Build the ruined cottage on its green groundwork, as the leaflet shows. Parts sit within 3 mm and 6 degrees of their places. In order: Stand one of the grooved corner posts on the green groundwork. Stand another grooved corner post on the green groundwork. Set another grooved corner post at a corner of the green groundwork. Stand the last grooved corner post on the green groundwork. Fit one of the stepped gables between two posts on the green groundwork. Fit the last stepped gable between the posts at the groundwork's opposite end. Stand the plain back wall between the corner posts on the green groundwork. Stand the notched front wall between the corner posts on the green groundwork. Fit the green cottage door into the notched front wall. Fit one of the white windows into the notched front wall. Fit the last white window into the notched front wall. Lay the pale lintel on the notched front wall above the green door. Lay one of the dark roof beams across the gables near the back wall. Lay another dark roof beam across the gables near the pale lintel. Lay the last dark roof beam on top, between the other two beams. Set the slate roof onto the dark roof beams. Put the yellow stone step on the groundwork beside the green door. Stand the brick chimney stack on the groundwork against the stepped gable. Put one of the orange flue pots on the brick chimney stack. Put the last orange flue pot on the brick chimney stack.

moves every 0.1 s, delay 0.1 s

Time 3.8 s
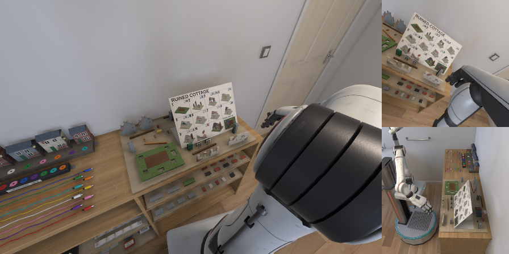C543 R595621365501600500473500596136t521485675i530648677m506649678r482650673l460647646e532532271 E485543

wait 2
Ri501500500m501500500r500485502l500497502
Ri503500500m502500500r501441491l502469509
Rm503500500r502417458l509424494
Ri502501500r503433425l510416454
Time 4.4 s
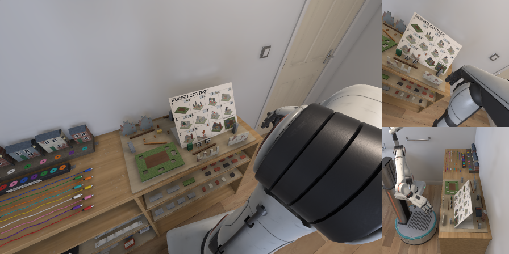C543 R595621365501600500473500596136t521485675i532648677m507649678r483604669l462623654e532532271 E485543

Rr502472437l506449436
Rr501496469l501488453
Rr501500493l500502480
Ri501499500r500500497l501502492
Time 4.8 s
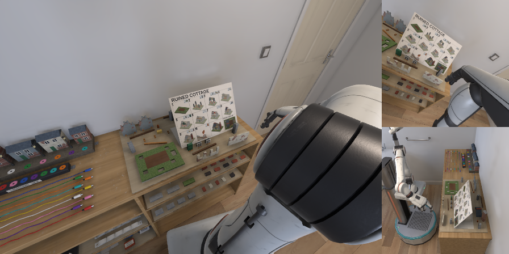C543 R595621365501600500473500596136t521484675i533648677m509649678r486557596l469555588e532532271 E485543

R498496503500502500500t500506502i501494501m500494500r500500498
R497492507500505500500t500511501i500490500m500488500
R495492511500507500500t500511501i500494499m500488500
R493498514500508500500t500511500i500496498m500488500
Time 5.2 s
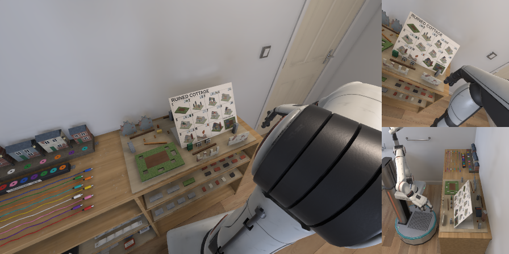C543 R594619368500600500479500598120t522495677i533635679m509638678r486557594l470556585e531532270 E485543

R493503515500508500500t500511500i500493499m500488500
R493505515501509500500t500511500i500489500m500488500
R493506515501509499500t500511500i500489500m500488500
R493506515501509499500t500511500i500489500m500488500
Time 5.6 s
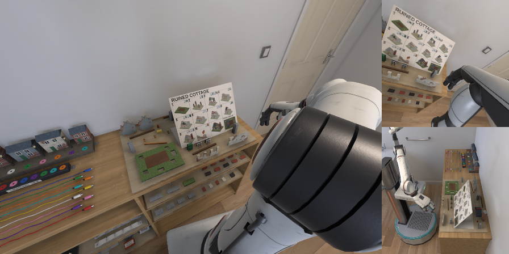C543 R591621375500600500493500600093t522509677i533624678m509622678r486557594l470556585e531532270 E485543

R493506515501509500500t500510500i500489500m500488500
R493507515501509500500t500509500i500489500m500488500
R493507515501509499500t500510500i500488500m500488500
R493507515501509499500t500509500i500488500m500488500
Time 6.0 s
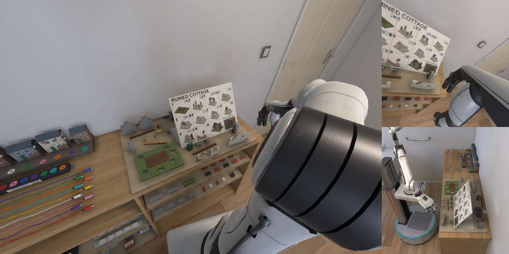C543 R589624381500600500507500600065t522521677i533610678m509606678r486557594l470556585e531532270 E485543

R493507515501509500500t500510500i500488500m500489500
R493507515500508500500t500510500i500494500m500495500
R493507515500508499500t500510500i500494500m500497500
R493507515501509499500t500504499i500496499m500496499r500500499
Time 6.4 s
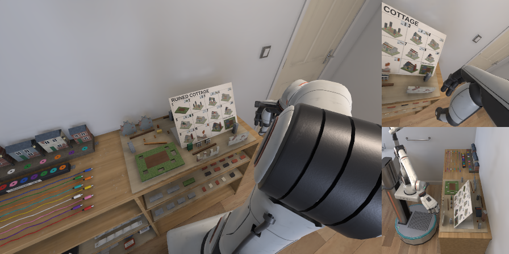C543 R586627388500600499520501598042t522534677i533598678m509597678r486557594l470556585e532532272 E485543

R493507515501509500500t501515496i499489498m500490497r500501496l500500497
R493507515501509500500t499500500i500499500m501500500r500501500l500499500
R493507515500509499500t500509498i500497499m500498499r500500499l500500499
R493506515500509499500t499495502i501504501m500505502r500500502l501500502
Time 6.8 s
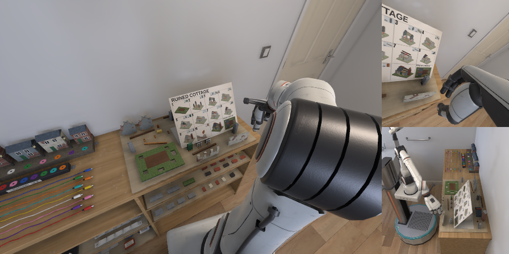C543 R583631395500600500534500594030t521541675i533592677m509592677r486557592l469555584e533532276 E485543

R493507516501509500500t500497501m500503501
R493507515501509500500
R493507514501509499500
R494507515500509499500
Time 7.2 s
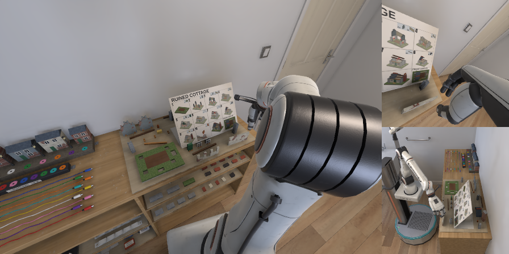C543 R580633401500600500545500589035t521538676i534595678m509595678r486557594l470555585e534532279 E485543

R494507515500509500500
R493507515501509500500
R493507515501509500500
R494506514500509500500
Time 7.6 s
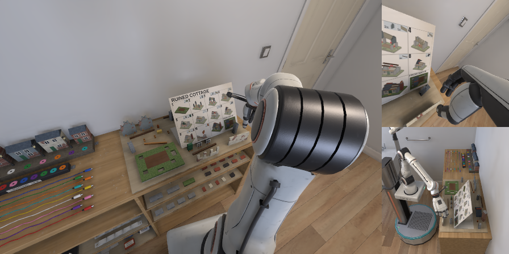C543 R578637408500600500557500582035t521538676i534595678m509595678r486557594l470555585e535533286 E485543

R493507514500509500500
R493507515501509499500
R494507515500509499500
R493507515500509500500
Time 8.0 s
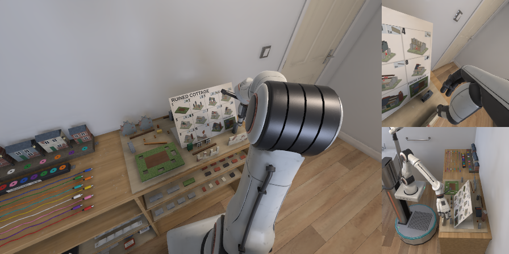C543 R574641416500600500569500572035t521538676i534595678m509595678r486557594l470555585e536536296 E485543

R493509514500508500500
R494510514500508500500
R494512513501508500500
R495514511501507500500
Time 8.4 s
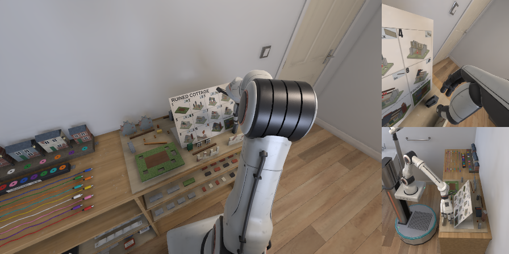C543 R572645422500600500578500562035t521538676i534595678m509595678r486557594l470555585e535539304 E485543

R497511506500504499500
hold
hold
R500499498
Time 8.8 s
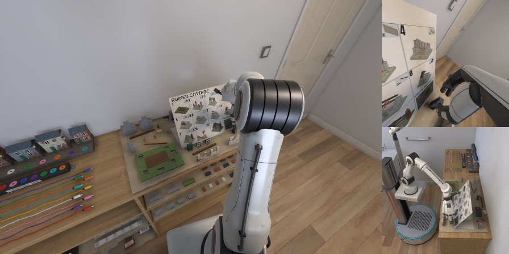C543 R571648424501600500580500560035t521538676i534595678m509595678r486557594l470555585e535541308 E485543

hold
R500505498501500501500
R501512498
R501517498
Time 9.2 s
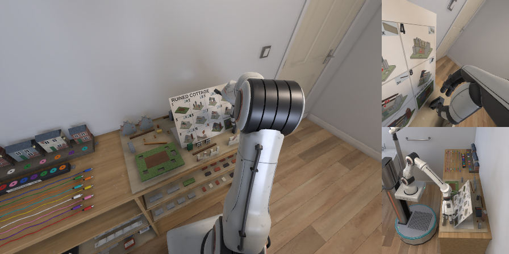C543 R571650424500600501580500560035t521538676i534595678m509595678r486557594l470555585e535541308 E485543

R500516498i500499500
R500511499t500505500i500495500m500495500
R500504499
Ri500495500m500495500
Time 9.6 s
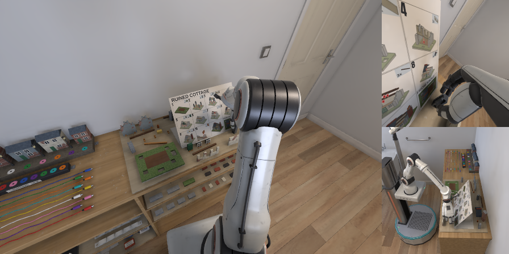C543 R571656424500600501580500560030t521541676i534592678m509592678r486557594l470555585e536542310 E485543

Rt500503500i500495500m500495500
Rt500503500i500495500m500495500
Rt500503500i500495500m500495500
Rt500504500i500495500m500495500
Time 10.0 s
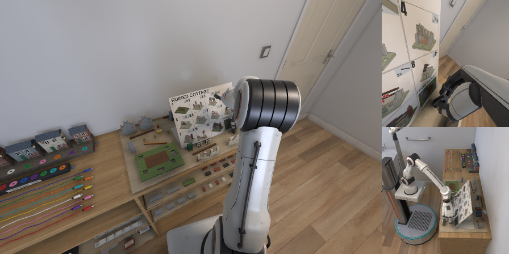C543 R571656424500600501580500560020t522545676i534586678m509586678r486557594l470555585e536542310 E485543

Rt500501500i500499500m500499500
Rt500506498i499498498m500498498r500500498l500500498
Rt501512496i499495498m499496497r500500496l500500496
Rt501515496i499493498m499494497r500500496l501500496
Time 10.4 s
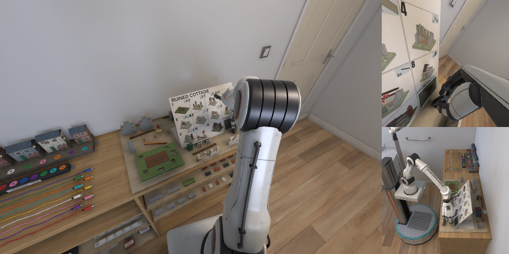C543 R571656424500600501580500560018t521546676i534584678m509585678r486557592l470555584e536542310 E485543

Rr500500496l501501496
R499493499m500493498r500500496l501501496
R498484498i498492497r500501496
R490476495501496500500m500493497r500501496l500501497
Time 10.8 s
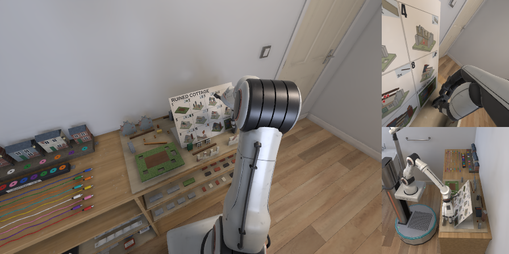C543 R571653424500600501580500560016t521547676i534584678m509585678r486558586l470557578e535541309 E485543

R477475491500491500500r500501496l500501497
R464478487500487500500
R453483485500483500500i499493498r499501497l500501497
R449487483500481500500
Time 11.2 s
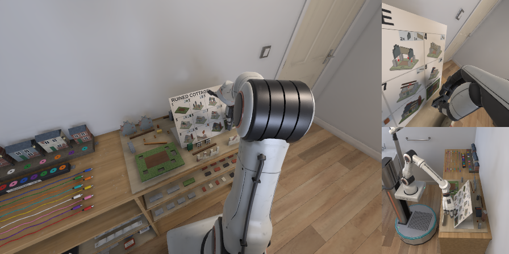C543 R559645420500600502570499571016t521547676i533583678m509584677r486558583l470558575e533538301 E485543

R447488481499480501500r499502498l500501498
R447489481499480501500
R447489482500479501500
R447489482499479502500r500501499
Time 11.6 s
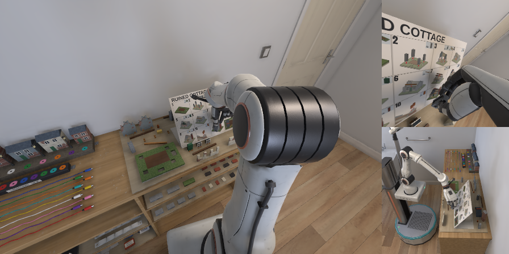C543 R536640412501600501546498589016t521547676i534583678m509584677r485560580l469559573e529534288 E485543

R448488482499480502500
R447489482499480502500
R446489482499480501500
R446489483499480501500
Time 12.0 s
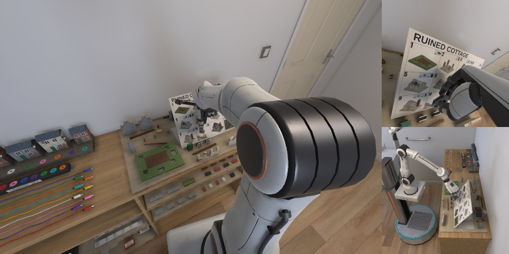C543 R510635404501600501513499599016t521547676i534583678m509584677r486561580l469559572e528532276 E485543

R446489482499479502500
R450491483500481502500
R453496484500482502500
R456507485499483502500
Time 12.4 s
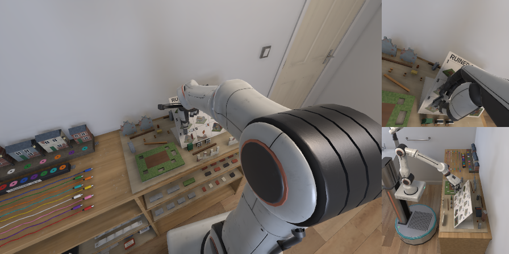C543 R490632397501600502487499599016t521547676i534583678m509584677r486561580l469559572e529532273 E485543

R458519486499484502500
R460529487499485502500
R465533488499486502500
R473531490499490502500
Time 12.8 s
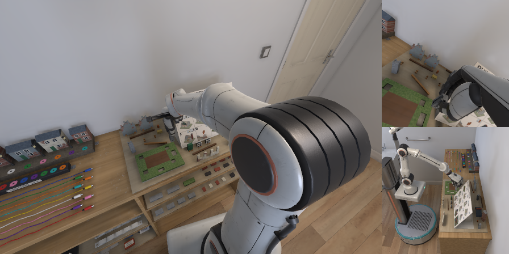C543 R472641391501600501464500593015t521547676i534583678m509584677r486561580l469559572e527532276 E485543

R484524495500494502500
R493516497
hold
R500501499
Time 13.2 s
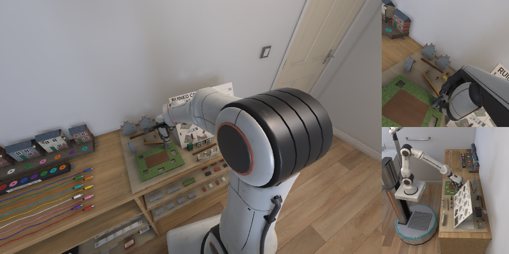C543 R466650389500600500456500590015t521547676i534583678m509584677r486561580l469559572e524533282 E485543

Rt501509498i499495499m500497499r500501499l500501500
hold
R501499500500502500500
R502499500500506501500i499495498
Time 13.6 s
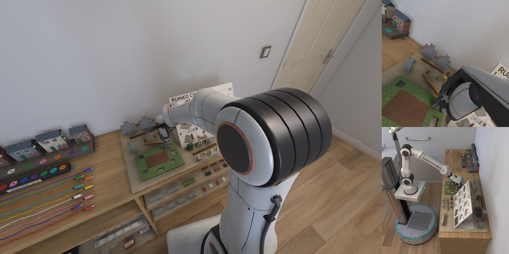C543 R466650389499600500457500590016t521547676i534584678m509584678r486561579l468560572e523533282 E485543

R502499500500508501500
R502499500501507501500t502510497m500496499
R501498501501505500500t502511496i499494498m500495498
Rt501510497i499495498m500496498
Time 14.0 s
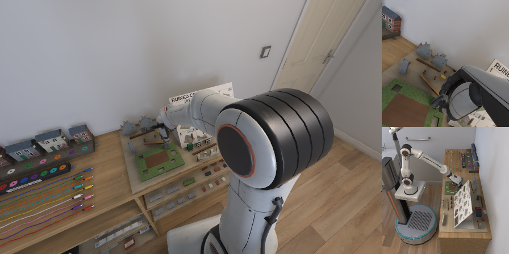C543 R466650389498600501466498594015t522547676i534584678m509584678r486561579l468560572e523533282 E485543

Ri499494498
Rt501508498
Rm500496499
Rt501509498i499495499
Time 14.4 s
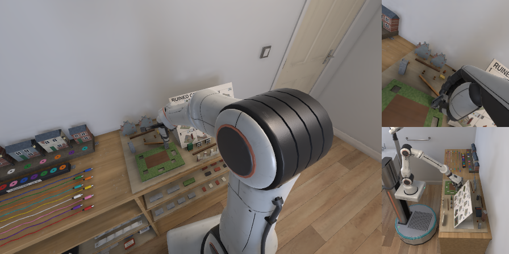C543 R466650390498600501467499594016t522547676i534583678m509584677r486561579l468560572e523533282 E485543

R501499499
R502499499
hold
hold
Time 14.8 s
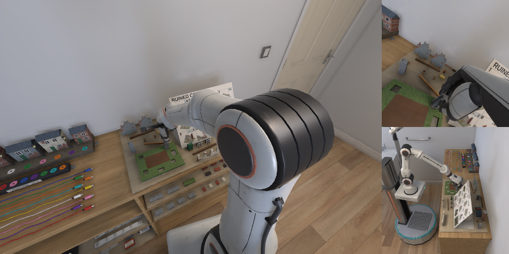C543 R466650390498600501467499594016t522547676i534584678m509584678r486561579l468560572e523533281 E485543

R501499499
R502500499501501500500
R502502499502501500500
R501505498
R501506499501500500500
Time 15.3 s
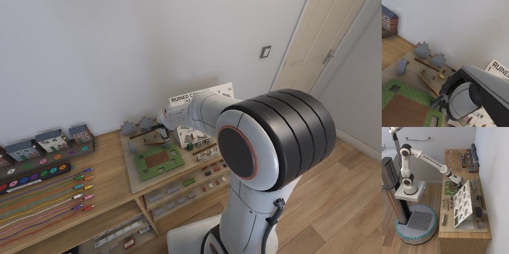C543 R466651390498600502468497595016t522547676i534584678m509584678r486561579l468560572e524533281 E485543

R501507500
R500508499
R500505499
R501501499
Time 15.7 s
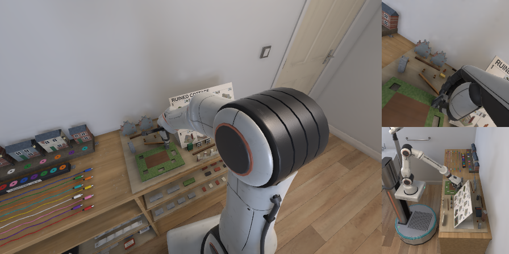C543 R466654389498600503468497595016t522547676i534584678m509584678r486561579l468560572e523533283 E485543

hold
hold
Rt501507498i499496498m500497498
Rt500502500i500499500m500499500
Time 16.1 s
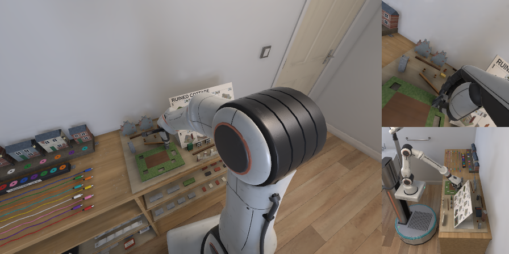C543 R466654389498600503468496595016t522547676i534584678m509584678r486561579l468560572e523533283 E485543

Rt500499500i500501500m500501500
Rt500499500i500501500m500501500
Rt500498500i500502500m500502500
Rt500498500i500503500m500503500
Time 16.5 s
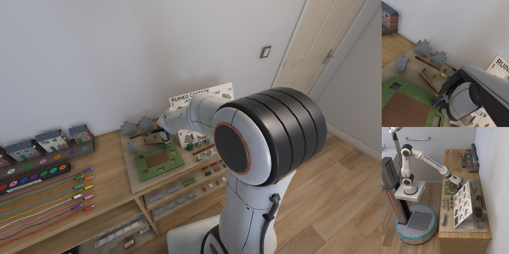C543 R466654389498600503468496595019t521545677i534585678m509586678r486561579l468560572e523533283 E485543

Rt500495500i500507500m500506500r500499502l500499502
Rt500497500l501497506
Rr500497508l501498504
Rr500498505l501498507
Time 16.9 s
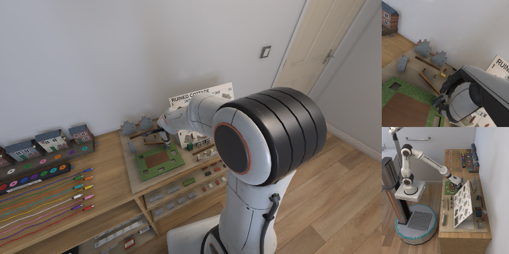C543 R466654389498600503468496595029t521541677i534591678m509591678r486560581l468558575e523533283 E485543

R501498500r500496506l500500504
R501488500i499500500r500497505l500501504
R501476500500501500500t500498500i499502500m500503500l501500502
R502462504500503500500t500497500i500503500r500500503l501500502
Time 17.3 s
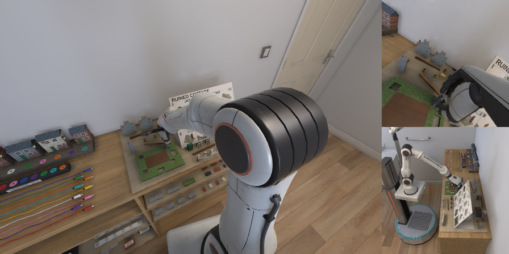C543 R467651389498600503468496595030t521541677i534592678m509592678r486555590l469557582e524532280 E485543

R505454510500506500500r500501502l501499501
R507450516500509500500l500499501
R509449520499512500500r500501502l500499501
R510448523499514500500
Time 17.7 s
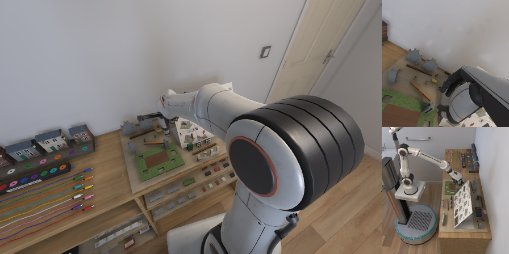C543 R468634394498600504477496597035t521538677i534595678m509595678r486556592l469556583e526532276 E485543

R511450525500515499500r500501501l501499501
R512451528500517499500
R514454530499518499500
R515461533499519499500
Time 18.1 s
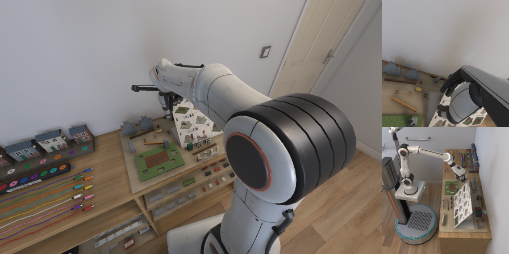C543 R473612404499600503499497600035t521538677i534595678m509595678r486557594l470555585e525532279 E485543

R515469535500520499500
R515479536500521499500
R516486536500522499500
R517491537500522499500
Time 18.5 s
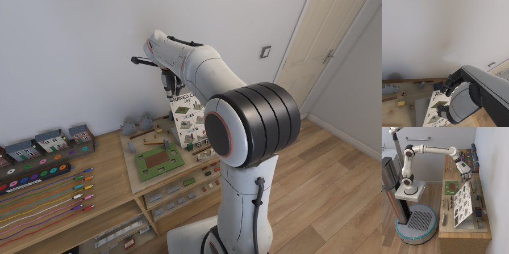C543 R479598419499600502529499596035t521538677i534595678m509595678r486557594l470555585e519535291 E485543

R517494536500521499500
R515497533500520500500
R513500529500518500500
R511504522501513499500
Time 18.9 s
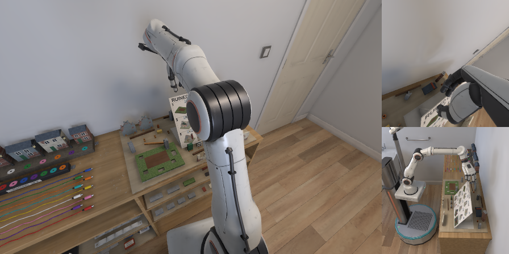C543 R485595434499600501558500581035t521538677i534595678m509595678r486557594l470555585e512544310 E485543

R508508514501508499500
R504505506500504499500
R502501501
hold
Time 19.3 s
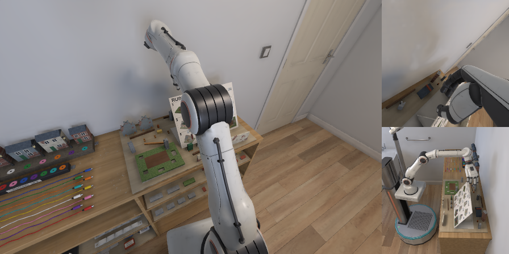C543 R488597441500600500569500572036t521538677i534595678m509595678r486557594l470555585e509551319 E485543

R501500499501500500500
hold
hold
B500499500
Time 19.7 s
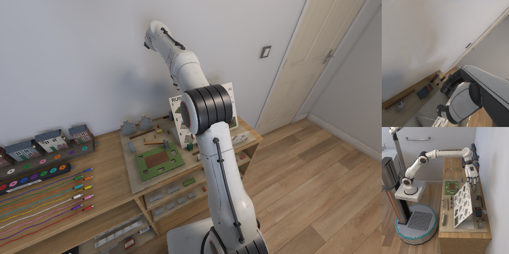C543 R488598441500600501569499572036t521538677i534595678m509595678r486557594l470555585e509550319 E485543

B502493500
B506481500
B511467500
B514455500
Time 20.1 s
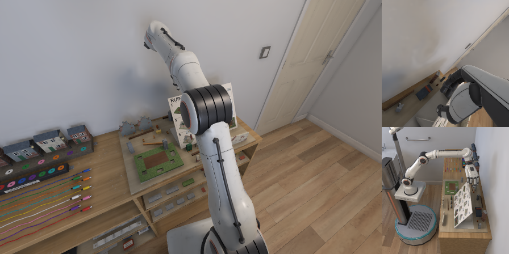C543 R489597441500600502569499572036t521538677i534595678m509595678r486557594l470555585e510550319 E485543

B516448500
B517445500
B518445500
B517448500
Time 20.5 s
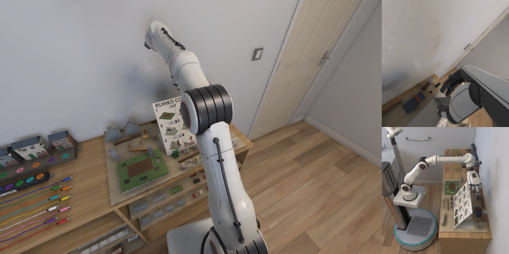C543 R489598441500600501569499572036t521538677i534595678m509595678r486557594l470555585e509550319 E485543

B514455500
B511465500
B507476500
B503489500
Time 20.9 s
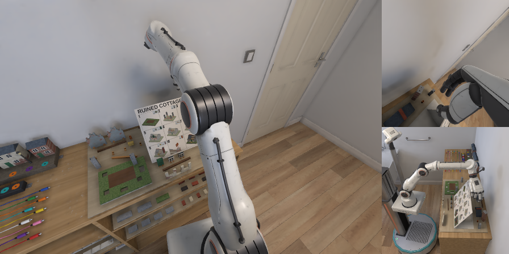C543 R488598441500600501569500572036t521538677i534595678m509595678r486557594l470555585e508550318 E485543

hold
hold
hold
hold
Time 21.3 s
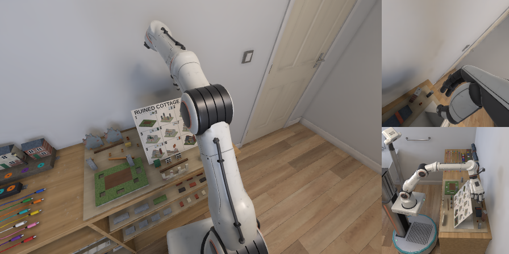C543 R488597441500600501569499572036t521538677i534595678m509595678r486557594l470555585e509550319 E485543

hold
hold
hold
R503495501500497500500
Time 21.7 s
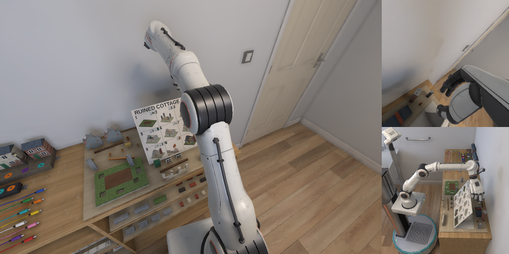C543 R488598441500600501569499572036t521538677i534595678m509595678r486557594l470555585e509550319 E485543

R505493503501494501500
R507497504501492502500
R507504504501490502500
R510512507502486502500
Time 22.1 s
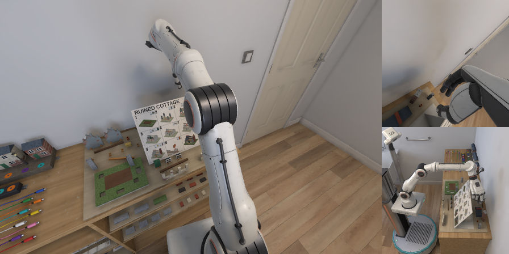C543 R490597443498600502560500580036t521538677i534595678m509595678r486557594l470555585e512548317 E485543

R512518509503483503500
R513521510502481504500
R514523511502479504500
R514524512502479504500
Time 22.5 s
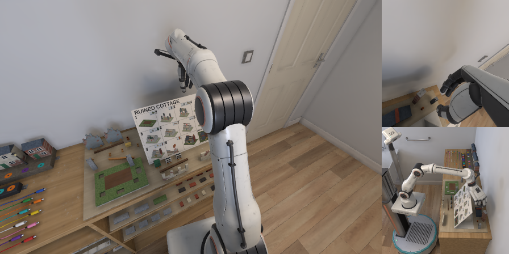C543 R495607448494600502534500594036t521538677i534595678m509595678r486557594l470555585e518545314 E485543

R515524511502480505500
R515524512502480505500
R515524512502479504500
R514527512501480504500
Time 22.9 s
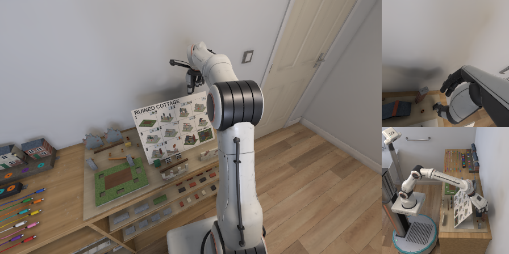C543 R500616453489599501507500600036t521538677i534595678m509595678r486557594l470555585e523546316 E485543

R515530513501480505500
R515535513500479505500
R514537513500479505500
R512538512500481505500
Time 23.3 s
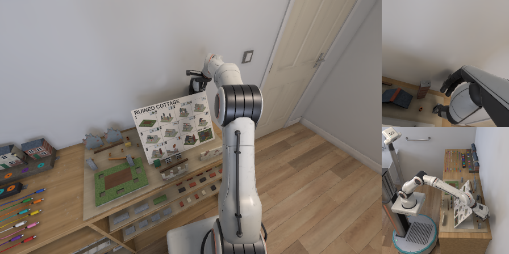C543 R506632459484599495471500596036t521538677i534595678m509595678r486557594l470555585e530556330 E485543

R512539510500483504500
R508532506500489503500
R504523503500494502500
R501511501
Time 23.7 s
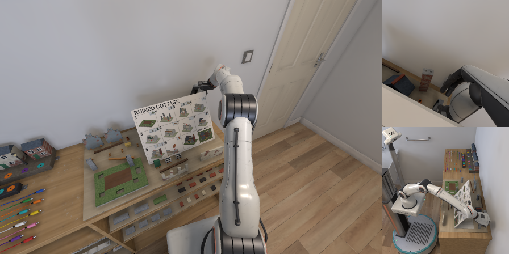C543 R509647463481598491453499588036t521538677i534595678m509595678r486557594l470555585e535568340 E485543

R501503499
hold
hold
hold
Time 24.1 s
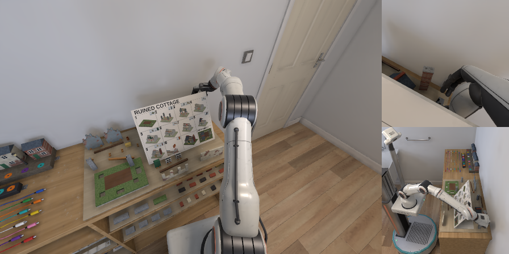C543 R509648463481598491453499588036t521538677i534595678m509595678r486557594l470555585e535568340 E485543

hold
R499499499
hold
R499499498
hold
R500499499
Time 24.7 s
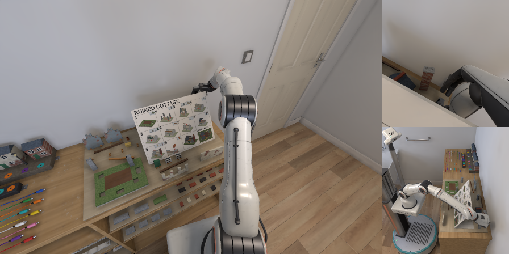C543 R509648462481598491453499588036t521538677i534595678m509595678r486557594l470555585e535568340 E485543

hold
R500504499
R500513499
R500519499500501500500
R500519499
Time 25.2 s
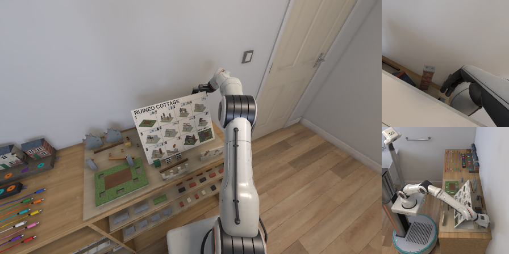C543 R509650463481598491453499588036t521538677i534595678m509595678r486557594l470555585e535569341 E485543

R500512499t500505500i500494500m500495500
hold
Rt500505500i500494500m500494500
Rt500504500i500494500m500494500
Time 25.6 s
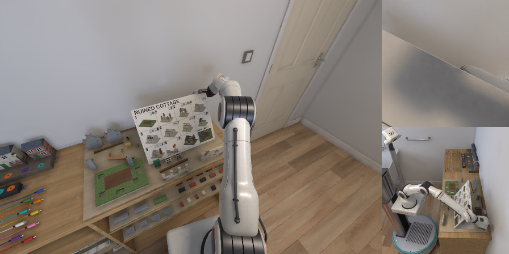C543 R509657463481598491454499589028t521542677i534591678m509591678r486557594l470555585e535570341 E485543

Rt500504500i500494500m500494500
Rt500504500i500494500m500494500
Rt500501500i499498500m500499500
Rt501506498i499497498m500497498r500500498l500501499
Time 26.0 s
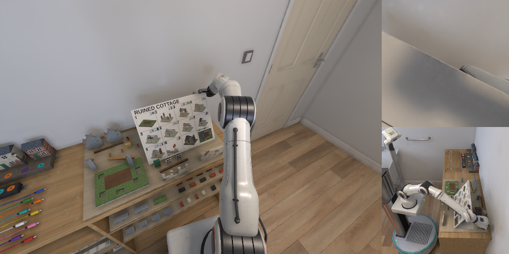C543 R509656463481598491454499589019t521545677i534585679m509585679r486557594l470555585e535570341 E485543

Rt501513496i499495497m499495497r500500496l501500496
Rt502516495i499493497m499493496r500500496l501501496
R500494499m499494497r500500496l501501496
R500484498t501514496i499492498m500493497r500500496l501501496
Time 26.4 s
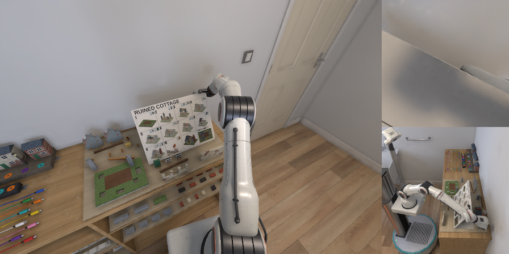C543 R509656463481598491454499589016t521547676i534584678m509584678r486557590l470556581e535570341 E485543

R497471496500499500500r500500496
R493460493500497500500r500501496l500501497
R488453488500495500500i498493498r499501496l500501497
R485449484500494500500
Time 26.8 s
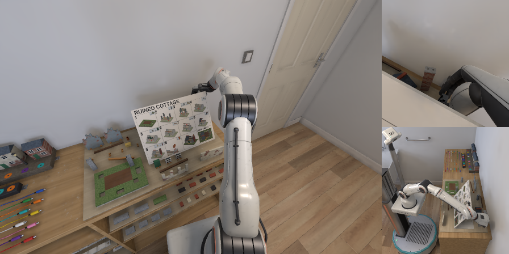C543 R507645461481598491453499588016t521547676i534584678m509584678r486557585l470557577e534567339 E485543

R482447482500493500500r499501497l500501497
R480448480499493500500
R478450478499492500500r500502498l500501498
R476453476499491500500
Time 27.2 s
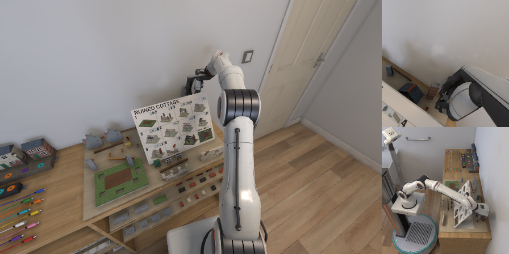C543 R500623454482598490445499583016t521547676i534584678m509584678r486558581l469559573e532559333 E485543

R474455474499490500500r500502498
R471457471499489500500
R470458470499488500500
R469459470499488501500
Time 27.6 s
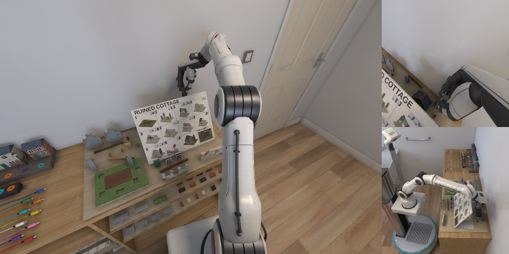C543 R487601441485598487432499573016t521547676i534584678m509584678r486560580l469559572e527553326 E485543

R469463470499488501500
R468465468499488500500
R464472464499487500500
R461483461499485500500
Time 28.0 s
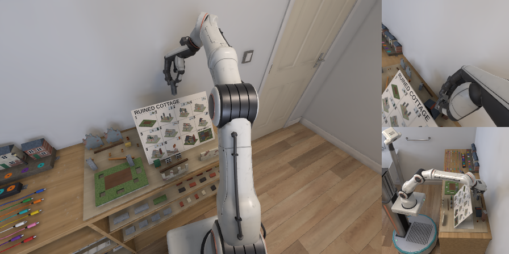C543 R474586428487598485420499560016t521547676i534584678m509584678r486560580l469559572e523550322 E485543

R459493460499485500500
R458498460499485501500
R459501459499485501500
R459503459499484500500
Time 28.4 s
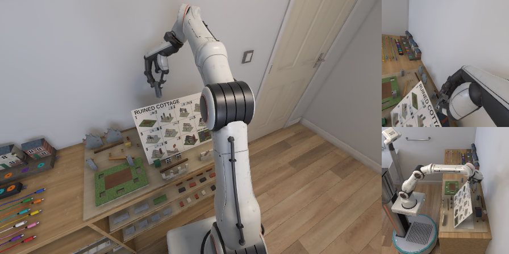C543 R456583410491598482408499540016t521547676i534584678m509584678r486560580l469559572e518546316 E485543

R459507459499484500500
R460513460499485501500
R462520462499486501500
R465527464499487500500
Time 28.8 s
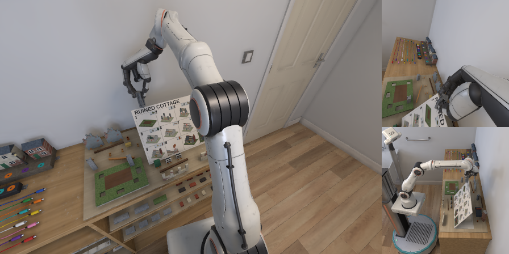C543 R438588393496598480402500517016t521547676i534584678m509584678r486560580l469559572e512544310 E485543

R468532467499488500500
R468536468499488501500
R470536470500489501500
R470538469500489501500
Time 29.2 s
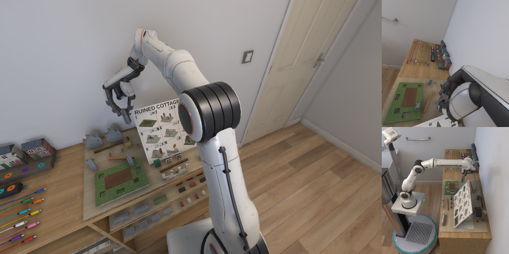C543 R424602379501598479400500499016t521547676i534584678m509584678r486560580l469559572e507544308 E485543

R471537470500489501500
R471537470500489501500
R471537469500489501500
R470537469500489501500
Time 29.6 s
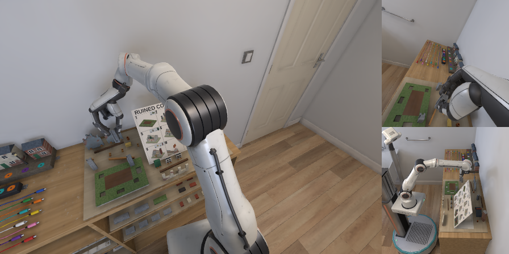C543 R412617367504598480401500484016t521547676i534584678m509584678r486560580l469559572e502546308 E485543

R471537470500489501500
R471537470500489501500
R472537470500490501500
R475535473500491501500
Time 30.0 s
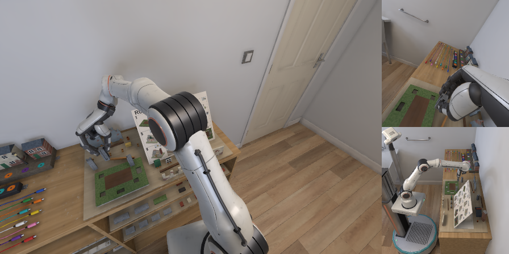C543 R397636352508598481407501464016t521547676i534584678m509584678r486560580l469559572e490553309 E485543

R481531480500493501500
R489525488500496501500
R496516494500498501500
hold
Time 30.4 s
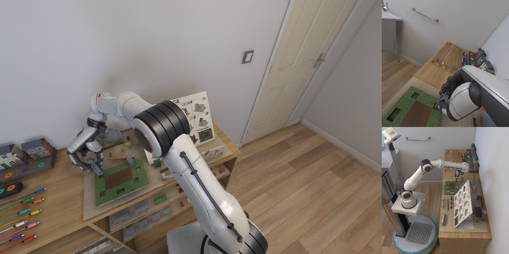C543 R390650345510598481410501456016t521547676i534584678m509584678r486560580l469559572e484557310 E485543

R501499500
hold
hold
hold
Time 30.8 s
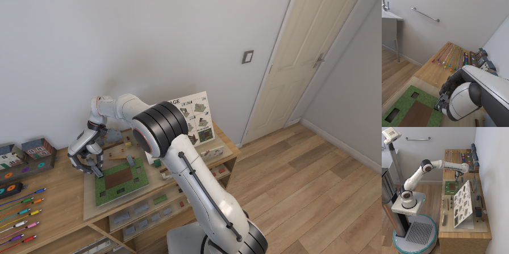C543 R389650345509598482410500456016t521547676i534584678m509584678r486560580l469559572e484557310 E485543

hold
R502498500
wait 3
R501500500499501500500
R501502500499502500500
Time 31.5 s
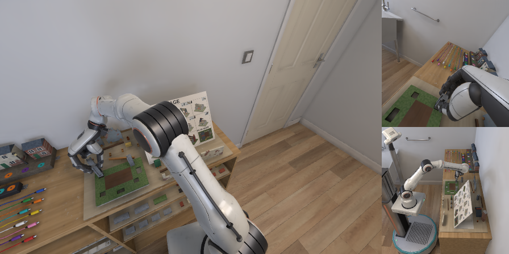C543 R389650345509598481410500456016t521547676i534584678m509584678r486560580l469559572e484557311 E485543

R501504500
R501505499
R501507499
R501508499
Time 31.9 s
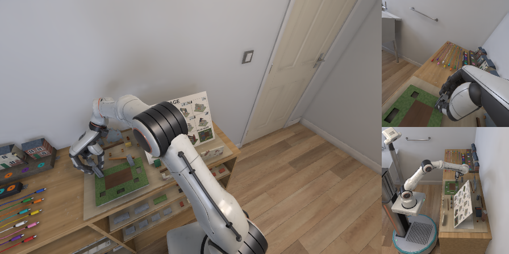C543 R389653345509598480410500457016t521547676i534584678m509584678r486560580l469559572e484558311 E485543

R501505499
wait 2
Rt501510497i499495498m499495498r500501500
Rt500504499i500498499m500498499
Rt500499500i500501500m500501500r500499500
Rt500499500i500501500m500501500r500499500
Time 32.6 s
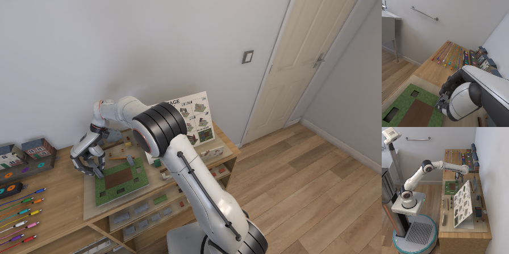C543 R389655345509598480410500457019t521545676i534585678m509586678r486560580l469559572e483558311 E485543

Rt500498500i500502500m500502500
Rt500498500i500502500m500502500
Rt500495500i500506500m500506500r500500502l500499502
Rt500497500m500505500r500497504
Ri500504500r500498508l501497507
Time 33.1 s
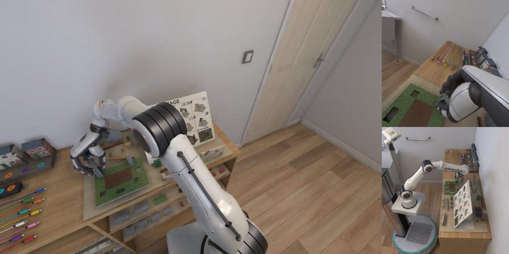C543 R389655345509598480410500457029t521541676i534591678m509591678r486559582l469558574e483558311 E485543

Rt501500500l501498505
R501497499r500500504
R501487499r500500503l500500502
R501476500t500497500i500503500m500503500r500500503l500500502
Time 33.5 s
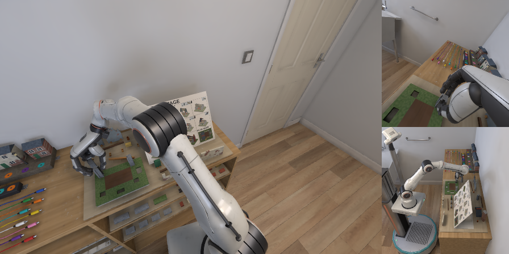C543 R389653345509598480410500457030t521541676i534592678m509592678r486557589l469556579e484558311 E485543

R499470501503499502500r500500503l501500502
R497472502505498503500r500500503l501500502
R496480502507497503500r499500503l501500502
R496490503508497504500l500500503
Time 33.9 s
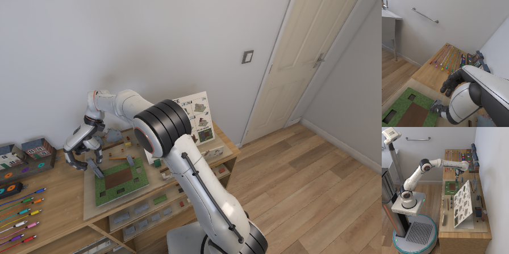C543 R388642346506599488411500455036t521538676i534595678m509595678r486557593l470556582e486554308 E485543

R495497504509497505500r500500501
R493499505511496506500
R492501506515495508500l501499501
R490502507517494510500
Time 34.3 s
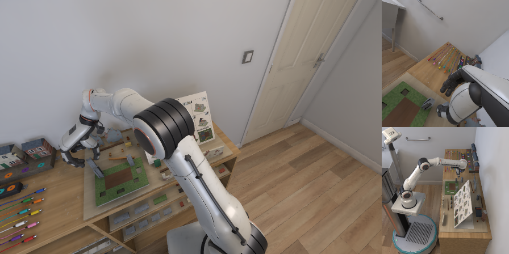C543 R384642349499600502413500450036t521538676i534595678m509595678r486557594l469556584e487552305 E485543

R490503508517493512500
R490504509517493512500
R491505508515494511500
R493507506512495509500
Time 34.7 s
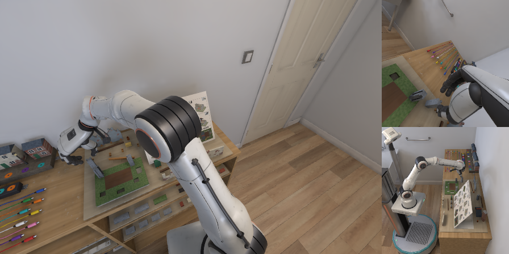C543 R378643355481595526419499442036t521538676i534595678m509595678r486557594l470555585e490548301 E485543

R496510505510496507500
R498511503507497505500
R499507501503499503500
hold
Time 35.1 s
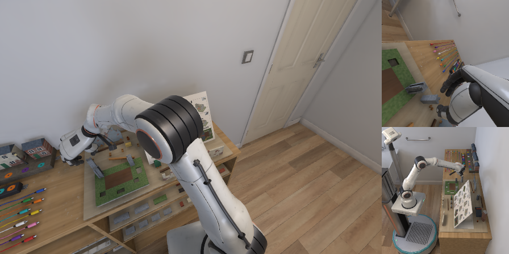C543 R375648357471589536422500437036t521538676i534595678m509595678r486557594l470555585e491547300 E485543

hold
hold
R501508499501499501500
R501517499
R501519499
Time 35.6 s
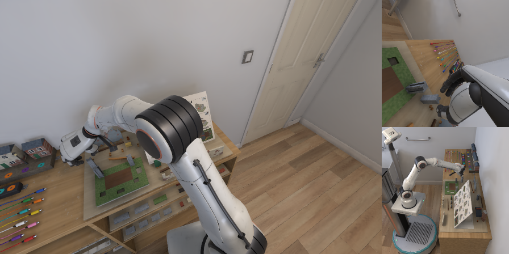C543 R375650357470588537422500437036t521538676i534595678m509595678r486557594l470555585e490548301 E485543

R502516499t500502500i500497500m500497500
R502510499t500504500i500495500m500495500
Ri500495500m500495500
Rt500503500i500495500m500495500
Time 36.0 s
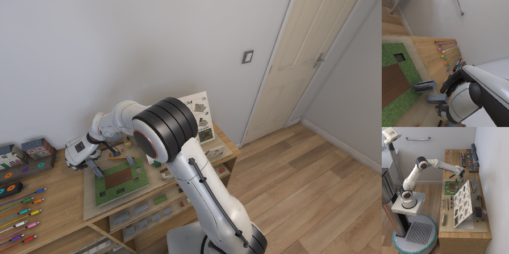C543 R375657357470588537423500437029t521541676i534591678m509591678r486557594l470555585e489549302 E485543

Rt500503500i500495500m500495500
Rt500503500i500495500m500495500
Rt500503500i500494500m500495500
Rt500500501i500494500m500495500
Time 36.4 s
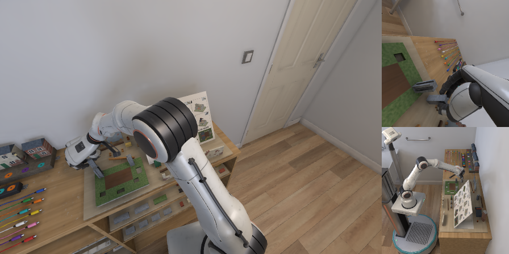C543 R375656357470588537423500437021t521543676i534586678m509586678r486557594l470555585e489549302 E485543

Rt500502499i499499499m500499499l500500499
Rt501510497i499498498m500498498r500500497l500501497
Rt502516495i499496498m500496497r500500496l501500496
Rt501515496i499493498m499494497r500500496l501501496
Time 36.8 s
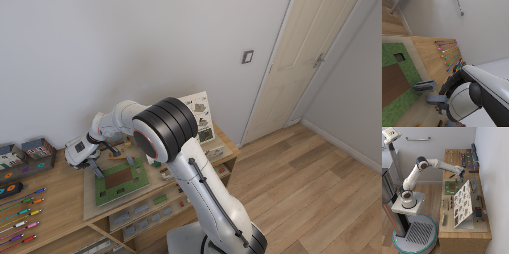C543 R375656357470588537423500437019t522544676i533584678m509584678r486557593l470555584e489549302 E485543

R501497499r500500496l501501496
R502489499t501513497r500500496l501501496
R504478498r500500496l500501497
R510466496500501500500r500501496l500501497
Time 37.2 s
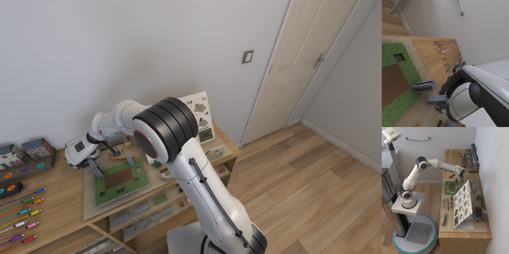C543 R375653357470588537423500437017t522546676i534584678m508584677r486557587l470557578e491548300 E485543

R518459494500502500500r499501496l500501497
R526455492500503500500
R530457490499503500500r499501497l500501497
R530466490499503499500
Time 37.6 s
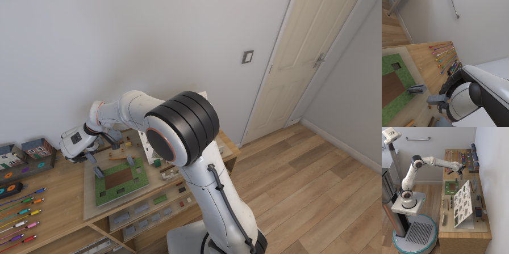C543 R382638355470588538421499439017t522546676i534584678m508584677r486558583l470558575e499541294 E485543

R529479490500503499500r500502498l500501498
R532496489500504499500
R538508488499504499500
R544516486499505499500r499502499
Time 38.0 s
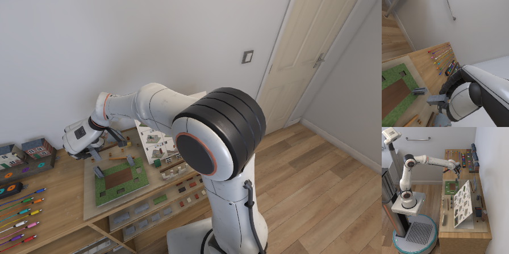C543 R397630350472588539417499444017t522546676i534584678m508584677r486560580l469559572e514534283 E485543

R548520484500505499500
R552522483500505499500
R551521484500505499500
R547522484500505499500
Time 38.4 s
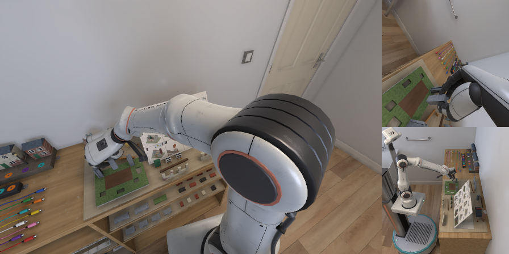C543 R418638343475588541413498450017t522546676i534584678m508584677r485561580l469559572e527532272 E485543

R542523486500505499500
R529522491
R517519495499502498500
R508512498
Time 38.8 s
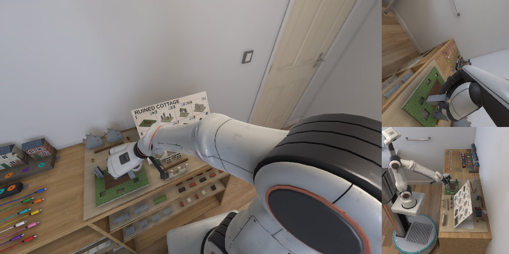C543 R433648338477587543411498455017t522546676i534584678m508584677r485561580l469559572e532532267 E485543

hold
hold
hold
hold
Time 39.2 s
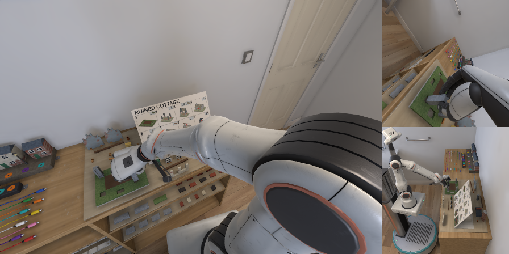C543 R435650338478588542410499456017t522546676i534584678m508584677r485561580l469559572e532532267 E485543

hold
R500500501
Rt500513496m500494498
hold
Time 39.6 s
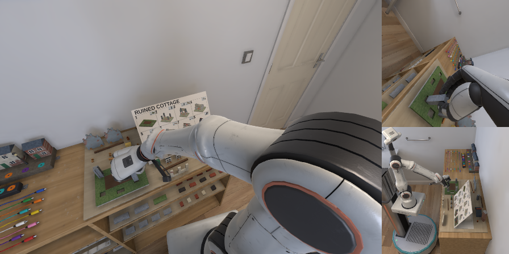C543 R434650338479588542410500456017t522546676i534584678m508584677r485561580l469559572e531532267 E485543

hold
R499500501498501500500t500508498i499495498m500496498
R498502502495502499500
R499504502496502499500
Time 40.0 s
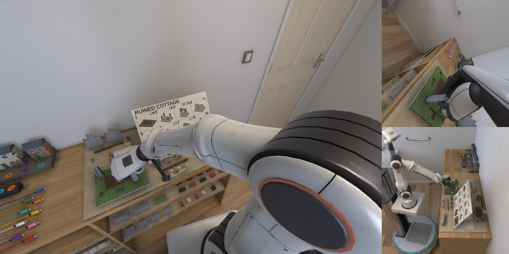C543 R434651338479589540410499457017t521545676i534584678m509584678r485561580l469559572e531531268 E485543

R501506500m500496499
R501508499
R501508500
R501505500
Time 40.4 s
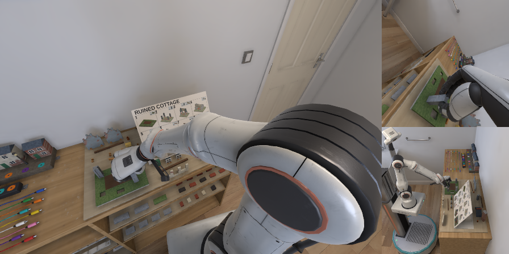C543 R434654339481590538409498458017t521545676i534583678m509584678r485561580l469559572e528532271 E485543

hold
hold
hold
Rt501507498i499497499
Rt500502500i500499500m500499500
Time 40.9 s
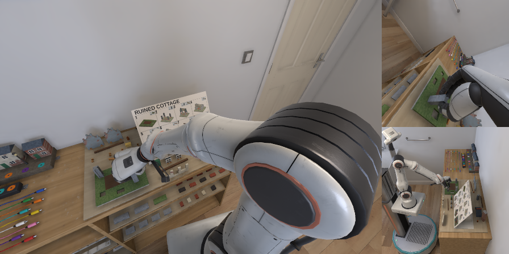C543 R434655339481590538409498458017t521545676i534584678m509584678r485561580l469559572e528532272 E485543

Rt500499500i500501500m500501500
R501500500t500499500i500501500
Rt500498500i500502500m500502500
Rt500498500i500503500m500503500
Rt500497500i500504500m500504500
Ri500505500m500505500r500499502l500499502
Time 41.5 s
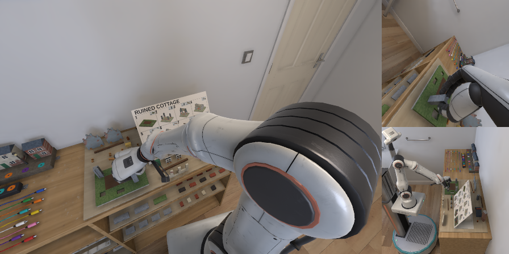C543 R434655339481590538409498458024t520542676i534587678m509588678r485561580l469559572e528532272 E485543

Rt501500500r500499505l501497508
R501499500r501495507l500499506
R501497500t501500500i500501500r501498508l500499503
R501487500r500500505l502498504
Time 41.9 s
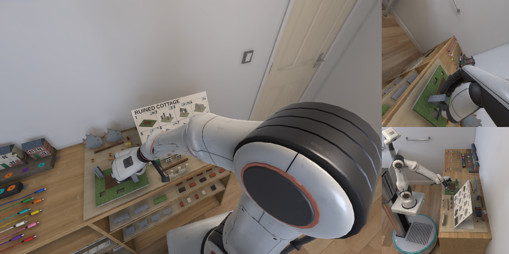C543 R434655339481590538409498458029t521541676i534591678m509592678r486557586l469557578e528532271 E485543

R501477501t500497500i500503500m500503500r500501505l502498504
R500470506499502500500i500504500l501499505
R499468513498504499500i500503500r500500503
R497468525497507499500r500499502
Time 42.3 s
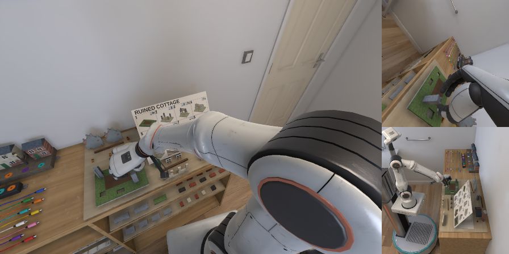C543 R434644341481591538409498460035t521539676i534595678m509595678r486558592l470555583e532532267 E485543

R495470536496511498500
R494469542494513498500
R494466545494514498500
R494465546495515499500
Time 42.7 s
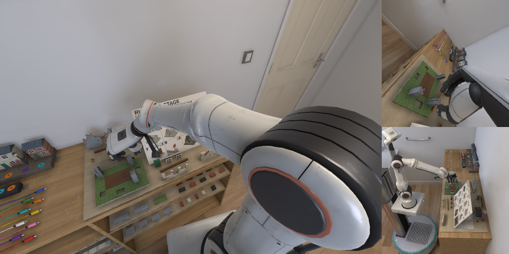C543 R432631356490594533403498475035t521538676i534595678m509595678r486557594l470555584e527532273 E485543

R494465546495515499500
R495466546495514500500
R495465546495514500500
R495465546495514500500
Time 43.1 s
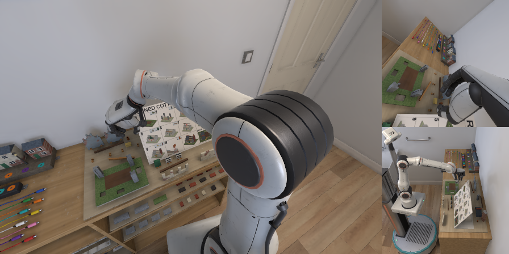C543 R429616376498597525400498497035t521538676i534595678m509595678r486557594l470555584e520533284 E485543

R495465546495514501500
R496469545495514501500
R497473544495513501500
R497487538496512502500
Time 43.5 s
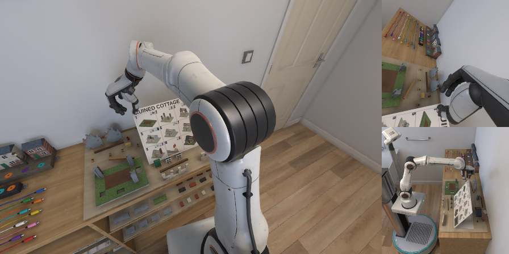C543 R427602396502599515402499519035t521538676i534595678m509595678r486557594l470555584e512539299 E485543

R497502534497511502500
R497521530498509502500
R497536528498508502500
R498546526498508502500
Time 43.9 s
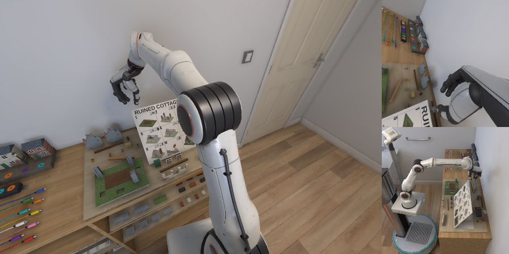C543 R426604409502600509406499533035t521538676i534595678m509595678r486557594l470555584e508544308 E485543

R499550525498508502500
R499551523499508502500
R499550521499507502500
R499548519499506502500
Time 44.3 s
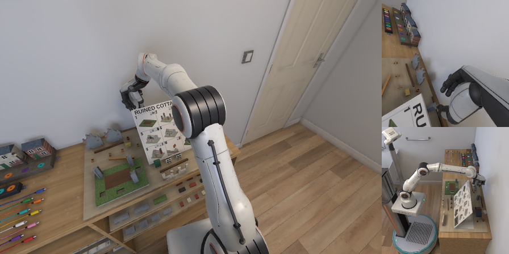C543 R425628422501600503411500546035t521538676i534595678m509595678r486557594l470555584e503553320 E485543

R499545517499505502500
R499534511500504501500
R500524505
R501511501501501501500
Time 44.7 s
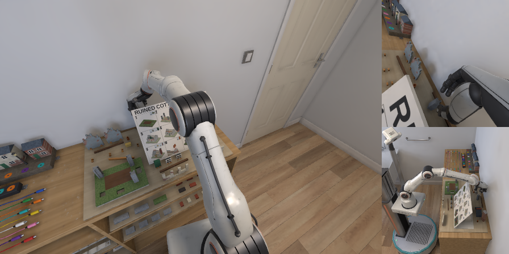C543 R424645429500600500415500552035t521538676i534595678m509595678r486557594l470555584e501560326 E485543

R501503499
R501499499
hold
hold
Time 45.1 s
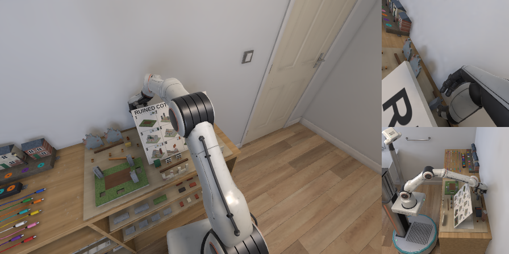C543 R424647429499600501415499553035t521538676i534595678m509595678r486557594l470555584e501560326 E485543

hold
hold
R502499498
hold
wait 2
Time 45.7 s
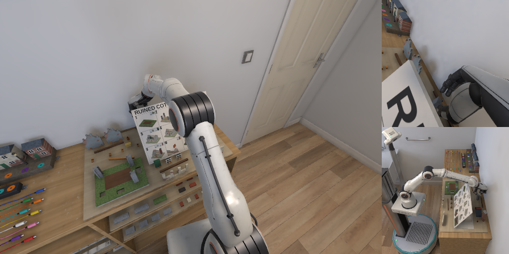C543 R424647429499600501415499553035t521538676i534595678m509595678r486557594l470555584e501559326 E485543

R501505500
R501512499
R501515499
R501512499
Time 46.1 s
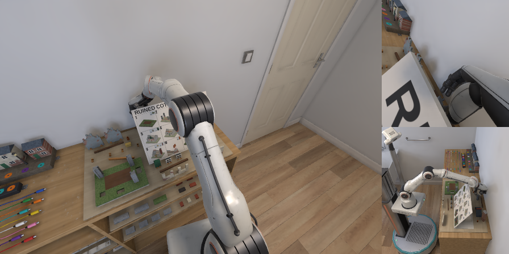C543 R424651429499600501415499553035t521538676i534595678m509595678r486557594l470555584e501560327 E485543

hold
R501501499
hold
Rt500502500i500498500m500497499
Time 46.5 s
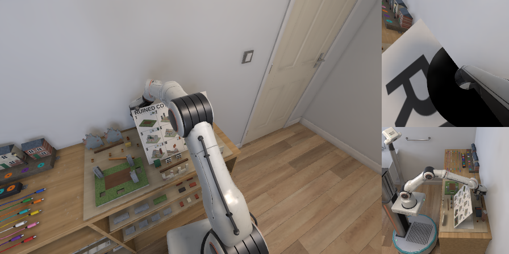C543 R424654429499600501415499553035t521538676i534595678m509595678r486557594l470555584e500561327 E485543

Rt500504500i500496500m500494499
Ri500496500m500495500
Rt500504500i500496500m500496500
Rt500503500i500496500m500496500
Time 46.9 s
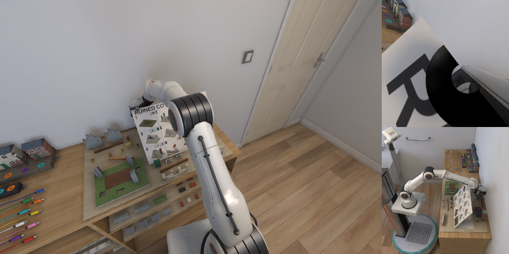C543 R424654429499600501415499553026t521543676i534591678m509589678r486557594l470555584e500561327 E485543

Rt500503500i500496500m500496500
Rt500503500i500496500m500496500
Rt500503500i500496500m500496500
Rt500499500i500495500m500501500
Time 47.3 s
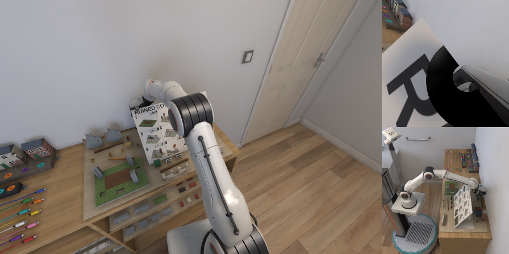C543 R424654429499600501415499553019t521545677i534586678m509585678r486557594l470555584e500561327 E485543

Rt500503499i500499499m500499499r500500499
Rt501510497i499498498m500496498r500501496l500501497
Rt502516496i499496498m500493498r500500496l501501496
R502497499i499494498r500500496
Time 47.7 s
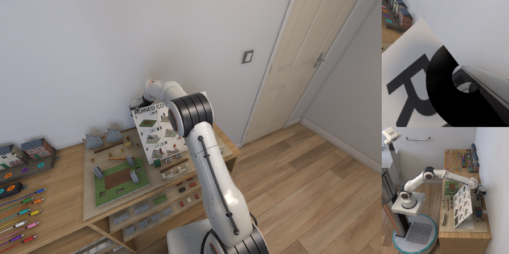C543 R424654429499600501415499553017t522547676i534586677m509585678r486557591l470556582e500561327 E485543

R501489499m499494497r500500496l501501496
R501479498t500512496i498493498m499493497r500500496
R500466493500501500500r499501496l500501497
R498458487500502499500r499501496l500501497
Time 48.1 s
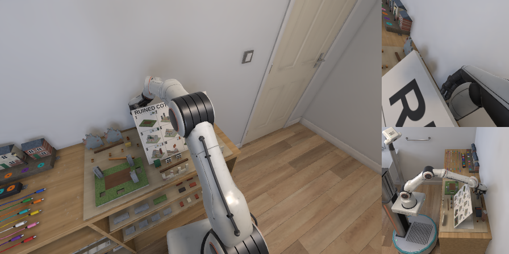C543 R424646427499600501415499553017t522547676i533586677m509584677r486557586l470557577e501558324 E485543

R496452481500503500500
R496451476500503500500r500501496l500501497
R496450475500503500500
R496449474500504499500r500501497l500501498
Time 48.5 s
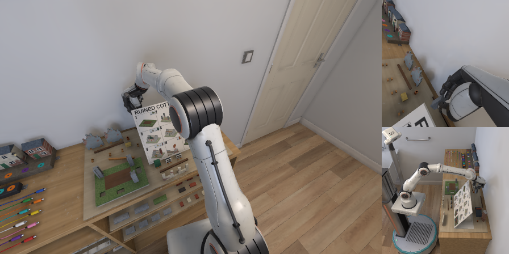C543 R422628419499600501418498557017t522547676i533586677m508584677r486558582l469558574e503551317 E485543

R495450473499504499500r500502498
R495453474499503500500
R495460474499503500500
R496471473500504500500
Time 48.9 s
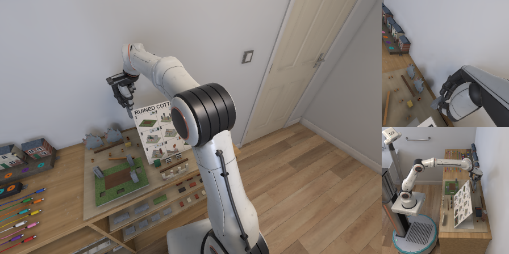C543 R419605407499600501422498562017t522547676i533586677m508584677r486560580l469559573e507542304 E485543

R495489470500504500500
R494503466499505499500
R492516460499506499500
R491521455500506500500
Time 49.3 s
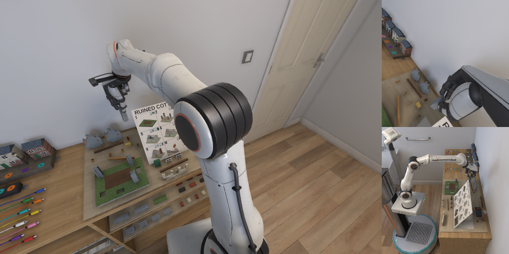C543 R416606392500600501427499568017t522547676i533586677m508584677r486560580l469559573e510538293 E485543

R491524451500506500500
R492524451500507500500
R492525452499507500500
R491524452499507500500
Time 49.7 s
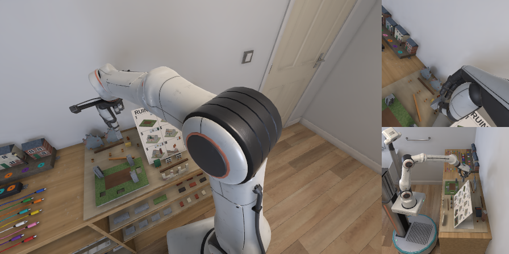C543 R412617371499600501435498576017t522547676i533586677m508584677r486560580l469559573e514534282 E485543

R491525452499507500500
R491525452499507500500
R491524452499507500500
R491524453499507500500
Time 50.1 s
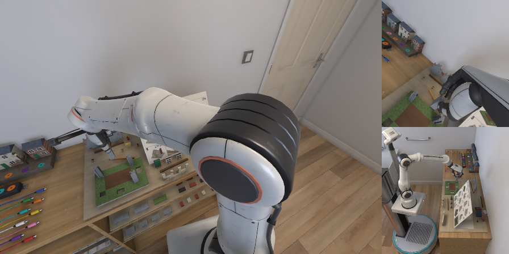C543 R408627353499600501442498582017t522547676i533586677m508584677r486560580l469559573e516533278 E485543

R491525453499507499500
R491526453499507499500
R492525457499506500500
R493525462499505500500
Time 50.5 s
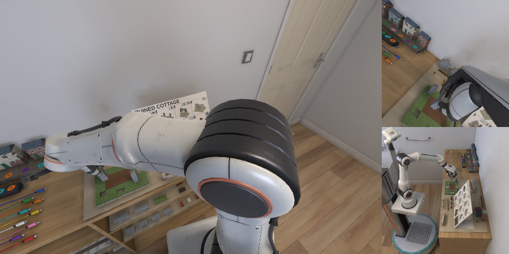C543 R403639332500600501451499587017t522547676i533586677m508584677r486560580l469559573e514533275 E485543

R496521474499504500500t499512496i500494498r499501499
R498519485
R500510495
R501503499
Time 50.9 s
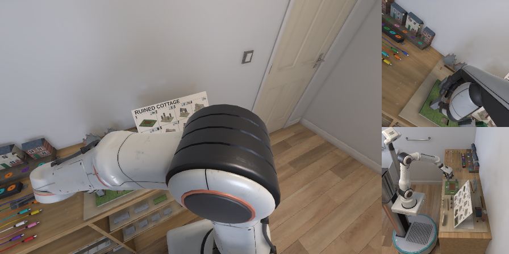C543 R401648322500600501455499590017t521547676i534585677m509584677r485561579l469559573e509534274 E485543

hold
hold
hold
hold
hold
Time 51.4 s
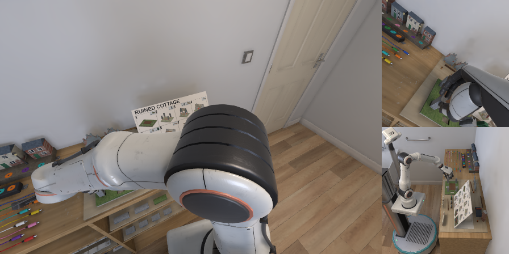C543 R401648322500600501455499590017t521547676i534585677m509584677r485561579l469559573e509534274 E485543

R500499501
hold
R501499500
Rt501513497m500493497
hold
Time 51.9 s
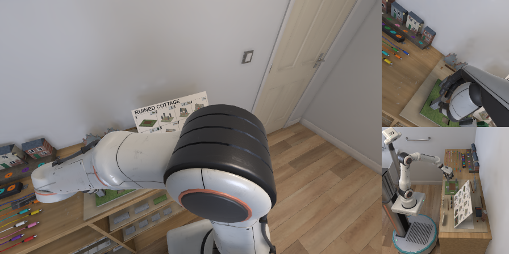C543 R401648322500600500455500590017t521547676i534585677m509584677r485561579l469559573e509534274 E485543

R500500500501498500500
R499501500504493500500
R499503499504492500500
R500504499
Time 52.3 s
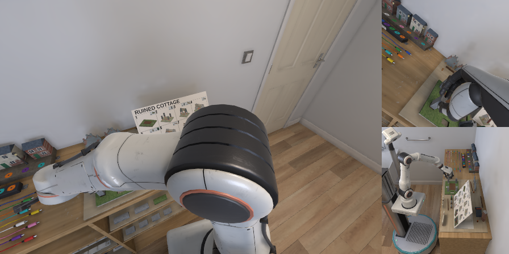C543 R401649323500600504450496586017t521547676i534585677m509584677r485561579l469559573e509534274 E485543

R501506500
R501508501
R501507500
R501502500
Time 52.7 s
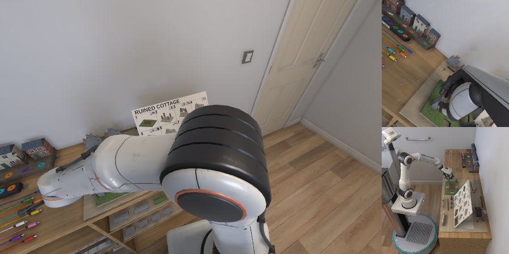C543 R400652323500600505448496585017t521547676i534585677m509584677r485561579l469559573e508535274 E485543

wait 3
Rt500506498i499497499m500496498
Rt500501500i500499500m500499500
Rt500499500i500501500m500501500
Rt500499500i500502500m500502500
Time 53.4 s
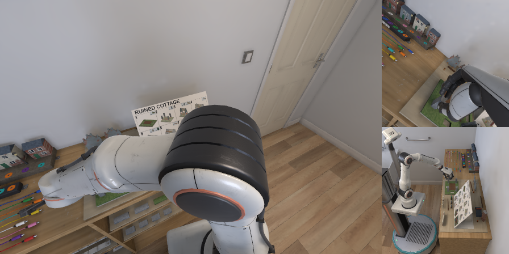C543 R400652323500600505448496585018t521546676i534586677m509584678r485561579l469559573e507535274 E485543

Rt500498500i500503500m500502500
Rt500498500i500503500m500503500
Rt500497500m500503500
Ri500502500m500504500r500500504l501497504
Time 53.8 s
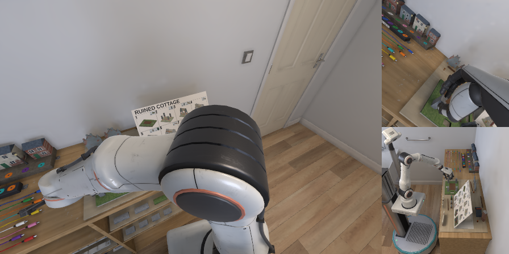C543 R400652323500600505448496586023t521543676i534589677m509587678r485561579l469559573e507535274 E485543

Ri500502500m500503500r500498505l500498504
Rr500497510l501498508
R501494500t501500500m500499500r500497511l501498509
R501483501t501505499i499499500m500497499r500499507l501499506
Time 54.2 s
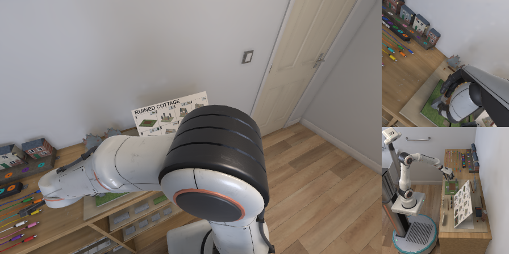C543 R400652323500600505448496586028t521541676i534591677m509591678r486558586l469557578e507535274 E485543

R500476507t500501500m500498500r500500504l501500503
R498475516i500501500r500500501
R495480529499501500500t500505499i500498499m500498499r500500498l501500499
R492487542499502500500t500502501i500497501m500499501r500500501l501500500
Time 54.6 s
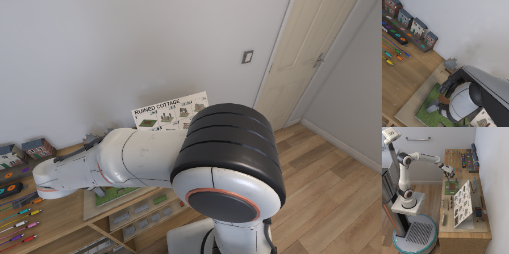C543 R399642328500600504448496586026t521543676i534591677m509589678r486557594l470556584e510534275 E485543

R491493551t500502500i500500501m500498500r500500499l500500499
R491495553500502501500t500498501m500500501r500500501l500500501
R492495553500502501500i500499500
R492495553m500501500
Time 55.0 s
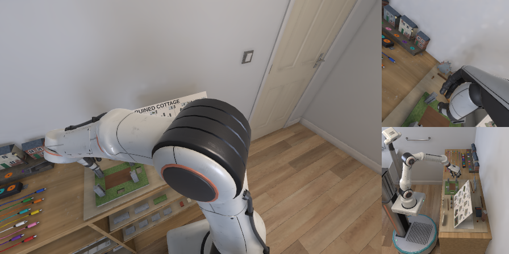C543 R395639349500600502451498587022t521545676i534590678m509588678r486557593l470555584e502537283 E485543

R491495554501502501500
R491495553501502501500
R491495552500502501500
R491495553
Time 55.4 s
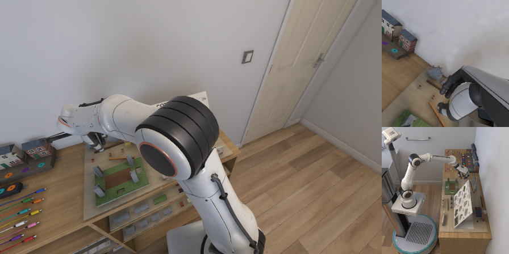C543 R391638370500600502452499588022t521545677i533588678m509588678r486557594l470555585e495542290 E485543

R491495552501502501500
R491495552501502501500
R492496548501502501500
R494499539
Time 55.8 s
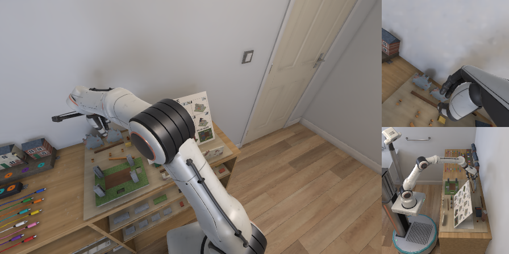C543 R387636393500600500454500589022t521545677i533588678m509588678r486557594l470555585e486551303 E485543

R496504526
R499511514501501501500
R500512505
R500506501
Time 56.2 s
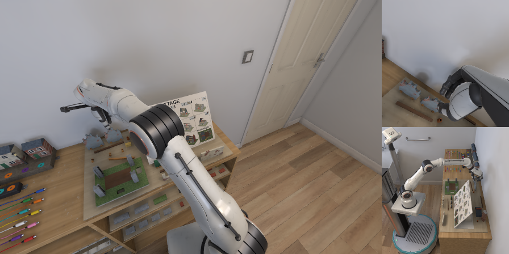C543 R385639406500600500456500590022t521545677i533588678m509588678r486557594l470555585e481560311 E485543

hold
hold
hold
hold
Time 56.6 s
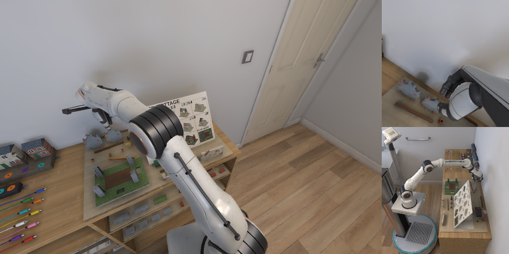C543 R384640406500600501456499590022t521545677i533588678m509588678r486557594l470555585e481560311 E485543

hold
R502498498
hold
hold
hold
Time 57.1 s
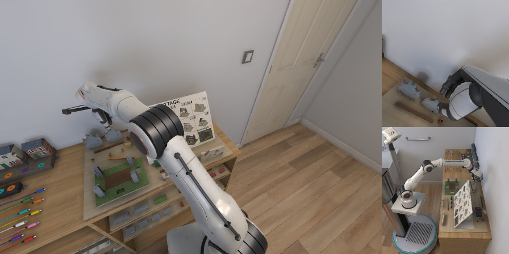C543 R385640406500600501456499590022t521545677i533588678m509588678r486557594l470555585e482560311 E485543

R501510500
R500521500
R501526500
R501521499500500501500t500503500i500497500m500497500
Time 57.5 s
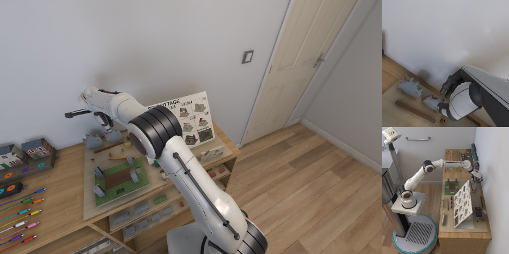C543 R384646406500600501456499590022t521545677i533588678m509588678r486557594l470555585e481561312 E485543

R502511499t500505500i500495500m500495500
R502503499t500505500i500495500m500495500
Rt500505500i500494500m500495500
Rt500504500i500494500m500495500
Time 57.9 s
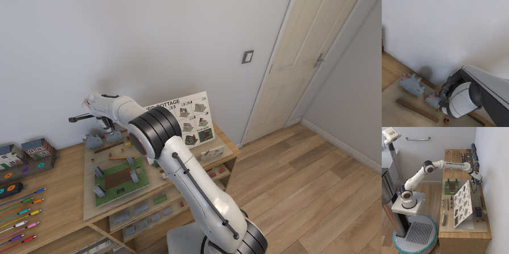C543 R384651406499600501456499590011t522550677i534582678m509582678r486557594l470555585e480562312 E485543

Rt500504500i500494500m500495500
Rt500505500i500494500m500495500
Rt500502499i500498499m500499499
Rt501511496i499495497m499496497r500500498l501500498
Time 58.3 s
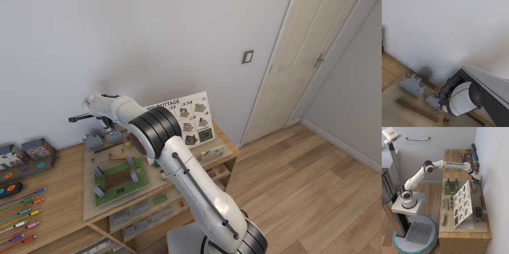C543 R384651406499600501456499590005t522552678i534577679m509578679r486557594l470555585e480562312 E485543

Rt502521492i498491496m499492495r500500496l501500496
R501497499t503527490i497487495m499489495r500500496
R501489499r500500496l501501496
R501480498500499500500t502525491m499489495r500500496l501501496
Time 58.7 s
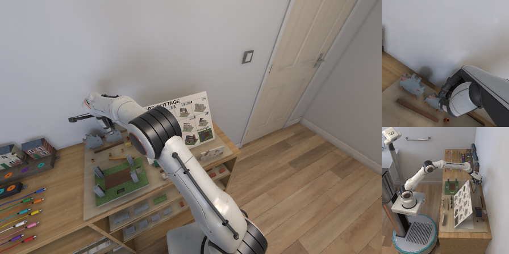C543 R384649406499600501456499590002t522554676i534577678m509578677r486557589l470556580e480561312 E485543

R502475491500495500500r500501496
R504474483500490500500r500501496l500501497
R505475474500484500500r500501496l500501497
R506478468500480500500
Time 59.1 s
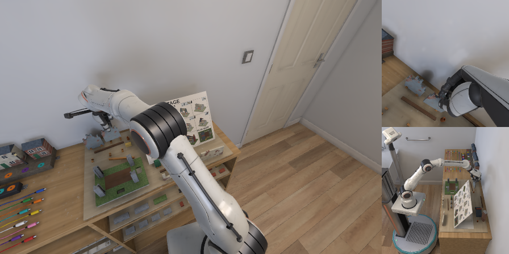C543 R385639399499600501443499582002t521554676i534577678m508578678r486558584l470557576e486555308 E485543

R507482466500479501500r499501497l500501497
R507484466500479501500
R507483465499479501500r500502498l500501498
R506483465499479500500
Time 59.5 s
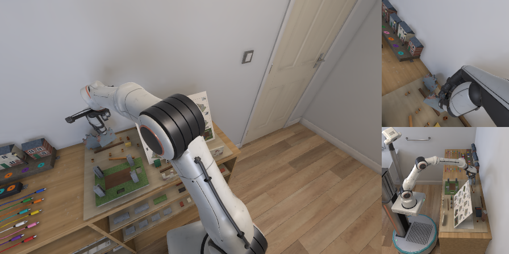C543 R387633386499600503422497563002t521554676i534577678m508578678r486558581l469558573e492548302 E485543

R506483465499479500500
R507484464498478501500i497486495r499502499l500501500
R507484466498478501500
R507484466498478500500
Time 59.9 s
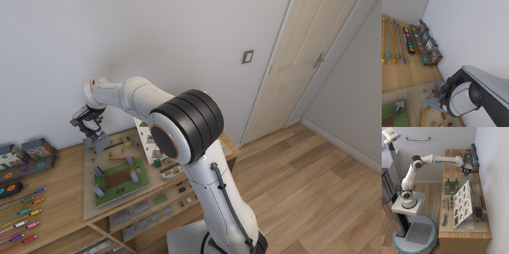C543 R390626371498600502406497535002t521554676i534577678m508578678r486561580l469559572e499542296 E485543

R506487465498479500500
R506490465498479501500
R506493465499478501500
R507496465499478500500
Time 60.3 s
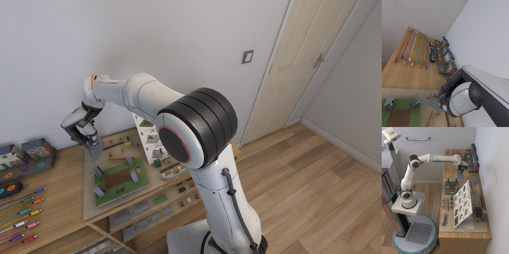C543 R392621354496600502400496499002t521554676i534577678m508578678r485561580l468560572e504539292 E485543

R507498465498478500500
R506500466498479500500
R506504469498481500500
R505508472498484499500
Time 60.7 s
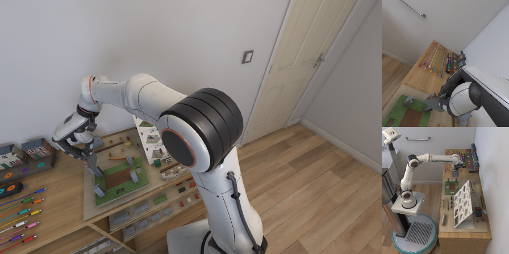C543 R394621341496600501404496471002t521554676i534577678m508578678r485561580l468560572e504538291 E485543

R504513481499488499500
R503515489499493500500
R502510494498497500500
hold
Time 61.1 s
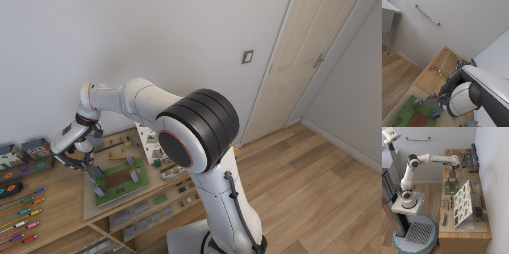C543 R395627334496600499410496457002t521554676i534577678m508578678r485561580l468560572e503539291 E485543

hold
R501499500
hold
hold
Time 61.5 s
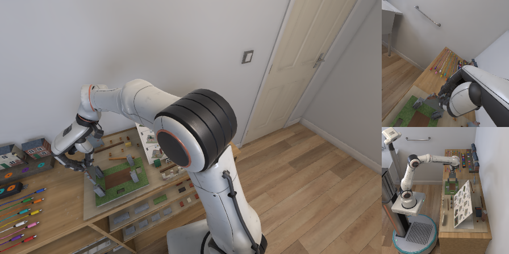C543 R395627334497600498410496457002t521554676i534577678m508578678r485561580l468560572e503539291 E485543

R502500500500502500500t503524491i496486494
R502502500499503500500
R502503499
R502505499500501500500
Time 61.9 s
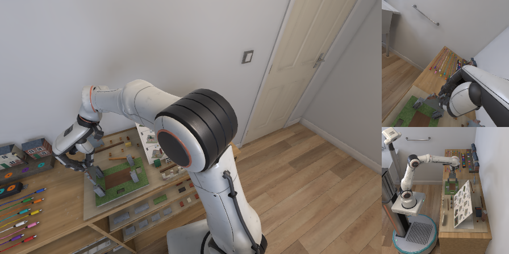C543 R395628334497600497409496459002t521554676i534577678m508578678r485561580l468560572e503539291 E485543

R502507499
R501509499
R501515500
R501520500
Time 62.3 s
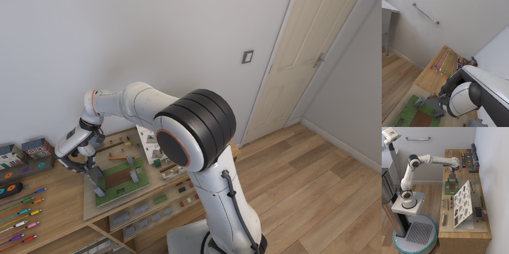C543 R395632334497600498409496460002t521554676i534577678m508578678r485561580l468560572e502539291 E485543

R501524500
R502524499
R502521499
R501516499
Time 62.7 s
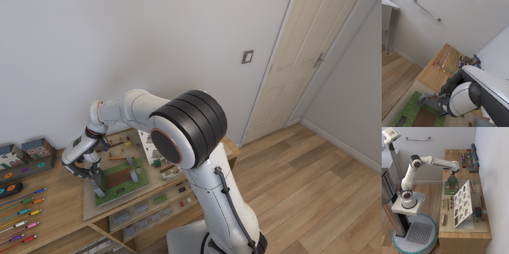C543 R395644334497600497409496460002t521554676i534577678m508578678r485561580l468560572e499541294 E485543

R501509499
hold
hold
hold
R501500500t502512496i498493497m500494497
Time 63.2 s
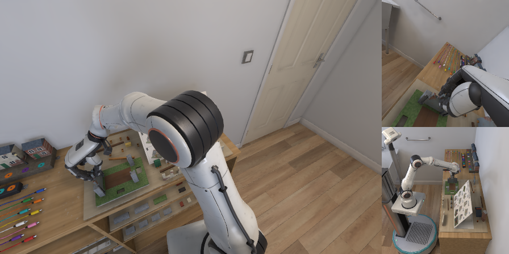C543 R395647334497600498409496460002t521554676i534577678m508578678r485561580l468560572e498542295 E485543

Rt500499500i500499500m500499500
Ri500501500m500501500
Rt500499500i500502500m500502500
Rt500499500i500502500m500503500
Rt500498500i500503500m500503500
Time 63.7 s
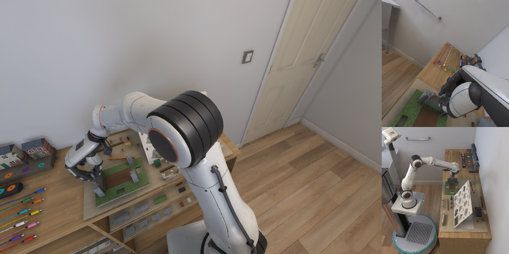C543 R395647334497600498409496460007t521551677i534579678m508581678r485561580l468560572e498542295 E485543

Rt500496500i500506500m500505500r500497504l501497503
Rt500497500m500503500r501496505l500498504
Ri500503500r500498509l501497508
Rr500499507l501499505
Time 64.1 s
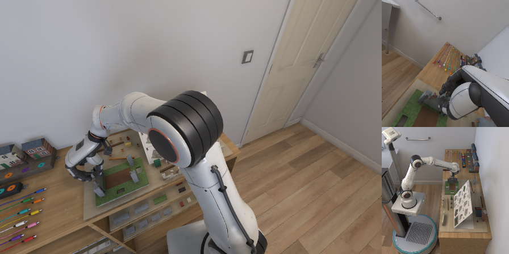C543 R395647334497600498409496460016t521548677i534585678m508585678r486557586l469557577e498542295 E485543

R502492499r500500503
R501481499r500500503l501500502
R500472501500501500500t500497500i500503500m501503500r500500503l500500502
R498468504500503500500r500500503l500500502
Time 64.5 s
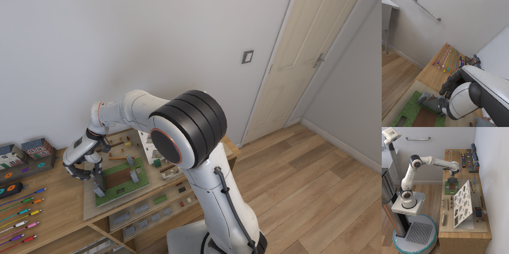C543 R395640334497600498408496460017t521547677i534586678m509585678r486557591l469556582e500540293 E485543

R496474509499507499500m500503500r500500502l500500502
R493486514498510499500l501500502
R490497520498514499500r500500501
R487500525498518499500l501499501
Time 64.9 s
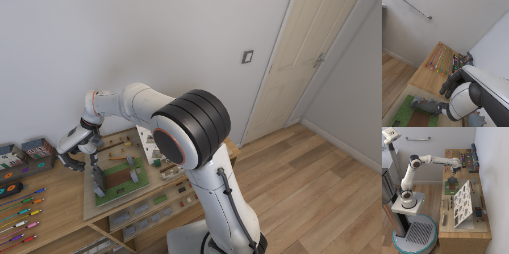C543 R392633339497600496404496471022t521545677i534588678m509588678r486557593l470556584e501540293 E485543

R485499528498521500500
R483501530498522500500
R484501530499522500500
R484501531499522501500
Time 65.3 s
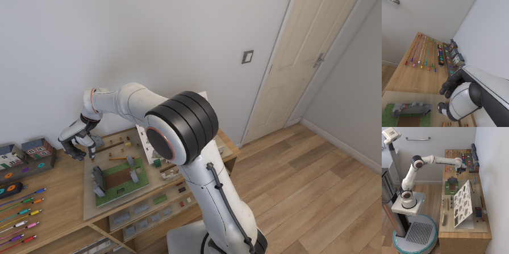C543 R385634351498600492400498503022t521545677i534588678m509588678r486557594l470555584e497543297 E485543

R484500531499522501500
R484500530499522501500
R483500529499523501500
R484500530499523502500
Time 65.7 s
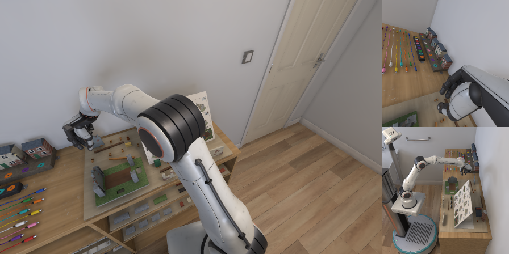C543 R377634364494599489407499536022t521545677i534588678m509588678r486557594l470555584e492547300 E485543

R484501530499522502500
R484500529499522502500
R483500530499523502500
R484501530499522502500
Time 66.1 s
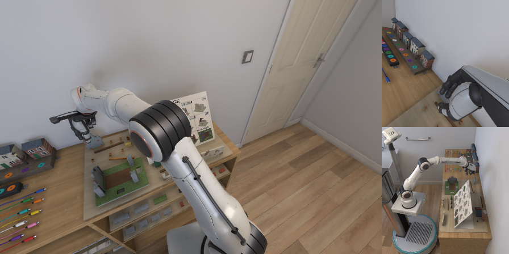C543 R369635378489599488424499565022t521545677i534588678m509588678r486557594l470555584e486553304 E485543

R485502528500521502500
R486504526500520502500
R488507522500517502500
R492511515500512501500
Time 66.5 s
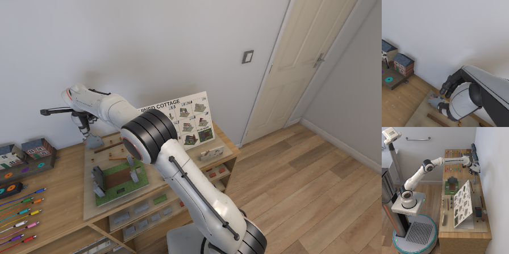C543 R362637391482598489450500587022t521545677i534588678m509588678r486557594l470555584e476564310 E485543

R496509508501507501500
hold
R501500499
hold
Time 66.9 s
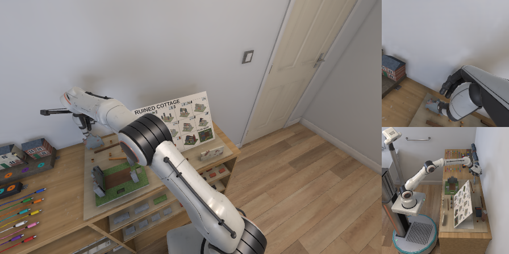C543 R360640394481598491456500590022t521545677i534588678m509588678r486557594l470555584e474566311 E485543

hold
R501510499
R501521499
R501526499
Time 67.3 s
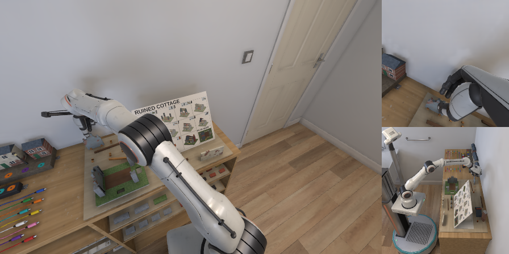C543 R360643394481598491456499590022t521545677i534588678m509588678r486557594l470555584e474566311 E485543

R502521499t500503500i500497500m500498500
R502511499t500505500i500494500m500495500
hold
R501498500t500504500i500494500m500495500
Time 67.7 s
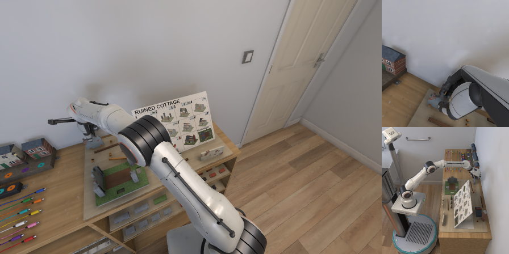C543 R360651394481598491456499590013t521549677i534583678m509584678r486557594l470555584e473568311 E485543

Rt500504500i500494500m500495500
Rt500504500i500494500m500495500
Rt500504500i500494499m500495500
Rt500499500i500499499m500495500
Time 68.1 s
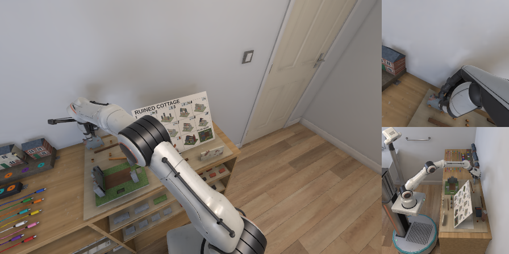C543 R360651394481598491456499590006t521552677i534578679m509579678r486557594l470555584e473568311 E485543

Rt501510497i498494498m500497498r500500499l500500499
Rt502521493i497490497m500494496r500500496l500500497
R501498499t503529489i497487495m499490494l501501496
R501490499t503527490r500500496l501501496
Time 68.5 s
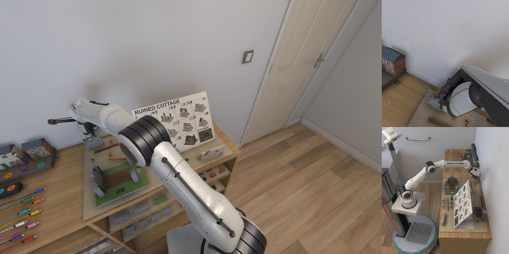C543 R360651394481598491456499590002t521553677i534577679m509578678r486557590l470556582e473568311 E485543

R503482498i497486494m499488494r500500496l501501496
R509475495501504500500r500500496
R516476490500510500500r500501496l500501497
R523479484500515500500r500501496l500501497
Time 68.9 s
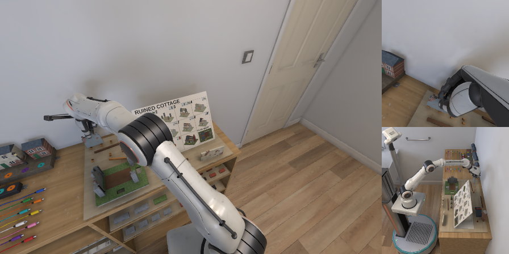C543 R363644392480598493460499592002t521554676i534576678m509578678r486557586l470557578e475565310 E485543

R530484480500518499500
R533486478500520499500r499501496l500501497
R533488478501521499500
R534489478500522499500
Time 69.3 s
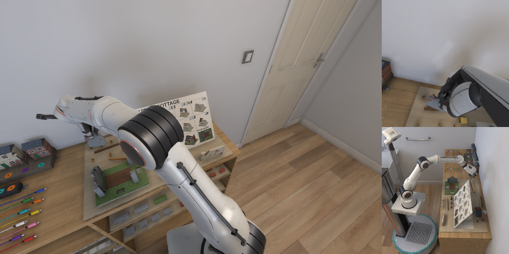C543 R376637384478597500491498600002t521554676i534576678m509578678r486558581l469558573e484551298 E485543

R534489477500522499500r500502499l500501499
R534488477500521498500
R533489478500521498500
R533489478499521498500r499502499
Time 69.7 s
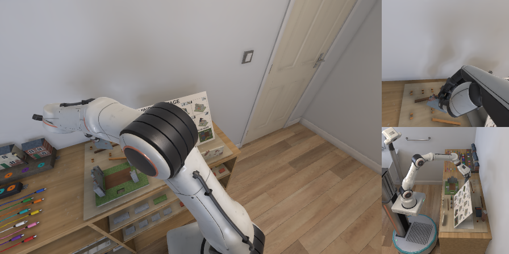C543 R389633375478597507520498598002t521554676i534576678m509578678r486560580l469559573e489545292 E485543

R533489478499521498500
R534489478500522498500
R533489478500522498500
R532489478499521498500
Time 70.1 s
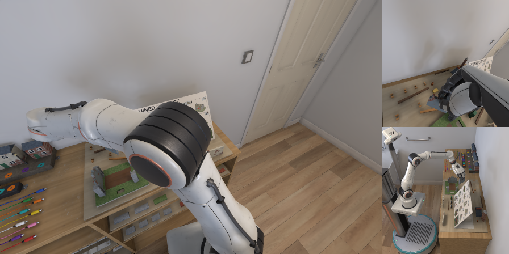C543 R403628367481597513550498587002t521554676i534576678m509578678r485561580l469559572e493542286 E485543

R532490477499521498500
R533489478499522499500
R533489478499522499500
R530491481499519498500
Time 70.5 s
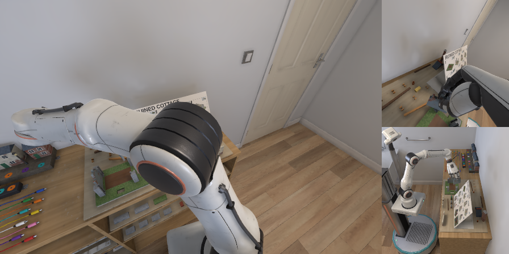C543 R417624357486597518575498566002t521554676i534576678m509578678r485561580l469559572e497539282 E485543

R527494482499517498500
R521499487500514498500
R516504490500511498500
R509513495499506499500
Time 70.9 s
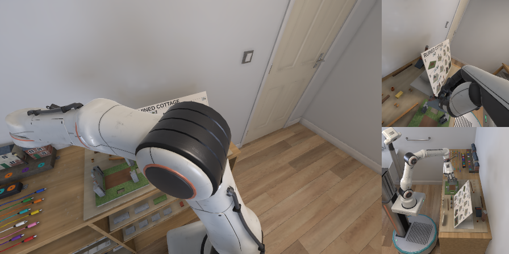C543 R428623350493597521589497546002t521554676i534576678m509578678r485561580l469559572e499538281 E485543

R505517498
R503511499
R501502499
hold
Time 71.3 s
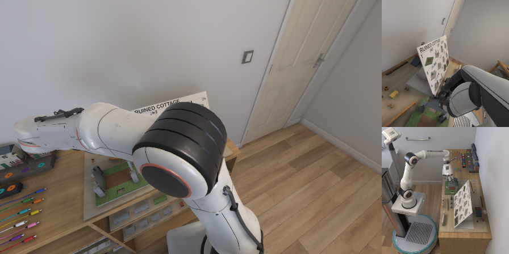C543 R429628350493598521590497544002t521553677i534576678m509578677r485561580l469559572e498539281 E485543

Rt505527490i497487495
R502500500500501500500
R502501500500504500500
R502502500500506501500
R502503500
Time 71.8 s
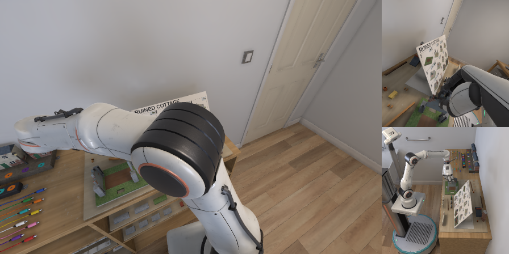C543 R429628350494598521591497540002t521554677i535576678m509578678r485561580l469559572e497539282 E485543

R502505500
R501507500
R501510500
R501515500
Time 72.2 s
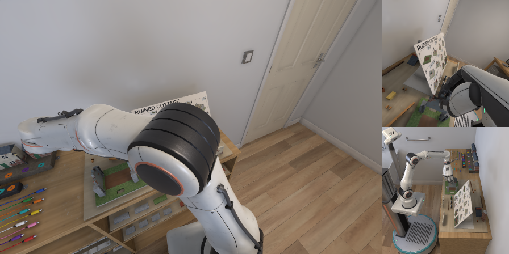C543 R429631350494598521592497539002t521554677i535576678m509578678r485561580l469559572e496540282 E485543

R501520500
R502523499
R502523499
R501520499
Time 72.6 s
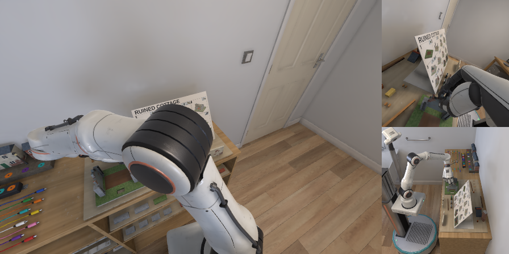C543 R429641350494598521592497539002t521554677i535576678m509578678r485561580l469559572e493541284 E485543

R501516500
R501508500
hold
hold
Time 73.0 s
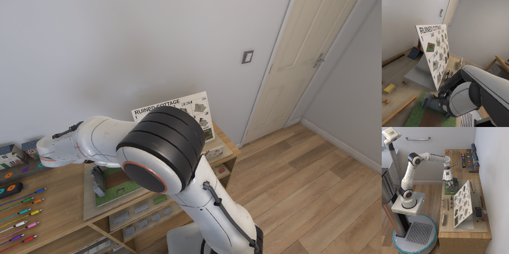C543 R429646350494598521592497539002t521554677i535576678m509578677r485561580l469559572e491542284 E485543

R502501500t504521493i497490497m499491496
Rt501507498i499497499m500497499
Rt500499500i500501500m500501500
Rt500499500m500501500
Rt500499500i500502500m500502500
Rt500498500i500502500m500502500
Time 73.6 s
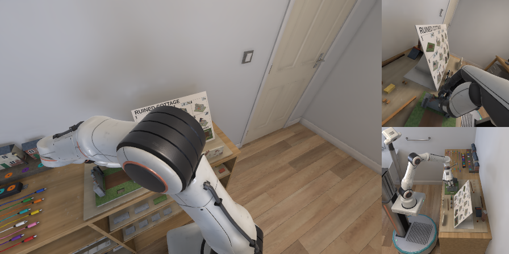C543 R429647350494598521592498539006t521551677i535578679m509579678r485561580l469559572e491542284 E485543

Rt500495500i500508500m500506500r500499502l500499502
Rm500505500r500500505l500500504
Rt501498500i499505500m500503500r500497508l500499505
Rt501501500i499501500r500499504l502497508
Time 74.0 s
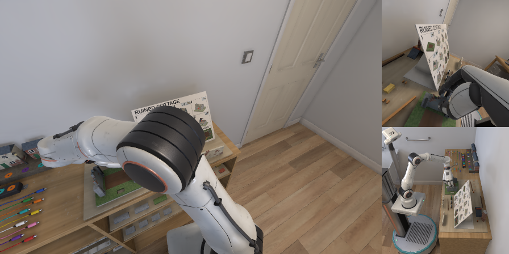C543 R430647350494598521592497539016t521547677i535584678m509585678r485560582l468559574e491542284 E485543

R501497499r501496506
R501487499r501497505l501500503
R501476500t500498500i500502500m500502500l500500503
R503468501500499500500t500497500i500503500m500503500r500500503
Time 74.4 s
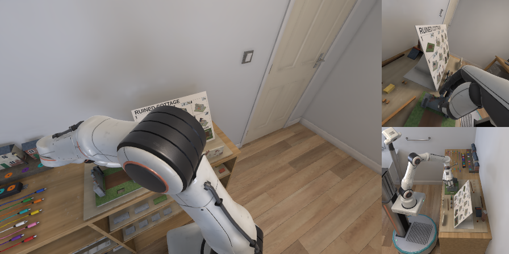C543 R430645350494598521592497539016t522548677i534585678m509585678r486556590l470556582e492542284 E485543

R508467502500497500500r499501502
R517476504500493500500
R527489506500489500500
R537498509500485500500
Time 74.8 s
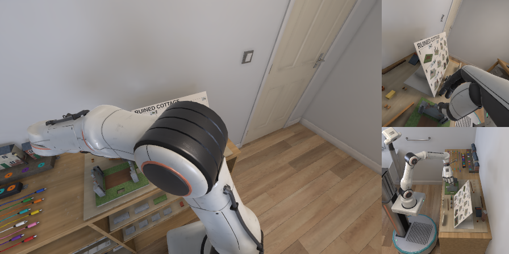C543 R433632351492598520590498544022t521545677i534588678m509588678r486556593l469556584e500538281 E485543

R545502511500482500500
R548505512500480500500l501499500
R549506512499480500500
R550507512498479499500
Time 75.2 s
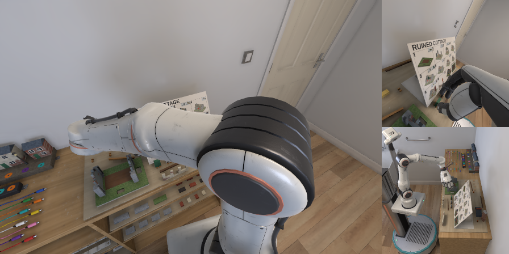C543 R450633356487598517575499566022t521545677i534588678m509588678r486557593l469556585e521532274 E485543

R549506513496480498500
R548506513495480498500
R546506513494481498500
R545506513495482499500
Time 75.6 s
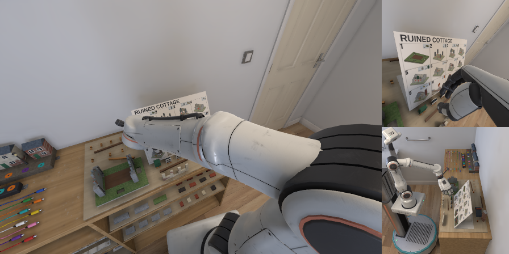C543 R471637361484599506550503587022t521545677i534588678m509588678r486557593l470555584e538532262 E485543

R542506512496483500500
R538505511497484500500
R532504509499487500500
R530503508500488501500
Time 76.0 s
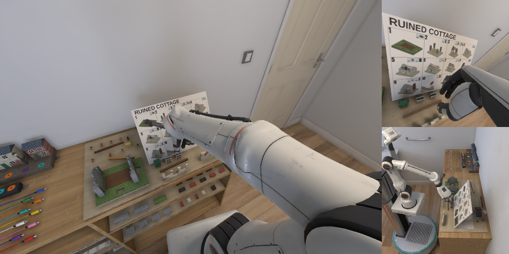C543 R490640366485599493522511597022t521545677i534588678m509588678r486557593l470555584e538534251 E485543

R529503508500489501500
R527503508500490501500
R525504507500490502500
R525504507501490502500
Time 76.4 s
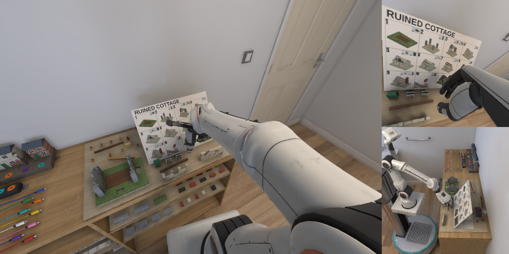C543 R500641368484598489507512599022t521545677i534588678m509588678r486557593l470555584e534534250 E485543

R524503506501490502500
R525503506502489502500
R525504506503489503500
R526504506504490503500
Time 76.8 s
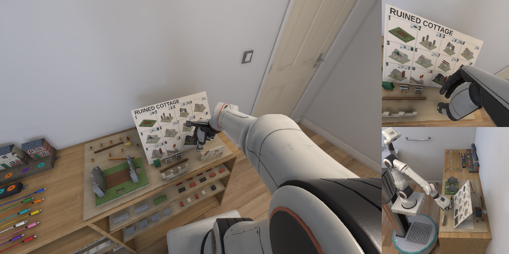C543 R511643371482598488490511599022t521545677i534588678m509588678r486557593l470555584e530533254 E485543

R526505506504489502500
R528507506505488501500
R529509507505487501500
R523513505504490501500
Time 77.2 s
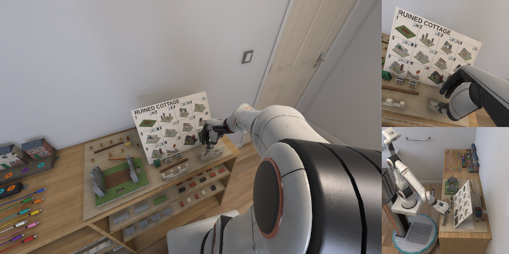C543 R524646375481598492471503596022t521545677i534588678m509588678r486557593l470555584e529532266 E485543

R515515503502494500500
R507509501501497500500
hold
R500500499
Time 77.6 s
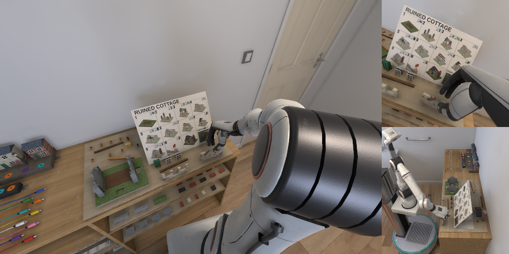C543 R530650376480598493463499593022t521545677i534588678m509588678r486557593l470555584e531532272 E485543

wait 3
R500500500
hold
R499500500
hold
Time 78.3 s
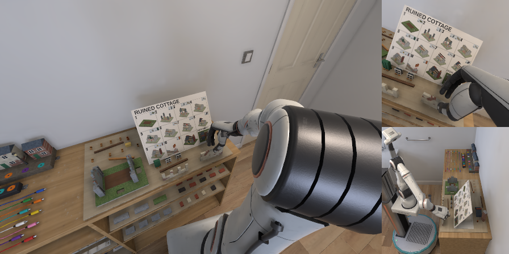C543 R530651376480598493463499593022t521545677i534588678m509588678r486557593l470555584e531532272 E485543

R500500499
hold
R500504499
R500512499
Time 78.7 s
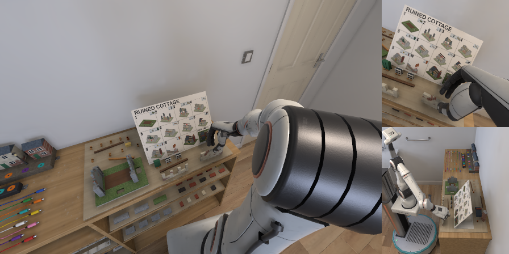C543 R529651376480598493463499593022t521545677i534588678m509588678r486557593l470555584e531532272 E485543

R500517499500499499500
R500517500
R500512499t500506500i500494500m500495500
R500505499
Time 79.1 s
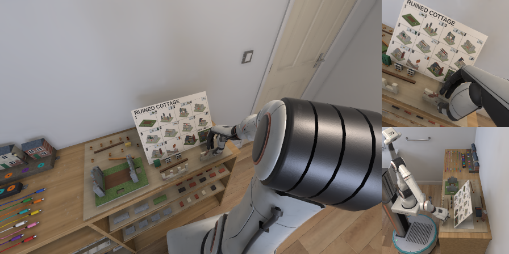C543 R529658376481598492462500592019t522546677i534587679m509587678r486557593l470555584e533532277 E485543

Rt500506500i500493500m500495500
Rt500505500i500493500m500495500
Rt500505500i500493500m500495500
Rt500505500i500495499m500495500
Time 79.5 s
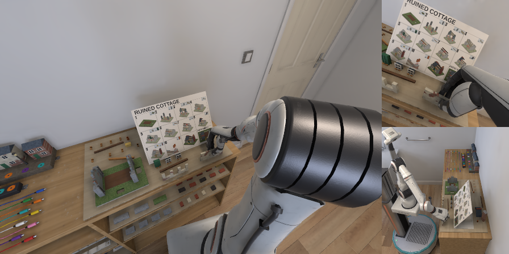C543 R529659376481598493462500593006t522552677i534579679m509581678r486557593l470555584e533532277 E485543

Rt500502499m500499500
Rt501512496i498493498m499496498r500501498l500501498
Rt502522492i497489496m499492495r500500496l501500496
Rt503528489i496485494m499488494r500500496l501501496
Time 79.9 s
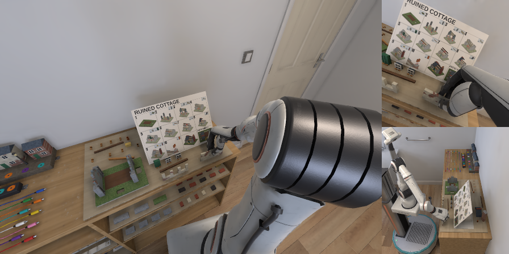C543 R529659376481598493462500593003t521554677i534577679m509579678r486557591l470556582e533532277 E485543

R500495499r500500496l501501496
R499485499r500501496l501501496
R490476498r500501496
R477472496r500501496l500501497
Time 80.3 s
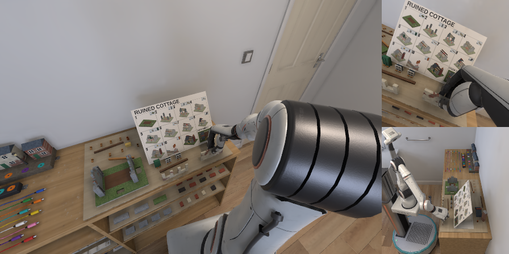C543 R528653375481598493462500593002t521554677i534577679m509579678r486557586l470557577e531532272 E485543

R464473493
R455477492501499501500i497485494r500501496l500501497
R450480491
R448480490500499501500r500501497l500501497
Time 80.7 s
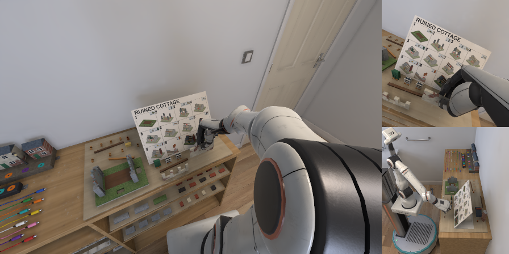C543 R509643372481598493462499592002t521554677i534577679m509579678r486558582l469558574e529532258 E485543

R447480490500499501500m499488494r499502498
R447481490
R449482491500499502500
R448481491500498502500r500502499
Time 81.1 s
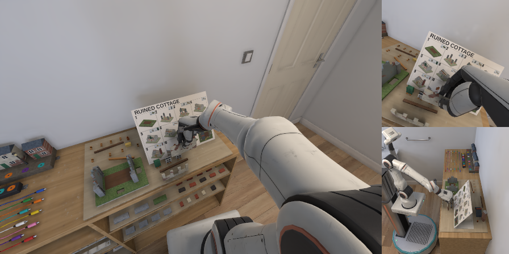C543 R489636368481598493461499592002t521554677i534577679m509579678r486560580l469559572e532533252 E485543

R448480490
R447480490501499501500
R448481490
R448481491500499502500
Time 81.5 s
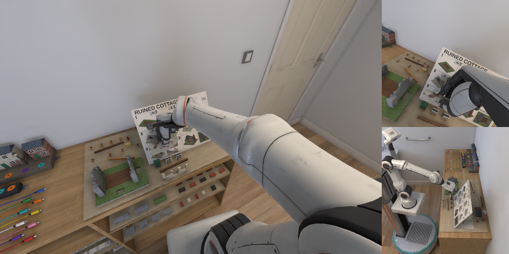C543 R463627364482598494459498591002t521554677i534577679m508579678r486561579l469559572e538533253 E485543

R447483491500499502500
R446487490
R446493490500499502500
R446499490
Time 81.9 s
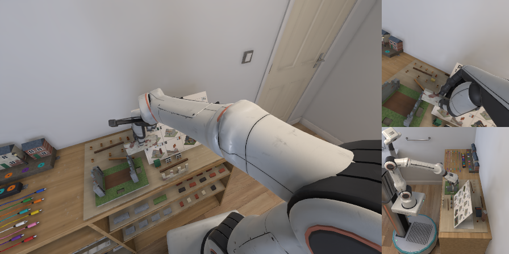C543 R442621360481598494458498591002t521554677i534577679m508579678r486561579l469559572e538532259 E485543

R447504490500499501500
R446509490
R450515491500499502500
R458521492
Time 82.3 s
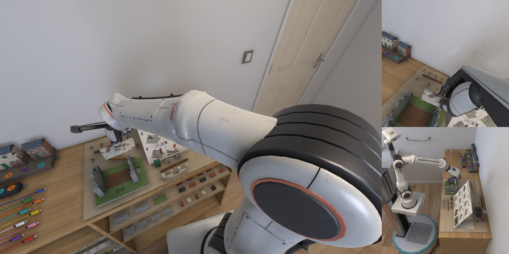C543 R416625355481598493457498590002t521554677i534577679m508579678r486561579l469559572e525532273 E485543

R471523494
R486523497
R496516500
R501507501501500501500
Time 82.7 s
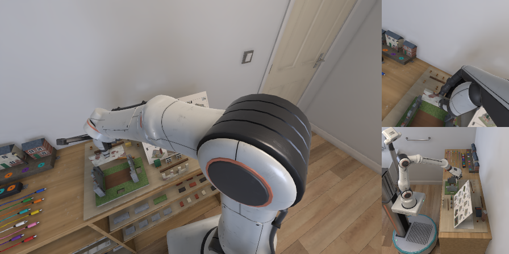C543 R407634353480598493457497590002t521554677i534577679m508579678r486561579l469559572e517533277 E485543

hold
hold
R502500500
R502501500500501500500
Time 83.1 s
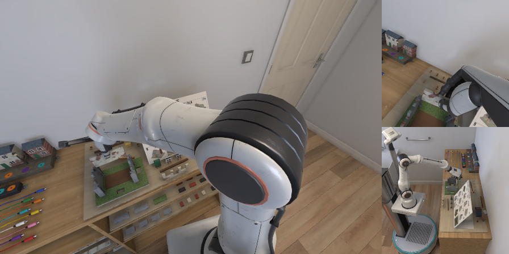C543 R407634353480598494456496590002t521554677i534577679m508579678r486561579l469559572e517533277 E485543

R502501500499504500500
R502502499499504500500
R501504499500502500500
R502507500
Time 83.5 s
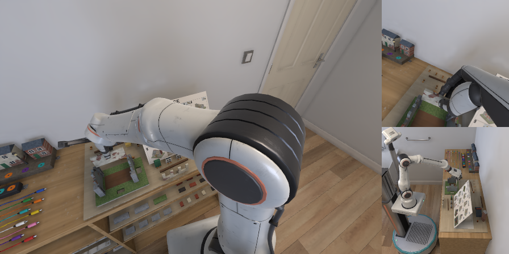C543 R407636353479598494460497592002t521554677i534577679m508579678r486561579l469559572e517533277 E485543

R501508500
R501512500
R501518499
R502523500
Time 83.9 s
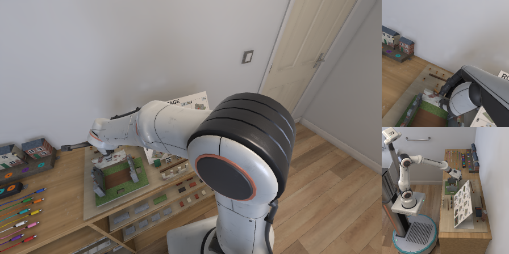C543 R407642353480598494461497592002t521554677i534577679m508579678r486561579l469559572e514534279 E485543

R502524500
R501523500
R501519499
R502513499
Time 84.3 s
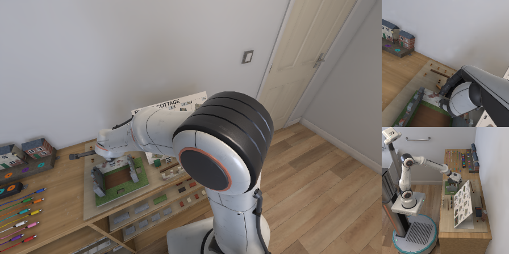C543 R407653353480598494460497592002t521554677i534577679m508579678r486561579l469559572e510535282 E485543

hold
R501500500
hold
hold
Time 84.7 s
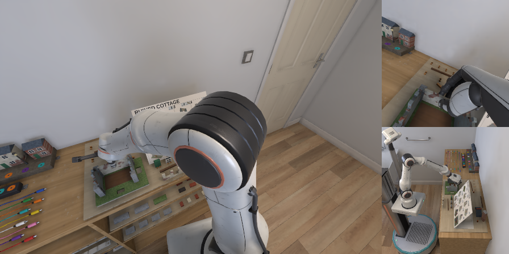C543 R407654354479598494461497592002t521554677i534577679m509579678r486561579l469559572e509535282 E485543

Rt502514496i498492497m500494497
Rt500501500i500499500m500499500
Rt500499500i500501500m500501500
Rt500499500i500502500m500502500
Rt500499500i500502500m500502500
Rt500498500i500503500m500503500
Rt500494499i499507499m500505499r500498505l501498505
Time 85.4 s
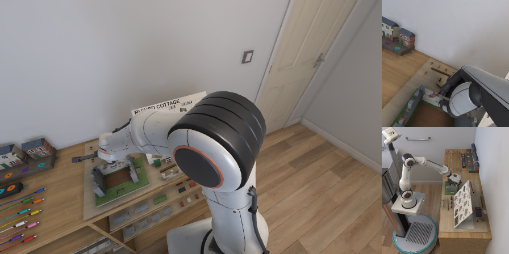C543 R407654354480598494461497592007t521552677i535579679m509581678r486561579l469559572e509535283 E485543

Rt500496499i499506499m500504499l500498505
Rm500502500r500498510l501498508
Ri500501500r500498507
R501493500t501497500i500502500m500503500r500500505l500500504
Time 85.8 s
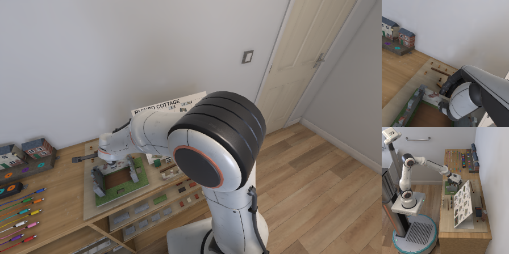C543 R407654354480598494461497592017t521547676i534586678m509586677r486558588l469556579e509535282 E485543

R502482500m500503500r500500503l500500502
R504473500500502500500i500502500r500500503l500500502
R506470499500505500500
R509475498500509499500r500499502l501499502
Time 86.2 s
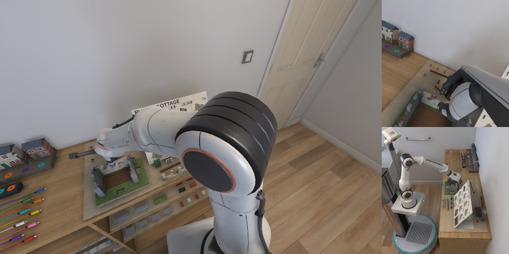C543 R408646354479598495463497593022t522544676i534588678m509588677r486558593l469556583e514534279 E485543

R513482498500513498500
R517487499500517499500
R519487499500520499500
R520487498500522498500
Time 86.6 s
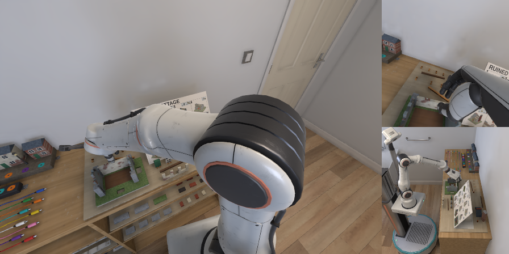C543 R414638353479598500485497599022t522545676i534588678m509588677r486557594l470555584e518533275 E485543

R520488498500522497500
R520490499499522497500
R521491499499522498500
R521494499499522498500
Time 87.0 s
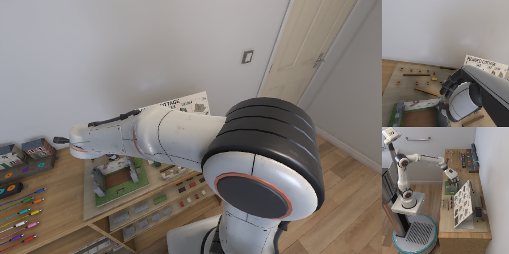C543 R421634353482598505514498599022t522544676i534588678m509588677r486557594l470555584e519532274 E485543

R521496499499522497500
R520498499499522497500
R520500499499522498500
R520501499499522498500
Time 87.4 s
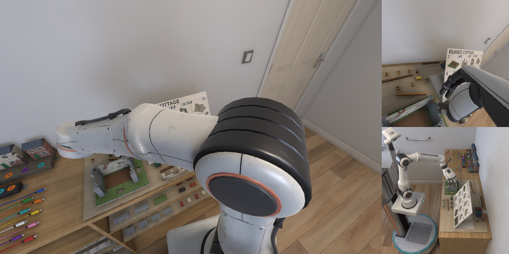C543 R430631353486599509546498589022t522544676i534588678m509588677r486557594l470555584e516533275 E485543

R521503500499522498500
R521504500498522498500
R521505500498522498500
R520506500499522498500
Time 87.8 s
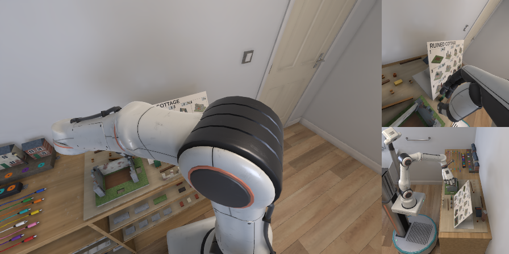C543 R440633352491599511575499566022t522544676i534588678m509588677r486557594l470555584e511534278 E485543

R520507500499522498500
R521507501498522499500
R521508501498523499500
R521508500498523499500
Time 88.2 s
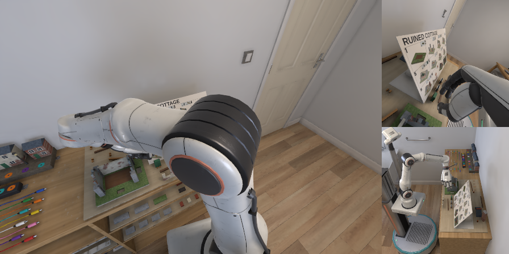C543 R449636352496599511593500537022t522544676i534588678m509588677r486557594l470555584e506536282 E485543

R521507500498521499500
R521507500498521499500
R520507500498522500500
R521507500498522500500
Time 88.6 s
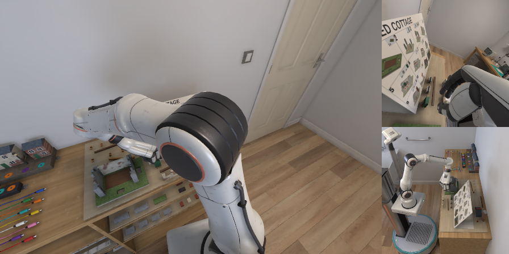C543 R457639352500600509600500508022t522544676i534588678m509588677r486557594l470555584e504537286 E485543

R521506500499521500500
R521506500499522500500
R521506500498521500500
R522506500498521501500
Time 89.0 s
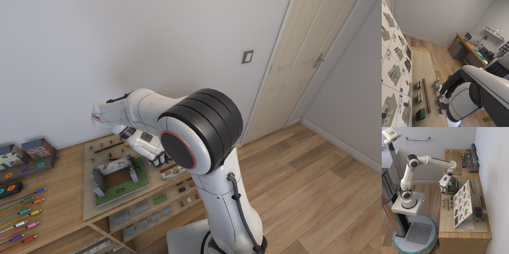C543 R466642352502600507597500474022t522544676i534588678m509588677r486557594l470555584e504538291 E485543

R522507499498522501500
R521507500498522501500
R521506500499521501500
R522506499499521501500
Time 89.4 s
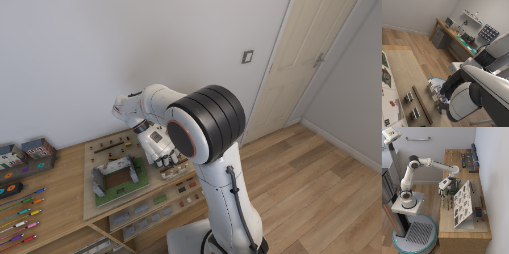C543 R474645352502600503582500443022t522544676i534588678m509588677r486557594l470555584e506539295 E485543

R522506499499522501500
R521507500499521501500
R519509500499519501500
R516511499499515501500
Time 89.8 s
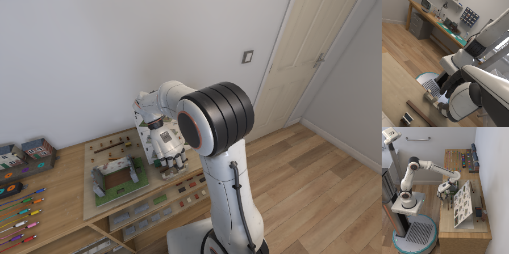C543 R484649352501600501556501417022t522544676i534588678m509588677r486557594l470555584e511539299 E485543

R512512499500511501500
R507510499500507501500
hold
hold
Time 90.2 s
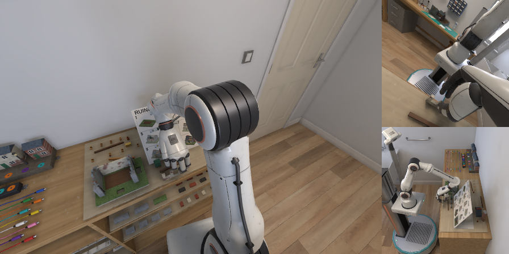C543 R488654351500600501544501410022t522544676i534588678m509588677r486557594l470555584e512539300 E485543

hold
hold
R502499500
hold
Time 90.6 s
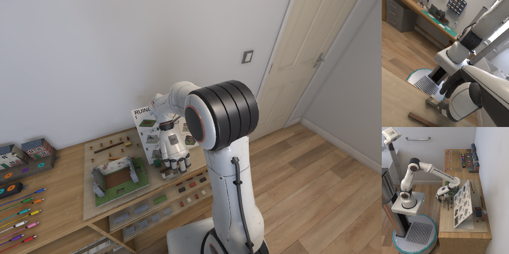C543 R488654352500600501544501410022t522544676i534588678m509588677r486557594l470555584e513539300 E485543

hold
hold
R501508499
R501518499
R501524499
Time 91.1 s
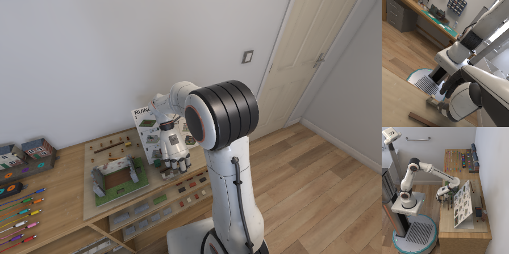C543 R489655352500600501544501410022t522544676i534588678m509588677r486557594l470555584e512540301 E485543

R501525500
R501522499500499500500
R501518499t500501500i500498500m500498500
R501509499t500503500i500495500m500496500
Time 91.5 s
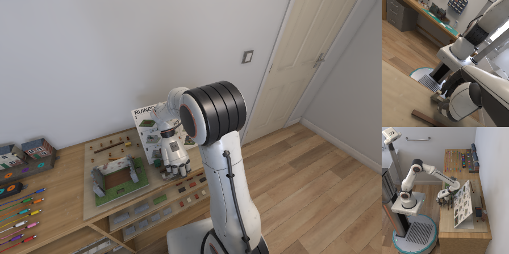C543 R489667352501600500545500410022t522544676i534588678m509588678r486557594l470555584e509543307 E485543

Rm500496500
Rt500503500i500495500m500496500
Rt499503500i500495500m500496500
Ri500495500m500496500
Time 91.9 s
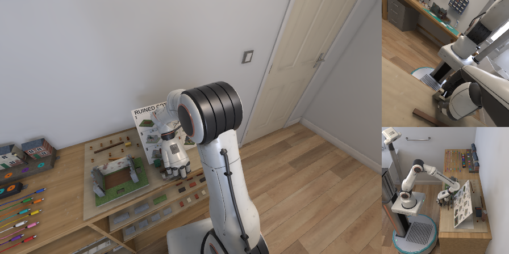C543 R489668352500600500545500411015t522548676i534583678m509584678r486557594l470555584e509543307 E485543

Rt500503500i500495500m500496500
Rt500503500i500495500m500496500
Rt500503501i500495500m500496501
Rt500498500i500500499m500495500
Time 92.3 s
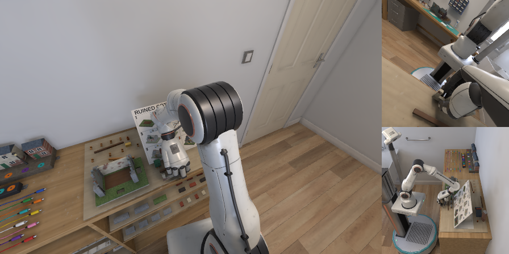C543 R489668352500600500545500410006t521550676i534577679m509578678r486557594l470555584e509543307 E485543

Rt501504499i499496499m500498499
Rt502515495i498492497m500496497r500501497l500501497
Rt502525491i497488496m499492495r500500496l501500496
Rt503527490i497487495m499489494r500500496l501501496
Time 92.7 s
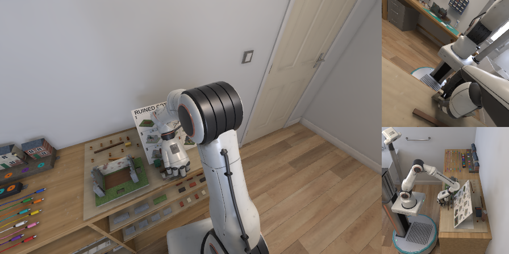C543 R489668352500600500545500411003t521551676i534575678m509577678r486557592l470556583e509543307 E485543

R500498500r500500496l501501496
R500490499t503525491r500500496
R498481499500497500500i496487495r500500496l500501497
R493476497500490500500r499501496l500501497
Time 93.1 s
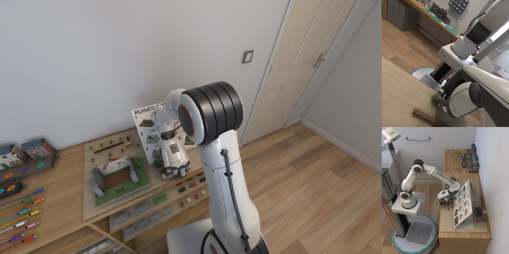C543 R488666351500600500545500411002t521552676i534575678m509577678r486557587l470557578e510542305 E485543

R487476495500484500500
R482479493500480499500r500501496l500501497
R480484493500477499500
R478487492500474500500r500501497l500501497
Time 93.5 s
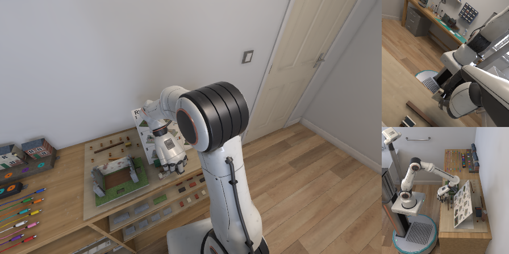C543 R482656350500600501566500425002t521552676i534575678m509577678r486558582l469558574e508540298 E485543

R478488492499474500500
R478487492500474499500r499502499
R478488493500474499500
R479488492500475500500m499488494r499502499
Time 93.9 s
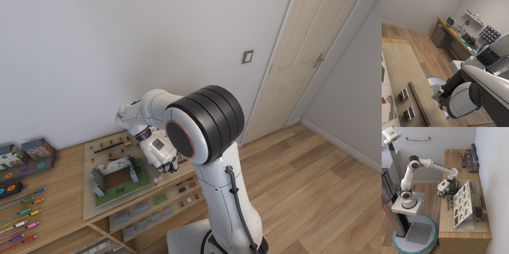C543 R472651346501600501591500458002t521552676i534575678m509577678r486560580l469559572e505539292 E485543

R479487492500475500500
R479487492500474500500
R478487493500474500500
R479488493500475500500
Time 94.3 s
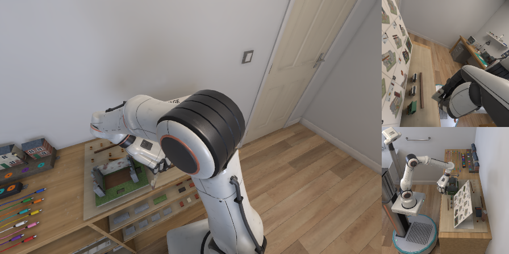C543 R462645343501600501600499496002t521552676i534575678m509577678r485561580l469559572e504537286 E485543

R479487493500474500500
R479487492500474500500
R478487492500474501500
R479488492501475501500
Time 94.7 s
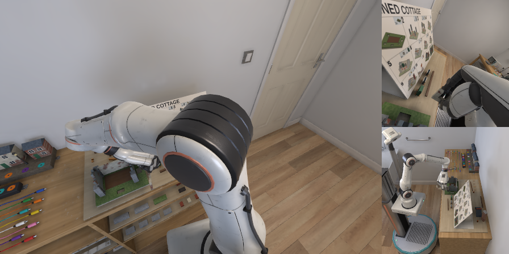C543 R452640340502600501593498536002t521552676i534575678m509577678r485561580l469559572e507535280 E485543

R479487493501475500500
R481488493500476500500
R482490494500478501500
R485494494500481501500
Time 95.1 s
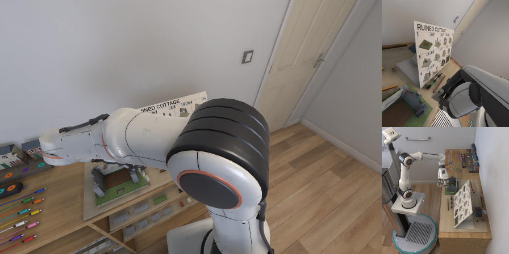C543 R444635337502600502576497565002t521552676i534575678m509577678r485561580l469559572e510534277 E485543

R487497495500483501500
R485500495500481501500
R481501494500477501500
R480501493500475501500
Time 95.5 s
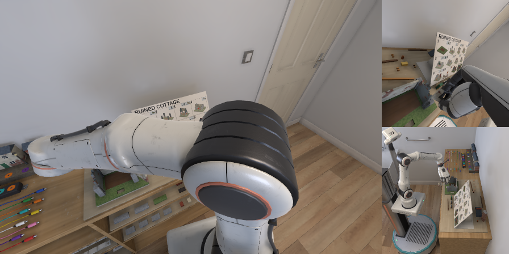C543 R436634335501600502554498584002t521552676i534575678m509577678r485561580l469559572e514533274 E485543

R479501493500475501500
R480501493500475501500
R479501493500474501500
R479502493500474501500
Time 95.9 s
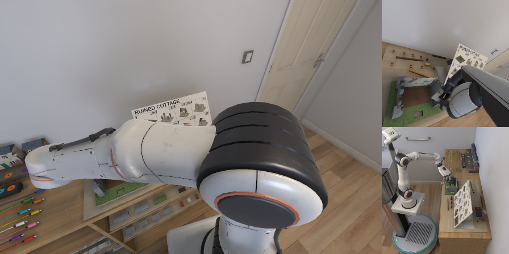C543 R427635332501600503518497598002t521552676i534575678m509577678r485561580l469559572e517532272 E485543

R480501493501475502500
R482502494500477502500
R484504495500479502500
R486507496500483501500
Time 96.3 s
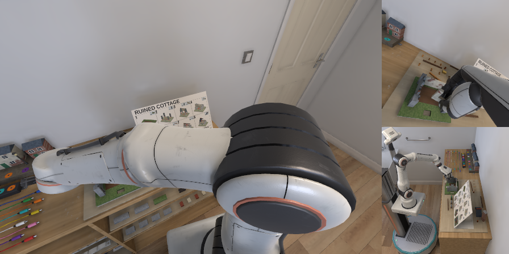C543 R417636329500600503479497598002t521552676i534575678m509577678r485561580l469559572e520532271 E485543

R489510496500486501500
R493515498500490502500
R497518499499494502500
R499513500
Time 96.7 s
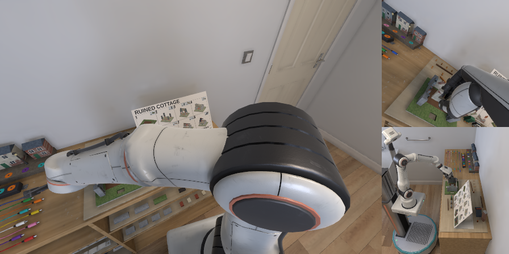C543 R411642327498600503457496590002t521552676i534575678m509577678r485561580l469559572e519532272 E485543

hold
hold
hold
hold
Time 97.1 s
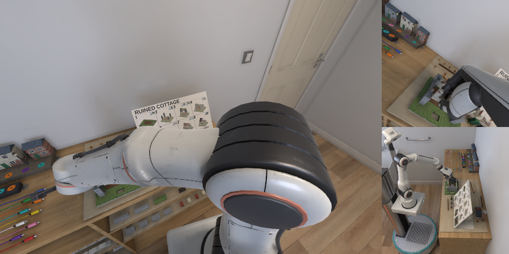C543 R411645327497600503456497590002t521552676i534575678m509577678r485561580l469559572e518532272 E485543

hold
R501500501503503502500
R500502501504505503500
R500504500503504502500
R500505500
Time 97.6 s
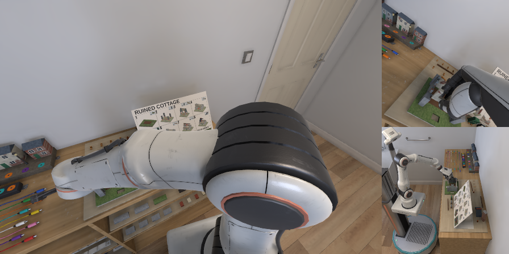C543 R410645328495600506460492592002t521552676i534575678m509577678r485561580l469559572e517533272 E485543

R501507500
R501510500
R501516500
R501522500
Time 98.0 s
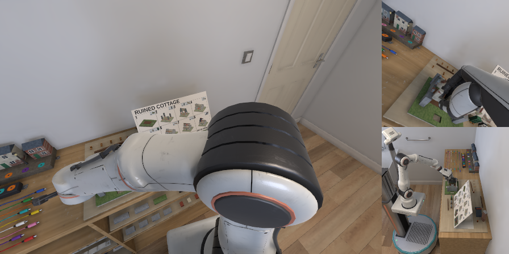C543 R410649328495600507461491592002t521552676i534575678m509577678r485561580l469559572e516533273 E485543

R501524500
R501524500
R502520500
R502516500
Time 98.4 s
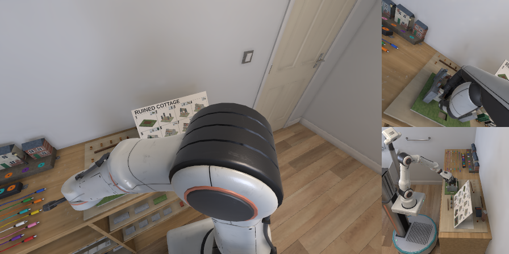C543 R410659328495600507461492592002t521552676i534575678m509577678r485561580l469559572e509534274 E485543

R501509500
hold
hold
Rt503519494i498491496m499491495
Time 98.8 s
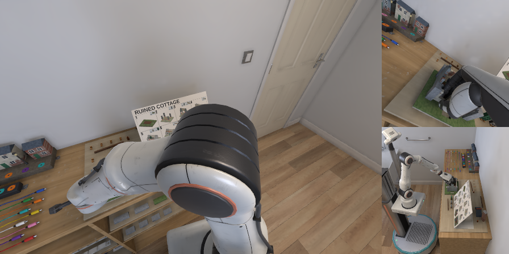C543 R410664328495600507461491592002t521552676i534575678m509577678r485561580l469559572e506535275 E485543

Rt501506498i499497499m500497498
Rt500499500i500501500m500501500
Rt500499500i500501500m500501500
Rt500498500i500502500m500502500
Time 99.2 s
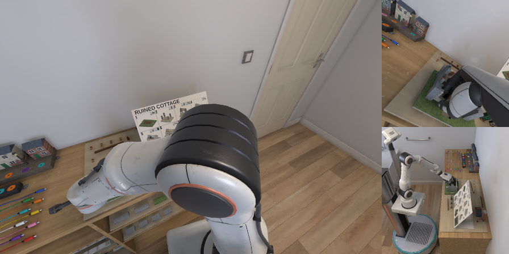C543 R410664328495600507461491592005t521551676i534576679m509578678r485561580l469559572e506535275 E485543

Rt500498500i500502500m500502500
Rt500495500i500506500m500506500r500499502l500499502
Ri500508500r501496505
Rt501499500r500497509l500499506
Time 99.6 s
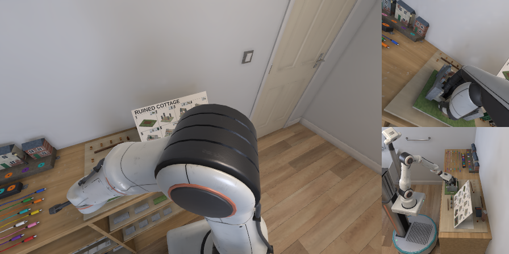C543 R410664328495600507461491592014t521547676i534581678m509583678r485560581l468559573e506535275 E485543

Rt501502500r500499506l502496506
R501498500r500500504l501498507
R501489500i500500499r500500503l501499506
R502477500t500498500i500501499m500503500r500500503
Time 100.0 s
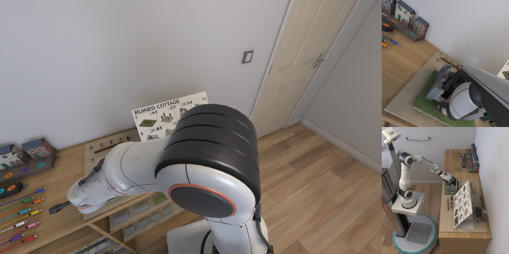C543 R410663328495600507461492592016t521548676i534586679m509585678r486557589l469555581e508535275 E485543

R502466500i500502500r500500503
R504459502m500502500r500500503l501500501
R512459508
R520461515499499499500
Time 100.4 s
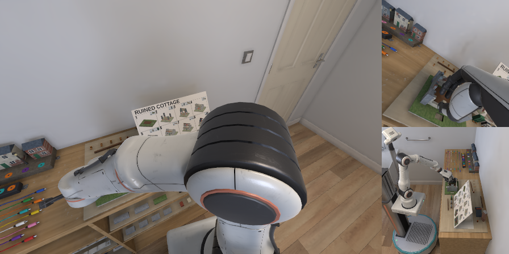C543 R411650328495600507461491592020t521546676i534587678m509587678r486557592l470556584e515533273 E485543

R529466521498499499500
R536470526498499499500
R540480529498498499500
R542490530499498498500
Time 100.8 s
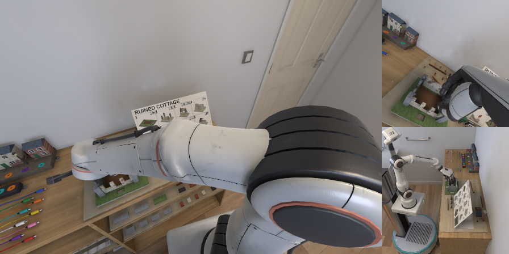C543 R425634339495600505459494591021t521545676i534587678m509587678r486557593l470555584e534532267 E485543

R542503530499499498500
R541514529499499498500
R539524528499499498500
R536529526
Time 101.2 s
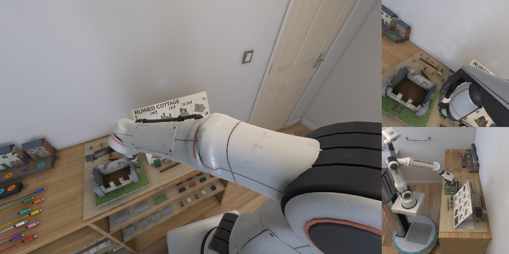C543 R443637351497600502457497590021t521545676i534587678m509587678r486557593l470555584e536532264 E485543

R533532523500500499500
R527531518500499499500
R518527512
R510521506500500499500
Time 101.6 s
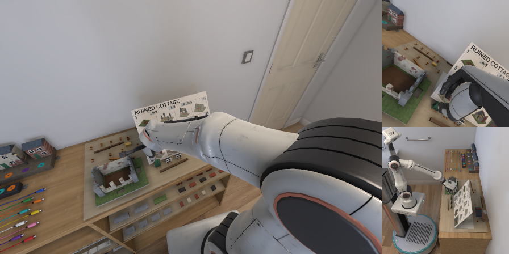C543 R454649360498600500456499590021t521545676i534587678m509587678r486557594l470555584e532532266 E485543

R504510502
R502502500
hold
hold
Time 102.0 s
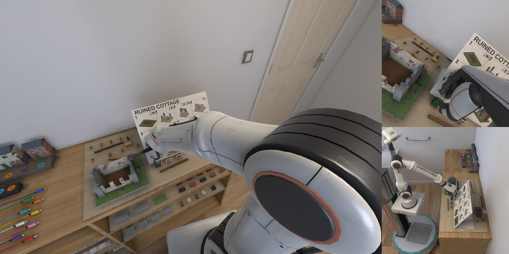C543 R457655362499600500456500590021t521545676i534587678m509587678r486557594l470555584e530532269 E485543

R500507500
R500515500501500499500
R501517499
R501513499t500502500i500497500m500497500
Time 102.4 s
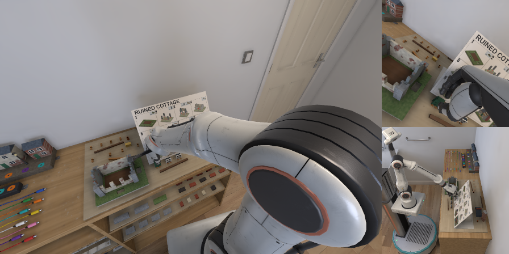C543 R457659362500600501456499590021t521545676i534587678m509587678r486557594l470555584e527532272 E485543

R501507500t500504500i500494500m500495500
Rm500495500
Rt500504500i500494500m500495500
Rt500503500i500494500m500495500
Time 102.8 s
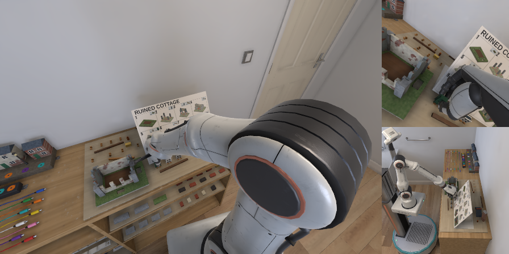C543 R457662362500600501456499590013t521549676i534582678m509583678r486557594l470555584e526532273 E485543

Rt500499500i500498500m500499500
Rt501509497i499496498m499497498r500500499l500500499
Rt502520493i498492496m499493496r500500496l500500496
R501498500t503527490i497488495m499489494l501500496
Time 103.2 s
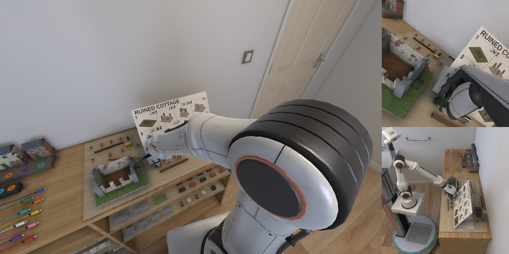C543 R457662362500600501456499590009t521549676i534580678m509580678r486557593l470556584e526532273 E485543

R500489500t503525491r500500496l501501496
R499478498i497487495r500500496l501501496
R493467493r500501496
R485458488t502524492r500501496l500501497
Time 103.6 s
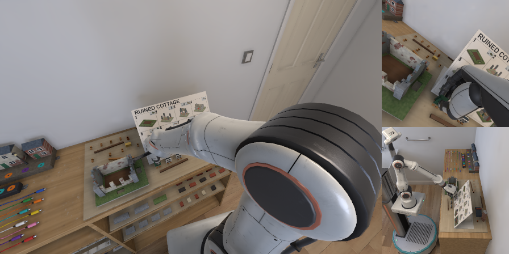C543 R456656361500600501456499590007t521551676i533580678m509580677r486557587l470557578e531531268 E485543

R478455482499500500500r500501496l500501497
R472453478
R471456477r499501497l500501497
R472459479
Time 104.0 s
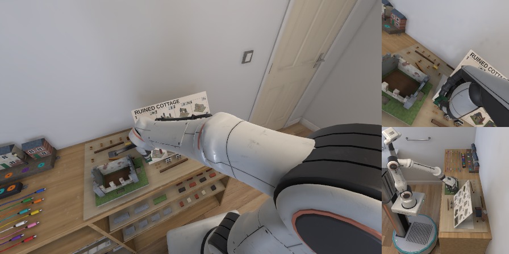C543 R446636353500600501456499590007t521551676i533580678m509580677r486558583l470558575e538532263 E485543

R475471480498500500500r499502498l500501498
R475486480
R471504478
R466516474499500500500r500502499
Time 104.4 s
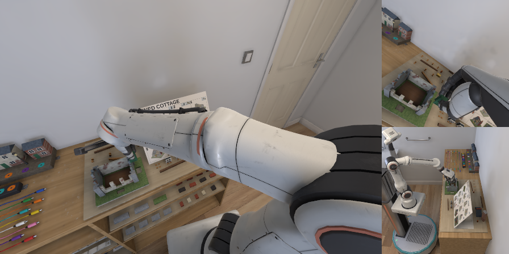C543 R434626344500600500457500590007t521551676i533580678m509580677r485560580l469559572e536532265 E485543

R465525472
R468526474499500500500
R479524482
R488521490
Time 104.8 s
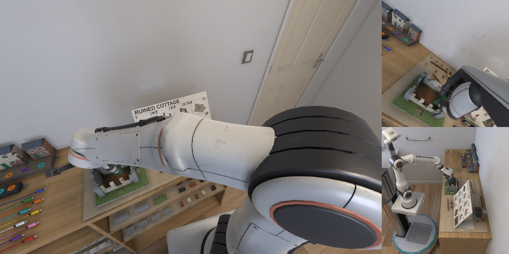C543 R421635334501600500457501590007t521551676i533580678m509580677r486561580l469559572e528532270 E485543

R496512497
R500503499
hold
hold
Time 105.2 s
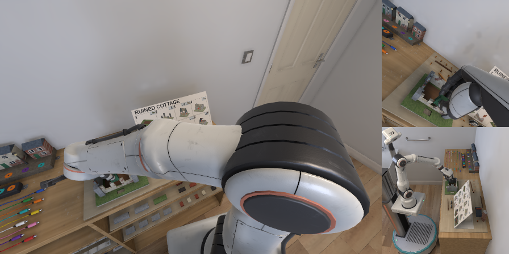C543 R418641331501600499457501590007t521551676i533580678m509580677r486561580l469559572e523532271 E485543

R502501501501499502500
R502503500503498504500
R501504500
R501505499
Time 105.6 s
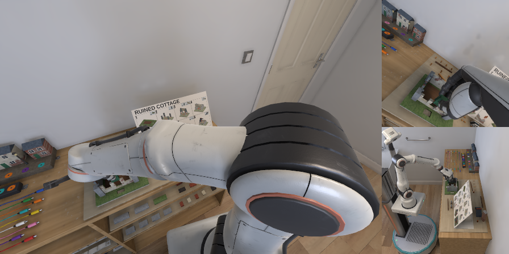C543 R418642331498600501455498589007t521551676i533580678m509580677r486561580l469559572e525532271 E485543

R501508500
R501512500
R501518500
R501523500
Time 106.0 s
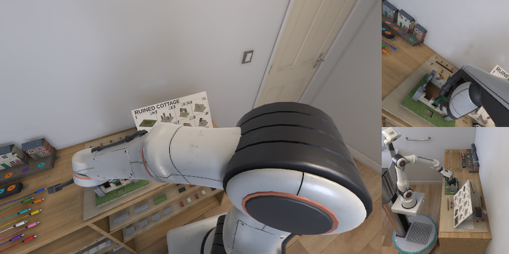C543 R418647331497600502455497589007t521551676i533580678m509580677r486561580l469559572e521532272 E485543

R501522500
R502518500
R502509500
R501503500
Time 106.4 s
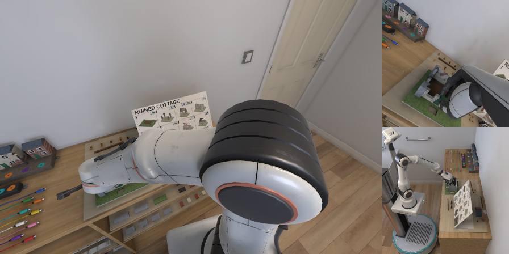C543 R418655331497600502455497589007t521551676i533580678m509580677r486561580l469559572e518533273 E485543

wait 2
Rt500512496i499493498m500495498
Rt501500500i500499500m500499500
Rt500499500i500501500m500501500
Rt500499500i500502500m500502500
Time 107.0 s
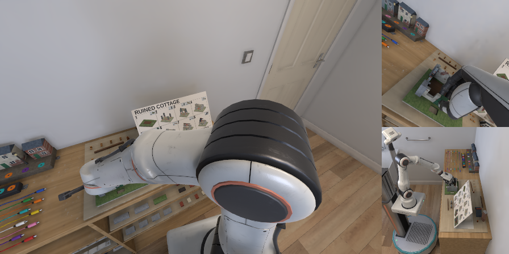C543 R418656331497600502455497589010t521549676i534580678m509581678r486561580l469559572e517533274 E485543

Rt500499500i500502500m500502500
Rt500498500i500503500m500503500
Rt500496500i500503500m500503500
Rt500498500i500505500m500504500r500499502l500499502
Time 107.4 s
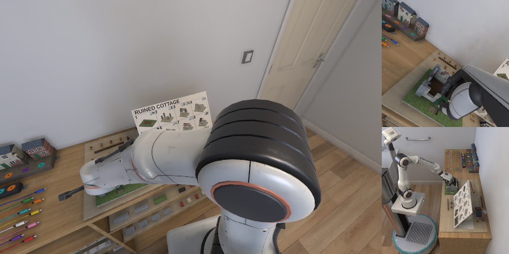C543 R418656331497600502455497589014t521548676i533583678m509583678r486561580l469559572e517533274 E485543

Rr500500505l501496504
Rr500499506l501498507
R501493500r500495506l501499504
R501483500t500499500m500501500r500496506l501500503
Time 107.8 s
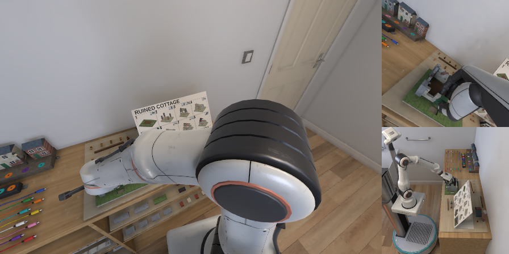C543 R418656331497600502455497589020t521546676i533588678m509587678r486560586l469556578e518533273 E485543

R501474500r500499506l500500502
R501469500r500501505l500500502
R501475500r500500503l500500502
R501488500l501500502
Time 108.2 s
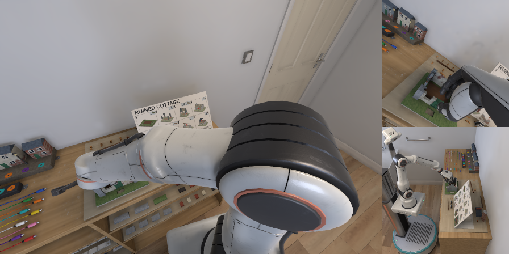C543 R418647331497600502455497589022t521545676i533588678m509588678r486557592l469556580e523532272 E485543

Rr500500501l501500502
Rl501500503
hold
Rt500498501i500503501m500499500
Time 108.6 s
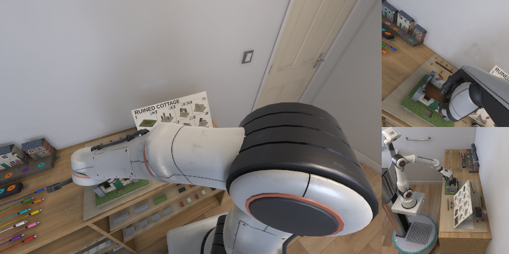C543 R418644331497600502455497589022t521545676i533588678m509588678r486557594l470556583e524532271 E485543

Rt500486503i499518503m499491494
Rt500465503i496538503m498474466
Rt500451499i491548498m500474442
Rt501460497i493538495m501489445
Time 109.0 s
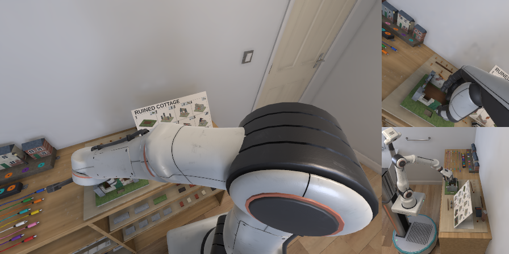C543 R418644331497600502455497589041t521528679i532609682m508573664r486557594l470556585e524532271 E485543

Rt500474496i492521495m502499471
Rm501500491
Rm500501494
hold
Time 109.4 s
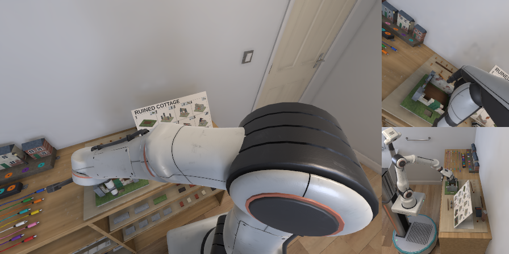C543 R418644331497600502455497589097t521485676i522648676m509560610r486557594l470556585e524532271 E485543

R502495501t500507501i500495501
R504488502500500499500t500513502i500490502
R506484504t500516501i500489501
R509485506501500498500t500512500i500487500
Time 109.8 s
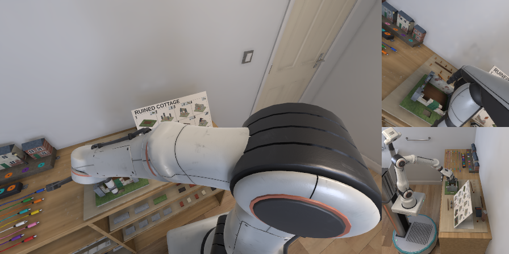C543 R419641332498600502455497589084t521495677i521640678m509562606r486557594l470556585e526532270 E485543

R511486508502500497500t500509500i500489500
R512488508502500496500t500511500i500488500
R513490508501500496500t500512500i500488500
R514491509501500496500t500510500i500488500
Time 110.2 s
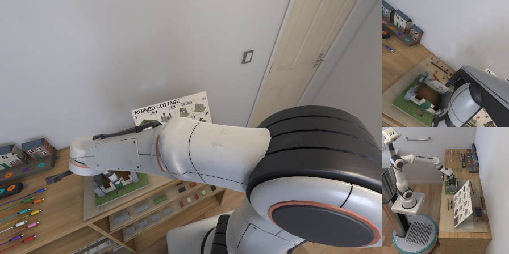C543 R423636335502600504455497589065t521508677i521626678m509562606r486557594l470556585e529532269 E485543

R514491510502500496500t500509500i500488500
R514492510502500496500t500509500i500488500
R515494510502500496500t500509500i500488500
R515496510502500496500t500509500i500488500
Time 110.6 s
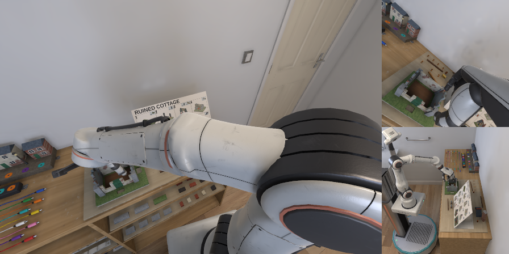C543 R429632339508600506455498589043t521521677i521609678m509562606r486557594l470556585e531531268 E485543

R515497510502500496500t500510500i500488500
R515499510502500496500t500511500i500488500
R516500510502500496500t500511500i500489500
R516501511502501495500t500512500i500494500
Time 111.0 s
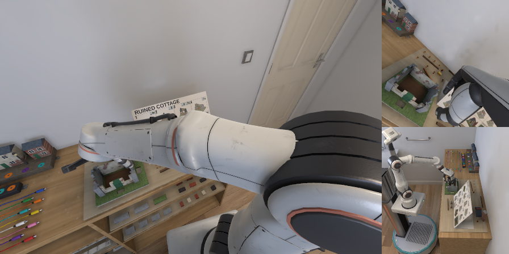C543 R435631344513599509454498589023t521533677i522595678m509562605r486557594l470556585e533532267 E485543

R516501510502501495500t500503499i500496499
R515501510502500496500t501510497i502488497m500500497r500500497l500500498
R515501510503500496500t500503500i500499500m500500501r500500499l500499500
R515501510503500496500t501507499i501495499m500500499r500500499l500500499
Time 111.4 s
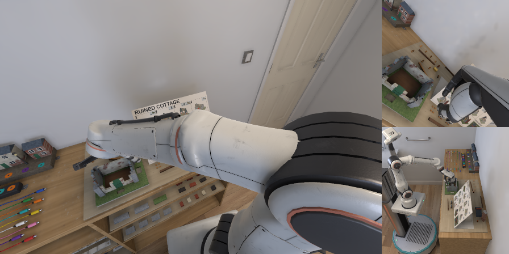C543 R443631349521597512455499589004t522546675i523582677m509562604r486557593l470556583e533532267 E485543

R515501510502500496500t501514496i502488496m500500496r500501496l501501497
R516501511502500495500t500499500i500501500m500500501r500500501l501500501
R516501511502500495500t499493502i498509502
R515501510502500496500t499491503m500500503
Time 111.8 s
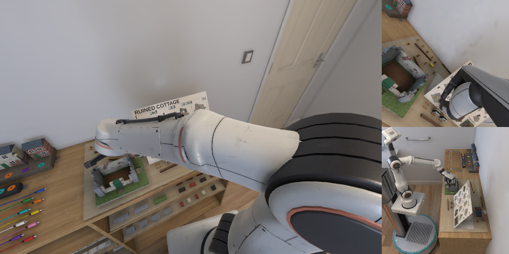C543 R450632354527595515455499589000t522552675i524579676m509562604r486557592l470556583e533532267 E485543

R516501510502500496500
R516501510502500496500
R515501510503500496500
R515501510503500495500
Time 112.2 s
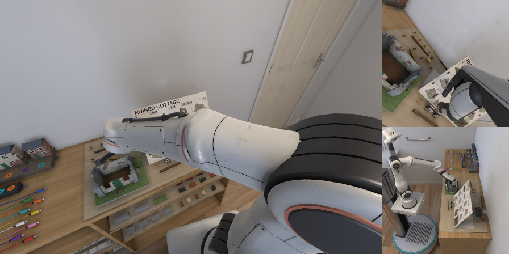C543 R457633359533593517455499589007t521545677i522586678m509562606r486557594l470555585e533532266 E485543

R515502510502500495500
R516503511502500496500
R515504510502500496500
R515506509502500496500
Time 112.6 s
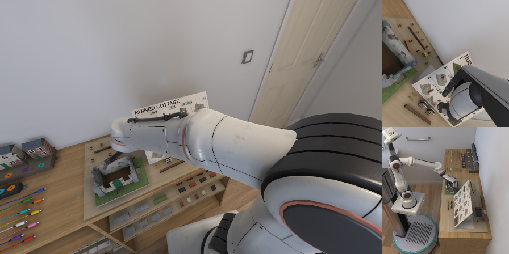C543 R463634363538590520455499589007t521545677i522586678m509562606r486557594l470555585e533532267 E485543

R513509508502500496500
R511512507502500497500
R507515505501500498500
R504517503501500499500
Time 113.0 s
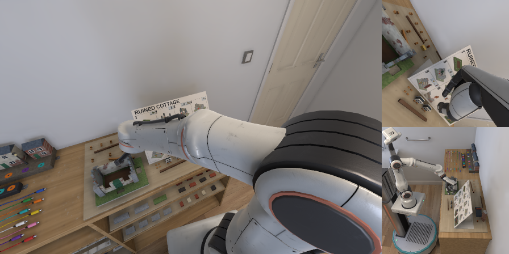C543 R469638367543587522455500589007t521545677i522586678m509562606r486557594l470555585e530531269 E485543

R502518501
R501518500
R501518499
R501518499
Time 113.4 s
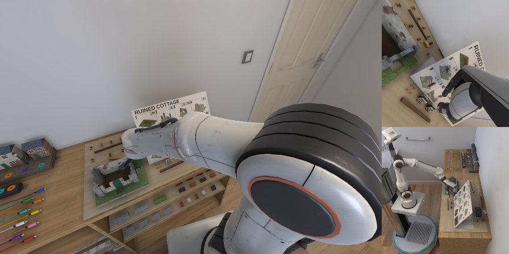C543 R469647368544587523455500589007t521545677i522586678m509562606r486557594l470555585e526532272 E485543

R501518500
R501519500
R501518500
R501517499
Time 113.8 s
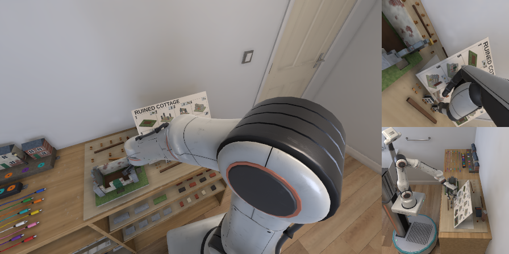C543 R469655368544587523455500589007t521545677i522586678m509562606r486557594l470555585e522532276 E485543

R501513499
hold
R501500500
hold
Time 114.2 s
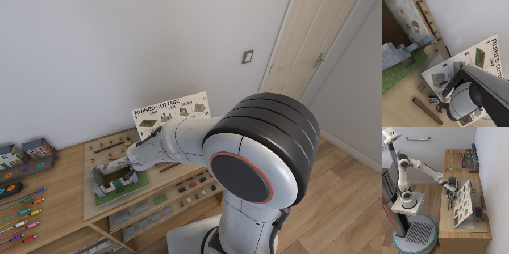C543 R469660368544587523455499589007t521545677i522586678m509562606r486557594l470555585e520533277 E485543

hold
R501506500500501500500
R501512500
R501513500
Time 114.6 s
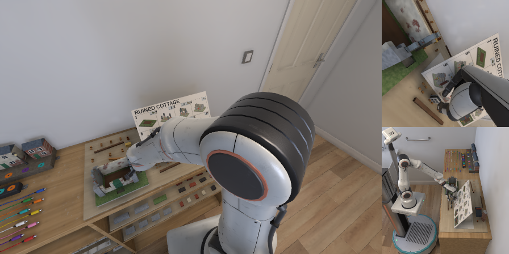C543 R469662368544587522456500590007t521545677i522586678m509562606r486557594l470555585e518533279 E485543

R501511499t500504500i500499501
R501506499t500506500i500497501
Rt500506500i500496500
Rt500505500i501494500
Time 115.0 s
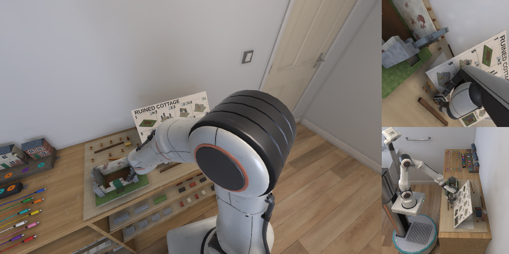C543 R469665368544587522455499590001t521551677i522584678m509562605r486557594l470555585e516534281 E485543

Rt500502500i501496500
Rt500503499i501496499m500500499l500500499
Rt501507497i501493497m500500496r500501496l500501497
Rt501510496i501490496m500499495r500500496l501500496
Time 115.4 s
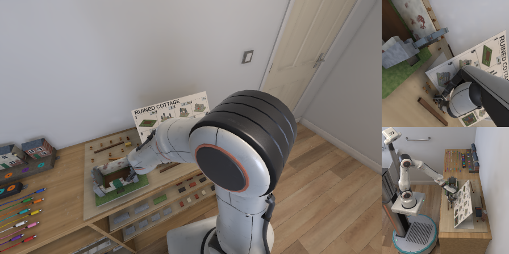C543 R469665368544587522455499590000t521551677i523582679m509562605r486557593l470555584e516533280 E485543

R501498500i501491497m500500495r500500496l501501496
R500490499t501510497m500500495r500500496l501501496
R498480498i502491497m500500496r500500496
R490470491m500500496r500501496l500501497
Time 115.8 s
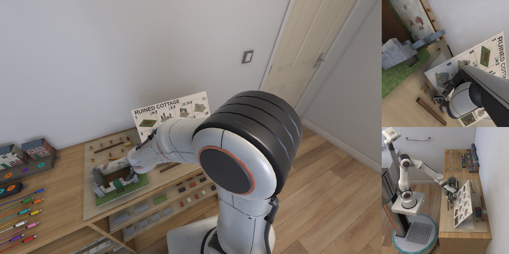C543 R469661368544587523455499590000t522552676i523581678m509562598r486557587l470557578e518533278 E485543

R480465484m500500496r499501496l500501497
R470464477i501491497m500500496r499501496l500501497
R464466473m500500496r500501496l500501497
R462468471m500501496r500501497l500501497
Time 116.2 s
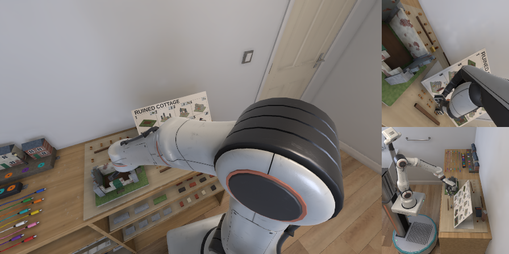C543 R457646358544587523455498589000t522552676i523581678m509562593r486558582l469558574e522532273 E485543

R461469470
R461470469m500502498r499502499l500501499
R461474470
R461485470
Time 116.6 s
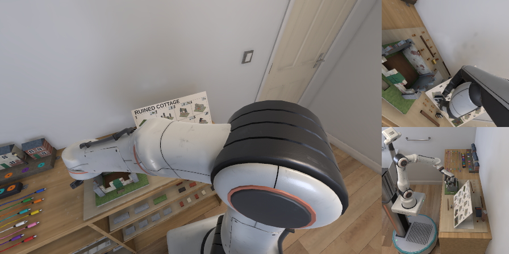C543 R439633345543587523455498589000t522552676i523581678m509564589r486560580l469560572e519532273 E485543

R464499472
R473514479
R483525486
R493528494500501500500
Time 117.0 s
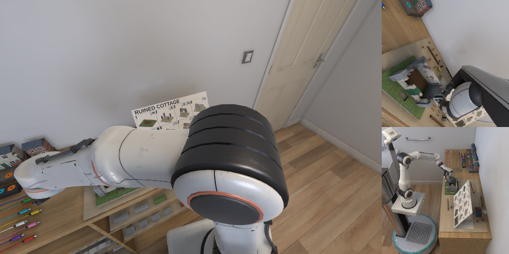C543 R427638336544587523456499590000t522552676i523581678m509565589r486560580l469560572e508534274 E485543

R498523498
R500513499
hold
hold
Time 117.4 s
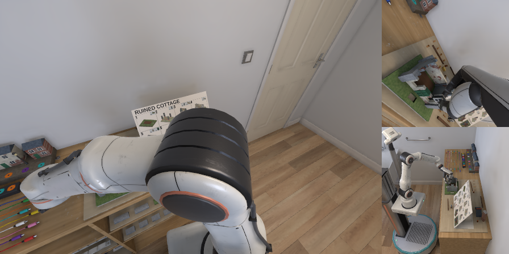C543 R426645335545587523456499590000t522552676i523581678m509565589r486560580l469560572e504536274 E485543

hold
R501501500501500502500
R501502500502500503500
R502504500502500502500
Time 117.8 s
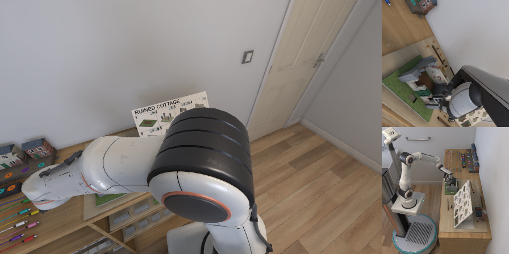C543 R426645335543587524456497590000t522552676i523581678m509565589r486560580l469560572e505535274 E485543

R502507500
R501511500
R501514500
R501517500
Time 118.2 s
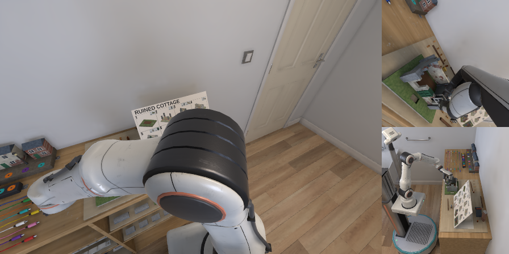C543 R426649335542587524456496590000t522552676i523581678m509565589r486560580l469560572e503536274 E485543

R501518500
R501511500
hold
hold
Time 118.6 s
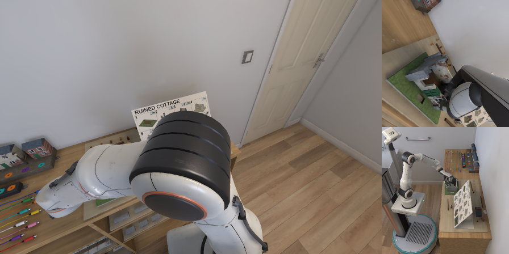C543 R426655335542587525456496590000t521552676i523581678m509565589r486560580l469560572e499537275 E485543

hold
Rt502507498i501493498r500501499
Rt500502499i500498499
Rt500499500i500501500r500499500
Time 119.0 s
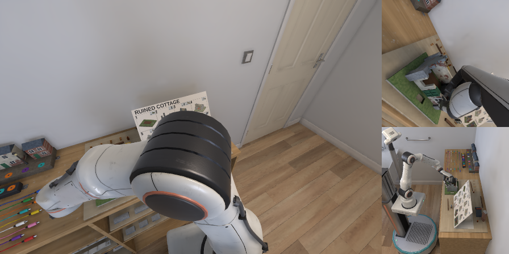C543 R426655335542587525456496590000t522552676i523581678m509565589r486561580l469560572e499537275 E485543

Rt500499500i500501500r500499500
Rt500498500i500502500
Rt500498500i500502500
Rt500497500i499503500
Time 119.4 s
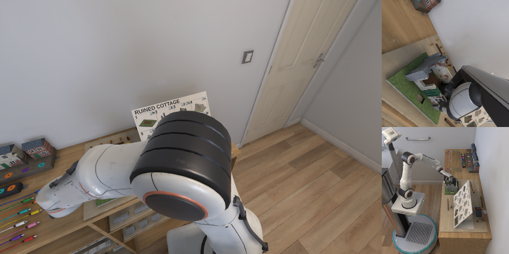C543 R426655335542587525456496590003t521549676i523584678m509565589r486560580l469560572e500537275 E485543

Ri499503500m500498504r500499502l501498503
Rt500498500m500499505r500498509l500498505
Rt500498500i500502500m500498510l501497508
R501498500t500498500i500502500m499500507r500499504
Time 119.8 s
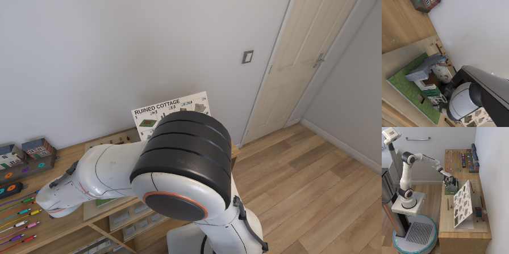C543 R426655335542587525456496590007t521546676i522587678m509562595r486558587l469557578e500537275 E485543

R501489500m499501506r500500503l500501504
R502477501m500500503r500500503l500500502
R505464503499500501500i499500500m500500503l501499504
R508457505498500503500m500500503r500500503
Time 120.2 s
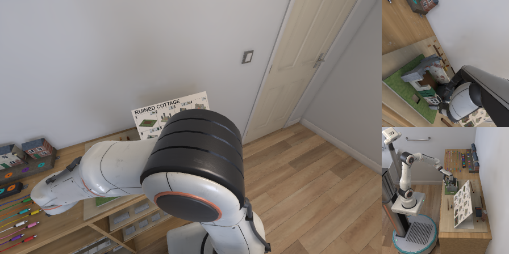C543 R427646336542588524456496590009t521545676i522589678m509562602r486557591l469556583e506535274 E485543

R512460507498500504500m500500503r500500503
R516468510497500504500
R522483514496500506500m500499502
R529497519496500508500
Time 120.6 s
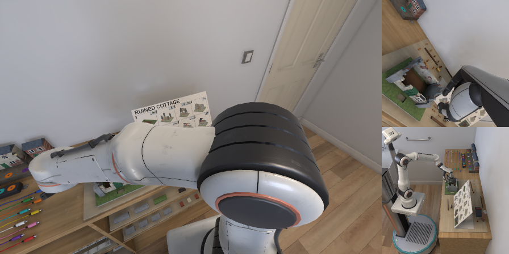C543 R432633339536591521456497590009t521545676i522589678m509562605r486557594l470555585e517533272 E485543

R537508525494500511500
R542514528493500513500
R543516528494500514500
R542517527494500513500
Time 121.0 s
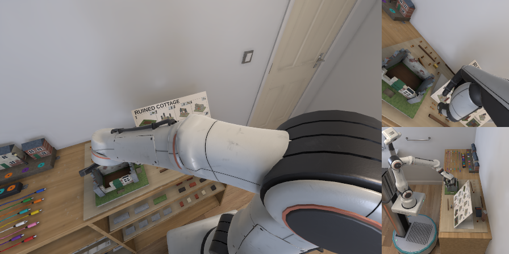C543 R447638349520597511456498590009t521545676i522589678m509561606r486557594l470555585e532532268 E485543

R535514523495500511500
R528511518496500509500
R524509515497500507500
R523509515497500506500
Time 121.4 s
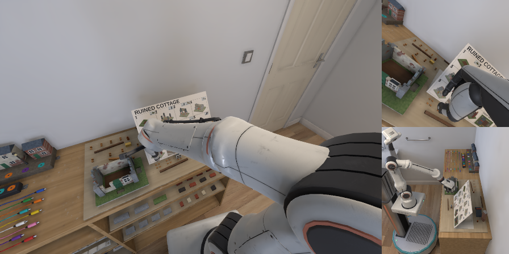C543 R460644358504600503456499590009t521545676i522589678m509561606r486557594l470555585e537532261 E485543

R521508514497500506500
R520507512498501506500
R518506511498501505500i501500500m499500500
R517507511498500505500
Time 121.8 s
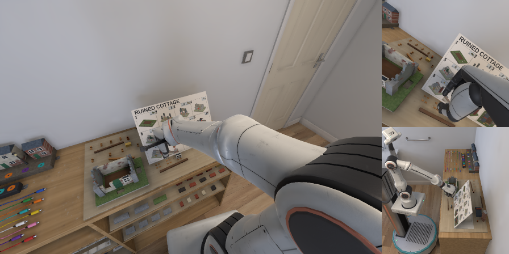C543 R469648364494600498456499590009t521545676i522589678m509561606r486557594l470555585e534532261 E485543

R517507512498500505500
R518507511498500505500
R518508512497500505500
R520511513497500506500
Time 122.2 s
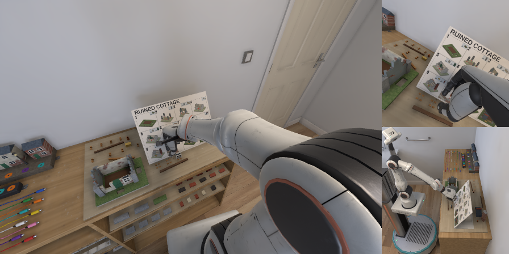C543 R476651369486599493456500590009t521545676i523589678m508561606r486557594l470555585e531532265 E485543

R521512514497500507500
R519513513497500506500
R515516510498500504500
R510515506499500502500
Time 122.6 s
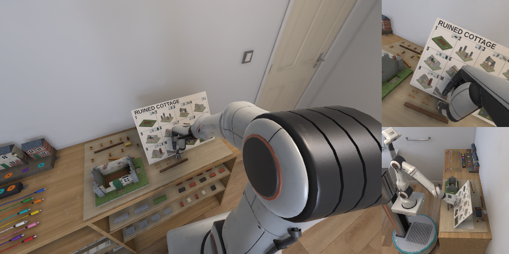C543 R483657375477597489456500590009t521545676i523589678m508561606r486557594l470555585e529532275 E485543

R504508502500500501500
hold
hold
hold
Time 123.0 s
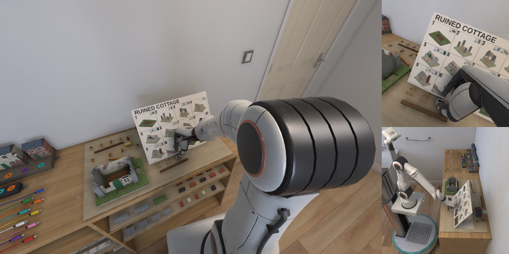C543 R484660375476596489456500590009t521545676i523589678m508561606r486557594l470555585e529532278 E485543

hold
R501506499
R501512499
R501514499
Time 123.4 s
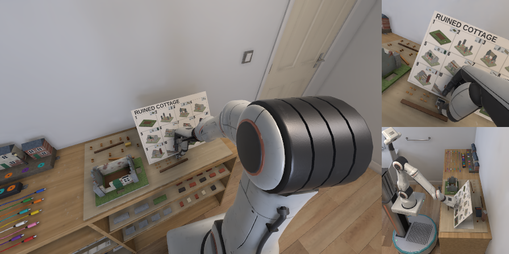C543 R484661375476596489456499590009t521545676i523589678m508561606r486557594l470555585e529532279 E485543

R501512499t500501501i500497500m499500500
R500507500500500500500t500503501i501495500
R500502500t500504500i501495500
Rt500506500i501495500
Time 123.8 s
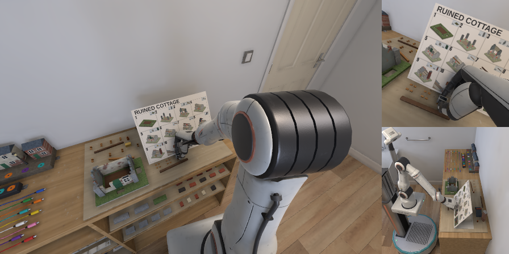C543 R484666375476596488455500590004t521547677i524584678m507561606r486557594l470555585e528533283 E485543

Rt500506500i500495500
Rt500505500i500495500
Rt500502499i500497499
Rt501506497i501494497m501500497r500500498l500500498
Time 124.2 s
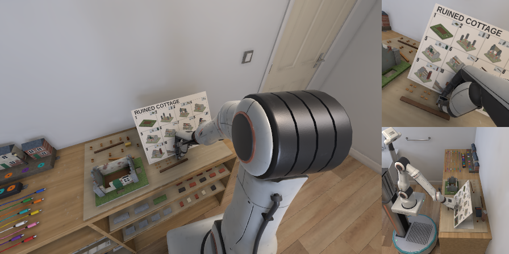C543 R484666375476596489455500590000t521551677i524582679m507561606r486557594l470555585e528533283 E485543

Rt501510496i501491496m501500495r500500496l501500496
Ri500491497r500500496
R501498499m501500495r500500496l501501496
R500489499m501500496r500500496l501501496
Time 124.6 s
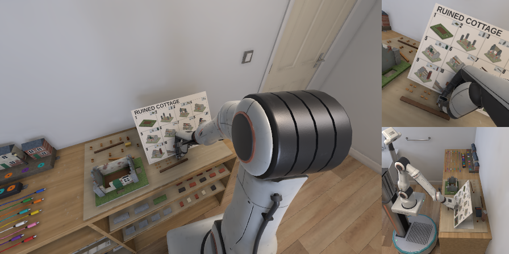C543 R484665375476596489455500590000t521552676i523581678m509562600r486557589l470556581e528533283 E485543

R497480497m500500496r500501496
R487472491m500500496r500501496l500501497
R476467484m500500496r500501496l500501497
R466468477m500500496r499501496l500501497
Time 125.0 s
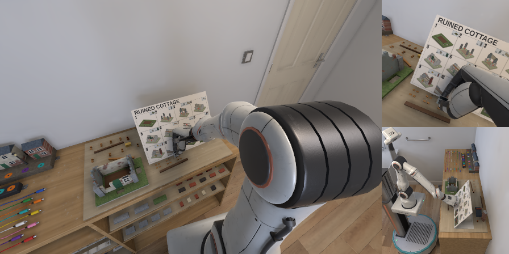C543 R480656372476596489456499590000t521551676i523581678m509562596r486558584l470557577e529532275 E485543

R461472474m500500496r499501497l500501497
R458473473
R456473472m500501497r500502498l500501498
R457474472
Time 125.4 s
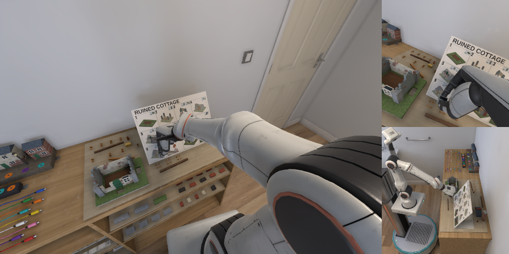C543 R462644361477597489456499590000t521551676i523581678m509562591r486559581l469559573e533532261 E485543

R460474473
R459475472
R457477471
R456487471
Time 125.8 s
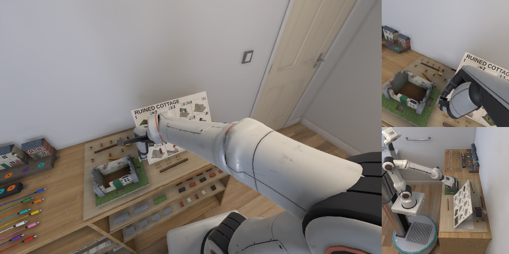C543 R444633349477597489456499590000t521552676i523581678m509563590r486560580l469559572e540533257 E485543

R454498470
R453508469
R454513469
R458518472
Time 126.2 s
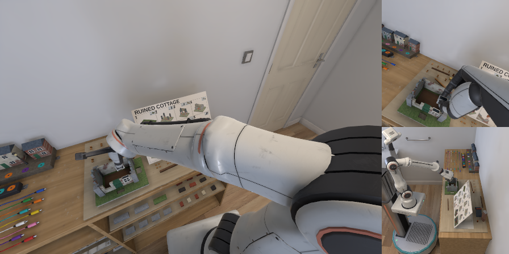C543 R424633336477597489456500590000t521552676i523581678m509563590r486560580l469559572e538532263 E485543

R463522476
R476524484
R489523492
R498514497
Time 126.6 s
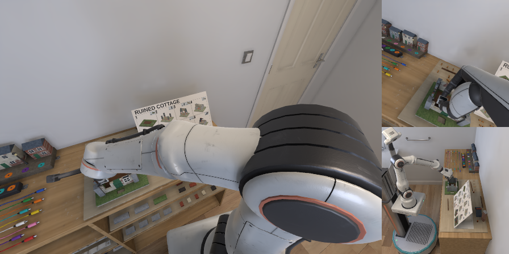C543 R409642327477597489456500590000t521552676i523581678m509563590r486560580l469559572e527532270 E485543

R501505500t500509498i502490497m500501499r499501499
hold
R502500501
hold
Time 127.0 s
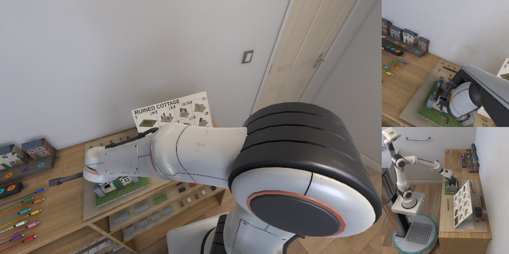C543 R409645326476596488456500590000t520551676i523581678m509564589r485561579l469559572e525532271 E485543

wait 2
R501499501
hold
R502499501
hold
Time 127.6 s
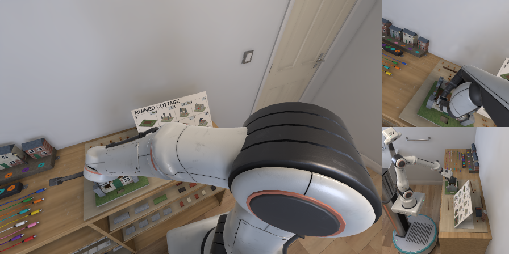C543 R409644327476596488456500590000t520551676i523581678m509564589r485561579l469559572e525532271 E485543

hold
R501500500500503500500
R501500500499507500500
R501500501499508500500
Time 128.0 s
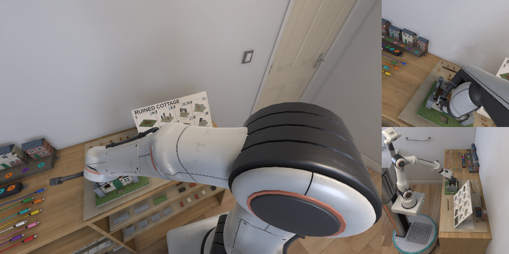C543 R409645327476596489459500591000t520551676i523581678m509564589r485561579l469559572e524532271 E485543

R501500501499507500500
hold
hold
hold
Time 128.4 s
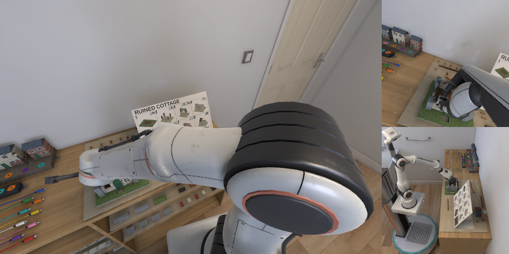C543 R409645327475596490466501594000t520551676i523581678m509564589r485561579l469559572e524532271 E485543

hold
hold
R501500499
Rt502509497i501491497
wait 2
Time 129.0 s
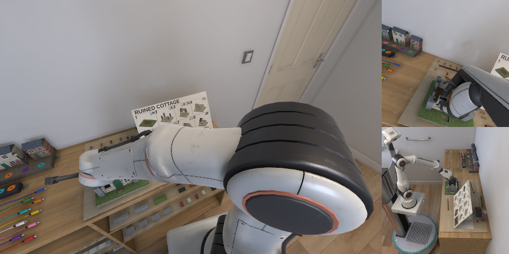C543 R409645327475596490466501594000t520551676i523581678m509564589r485561579l469559572e524532271 E485543

R501501500
R500502499
R500504499
R501506500
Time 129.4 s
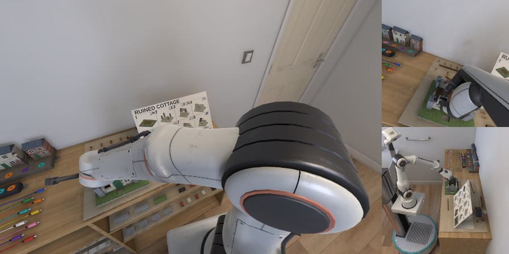C543 R409646327475596490466501594000t520551676i523581678m509564589r485561579l469559572e523532272 E485543

R502510500
R501514500
R501517500
R501518500
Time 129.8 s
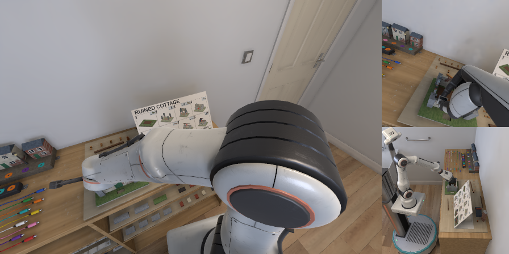C543 R409652327475596490466501594000t520551676i523581678m509564589r485561579l469559572e519532273 E485543

R501511500
hold
hold
hold
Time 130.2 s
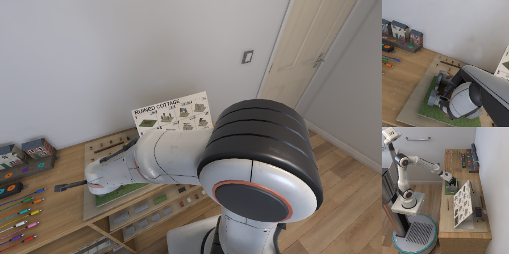C543 R409655327475596490466501594000t520551676i523581678m509564589r485561579l469559572e517533274 E485543

R501500500t502507498i501493498
Rt500502499i500498499
Rt500499500i500501500
Rt500499500i500501500
Rt500498500i500502500
Rt500498500i499503500
Rt500496500i499504500
Rt500497500i499504500m500500503r500499502l500499502
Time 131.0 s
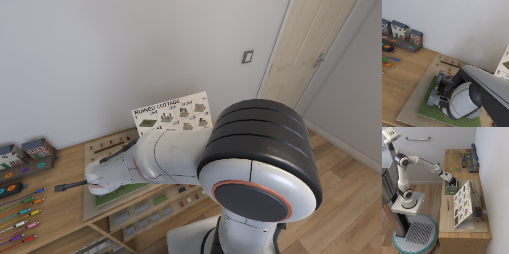C543 R409656327475596490466501594005t520548676i523584678m509564589r485561579l469559572e517533274 E485543

Rt501498500m500495506r501495505l501496504
Rm500499507r500498508l501497507
R501498500m500497507r500499505l501499504
R501491500m499501510r500500503l501500503
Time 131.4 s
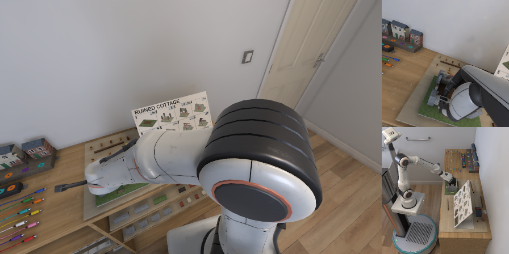C543 R409655327475596490466501594007t520545676i522587678m510561595r486557585l469556577e517533274 E485543

R501482500r500500503l501500502
R501473500r500500503l501500502
R501468499m500501502r500500503l500500502
R501469499m500500501r500500503l500500502
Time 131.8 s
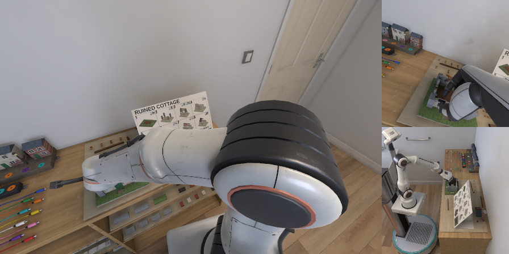C543 R409647327475596490466501594008t521545676i522587678m509562604r486557590l470556581e524532271 E485543

R501473500r500500503l500500503
R501484500r500500503
Rl501500502
hold
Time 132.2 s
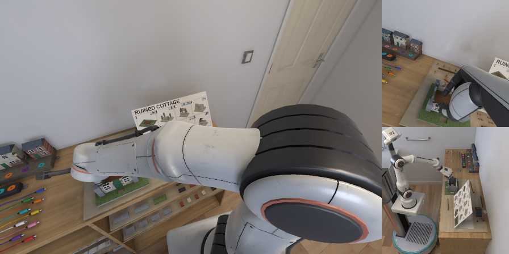C543 R409638326475596490466501594008t521545676i522587678m509562605r486557593l469556584e527532270 E485543

hold
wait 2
R501499501
hold
R501499501
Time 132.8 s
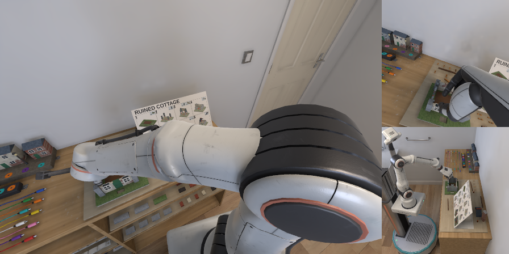C543 R409638327475596490466501594008t521545676i522587678m509562605r486557594l470556584e527532270 E485543

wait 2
Ri500501500
Rt501493502i499509502
Rt500475504i498529504
Rt500457502i498545501
Rt500453498i500543497
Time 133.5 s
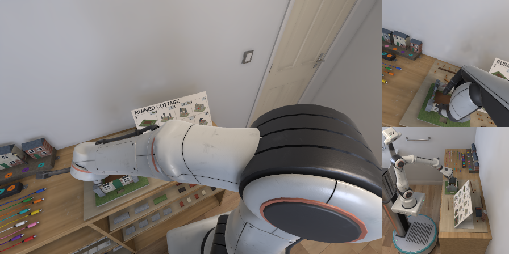C543 R409638327475596490466501594036t521528680i521609682m509562605r486557594l470556584e527532270 E485543

Rt501464495i501530494
hold
Rt500493498
Ri500506498
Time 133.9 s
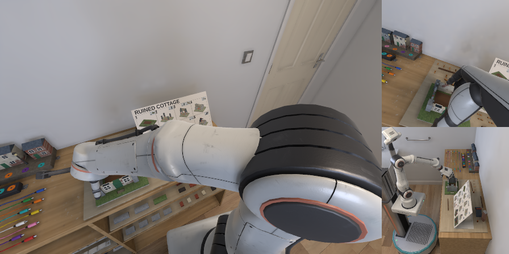C543 R409638327475596490466501594096t522485675i521642678m509562605r486557594l470556584e527532270 E485543

R501498501t500502501i500501500
R500493504500501499500t500508501i500494500
R498489508501502498500t500511501i500490500
R496490513502502496500t500513501i500490500
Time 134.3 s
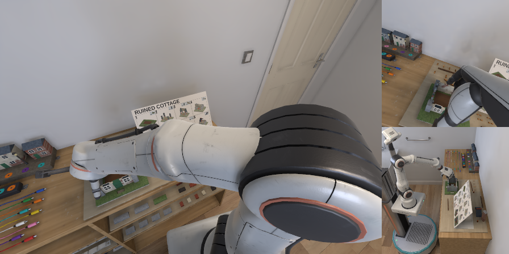C543 R409637327475596490467501594093t521487676i521640679m509562605r486557594l470556584e527532270 E485543

R495495516502502494500i500490500
R495499518502503494500i500489500
R495501518502503495500t500503498i500490499
R495501517502503495500t500509499i500490499
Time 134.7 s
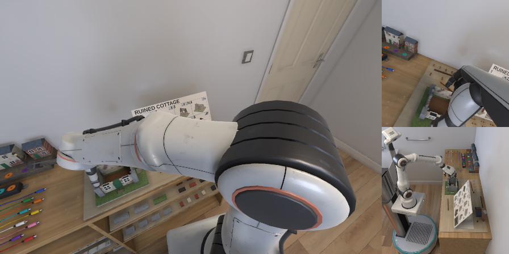C543 R406634335484598494471501596071t522500677i521623678m509562605r486557594l470556584e519532274 E485543

R495502517503503494500t500511500i500488494
R494503518503503494500t500512500i500487487
R494503517502503494500t500512500i502488481
R495502517502503495500t500511496i502489486
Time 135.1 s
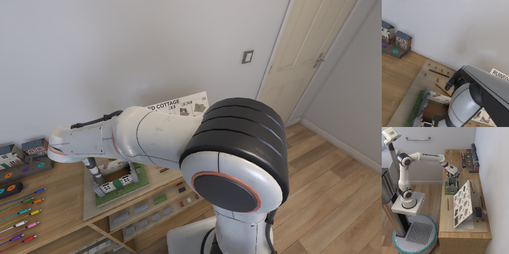C543 R404636342491600497475501597052t522512677i522608671m509562605r486557594l470556584e512534277 E485543

R495502517502503495500t500509491i502490493
R494503518502503494500t500510483i501490498
R494503517502503494500t501509482i501489500
R494503518502503495500t502510488i501495500
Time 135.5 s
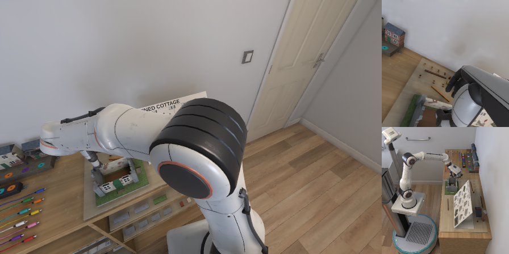C543 R402637350500600499479501598030t522527667i524594657m509562605r486557594l470556584e503537281 E485543

R495502517502503495500t502510495i501495500
R495502517502503494500t501508499i500496500
R494503517502503494500t500506500
R494503517502503494500t500507500
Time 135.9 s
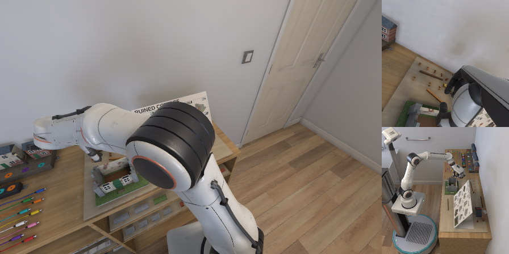C543 R399639359510599501485501599012t524540655i525586657m509562605r486557594l470556584e491543287 E485543

R495504517502502495500t500499500i500498499
R495505517502502495500t501501499i501496498m500500498r500500498l500500498
R495507516501503495500t500503500i500500499m500500501r499500500l501500500
R496509515501503495500t500502500r500500501l500500501
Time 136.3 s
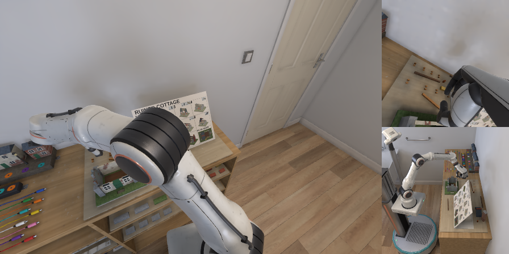C543 R397640366518598502488500599009t524542655i525584656m509561604r486557593l470556584e484547290 E485543

R497512512501502496500t500502499i500499499m500500501r500501500l500500501
R498515508501501497500t500502500i500500501r501500500
R499517505t500502500i500499500r500500499
R500517502t500504499i500497499m500501498r500500498l501500498
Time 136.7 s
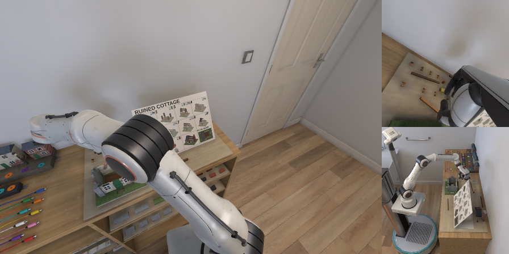C543 R395647372525597502492500600005t524546654i525585657m509561605r486557594l470556585e476555295 E485543

R501517499t500502500i499500500m500501501r499500500l501500500
R502518498i500501501r500500501l500500501
R501518499
R501518500
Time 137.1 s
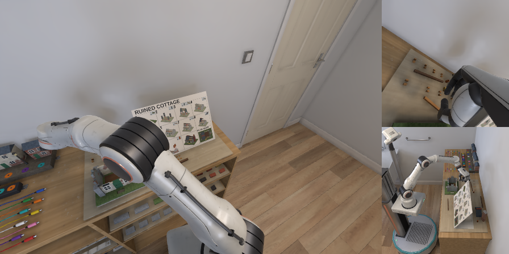C543 R395654372525597503492500600003t524549654i525585657m509562605r486557593l470556584e475557295 E485543

R501518499
R502518499
R501517499
R501517500
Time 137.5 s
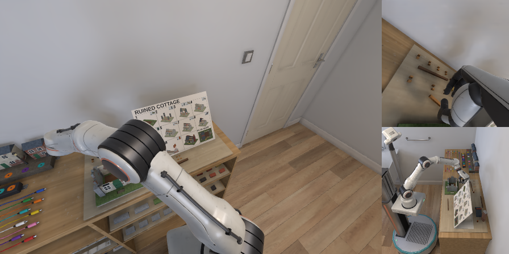C543 R395664372525597503492500600004t524549654i525585657m509562606r486557594l469556585e472560297 E485543

R501516500
R502509499
hold
R501498499
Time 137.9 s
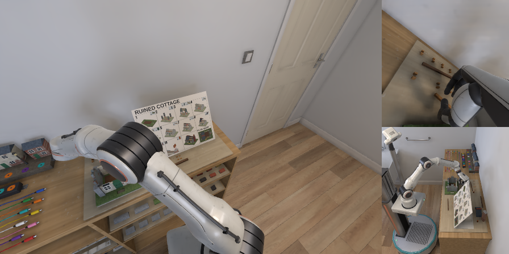C543 R395670372525597503492499600004t524549654i525585657m509562606r486557594l469556585e471561297 E485543

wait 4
R501498499
hold
hold
R501499499
hold
R501502499
R502508499
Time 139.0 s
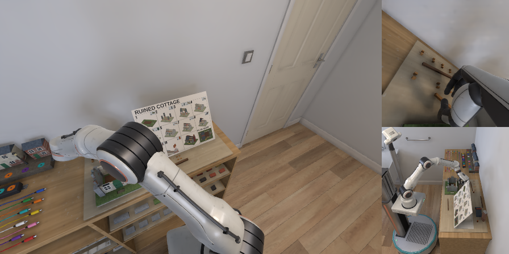C543 R395669372525597503492499600004t524549654i525585657m509562606r486557594l469556585e471561297 E485543

R502512500500500499500
R502512500
R501507499
R501502499
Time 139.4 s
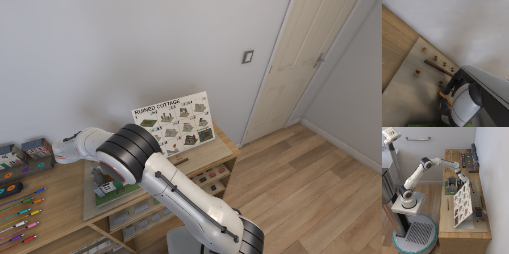C543 R395674372526597503492499600004t524549654i526585657m509562606r486557594l469556585e469563298 E485543

hold
R501501499t500502500i500497500
Rt500505500i500495500
hold
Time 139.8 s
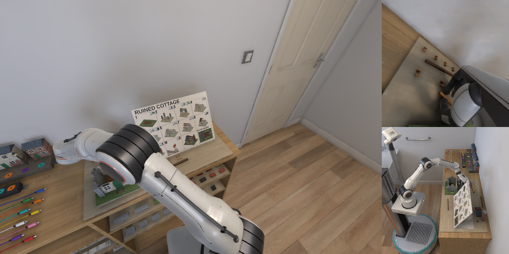C543 R395674372525597503492499600002t525550654i525584657m509562606r486557594l469556585e469563298 E485543

Rt500504500i501495500
Rt500503500i501495500
Rt500503500i501495500
Rt500499499i500498499
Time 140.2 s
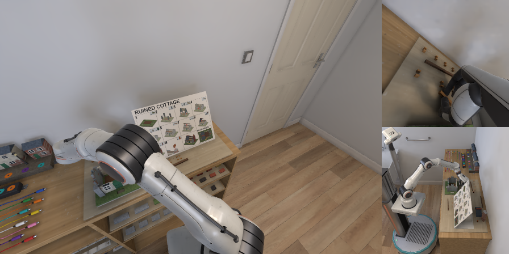C543 R395674373525597503492499600000t525554655i526581657m509562606r486557594l469556585e469563298 E485543

Rt500501498i500497497m500500497r500500498l501500498
R502502498499501500500t501503498i501495497m500499495r500500496l501501496
R503501503500503500500t501504498r500500496
R505500509500506500500m500500495r500500496l501501496
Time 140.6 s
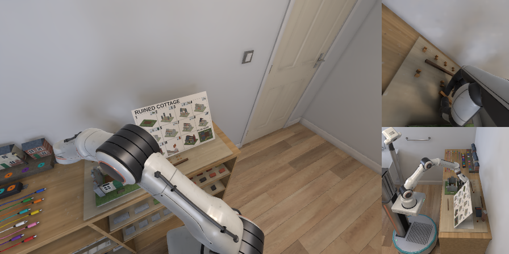C543 R395675373525597502494499600000t525554654i527579655m509561601r486557590l470556581e469564299 E485543

R507500516500509500500m500500495r500500496l501501497
R508500519500510500500t500504499m500500496r500500496l501501497
R504500514500511500500m500500496r499501496l500501497
R499500508500512500500i500498500m500500496r499501496l500500497
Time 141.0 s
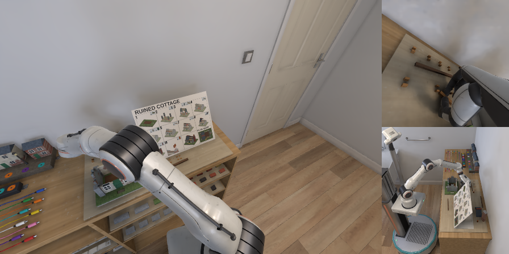C543 R397675379525597499506500600000t525554654i527578655m509562596r486558586l470557578e467567302 E485543

R497500504500513500500m500500496r500501496l500501497
R497500504500513499500m500501496r500501496l500501497
R498500504500511499500
R499500503500508500500t501505498i500497499m500502498r499502498l500501498
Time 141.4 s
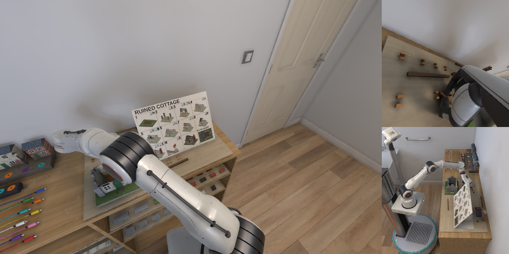C543 R396675381525597494525500597000t524554654i526579656m509562591r486559581l469559574e463576305 E485543

R500500501500505500500
hold
hold
Rt501504499
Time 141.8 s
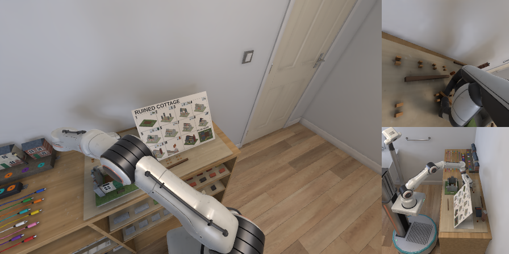C543 R395675381524597492531500595000t524554654i526579656m509564589r485560580l469560572e461580306 E485543

Rt500501500i500499500
Rt500499500i500501500
Rt500499500
Rt500498500i500502500
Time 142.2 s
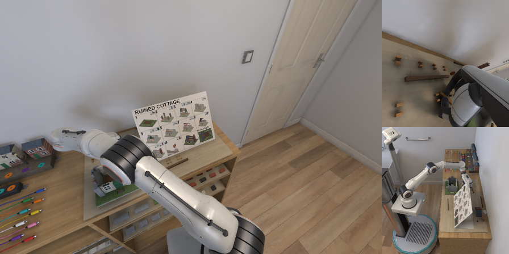C543 R395675381524597492531500595000t524553654i526579656m509564589r485560580l469560572e461580306 E485543

R501500500t500498499i499503500
Rt500496499i499505500
Ri499506501
Rt500499500
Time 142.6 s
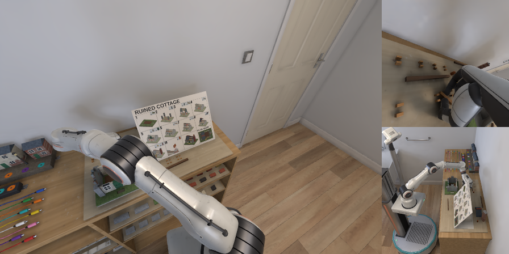C543 R395675381524597492531500595003t524549653i526583655m509564589r485560580l469560572e461580306 E485543

Ri499504502
R502498500t500499501i499506502m500499503r501499502l500499502
R502488499t500498501i499506502m500499508r501499505l500498505
R504478498500500501500i499505502m500499508r501499505l501496506
R508474497501499503500i500499500m500500509r500498509l500499505
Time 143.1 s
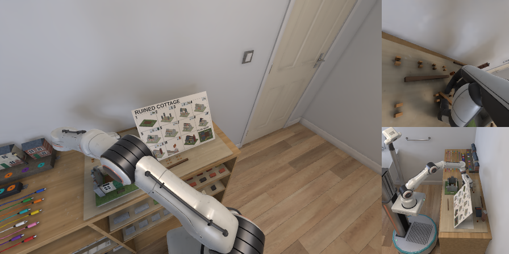C543 R395673381524597492531500595007t524548654i525589657m509563593r486559582l469558575e461579306 E485543

R515478495502499505500m499499508l500501504
R522488493502498507500r499499506l500501504
R527498492502497509500
R524506493502498508500m500500502r500500502
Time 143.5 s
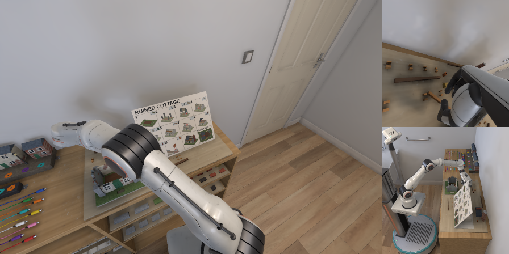C543 R401665379517598495529500596007t524547654i525588657m509561604r486557591l469558581e470565302 E485543

R517511494502499506500l501499501
R508511496501499503500r500500501l501499501
Rl501499501
Rl501499501
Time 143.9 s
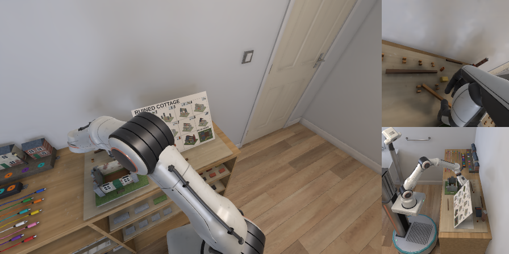C543 R407670377508600498526500597007t524547655i525588657m509561605r486557594l469556583e477556300 E485543

hold
R502499499
R501503499500501500500
R500508500
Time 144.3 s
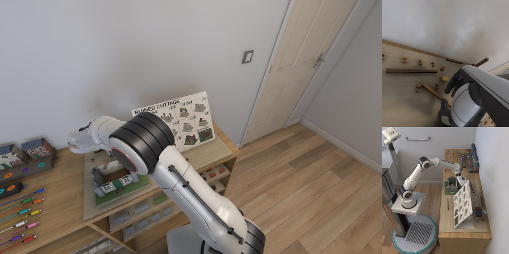C543 R407670377508600498527500596007t524547655i525588657m509561605r486557594l470556584e477557300 E485543

R500511500500501500500
R501511500
R501507499t501504500i501494500
hold
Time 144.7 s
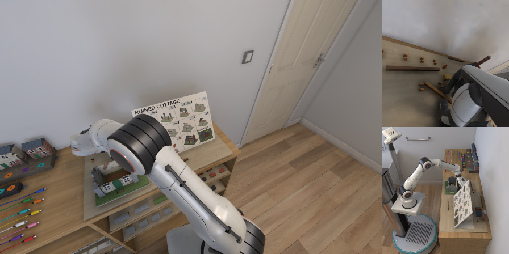C543 R407675378508600498527500596005t524548655i525587657m509561605r486557594l470556584e475559301 E485543

Rt500504500
Rt500503500i500494500
hold
Rt500503500i500494500
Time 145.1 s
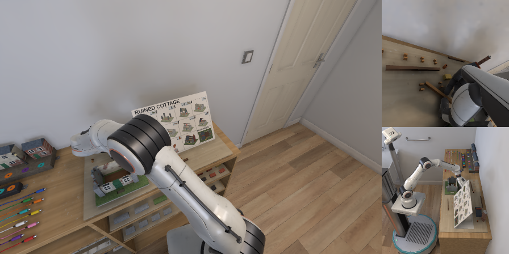C543 R407675378508600498527500596000t524552655i526581657m509561605r486557594l470556584e475559301 E485543

Rt500503500i501494500
Rt500499500i500499499
Rt500501499i500497498m500501499r500500499
Rt501503498i501495497m500500496r500500496l500501497
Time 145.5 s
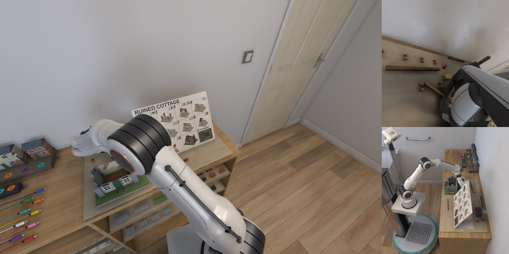C543 R407675378508600498527500596000t524552655i526579657m509561605r486557594l470556584e475559301 E485543

Rt501505498m500500495l501500496
Rt501505498i501495498m500500495r500500496l501501496
R502493499m500500495r500500496l501501497
R502483499m500500496r500500496l501501497
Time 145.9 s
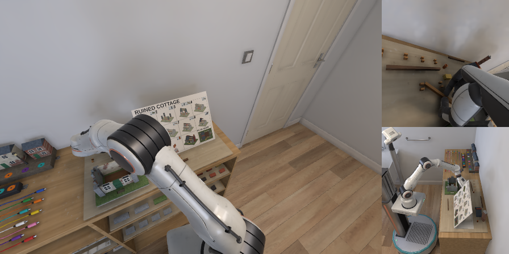C543 R407674377508600498527500596000t525553654i526578657m509562598r486557588l470557579e475558300 E485543

R501469498500503500500m500500496r500501496l500501497
R501457495500508499500m500500496r500501496l500501497
R502450491501512499500m500500496r500501496l500501497
R503451488500515500500m500500496r499501496l500501497
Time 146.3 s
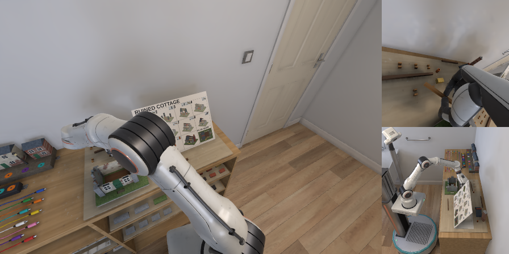C543 R408657375508600498537499593000t525553654i526578657m509562593r486558583l470558575e478554297 E485543

R503462489500515500500
R502478491500513499500m500502498r499502498l500501498
R502490490499514499500
R503493488499517499500
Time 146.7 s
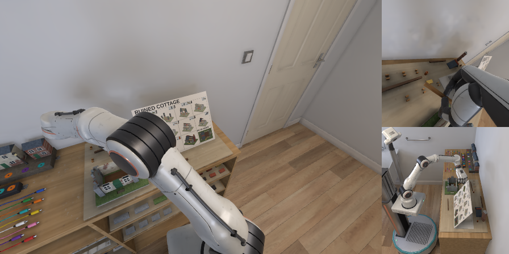C543 R408646372507600497554499584000t525553654i526578657m509563590r486559580l469559573e478554296 E485543

R503494486500519499500m500501499r500502499
R503495485500521499500
R504496484500522499500
R505496484500523500500
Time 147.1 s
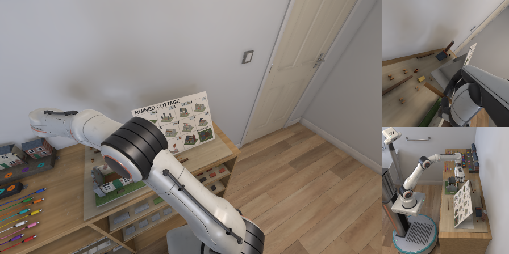C543 R409644365506600495579498561000t525553654i526578657m509564589r486561580l469560572e473559298 E485543

R505496483500523501500
R505496484500522501500
R504495484500522501500
R505496484499523502500
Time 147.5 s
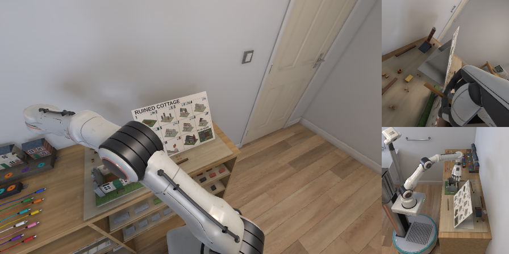C543 R410642358501600495595500531000t525553654i526578657m509564589r486561580l469560572e470563299 E485543

R505496484499523502500
R505495484499523502500
R505496483499523502500
R505496484499523501500
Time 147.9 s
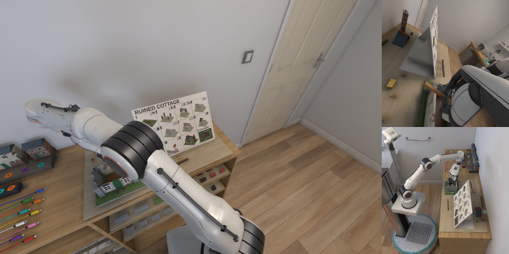C543 R411640352497600495600503500000t525553654i526578657m509564589r486561580l469560572e471563301 E485543

R505495484498523500500
R505495484497522501500
R505496484497522501500
R505496483498523500500
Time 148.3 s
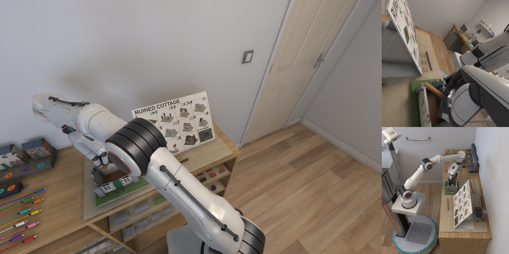C543 R412639345493600495594505466000t525553654i526578657m509564589r486561580l469560572e472563302 E485543

R505496484498523500500
R505496484498523500500
R504497485498520500500
R503498486498518500500
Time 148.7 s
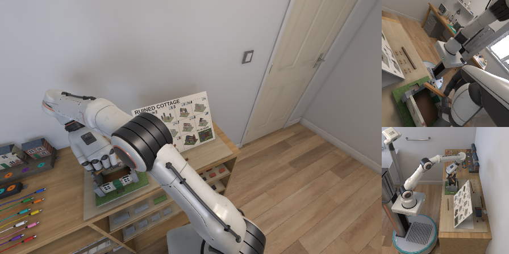C543 R414637337492600496575503434000t525553654i526578657m509564589r486561580l469560572e477559303 E485543

R503500488497516499500
R503501490497514499500
R503503491497512498500
R503505491498512498500
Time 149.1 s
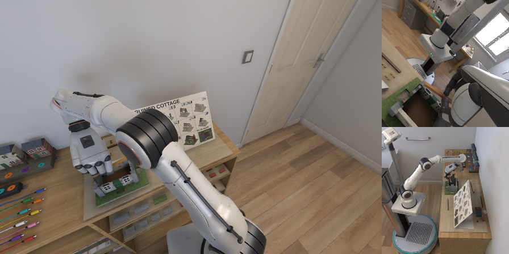C543 R414638333494600494558499419000t525553654i526578657m509564589r486561580l469560572e479557304 E485543

R503513491498513499500
R503522491498514500500
R503526493499511500500
R502524496
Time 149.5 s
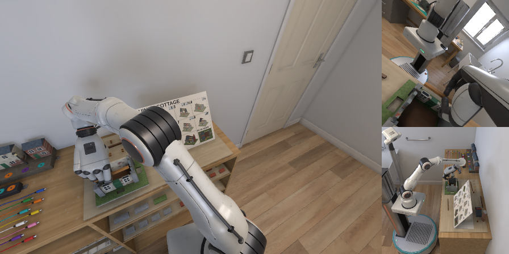C543 R415647329495600493541496409000t525553654i526578657m509564589r486561580l469560572e481556304 E485543

R501517498500501501500
R501506499
hold
hold
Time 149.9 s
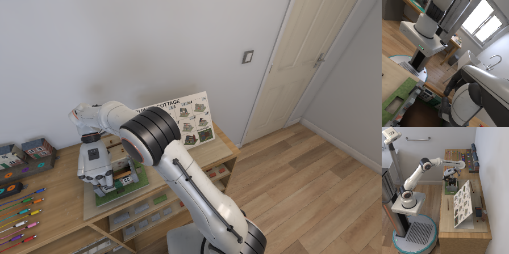C543 R415652329495600493541496409000t525553654i526578657m509564589r486561580l469560572e480557305 E485543

hold
R501500500499500500500
R500501500
R501502500t501505497
R501502499500500501500
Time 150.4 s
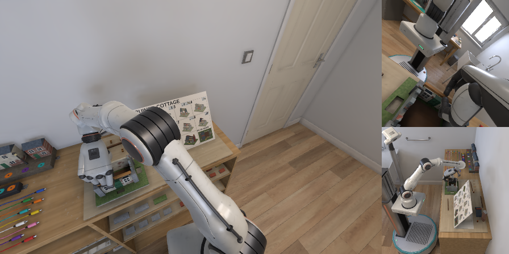C543 R415652329494600492541495409000t525553654i526578657m509564589r486561580l469560572e480557305 E485543

hold
R501501500
hold
R502500500
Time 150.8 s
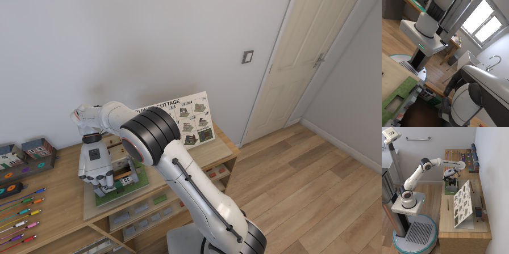C543 R415653329494599492541495409000t525553654i526578657m509564589r486561580l469560572e480557305 E485543

R502500499
R502500498
R501500498
R500500498
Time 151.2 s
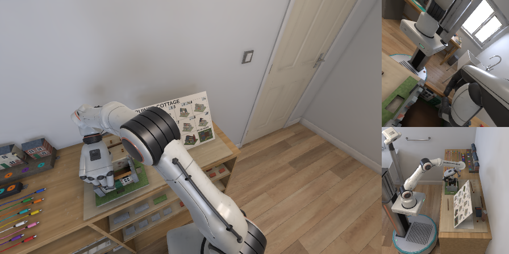C543 R415654329494599492541495409000t525553654i526578657m509564589r486561580l469560572e480557305 E485543

R500500500
R500500501
R501500500
R502501499
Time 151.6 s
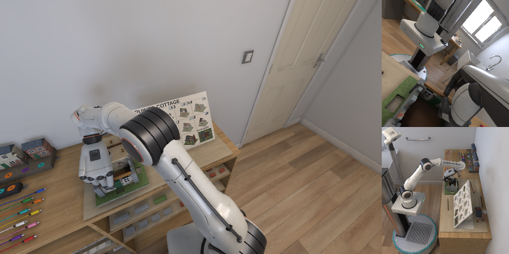C543 R415654329494599492541495409000t525553654i526578657m509564589r486561580l469560572e479558306 E485543

R502503499
R502505499
hold
R501500500
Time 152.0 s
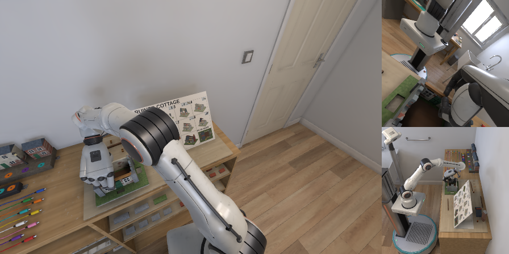C543 R415656329494599492541495409000t525553654i526578657m509564589r486561580l469560572e479558306 E485543

hold
hold
Rt501504499i501497499
Rt500501500i500499500
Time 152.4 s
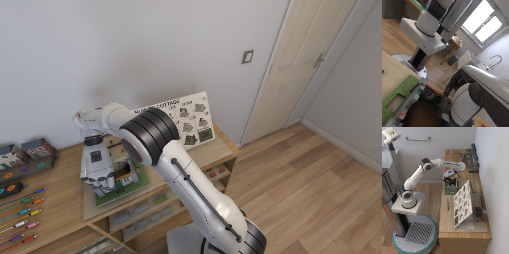C543 R415656329494599492541495409000t525553654i526578657m509564589r486561580l469560572e479558306 E485543

Rt500499500i500501500
Rt500499500
Rt500498499i500502499
Rt500498500i499502500
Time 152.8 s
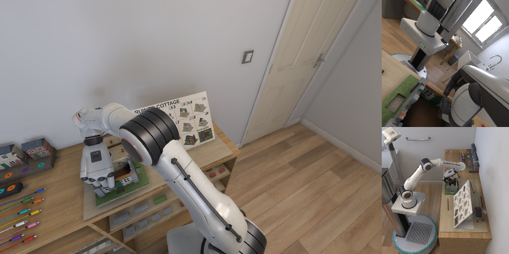C543 R415656329494599492541495409000t525552654i526579657m509564589r486561580l469560572e479558306 E485543

Rt500495500i499506500m500499503r500499502l500499502
Rt500497500m500499508r500496505
Rt500498501m500499508r500497509l501497507
Rm500500509r500499506l501498504
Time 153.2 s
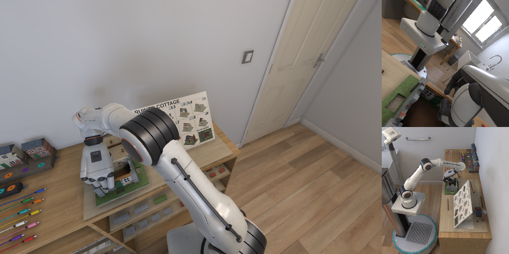C543 R415656329494599492541495409005t524548654i525586657m509563596r486557585l469558576e479558306 E485543

R502497499t500498501i500502500m500500504r500500503l501498507
R503488500t500498500m500500503r500500503l501499506
R506478502m500500503
R516471507r500500503
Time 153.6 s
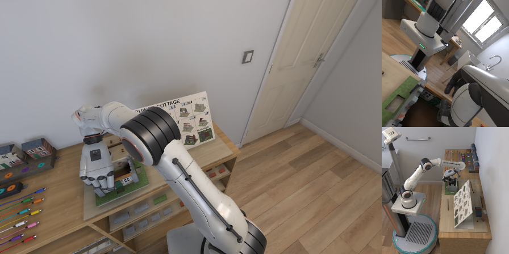C543 R416651329493599492541495409008t524546655i525588657m509563601r486557590l470555583e481556305 E485543

R528469513500499500500m500500503r500500503l500500501
R538472518501498500500
R544479521m500499502r500500502
R543491521500499499500
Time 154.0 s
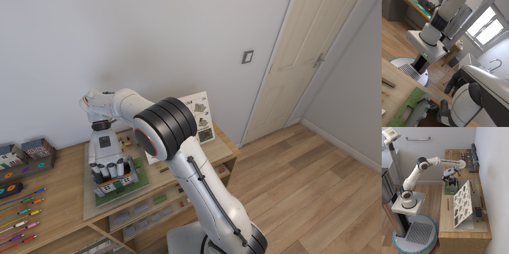C543 R431640337492599493542497409008t524545655i525588657m509562604r486557593l469555584e491549304 E485543

R542504521500498499500
R542517521501498499500
R544524521501498499500
R544528521501498499500
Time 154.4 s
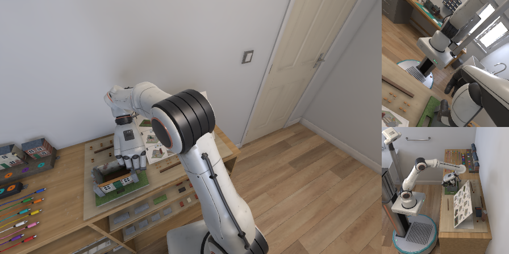C543 R447644346492599494544498410008t524545655i525588657m509562605r486557594l469555584e497546305 E485543

R543528521
R544529522501498499500
R544528522502498500500
R540527519
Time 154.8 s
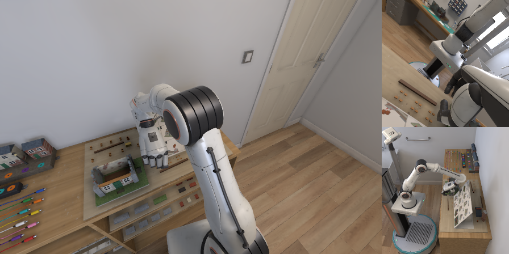C543 R467658357492599495547499412008t524545655i525588657m509562605r486557594l470555584e503547311 E485543

R536526516501499499500
R525524512501498499500
R514519507
R506510502
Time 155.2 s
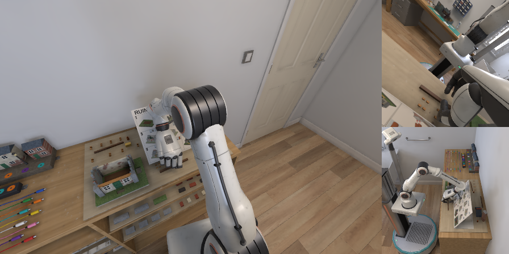C543 R478668362492600495548499412008t524545655i525588657m509562605r486557594l470555584e504549315 E485543

hold
hold
R501499499
R501501499
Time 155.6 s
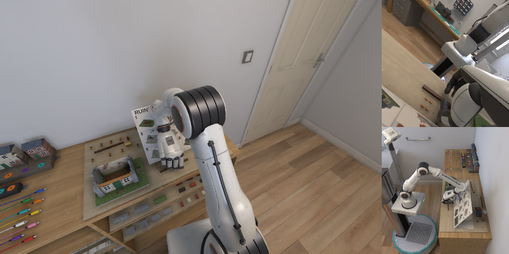C543 R479670363492600495548500412008t524545655i525588657m509562605r486557594l470555584e504550316 E485543

R501506499501500500500
R501510498
R501512498
R501510499
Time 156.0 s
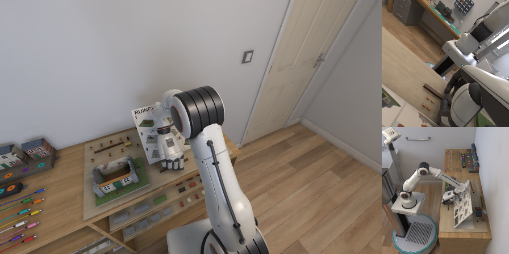C543 R479674362493600496548500412008t524545655i525588657m509562605r486557594l470555584e504551317 E485543

R501505500
hold
Rt500503500i500498500
Rt500505500i500495500
hold
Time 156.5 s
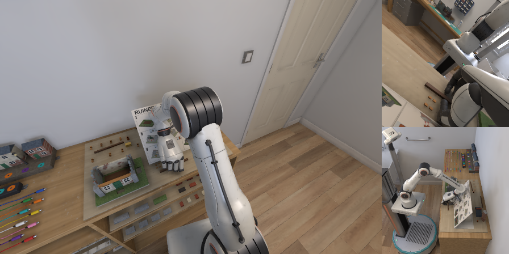C543 R479675362493600496548500412006t524547655i525587656m509562605r486557594l470555584e503552318 E485543

R500500500t500503500i500495500
Rt500503500i501495500
hold
Rt500503500i501496501
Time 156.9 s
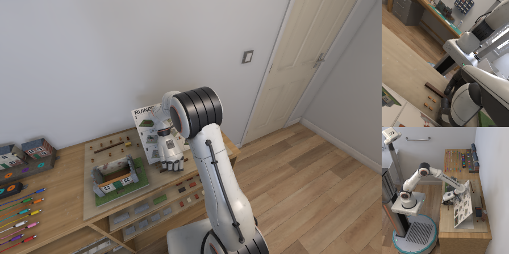C543 R479675362493600496548500412000t524551655i526582656m509562605r486557594l470555584e503552318 E485543

Rt500499499i499500500
Rt500501499i500498499m500500498r500500498l501500499
Rt501504497i501496497m500499495r500500496l501501496
R501499500i501496498r500500496
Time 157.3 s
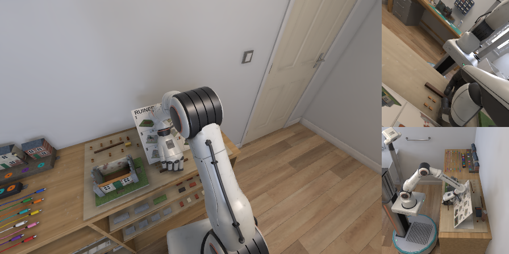C543 R479675362493600496548500412000t524552654i526581656m509562605r486557593l470555584e503552318 E485543

R500491499i500496499m500500495r500500496l501501496
R498480499t500504499m500500495r500500496l501501497
R492468497m500500496r500500496l501501497
R484461495501501500500i501496498m500500496r500501496l500501497
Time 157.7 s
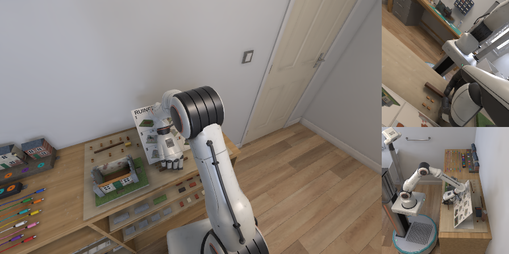C543 R478670362492600496548501412000t525553654i526579656m509561597r486557587l470557579e504549314 E485543

R474458494t501505499m500500496r500501496l500500497
R466457493500501500500m500500496r499501496l500501497
R464458491499502500500m500501497r499501496l500501497
R464460491
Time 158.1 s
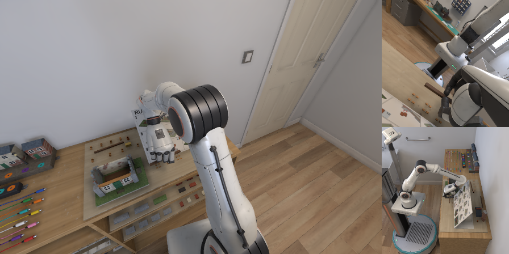C543 R465651360492600498547502412000t525553655i526580656m510561592r486558582l470558574e503546309 E485543

R459466490500502501500m500502498r500502498l500501498
R455476489
R450486489500502500500
R446494488500502501500
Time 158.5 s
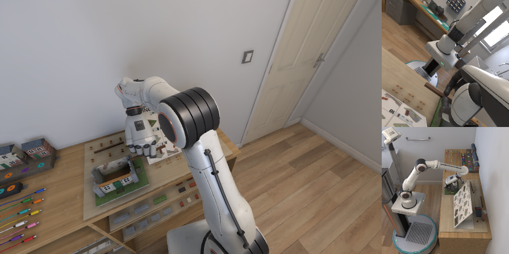C543 R450639356492600498545502411000t525553655i526580656m509563590r486560580l469560572e498547308 E485543

R446499487500502501500
R446499487500502501500r499501499
R449500488501502502500
R455502490501502502500
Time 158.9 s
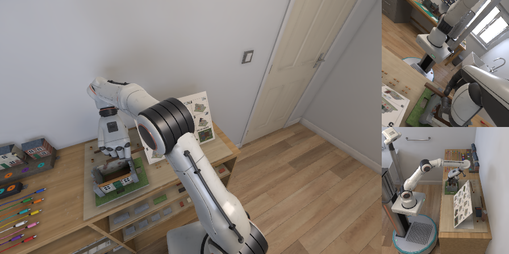C543 R423637350493600498542501409000t525553655i526580656m509563589r486560579l469560572e483559311 E485543

R468507492500502502500
R480511495
R491507498
hold
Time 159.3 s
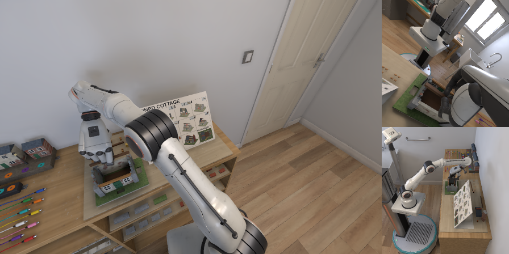C543 R411640348492600498540501408000t525553655i526580656m509563589r485561579l469560572e477564312 E485543

hold
hold
R501501499501499502500
R501503499
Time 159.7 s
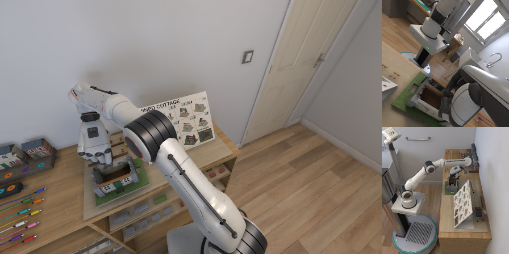C543 R410641348491600499540502408000t525553655i526580656m509563589r485561579l469560572e477564312 E485543

R501506499500499501500
R501511500
R501514500
R501512499
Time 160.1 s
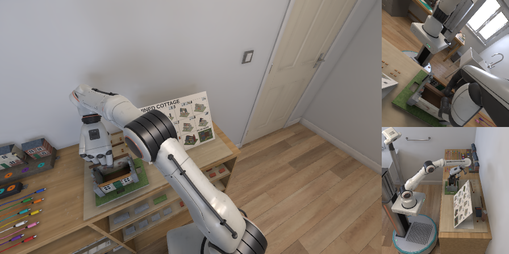C543 R410644348490599499541503409000t525553655i526580656m509563589r485561579l469560572e477564312 E485543

R501509499
R501506499
R502505499
R502505499
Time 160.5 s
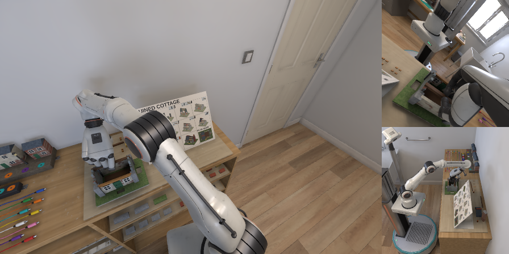C543 R410649348490599499541503409000t525553655i526580656m509563589r485561579l469560572e477565313 E485543

hold
hold
hold
Rt500503498
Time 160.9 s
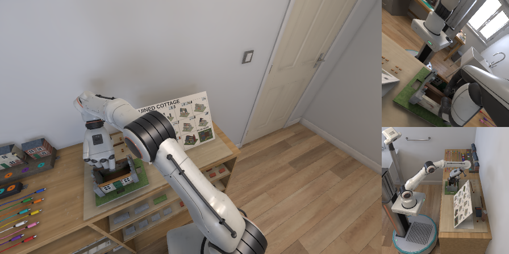C543 R410651348490599499541503409000t525553655i526580656m509563589r485561579l469560572e476565313 E485543

Rt500501500i500499500
Rt500499500i500501500
Rt500499500i500502500
Rt500498500i500502500
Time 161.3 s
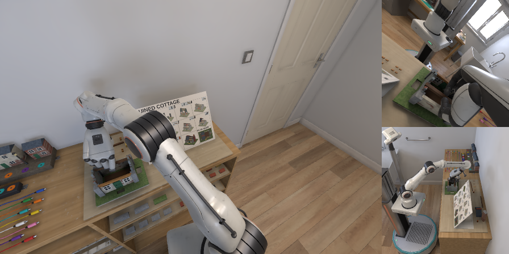C543 R410651348490599499541503409000t524552655i526581656m509563589r485561579l469560572e476565313 E485543

Rt500498500i499502500
Rt500495500i499504500m500499502r500499502l500499502
Rt500496500i499504500m500499508r501496504
Rm500499508r500498508l501497507
Rm499500509r500499506l502496506
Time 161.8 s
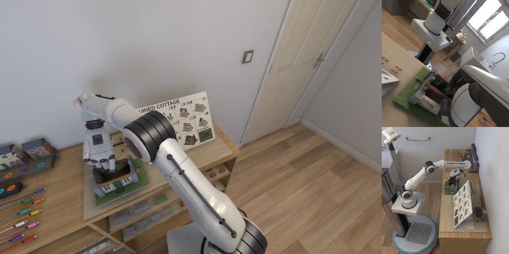C543 R410651348490599499541503409006t524547655i525586656m509562595r486558582l468558574e476565313 E485543

R501497500t500498500i500502500m499500503r500500504l501498507
R501488500501499500500m500500503r500500503l501500505
R501479500501498501500t500499500m500499505r500500503l500501504
R500479502501495502500r500500503l500500503
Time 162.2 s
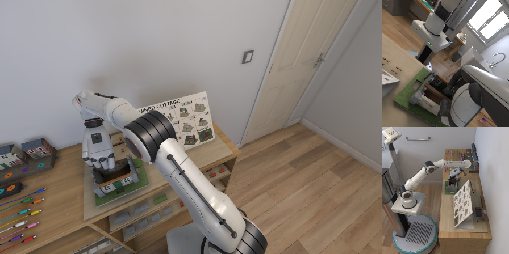C543 R410647348489599499542504409008t524545655i525588657m509562601r486557589l470556583e477565312 E485543

R499486504502492502500m500500503r500500503
R499493504503490501500r500500503
R499496504503489501500m500501501l501500500
R499498505504488502500
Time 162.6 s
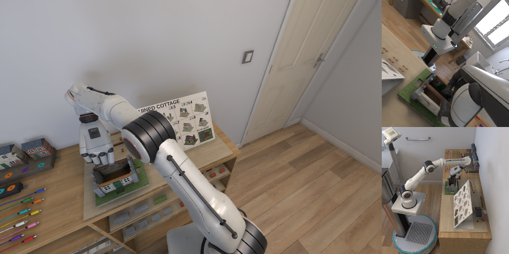C543 R409642350486599501553508416008t524545655i525588657m509561605r486557593l469556585e476564311 E485543

R498498507505485502500
R498498508507482502500
R497499508508481503500
R497499508507481502500
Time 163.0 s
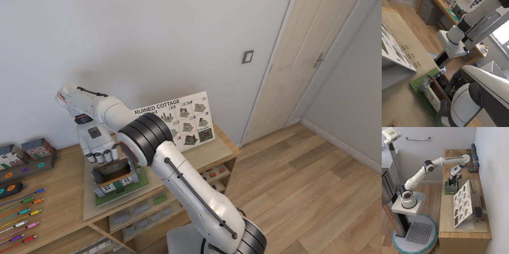C543 R407642354482598505572517432009t524545655i525588657m509562605r486557594l470556585e475565309 E485543

R497499509506481499500
R497500509505482498500
R497501509503484498500
R497502510503482497500
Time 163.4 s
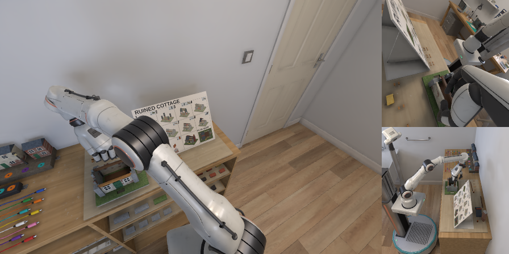C543 R405642359481598507589520459009t524545655i525588657m509562605r486557594l470556585e472566307 E485543

R496504510503480497500
R495505510503479497500
R496506511503480498500
R495507511503479498500
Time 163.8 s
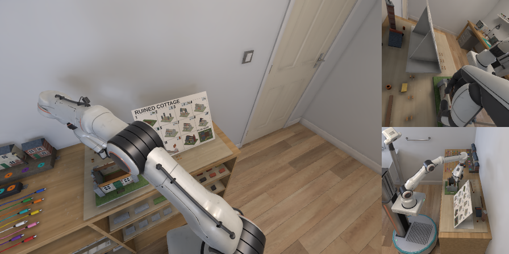C543 R403645364483598504598517490009t524545655i525588657m509562605r486557594l470556585e469568306 E485543

R496506511504479498500
R496506511504479498500
R496506512504479497500
R495506511503479496500
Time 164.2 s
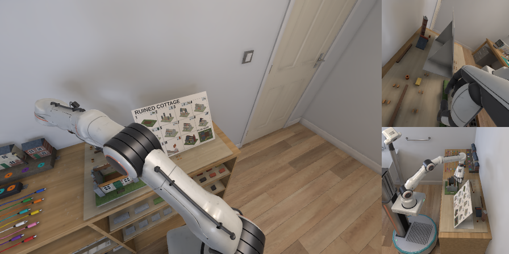C543 R401647368485599504597514519009t524545655i525588657m509562605r486557594l470556585e468568304 E485543

R494506510503479496500
R495506511503479496500
R496506511503479496500
R495506511503479495500
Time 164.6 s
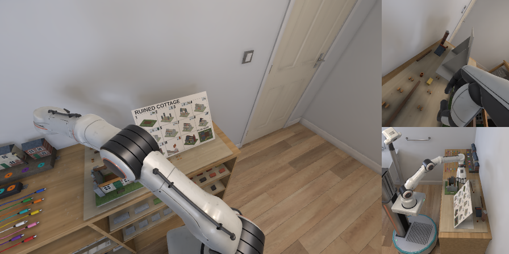C543 R398651374492600503585505553009t524545655i525588657m509562605r486557594l470556585e468567302 E485543

R495506510503479495500
R495506510502480495500
R495505511502480495500
R495506511501479496500
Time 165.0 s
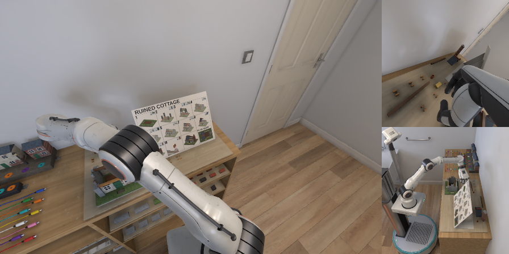C543 R396654379499600504567497575009t524545655i525588657m509562605r486557594l470556585e468567301 E485543

R495506510501479497500
R496506510501479498500
R496506510501478499500
R496505511501479500500
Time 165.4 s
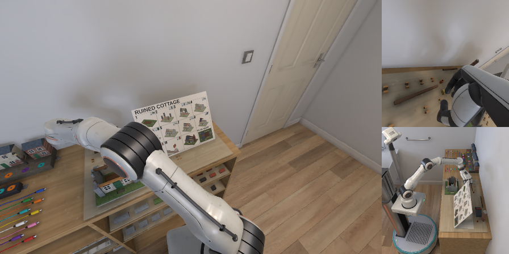C543 R394658384504600506534493594009t524545655i525588657m509562605r486557594l470556585e471563301 E485543

R497506511501479500500
R497506511501479501500
R497506510501478502500
R497505510501478502500
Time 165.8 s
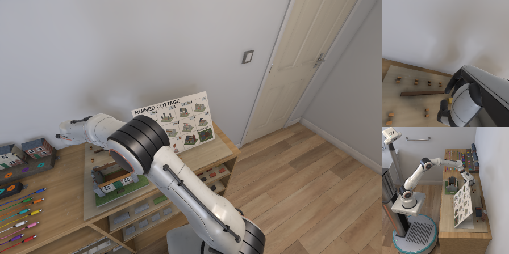C543 R391661390503600508501492600009t524545655i525588657m509562605r486557594l470556585e475559302 E485543

R497506511501479502500
R497506511501479503500
R498506510501480503500
R499506509501482503500
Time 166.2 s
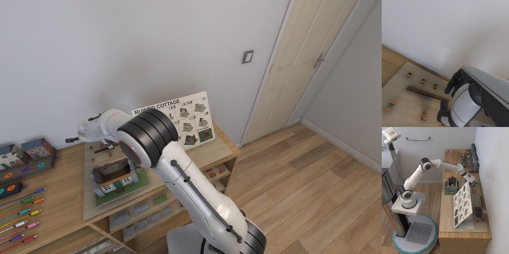C543 R389664394500600510473491596009t524545655i525588657m509562605r486557594l470556585e479557304 E485543

R499507508500485503500
R500510507500489502500
R500512505500492502500
R500508502
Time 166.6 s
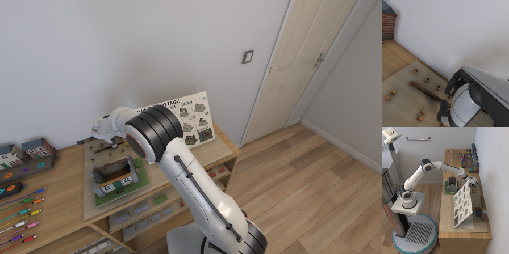C543 R388668397496599510453490588009t524545655i525588657m509562605r486557594l470556585e481558308 E485543

R501501500500499501500
hold
R502498500
hold
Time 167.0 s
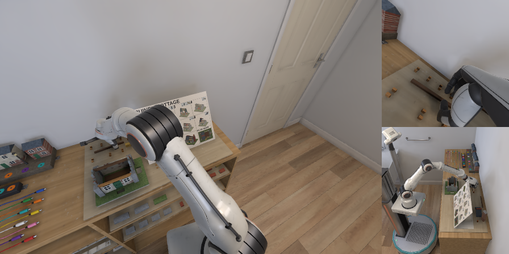C543 R388670398495599510451489587009t524545655i525588657m509562605r486557594l470556585e481558309 E485543

R502504500500500501500
R502510499
R502512499
R501509499
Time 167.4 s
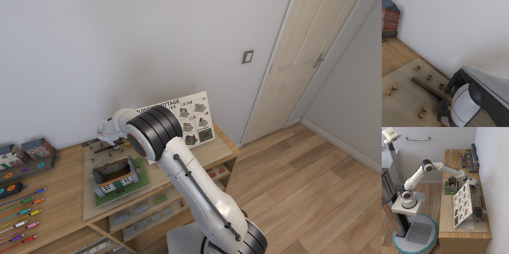C543 R388673398494599509451489587009t524545655i525588657m509562605r486557594l470556585e480560310 E485543

R501505499
hold
hold
Rt500502500i500497500
Rt500504500i500495500
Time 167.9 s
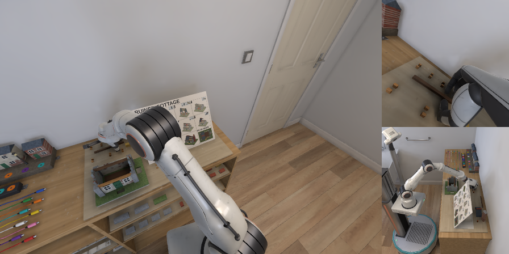C543 R388675398494599509451489587008t524545654i525588657m509562605r486557594l470556585e480560310 E485543

Ri500495500
Rt500504500i500495500
Ri500495500
Rt501503501i501495500
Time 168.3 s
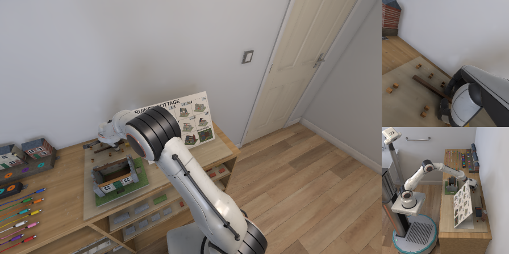C543 R388675398494599509451489587001t524549654i525582657m509562605r486557594l470556585e480560310 E485543

Rt501503501i501494500
Rt500504500i501494499
Rt500501499i500498499
Rt500503498i500497497m500500497r500500497l500500497
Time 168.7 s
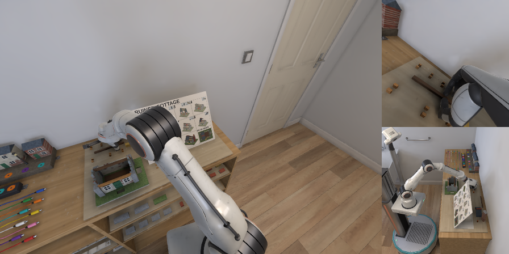C543 R388675398494599509451489587000t524551655i526578658m509562605r486557594l470556585e480560310 E485543

R502498500t501505497i501496496m500499495r500500496l501500496
R502491500i501496497r500500496
R502483499t501506498i501495498m500500495r500500496l501501496
R504473494t501505498m500500495r500500496
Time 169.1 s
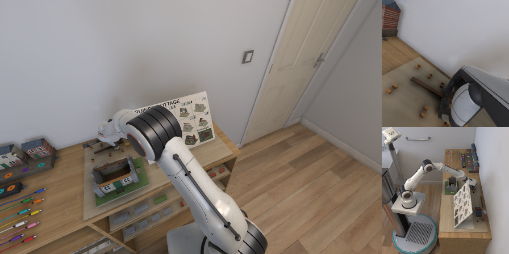C543 R388673398494599509451489587000t524551654i526578656m509561601r486557589l470556581e481560310 E485543

R508468488m500500496r500501496l501501497
R513467479500500501500m500500496r500501496l500501497
R518472471499501501500m500500496r500501496l500501497
R519477471498502500500m500500496r499501496l500501497
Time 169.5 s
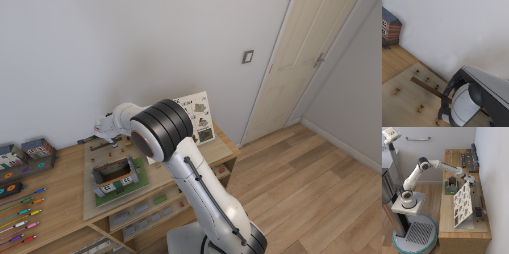C543 R392660391493599510452488587000t524551654i526578656m509561595r486558584l470557576e487552304 E485543

R516483475498501500500m500501496r499501497l500501497
R509492486
R504497495m500502498r500502498l500501498
hold
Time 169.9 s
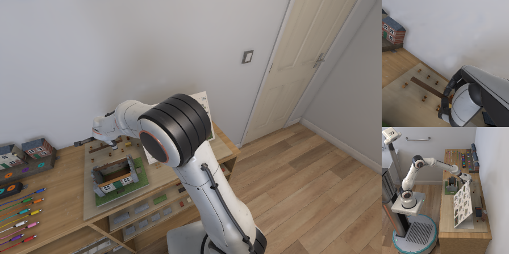C543 R397654383492599509453489588000t524551654i526578656m509562590r486559581l469559573e494544296 E485543

hold
R507490490499501500500
R514481479
R520477469500502500500
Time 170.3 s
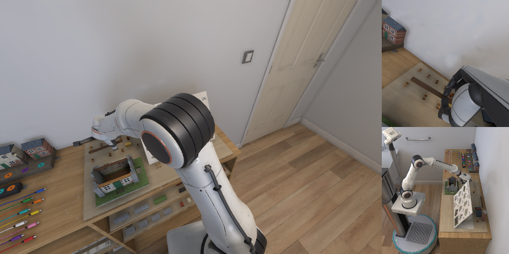C543 R399652380493599508454490588000t524551654i526578657m509564589r486560579l469559572e496543295 E485543

R524478462
R526480459499502499500
R527482457499502499500
R527484457499502499500
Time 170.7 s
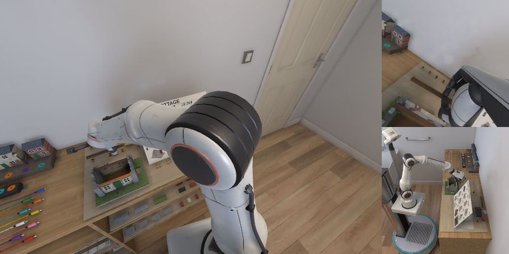C543 R411642362492599509457489589000t524551654i526578657m509564589r486560579l469559572e512534280 E485543

R528486456499502499500
R525491461498502499500
R521498467498502499500
R515506477
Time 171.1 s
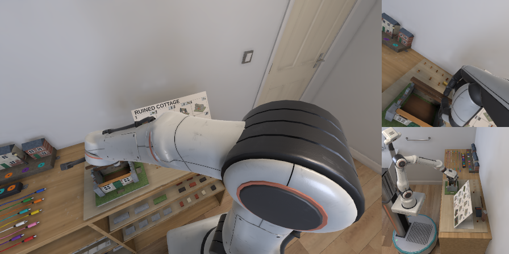C543 R421638345492599509460489591000t524551654i526578657m509564589r486560579l469559572e526532271 E485543

R509511487
R504508495
hold
hold
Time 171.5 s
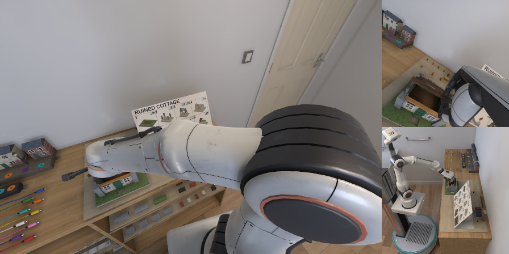C543 R423641341493599508460490591000t524551654i526578657m509564589r486560579l469559572e528532270 E485543

R501500500
hold
R501501500
R502502500500501499500
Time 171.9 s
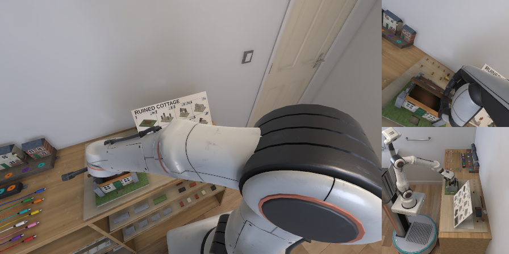C543 R423641341493600507460491591000t524551654i526578657m509564589r486560579l469559572e527532270 E485543

R502507500
R501511500500500500500
R501514500
R501514500
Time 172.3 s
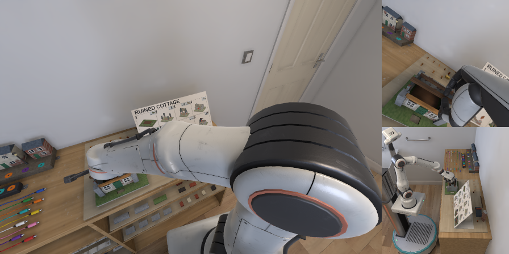C543 R423646341494600507460491591000t524551654i526578657m509564589r486560579l469559572e525532271 E485543

R501511500
R501506500
R501505500
R501506500
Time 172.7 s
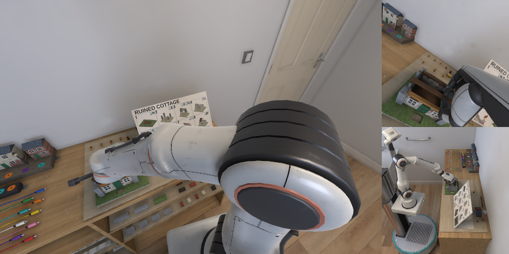C543 R423649341494600507460491591000t524551654i526578657m509564589r486560579l469559572e523532272 E485543

R501504500
hold
hold
Rt500503499i500498499
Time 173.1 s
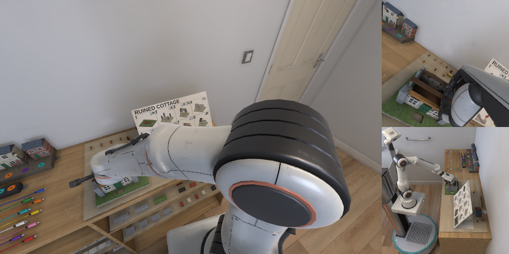C543 R423651341494600507460491591000t524551654i526578656m509564589r486560579l469559572e522532273 E485543

Rt500499500i500499500
Ri500501500
Rt500498500i500502500
Rt500498500i500502500
Rt500497500i500503500
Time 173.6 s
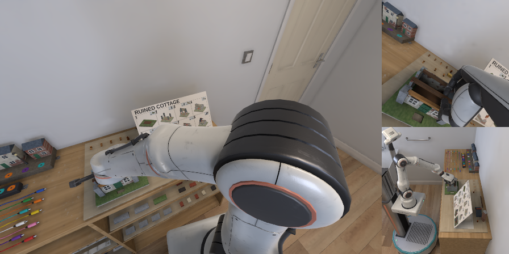C543 R423651341494600507460491591001t524549654i526580657m509564589r486560579l469559572e522532273 E485543

Rt500497500i499504500m500500501r500500501l500500501
Rt500499500i499505500m500499507r500497504l500499502
Rt500501500m500499508r500498509l501497507
Rm500499508
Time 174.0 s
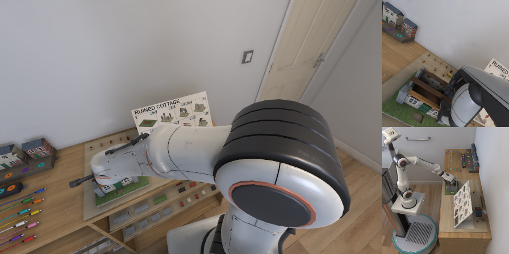C543 R423651341494600507460491591005t524547654i525584657m509563594r486558582l469559574e522532273 E485543

R501496500m500499504l501499505
R501489500m500500503r500500503
R501481500m499500503r500500503l500500502
R501474500m499500503r500500503l500500502
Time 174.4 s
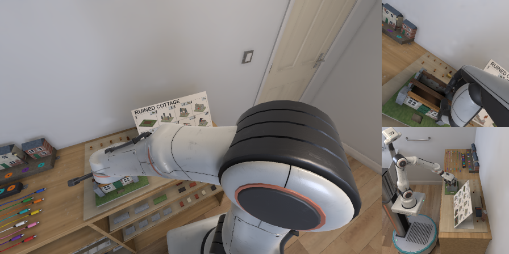C543 R423648341494600508460491591004t524548654i525586657m509562600r486558590l469557580e523532272 E485543

R501472500m500500503r500500503l500500502
R501475500m500500503r500499502l501500502
R501482500m500500503r500499502
R501492500l501499502
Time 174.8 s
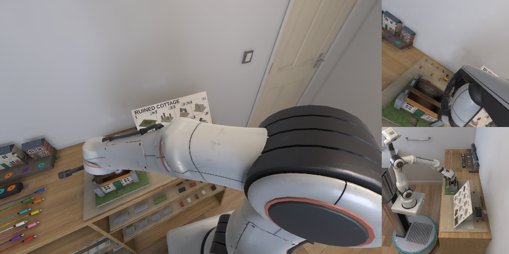C543 R423636341494600508460491591004t524548654i525586657m509561604r486557593l470556583e529531269 E485543

hold
Rm500501501
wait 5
Rt505502502i499504502m500500501
Rt534518502i497528511m499503524r500499507l500500502
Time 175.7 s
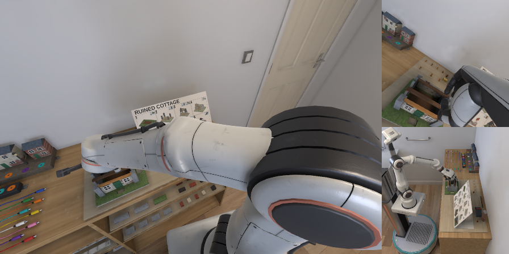C543 R423636341494600507460491591005t525548655i525587658m509562606r486557594l470555584e529531269 E485543

Rt558541491i500574508m496538563r498510545l499500520
Rt558562472i511599484m493612561r492567575l488530556
Rt529570457i512574475m499648507r491631545l474590551
Rt497559457i512537475r492625498l469612510
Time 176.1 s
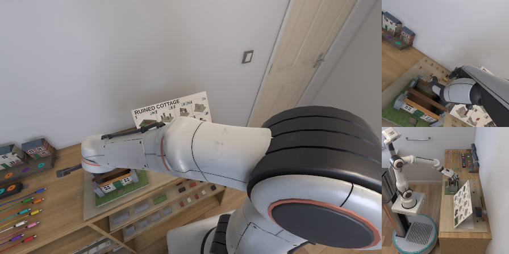C543 R423636341494600507460491591048t596613630i532690651m503674675r480629673l458592645e529532269 E485543

Rt484535474i506513488r496569473l484580478
Rt491512490i503504496m501505495l498530480
Rt498494509i502491509m500463525r500490507l502504496
Rt491483520i503475521m500385525r504429526l504474517
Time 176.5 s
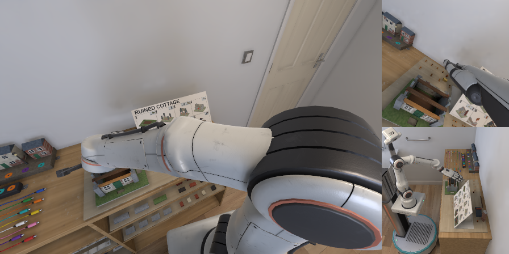C543 R423636341494600507460491591040t583646605i538701641m506713650r476697647l441671624e529531269 E485543

Rt479475524i503469523m501352466r509369491l516411517
Rt468475519i502469520m502396415r509381432l525388469
Rt475484508r513442415l519421438
R501499501500500500500t485493503i500489505r502492453l512477443
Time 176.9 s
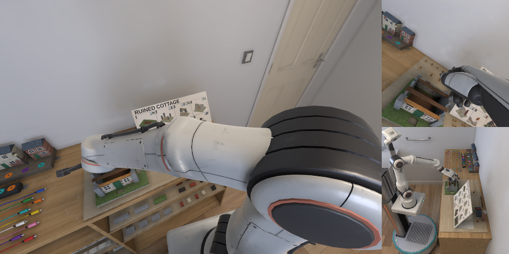C543 R423636341494600507460491591000t554617633i541664669m508556606r488554614l462559618e529532269 E485543

Rt497496500i499495502m500501493r498501485l504499480
Rt500497501r499500495l502501492
R502494502500501500500t501497500m500500498l500501496
R502485505500502500500t499499500
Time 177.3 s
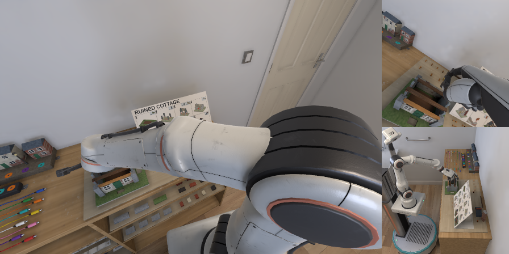C543 R423635342495600507461491592000t547611634i541656672m508557591r486553584l469553579e529531269 E485543

R503474513499504499500
R506467525497507499500
R508464534496509499500
R509463539496511498500
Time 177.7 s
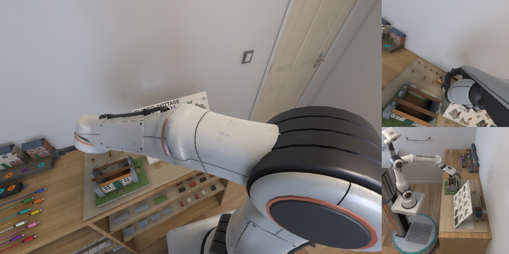C543 R425622352496600504470495595000t546611634i541656672m508557591r486553583l468553578e528532270 E485543

R509463540497512498500
R509462542497512498500
R509464539497511499500
R508469535497510499500
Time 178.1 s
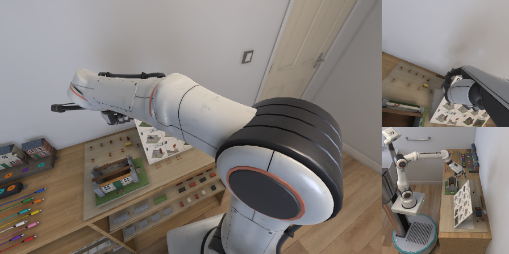C543 R428608367498600499485501599000t546611634i541656672m508557591r486553583l468553578e523532274 E485543

R507478533498510499500
R507491533498509499500
R509504536497510499500
R511514543496512500500
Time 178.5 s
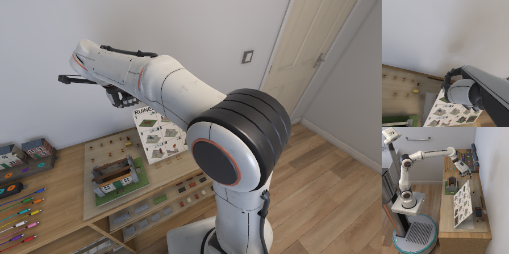C543 R432601383499600493502507600000t546611634i541656672m508557591r486553583l468553578e513535285 E485543

R511519549496514500500
R512520551496515501500
R512520549496515501500
R512520546497513501500
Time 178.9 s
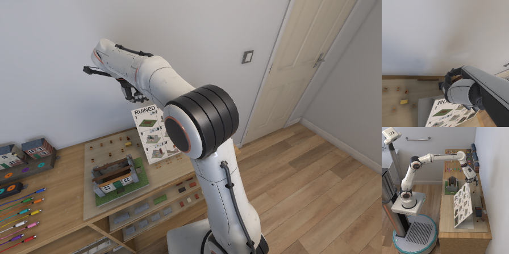C543 R436610405496599485524516596000t546611634i541656672m508557591r486553583l468553578e502543302 E485543

R510523539498511501500
R508529529498509501500
R506537522499507501500
R505544519500505501500
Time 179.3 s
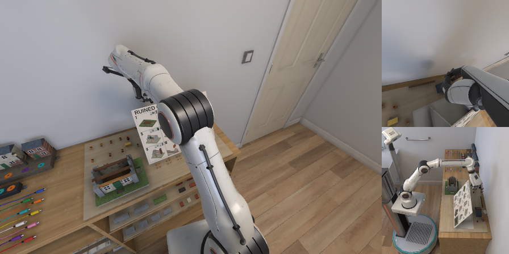C543 R439623419492598481537520591000t546611634i541656672m508557591r486553583l468553578e497553315 E485543

R505550518499505501500
R505552518499506501500
R505550517500505501500
R505546515500504501500
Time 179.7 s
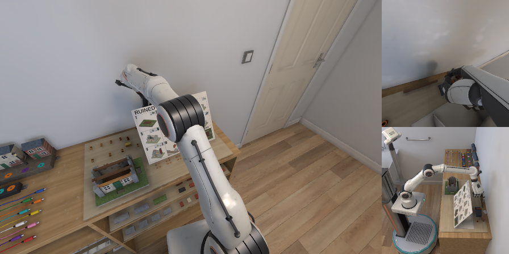C543 R441643427490597480543523587000t546611634i541656672m508557591r486553583l468553578e494559322 E485543

R504539511500504501500
R502529506
R501516502
hold
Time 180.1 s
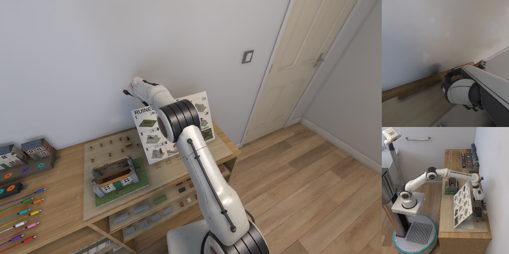C543 R442659431488597479547524585000t546611634i541656672m508557591r486553583l468553578e492567328 E485543

hold
hold
hold
hold
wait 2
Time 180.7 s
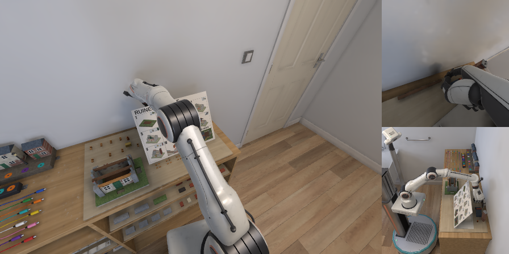C543 R441660431488597480547523585000t546611634i541656672m508557591r486553583l468553578e492567328 E485543

hold
R501504499
R500510499
R500512499
R500509498
R496504496500501500500
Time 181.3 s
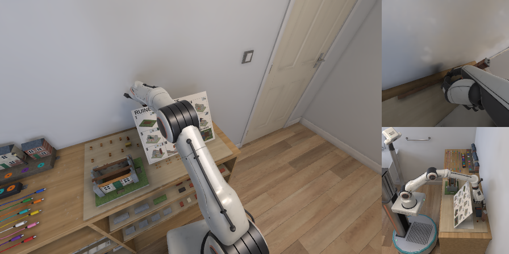C543 R441664431488597480547524585000t546611634i541656672m508557591r486553583l468553578e492568329 E485543

R491501494
R486499492
R483499491
R482499490
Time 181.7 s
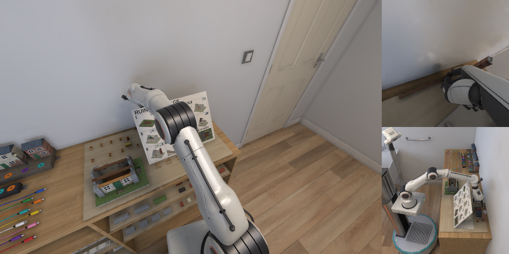C543 R437665429488597480548524585000t546611634i540656672m508557591r486553583l468553578e490569328 E485543

R483499490
R482498490
R483499490
R482500490
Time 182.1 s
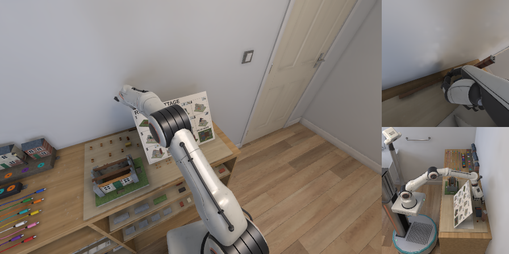C543 R429665425488597480548523585000t546611634i541656672m508557591r486553583l468553578e486571327 E485543

R483499491
R485498491
R488498493
R495497496
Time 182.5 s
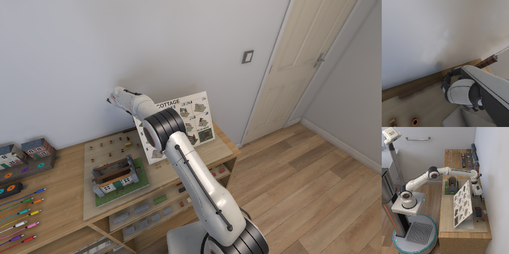C543 R420665421488597480548523585000t546611634i541656672m508557591r486553583l468553578e482573326 E485543

R501494499
R503485500
R502480500
R502486499
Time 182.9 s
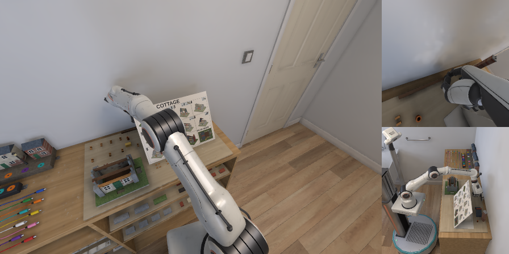C543 R420662420488597480548523585000t546611634i541656672m508557591r486553583l468553578e482573325 E485543

hold
hold
R501499500
hold
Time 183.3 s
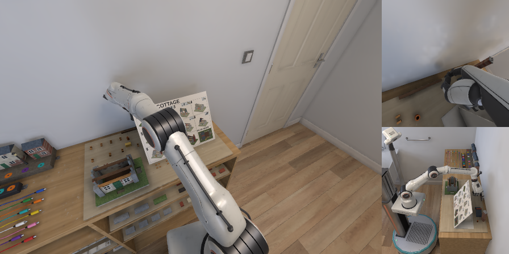C543 R420659420488597480548524585000t546611634i541656672m508557591r486553583l468553578e482572325 E485543

R501498499500499500500
R500493498500498499500
R498488497501497497500
R496490496501495495500
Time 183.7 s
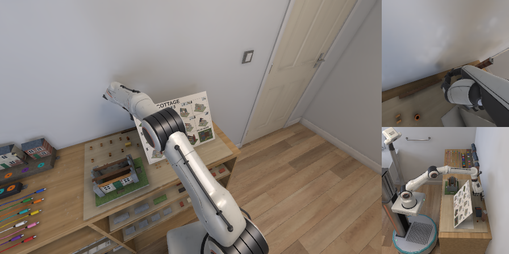C543 R420658420489597479546523585000t546611634i541656672m508557591r486553583l468553578e482572325 E485543

R495495496502493495500
R496500497502493495500
R496501496502493495500
R494502495502491494500
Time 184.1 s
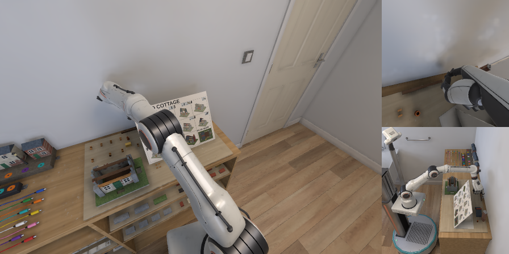C543 R418656419500598482539517590000t546611634i541656672m508557591r486553583l468553578e479573323 E485543

R493503494503489492500
R492505494505487491500
R491506493505487492500
R492506493505488493500
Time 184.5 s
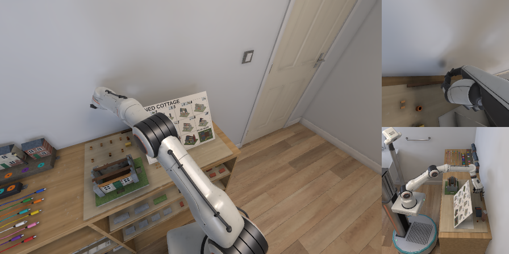C543 R415657417512598487526509596000t546611634i541656672m508557591r486553583l468553578e476574321 E485543

R493507494505490494500
R495510496504492495500
R497512496503494496500
R500508498
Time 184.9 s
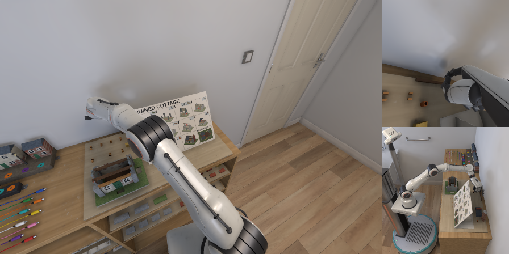C543 R412662416525597497510500599000t546611634i541656672m508557591r486553583l468553578e473574318 E485543

R501502499501499500500
hold
hold
R501504499500500501500
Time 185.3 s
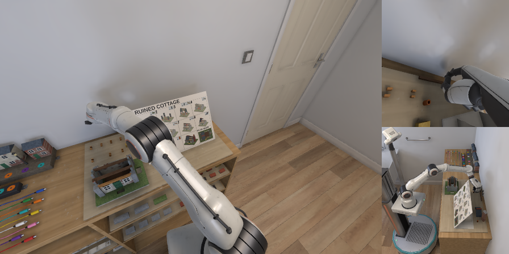C543 R412664415526597499508499600000t546611634i541656672m508557591r486553583l468553578e473574318 E485543

R502510498
R502512498500500501500
R502509498
R504504495
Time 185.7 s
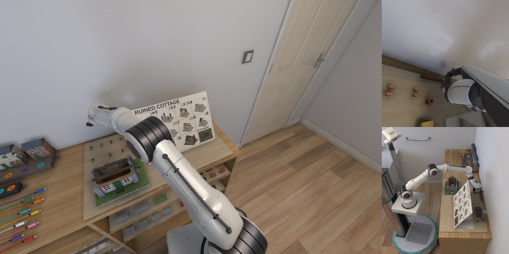C543 R412668415525597499508499600000t546611634i541656672m508557591r486553583l468553578e473574318 E485543

R507501490
R508498485
R509498481
R508498480
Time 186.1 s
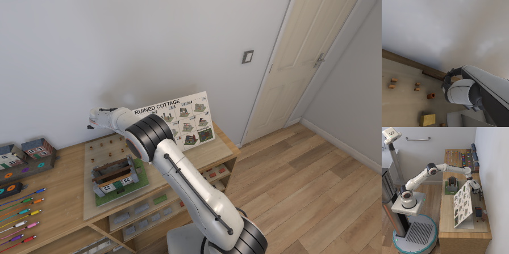C543 R414669410524597499508499600000t546611634i541656672m508557591r486553583l468553578e475568315 E485543

R507499480
R505499482
R504499486
R502497493
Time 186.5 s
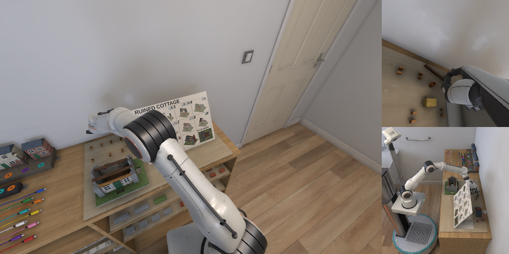C543 R416669403524597499508499600000t546611634i541656672m508557591r486553583l468553578e477564311 E485543

R501493499
R501485501
R501480501
R501486500
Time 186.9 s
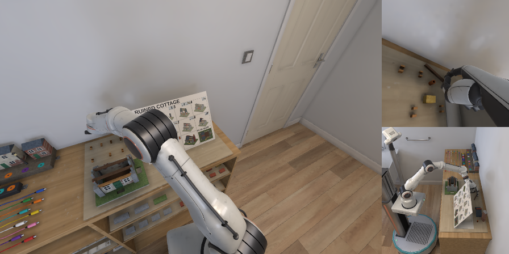C543 R417666402525597499508499600000t546611634i541656672m508557591r486553583l468553578e478562310 E485543

R501496499
hold
hold
R501494499
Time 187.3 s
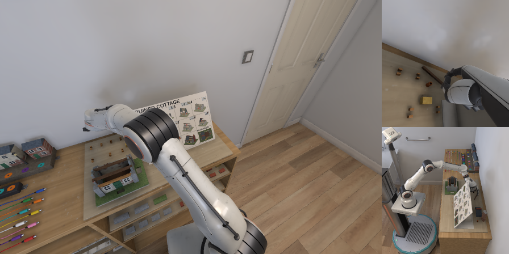C543 R417663402525597499508499600000t546611634i541656672m508557591r486553583l468553578e478561310 E485543

R501490499
R501491499
hold
hold
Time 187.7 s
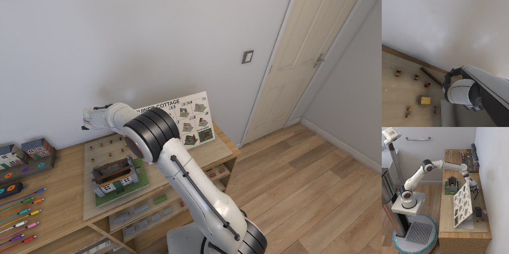C543 R417660402525597499508499600000t546611634i541656672m508557591r486553583l468553578e479560309 E485543

hold
Rt500497503i499500500
Rt499478522i495498502m500501503
Rt491434543i488496503m501502507r500500502l501500501
Rt484398538i486493503m501501508r500501505l501500502
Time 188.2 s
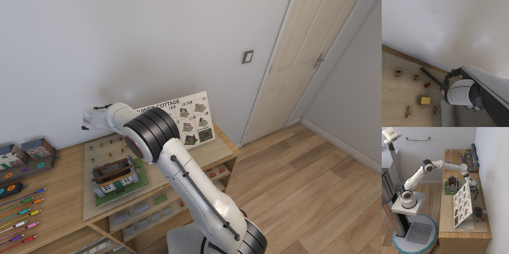C543 R417660402525597499508499600000t546597650i537655673m508557592r486553584l468553578e479561309 E485543

Rt481405516i489494502m501503510r500503509l501502506
Rt484440498i493496501
Rt490473495m500503505
Rr500501502l501501502
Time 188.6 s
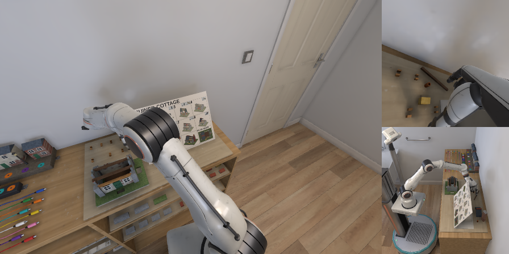C543 R417660402525597499508499600093t524490677i522649676m509561604r486556592l469555584e479561309 E485543

hold
hold
R501497500t500504501i500498501
R501491499t500510501i500487502
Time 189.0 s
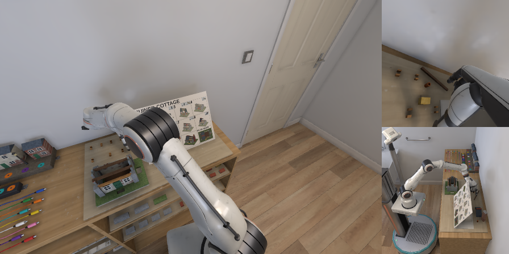C543 R417660402525597499508499600099t521485675i522648676m509562605r486557594l470556585e479560309 E485543

R501484499t500515501i500482502
R501480499t500513500
R501480499t500512500i500490500
R501480499t500513500i500490500
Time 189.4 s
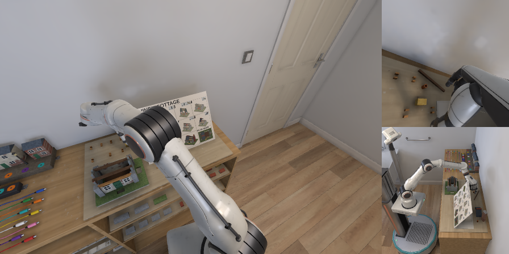C543 R416653402524597499508499600071t521503677i522628678m509562605r486557594l470556585e480558308 E485543

R501480499t500514500i500490500
R501480499t500512500i500490500
R501480499t500509498i499489495
R502480499t500509492i500489489
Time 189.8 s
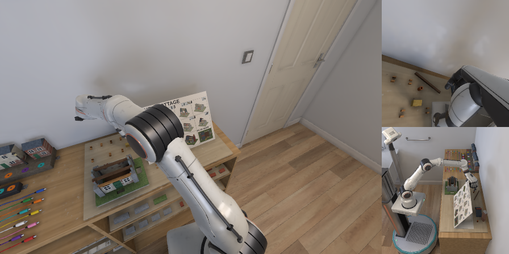C543 R416644401524597499508499600047t521519676i521613677m509562605r486557594l470556585e482556307 E485543

R502480500t501510484i502489480
R501480500i502490484
R501481499t500502491i502490491
R501481499t501506493i501490498
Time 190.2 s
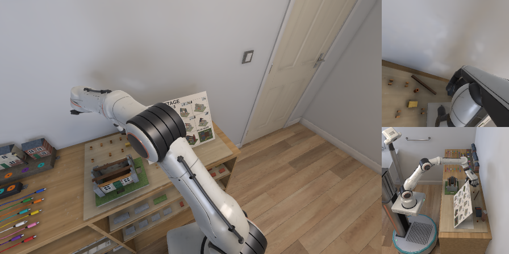C543 R417637401524597499508499600030t523529661i523600657m509562605r486557594l470556585e483555306 E485543

R501480499t502511495i501494500
R502480499t502511496i501495500
R501481500500500501500i501495500
R500484504500500502500i500496500
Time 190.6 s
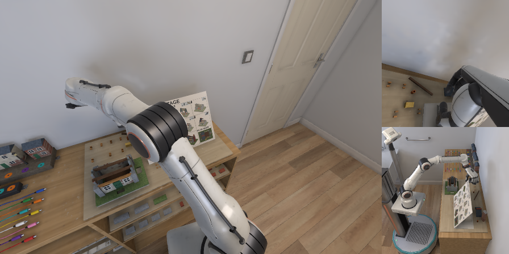C543 R416628402524597499508499600014t524541655i525590657m509562605r486557594l470556585e484554305 E485543

R500490507500499503500t500501500
R499500509500499503500t500502501
R498509510500499504500t500503500
R498515509500499504500t500501499i500498499r500500499l500500499
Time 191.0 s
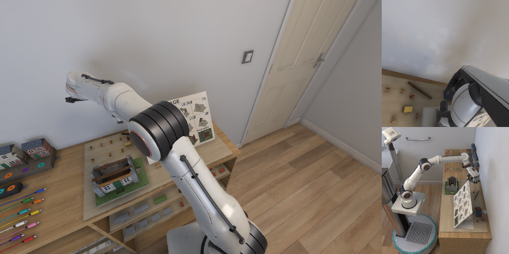C543 R415628405520598499507500600010t525543655i525588657m509562605r486557594l470556585e484555307 E485543

R499514509501499504500t500502500i500499500r500501500
R499514508501499505500r500500501
R499515508501499505500r500500501l501500500
R499515508501499504500
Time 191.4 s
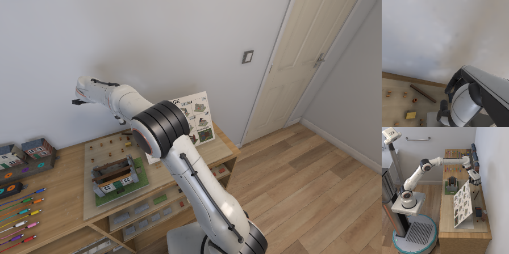C543 R413635410514599500505500600008t525545655i525588657m509562605r486557594l470556584e485556309 E485543

R499515508500499504500
R498514508500499504500
R499514509501499504500
R499515508501499504500
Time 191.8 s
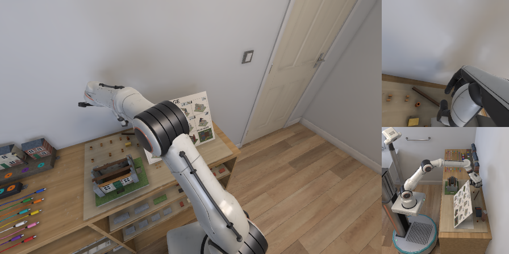C543 R412642414509600500504500600008t525545655i525588657m509562605r486557594l470556584e485557311 E485543

R499515508501499504500
R499515508500499504500
R499515507500499504500
R499515507501499503500
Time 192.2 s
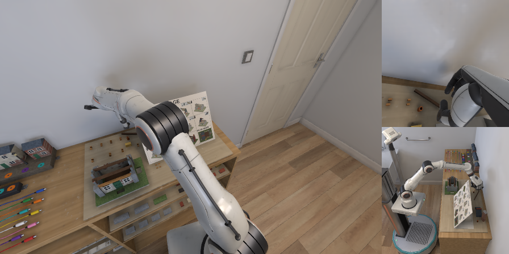C543 R411648417504600500502500600008t525545655i525588657m509562605r486557594l470556584e484559313 E485543

R499516505501500503500
R500516505500500503500
R501516504
R501517502
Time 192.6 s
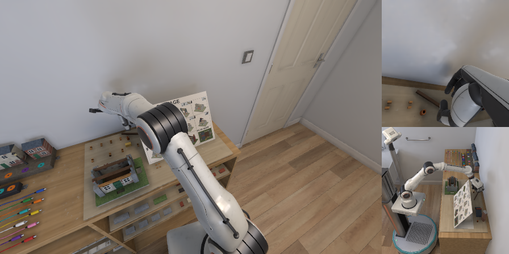C543 R410657420500600500502500600008t525545655i525588657m509562605r486557594l470556584e483562316 E485543

R500518500501500501500
R500517500
R501517499
R502517499
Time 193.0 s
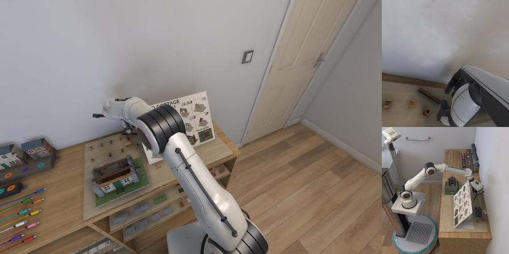C543 R409665420500600500501500600008t525545655i525588657m509562605r486557594l470556584e482565318 E485543

R501515499
R501508499
hold
hold
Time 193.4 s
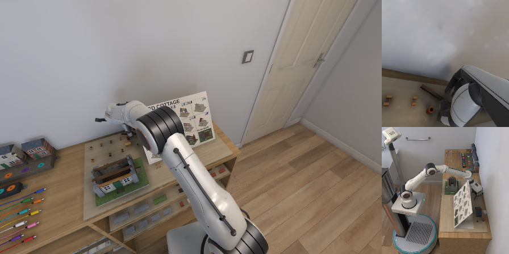C543 R409670420500600501502499600008t525545655i525588657m509562605r486557594l470556584e481566319 E485543

hold
R502504500
R502510500500499500500
R501512500
R501509500
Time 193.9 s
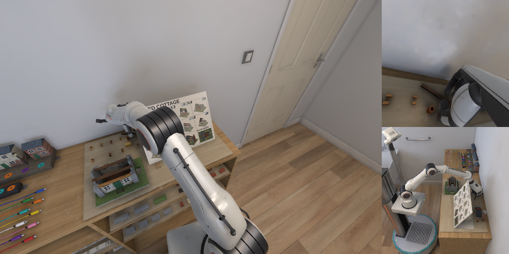C543 R410672420500600500501500600008t525545655i525588657m509562605r486557594l470556584e481567319 E485543

R501504499
hold
hold
Rt500503500i501497500
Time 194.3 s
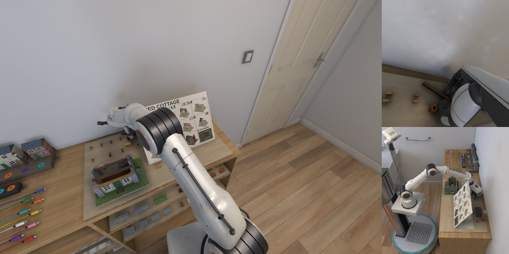C543 R410675420500600501501499600008t525545655i525588657m509562605r486557594l470556584e480568320 E485543

Rt500505500i501494500
hold
Rt500504500i500494500
Ri500494500
Rt500503500i501494500
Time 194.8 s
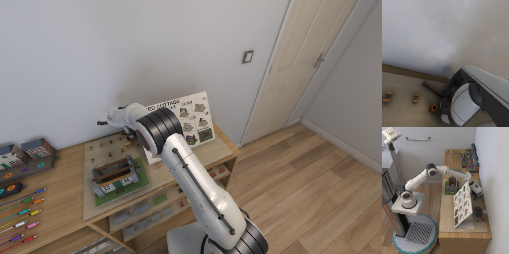C543 R410675420500600501501499600000t525551655i526581657m509562605r486557594l470556584e480568320 E485543

Rt500499499i500499499
Rt500501498i500498498r500500499
Rt500504497i500496497m500500496r500500496l500500497
Ri501495498l501500496
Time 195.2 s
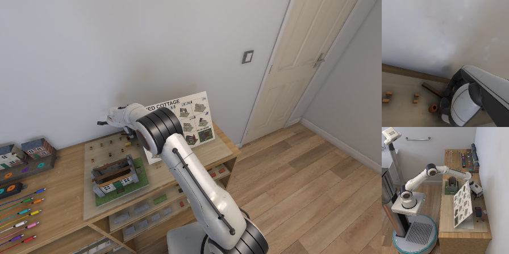C543 R410675420500600500501500600000t525550655i526579657m509562605r486557594l470556584e480568320 E485543

R501497500t501505498m500500495r500500496
R501490500m500500495r500500496l501501496
R501481500r500500496
R501469499i501496498m500500496r500501496l500501497
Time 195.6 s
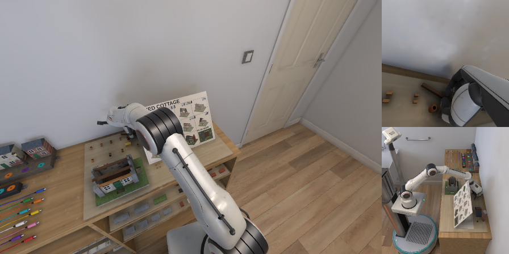C543 R410672420500600501501499600000t525551654i526578656m509562598r486557588l470556579e481566319 E485543

R502461499m500500496r500501496l500501497
R501454497
R501450494i500495498m500500496r499501496l500501497
R501449488500498500500
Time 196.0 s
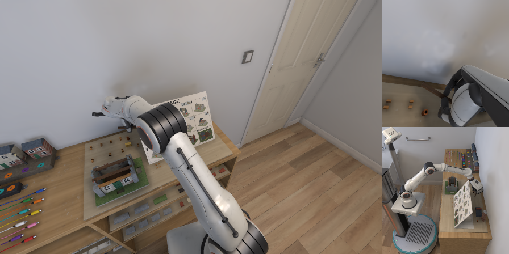C543 R410658420499600501501499600000t525552654i527578656m509562594r486558584l470558576e484562316 E485543

R502449482500497500500m500501497r499501497l500501498
R503451479499497500500
R503453479499497500500m500502498r500502499l500501499
R502453479499496500500
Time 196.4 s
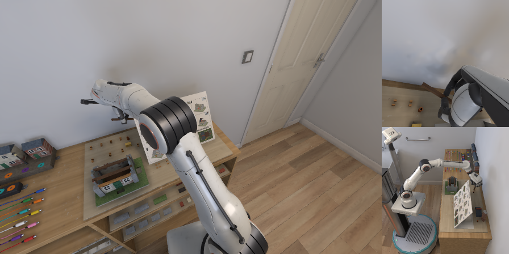C543 R410636413499600501497499600000t525551654i526578657m509563590r486559580l469559573e489553309 E485543

R502452478499496499500
R502451478499497499500r500502499
R502454479499497500500
R502461480499497500500
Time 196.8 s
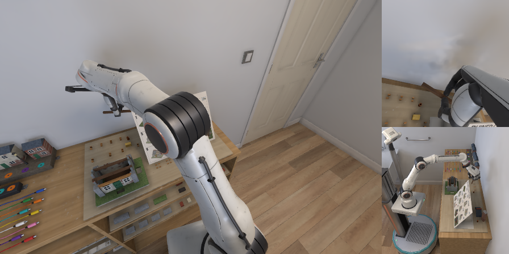C543 R411613403499600501492499600000t525551654i526578657m509564589r486561580l469560572e496544299 E485543

R502471482499497499500
R501484488
hold
hold
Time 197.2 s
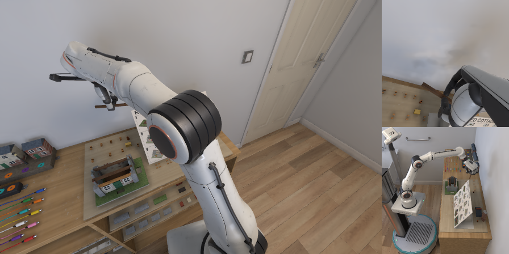C543 R411602397500600500488499599000t525551654i526578657m509564589r486561579l469560572e498542297 E485543

hold
hold
hold
R502502486500498501500
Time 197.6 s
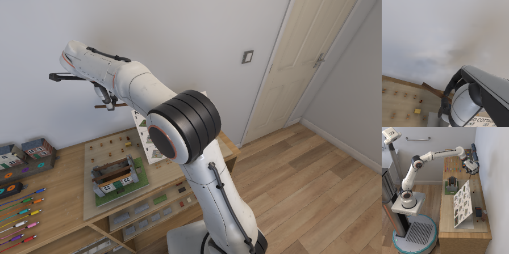C543 R411603397500600500488500599000t525551654i526578657m509564589r486561579l469560572e498543297 E485543

R503507471500495501500
R503513460500493500500
R503521456500493500500
R503526456500493500500
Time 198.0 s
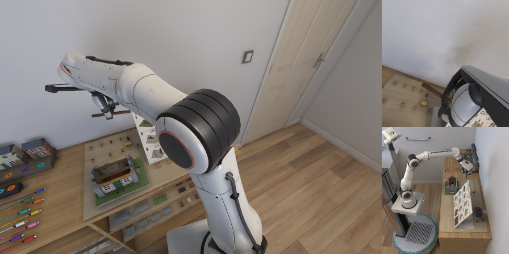C543 R411608384499600500480500598000t525551654i526578657m509564589r486561579l469560572e503538290 E485543

R504528456500493500500
R504529456500493500500
R503530456500493501500
R503529457499493501500
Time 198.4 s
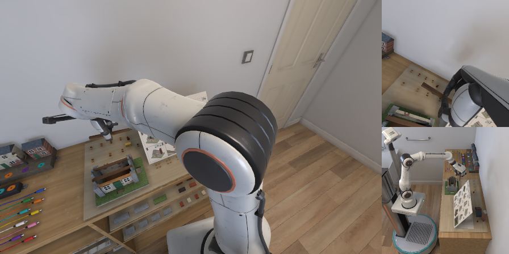C543 R412621365499600501470498595000t525551654i526578657m509564589r486561579l469560572e512534281 E485543

R503529458499493500500
R503528463500494500500
R502528468499495500500
R502524478499497500500
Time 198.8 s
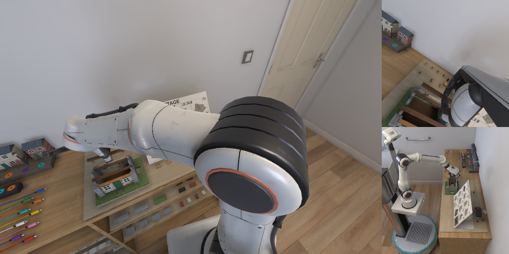C543 R413634347499600502461498592000t525551654i526578657m509564589r486561579l469560572e517533276 E485543

R502518489499498500500
R501510496
R501503499
hold
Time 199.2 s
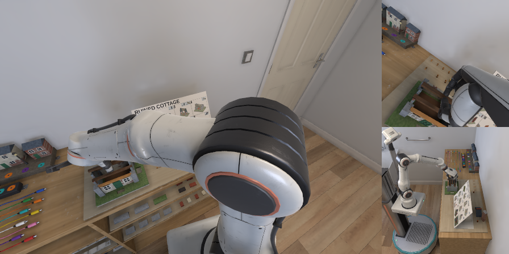C543 R413641343499600501458498591000t525551654i526578657m509564589r486561579l469560572e517533275 E485543

hold
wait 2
R501499501
hold
hold
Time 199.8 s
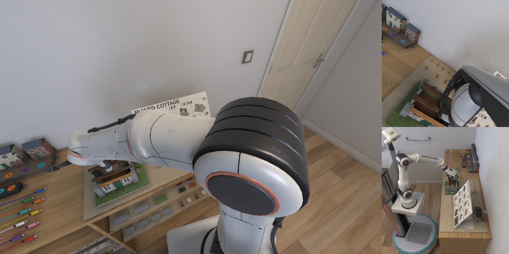C543 R413641343499600501458499591000t525551654i526578657m509564589r486561579l469560572e516533275 E485543

hold
R502501500500500501500
R502502500
R501504500
R501505500
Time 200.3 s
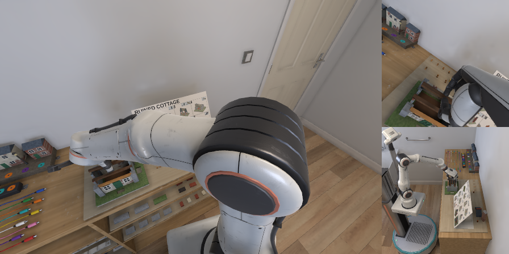C543 R413642343498600501458498591000t525551654i526578657m509564589r486561579l469560572e517533275 E485543

R501505500
R501504500
R501505499
R501505499
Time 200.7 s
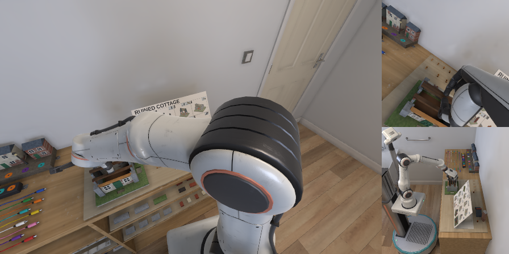C543 R413644343498600501458498591000t525551654i526578657m509564589r486561579l469560572e515533276 E485543

R501503500
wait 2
Rt501504499i501496498
Rt500501500i500499500
Rt500499500i500501500
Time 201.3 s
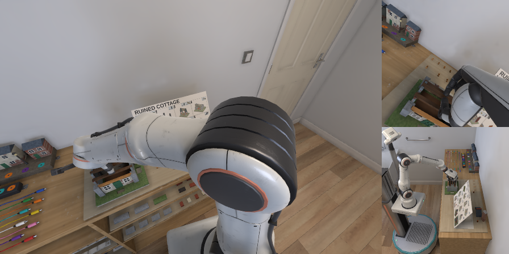C543 R413645343498600501458498591000t525551654i526578657m509564589r486561579l469560572e515533276 E485543

Rt500499500i500501500
Rt500498500i500502500
Rt500497500i500502500
Rt500495500i499507500m500499503r500499502l500499502
Rm500499508r500500505l500500504
Rt500499500m500499508r500497508l500498505
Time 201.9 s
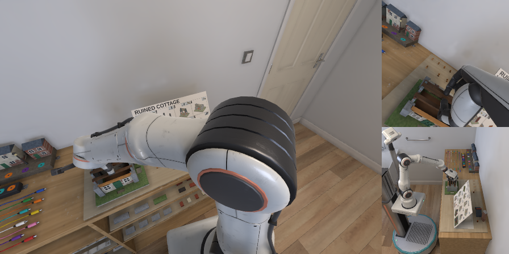C543 R413645343498600501458498591005t525547654i526582657m509564589r486561580l469559573e515533276 E485543

Rt500501500m500500509r500499504l501497508
R502497500t499500500i500502499m500499507r500496506
R503488502500501500500t500498500i500502499m500498506r500497505l501498504
R505477506500503501500i500502500m499500503l501500502
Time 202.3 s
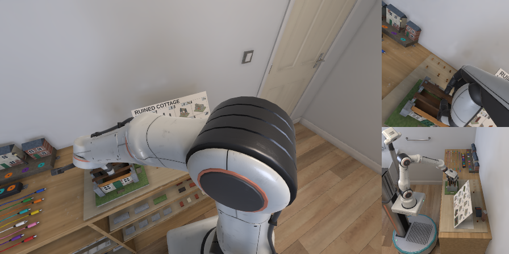C543 R413645343498600501459498591008t524546654i525588656m509562602r486557589l469556582e516533276 E485543

R510468517500508501500t500499500m499500503r500500503l501500502
R515464528500512501500r500501502
R519465536499515500500m500500501r500501502
R522466541499518500500
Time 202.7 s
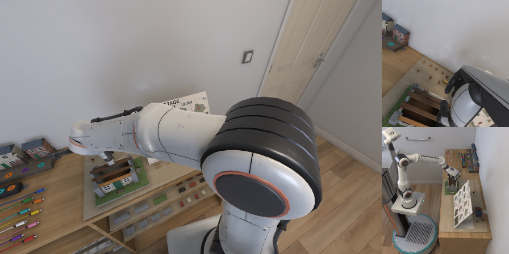C543 R418631352496600501472498596010t524544654i525589657m508561605r486557593l470556584e519532275 E485543

R523468542500519501500
R523467542501519501500
R524467542500519500500
R524468543500519500500
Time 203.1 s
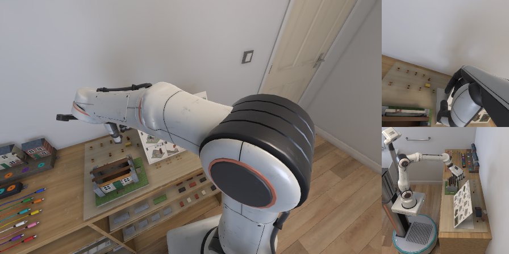C543 R426618368494600501496499600010t524544654i525589657m509562605r486557594l470556584e518533277 E485543

R524472544501519500500
R525474546501520500500
R525481546501521500500
R527486548502522500500
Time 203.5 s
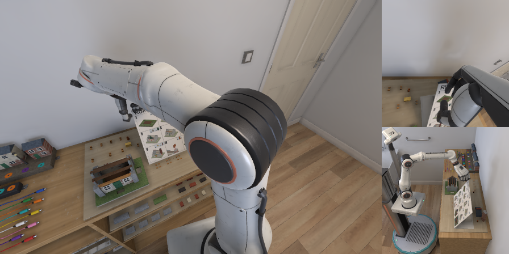C543 R437604390493600502529500596010t524544654i525589657m509562605r486557594l470556584e511536287 E485543

R526497548501521500500
R527505549501522501500
R527511549502522501500
R527513548502521500500
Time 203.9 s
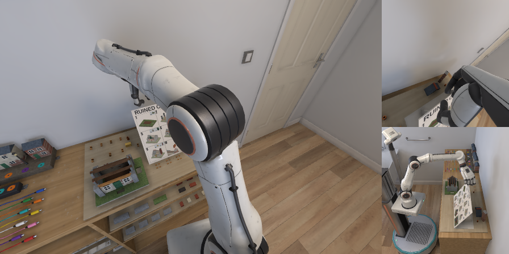C543 R447603409493600504555501583010t524544654i525589657m509562605r486557594l470556584e505540298 E485543

R526517547502521500500
R525521546502521500500
R522523540502518500500
R519526534502515500500
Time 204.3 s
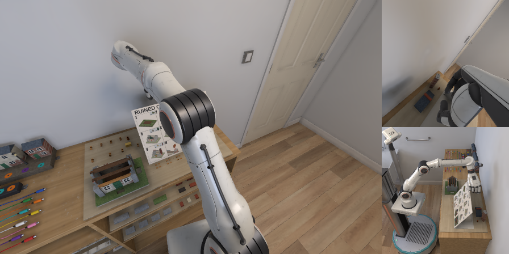C543 R458611430494599508579500561010t524544654i525589657m509562605r486557594l470556584e498553316 E485543

R515534525502511500500
R510545517501508500500
R505553508
R502555502501501500500
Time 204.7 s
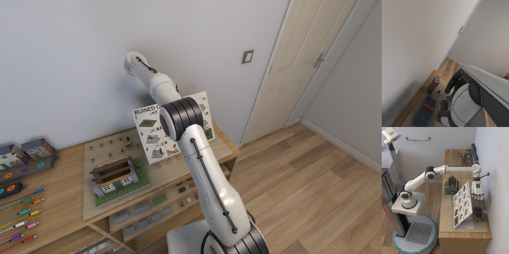C543 R465629443495599510590500544010t524544654i525589657m509562605r486557594l470556584e494567329 E485543

R501553499
R500547499
R500536498
R501526499
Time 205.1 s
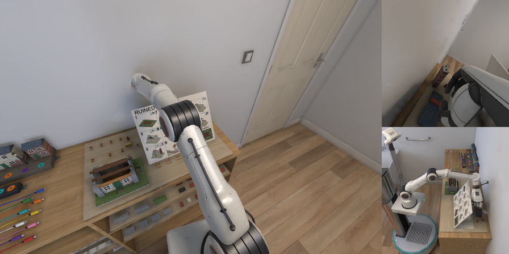C543 R465650443495599510590500544010t524544654i525589657m509562605r486557594l470556584e493569330 E485543

R501511499
hold
hold
R501499499
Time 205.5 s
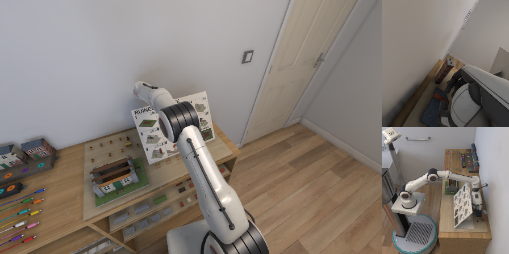C543 R465657443495599511590500544010t524544654i525589657m509562605r486557594l470556584e492570331 E485543

hold
hold
hold
R501499498
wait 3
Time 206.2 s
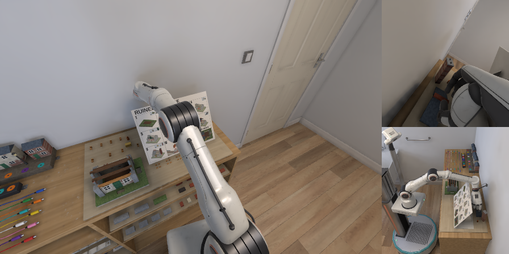C543 R465657443495599511590500544010t524544654i525589657m509562605r486557594l470556584e492570331 E485543

R501505499
R501510499
R501512499
R501509500t500503500i500497500
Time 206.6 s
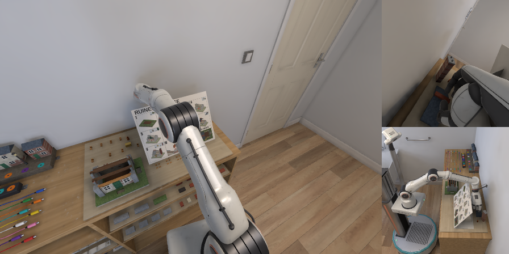C543 R465660443495599511590500544010t524544654i525589657m509562605r486557594l470556584e492571331 E485543

R501505500t500505500i500495500
Ri500495500
Ri500495500
Rt500502501i501495500
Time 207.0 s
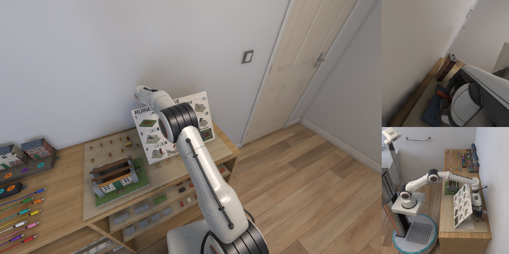C543 R465663443495599511590500544003t524549654i525584657m509561605r486557594l470556584e492572332 E485543

Rt500502500i501494499
Rt500503500i500499499
R501499499t500500499i500499499
Rt500502498i500496498m500500498r500500498l500500499
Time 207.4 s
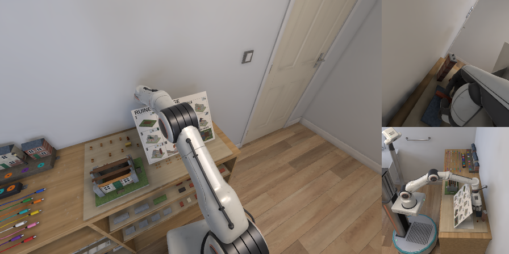C543 R465663443495599511590500544000t524550655i526582657m509562605r486557594l470556584e492572332 E485543

Rt501505497i501493497m500500495r500500496l501500496
R501497499i501493497r500500496
R501489499t501507497m500500495r500500496l501501496
R501478499t501507498m500500496r500500496l501501496
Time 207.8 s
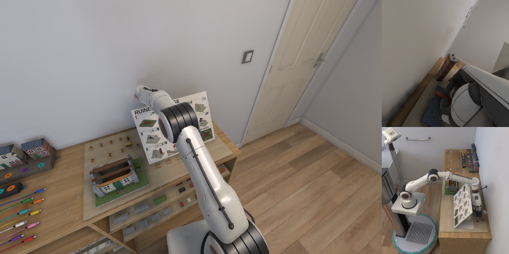C543 R465662443495599511590500544000t525550654i526580656m509562600r486557590l470556581e492572332 E485543

R501465499m500500496r500500496
R501455499i501494497m500500496r499501496l500501497
R502447500m500500496r499501496l500501497
R502444499m500500496r500501496l500501497
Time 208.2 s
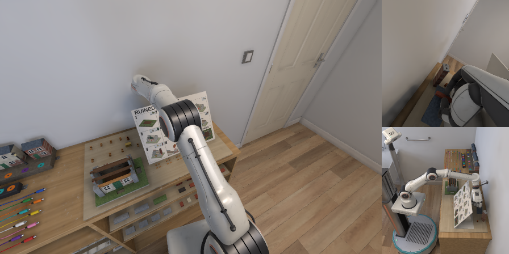C543 R465643443495599511590500544000t525551654i526580657m509562594r486557584l470558576e494567329 E485543

R500443497m500501496r500501497l500501497
R498445494499498500500
R494447487500494500500m500502498r499502498l500501498
R490448479500491500500
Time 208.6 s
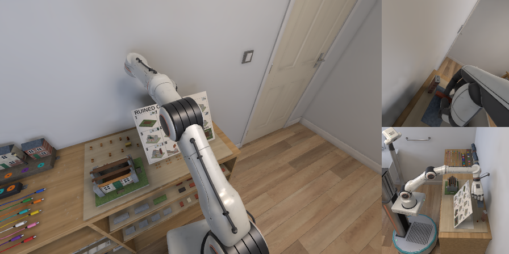C543 R464622441495599510589500546000t525551654i526580657m509563590r486558581l469559573e494565327 E485543

R487451472500489500500
R486455472500489500500r500502499
R485456471500488500500
R485459471500488500500
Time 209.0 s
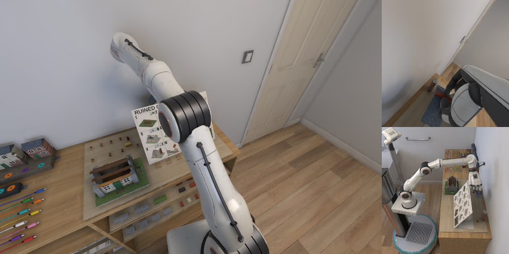C543 R457599428493599510578499562000t525551654i526580657m509564589r486561579l469559572e498551314 E485543

R485469470499488500500
R484481469499487500500
R481491463499484501500
R477495455500482501500
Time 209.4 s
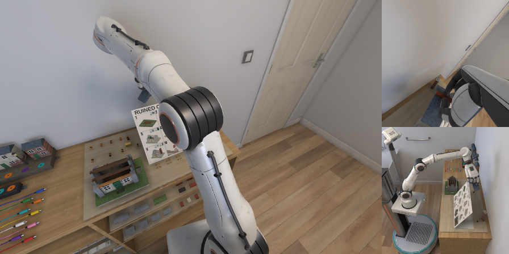C543 R449590414491599507563500577000t525551654i526580657m509564589r486561579l469559572e502543302 E485543

R475498451500480500500
R474499451500480500500
R474499451499480501500
R475499452499480501500
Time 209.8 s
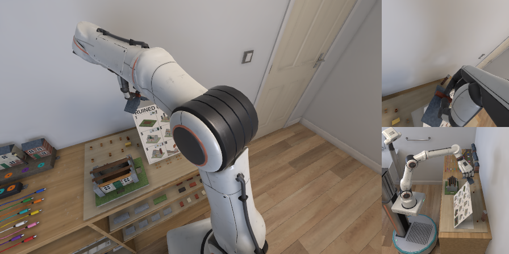C543 R438590395490599506541499591000t525551654i526580657m509564589r486561579l469559572e509537290 E485543

R478502457499481501500
R480508462499484501500
R482519465499485501500
R482529466499486501500
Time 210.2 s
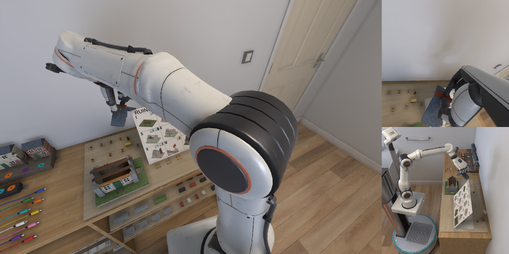C543 R427594375490599502512499599000t525551654i526580657m509564589r486561579l469559572e517533278 E485543

R482534465499485501500
R481535465499485501500
R481536465499485501500
R481536465499485501500
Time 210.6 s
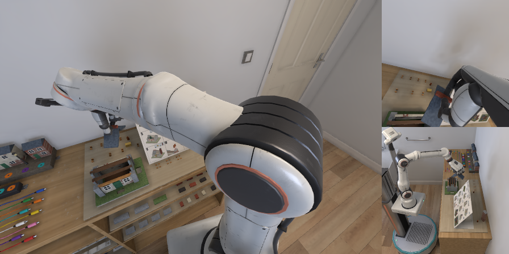C543 R419609361490599499491500600000t525551654i526580657m509564589r486561579l469559572e520532275 E485543

R481535464499485501500
R481536465499485501500
R482536469499486501500
R486535474499489501500
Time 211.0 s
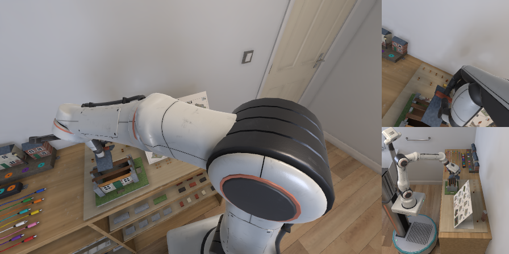C543 R409627344491599497466500594000t525551654i526580657m509564589r486561579l469559572e519532274 E485543

R491529483500493502500
R496522492500497502500
R499511497499499501500
hold
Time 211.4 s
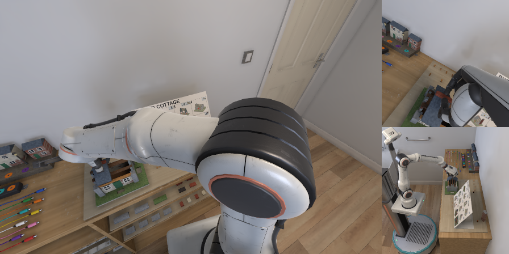C543 R406637339490599496460500591000t525551654i526580657m509564589r486561579l469559572e517533275 E485543

R501498501
hold
R501499500
hold
R501500500500499500500
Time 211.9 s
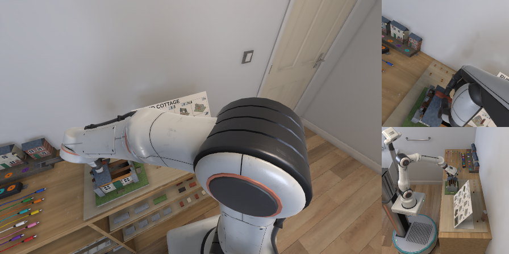C543 R406637339490599495460500592000t525551654i526580657m509564589r486561579l469559572e517533275 E485543

R501501501500497501500
R502502501500497502500
R502503501
R501505500
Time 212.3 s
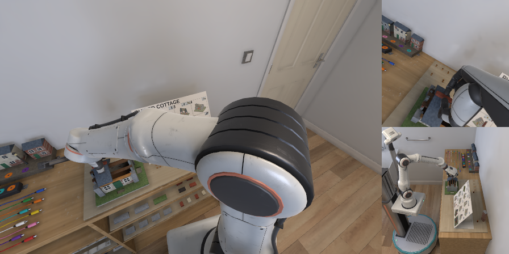C543 R406638339488599495457499590000t525551654i526580657m509564589r486561579l469559572e517533275 E485543

R501506500
R501504500
R501501500500500500500
hold
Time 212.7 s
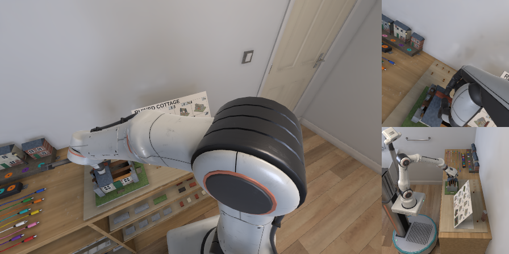C543 R406641339488599495457500590000t525551655i526580657m509564589r486561579l469559572e516533275 E485543

hold
Rt500503499i501497499
Rt500500501i500499500
Rt500499500i500501500
Rt500498500i500502500
Rt500498499i500502499
Rt500497499i499503499
Rt500496500i499505500m500499506r500498505l501498505
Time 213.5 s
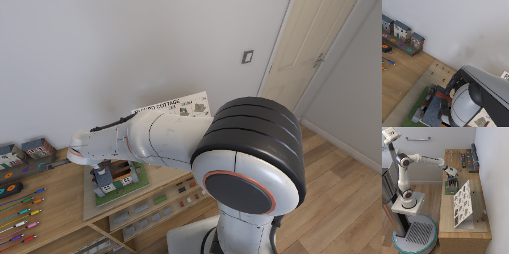C543 R406641339488599495457500590005t524548654i526583656m509564589r486561579l469559572e516533275 E485543

Rt500498500m500499508l500498504
Rm500500508r500498510l501498508
Rm500499508l500499504
R502493501500501500500t500496500i499504499m500499507r500499506
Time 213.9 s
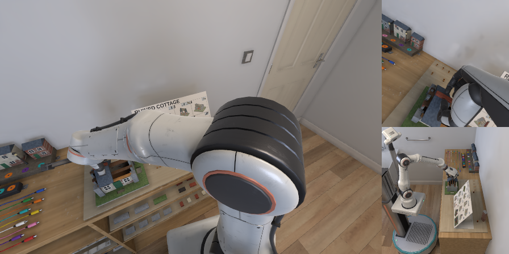C543 R406641339488599495457500590009t524545654i525588657m509563598r486558588l469557579e516533275 E485543

R502483504500503501500t500490501i499510500m500499505l500500502
R502476510500508502500t499490501i499510500m500500503r500500503
R502478517499513502500r500500502l501500502
R502483522499517503500t500497500l501500502
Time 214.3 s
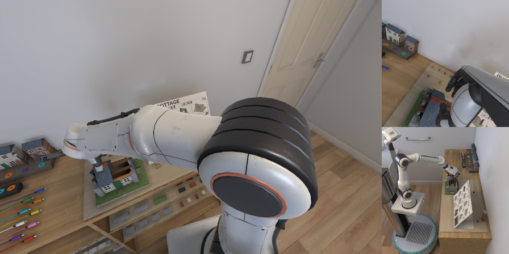C543 R406633343486599496465499594022t524536655i524598657m509562605r486557593l469556581e518533275 E485543

R502486525499521504500l500500502
R502488527499522504500
R502489527500522504500l500499502
R502490527501522504500l501499501
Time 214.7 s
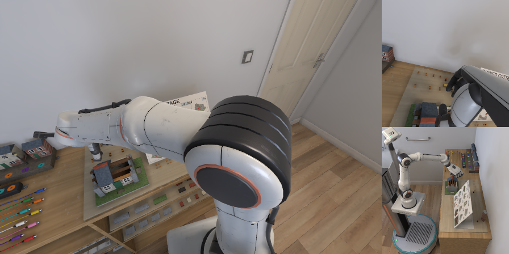C543 R406627354479598499495500600025t524534655i524599657m509562605r486557593l469556584e514533277 E485543

R502491526501522504500
R502491527501522504500
R501491527502521504500
R501491526502522503500
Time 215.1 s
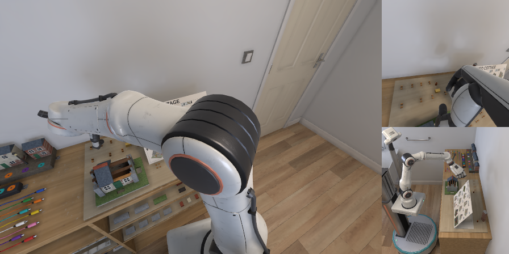C543 R406623368473596509532501595025t524534655i524599657m509562605r486557593l470555584e505536282 E485543

R501491525502522503500
R501491526503522503500
R501491526503522503500
R501491526503521503500
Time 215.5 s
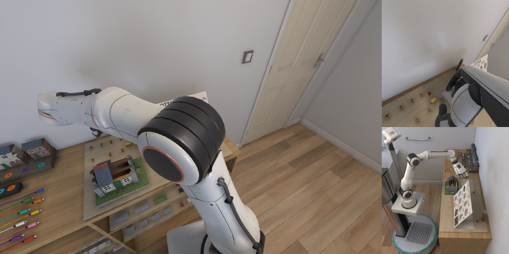C543 R406619379473594519559500581025t524534655i524599657m509562605r486557593l470555584e498540286 E485543

R501492525504521503500
R500493524504520502500
R500495522504518502500
R500499518503515502500
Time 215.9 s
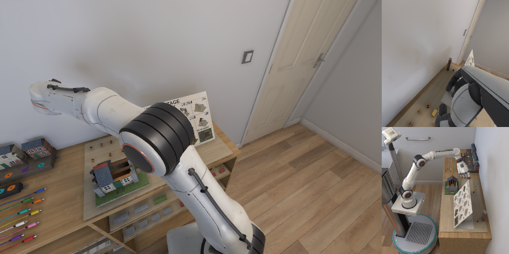C543 R407615391478592533583500555025t524534655i524599657m509562605r486557593l470555584e485549296 E485543

R501503514503512501500
R501514510502509501500
R501528506501505501500
R501541503501503500500
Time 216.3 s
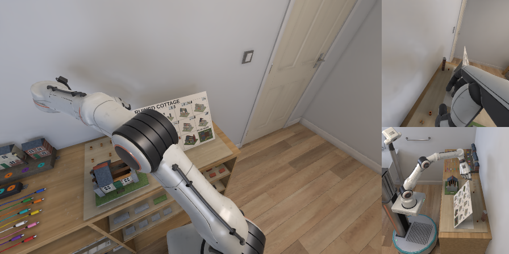C543 R407622397481591538590501543025t524534655i524599657m509562605r486557593l470555584e478556300 E485543

R501550501
R501556499
R501556499
R501554498
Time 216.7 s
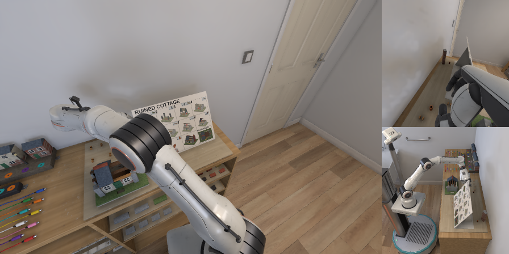C543 R406643397482590539591500542025t524534655i524599657m509562605r486557593l470555584e475560302 E485543

R501550498
R502543499
R502531499
R501517499
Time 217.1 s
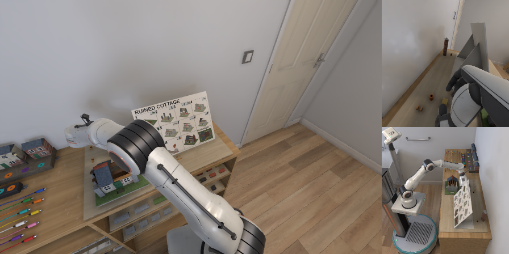C543 R406666397482590539591500542025t524534655i524599657m509562605r486557593l470555584e470567305 E485543

R501506499
hold
hold
hold
R501504499499499500500
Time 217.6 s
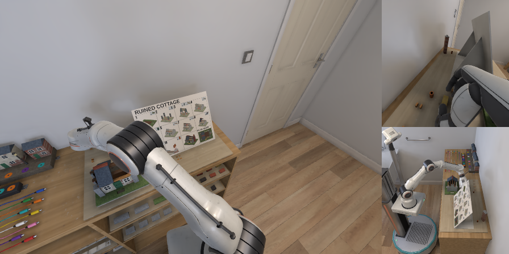C543 R406668397482590539591500542025t524534655i524599657m509562605r486557593l470555584e469568306 E485543

R502510498
R502512499
R501509499
R501504499
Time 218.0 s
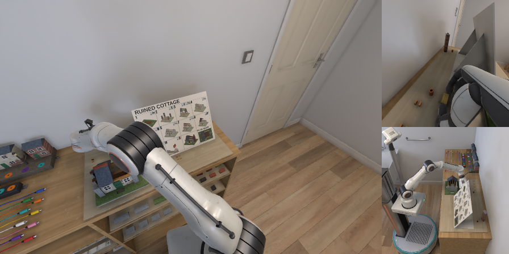C543 R406672397482591538590500543025t524534655i524599657m509562605r486557593l470555584e468569306 E485543

hold
hold
Rt500504500i500497500
Rt500506500i500495500
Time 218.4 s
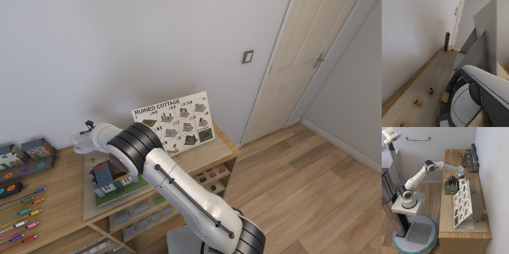C543 R406673397482591538590500543025t524534655i524599657m509562605r486557593l470555584e468569306 E485543

Ri500495500
Ri500495500
Rt500502500i500495500
Ri501495500
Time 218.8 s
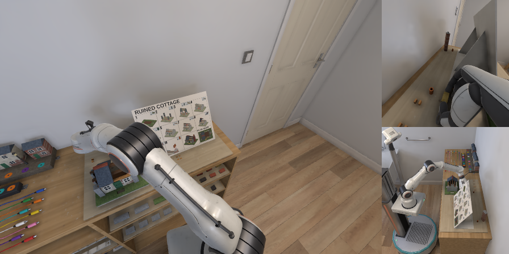C543 R406673397482591538590500543015t524540655i524592657m509562605r486557593l470555584e468569306 E485543

Rt500498499i500499499
Rt500500499i500498499m500500499l500500499
Rt501503498i501496498m500500496r500500496l500501497
Rt501505498m500499495l501501496
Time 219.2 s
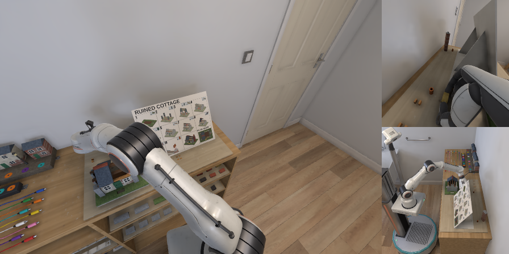C543 R406673397482591538590500543015t524539654i525590656m509562603r486557592l470556583e468569306 E485543

R501497499t501506498i501495498m500500495r500500496l501501496
R501490499m500500495r500500496l501501497
R501479500t500505499m500500496r500500496l501501497
R501466500m500500496r500501496l500501497
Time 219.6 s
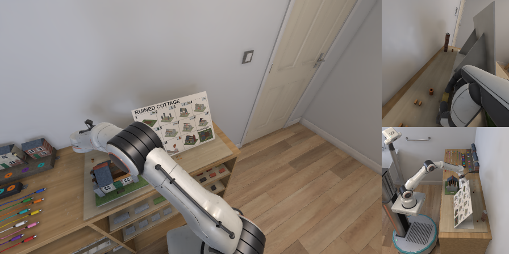C543 R406670397482591538590500543014t524541654i525589656m509562597r486557587l470557579e469569306 E485543

R502457499m500500496r499501496l500501497
R501449499m500500496r499501496l500501497
R501446499m500501496r499501496l500501497
R501444500
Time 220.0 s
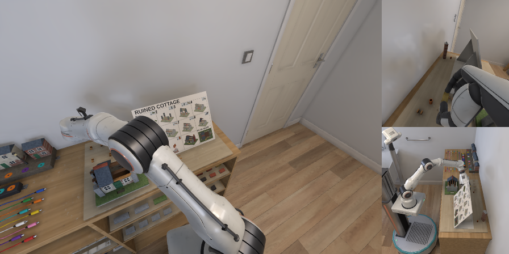C543 R407647397481591538590500543014t524541654i525589656m509562592r486558582l469559574e475560303 E485543

R501444499500500500500t501505499m500502498r500502498l500501498
R501444499
R502445497
R503452492
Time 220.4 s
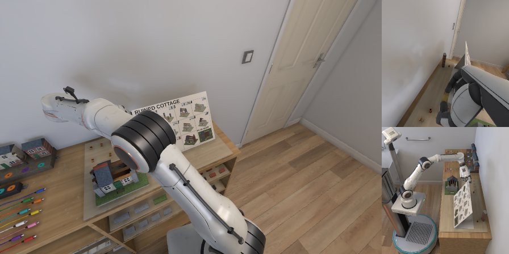C543 R407626397481591538590501543015t524541655i525589656m509564590r486560580l469560572e478556301 E485543

R503460486m500500499r499501499
R505477480
R506493475
R508506465
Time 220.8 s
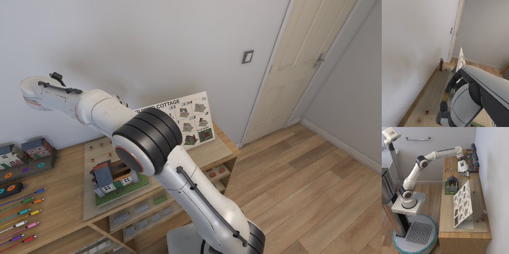C543 R408613388481591538590501543015t524541655i525589656m509564589r485561579l469560572e483550295 E485543

R510513456500501500500
R511515452
R512517449
R512518449499501500500
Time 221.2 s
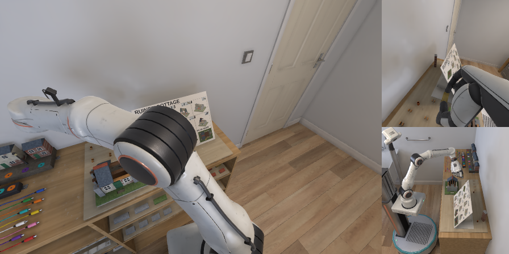C543 R412619368481590539590501543015t524541655i525589656m509564589r485561579l469560572e490543286 E485543

R512519448
R512519448
R512519449499501500500
R511523451
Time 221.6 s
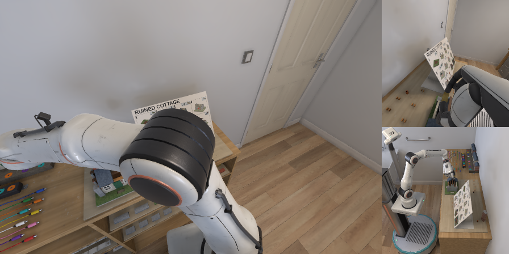C543 R417627348480590539591501542015t524541655i525589656m509564589r485561579l469560572e495540279 E485543

R510528455
R509535459
R508539465498501500500
R507544473
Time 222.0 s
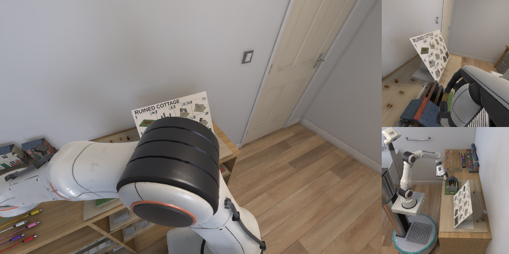C543 R420641329481590540591501541015t524541655i525589656m509564589r485561579l469560572e496538274 E485543

R505546482
R501542493
R499534502
R498526507
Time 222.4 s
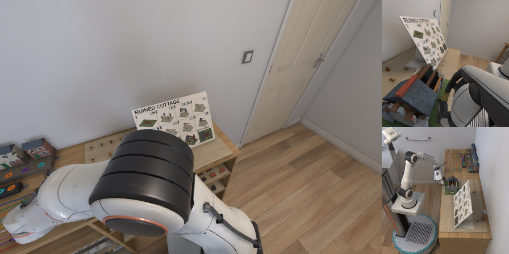C543 R421661323481590539591501540015t524541655i525589656m509564589r485561579l469560572e487543273 E485543

R497519508
R498510506
hold
hold
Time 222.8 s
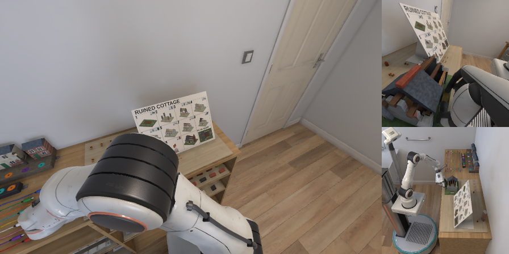C543 R420667326481590539591502540015t524541655i525589656m509564589r485561579l469560572e483545274 E485543

hold
R501501502500498500500
R501502503499497501500
R501503503
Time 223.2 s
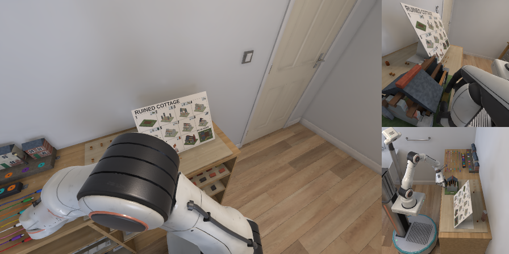C543 R420668326480590537590503543015t524541655i525589656m509564589r485561579l469560572e484545274 E485543

R501505501
R501507500
R501507500
R501504500
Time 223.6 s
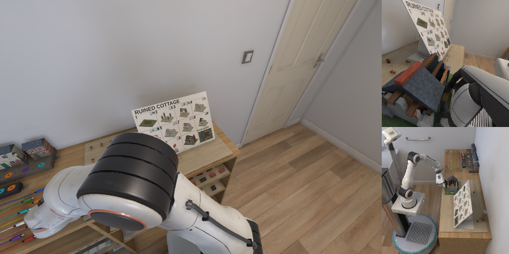C543 R420670326479591537590503543015t524541655i525589656m509564589r485561579l469560572e483546275 E485543

hold
hold
Rt501504498i500496499
Rt500501500i500499500
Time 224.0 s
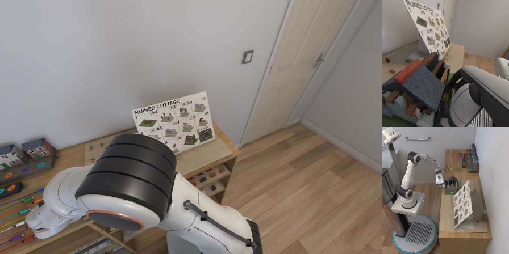C543 R420671326479591537590503543015t524541655i525589656m509564589r485561579l469560572e482546275 E485543

Rt500499500i500501500
Rt500499500i500501500
Rt500498500i500502500
Rt500498500i500503500
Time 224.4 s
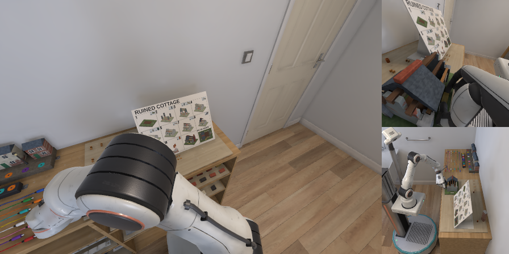C543 R420671326479591537590503543017t524539655i525591656m509564589r485561579l469560572e482546275 E485543

Rt499495500i499507500m500499503r500499502l500499502
Rt499497500m500499508r501496504l500500504
Ri499506500m500497510r500498508l501498505
Rm500499510r500499506l502497508
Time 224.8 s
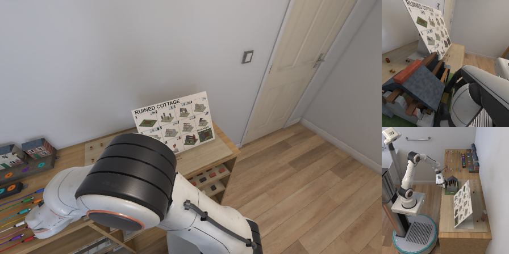C543 R420671326479591537590503543023t524535655i524596656m509562595r486558583l468559575e482546275 E485543

R501498500m500500508r500500504l501498505
R502489500t500501500r500500503
R503479498i500500501m499500503r500500503l500500503
R505473493i500498500r500500503
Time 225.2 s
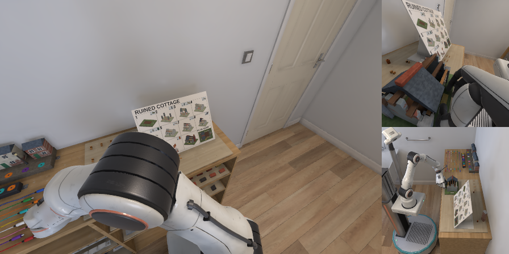C543 R420668326479591537590503543024t524535655i524600656m509562604r486557589l469557581e483545275 E485543

R505469491t500497500i500501500m500500501r500500503
R505464496r500500503l501499501
R505461506500499500500t500497500
R509464521499498499500
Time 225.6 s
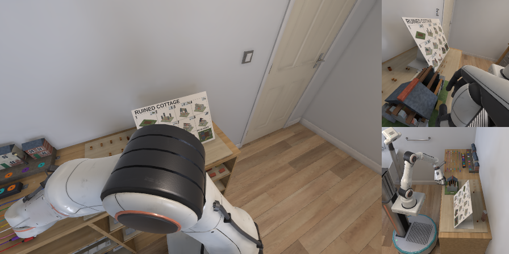C543 R423651325479591537590503544027t523533655i524600656m509562605r486557593l470556584e495539273 E485543

R514469533499497499500
R518473542499497499500
R520473545499497499500
R521474546499497499500
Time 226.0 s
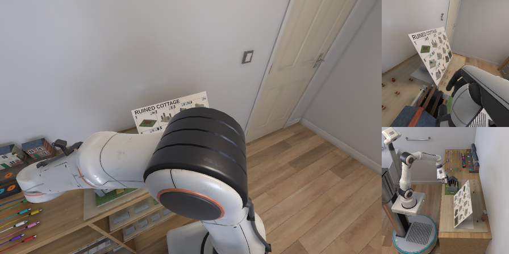C543 R429638341478592533587504548027t523533655i524600656m509562605r486557594l470556584e506535275 E485543

R522474548499496498500
R521475548500496498500
R521474548500496499500
R521474547500496499500
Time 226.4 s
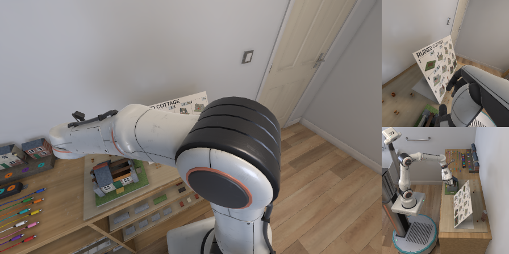C543 R437629359478593529585503553027t523533655i524600656m509562605r486557594l470556584e512534277 E485543

R521474546500497498500
R521474547500497498500
R521474548500496498500
R521475547500496499500
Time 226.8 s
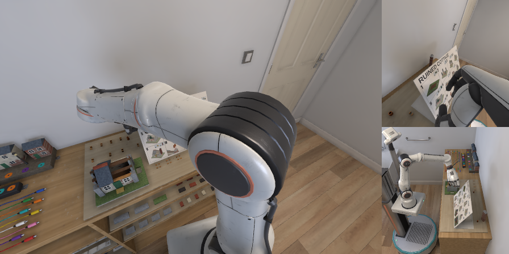C543 R446618379479594525581503558027t523533655i524601656m509562605r486557594l470556584e515533279 E485543

R521474547500496499500
R522475547500497498500
R522476548500496498500
R522481548500496499500
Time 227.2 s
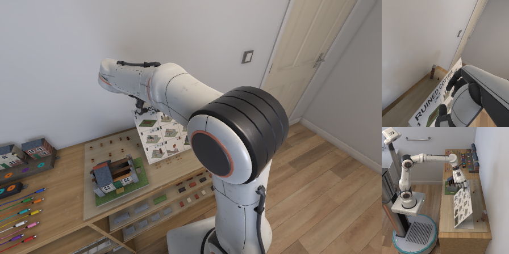C543 R455607400480595522577502563027t523533655i524601656m509562605r486557594l470556584e515534284 E485543

R523487550500496499500
R522499550500496498500
R522509550501496498500
R522517549501496499500
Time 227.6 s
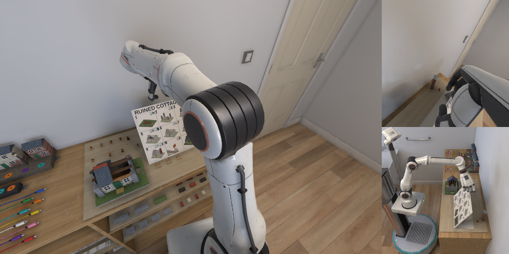C543 R464604421481596518573502568027t523532655i524601656m509562605r486557594l470556584e512537295 E485543

R521521547501496499500
R520526545501496499500
R519530542500497499500
R519533541500497499500
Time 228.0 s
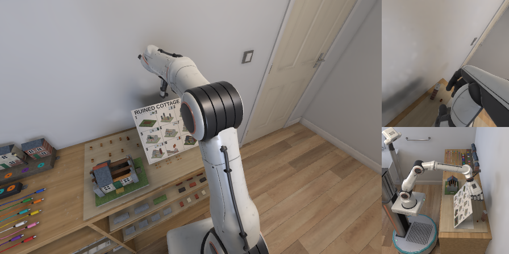C543 R473614442482597515568501573027t523532655i524601656m509562605r486557594l470556584e510544309 E485543

R518534539501497499500
R516534536501497499500
R514533532501497499500
R509527522
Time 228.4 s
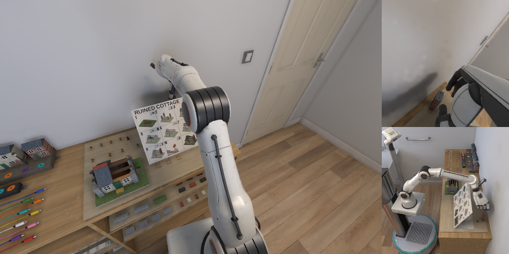C543 R481630460483598512564501577027t523532655i524601656m509562605r486557594l470556584e509557326 E485543

R506521512
R502511504502500500500
hold
hold
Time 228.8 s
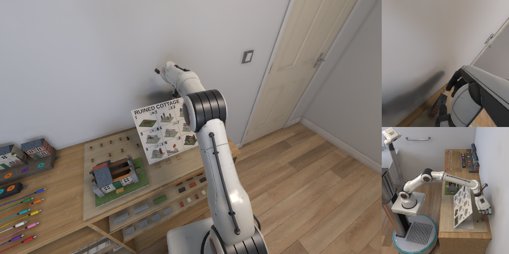C543 R483636463483598514563500577027t523532655i524601656m509562605r486557594l470556584e509559329 E485543

hold
R500500500500500500500
hold
R501504499
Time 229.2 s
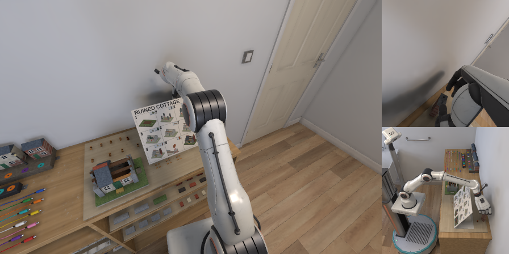C543 R482636464484598514563500577027t523532655i524601656m509562605r486557594l470556584e509559329 E485543

R501511499
R501516500
R501517500
R501512499t501508500i501495500
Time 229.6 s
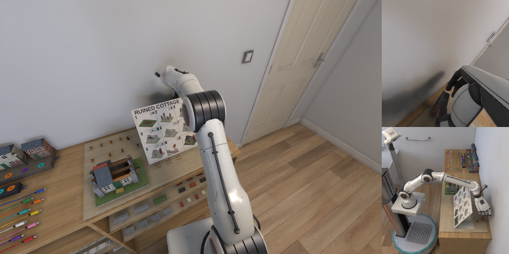C543 R482642464484598514563500577027t523532655i524601656m509562605r486557594l470556584e509560330 E485543

hold
Ri500495500
Rt500500499i500497499
Rt500506497i501491496m500500496r500500497l500500497
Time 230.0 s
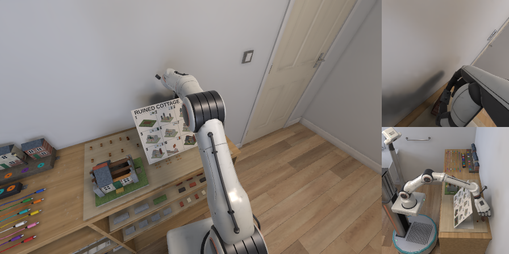C543 R482644464484598514563500577020t524538655i524597657m509562605r486557594l470556584e509561330 E485543

Rt501513495i503486494m500499495r500500496l501500496
R501493499t501515495i502486494m500500495r500500496l501501496
R500484498t501516494i502485494m500500495r500500496l501501496
R499472495500499500500m500500496r500500496
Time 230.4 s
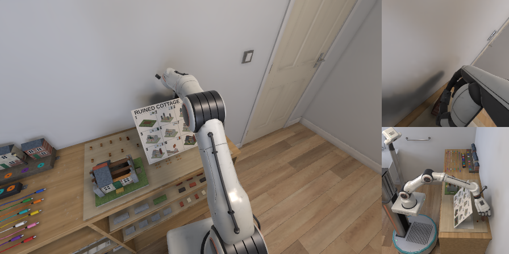C543 R482641463484598514563500577018t524539654i524595656m509562599r486557589l470556579e509560330 E485543

R496460489500497500500t502516495m500500496r500501496l500501497
R494453482500495500500m500500496r500501496l500501497
R491451475499493500500m500500496r500501496l500501497
R490452472499492500500m500500496r500501496l500501497
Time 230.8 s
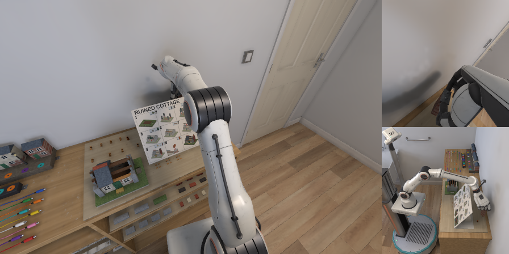C543 R480625458483598513559499581018t524539654i524595656m509562594r486558584l470558576e510554324 E485543

R490451471500492500500
R490452471499492500500m500501497r499502498l500501498
R489451471499491500500
R489452471499491500500m500502498r499502498
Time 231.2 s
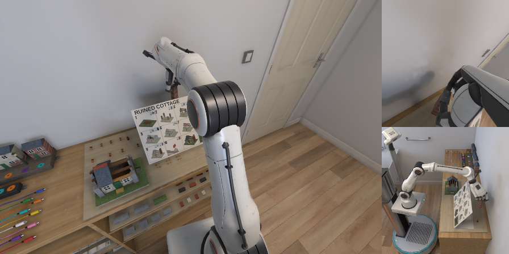C543 R474602444482598511547499588018t524539654i524595656m509562590r486560580l469559573e514543309 E485543

R490452471499492500500
R490452471499492500500
R489452472499492501500
R489456472499491501500
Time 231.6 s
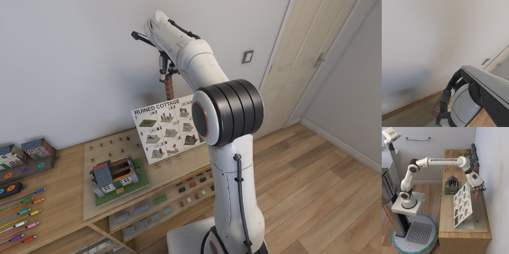C543 R470584433481598509538499593019t524539654i524595656m509564589r485561579l469559572e515540302 E485543

R490466473499492500500
R488478469499491500500
R485489461499488500500
R482498454499486500500
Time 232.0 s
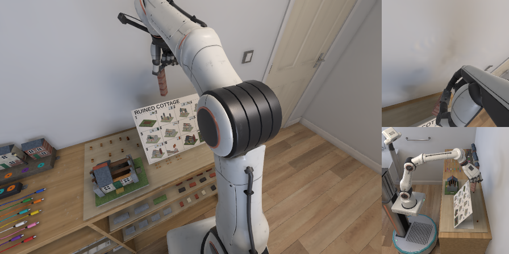C543 R463571417480598505522499598019t524539654i524595656m509564589r485561579l469559572e519535291 E485543

R480504451499486501500
R481514453499487501500
R482523454499487500500
R483529457499487500500
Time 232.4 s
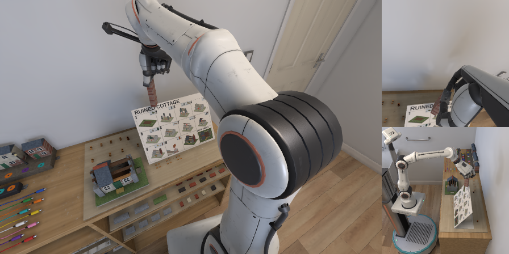C543 R454577396479598501502499600019t524539654i524595656m509564589r485561579l469559572e526532276 E485543

R483531457499487501500
R483531458499487501500
R483531458499488500500
R483532458499488500500
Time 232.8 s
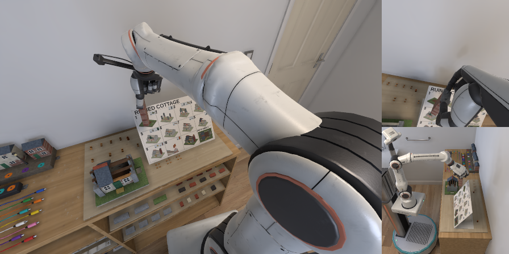C543 R446591378480598497482500598019t524539654i524595656m509564589r485561579l469559572e532532266 E485543

R483532458499488501500
R483533459499488501500
R484534462499488501500
R488537470499491500500
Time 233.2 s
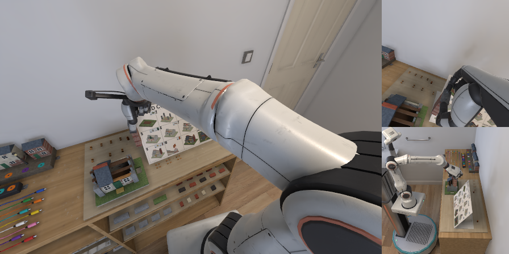C543 R440604362481598494467500594019t524539654i524595656m509564589r485561579l469559572e537532261 E485543

R493540481499494500500
R496539491
R499535497
R501529500499500501500
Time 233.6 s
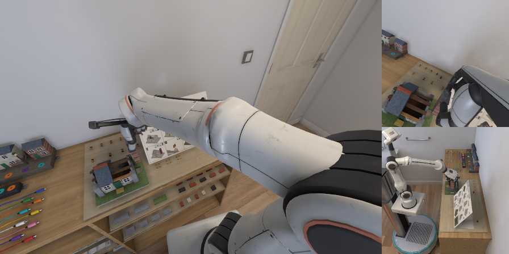C543 R436622354482598491459500591019t524539654i524595656m509564589r485561579l469559572e537532262 E485543

R502523501
R501519500
R501515500
R501511500
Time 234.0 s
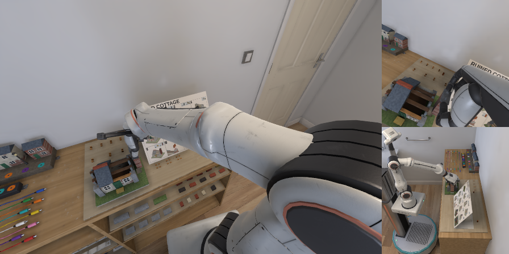C543 R436633354481598491459501591019t524539654i524595656m509564589r485561579l469559572e534532265 E485543

R501507500
R501505500
R502503500
R502502500
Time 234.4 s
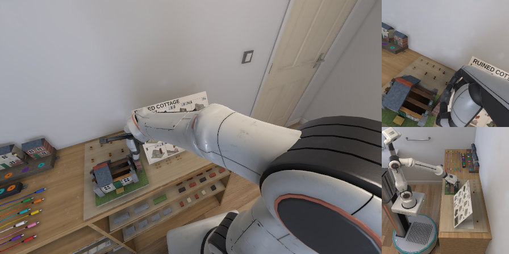C543 R436636354481598491459501591019t524539654i524595656m509564589r485561579l469559572e533532266 E485543

R501500500
hold
hold
hold
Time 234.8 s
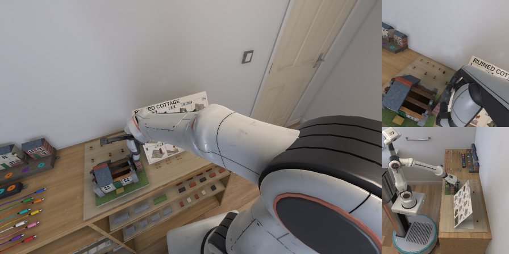C543 R436636354481598491459501591019t524539654i524595656m509564589r485561579l469559572e533532266 E485543

R501500500
R501501500
R501502499
R501502499
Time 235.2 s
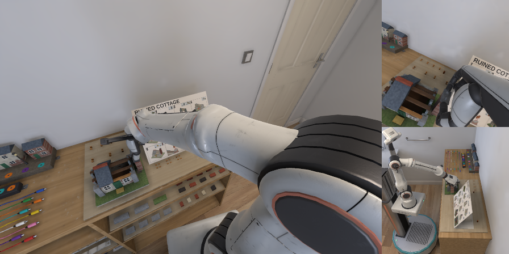C543 R436637354481598491459501591019t524539654i524595656m509564589r485561579l469559572e533532266 E485543

hold
hold
hold
R500500500
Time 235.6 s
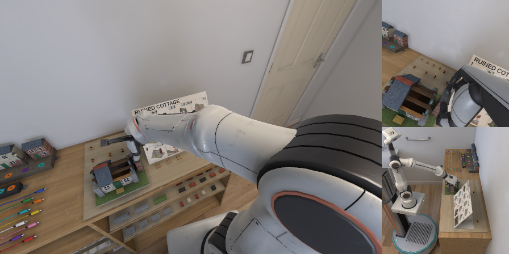C543 R436637354481598491459501591019t524539654i524595656m509564589r485561579l469559572e532532266 E485543

R499500499500499500500
R498501498501498500500
R498502497501498501500
R498502497501498501500
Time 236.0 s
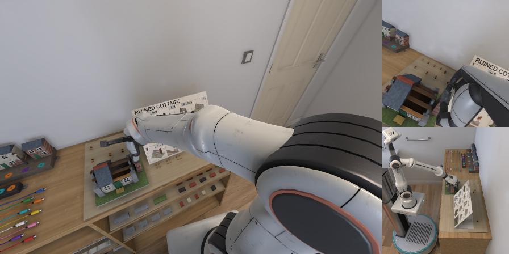C543 R435638354481598491457500590019t524539654i524595656m509564589r485561579l469559572e532532267 E485543

R498501498
R499501498500499500500
hold
R501500499
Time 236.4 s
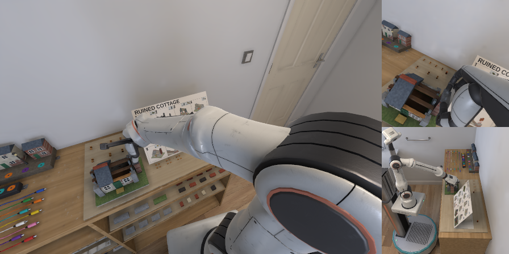C543 R434639353481598491456500590019t524539654i524595656m509564589r485561579l469559572e532532267 E485543

R501501500
R501503500
R501504500
R501506500
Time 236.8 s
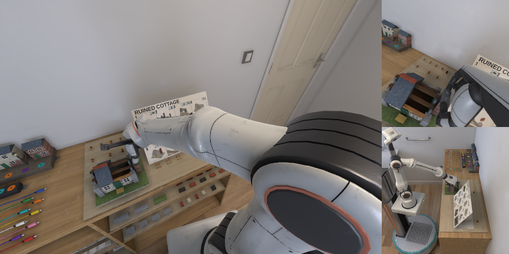C543 R434641353481598491456500590019t524539654i524595656m509564589r485561579l469559572e531531268 E485543

R501507500
R501504500
hold
hold
R501500499t501512496i502489497
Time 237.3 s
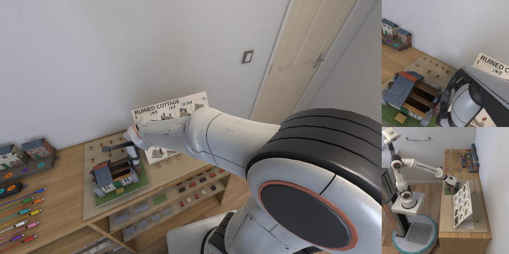C543 R434643353481598491456499590019t524539654i524595656m509564589r485561579l469559572e530531269 E485543

Rt500504499i500496499
Rt500499500i500501500
Rt500499500
Rt500498500i500501500
Rt500498500i500502500
R501500500t499495501i499504501m500499503r500499502l500499502
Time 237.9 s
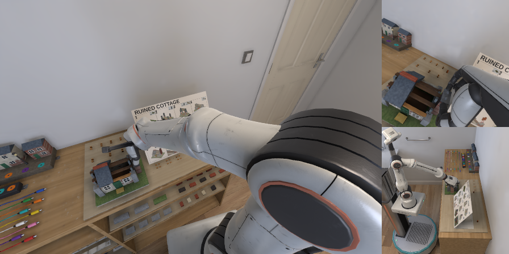C543 R434643353481598491456499590023t524536654i524597656m509564589r485561579l469559572e530531269 E485543

Rt499495501i499505501m500499508r501496504
Ri499503501m500497510r500498508l501497507
Ri500501500m500499510r500499506l501499504
Rm500500508r500500504l502497505
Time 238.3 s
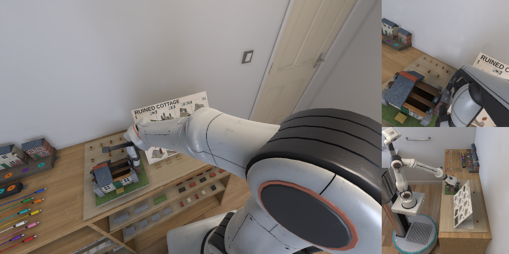C543 R434643353481598491456500590029t523531655i523602657m509561598r486558586l469557577e530531269 E485543

Rm500501505r500500503l501498504
R501497500m500500503r500500503
R501488500r500500503l500500503
R500478502t500503499i500497499m500500501r500500504l500501503
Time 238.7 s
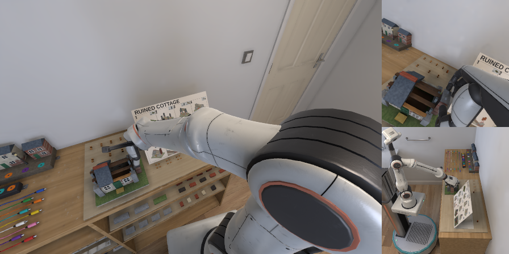C543 R434642353481598491456500590029t523531655i523602657m509562605r486557590l470554582e530531268 E485543

R498472506t501508499i501491499
R494471512501501499500t501511499i501489500
R488471522501502497500t501504499i501496499m500500499r500500499l501500499
R483472530501503496500t500499500i500499500m499500500r500499500l501500500
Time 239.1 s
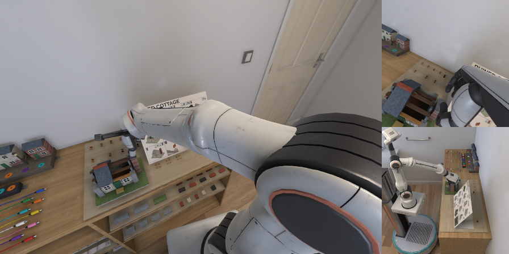C543 R432630357482598492457499590016t524540654i524592656m509562605r486557594l469555584e532532267 E485543

R480471536502504496500t500500501i500498500
R479470538502504497500t500502501m500500501r500500501
R479471539502504497500t500505500
R479476539502504496500t501506498i501494498m500500498r500501498l500500499
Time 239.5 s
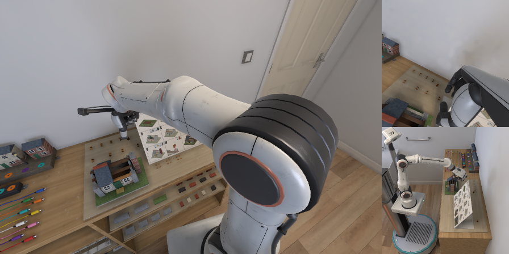C543 R423618373487599494462500593015t524540655i524591656m509561605r486557594l470555584e522532276 E485543

R478488540503504496500t500501500i500499500m500501500r499500500l500500501
R478503540503504497500t500501499i500497499m500501500r500500499l500500499
R481516535503504497500t501506498i501493498m500500497r500500496l500501497
R485524529502503498500t500500501i500501500m500500501r500500501l501500500
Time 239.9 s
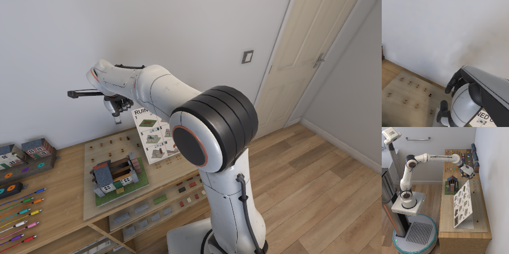C543 R413616392494600497469501595007t524545653i525587655m509562603r486557592l470556583e505539293 E485543

R487534524502503498500t500498501i499503501r500500502l500500502
R489542521
R490548518502502499500
R491549517503502499500
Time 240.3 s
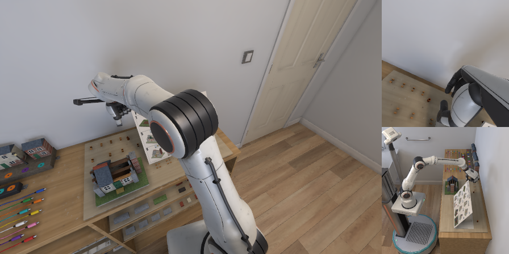C543 R407634402498600498472501596011t524544654i525590656m509562605r486557594l469556585e495546303 E485543

R492551514502502499500l501500500
R494552510
R497549507
R498543505502501500500
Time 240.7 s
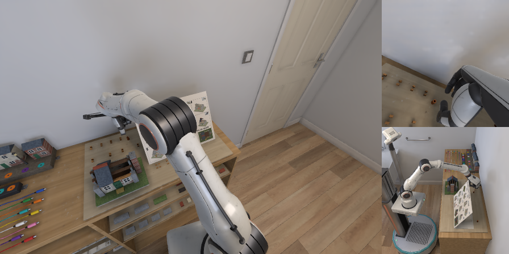C543 R404656408500600499474501596011t524543654i525590656m509562605r486557594l470556585e487555311 E485543

R499533502
R500524500
R501512499
hold
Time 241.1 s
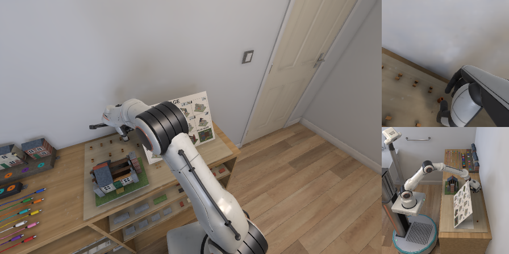C543 R403667409500600500475500597011t524543654i525590656m509562605r486557594l470556585e484559313 E485543

hold
R501506499
R501513499
R501515498
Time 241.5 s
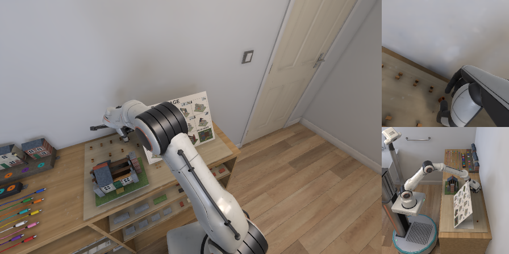C543 R403671409500600501475499597011t524543654i525590656m509562605r486557594l470556585e483560314 E485543

R501511499500499501500t500503500i500498500
R501506499t500505500i501496500
Ri501495500
Rt500503500i500495500
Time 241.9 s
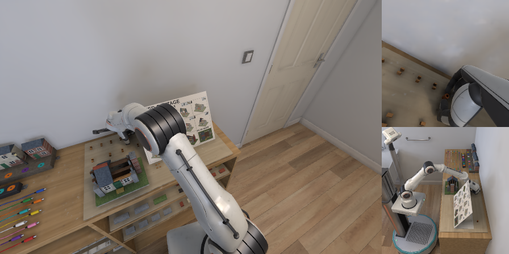C543 R403674409499600500474499596006t524547654i525587656m509562605r486557594l470556585e483561315 E485543

Rt500502500i500495500
Rt500502500i500495500
Rt500503500i501495500
Rt500499500i500499500
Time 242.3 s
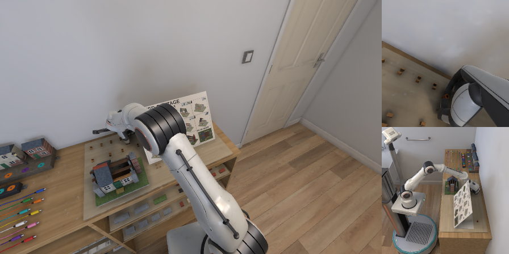C543 R403674409499600501474499596001t524549655i526582657m509562605r486557594l470556585e483561315 E485543

Rt500501499i500498499m500500499r500500499l500500499
Rt501503498i501496497m500500496r500500496l500500496
R502497499t501505498m500500495l501500496
R502489499t501506498i501495498m500500495r500500496l501501496
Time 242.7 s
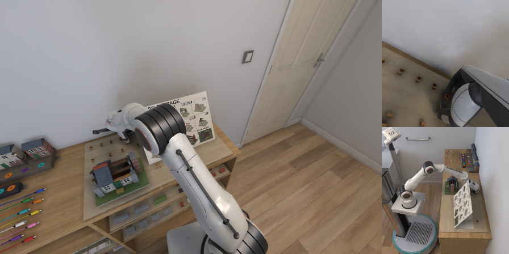C543 R403674409499600501474499596000t525550654i526580656m509562601r486557590l470556581e483561314 E485543

R501479499m500500495r500500496l501501496
R502466498500499500500m500500496r500500496
R503456496500498500500m500500496r500501496l500501497
R505448494500496500500m500500496r500501496l500501497
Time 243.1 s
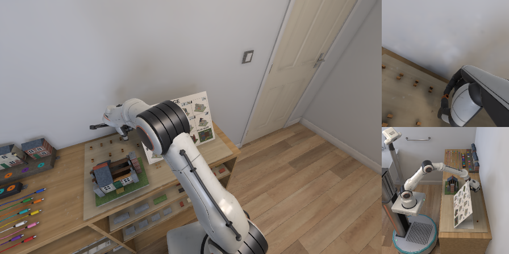C543 R404663408499600501473499596000t525551654i526580656m509562596r486557586l470557578e485558312 E485543

R506445491500494500500m500500496r500501496l500501497
R509445486500491500500m500500496r499501496l500501497
R512447481499488499500
R515450477499486499500m500502498r499502498l500501498
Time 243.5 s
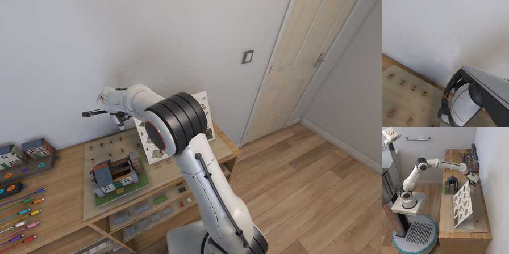C543 R407637402499600502460498592000t525551654i526580656m509562591r486558581l469559573e496546303 E485543

R515453475499484500500
R516457474499484500500
R515463475498484500500t500504499m500501499r500502499
R515476475498484500500
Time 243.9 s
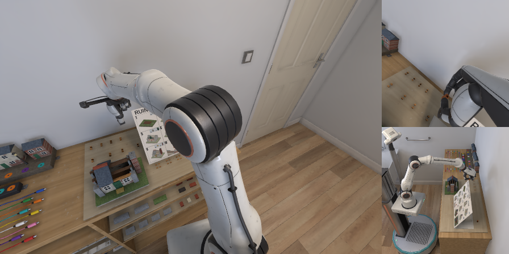C543 R412620393499600502442498581000t525551654i526580656m509564590r486560580l469559572e505539295 E485543

R515488475499484500500
R517498471499482500500
R519503468498479500500
R521508467498478500500
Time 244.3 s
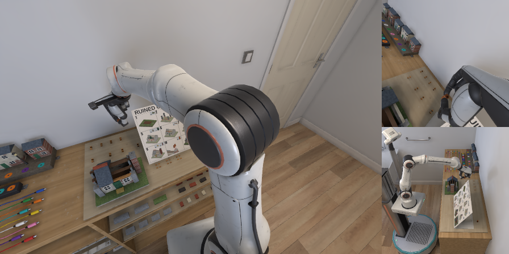C543 R419616381499600502422498563001t525550654i526580656m509565589r486561579l469559572e514535287 E485543

R520512467499478500500
R520516466499479500500
R520518466498479500500
R519521469498480499500
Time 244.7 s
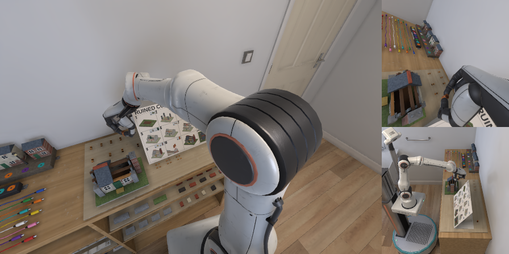C543 R428623365499600502405498530001t525550654i526580656m509565589r486561579l469559572e522533279 E485543

R516523473498482499500
R512524480498487500500
R507520490499493500500
R504512496
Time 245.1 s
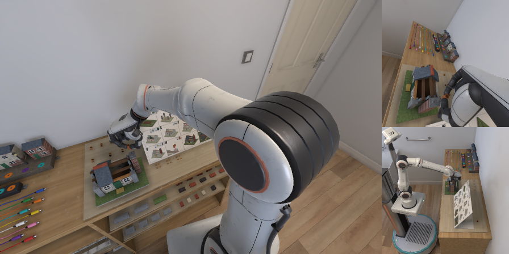C543 R432631356499600501401498512001t525550654i526580656m509565589r486561579l469559572e523532279 E485543

R502504498
hold
hold
R501501500499500501500
R501503500500500503500
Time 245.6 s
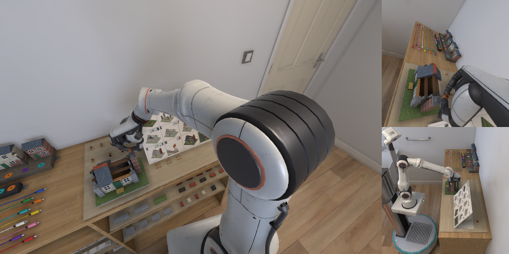C543 R433634356499600500401499511001t525550654i526580656m509565589r486561579l469559572e522533280 E485543

R501505500
R502506499
R501507499
R501507500
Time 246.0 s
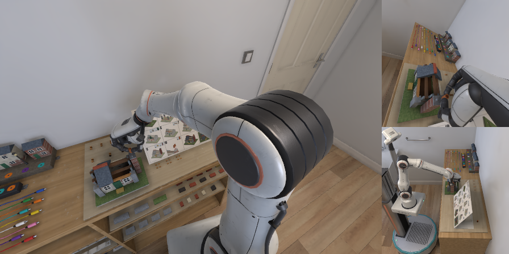C543 R432636356497600500401497510001t525550654i526580656m509565589r486561579l469559572e522533280 E485543

R501504500
hold
hold
hold
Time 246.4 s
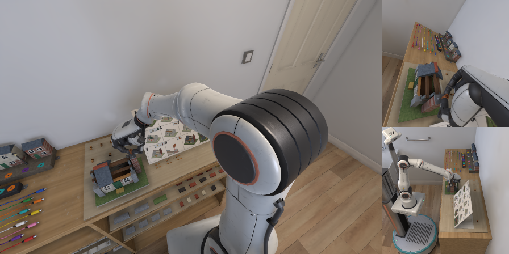C543 R432638356497600500401497511002t525550655i526581657m509565589r486561579l469559572e522533281 E485543

Rt500502499i500498499
Rt500500501i500499500
Rt500499500i500501500
Rt500498500i500502500
Rt500498500i500502500
Rt500497500i500503500
Rt500496500i499506500m500498506r500498505l501498505
Rt500497500m500497510l500498505
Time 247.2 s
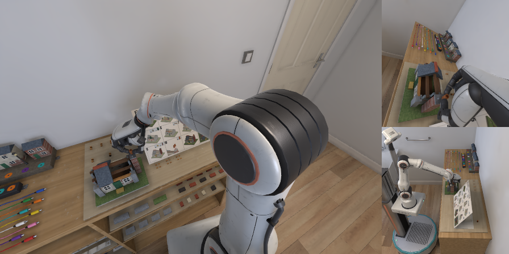C543 R432638356497600500401497511005t525547655i526583657m509565589r486561579l469559572e522533281 E485543

Rm500497511r500497509l501498508
Rm500500509r500499506l501499506
R501495500m500500503r500500505l500500504
R501486500m500500503r500500503l500500502
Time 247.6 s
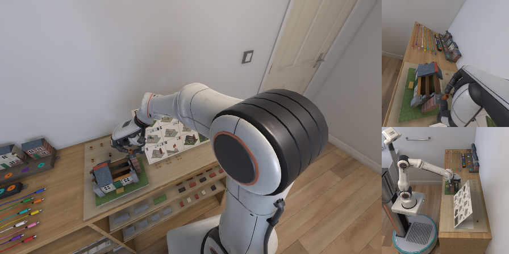C543 R432638356497600500401497511009t524544655i525588657m509561601r486558589l469556581e522533281 E485543

R501476500499500500500m500500503r500500503l500500502
R501468499
R502465500r500499502l501499501
R502468500l501499501
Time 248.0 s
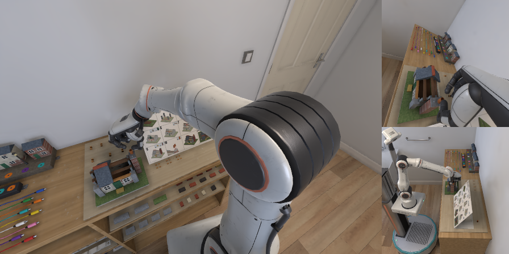C543 R432629356496600500401497511009t524544655i525589657m509561605r486558592l469556583e524532278 E485543

R501478500
R501490499
hold
hold
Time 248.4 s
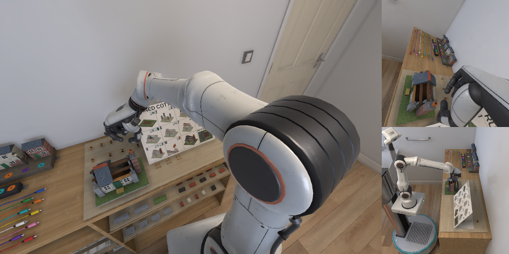C543 R433619356497600500401497511009t524544655i525589657m509561605r486557594l470555584e525532276 E485543

hold
hold
R501499500
B501494500
B504483500
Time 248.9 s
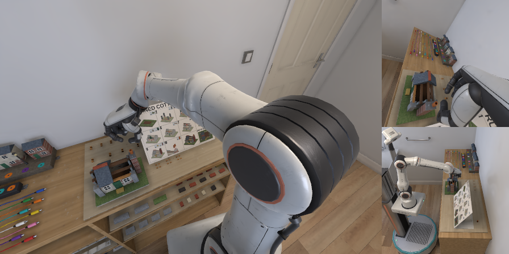C543 R433619356497600499401497511009t524544655i525589657m509561605r486557594l470555584e525532276 E485543

B507470500
B509458501
B510450501
B511445501
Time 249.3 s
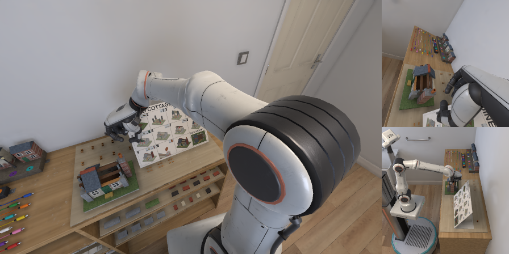C543 R433619356497600499401497511009t524544655i525589657m509561605r486557594l470555584e523532274 E485543

B512441500
B513439500
B513440501
B512444501
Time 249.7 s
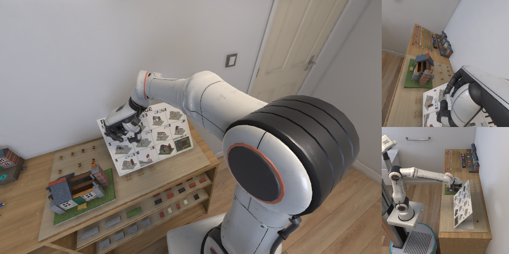C543 R433619356497600499401497511009t524544655i525589657m509561605r486557594l470555584e522532274 E485543

B510450501
B508460500
B507470500
B504481500
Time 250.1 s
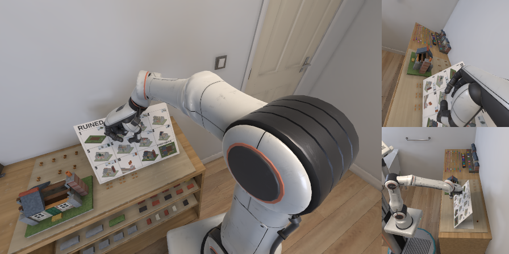C543 R432619356496600499401496511009t524544655i525589657m509561605r486557594l470555584e523532275 E485543

hold
hold
hold
hold
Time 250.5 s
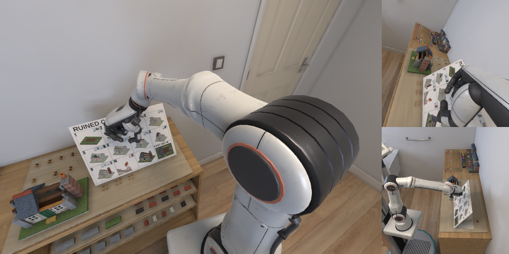C543 R433619356497600499401497511009t524544655i525589657m509561605r486557594l470555584e525532276 E485543

hold
E503500
E519501
E548502
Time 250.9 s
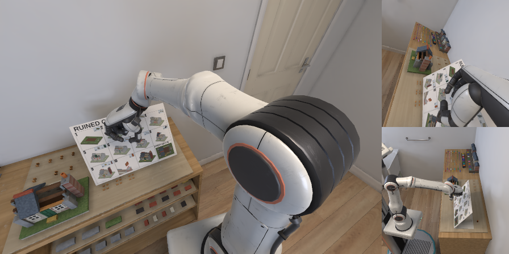C543 R434619356497600499401497511009t524544655i525589657m509561605r486557594l470555584e526532276 E485543

E581504
E611505
E630506
E635506
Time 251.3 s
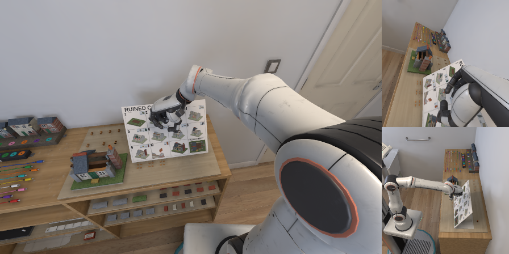C544 R482619372497600501411497545009t524544655i525589657m509561605r486557594l470555584e540532264 E506544

E626505
E602504
E568503
hold
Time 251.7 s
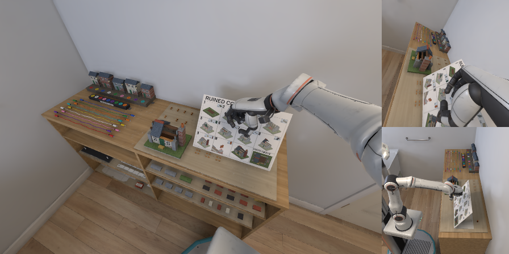C545 R556618362497600502446497584009t524544655i525589657m509561605r486557594l470555584e552531240 E536545

hold
hold
hold
hold
hold
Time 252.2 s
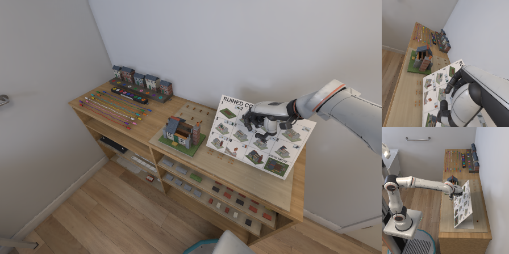C545 R567618357498600502453497588009t524544655i525589657m509561605r486557594l470555584e553531235 E540546

R501498499
R505490501500499500500t500499500i500501500
R512482505501497499500
R524480513502493497500
R534482520503489496500
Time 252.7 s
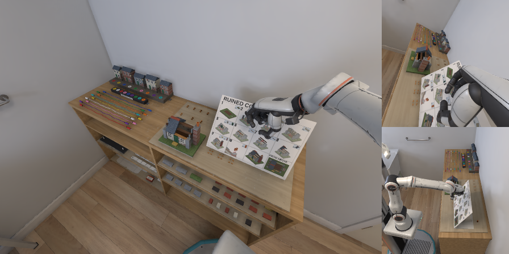C545 R571613359499600503450497586010t524544655i525590657m509561605r486557594l470555584e554531237 E540546

R540485524503487496500
R544485526504486496500
R544486526504486496500
R544487525504486496500
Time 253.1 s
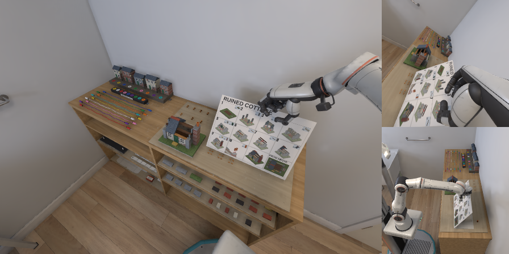C545 R591605372505599510431496572011t524544655i525590657m509561605r486557594l470555584e565537255 E540546

R542489524505487496500
R537494521505489497500
R531504517504491497500
R525517514503492498500
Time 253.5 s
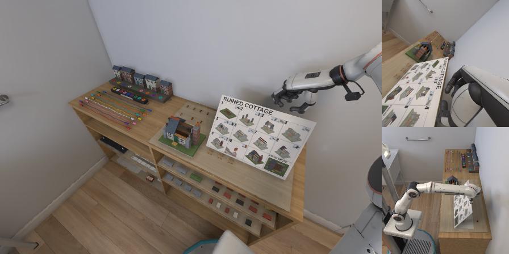C545 R607603382507598517419496558011t524544655i525590657m509561605r486557594l470555584e577546269 E540546

R521532512503493498500
R521542511503494498500
R520548510503494498500
R518548510503495499500
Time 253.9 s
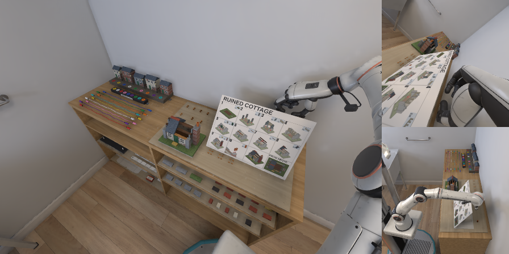C545 R616618387507598521414496550011t524544655i525590657m509561605r486557594l470555584e583553276 E540546

R515550508503495499500
R513551506502496499500
R511552505502497499500
R509552504502498499500
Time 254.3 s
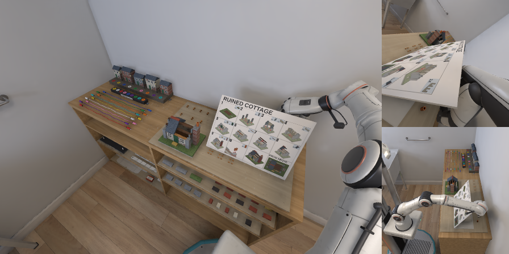C545 R623644392506597524410495543011t524544655i525590657m509561605r486557594l470555584e591566284 E540546

R506549502502498499500
R505544502
R503533501501499499500
R502523500
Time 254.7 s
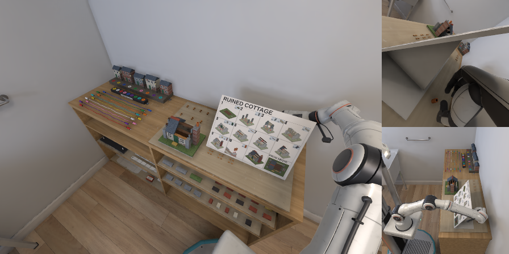C545 R625663393506597525409495541011t524544655i525590657m509561605r486557594l470555584e595574288 E540546

R500511499
hold
hold
hold
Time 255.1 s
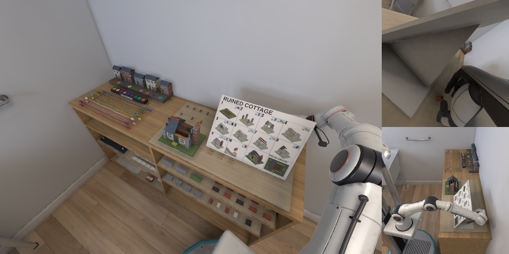C545 R625666393507596526409495541011t524544655i525590657m509561605r486557594l470555584e595574288 E540546

R500506500
R500512500
R500514500
R500510499t500503500i500497500
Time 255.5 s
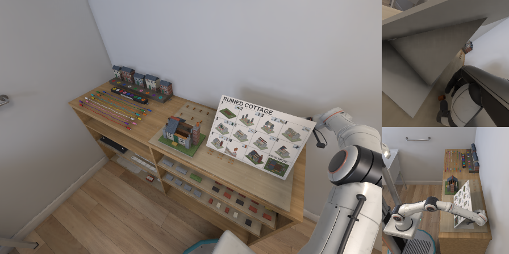C545 R625671394507596526409495541011t524544655i525590657m509561605r486557594l470555584e595577289 E540546

R500505499t500506500i500495500
Rt500505500i501495500
Rt500503500i501494500
Rt500502500i501494500
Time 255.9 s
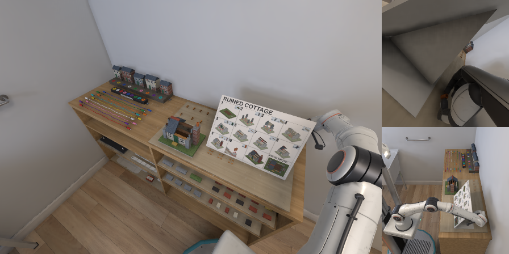C545 R625672394507596526409495541002t525549655i526584657m509561605r486557594l470555584e596577290 E540546

Rt500502500i500494500
Rt500499499i500499499
Rt500501499i500498498m500500499r500500499l500500499
Rt501504498i501496497m500499495r500500496l501501496
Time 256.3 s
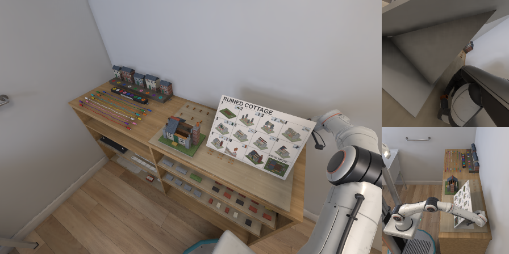C545 R625672394507596526409495541001t524549654i526581657m509561605r486557593l470555584e596577290 E540546

Rr500500496
R499498498t501505498i501495498m500500495r500500496l501501496
R499490498t500505498m500500495r500500496l501501497
R499479499r500500496l501501497
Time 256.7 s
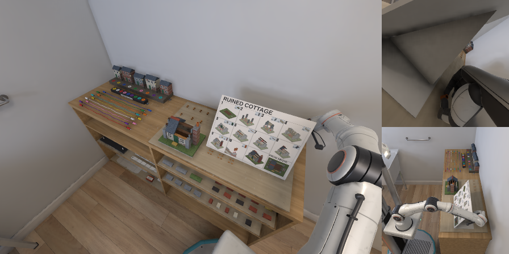C545 R625672394507596526409495541000t525550654i526580656m509561599r486557589l470557579e596577290 E540546

R497465499m500500496r500501496l500501497
R494455498m500500496r500501496l500501497
R491449498
R489446498500499500500m500501496r499501496l500501497
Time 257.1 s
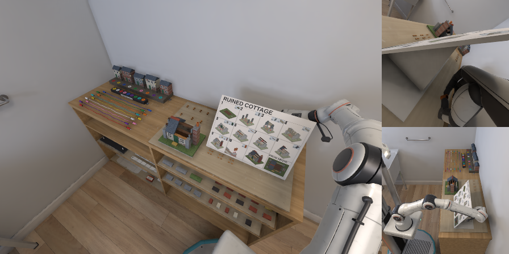C545 R623653394507596526409495541000t524550654i526580656m509561593r486558583l470558575e592569286 E540546

R487445498
R485446498
R480446498499499501500m500502498r500502499l500501499
R476448497
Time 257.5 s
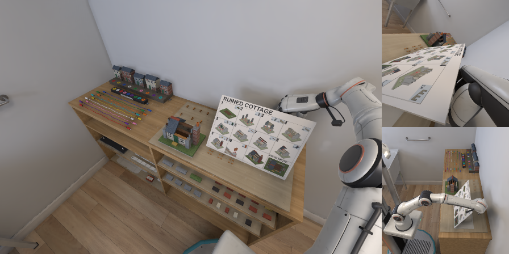C545 R616629393507596526408495540000t524550654i526580656m509563590r486559580l469559573e587561282 E540546

R473451497500499500500
R470452497500499500500r499502499
R466454496500498501500
R462459496
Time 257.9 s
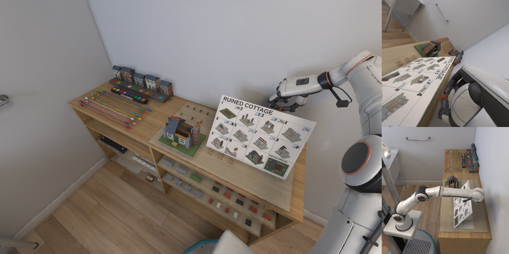C545 R603608392506596527408495538000t524550654i526580656m509564589r485561579l469560572e579553278 E540546

R457470496499498500500
R453483495499498500500
R449496495500498501500
R447506494500498501500
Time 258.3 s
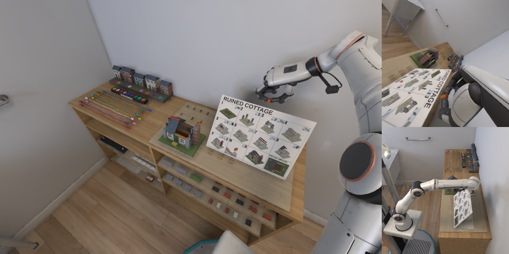C545 R582600390506596526407496536000t524550654i526580656m509564589r485561579l469560572e570546272 E540546

R447513495500498501500
R446516495500498501500
R448515495501498501500
R446515494501498501500
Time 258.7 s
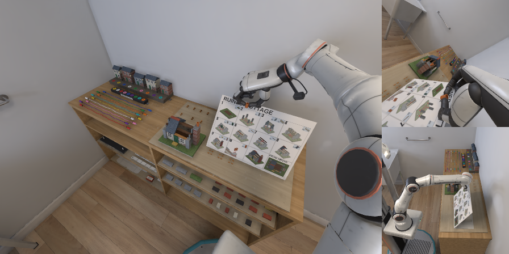C545 R558607389504596526406495533000t524550654i526580656m509564589r485561579l469560572e561541267 E540546

R447516494500498501500
R447516495500498501500
R447516495501497501500
R448515495
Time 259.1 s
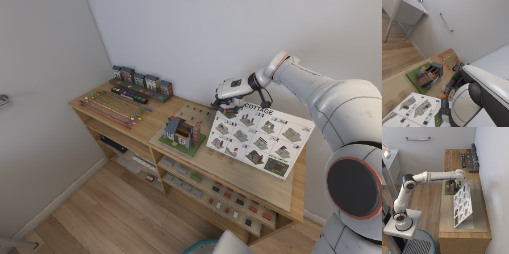C545 R537614388504597526405495531000t524550654i526580656m509564589r485561579l469560572e556539265 E540546

R447516495501498501500
R448517495501498501500
R457521495501498501500
R466525496
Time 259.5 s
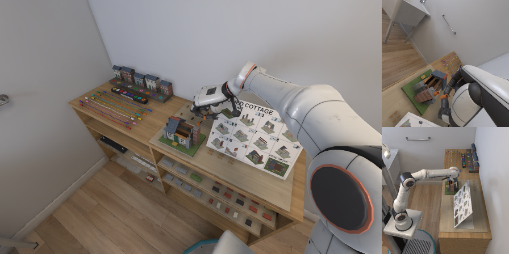C545 R512623386503596526404495528000t524550654i526580656m509564589r485561579l469560572e548539264 E540546

R481525498
R493521499
R500512499
R501503499
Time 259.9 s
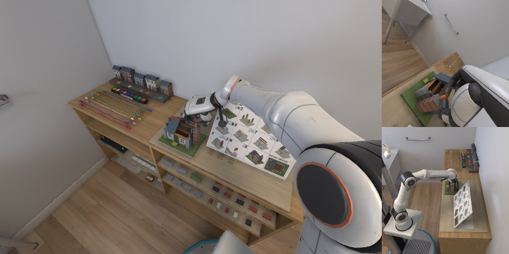C545 R507632385502596526404495527000t524550654i526580656m509564589r485561579l469560572e547540266 E540546

hold
R500499499500499500500
hold
R501499499
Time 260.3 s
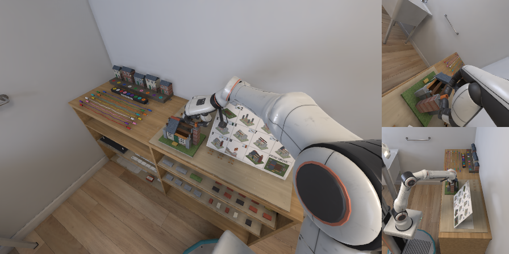C545 R507632385502596527404494527000t524550654i526580656m509564589r485561579l469560572e547540266 E540546

Rt502505498
hold
R500500499
R500501499501500501500
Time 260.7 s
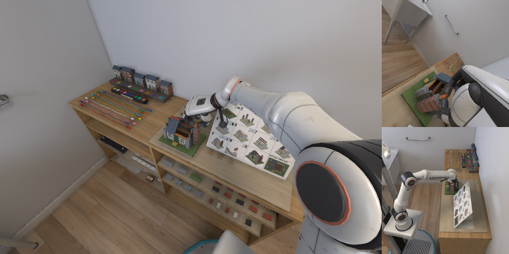C545 R507632385502596527404494527000t525550654i526580656m509564589r485561579l469560572e547540267 E540546

R501503499
R501504499
R500505499
R500506499
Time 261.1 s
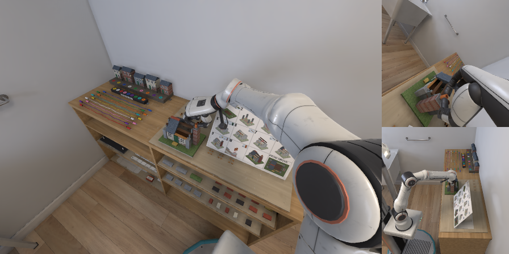C545 R507634386501596527404493526000t525550654i526580656m509564589r485561579l469560572e547540267 E540546

R501505499
hold
hold
hold
Rt500503499i500497499
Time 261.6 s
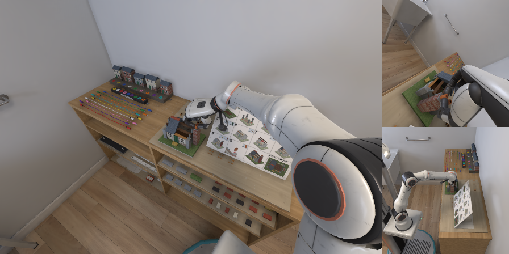C545 R507636386501596527404493526000t525550654i526580656m509564589r485561579l469560572e547540267 E540546

Rt500501500i500499500
Rt500499500i500501500
Rt500499500
Rt500498500i500502500
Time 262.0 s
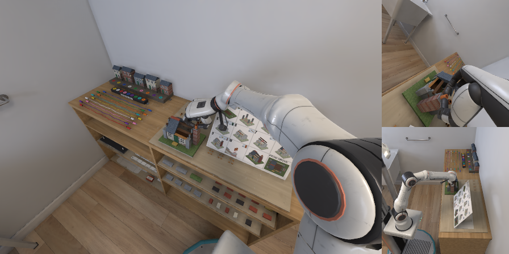C545 R507636386501596527404493526003t525549654i526581657m509564589r485561579l469560572e547540267 E540546

Rt500497500i500502500
Rt500495500i499507500m500499503r500499502l500499502
Rm500499508l501497506
Rt500499501m500497510r500497508l501498504
Rm499499510r500498505l501498507
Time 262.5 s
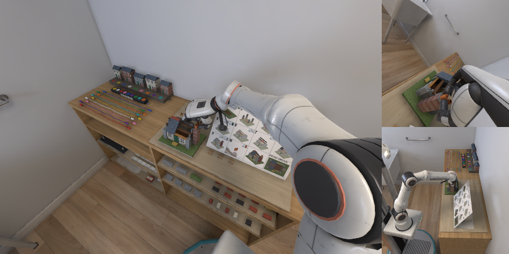C545 R507636386501596527404493526010t525544654i525588657m509562595r485560582l469558576e547540267 E540546

R500497498m499500508r501496506l500500504
R500489498m500500503r501497505l500501504
R500479497499500500500t500498500i500502500m500501503l501500502
R499468494496500500500t499492500i499507500r500500503l501500502
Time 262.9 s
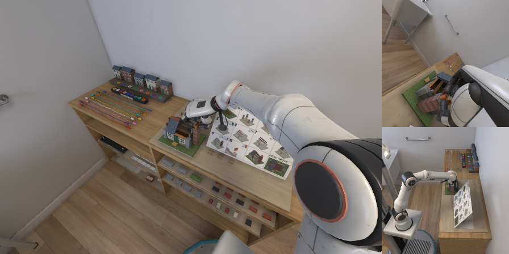C545 R507633385501596527404493526009t525545655i525589657m509561603r487555590l469557582e547540266 E540546

R496460491493500500500t499490500i499509499r499502503l501498503
R494454488490500500500m500500501r499501502l500499501
R494455485488500501500r500501501l500499501
R494459485489500501500
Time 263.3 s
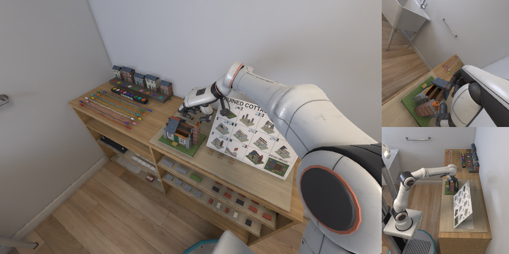C545 R505616381501599516404496527024t524535655i524598656m509562605r486556593l469556584e547539265 E540546

R494465487490499500500
R495478489491499500500
R497490492493500500500
R499496495496500500500
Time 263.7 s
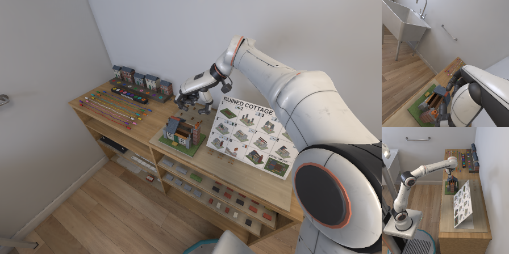C545 R503604375500600503404499527024t524534655i524598656m509562606r486557593l469556584e546540267 E540546

hold
hold
hold
hold
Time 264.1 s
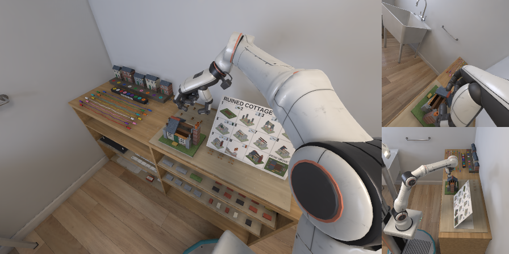C545 R502603374500600501404500527024t524534655i524598656m509562606r486557593l469556584e546540267 E540546

hold
hold
hold
hold
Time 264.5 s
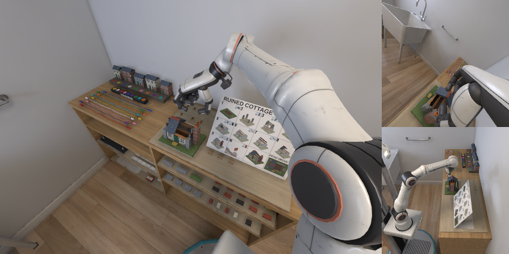C545 R503603374500600501404500527024t524534655i524598656m509562606r486557593l469556584e546540267 E540546

hold
hold
hold
hold
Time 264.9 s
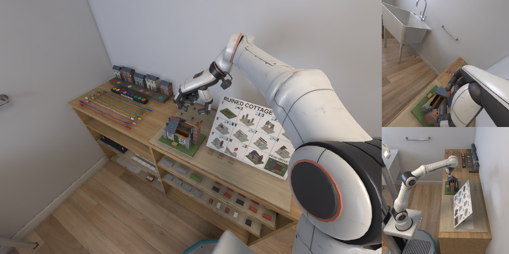C545 R503603374500600501404500527024t524534655i524598656m509562606r486557593l469556584e546540267 E540546

done
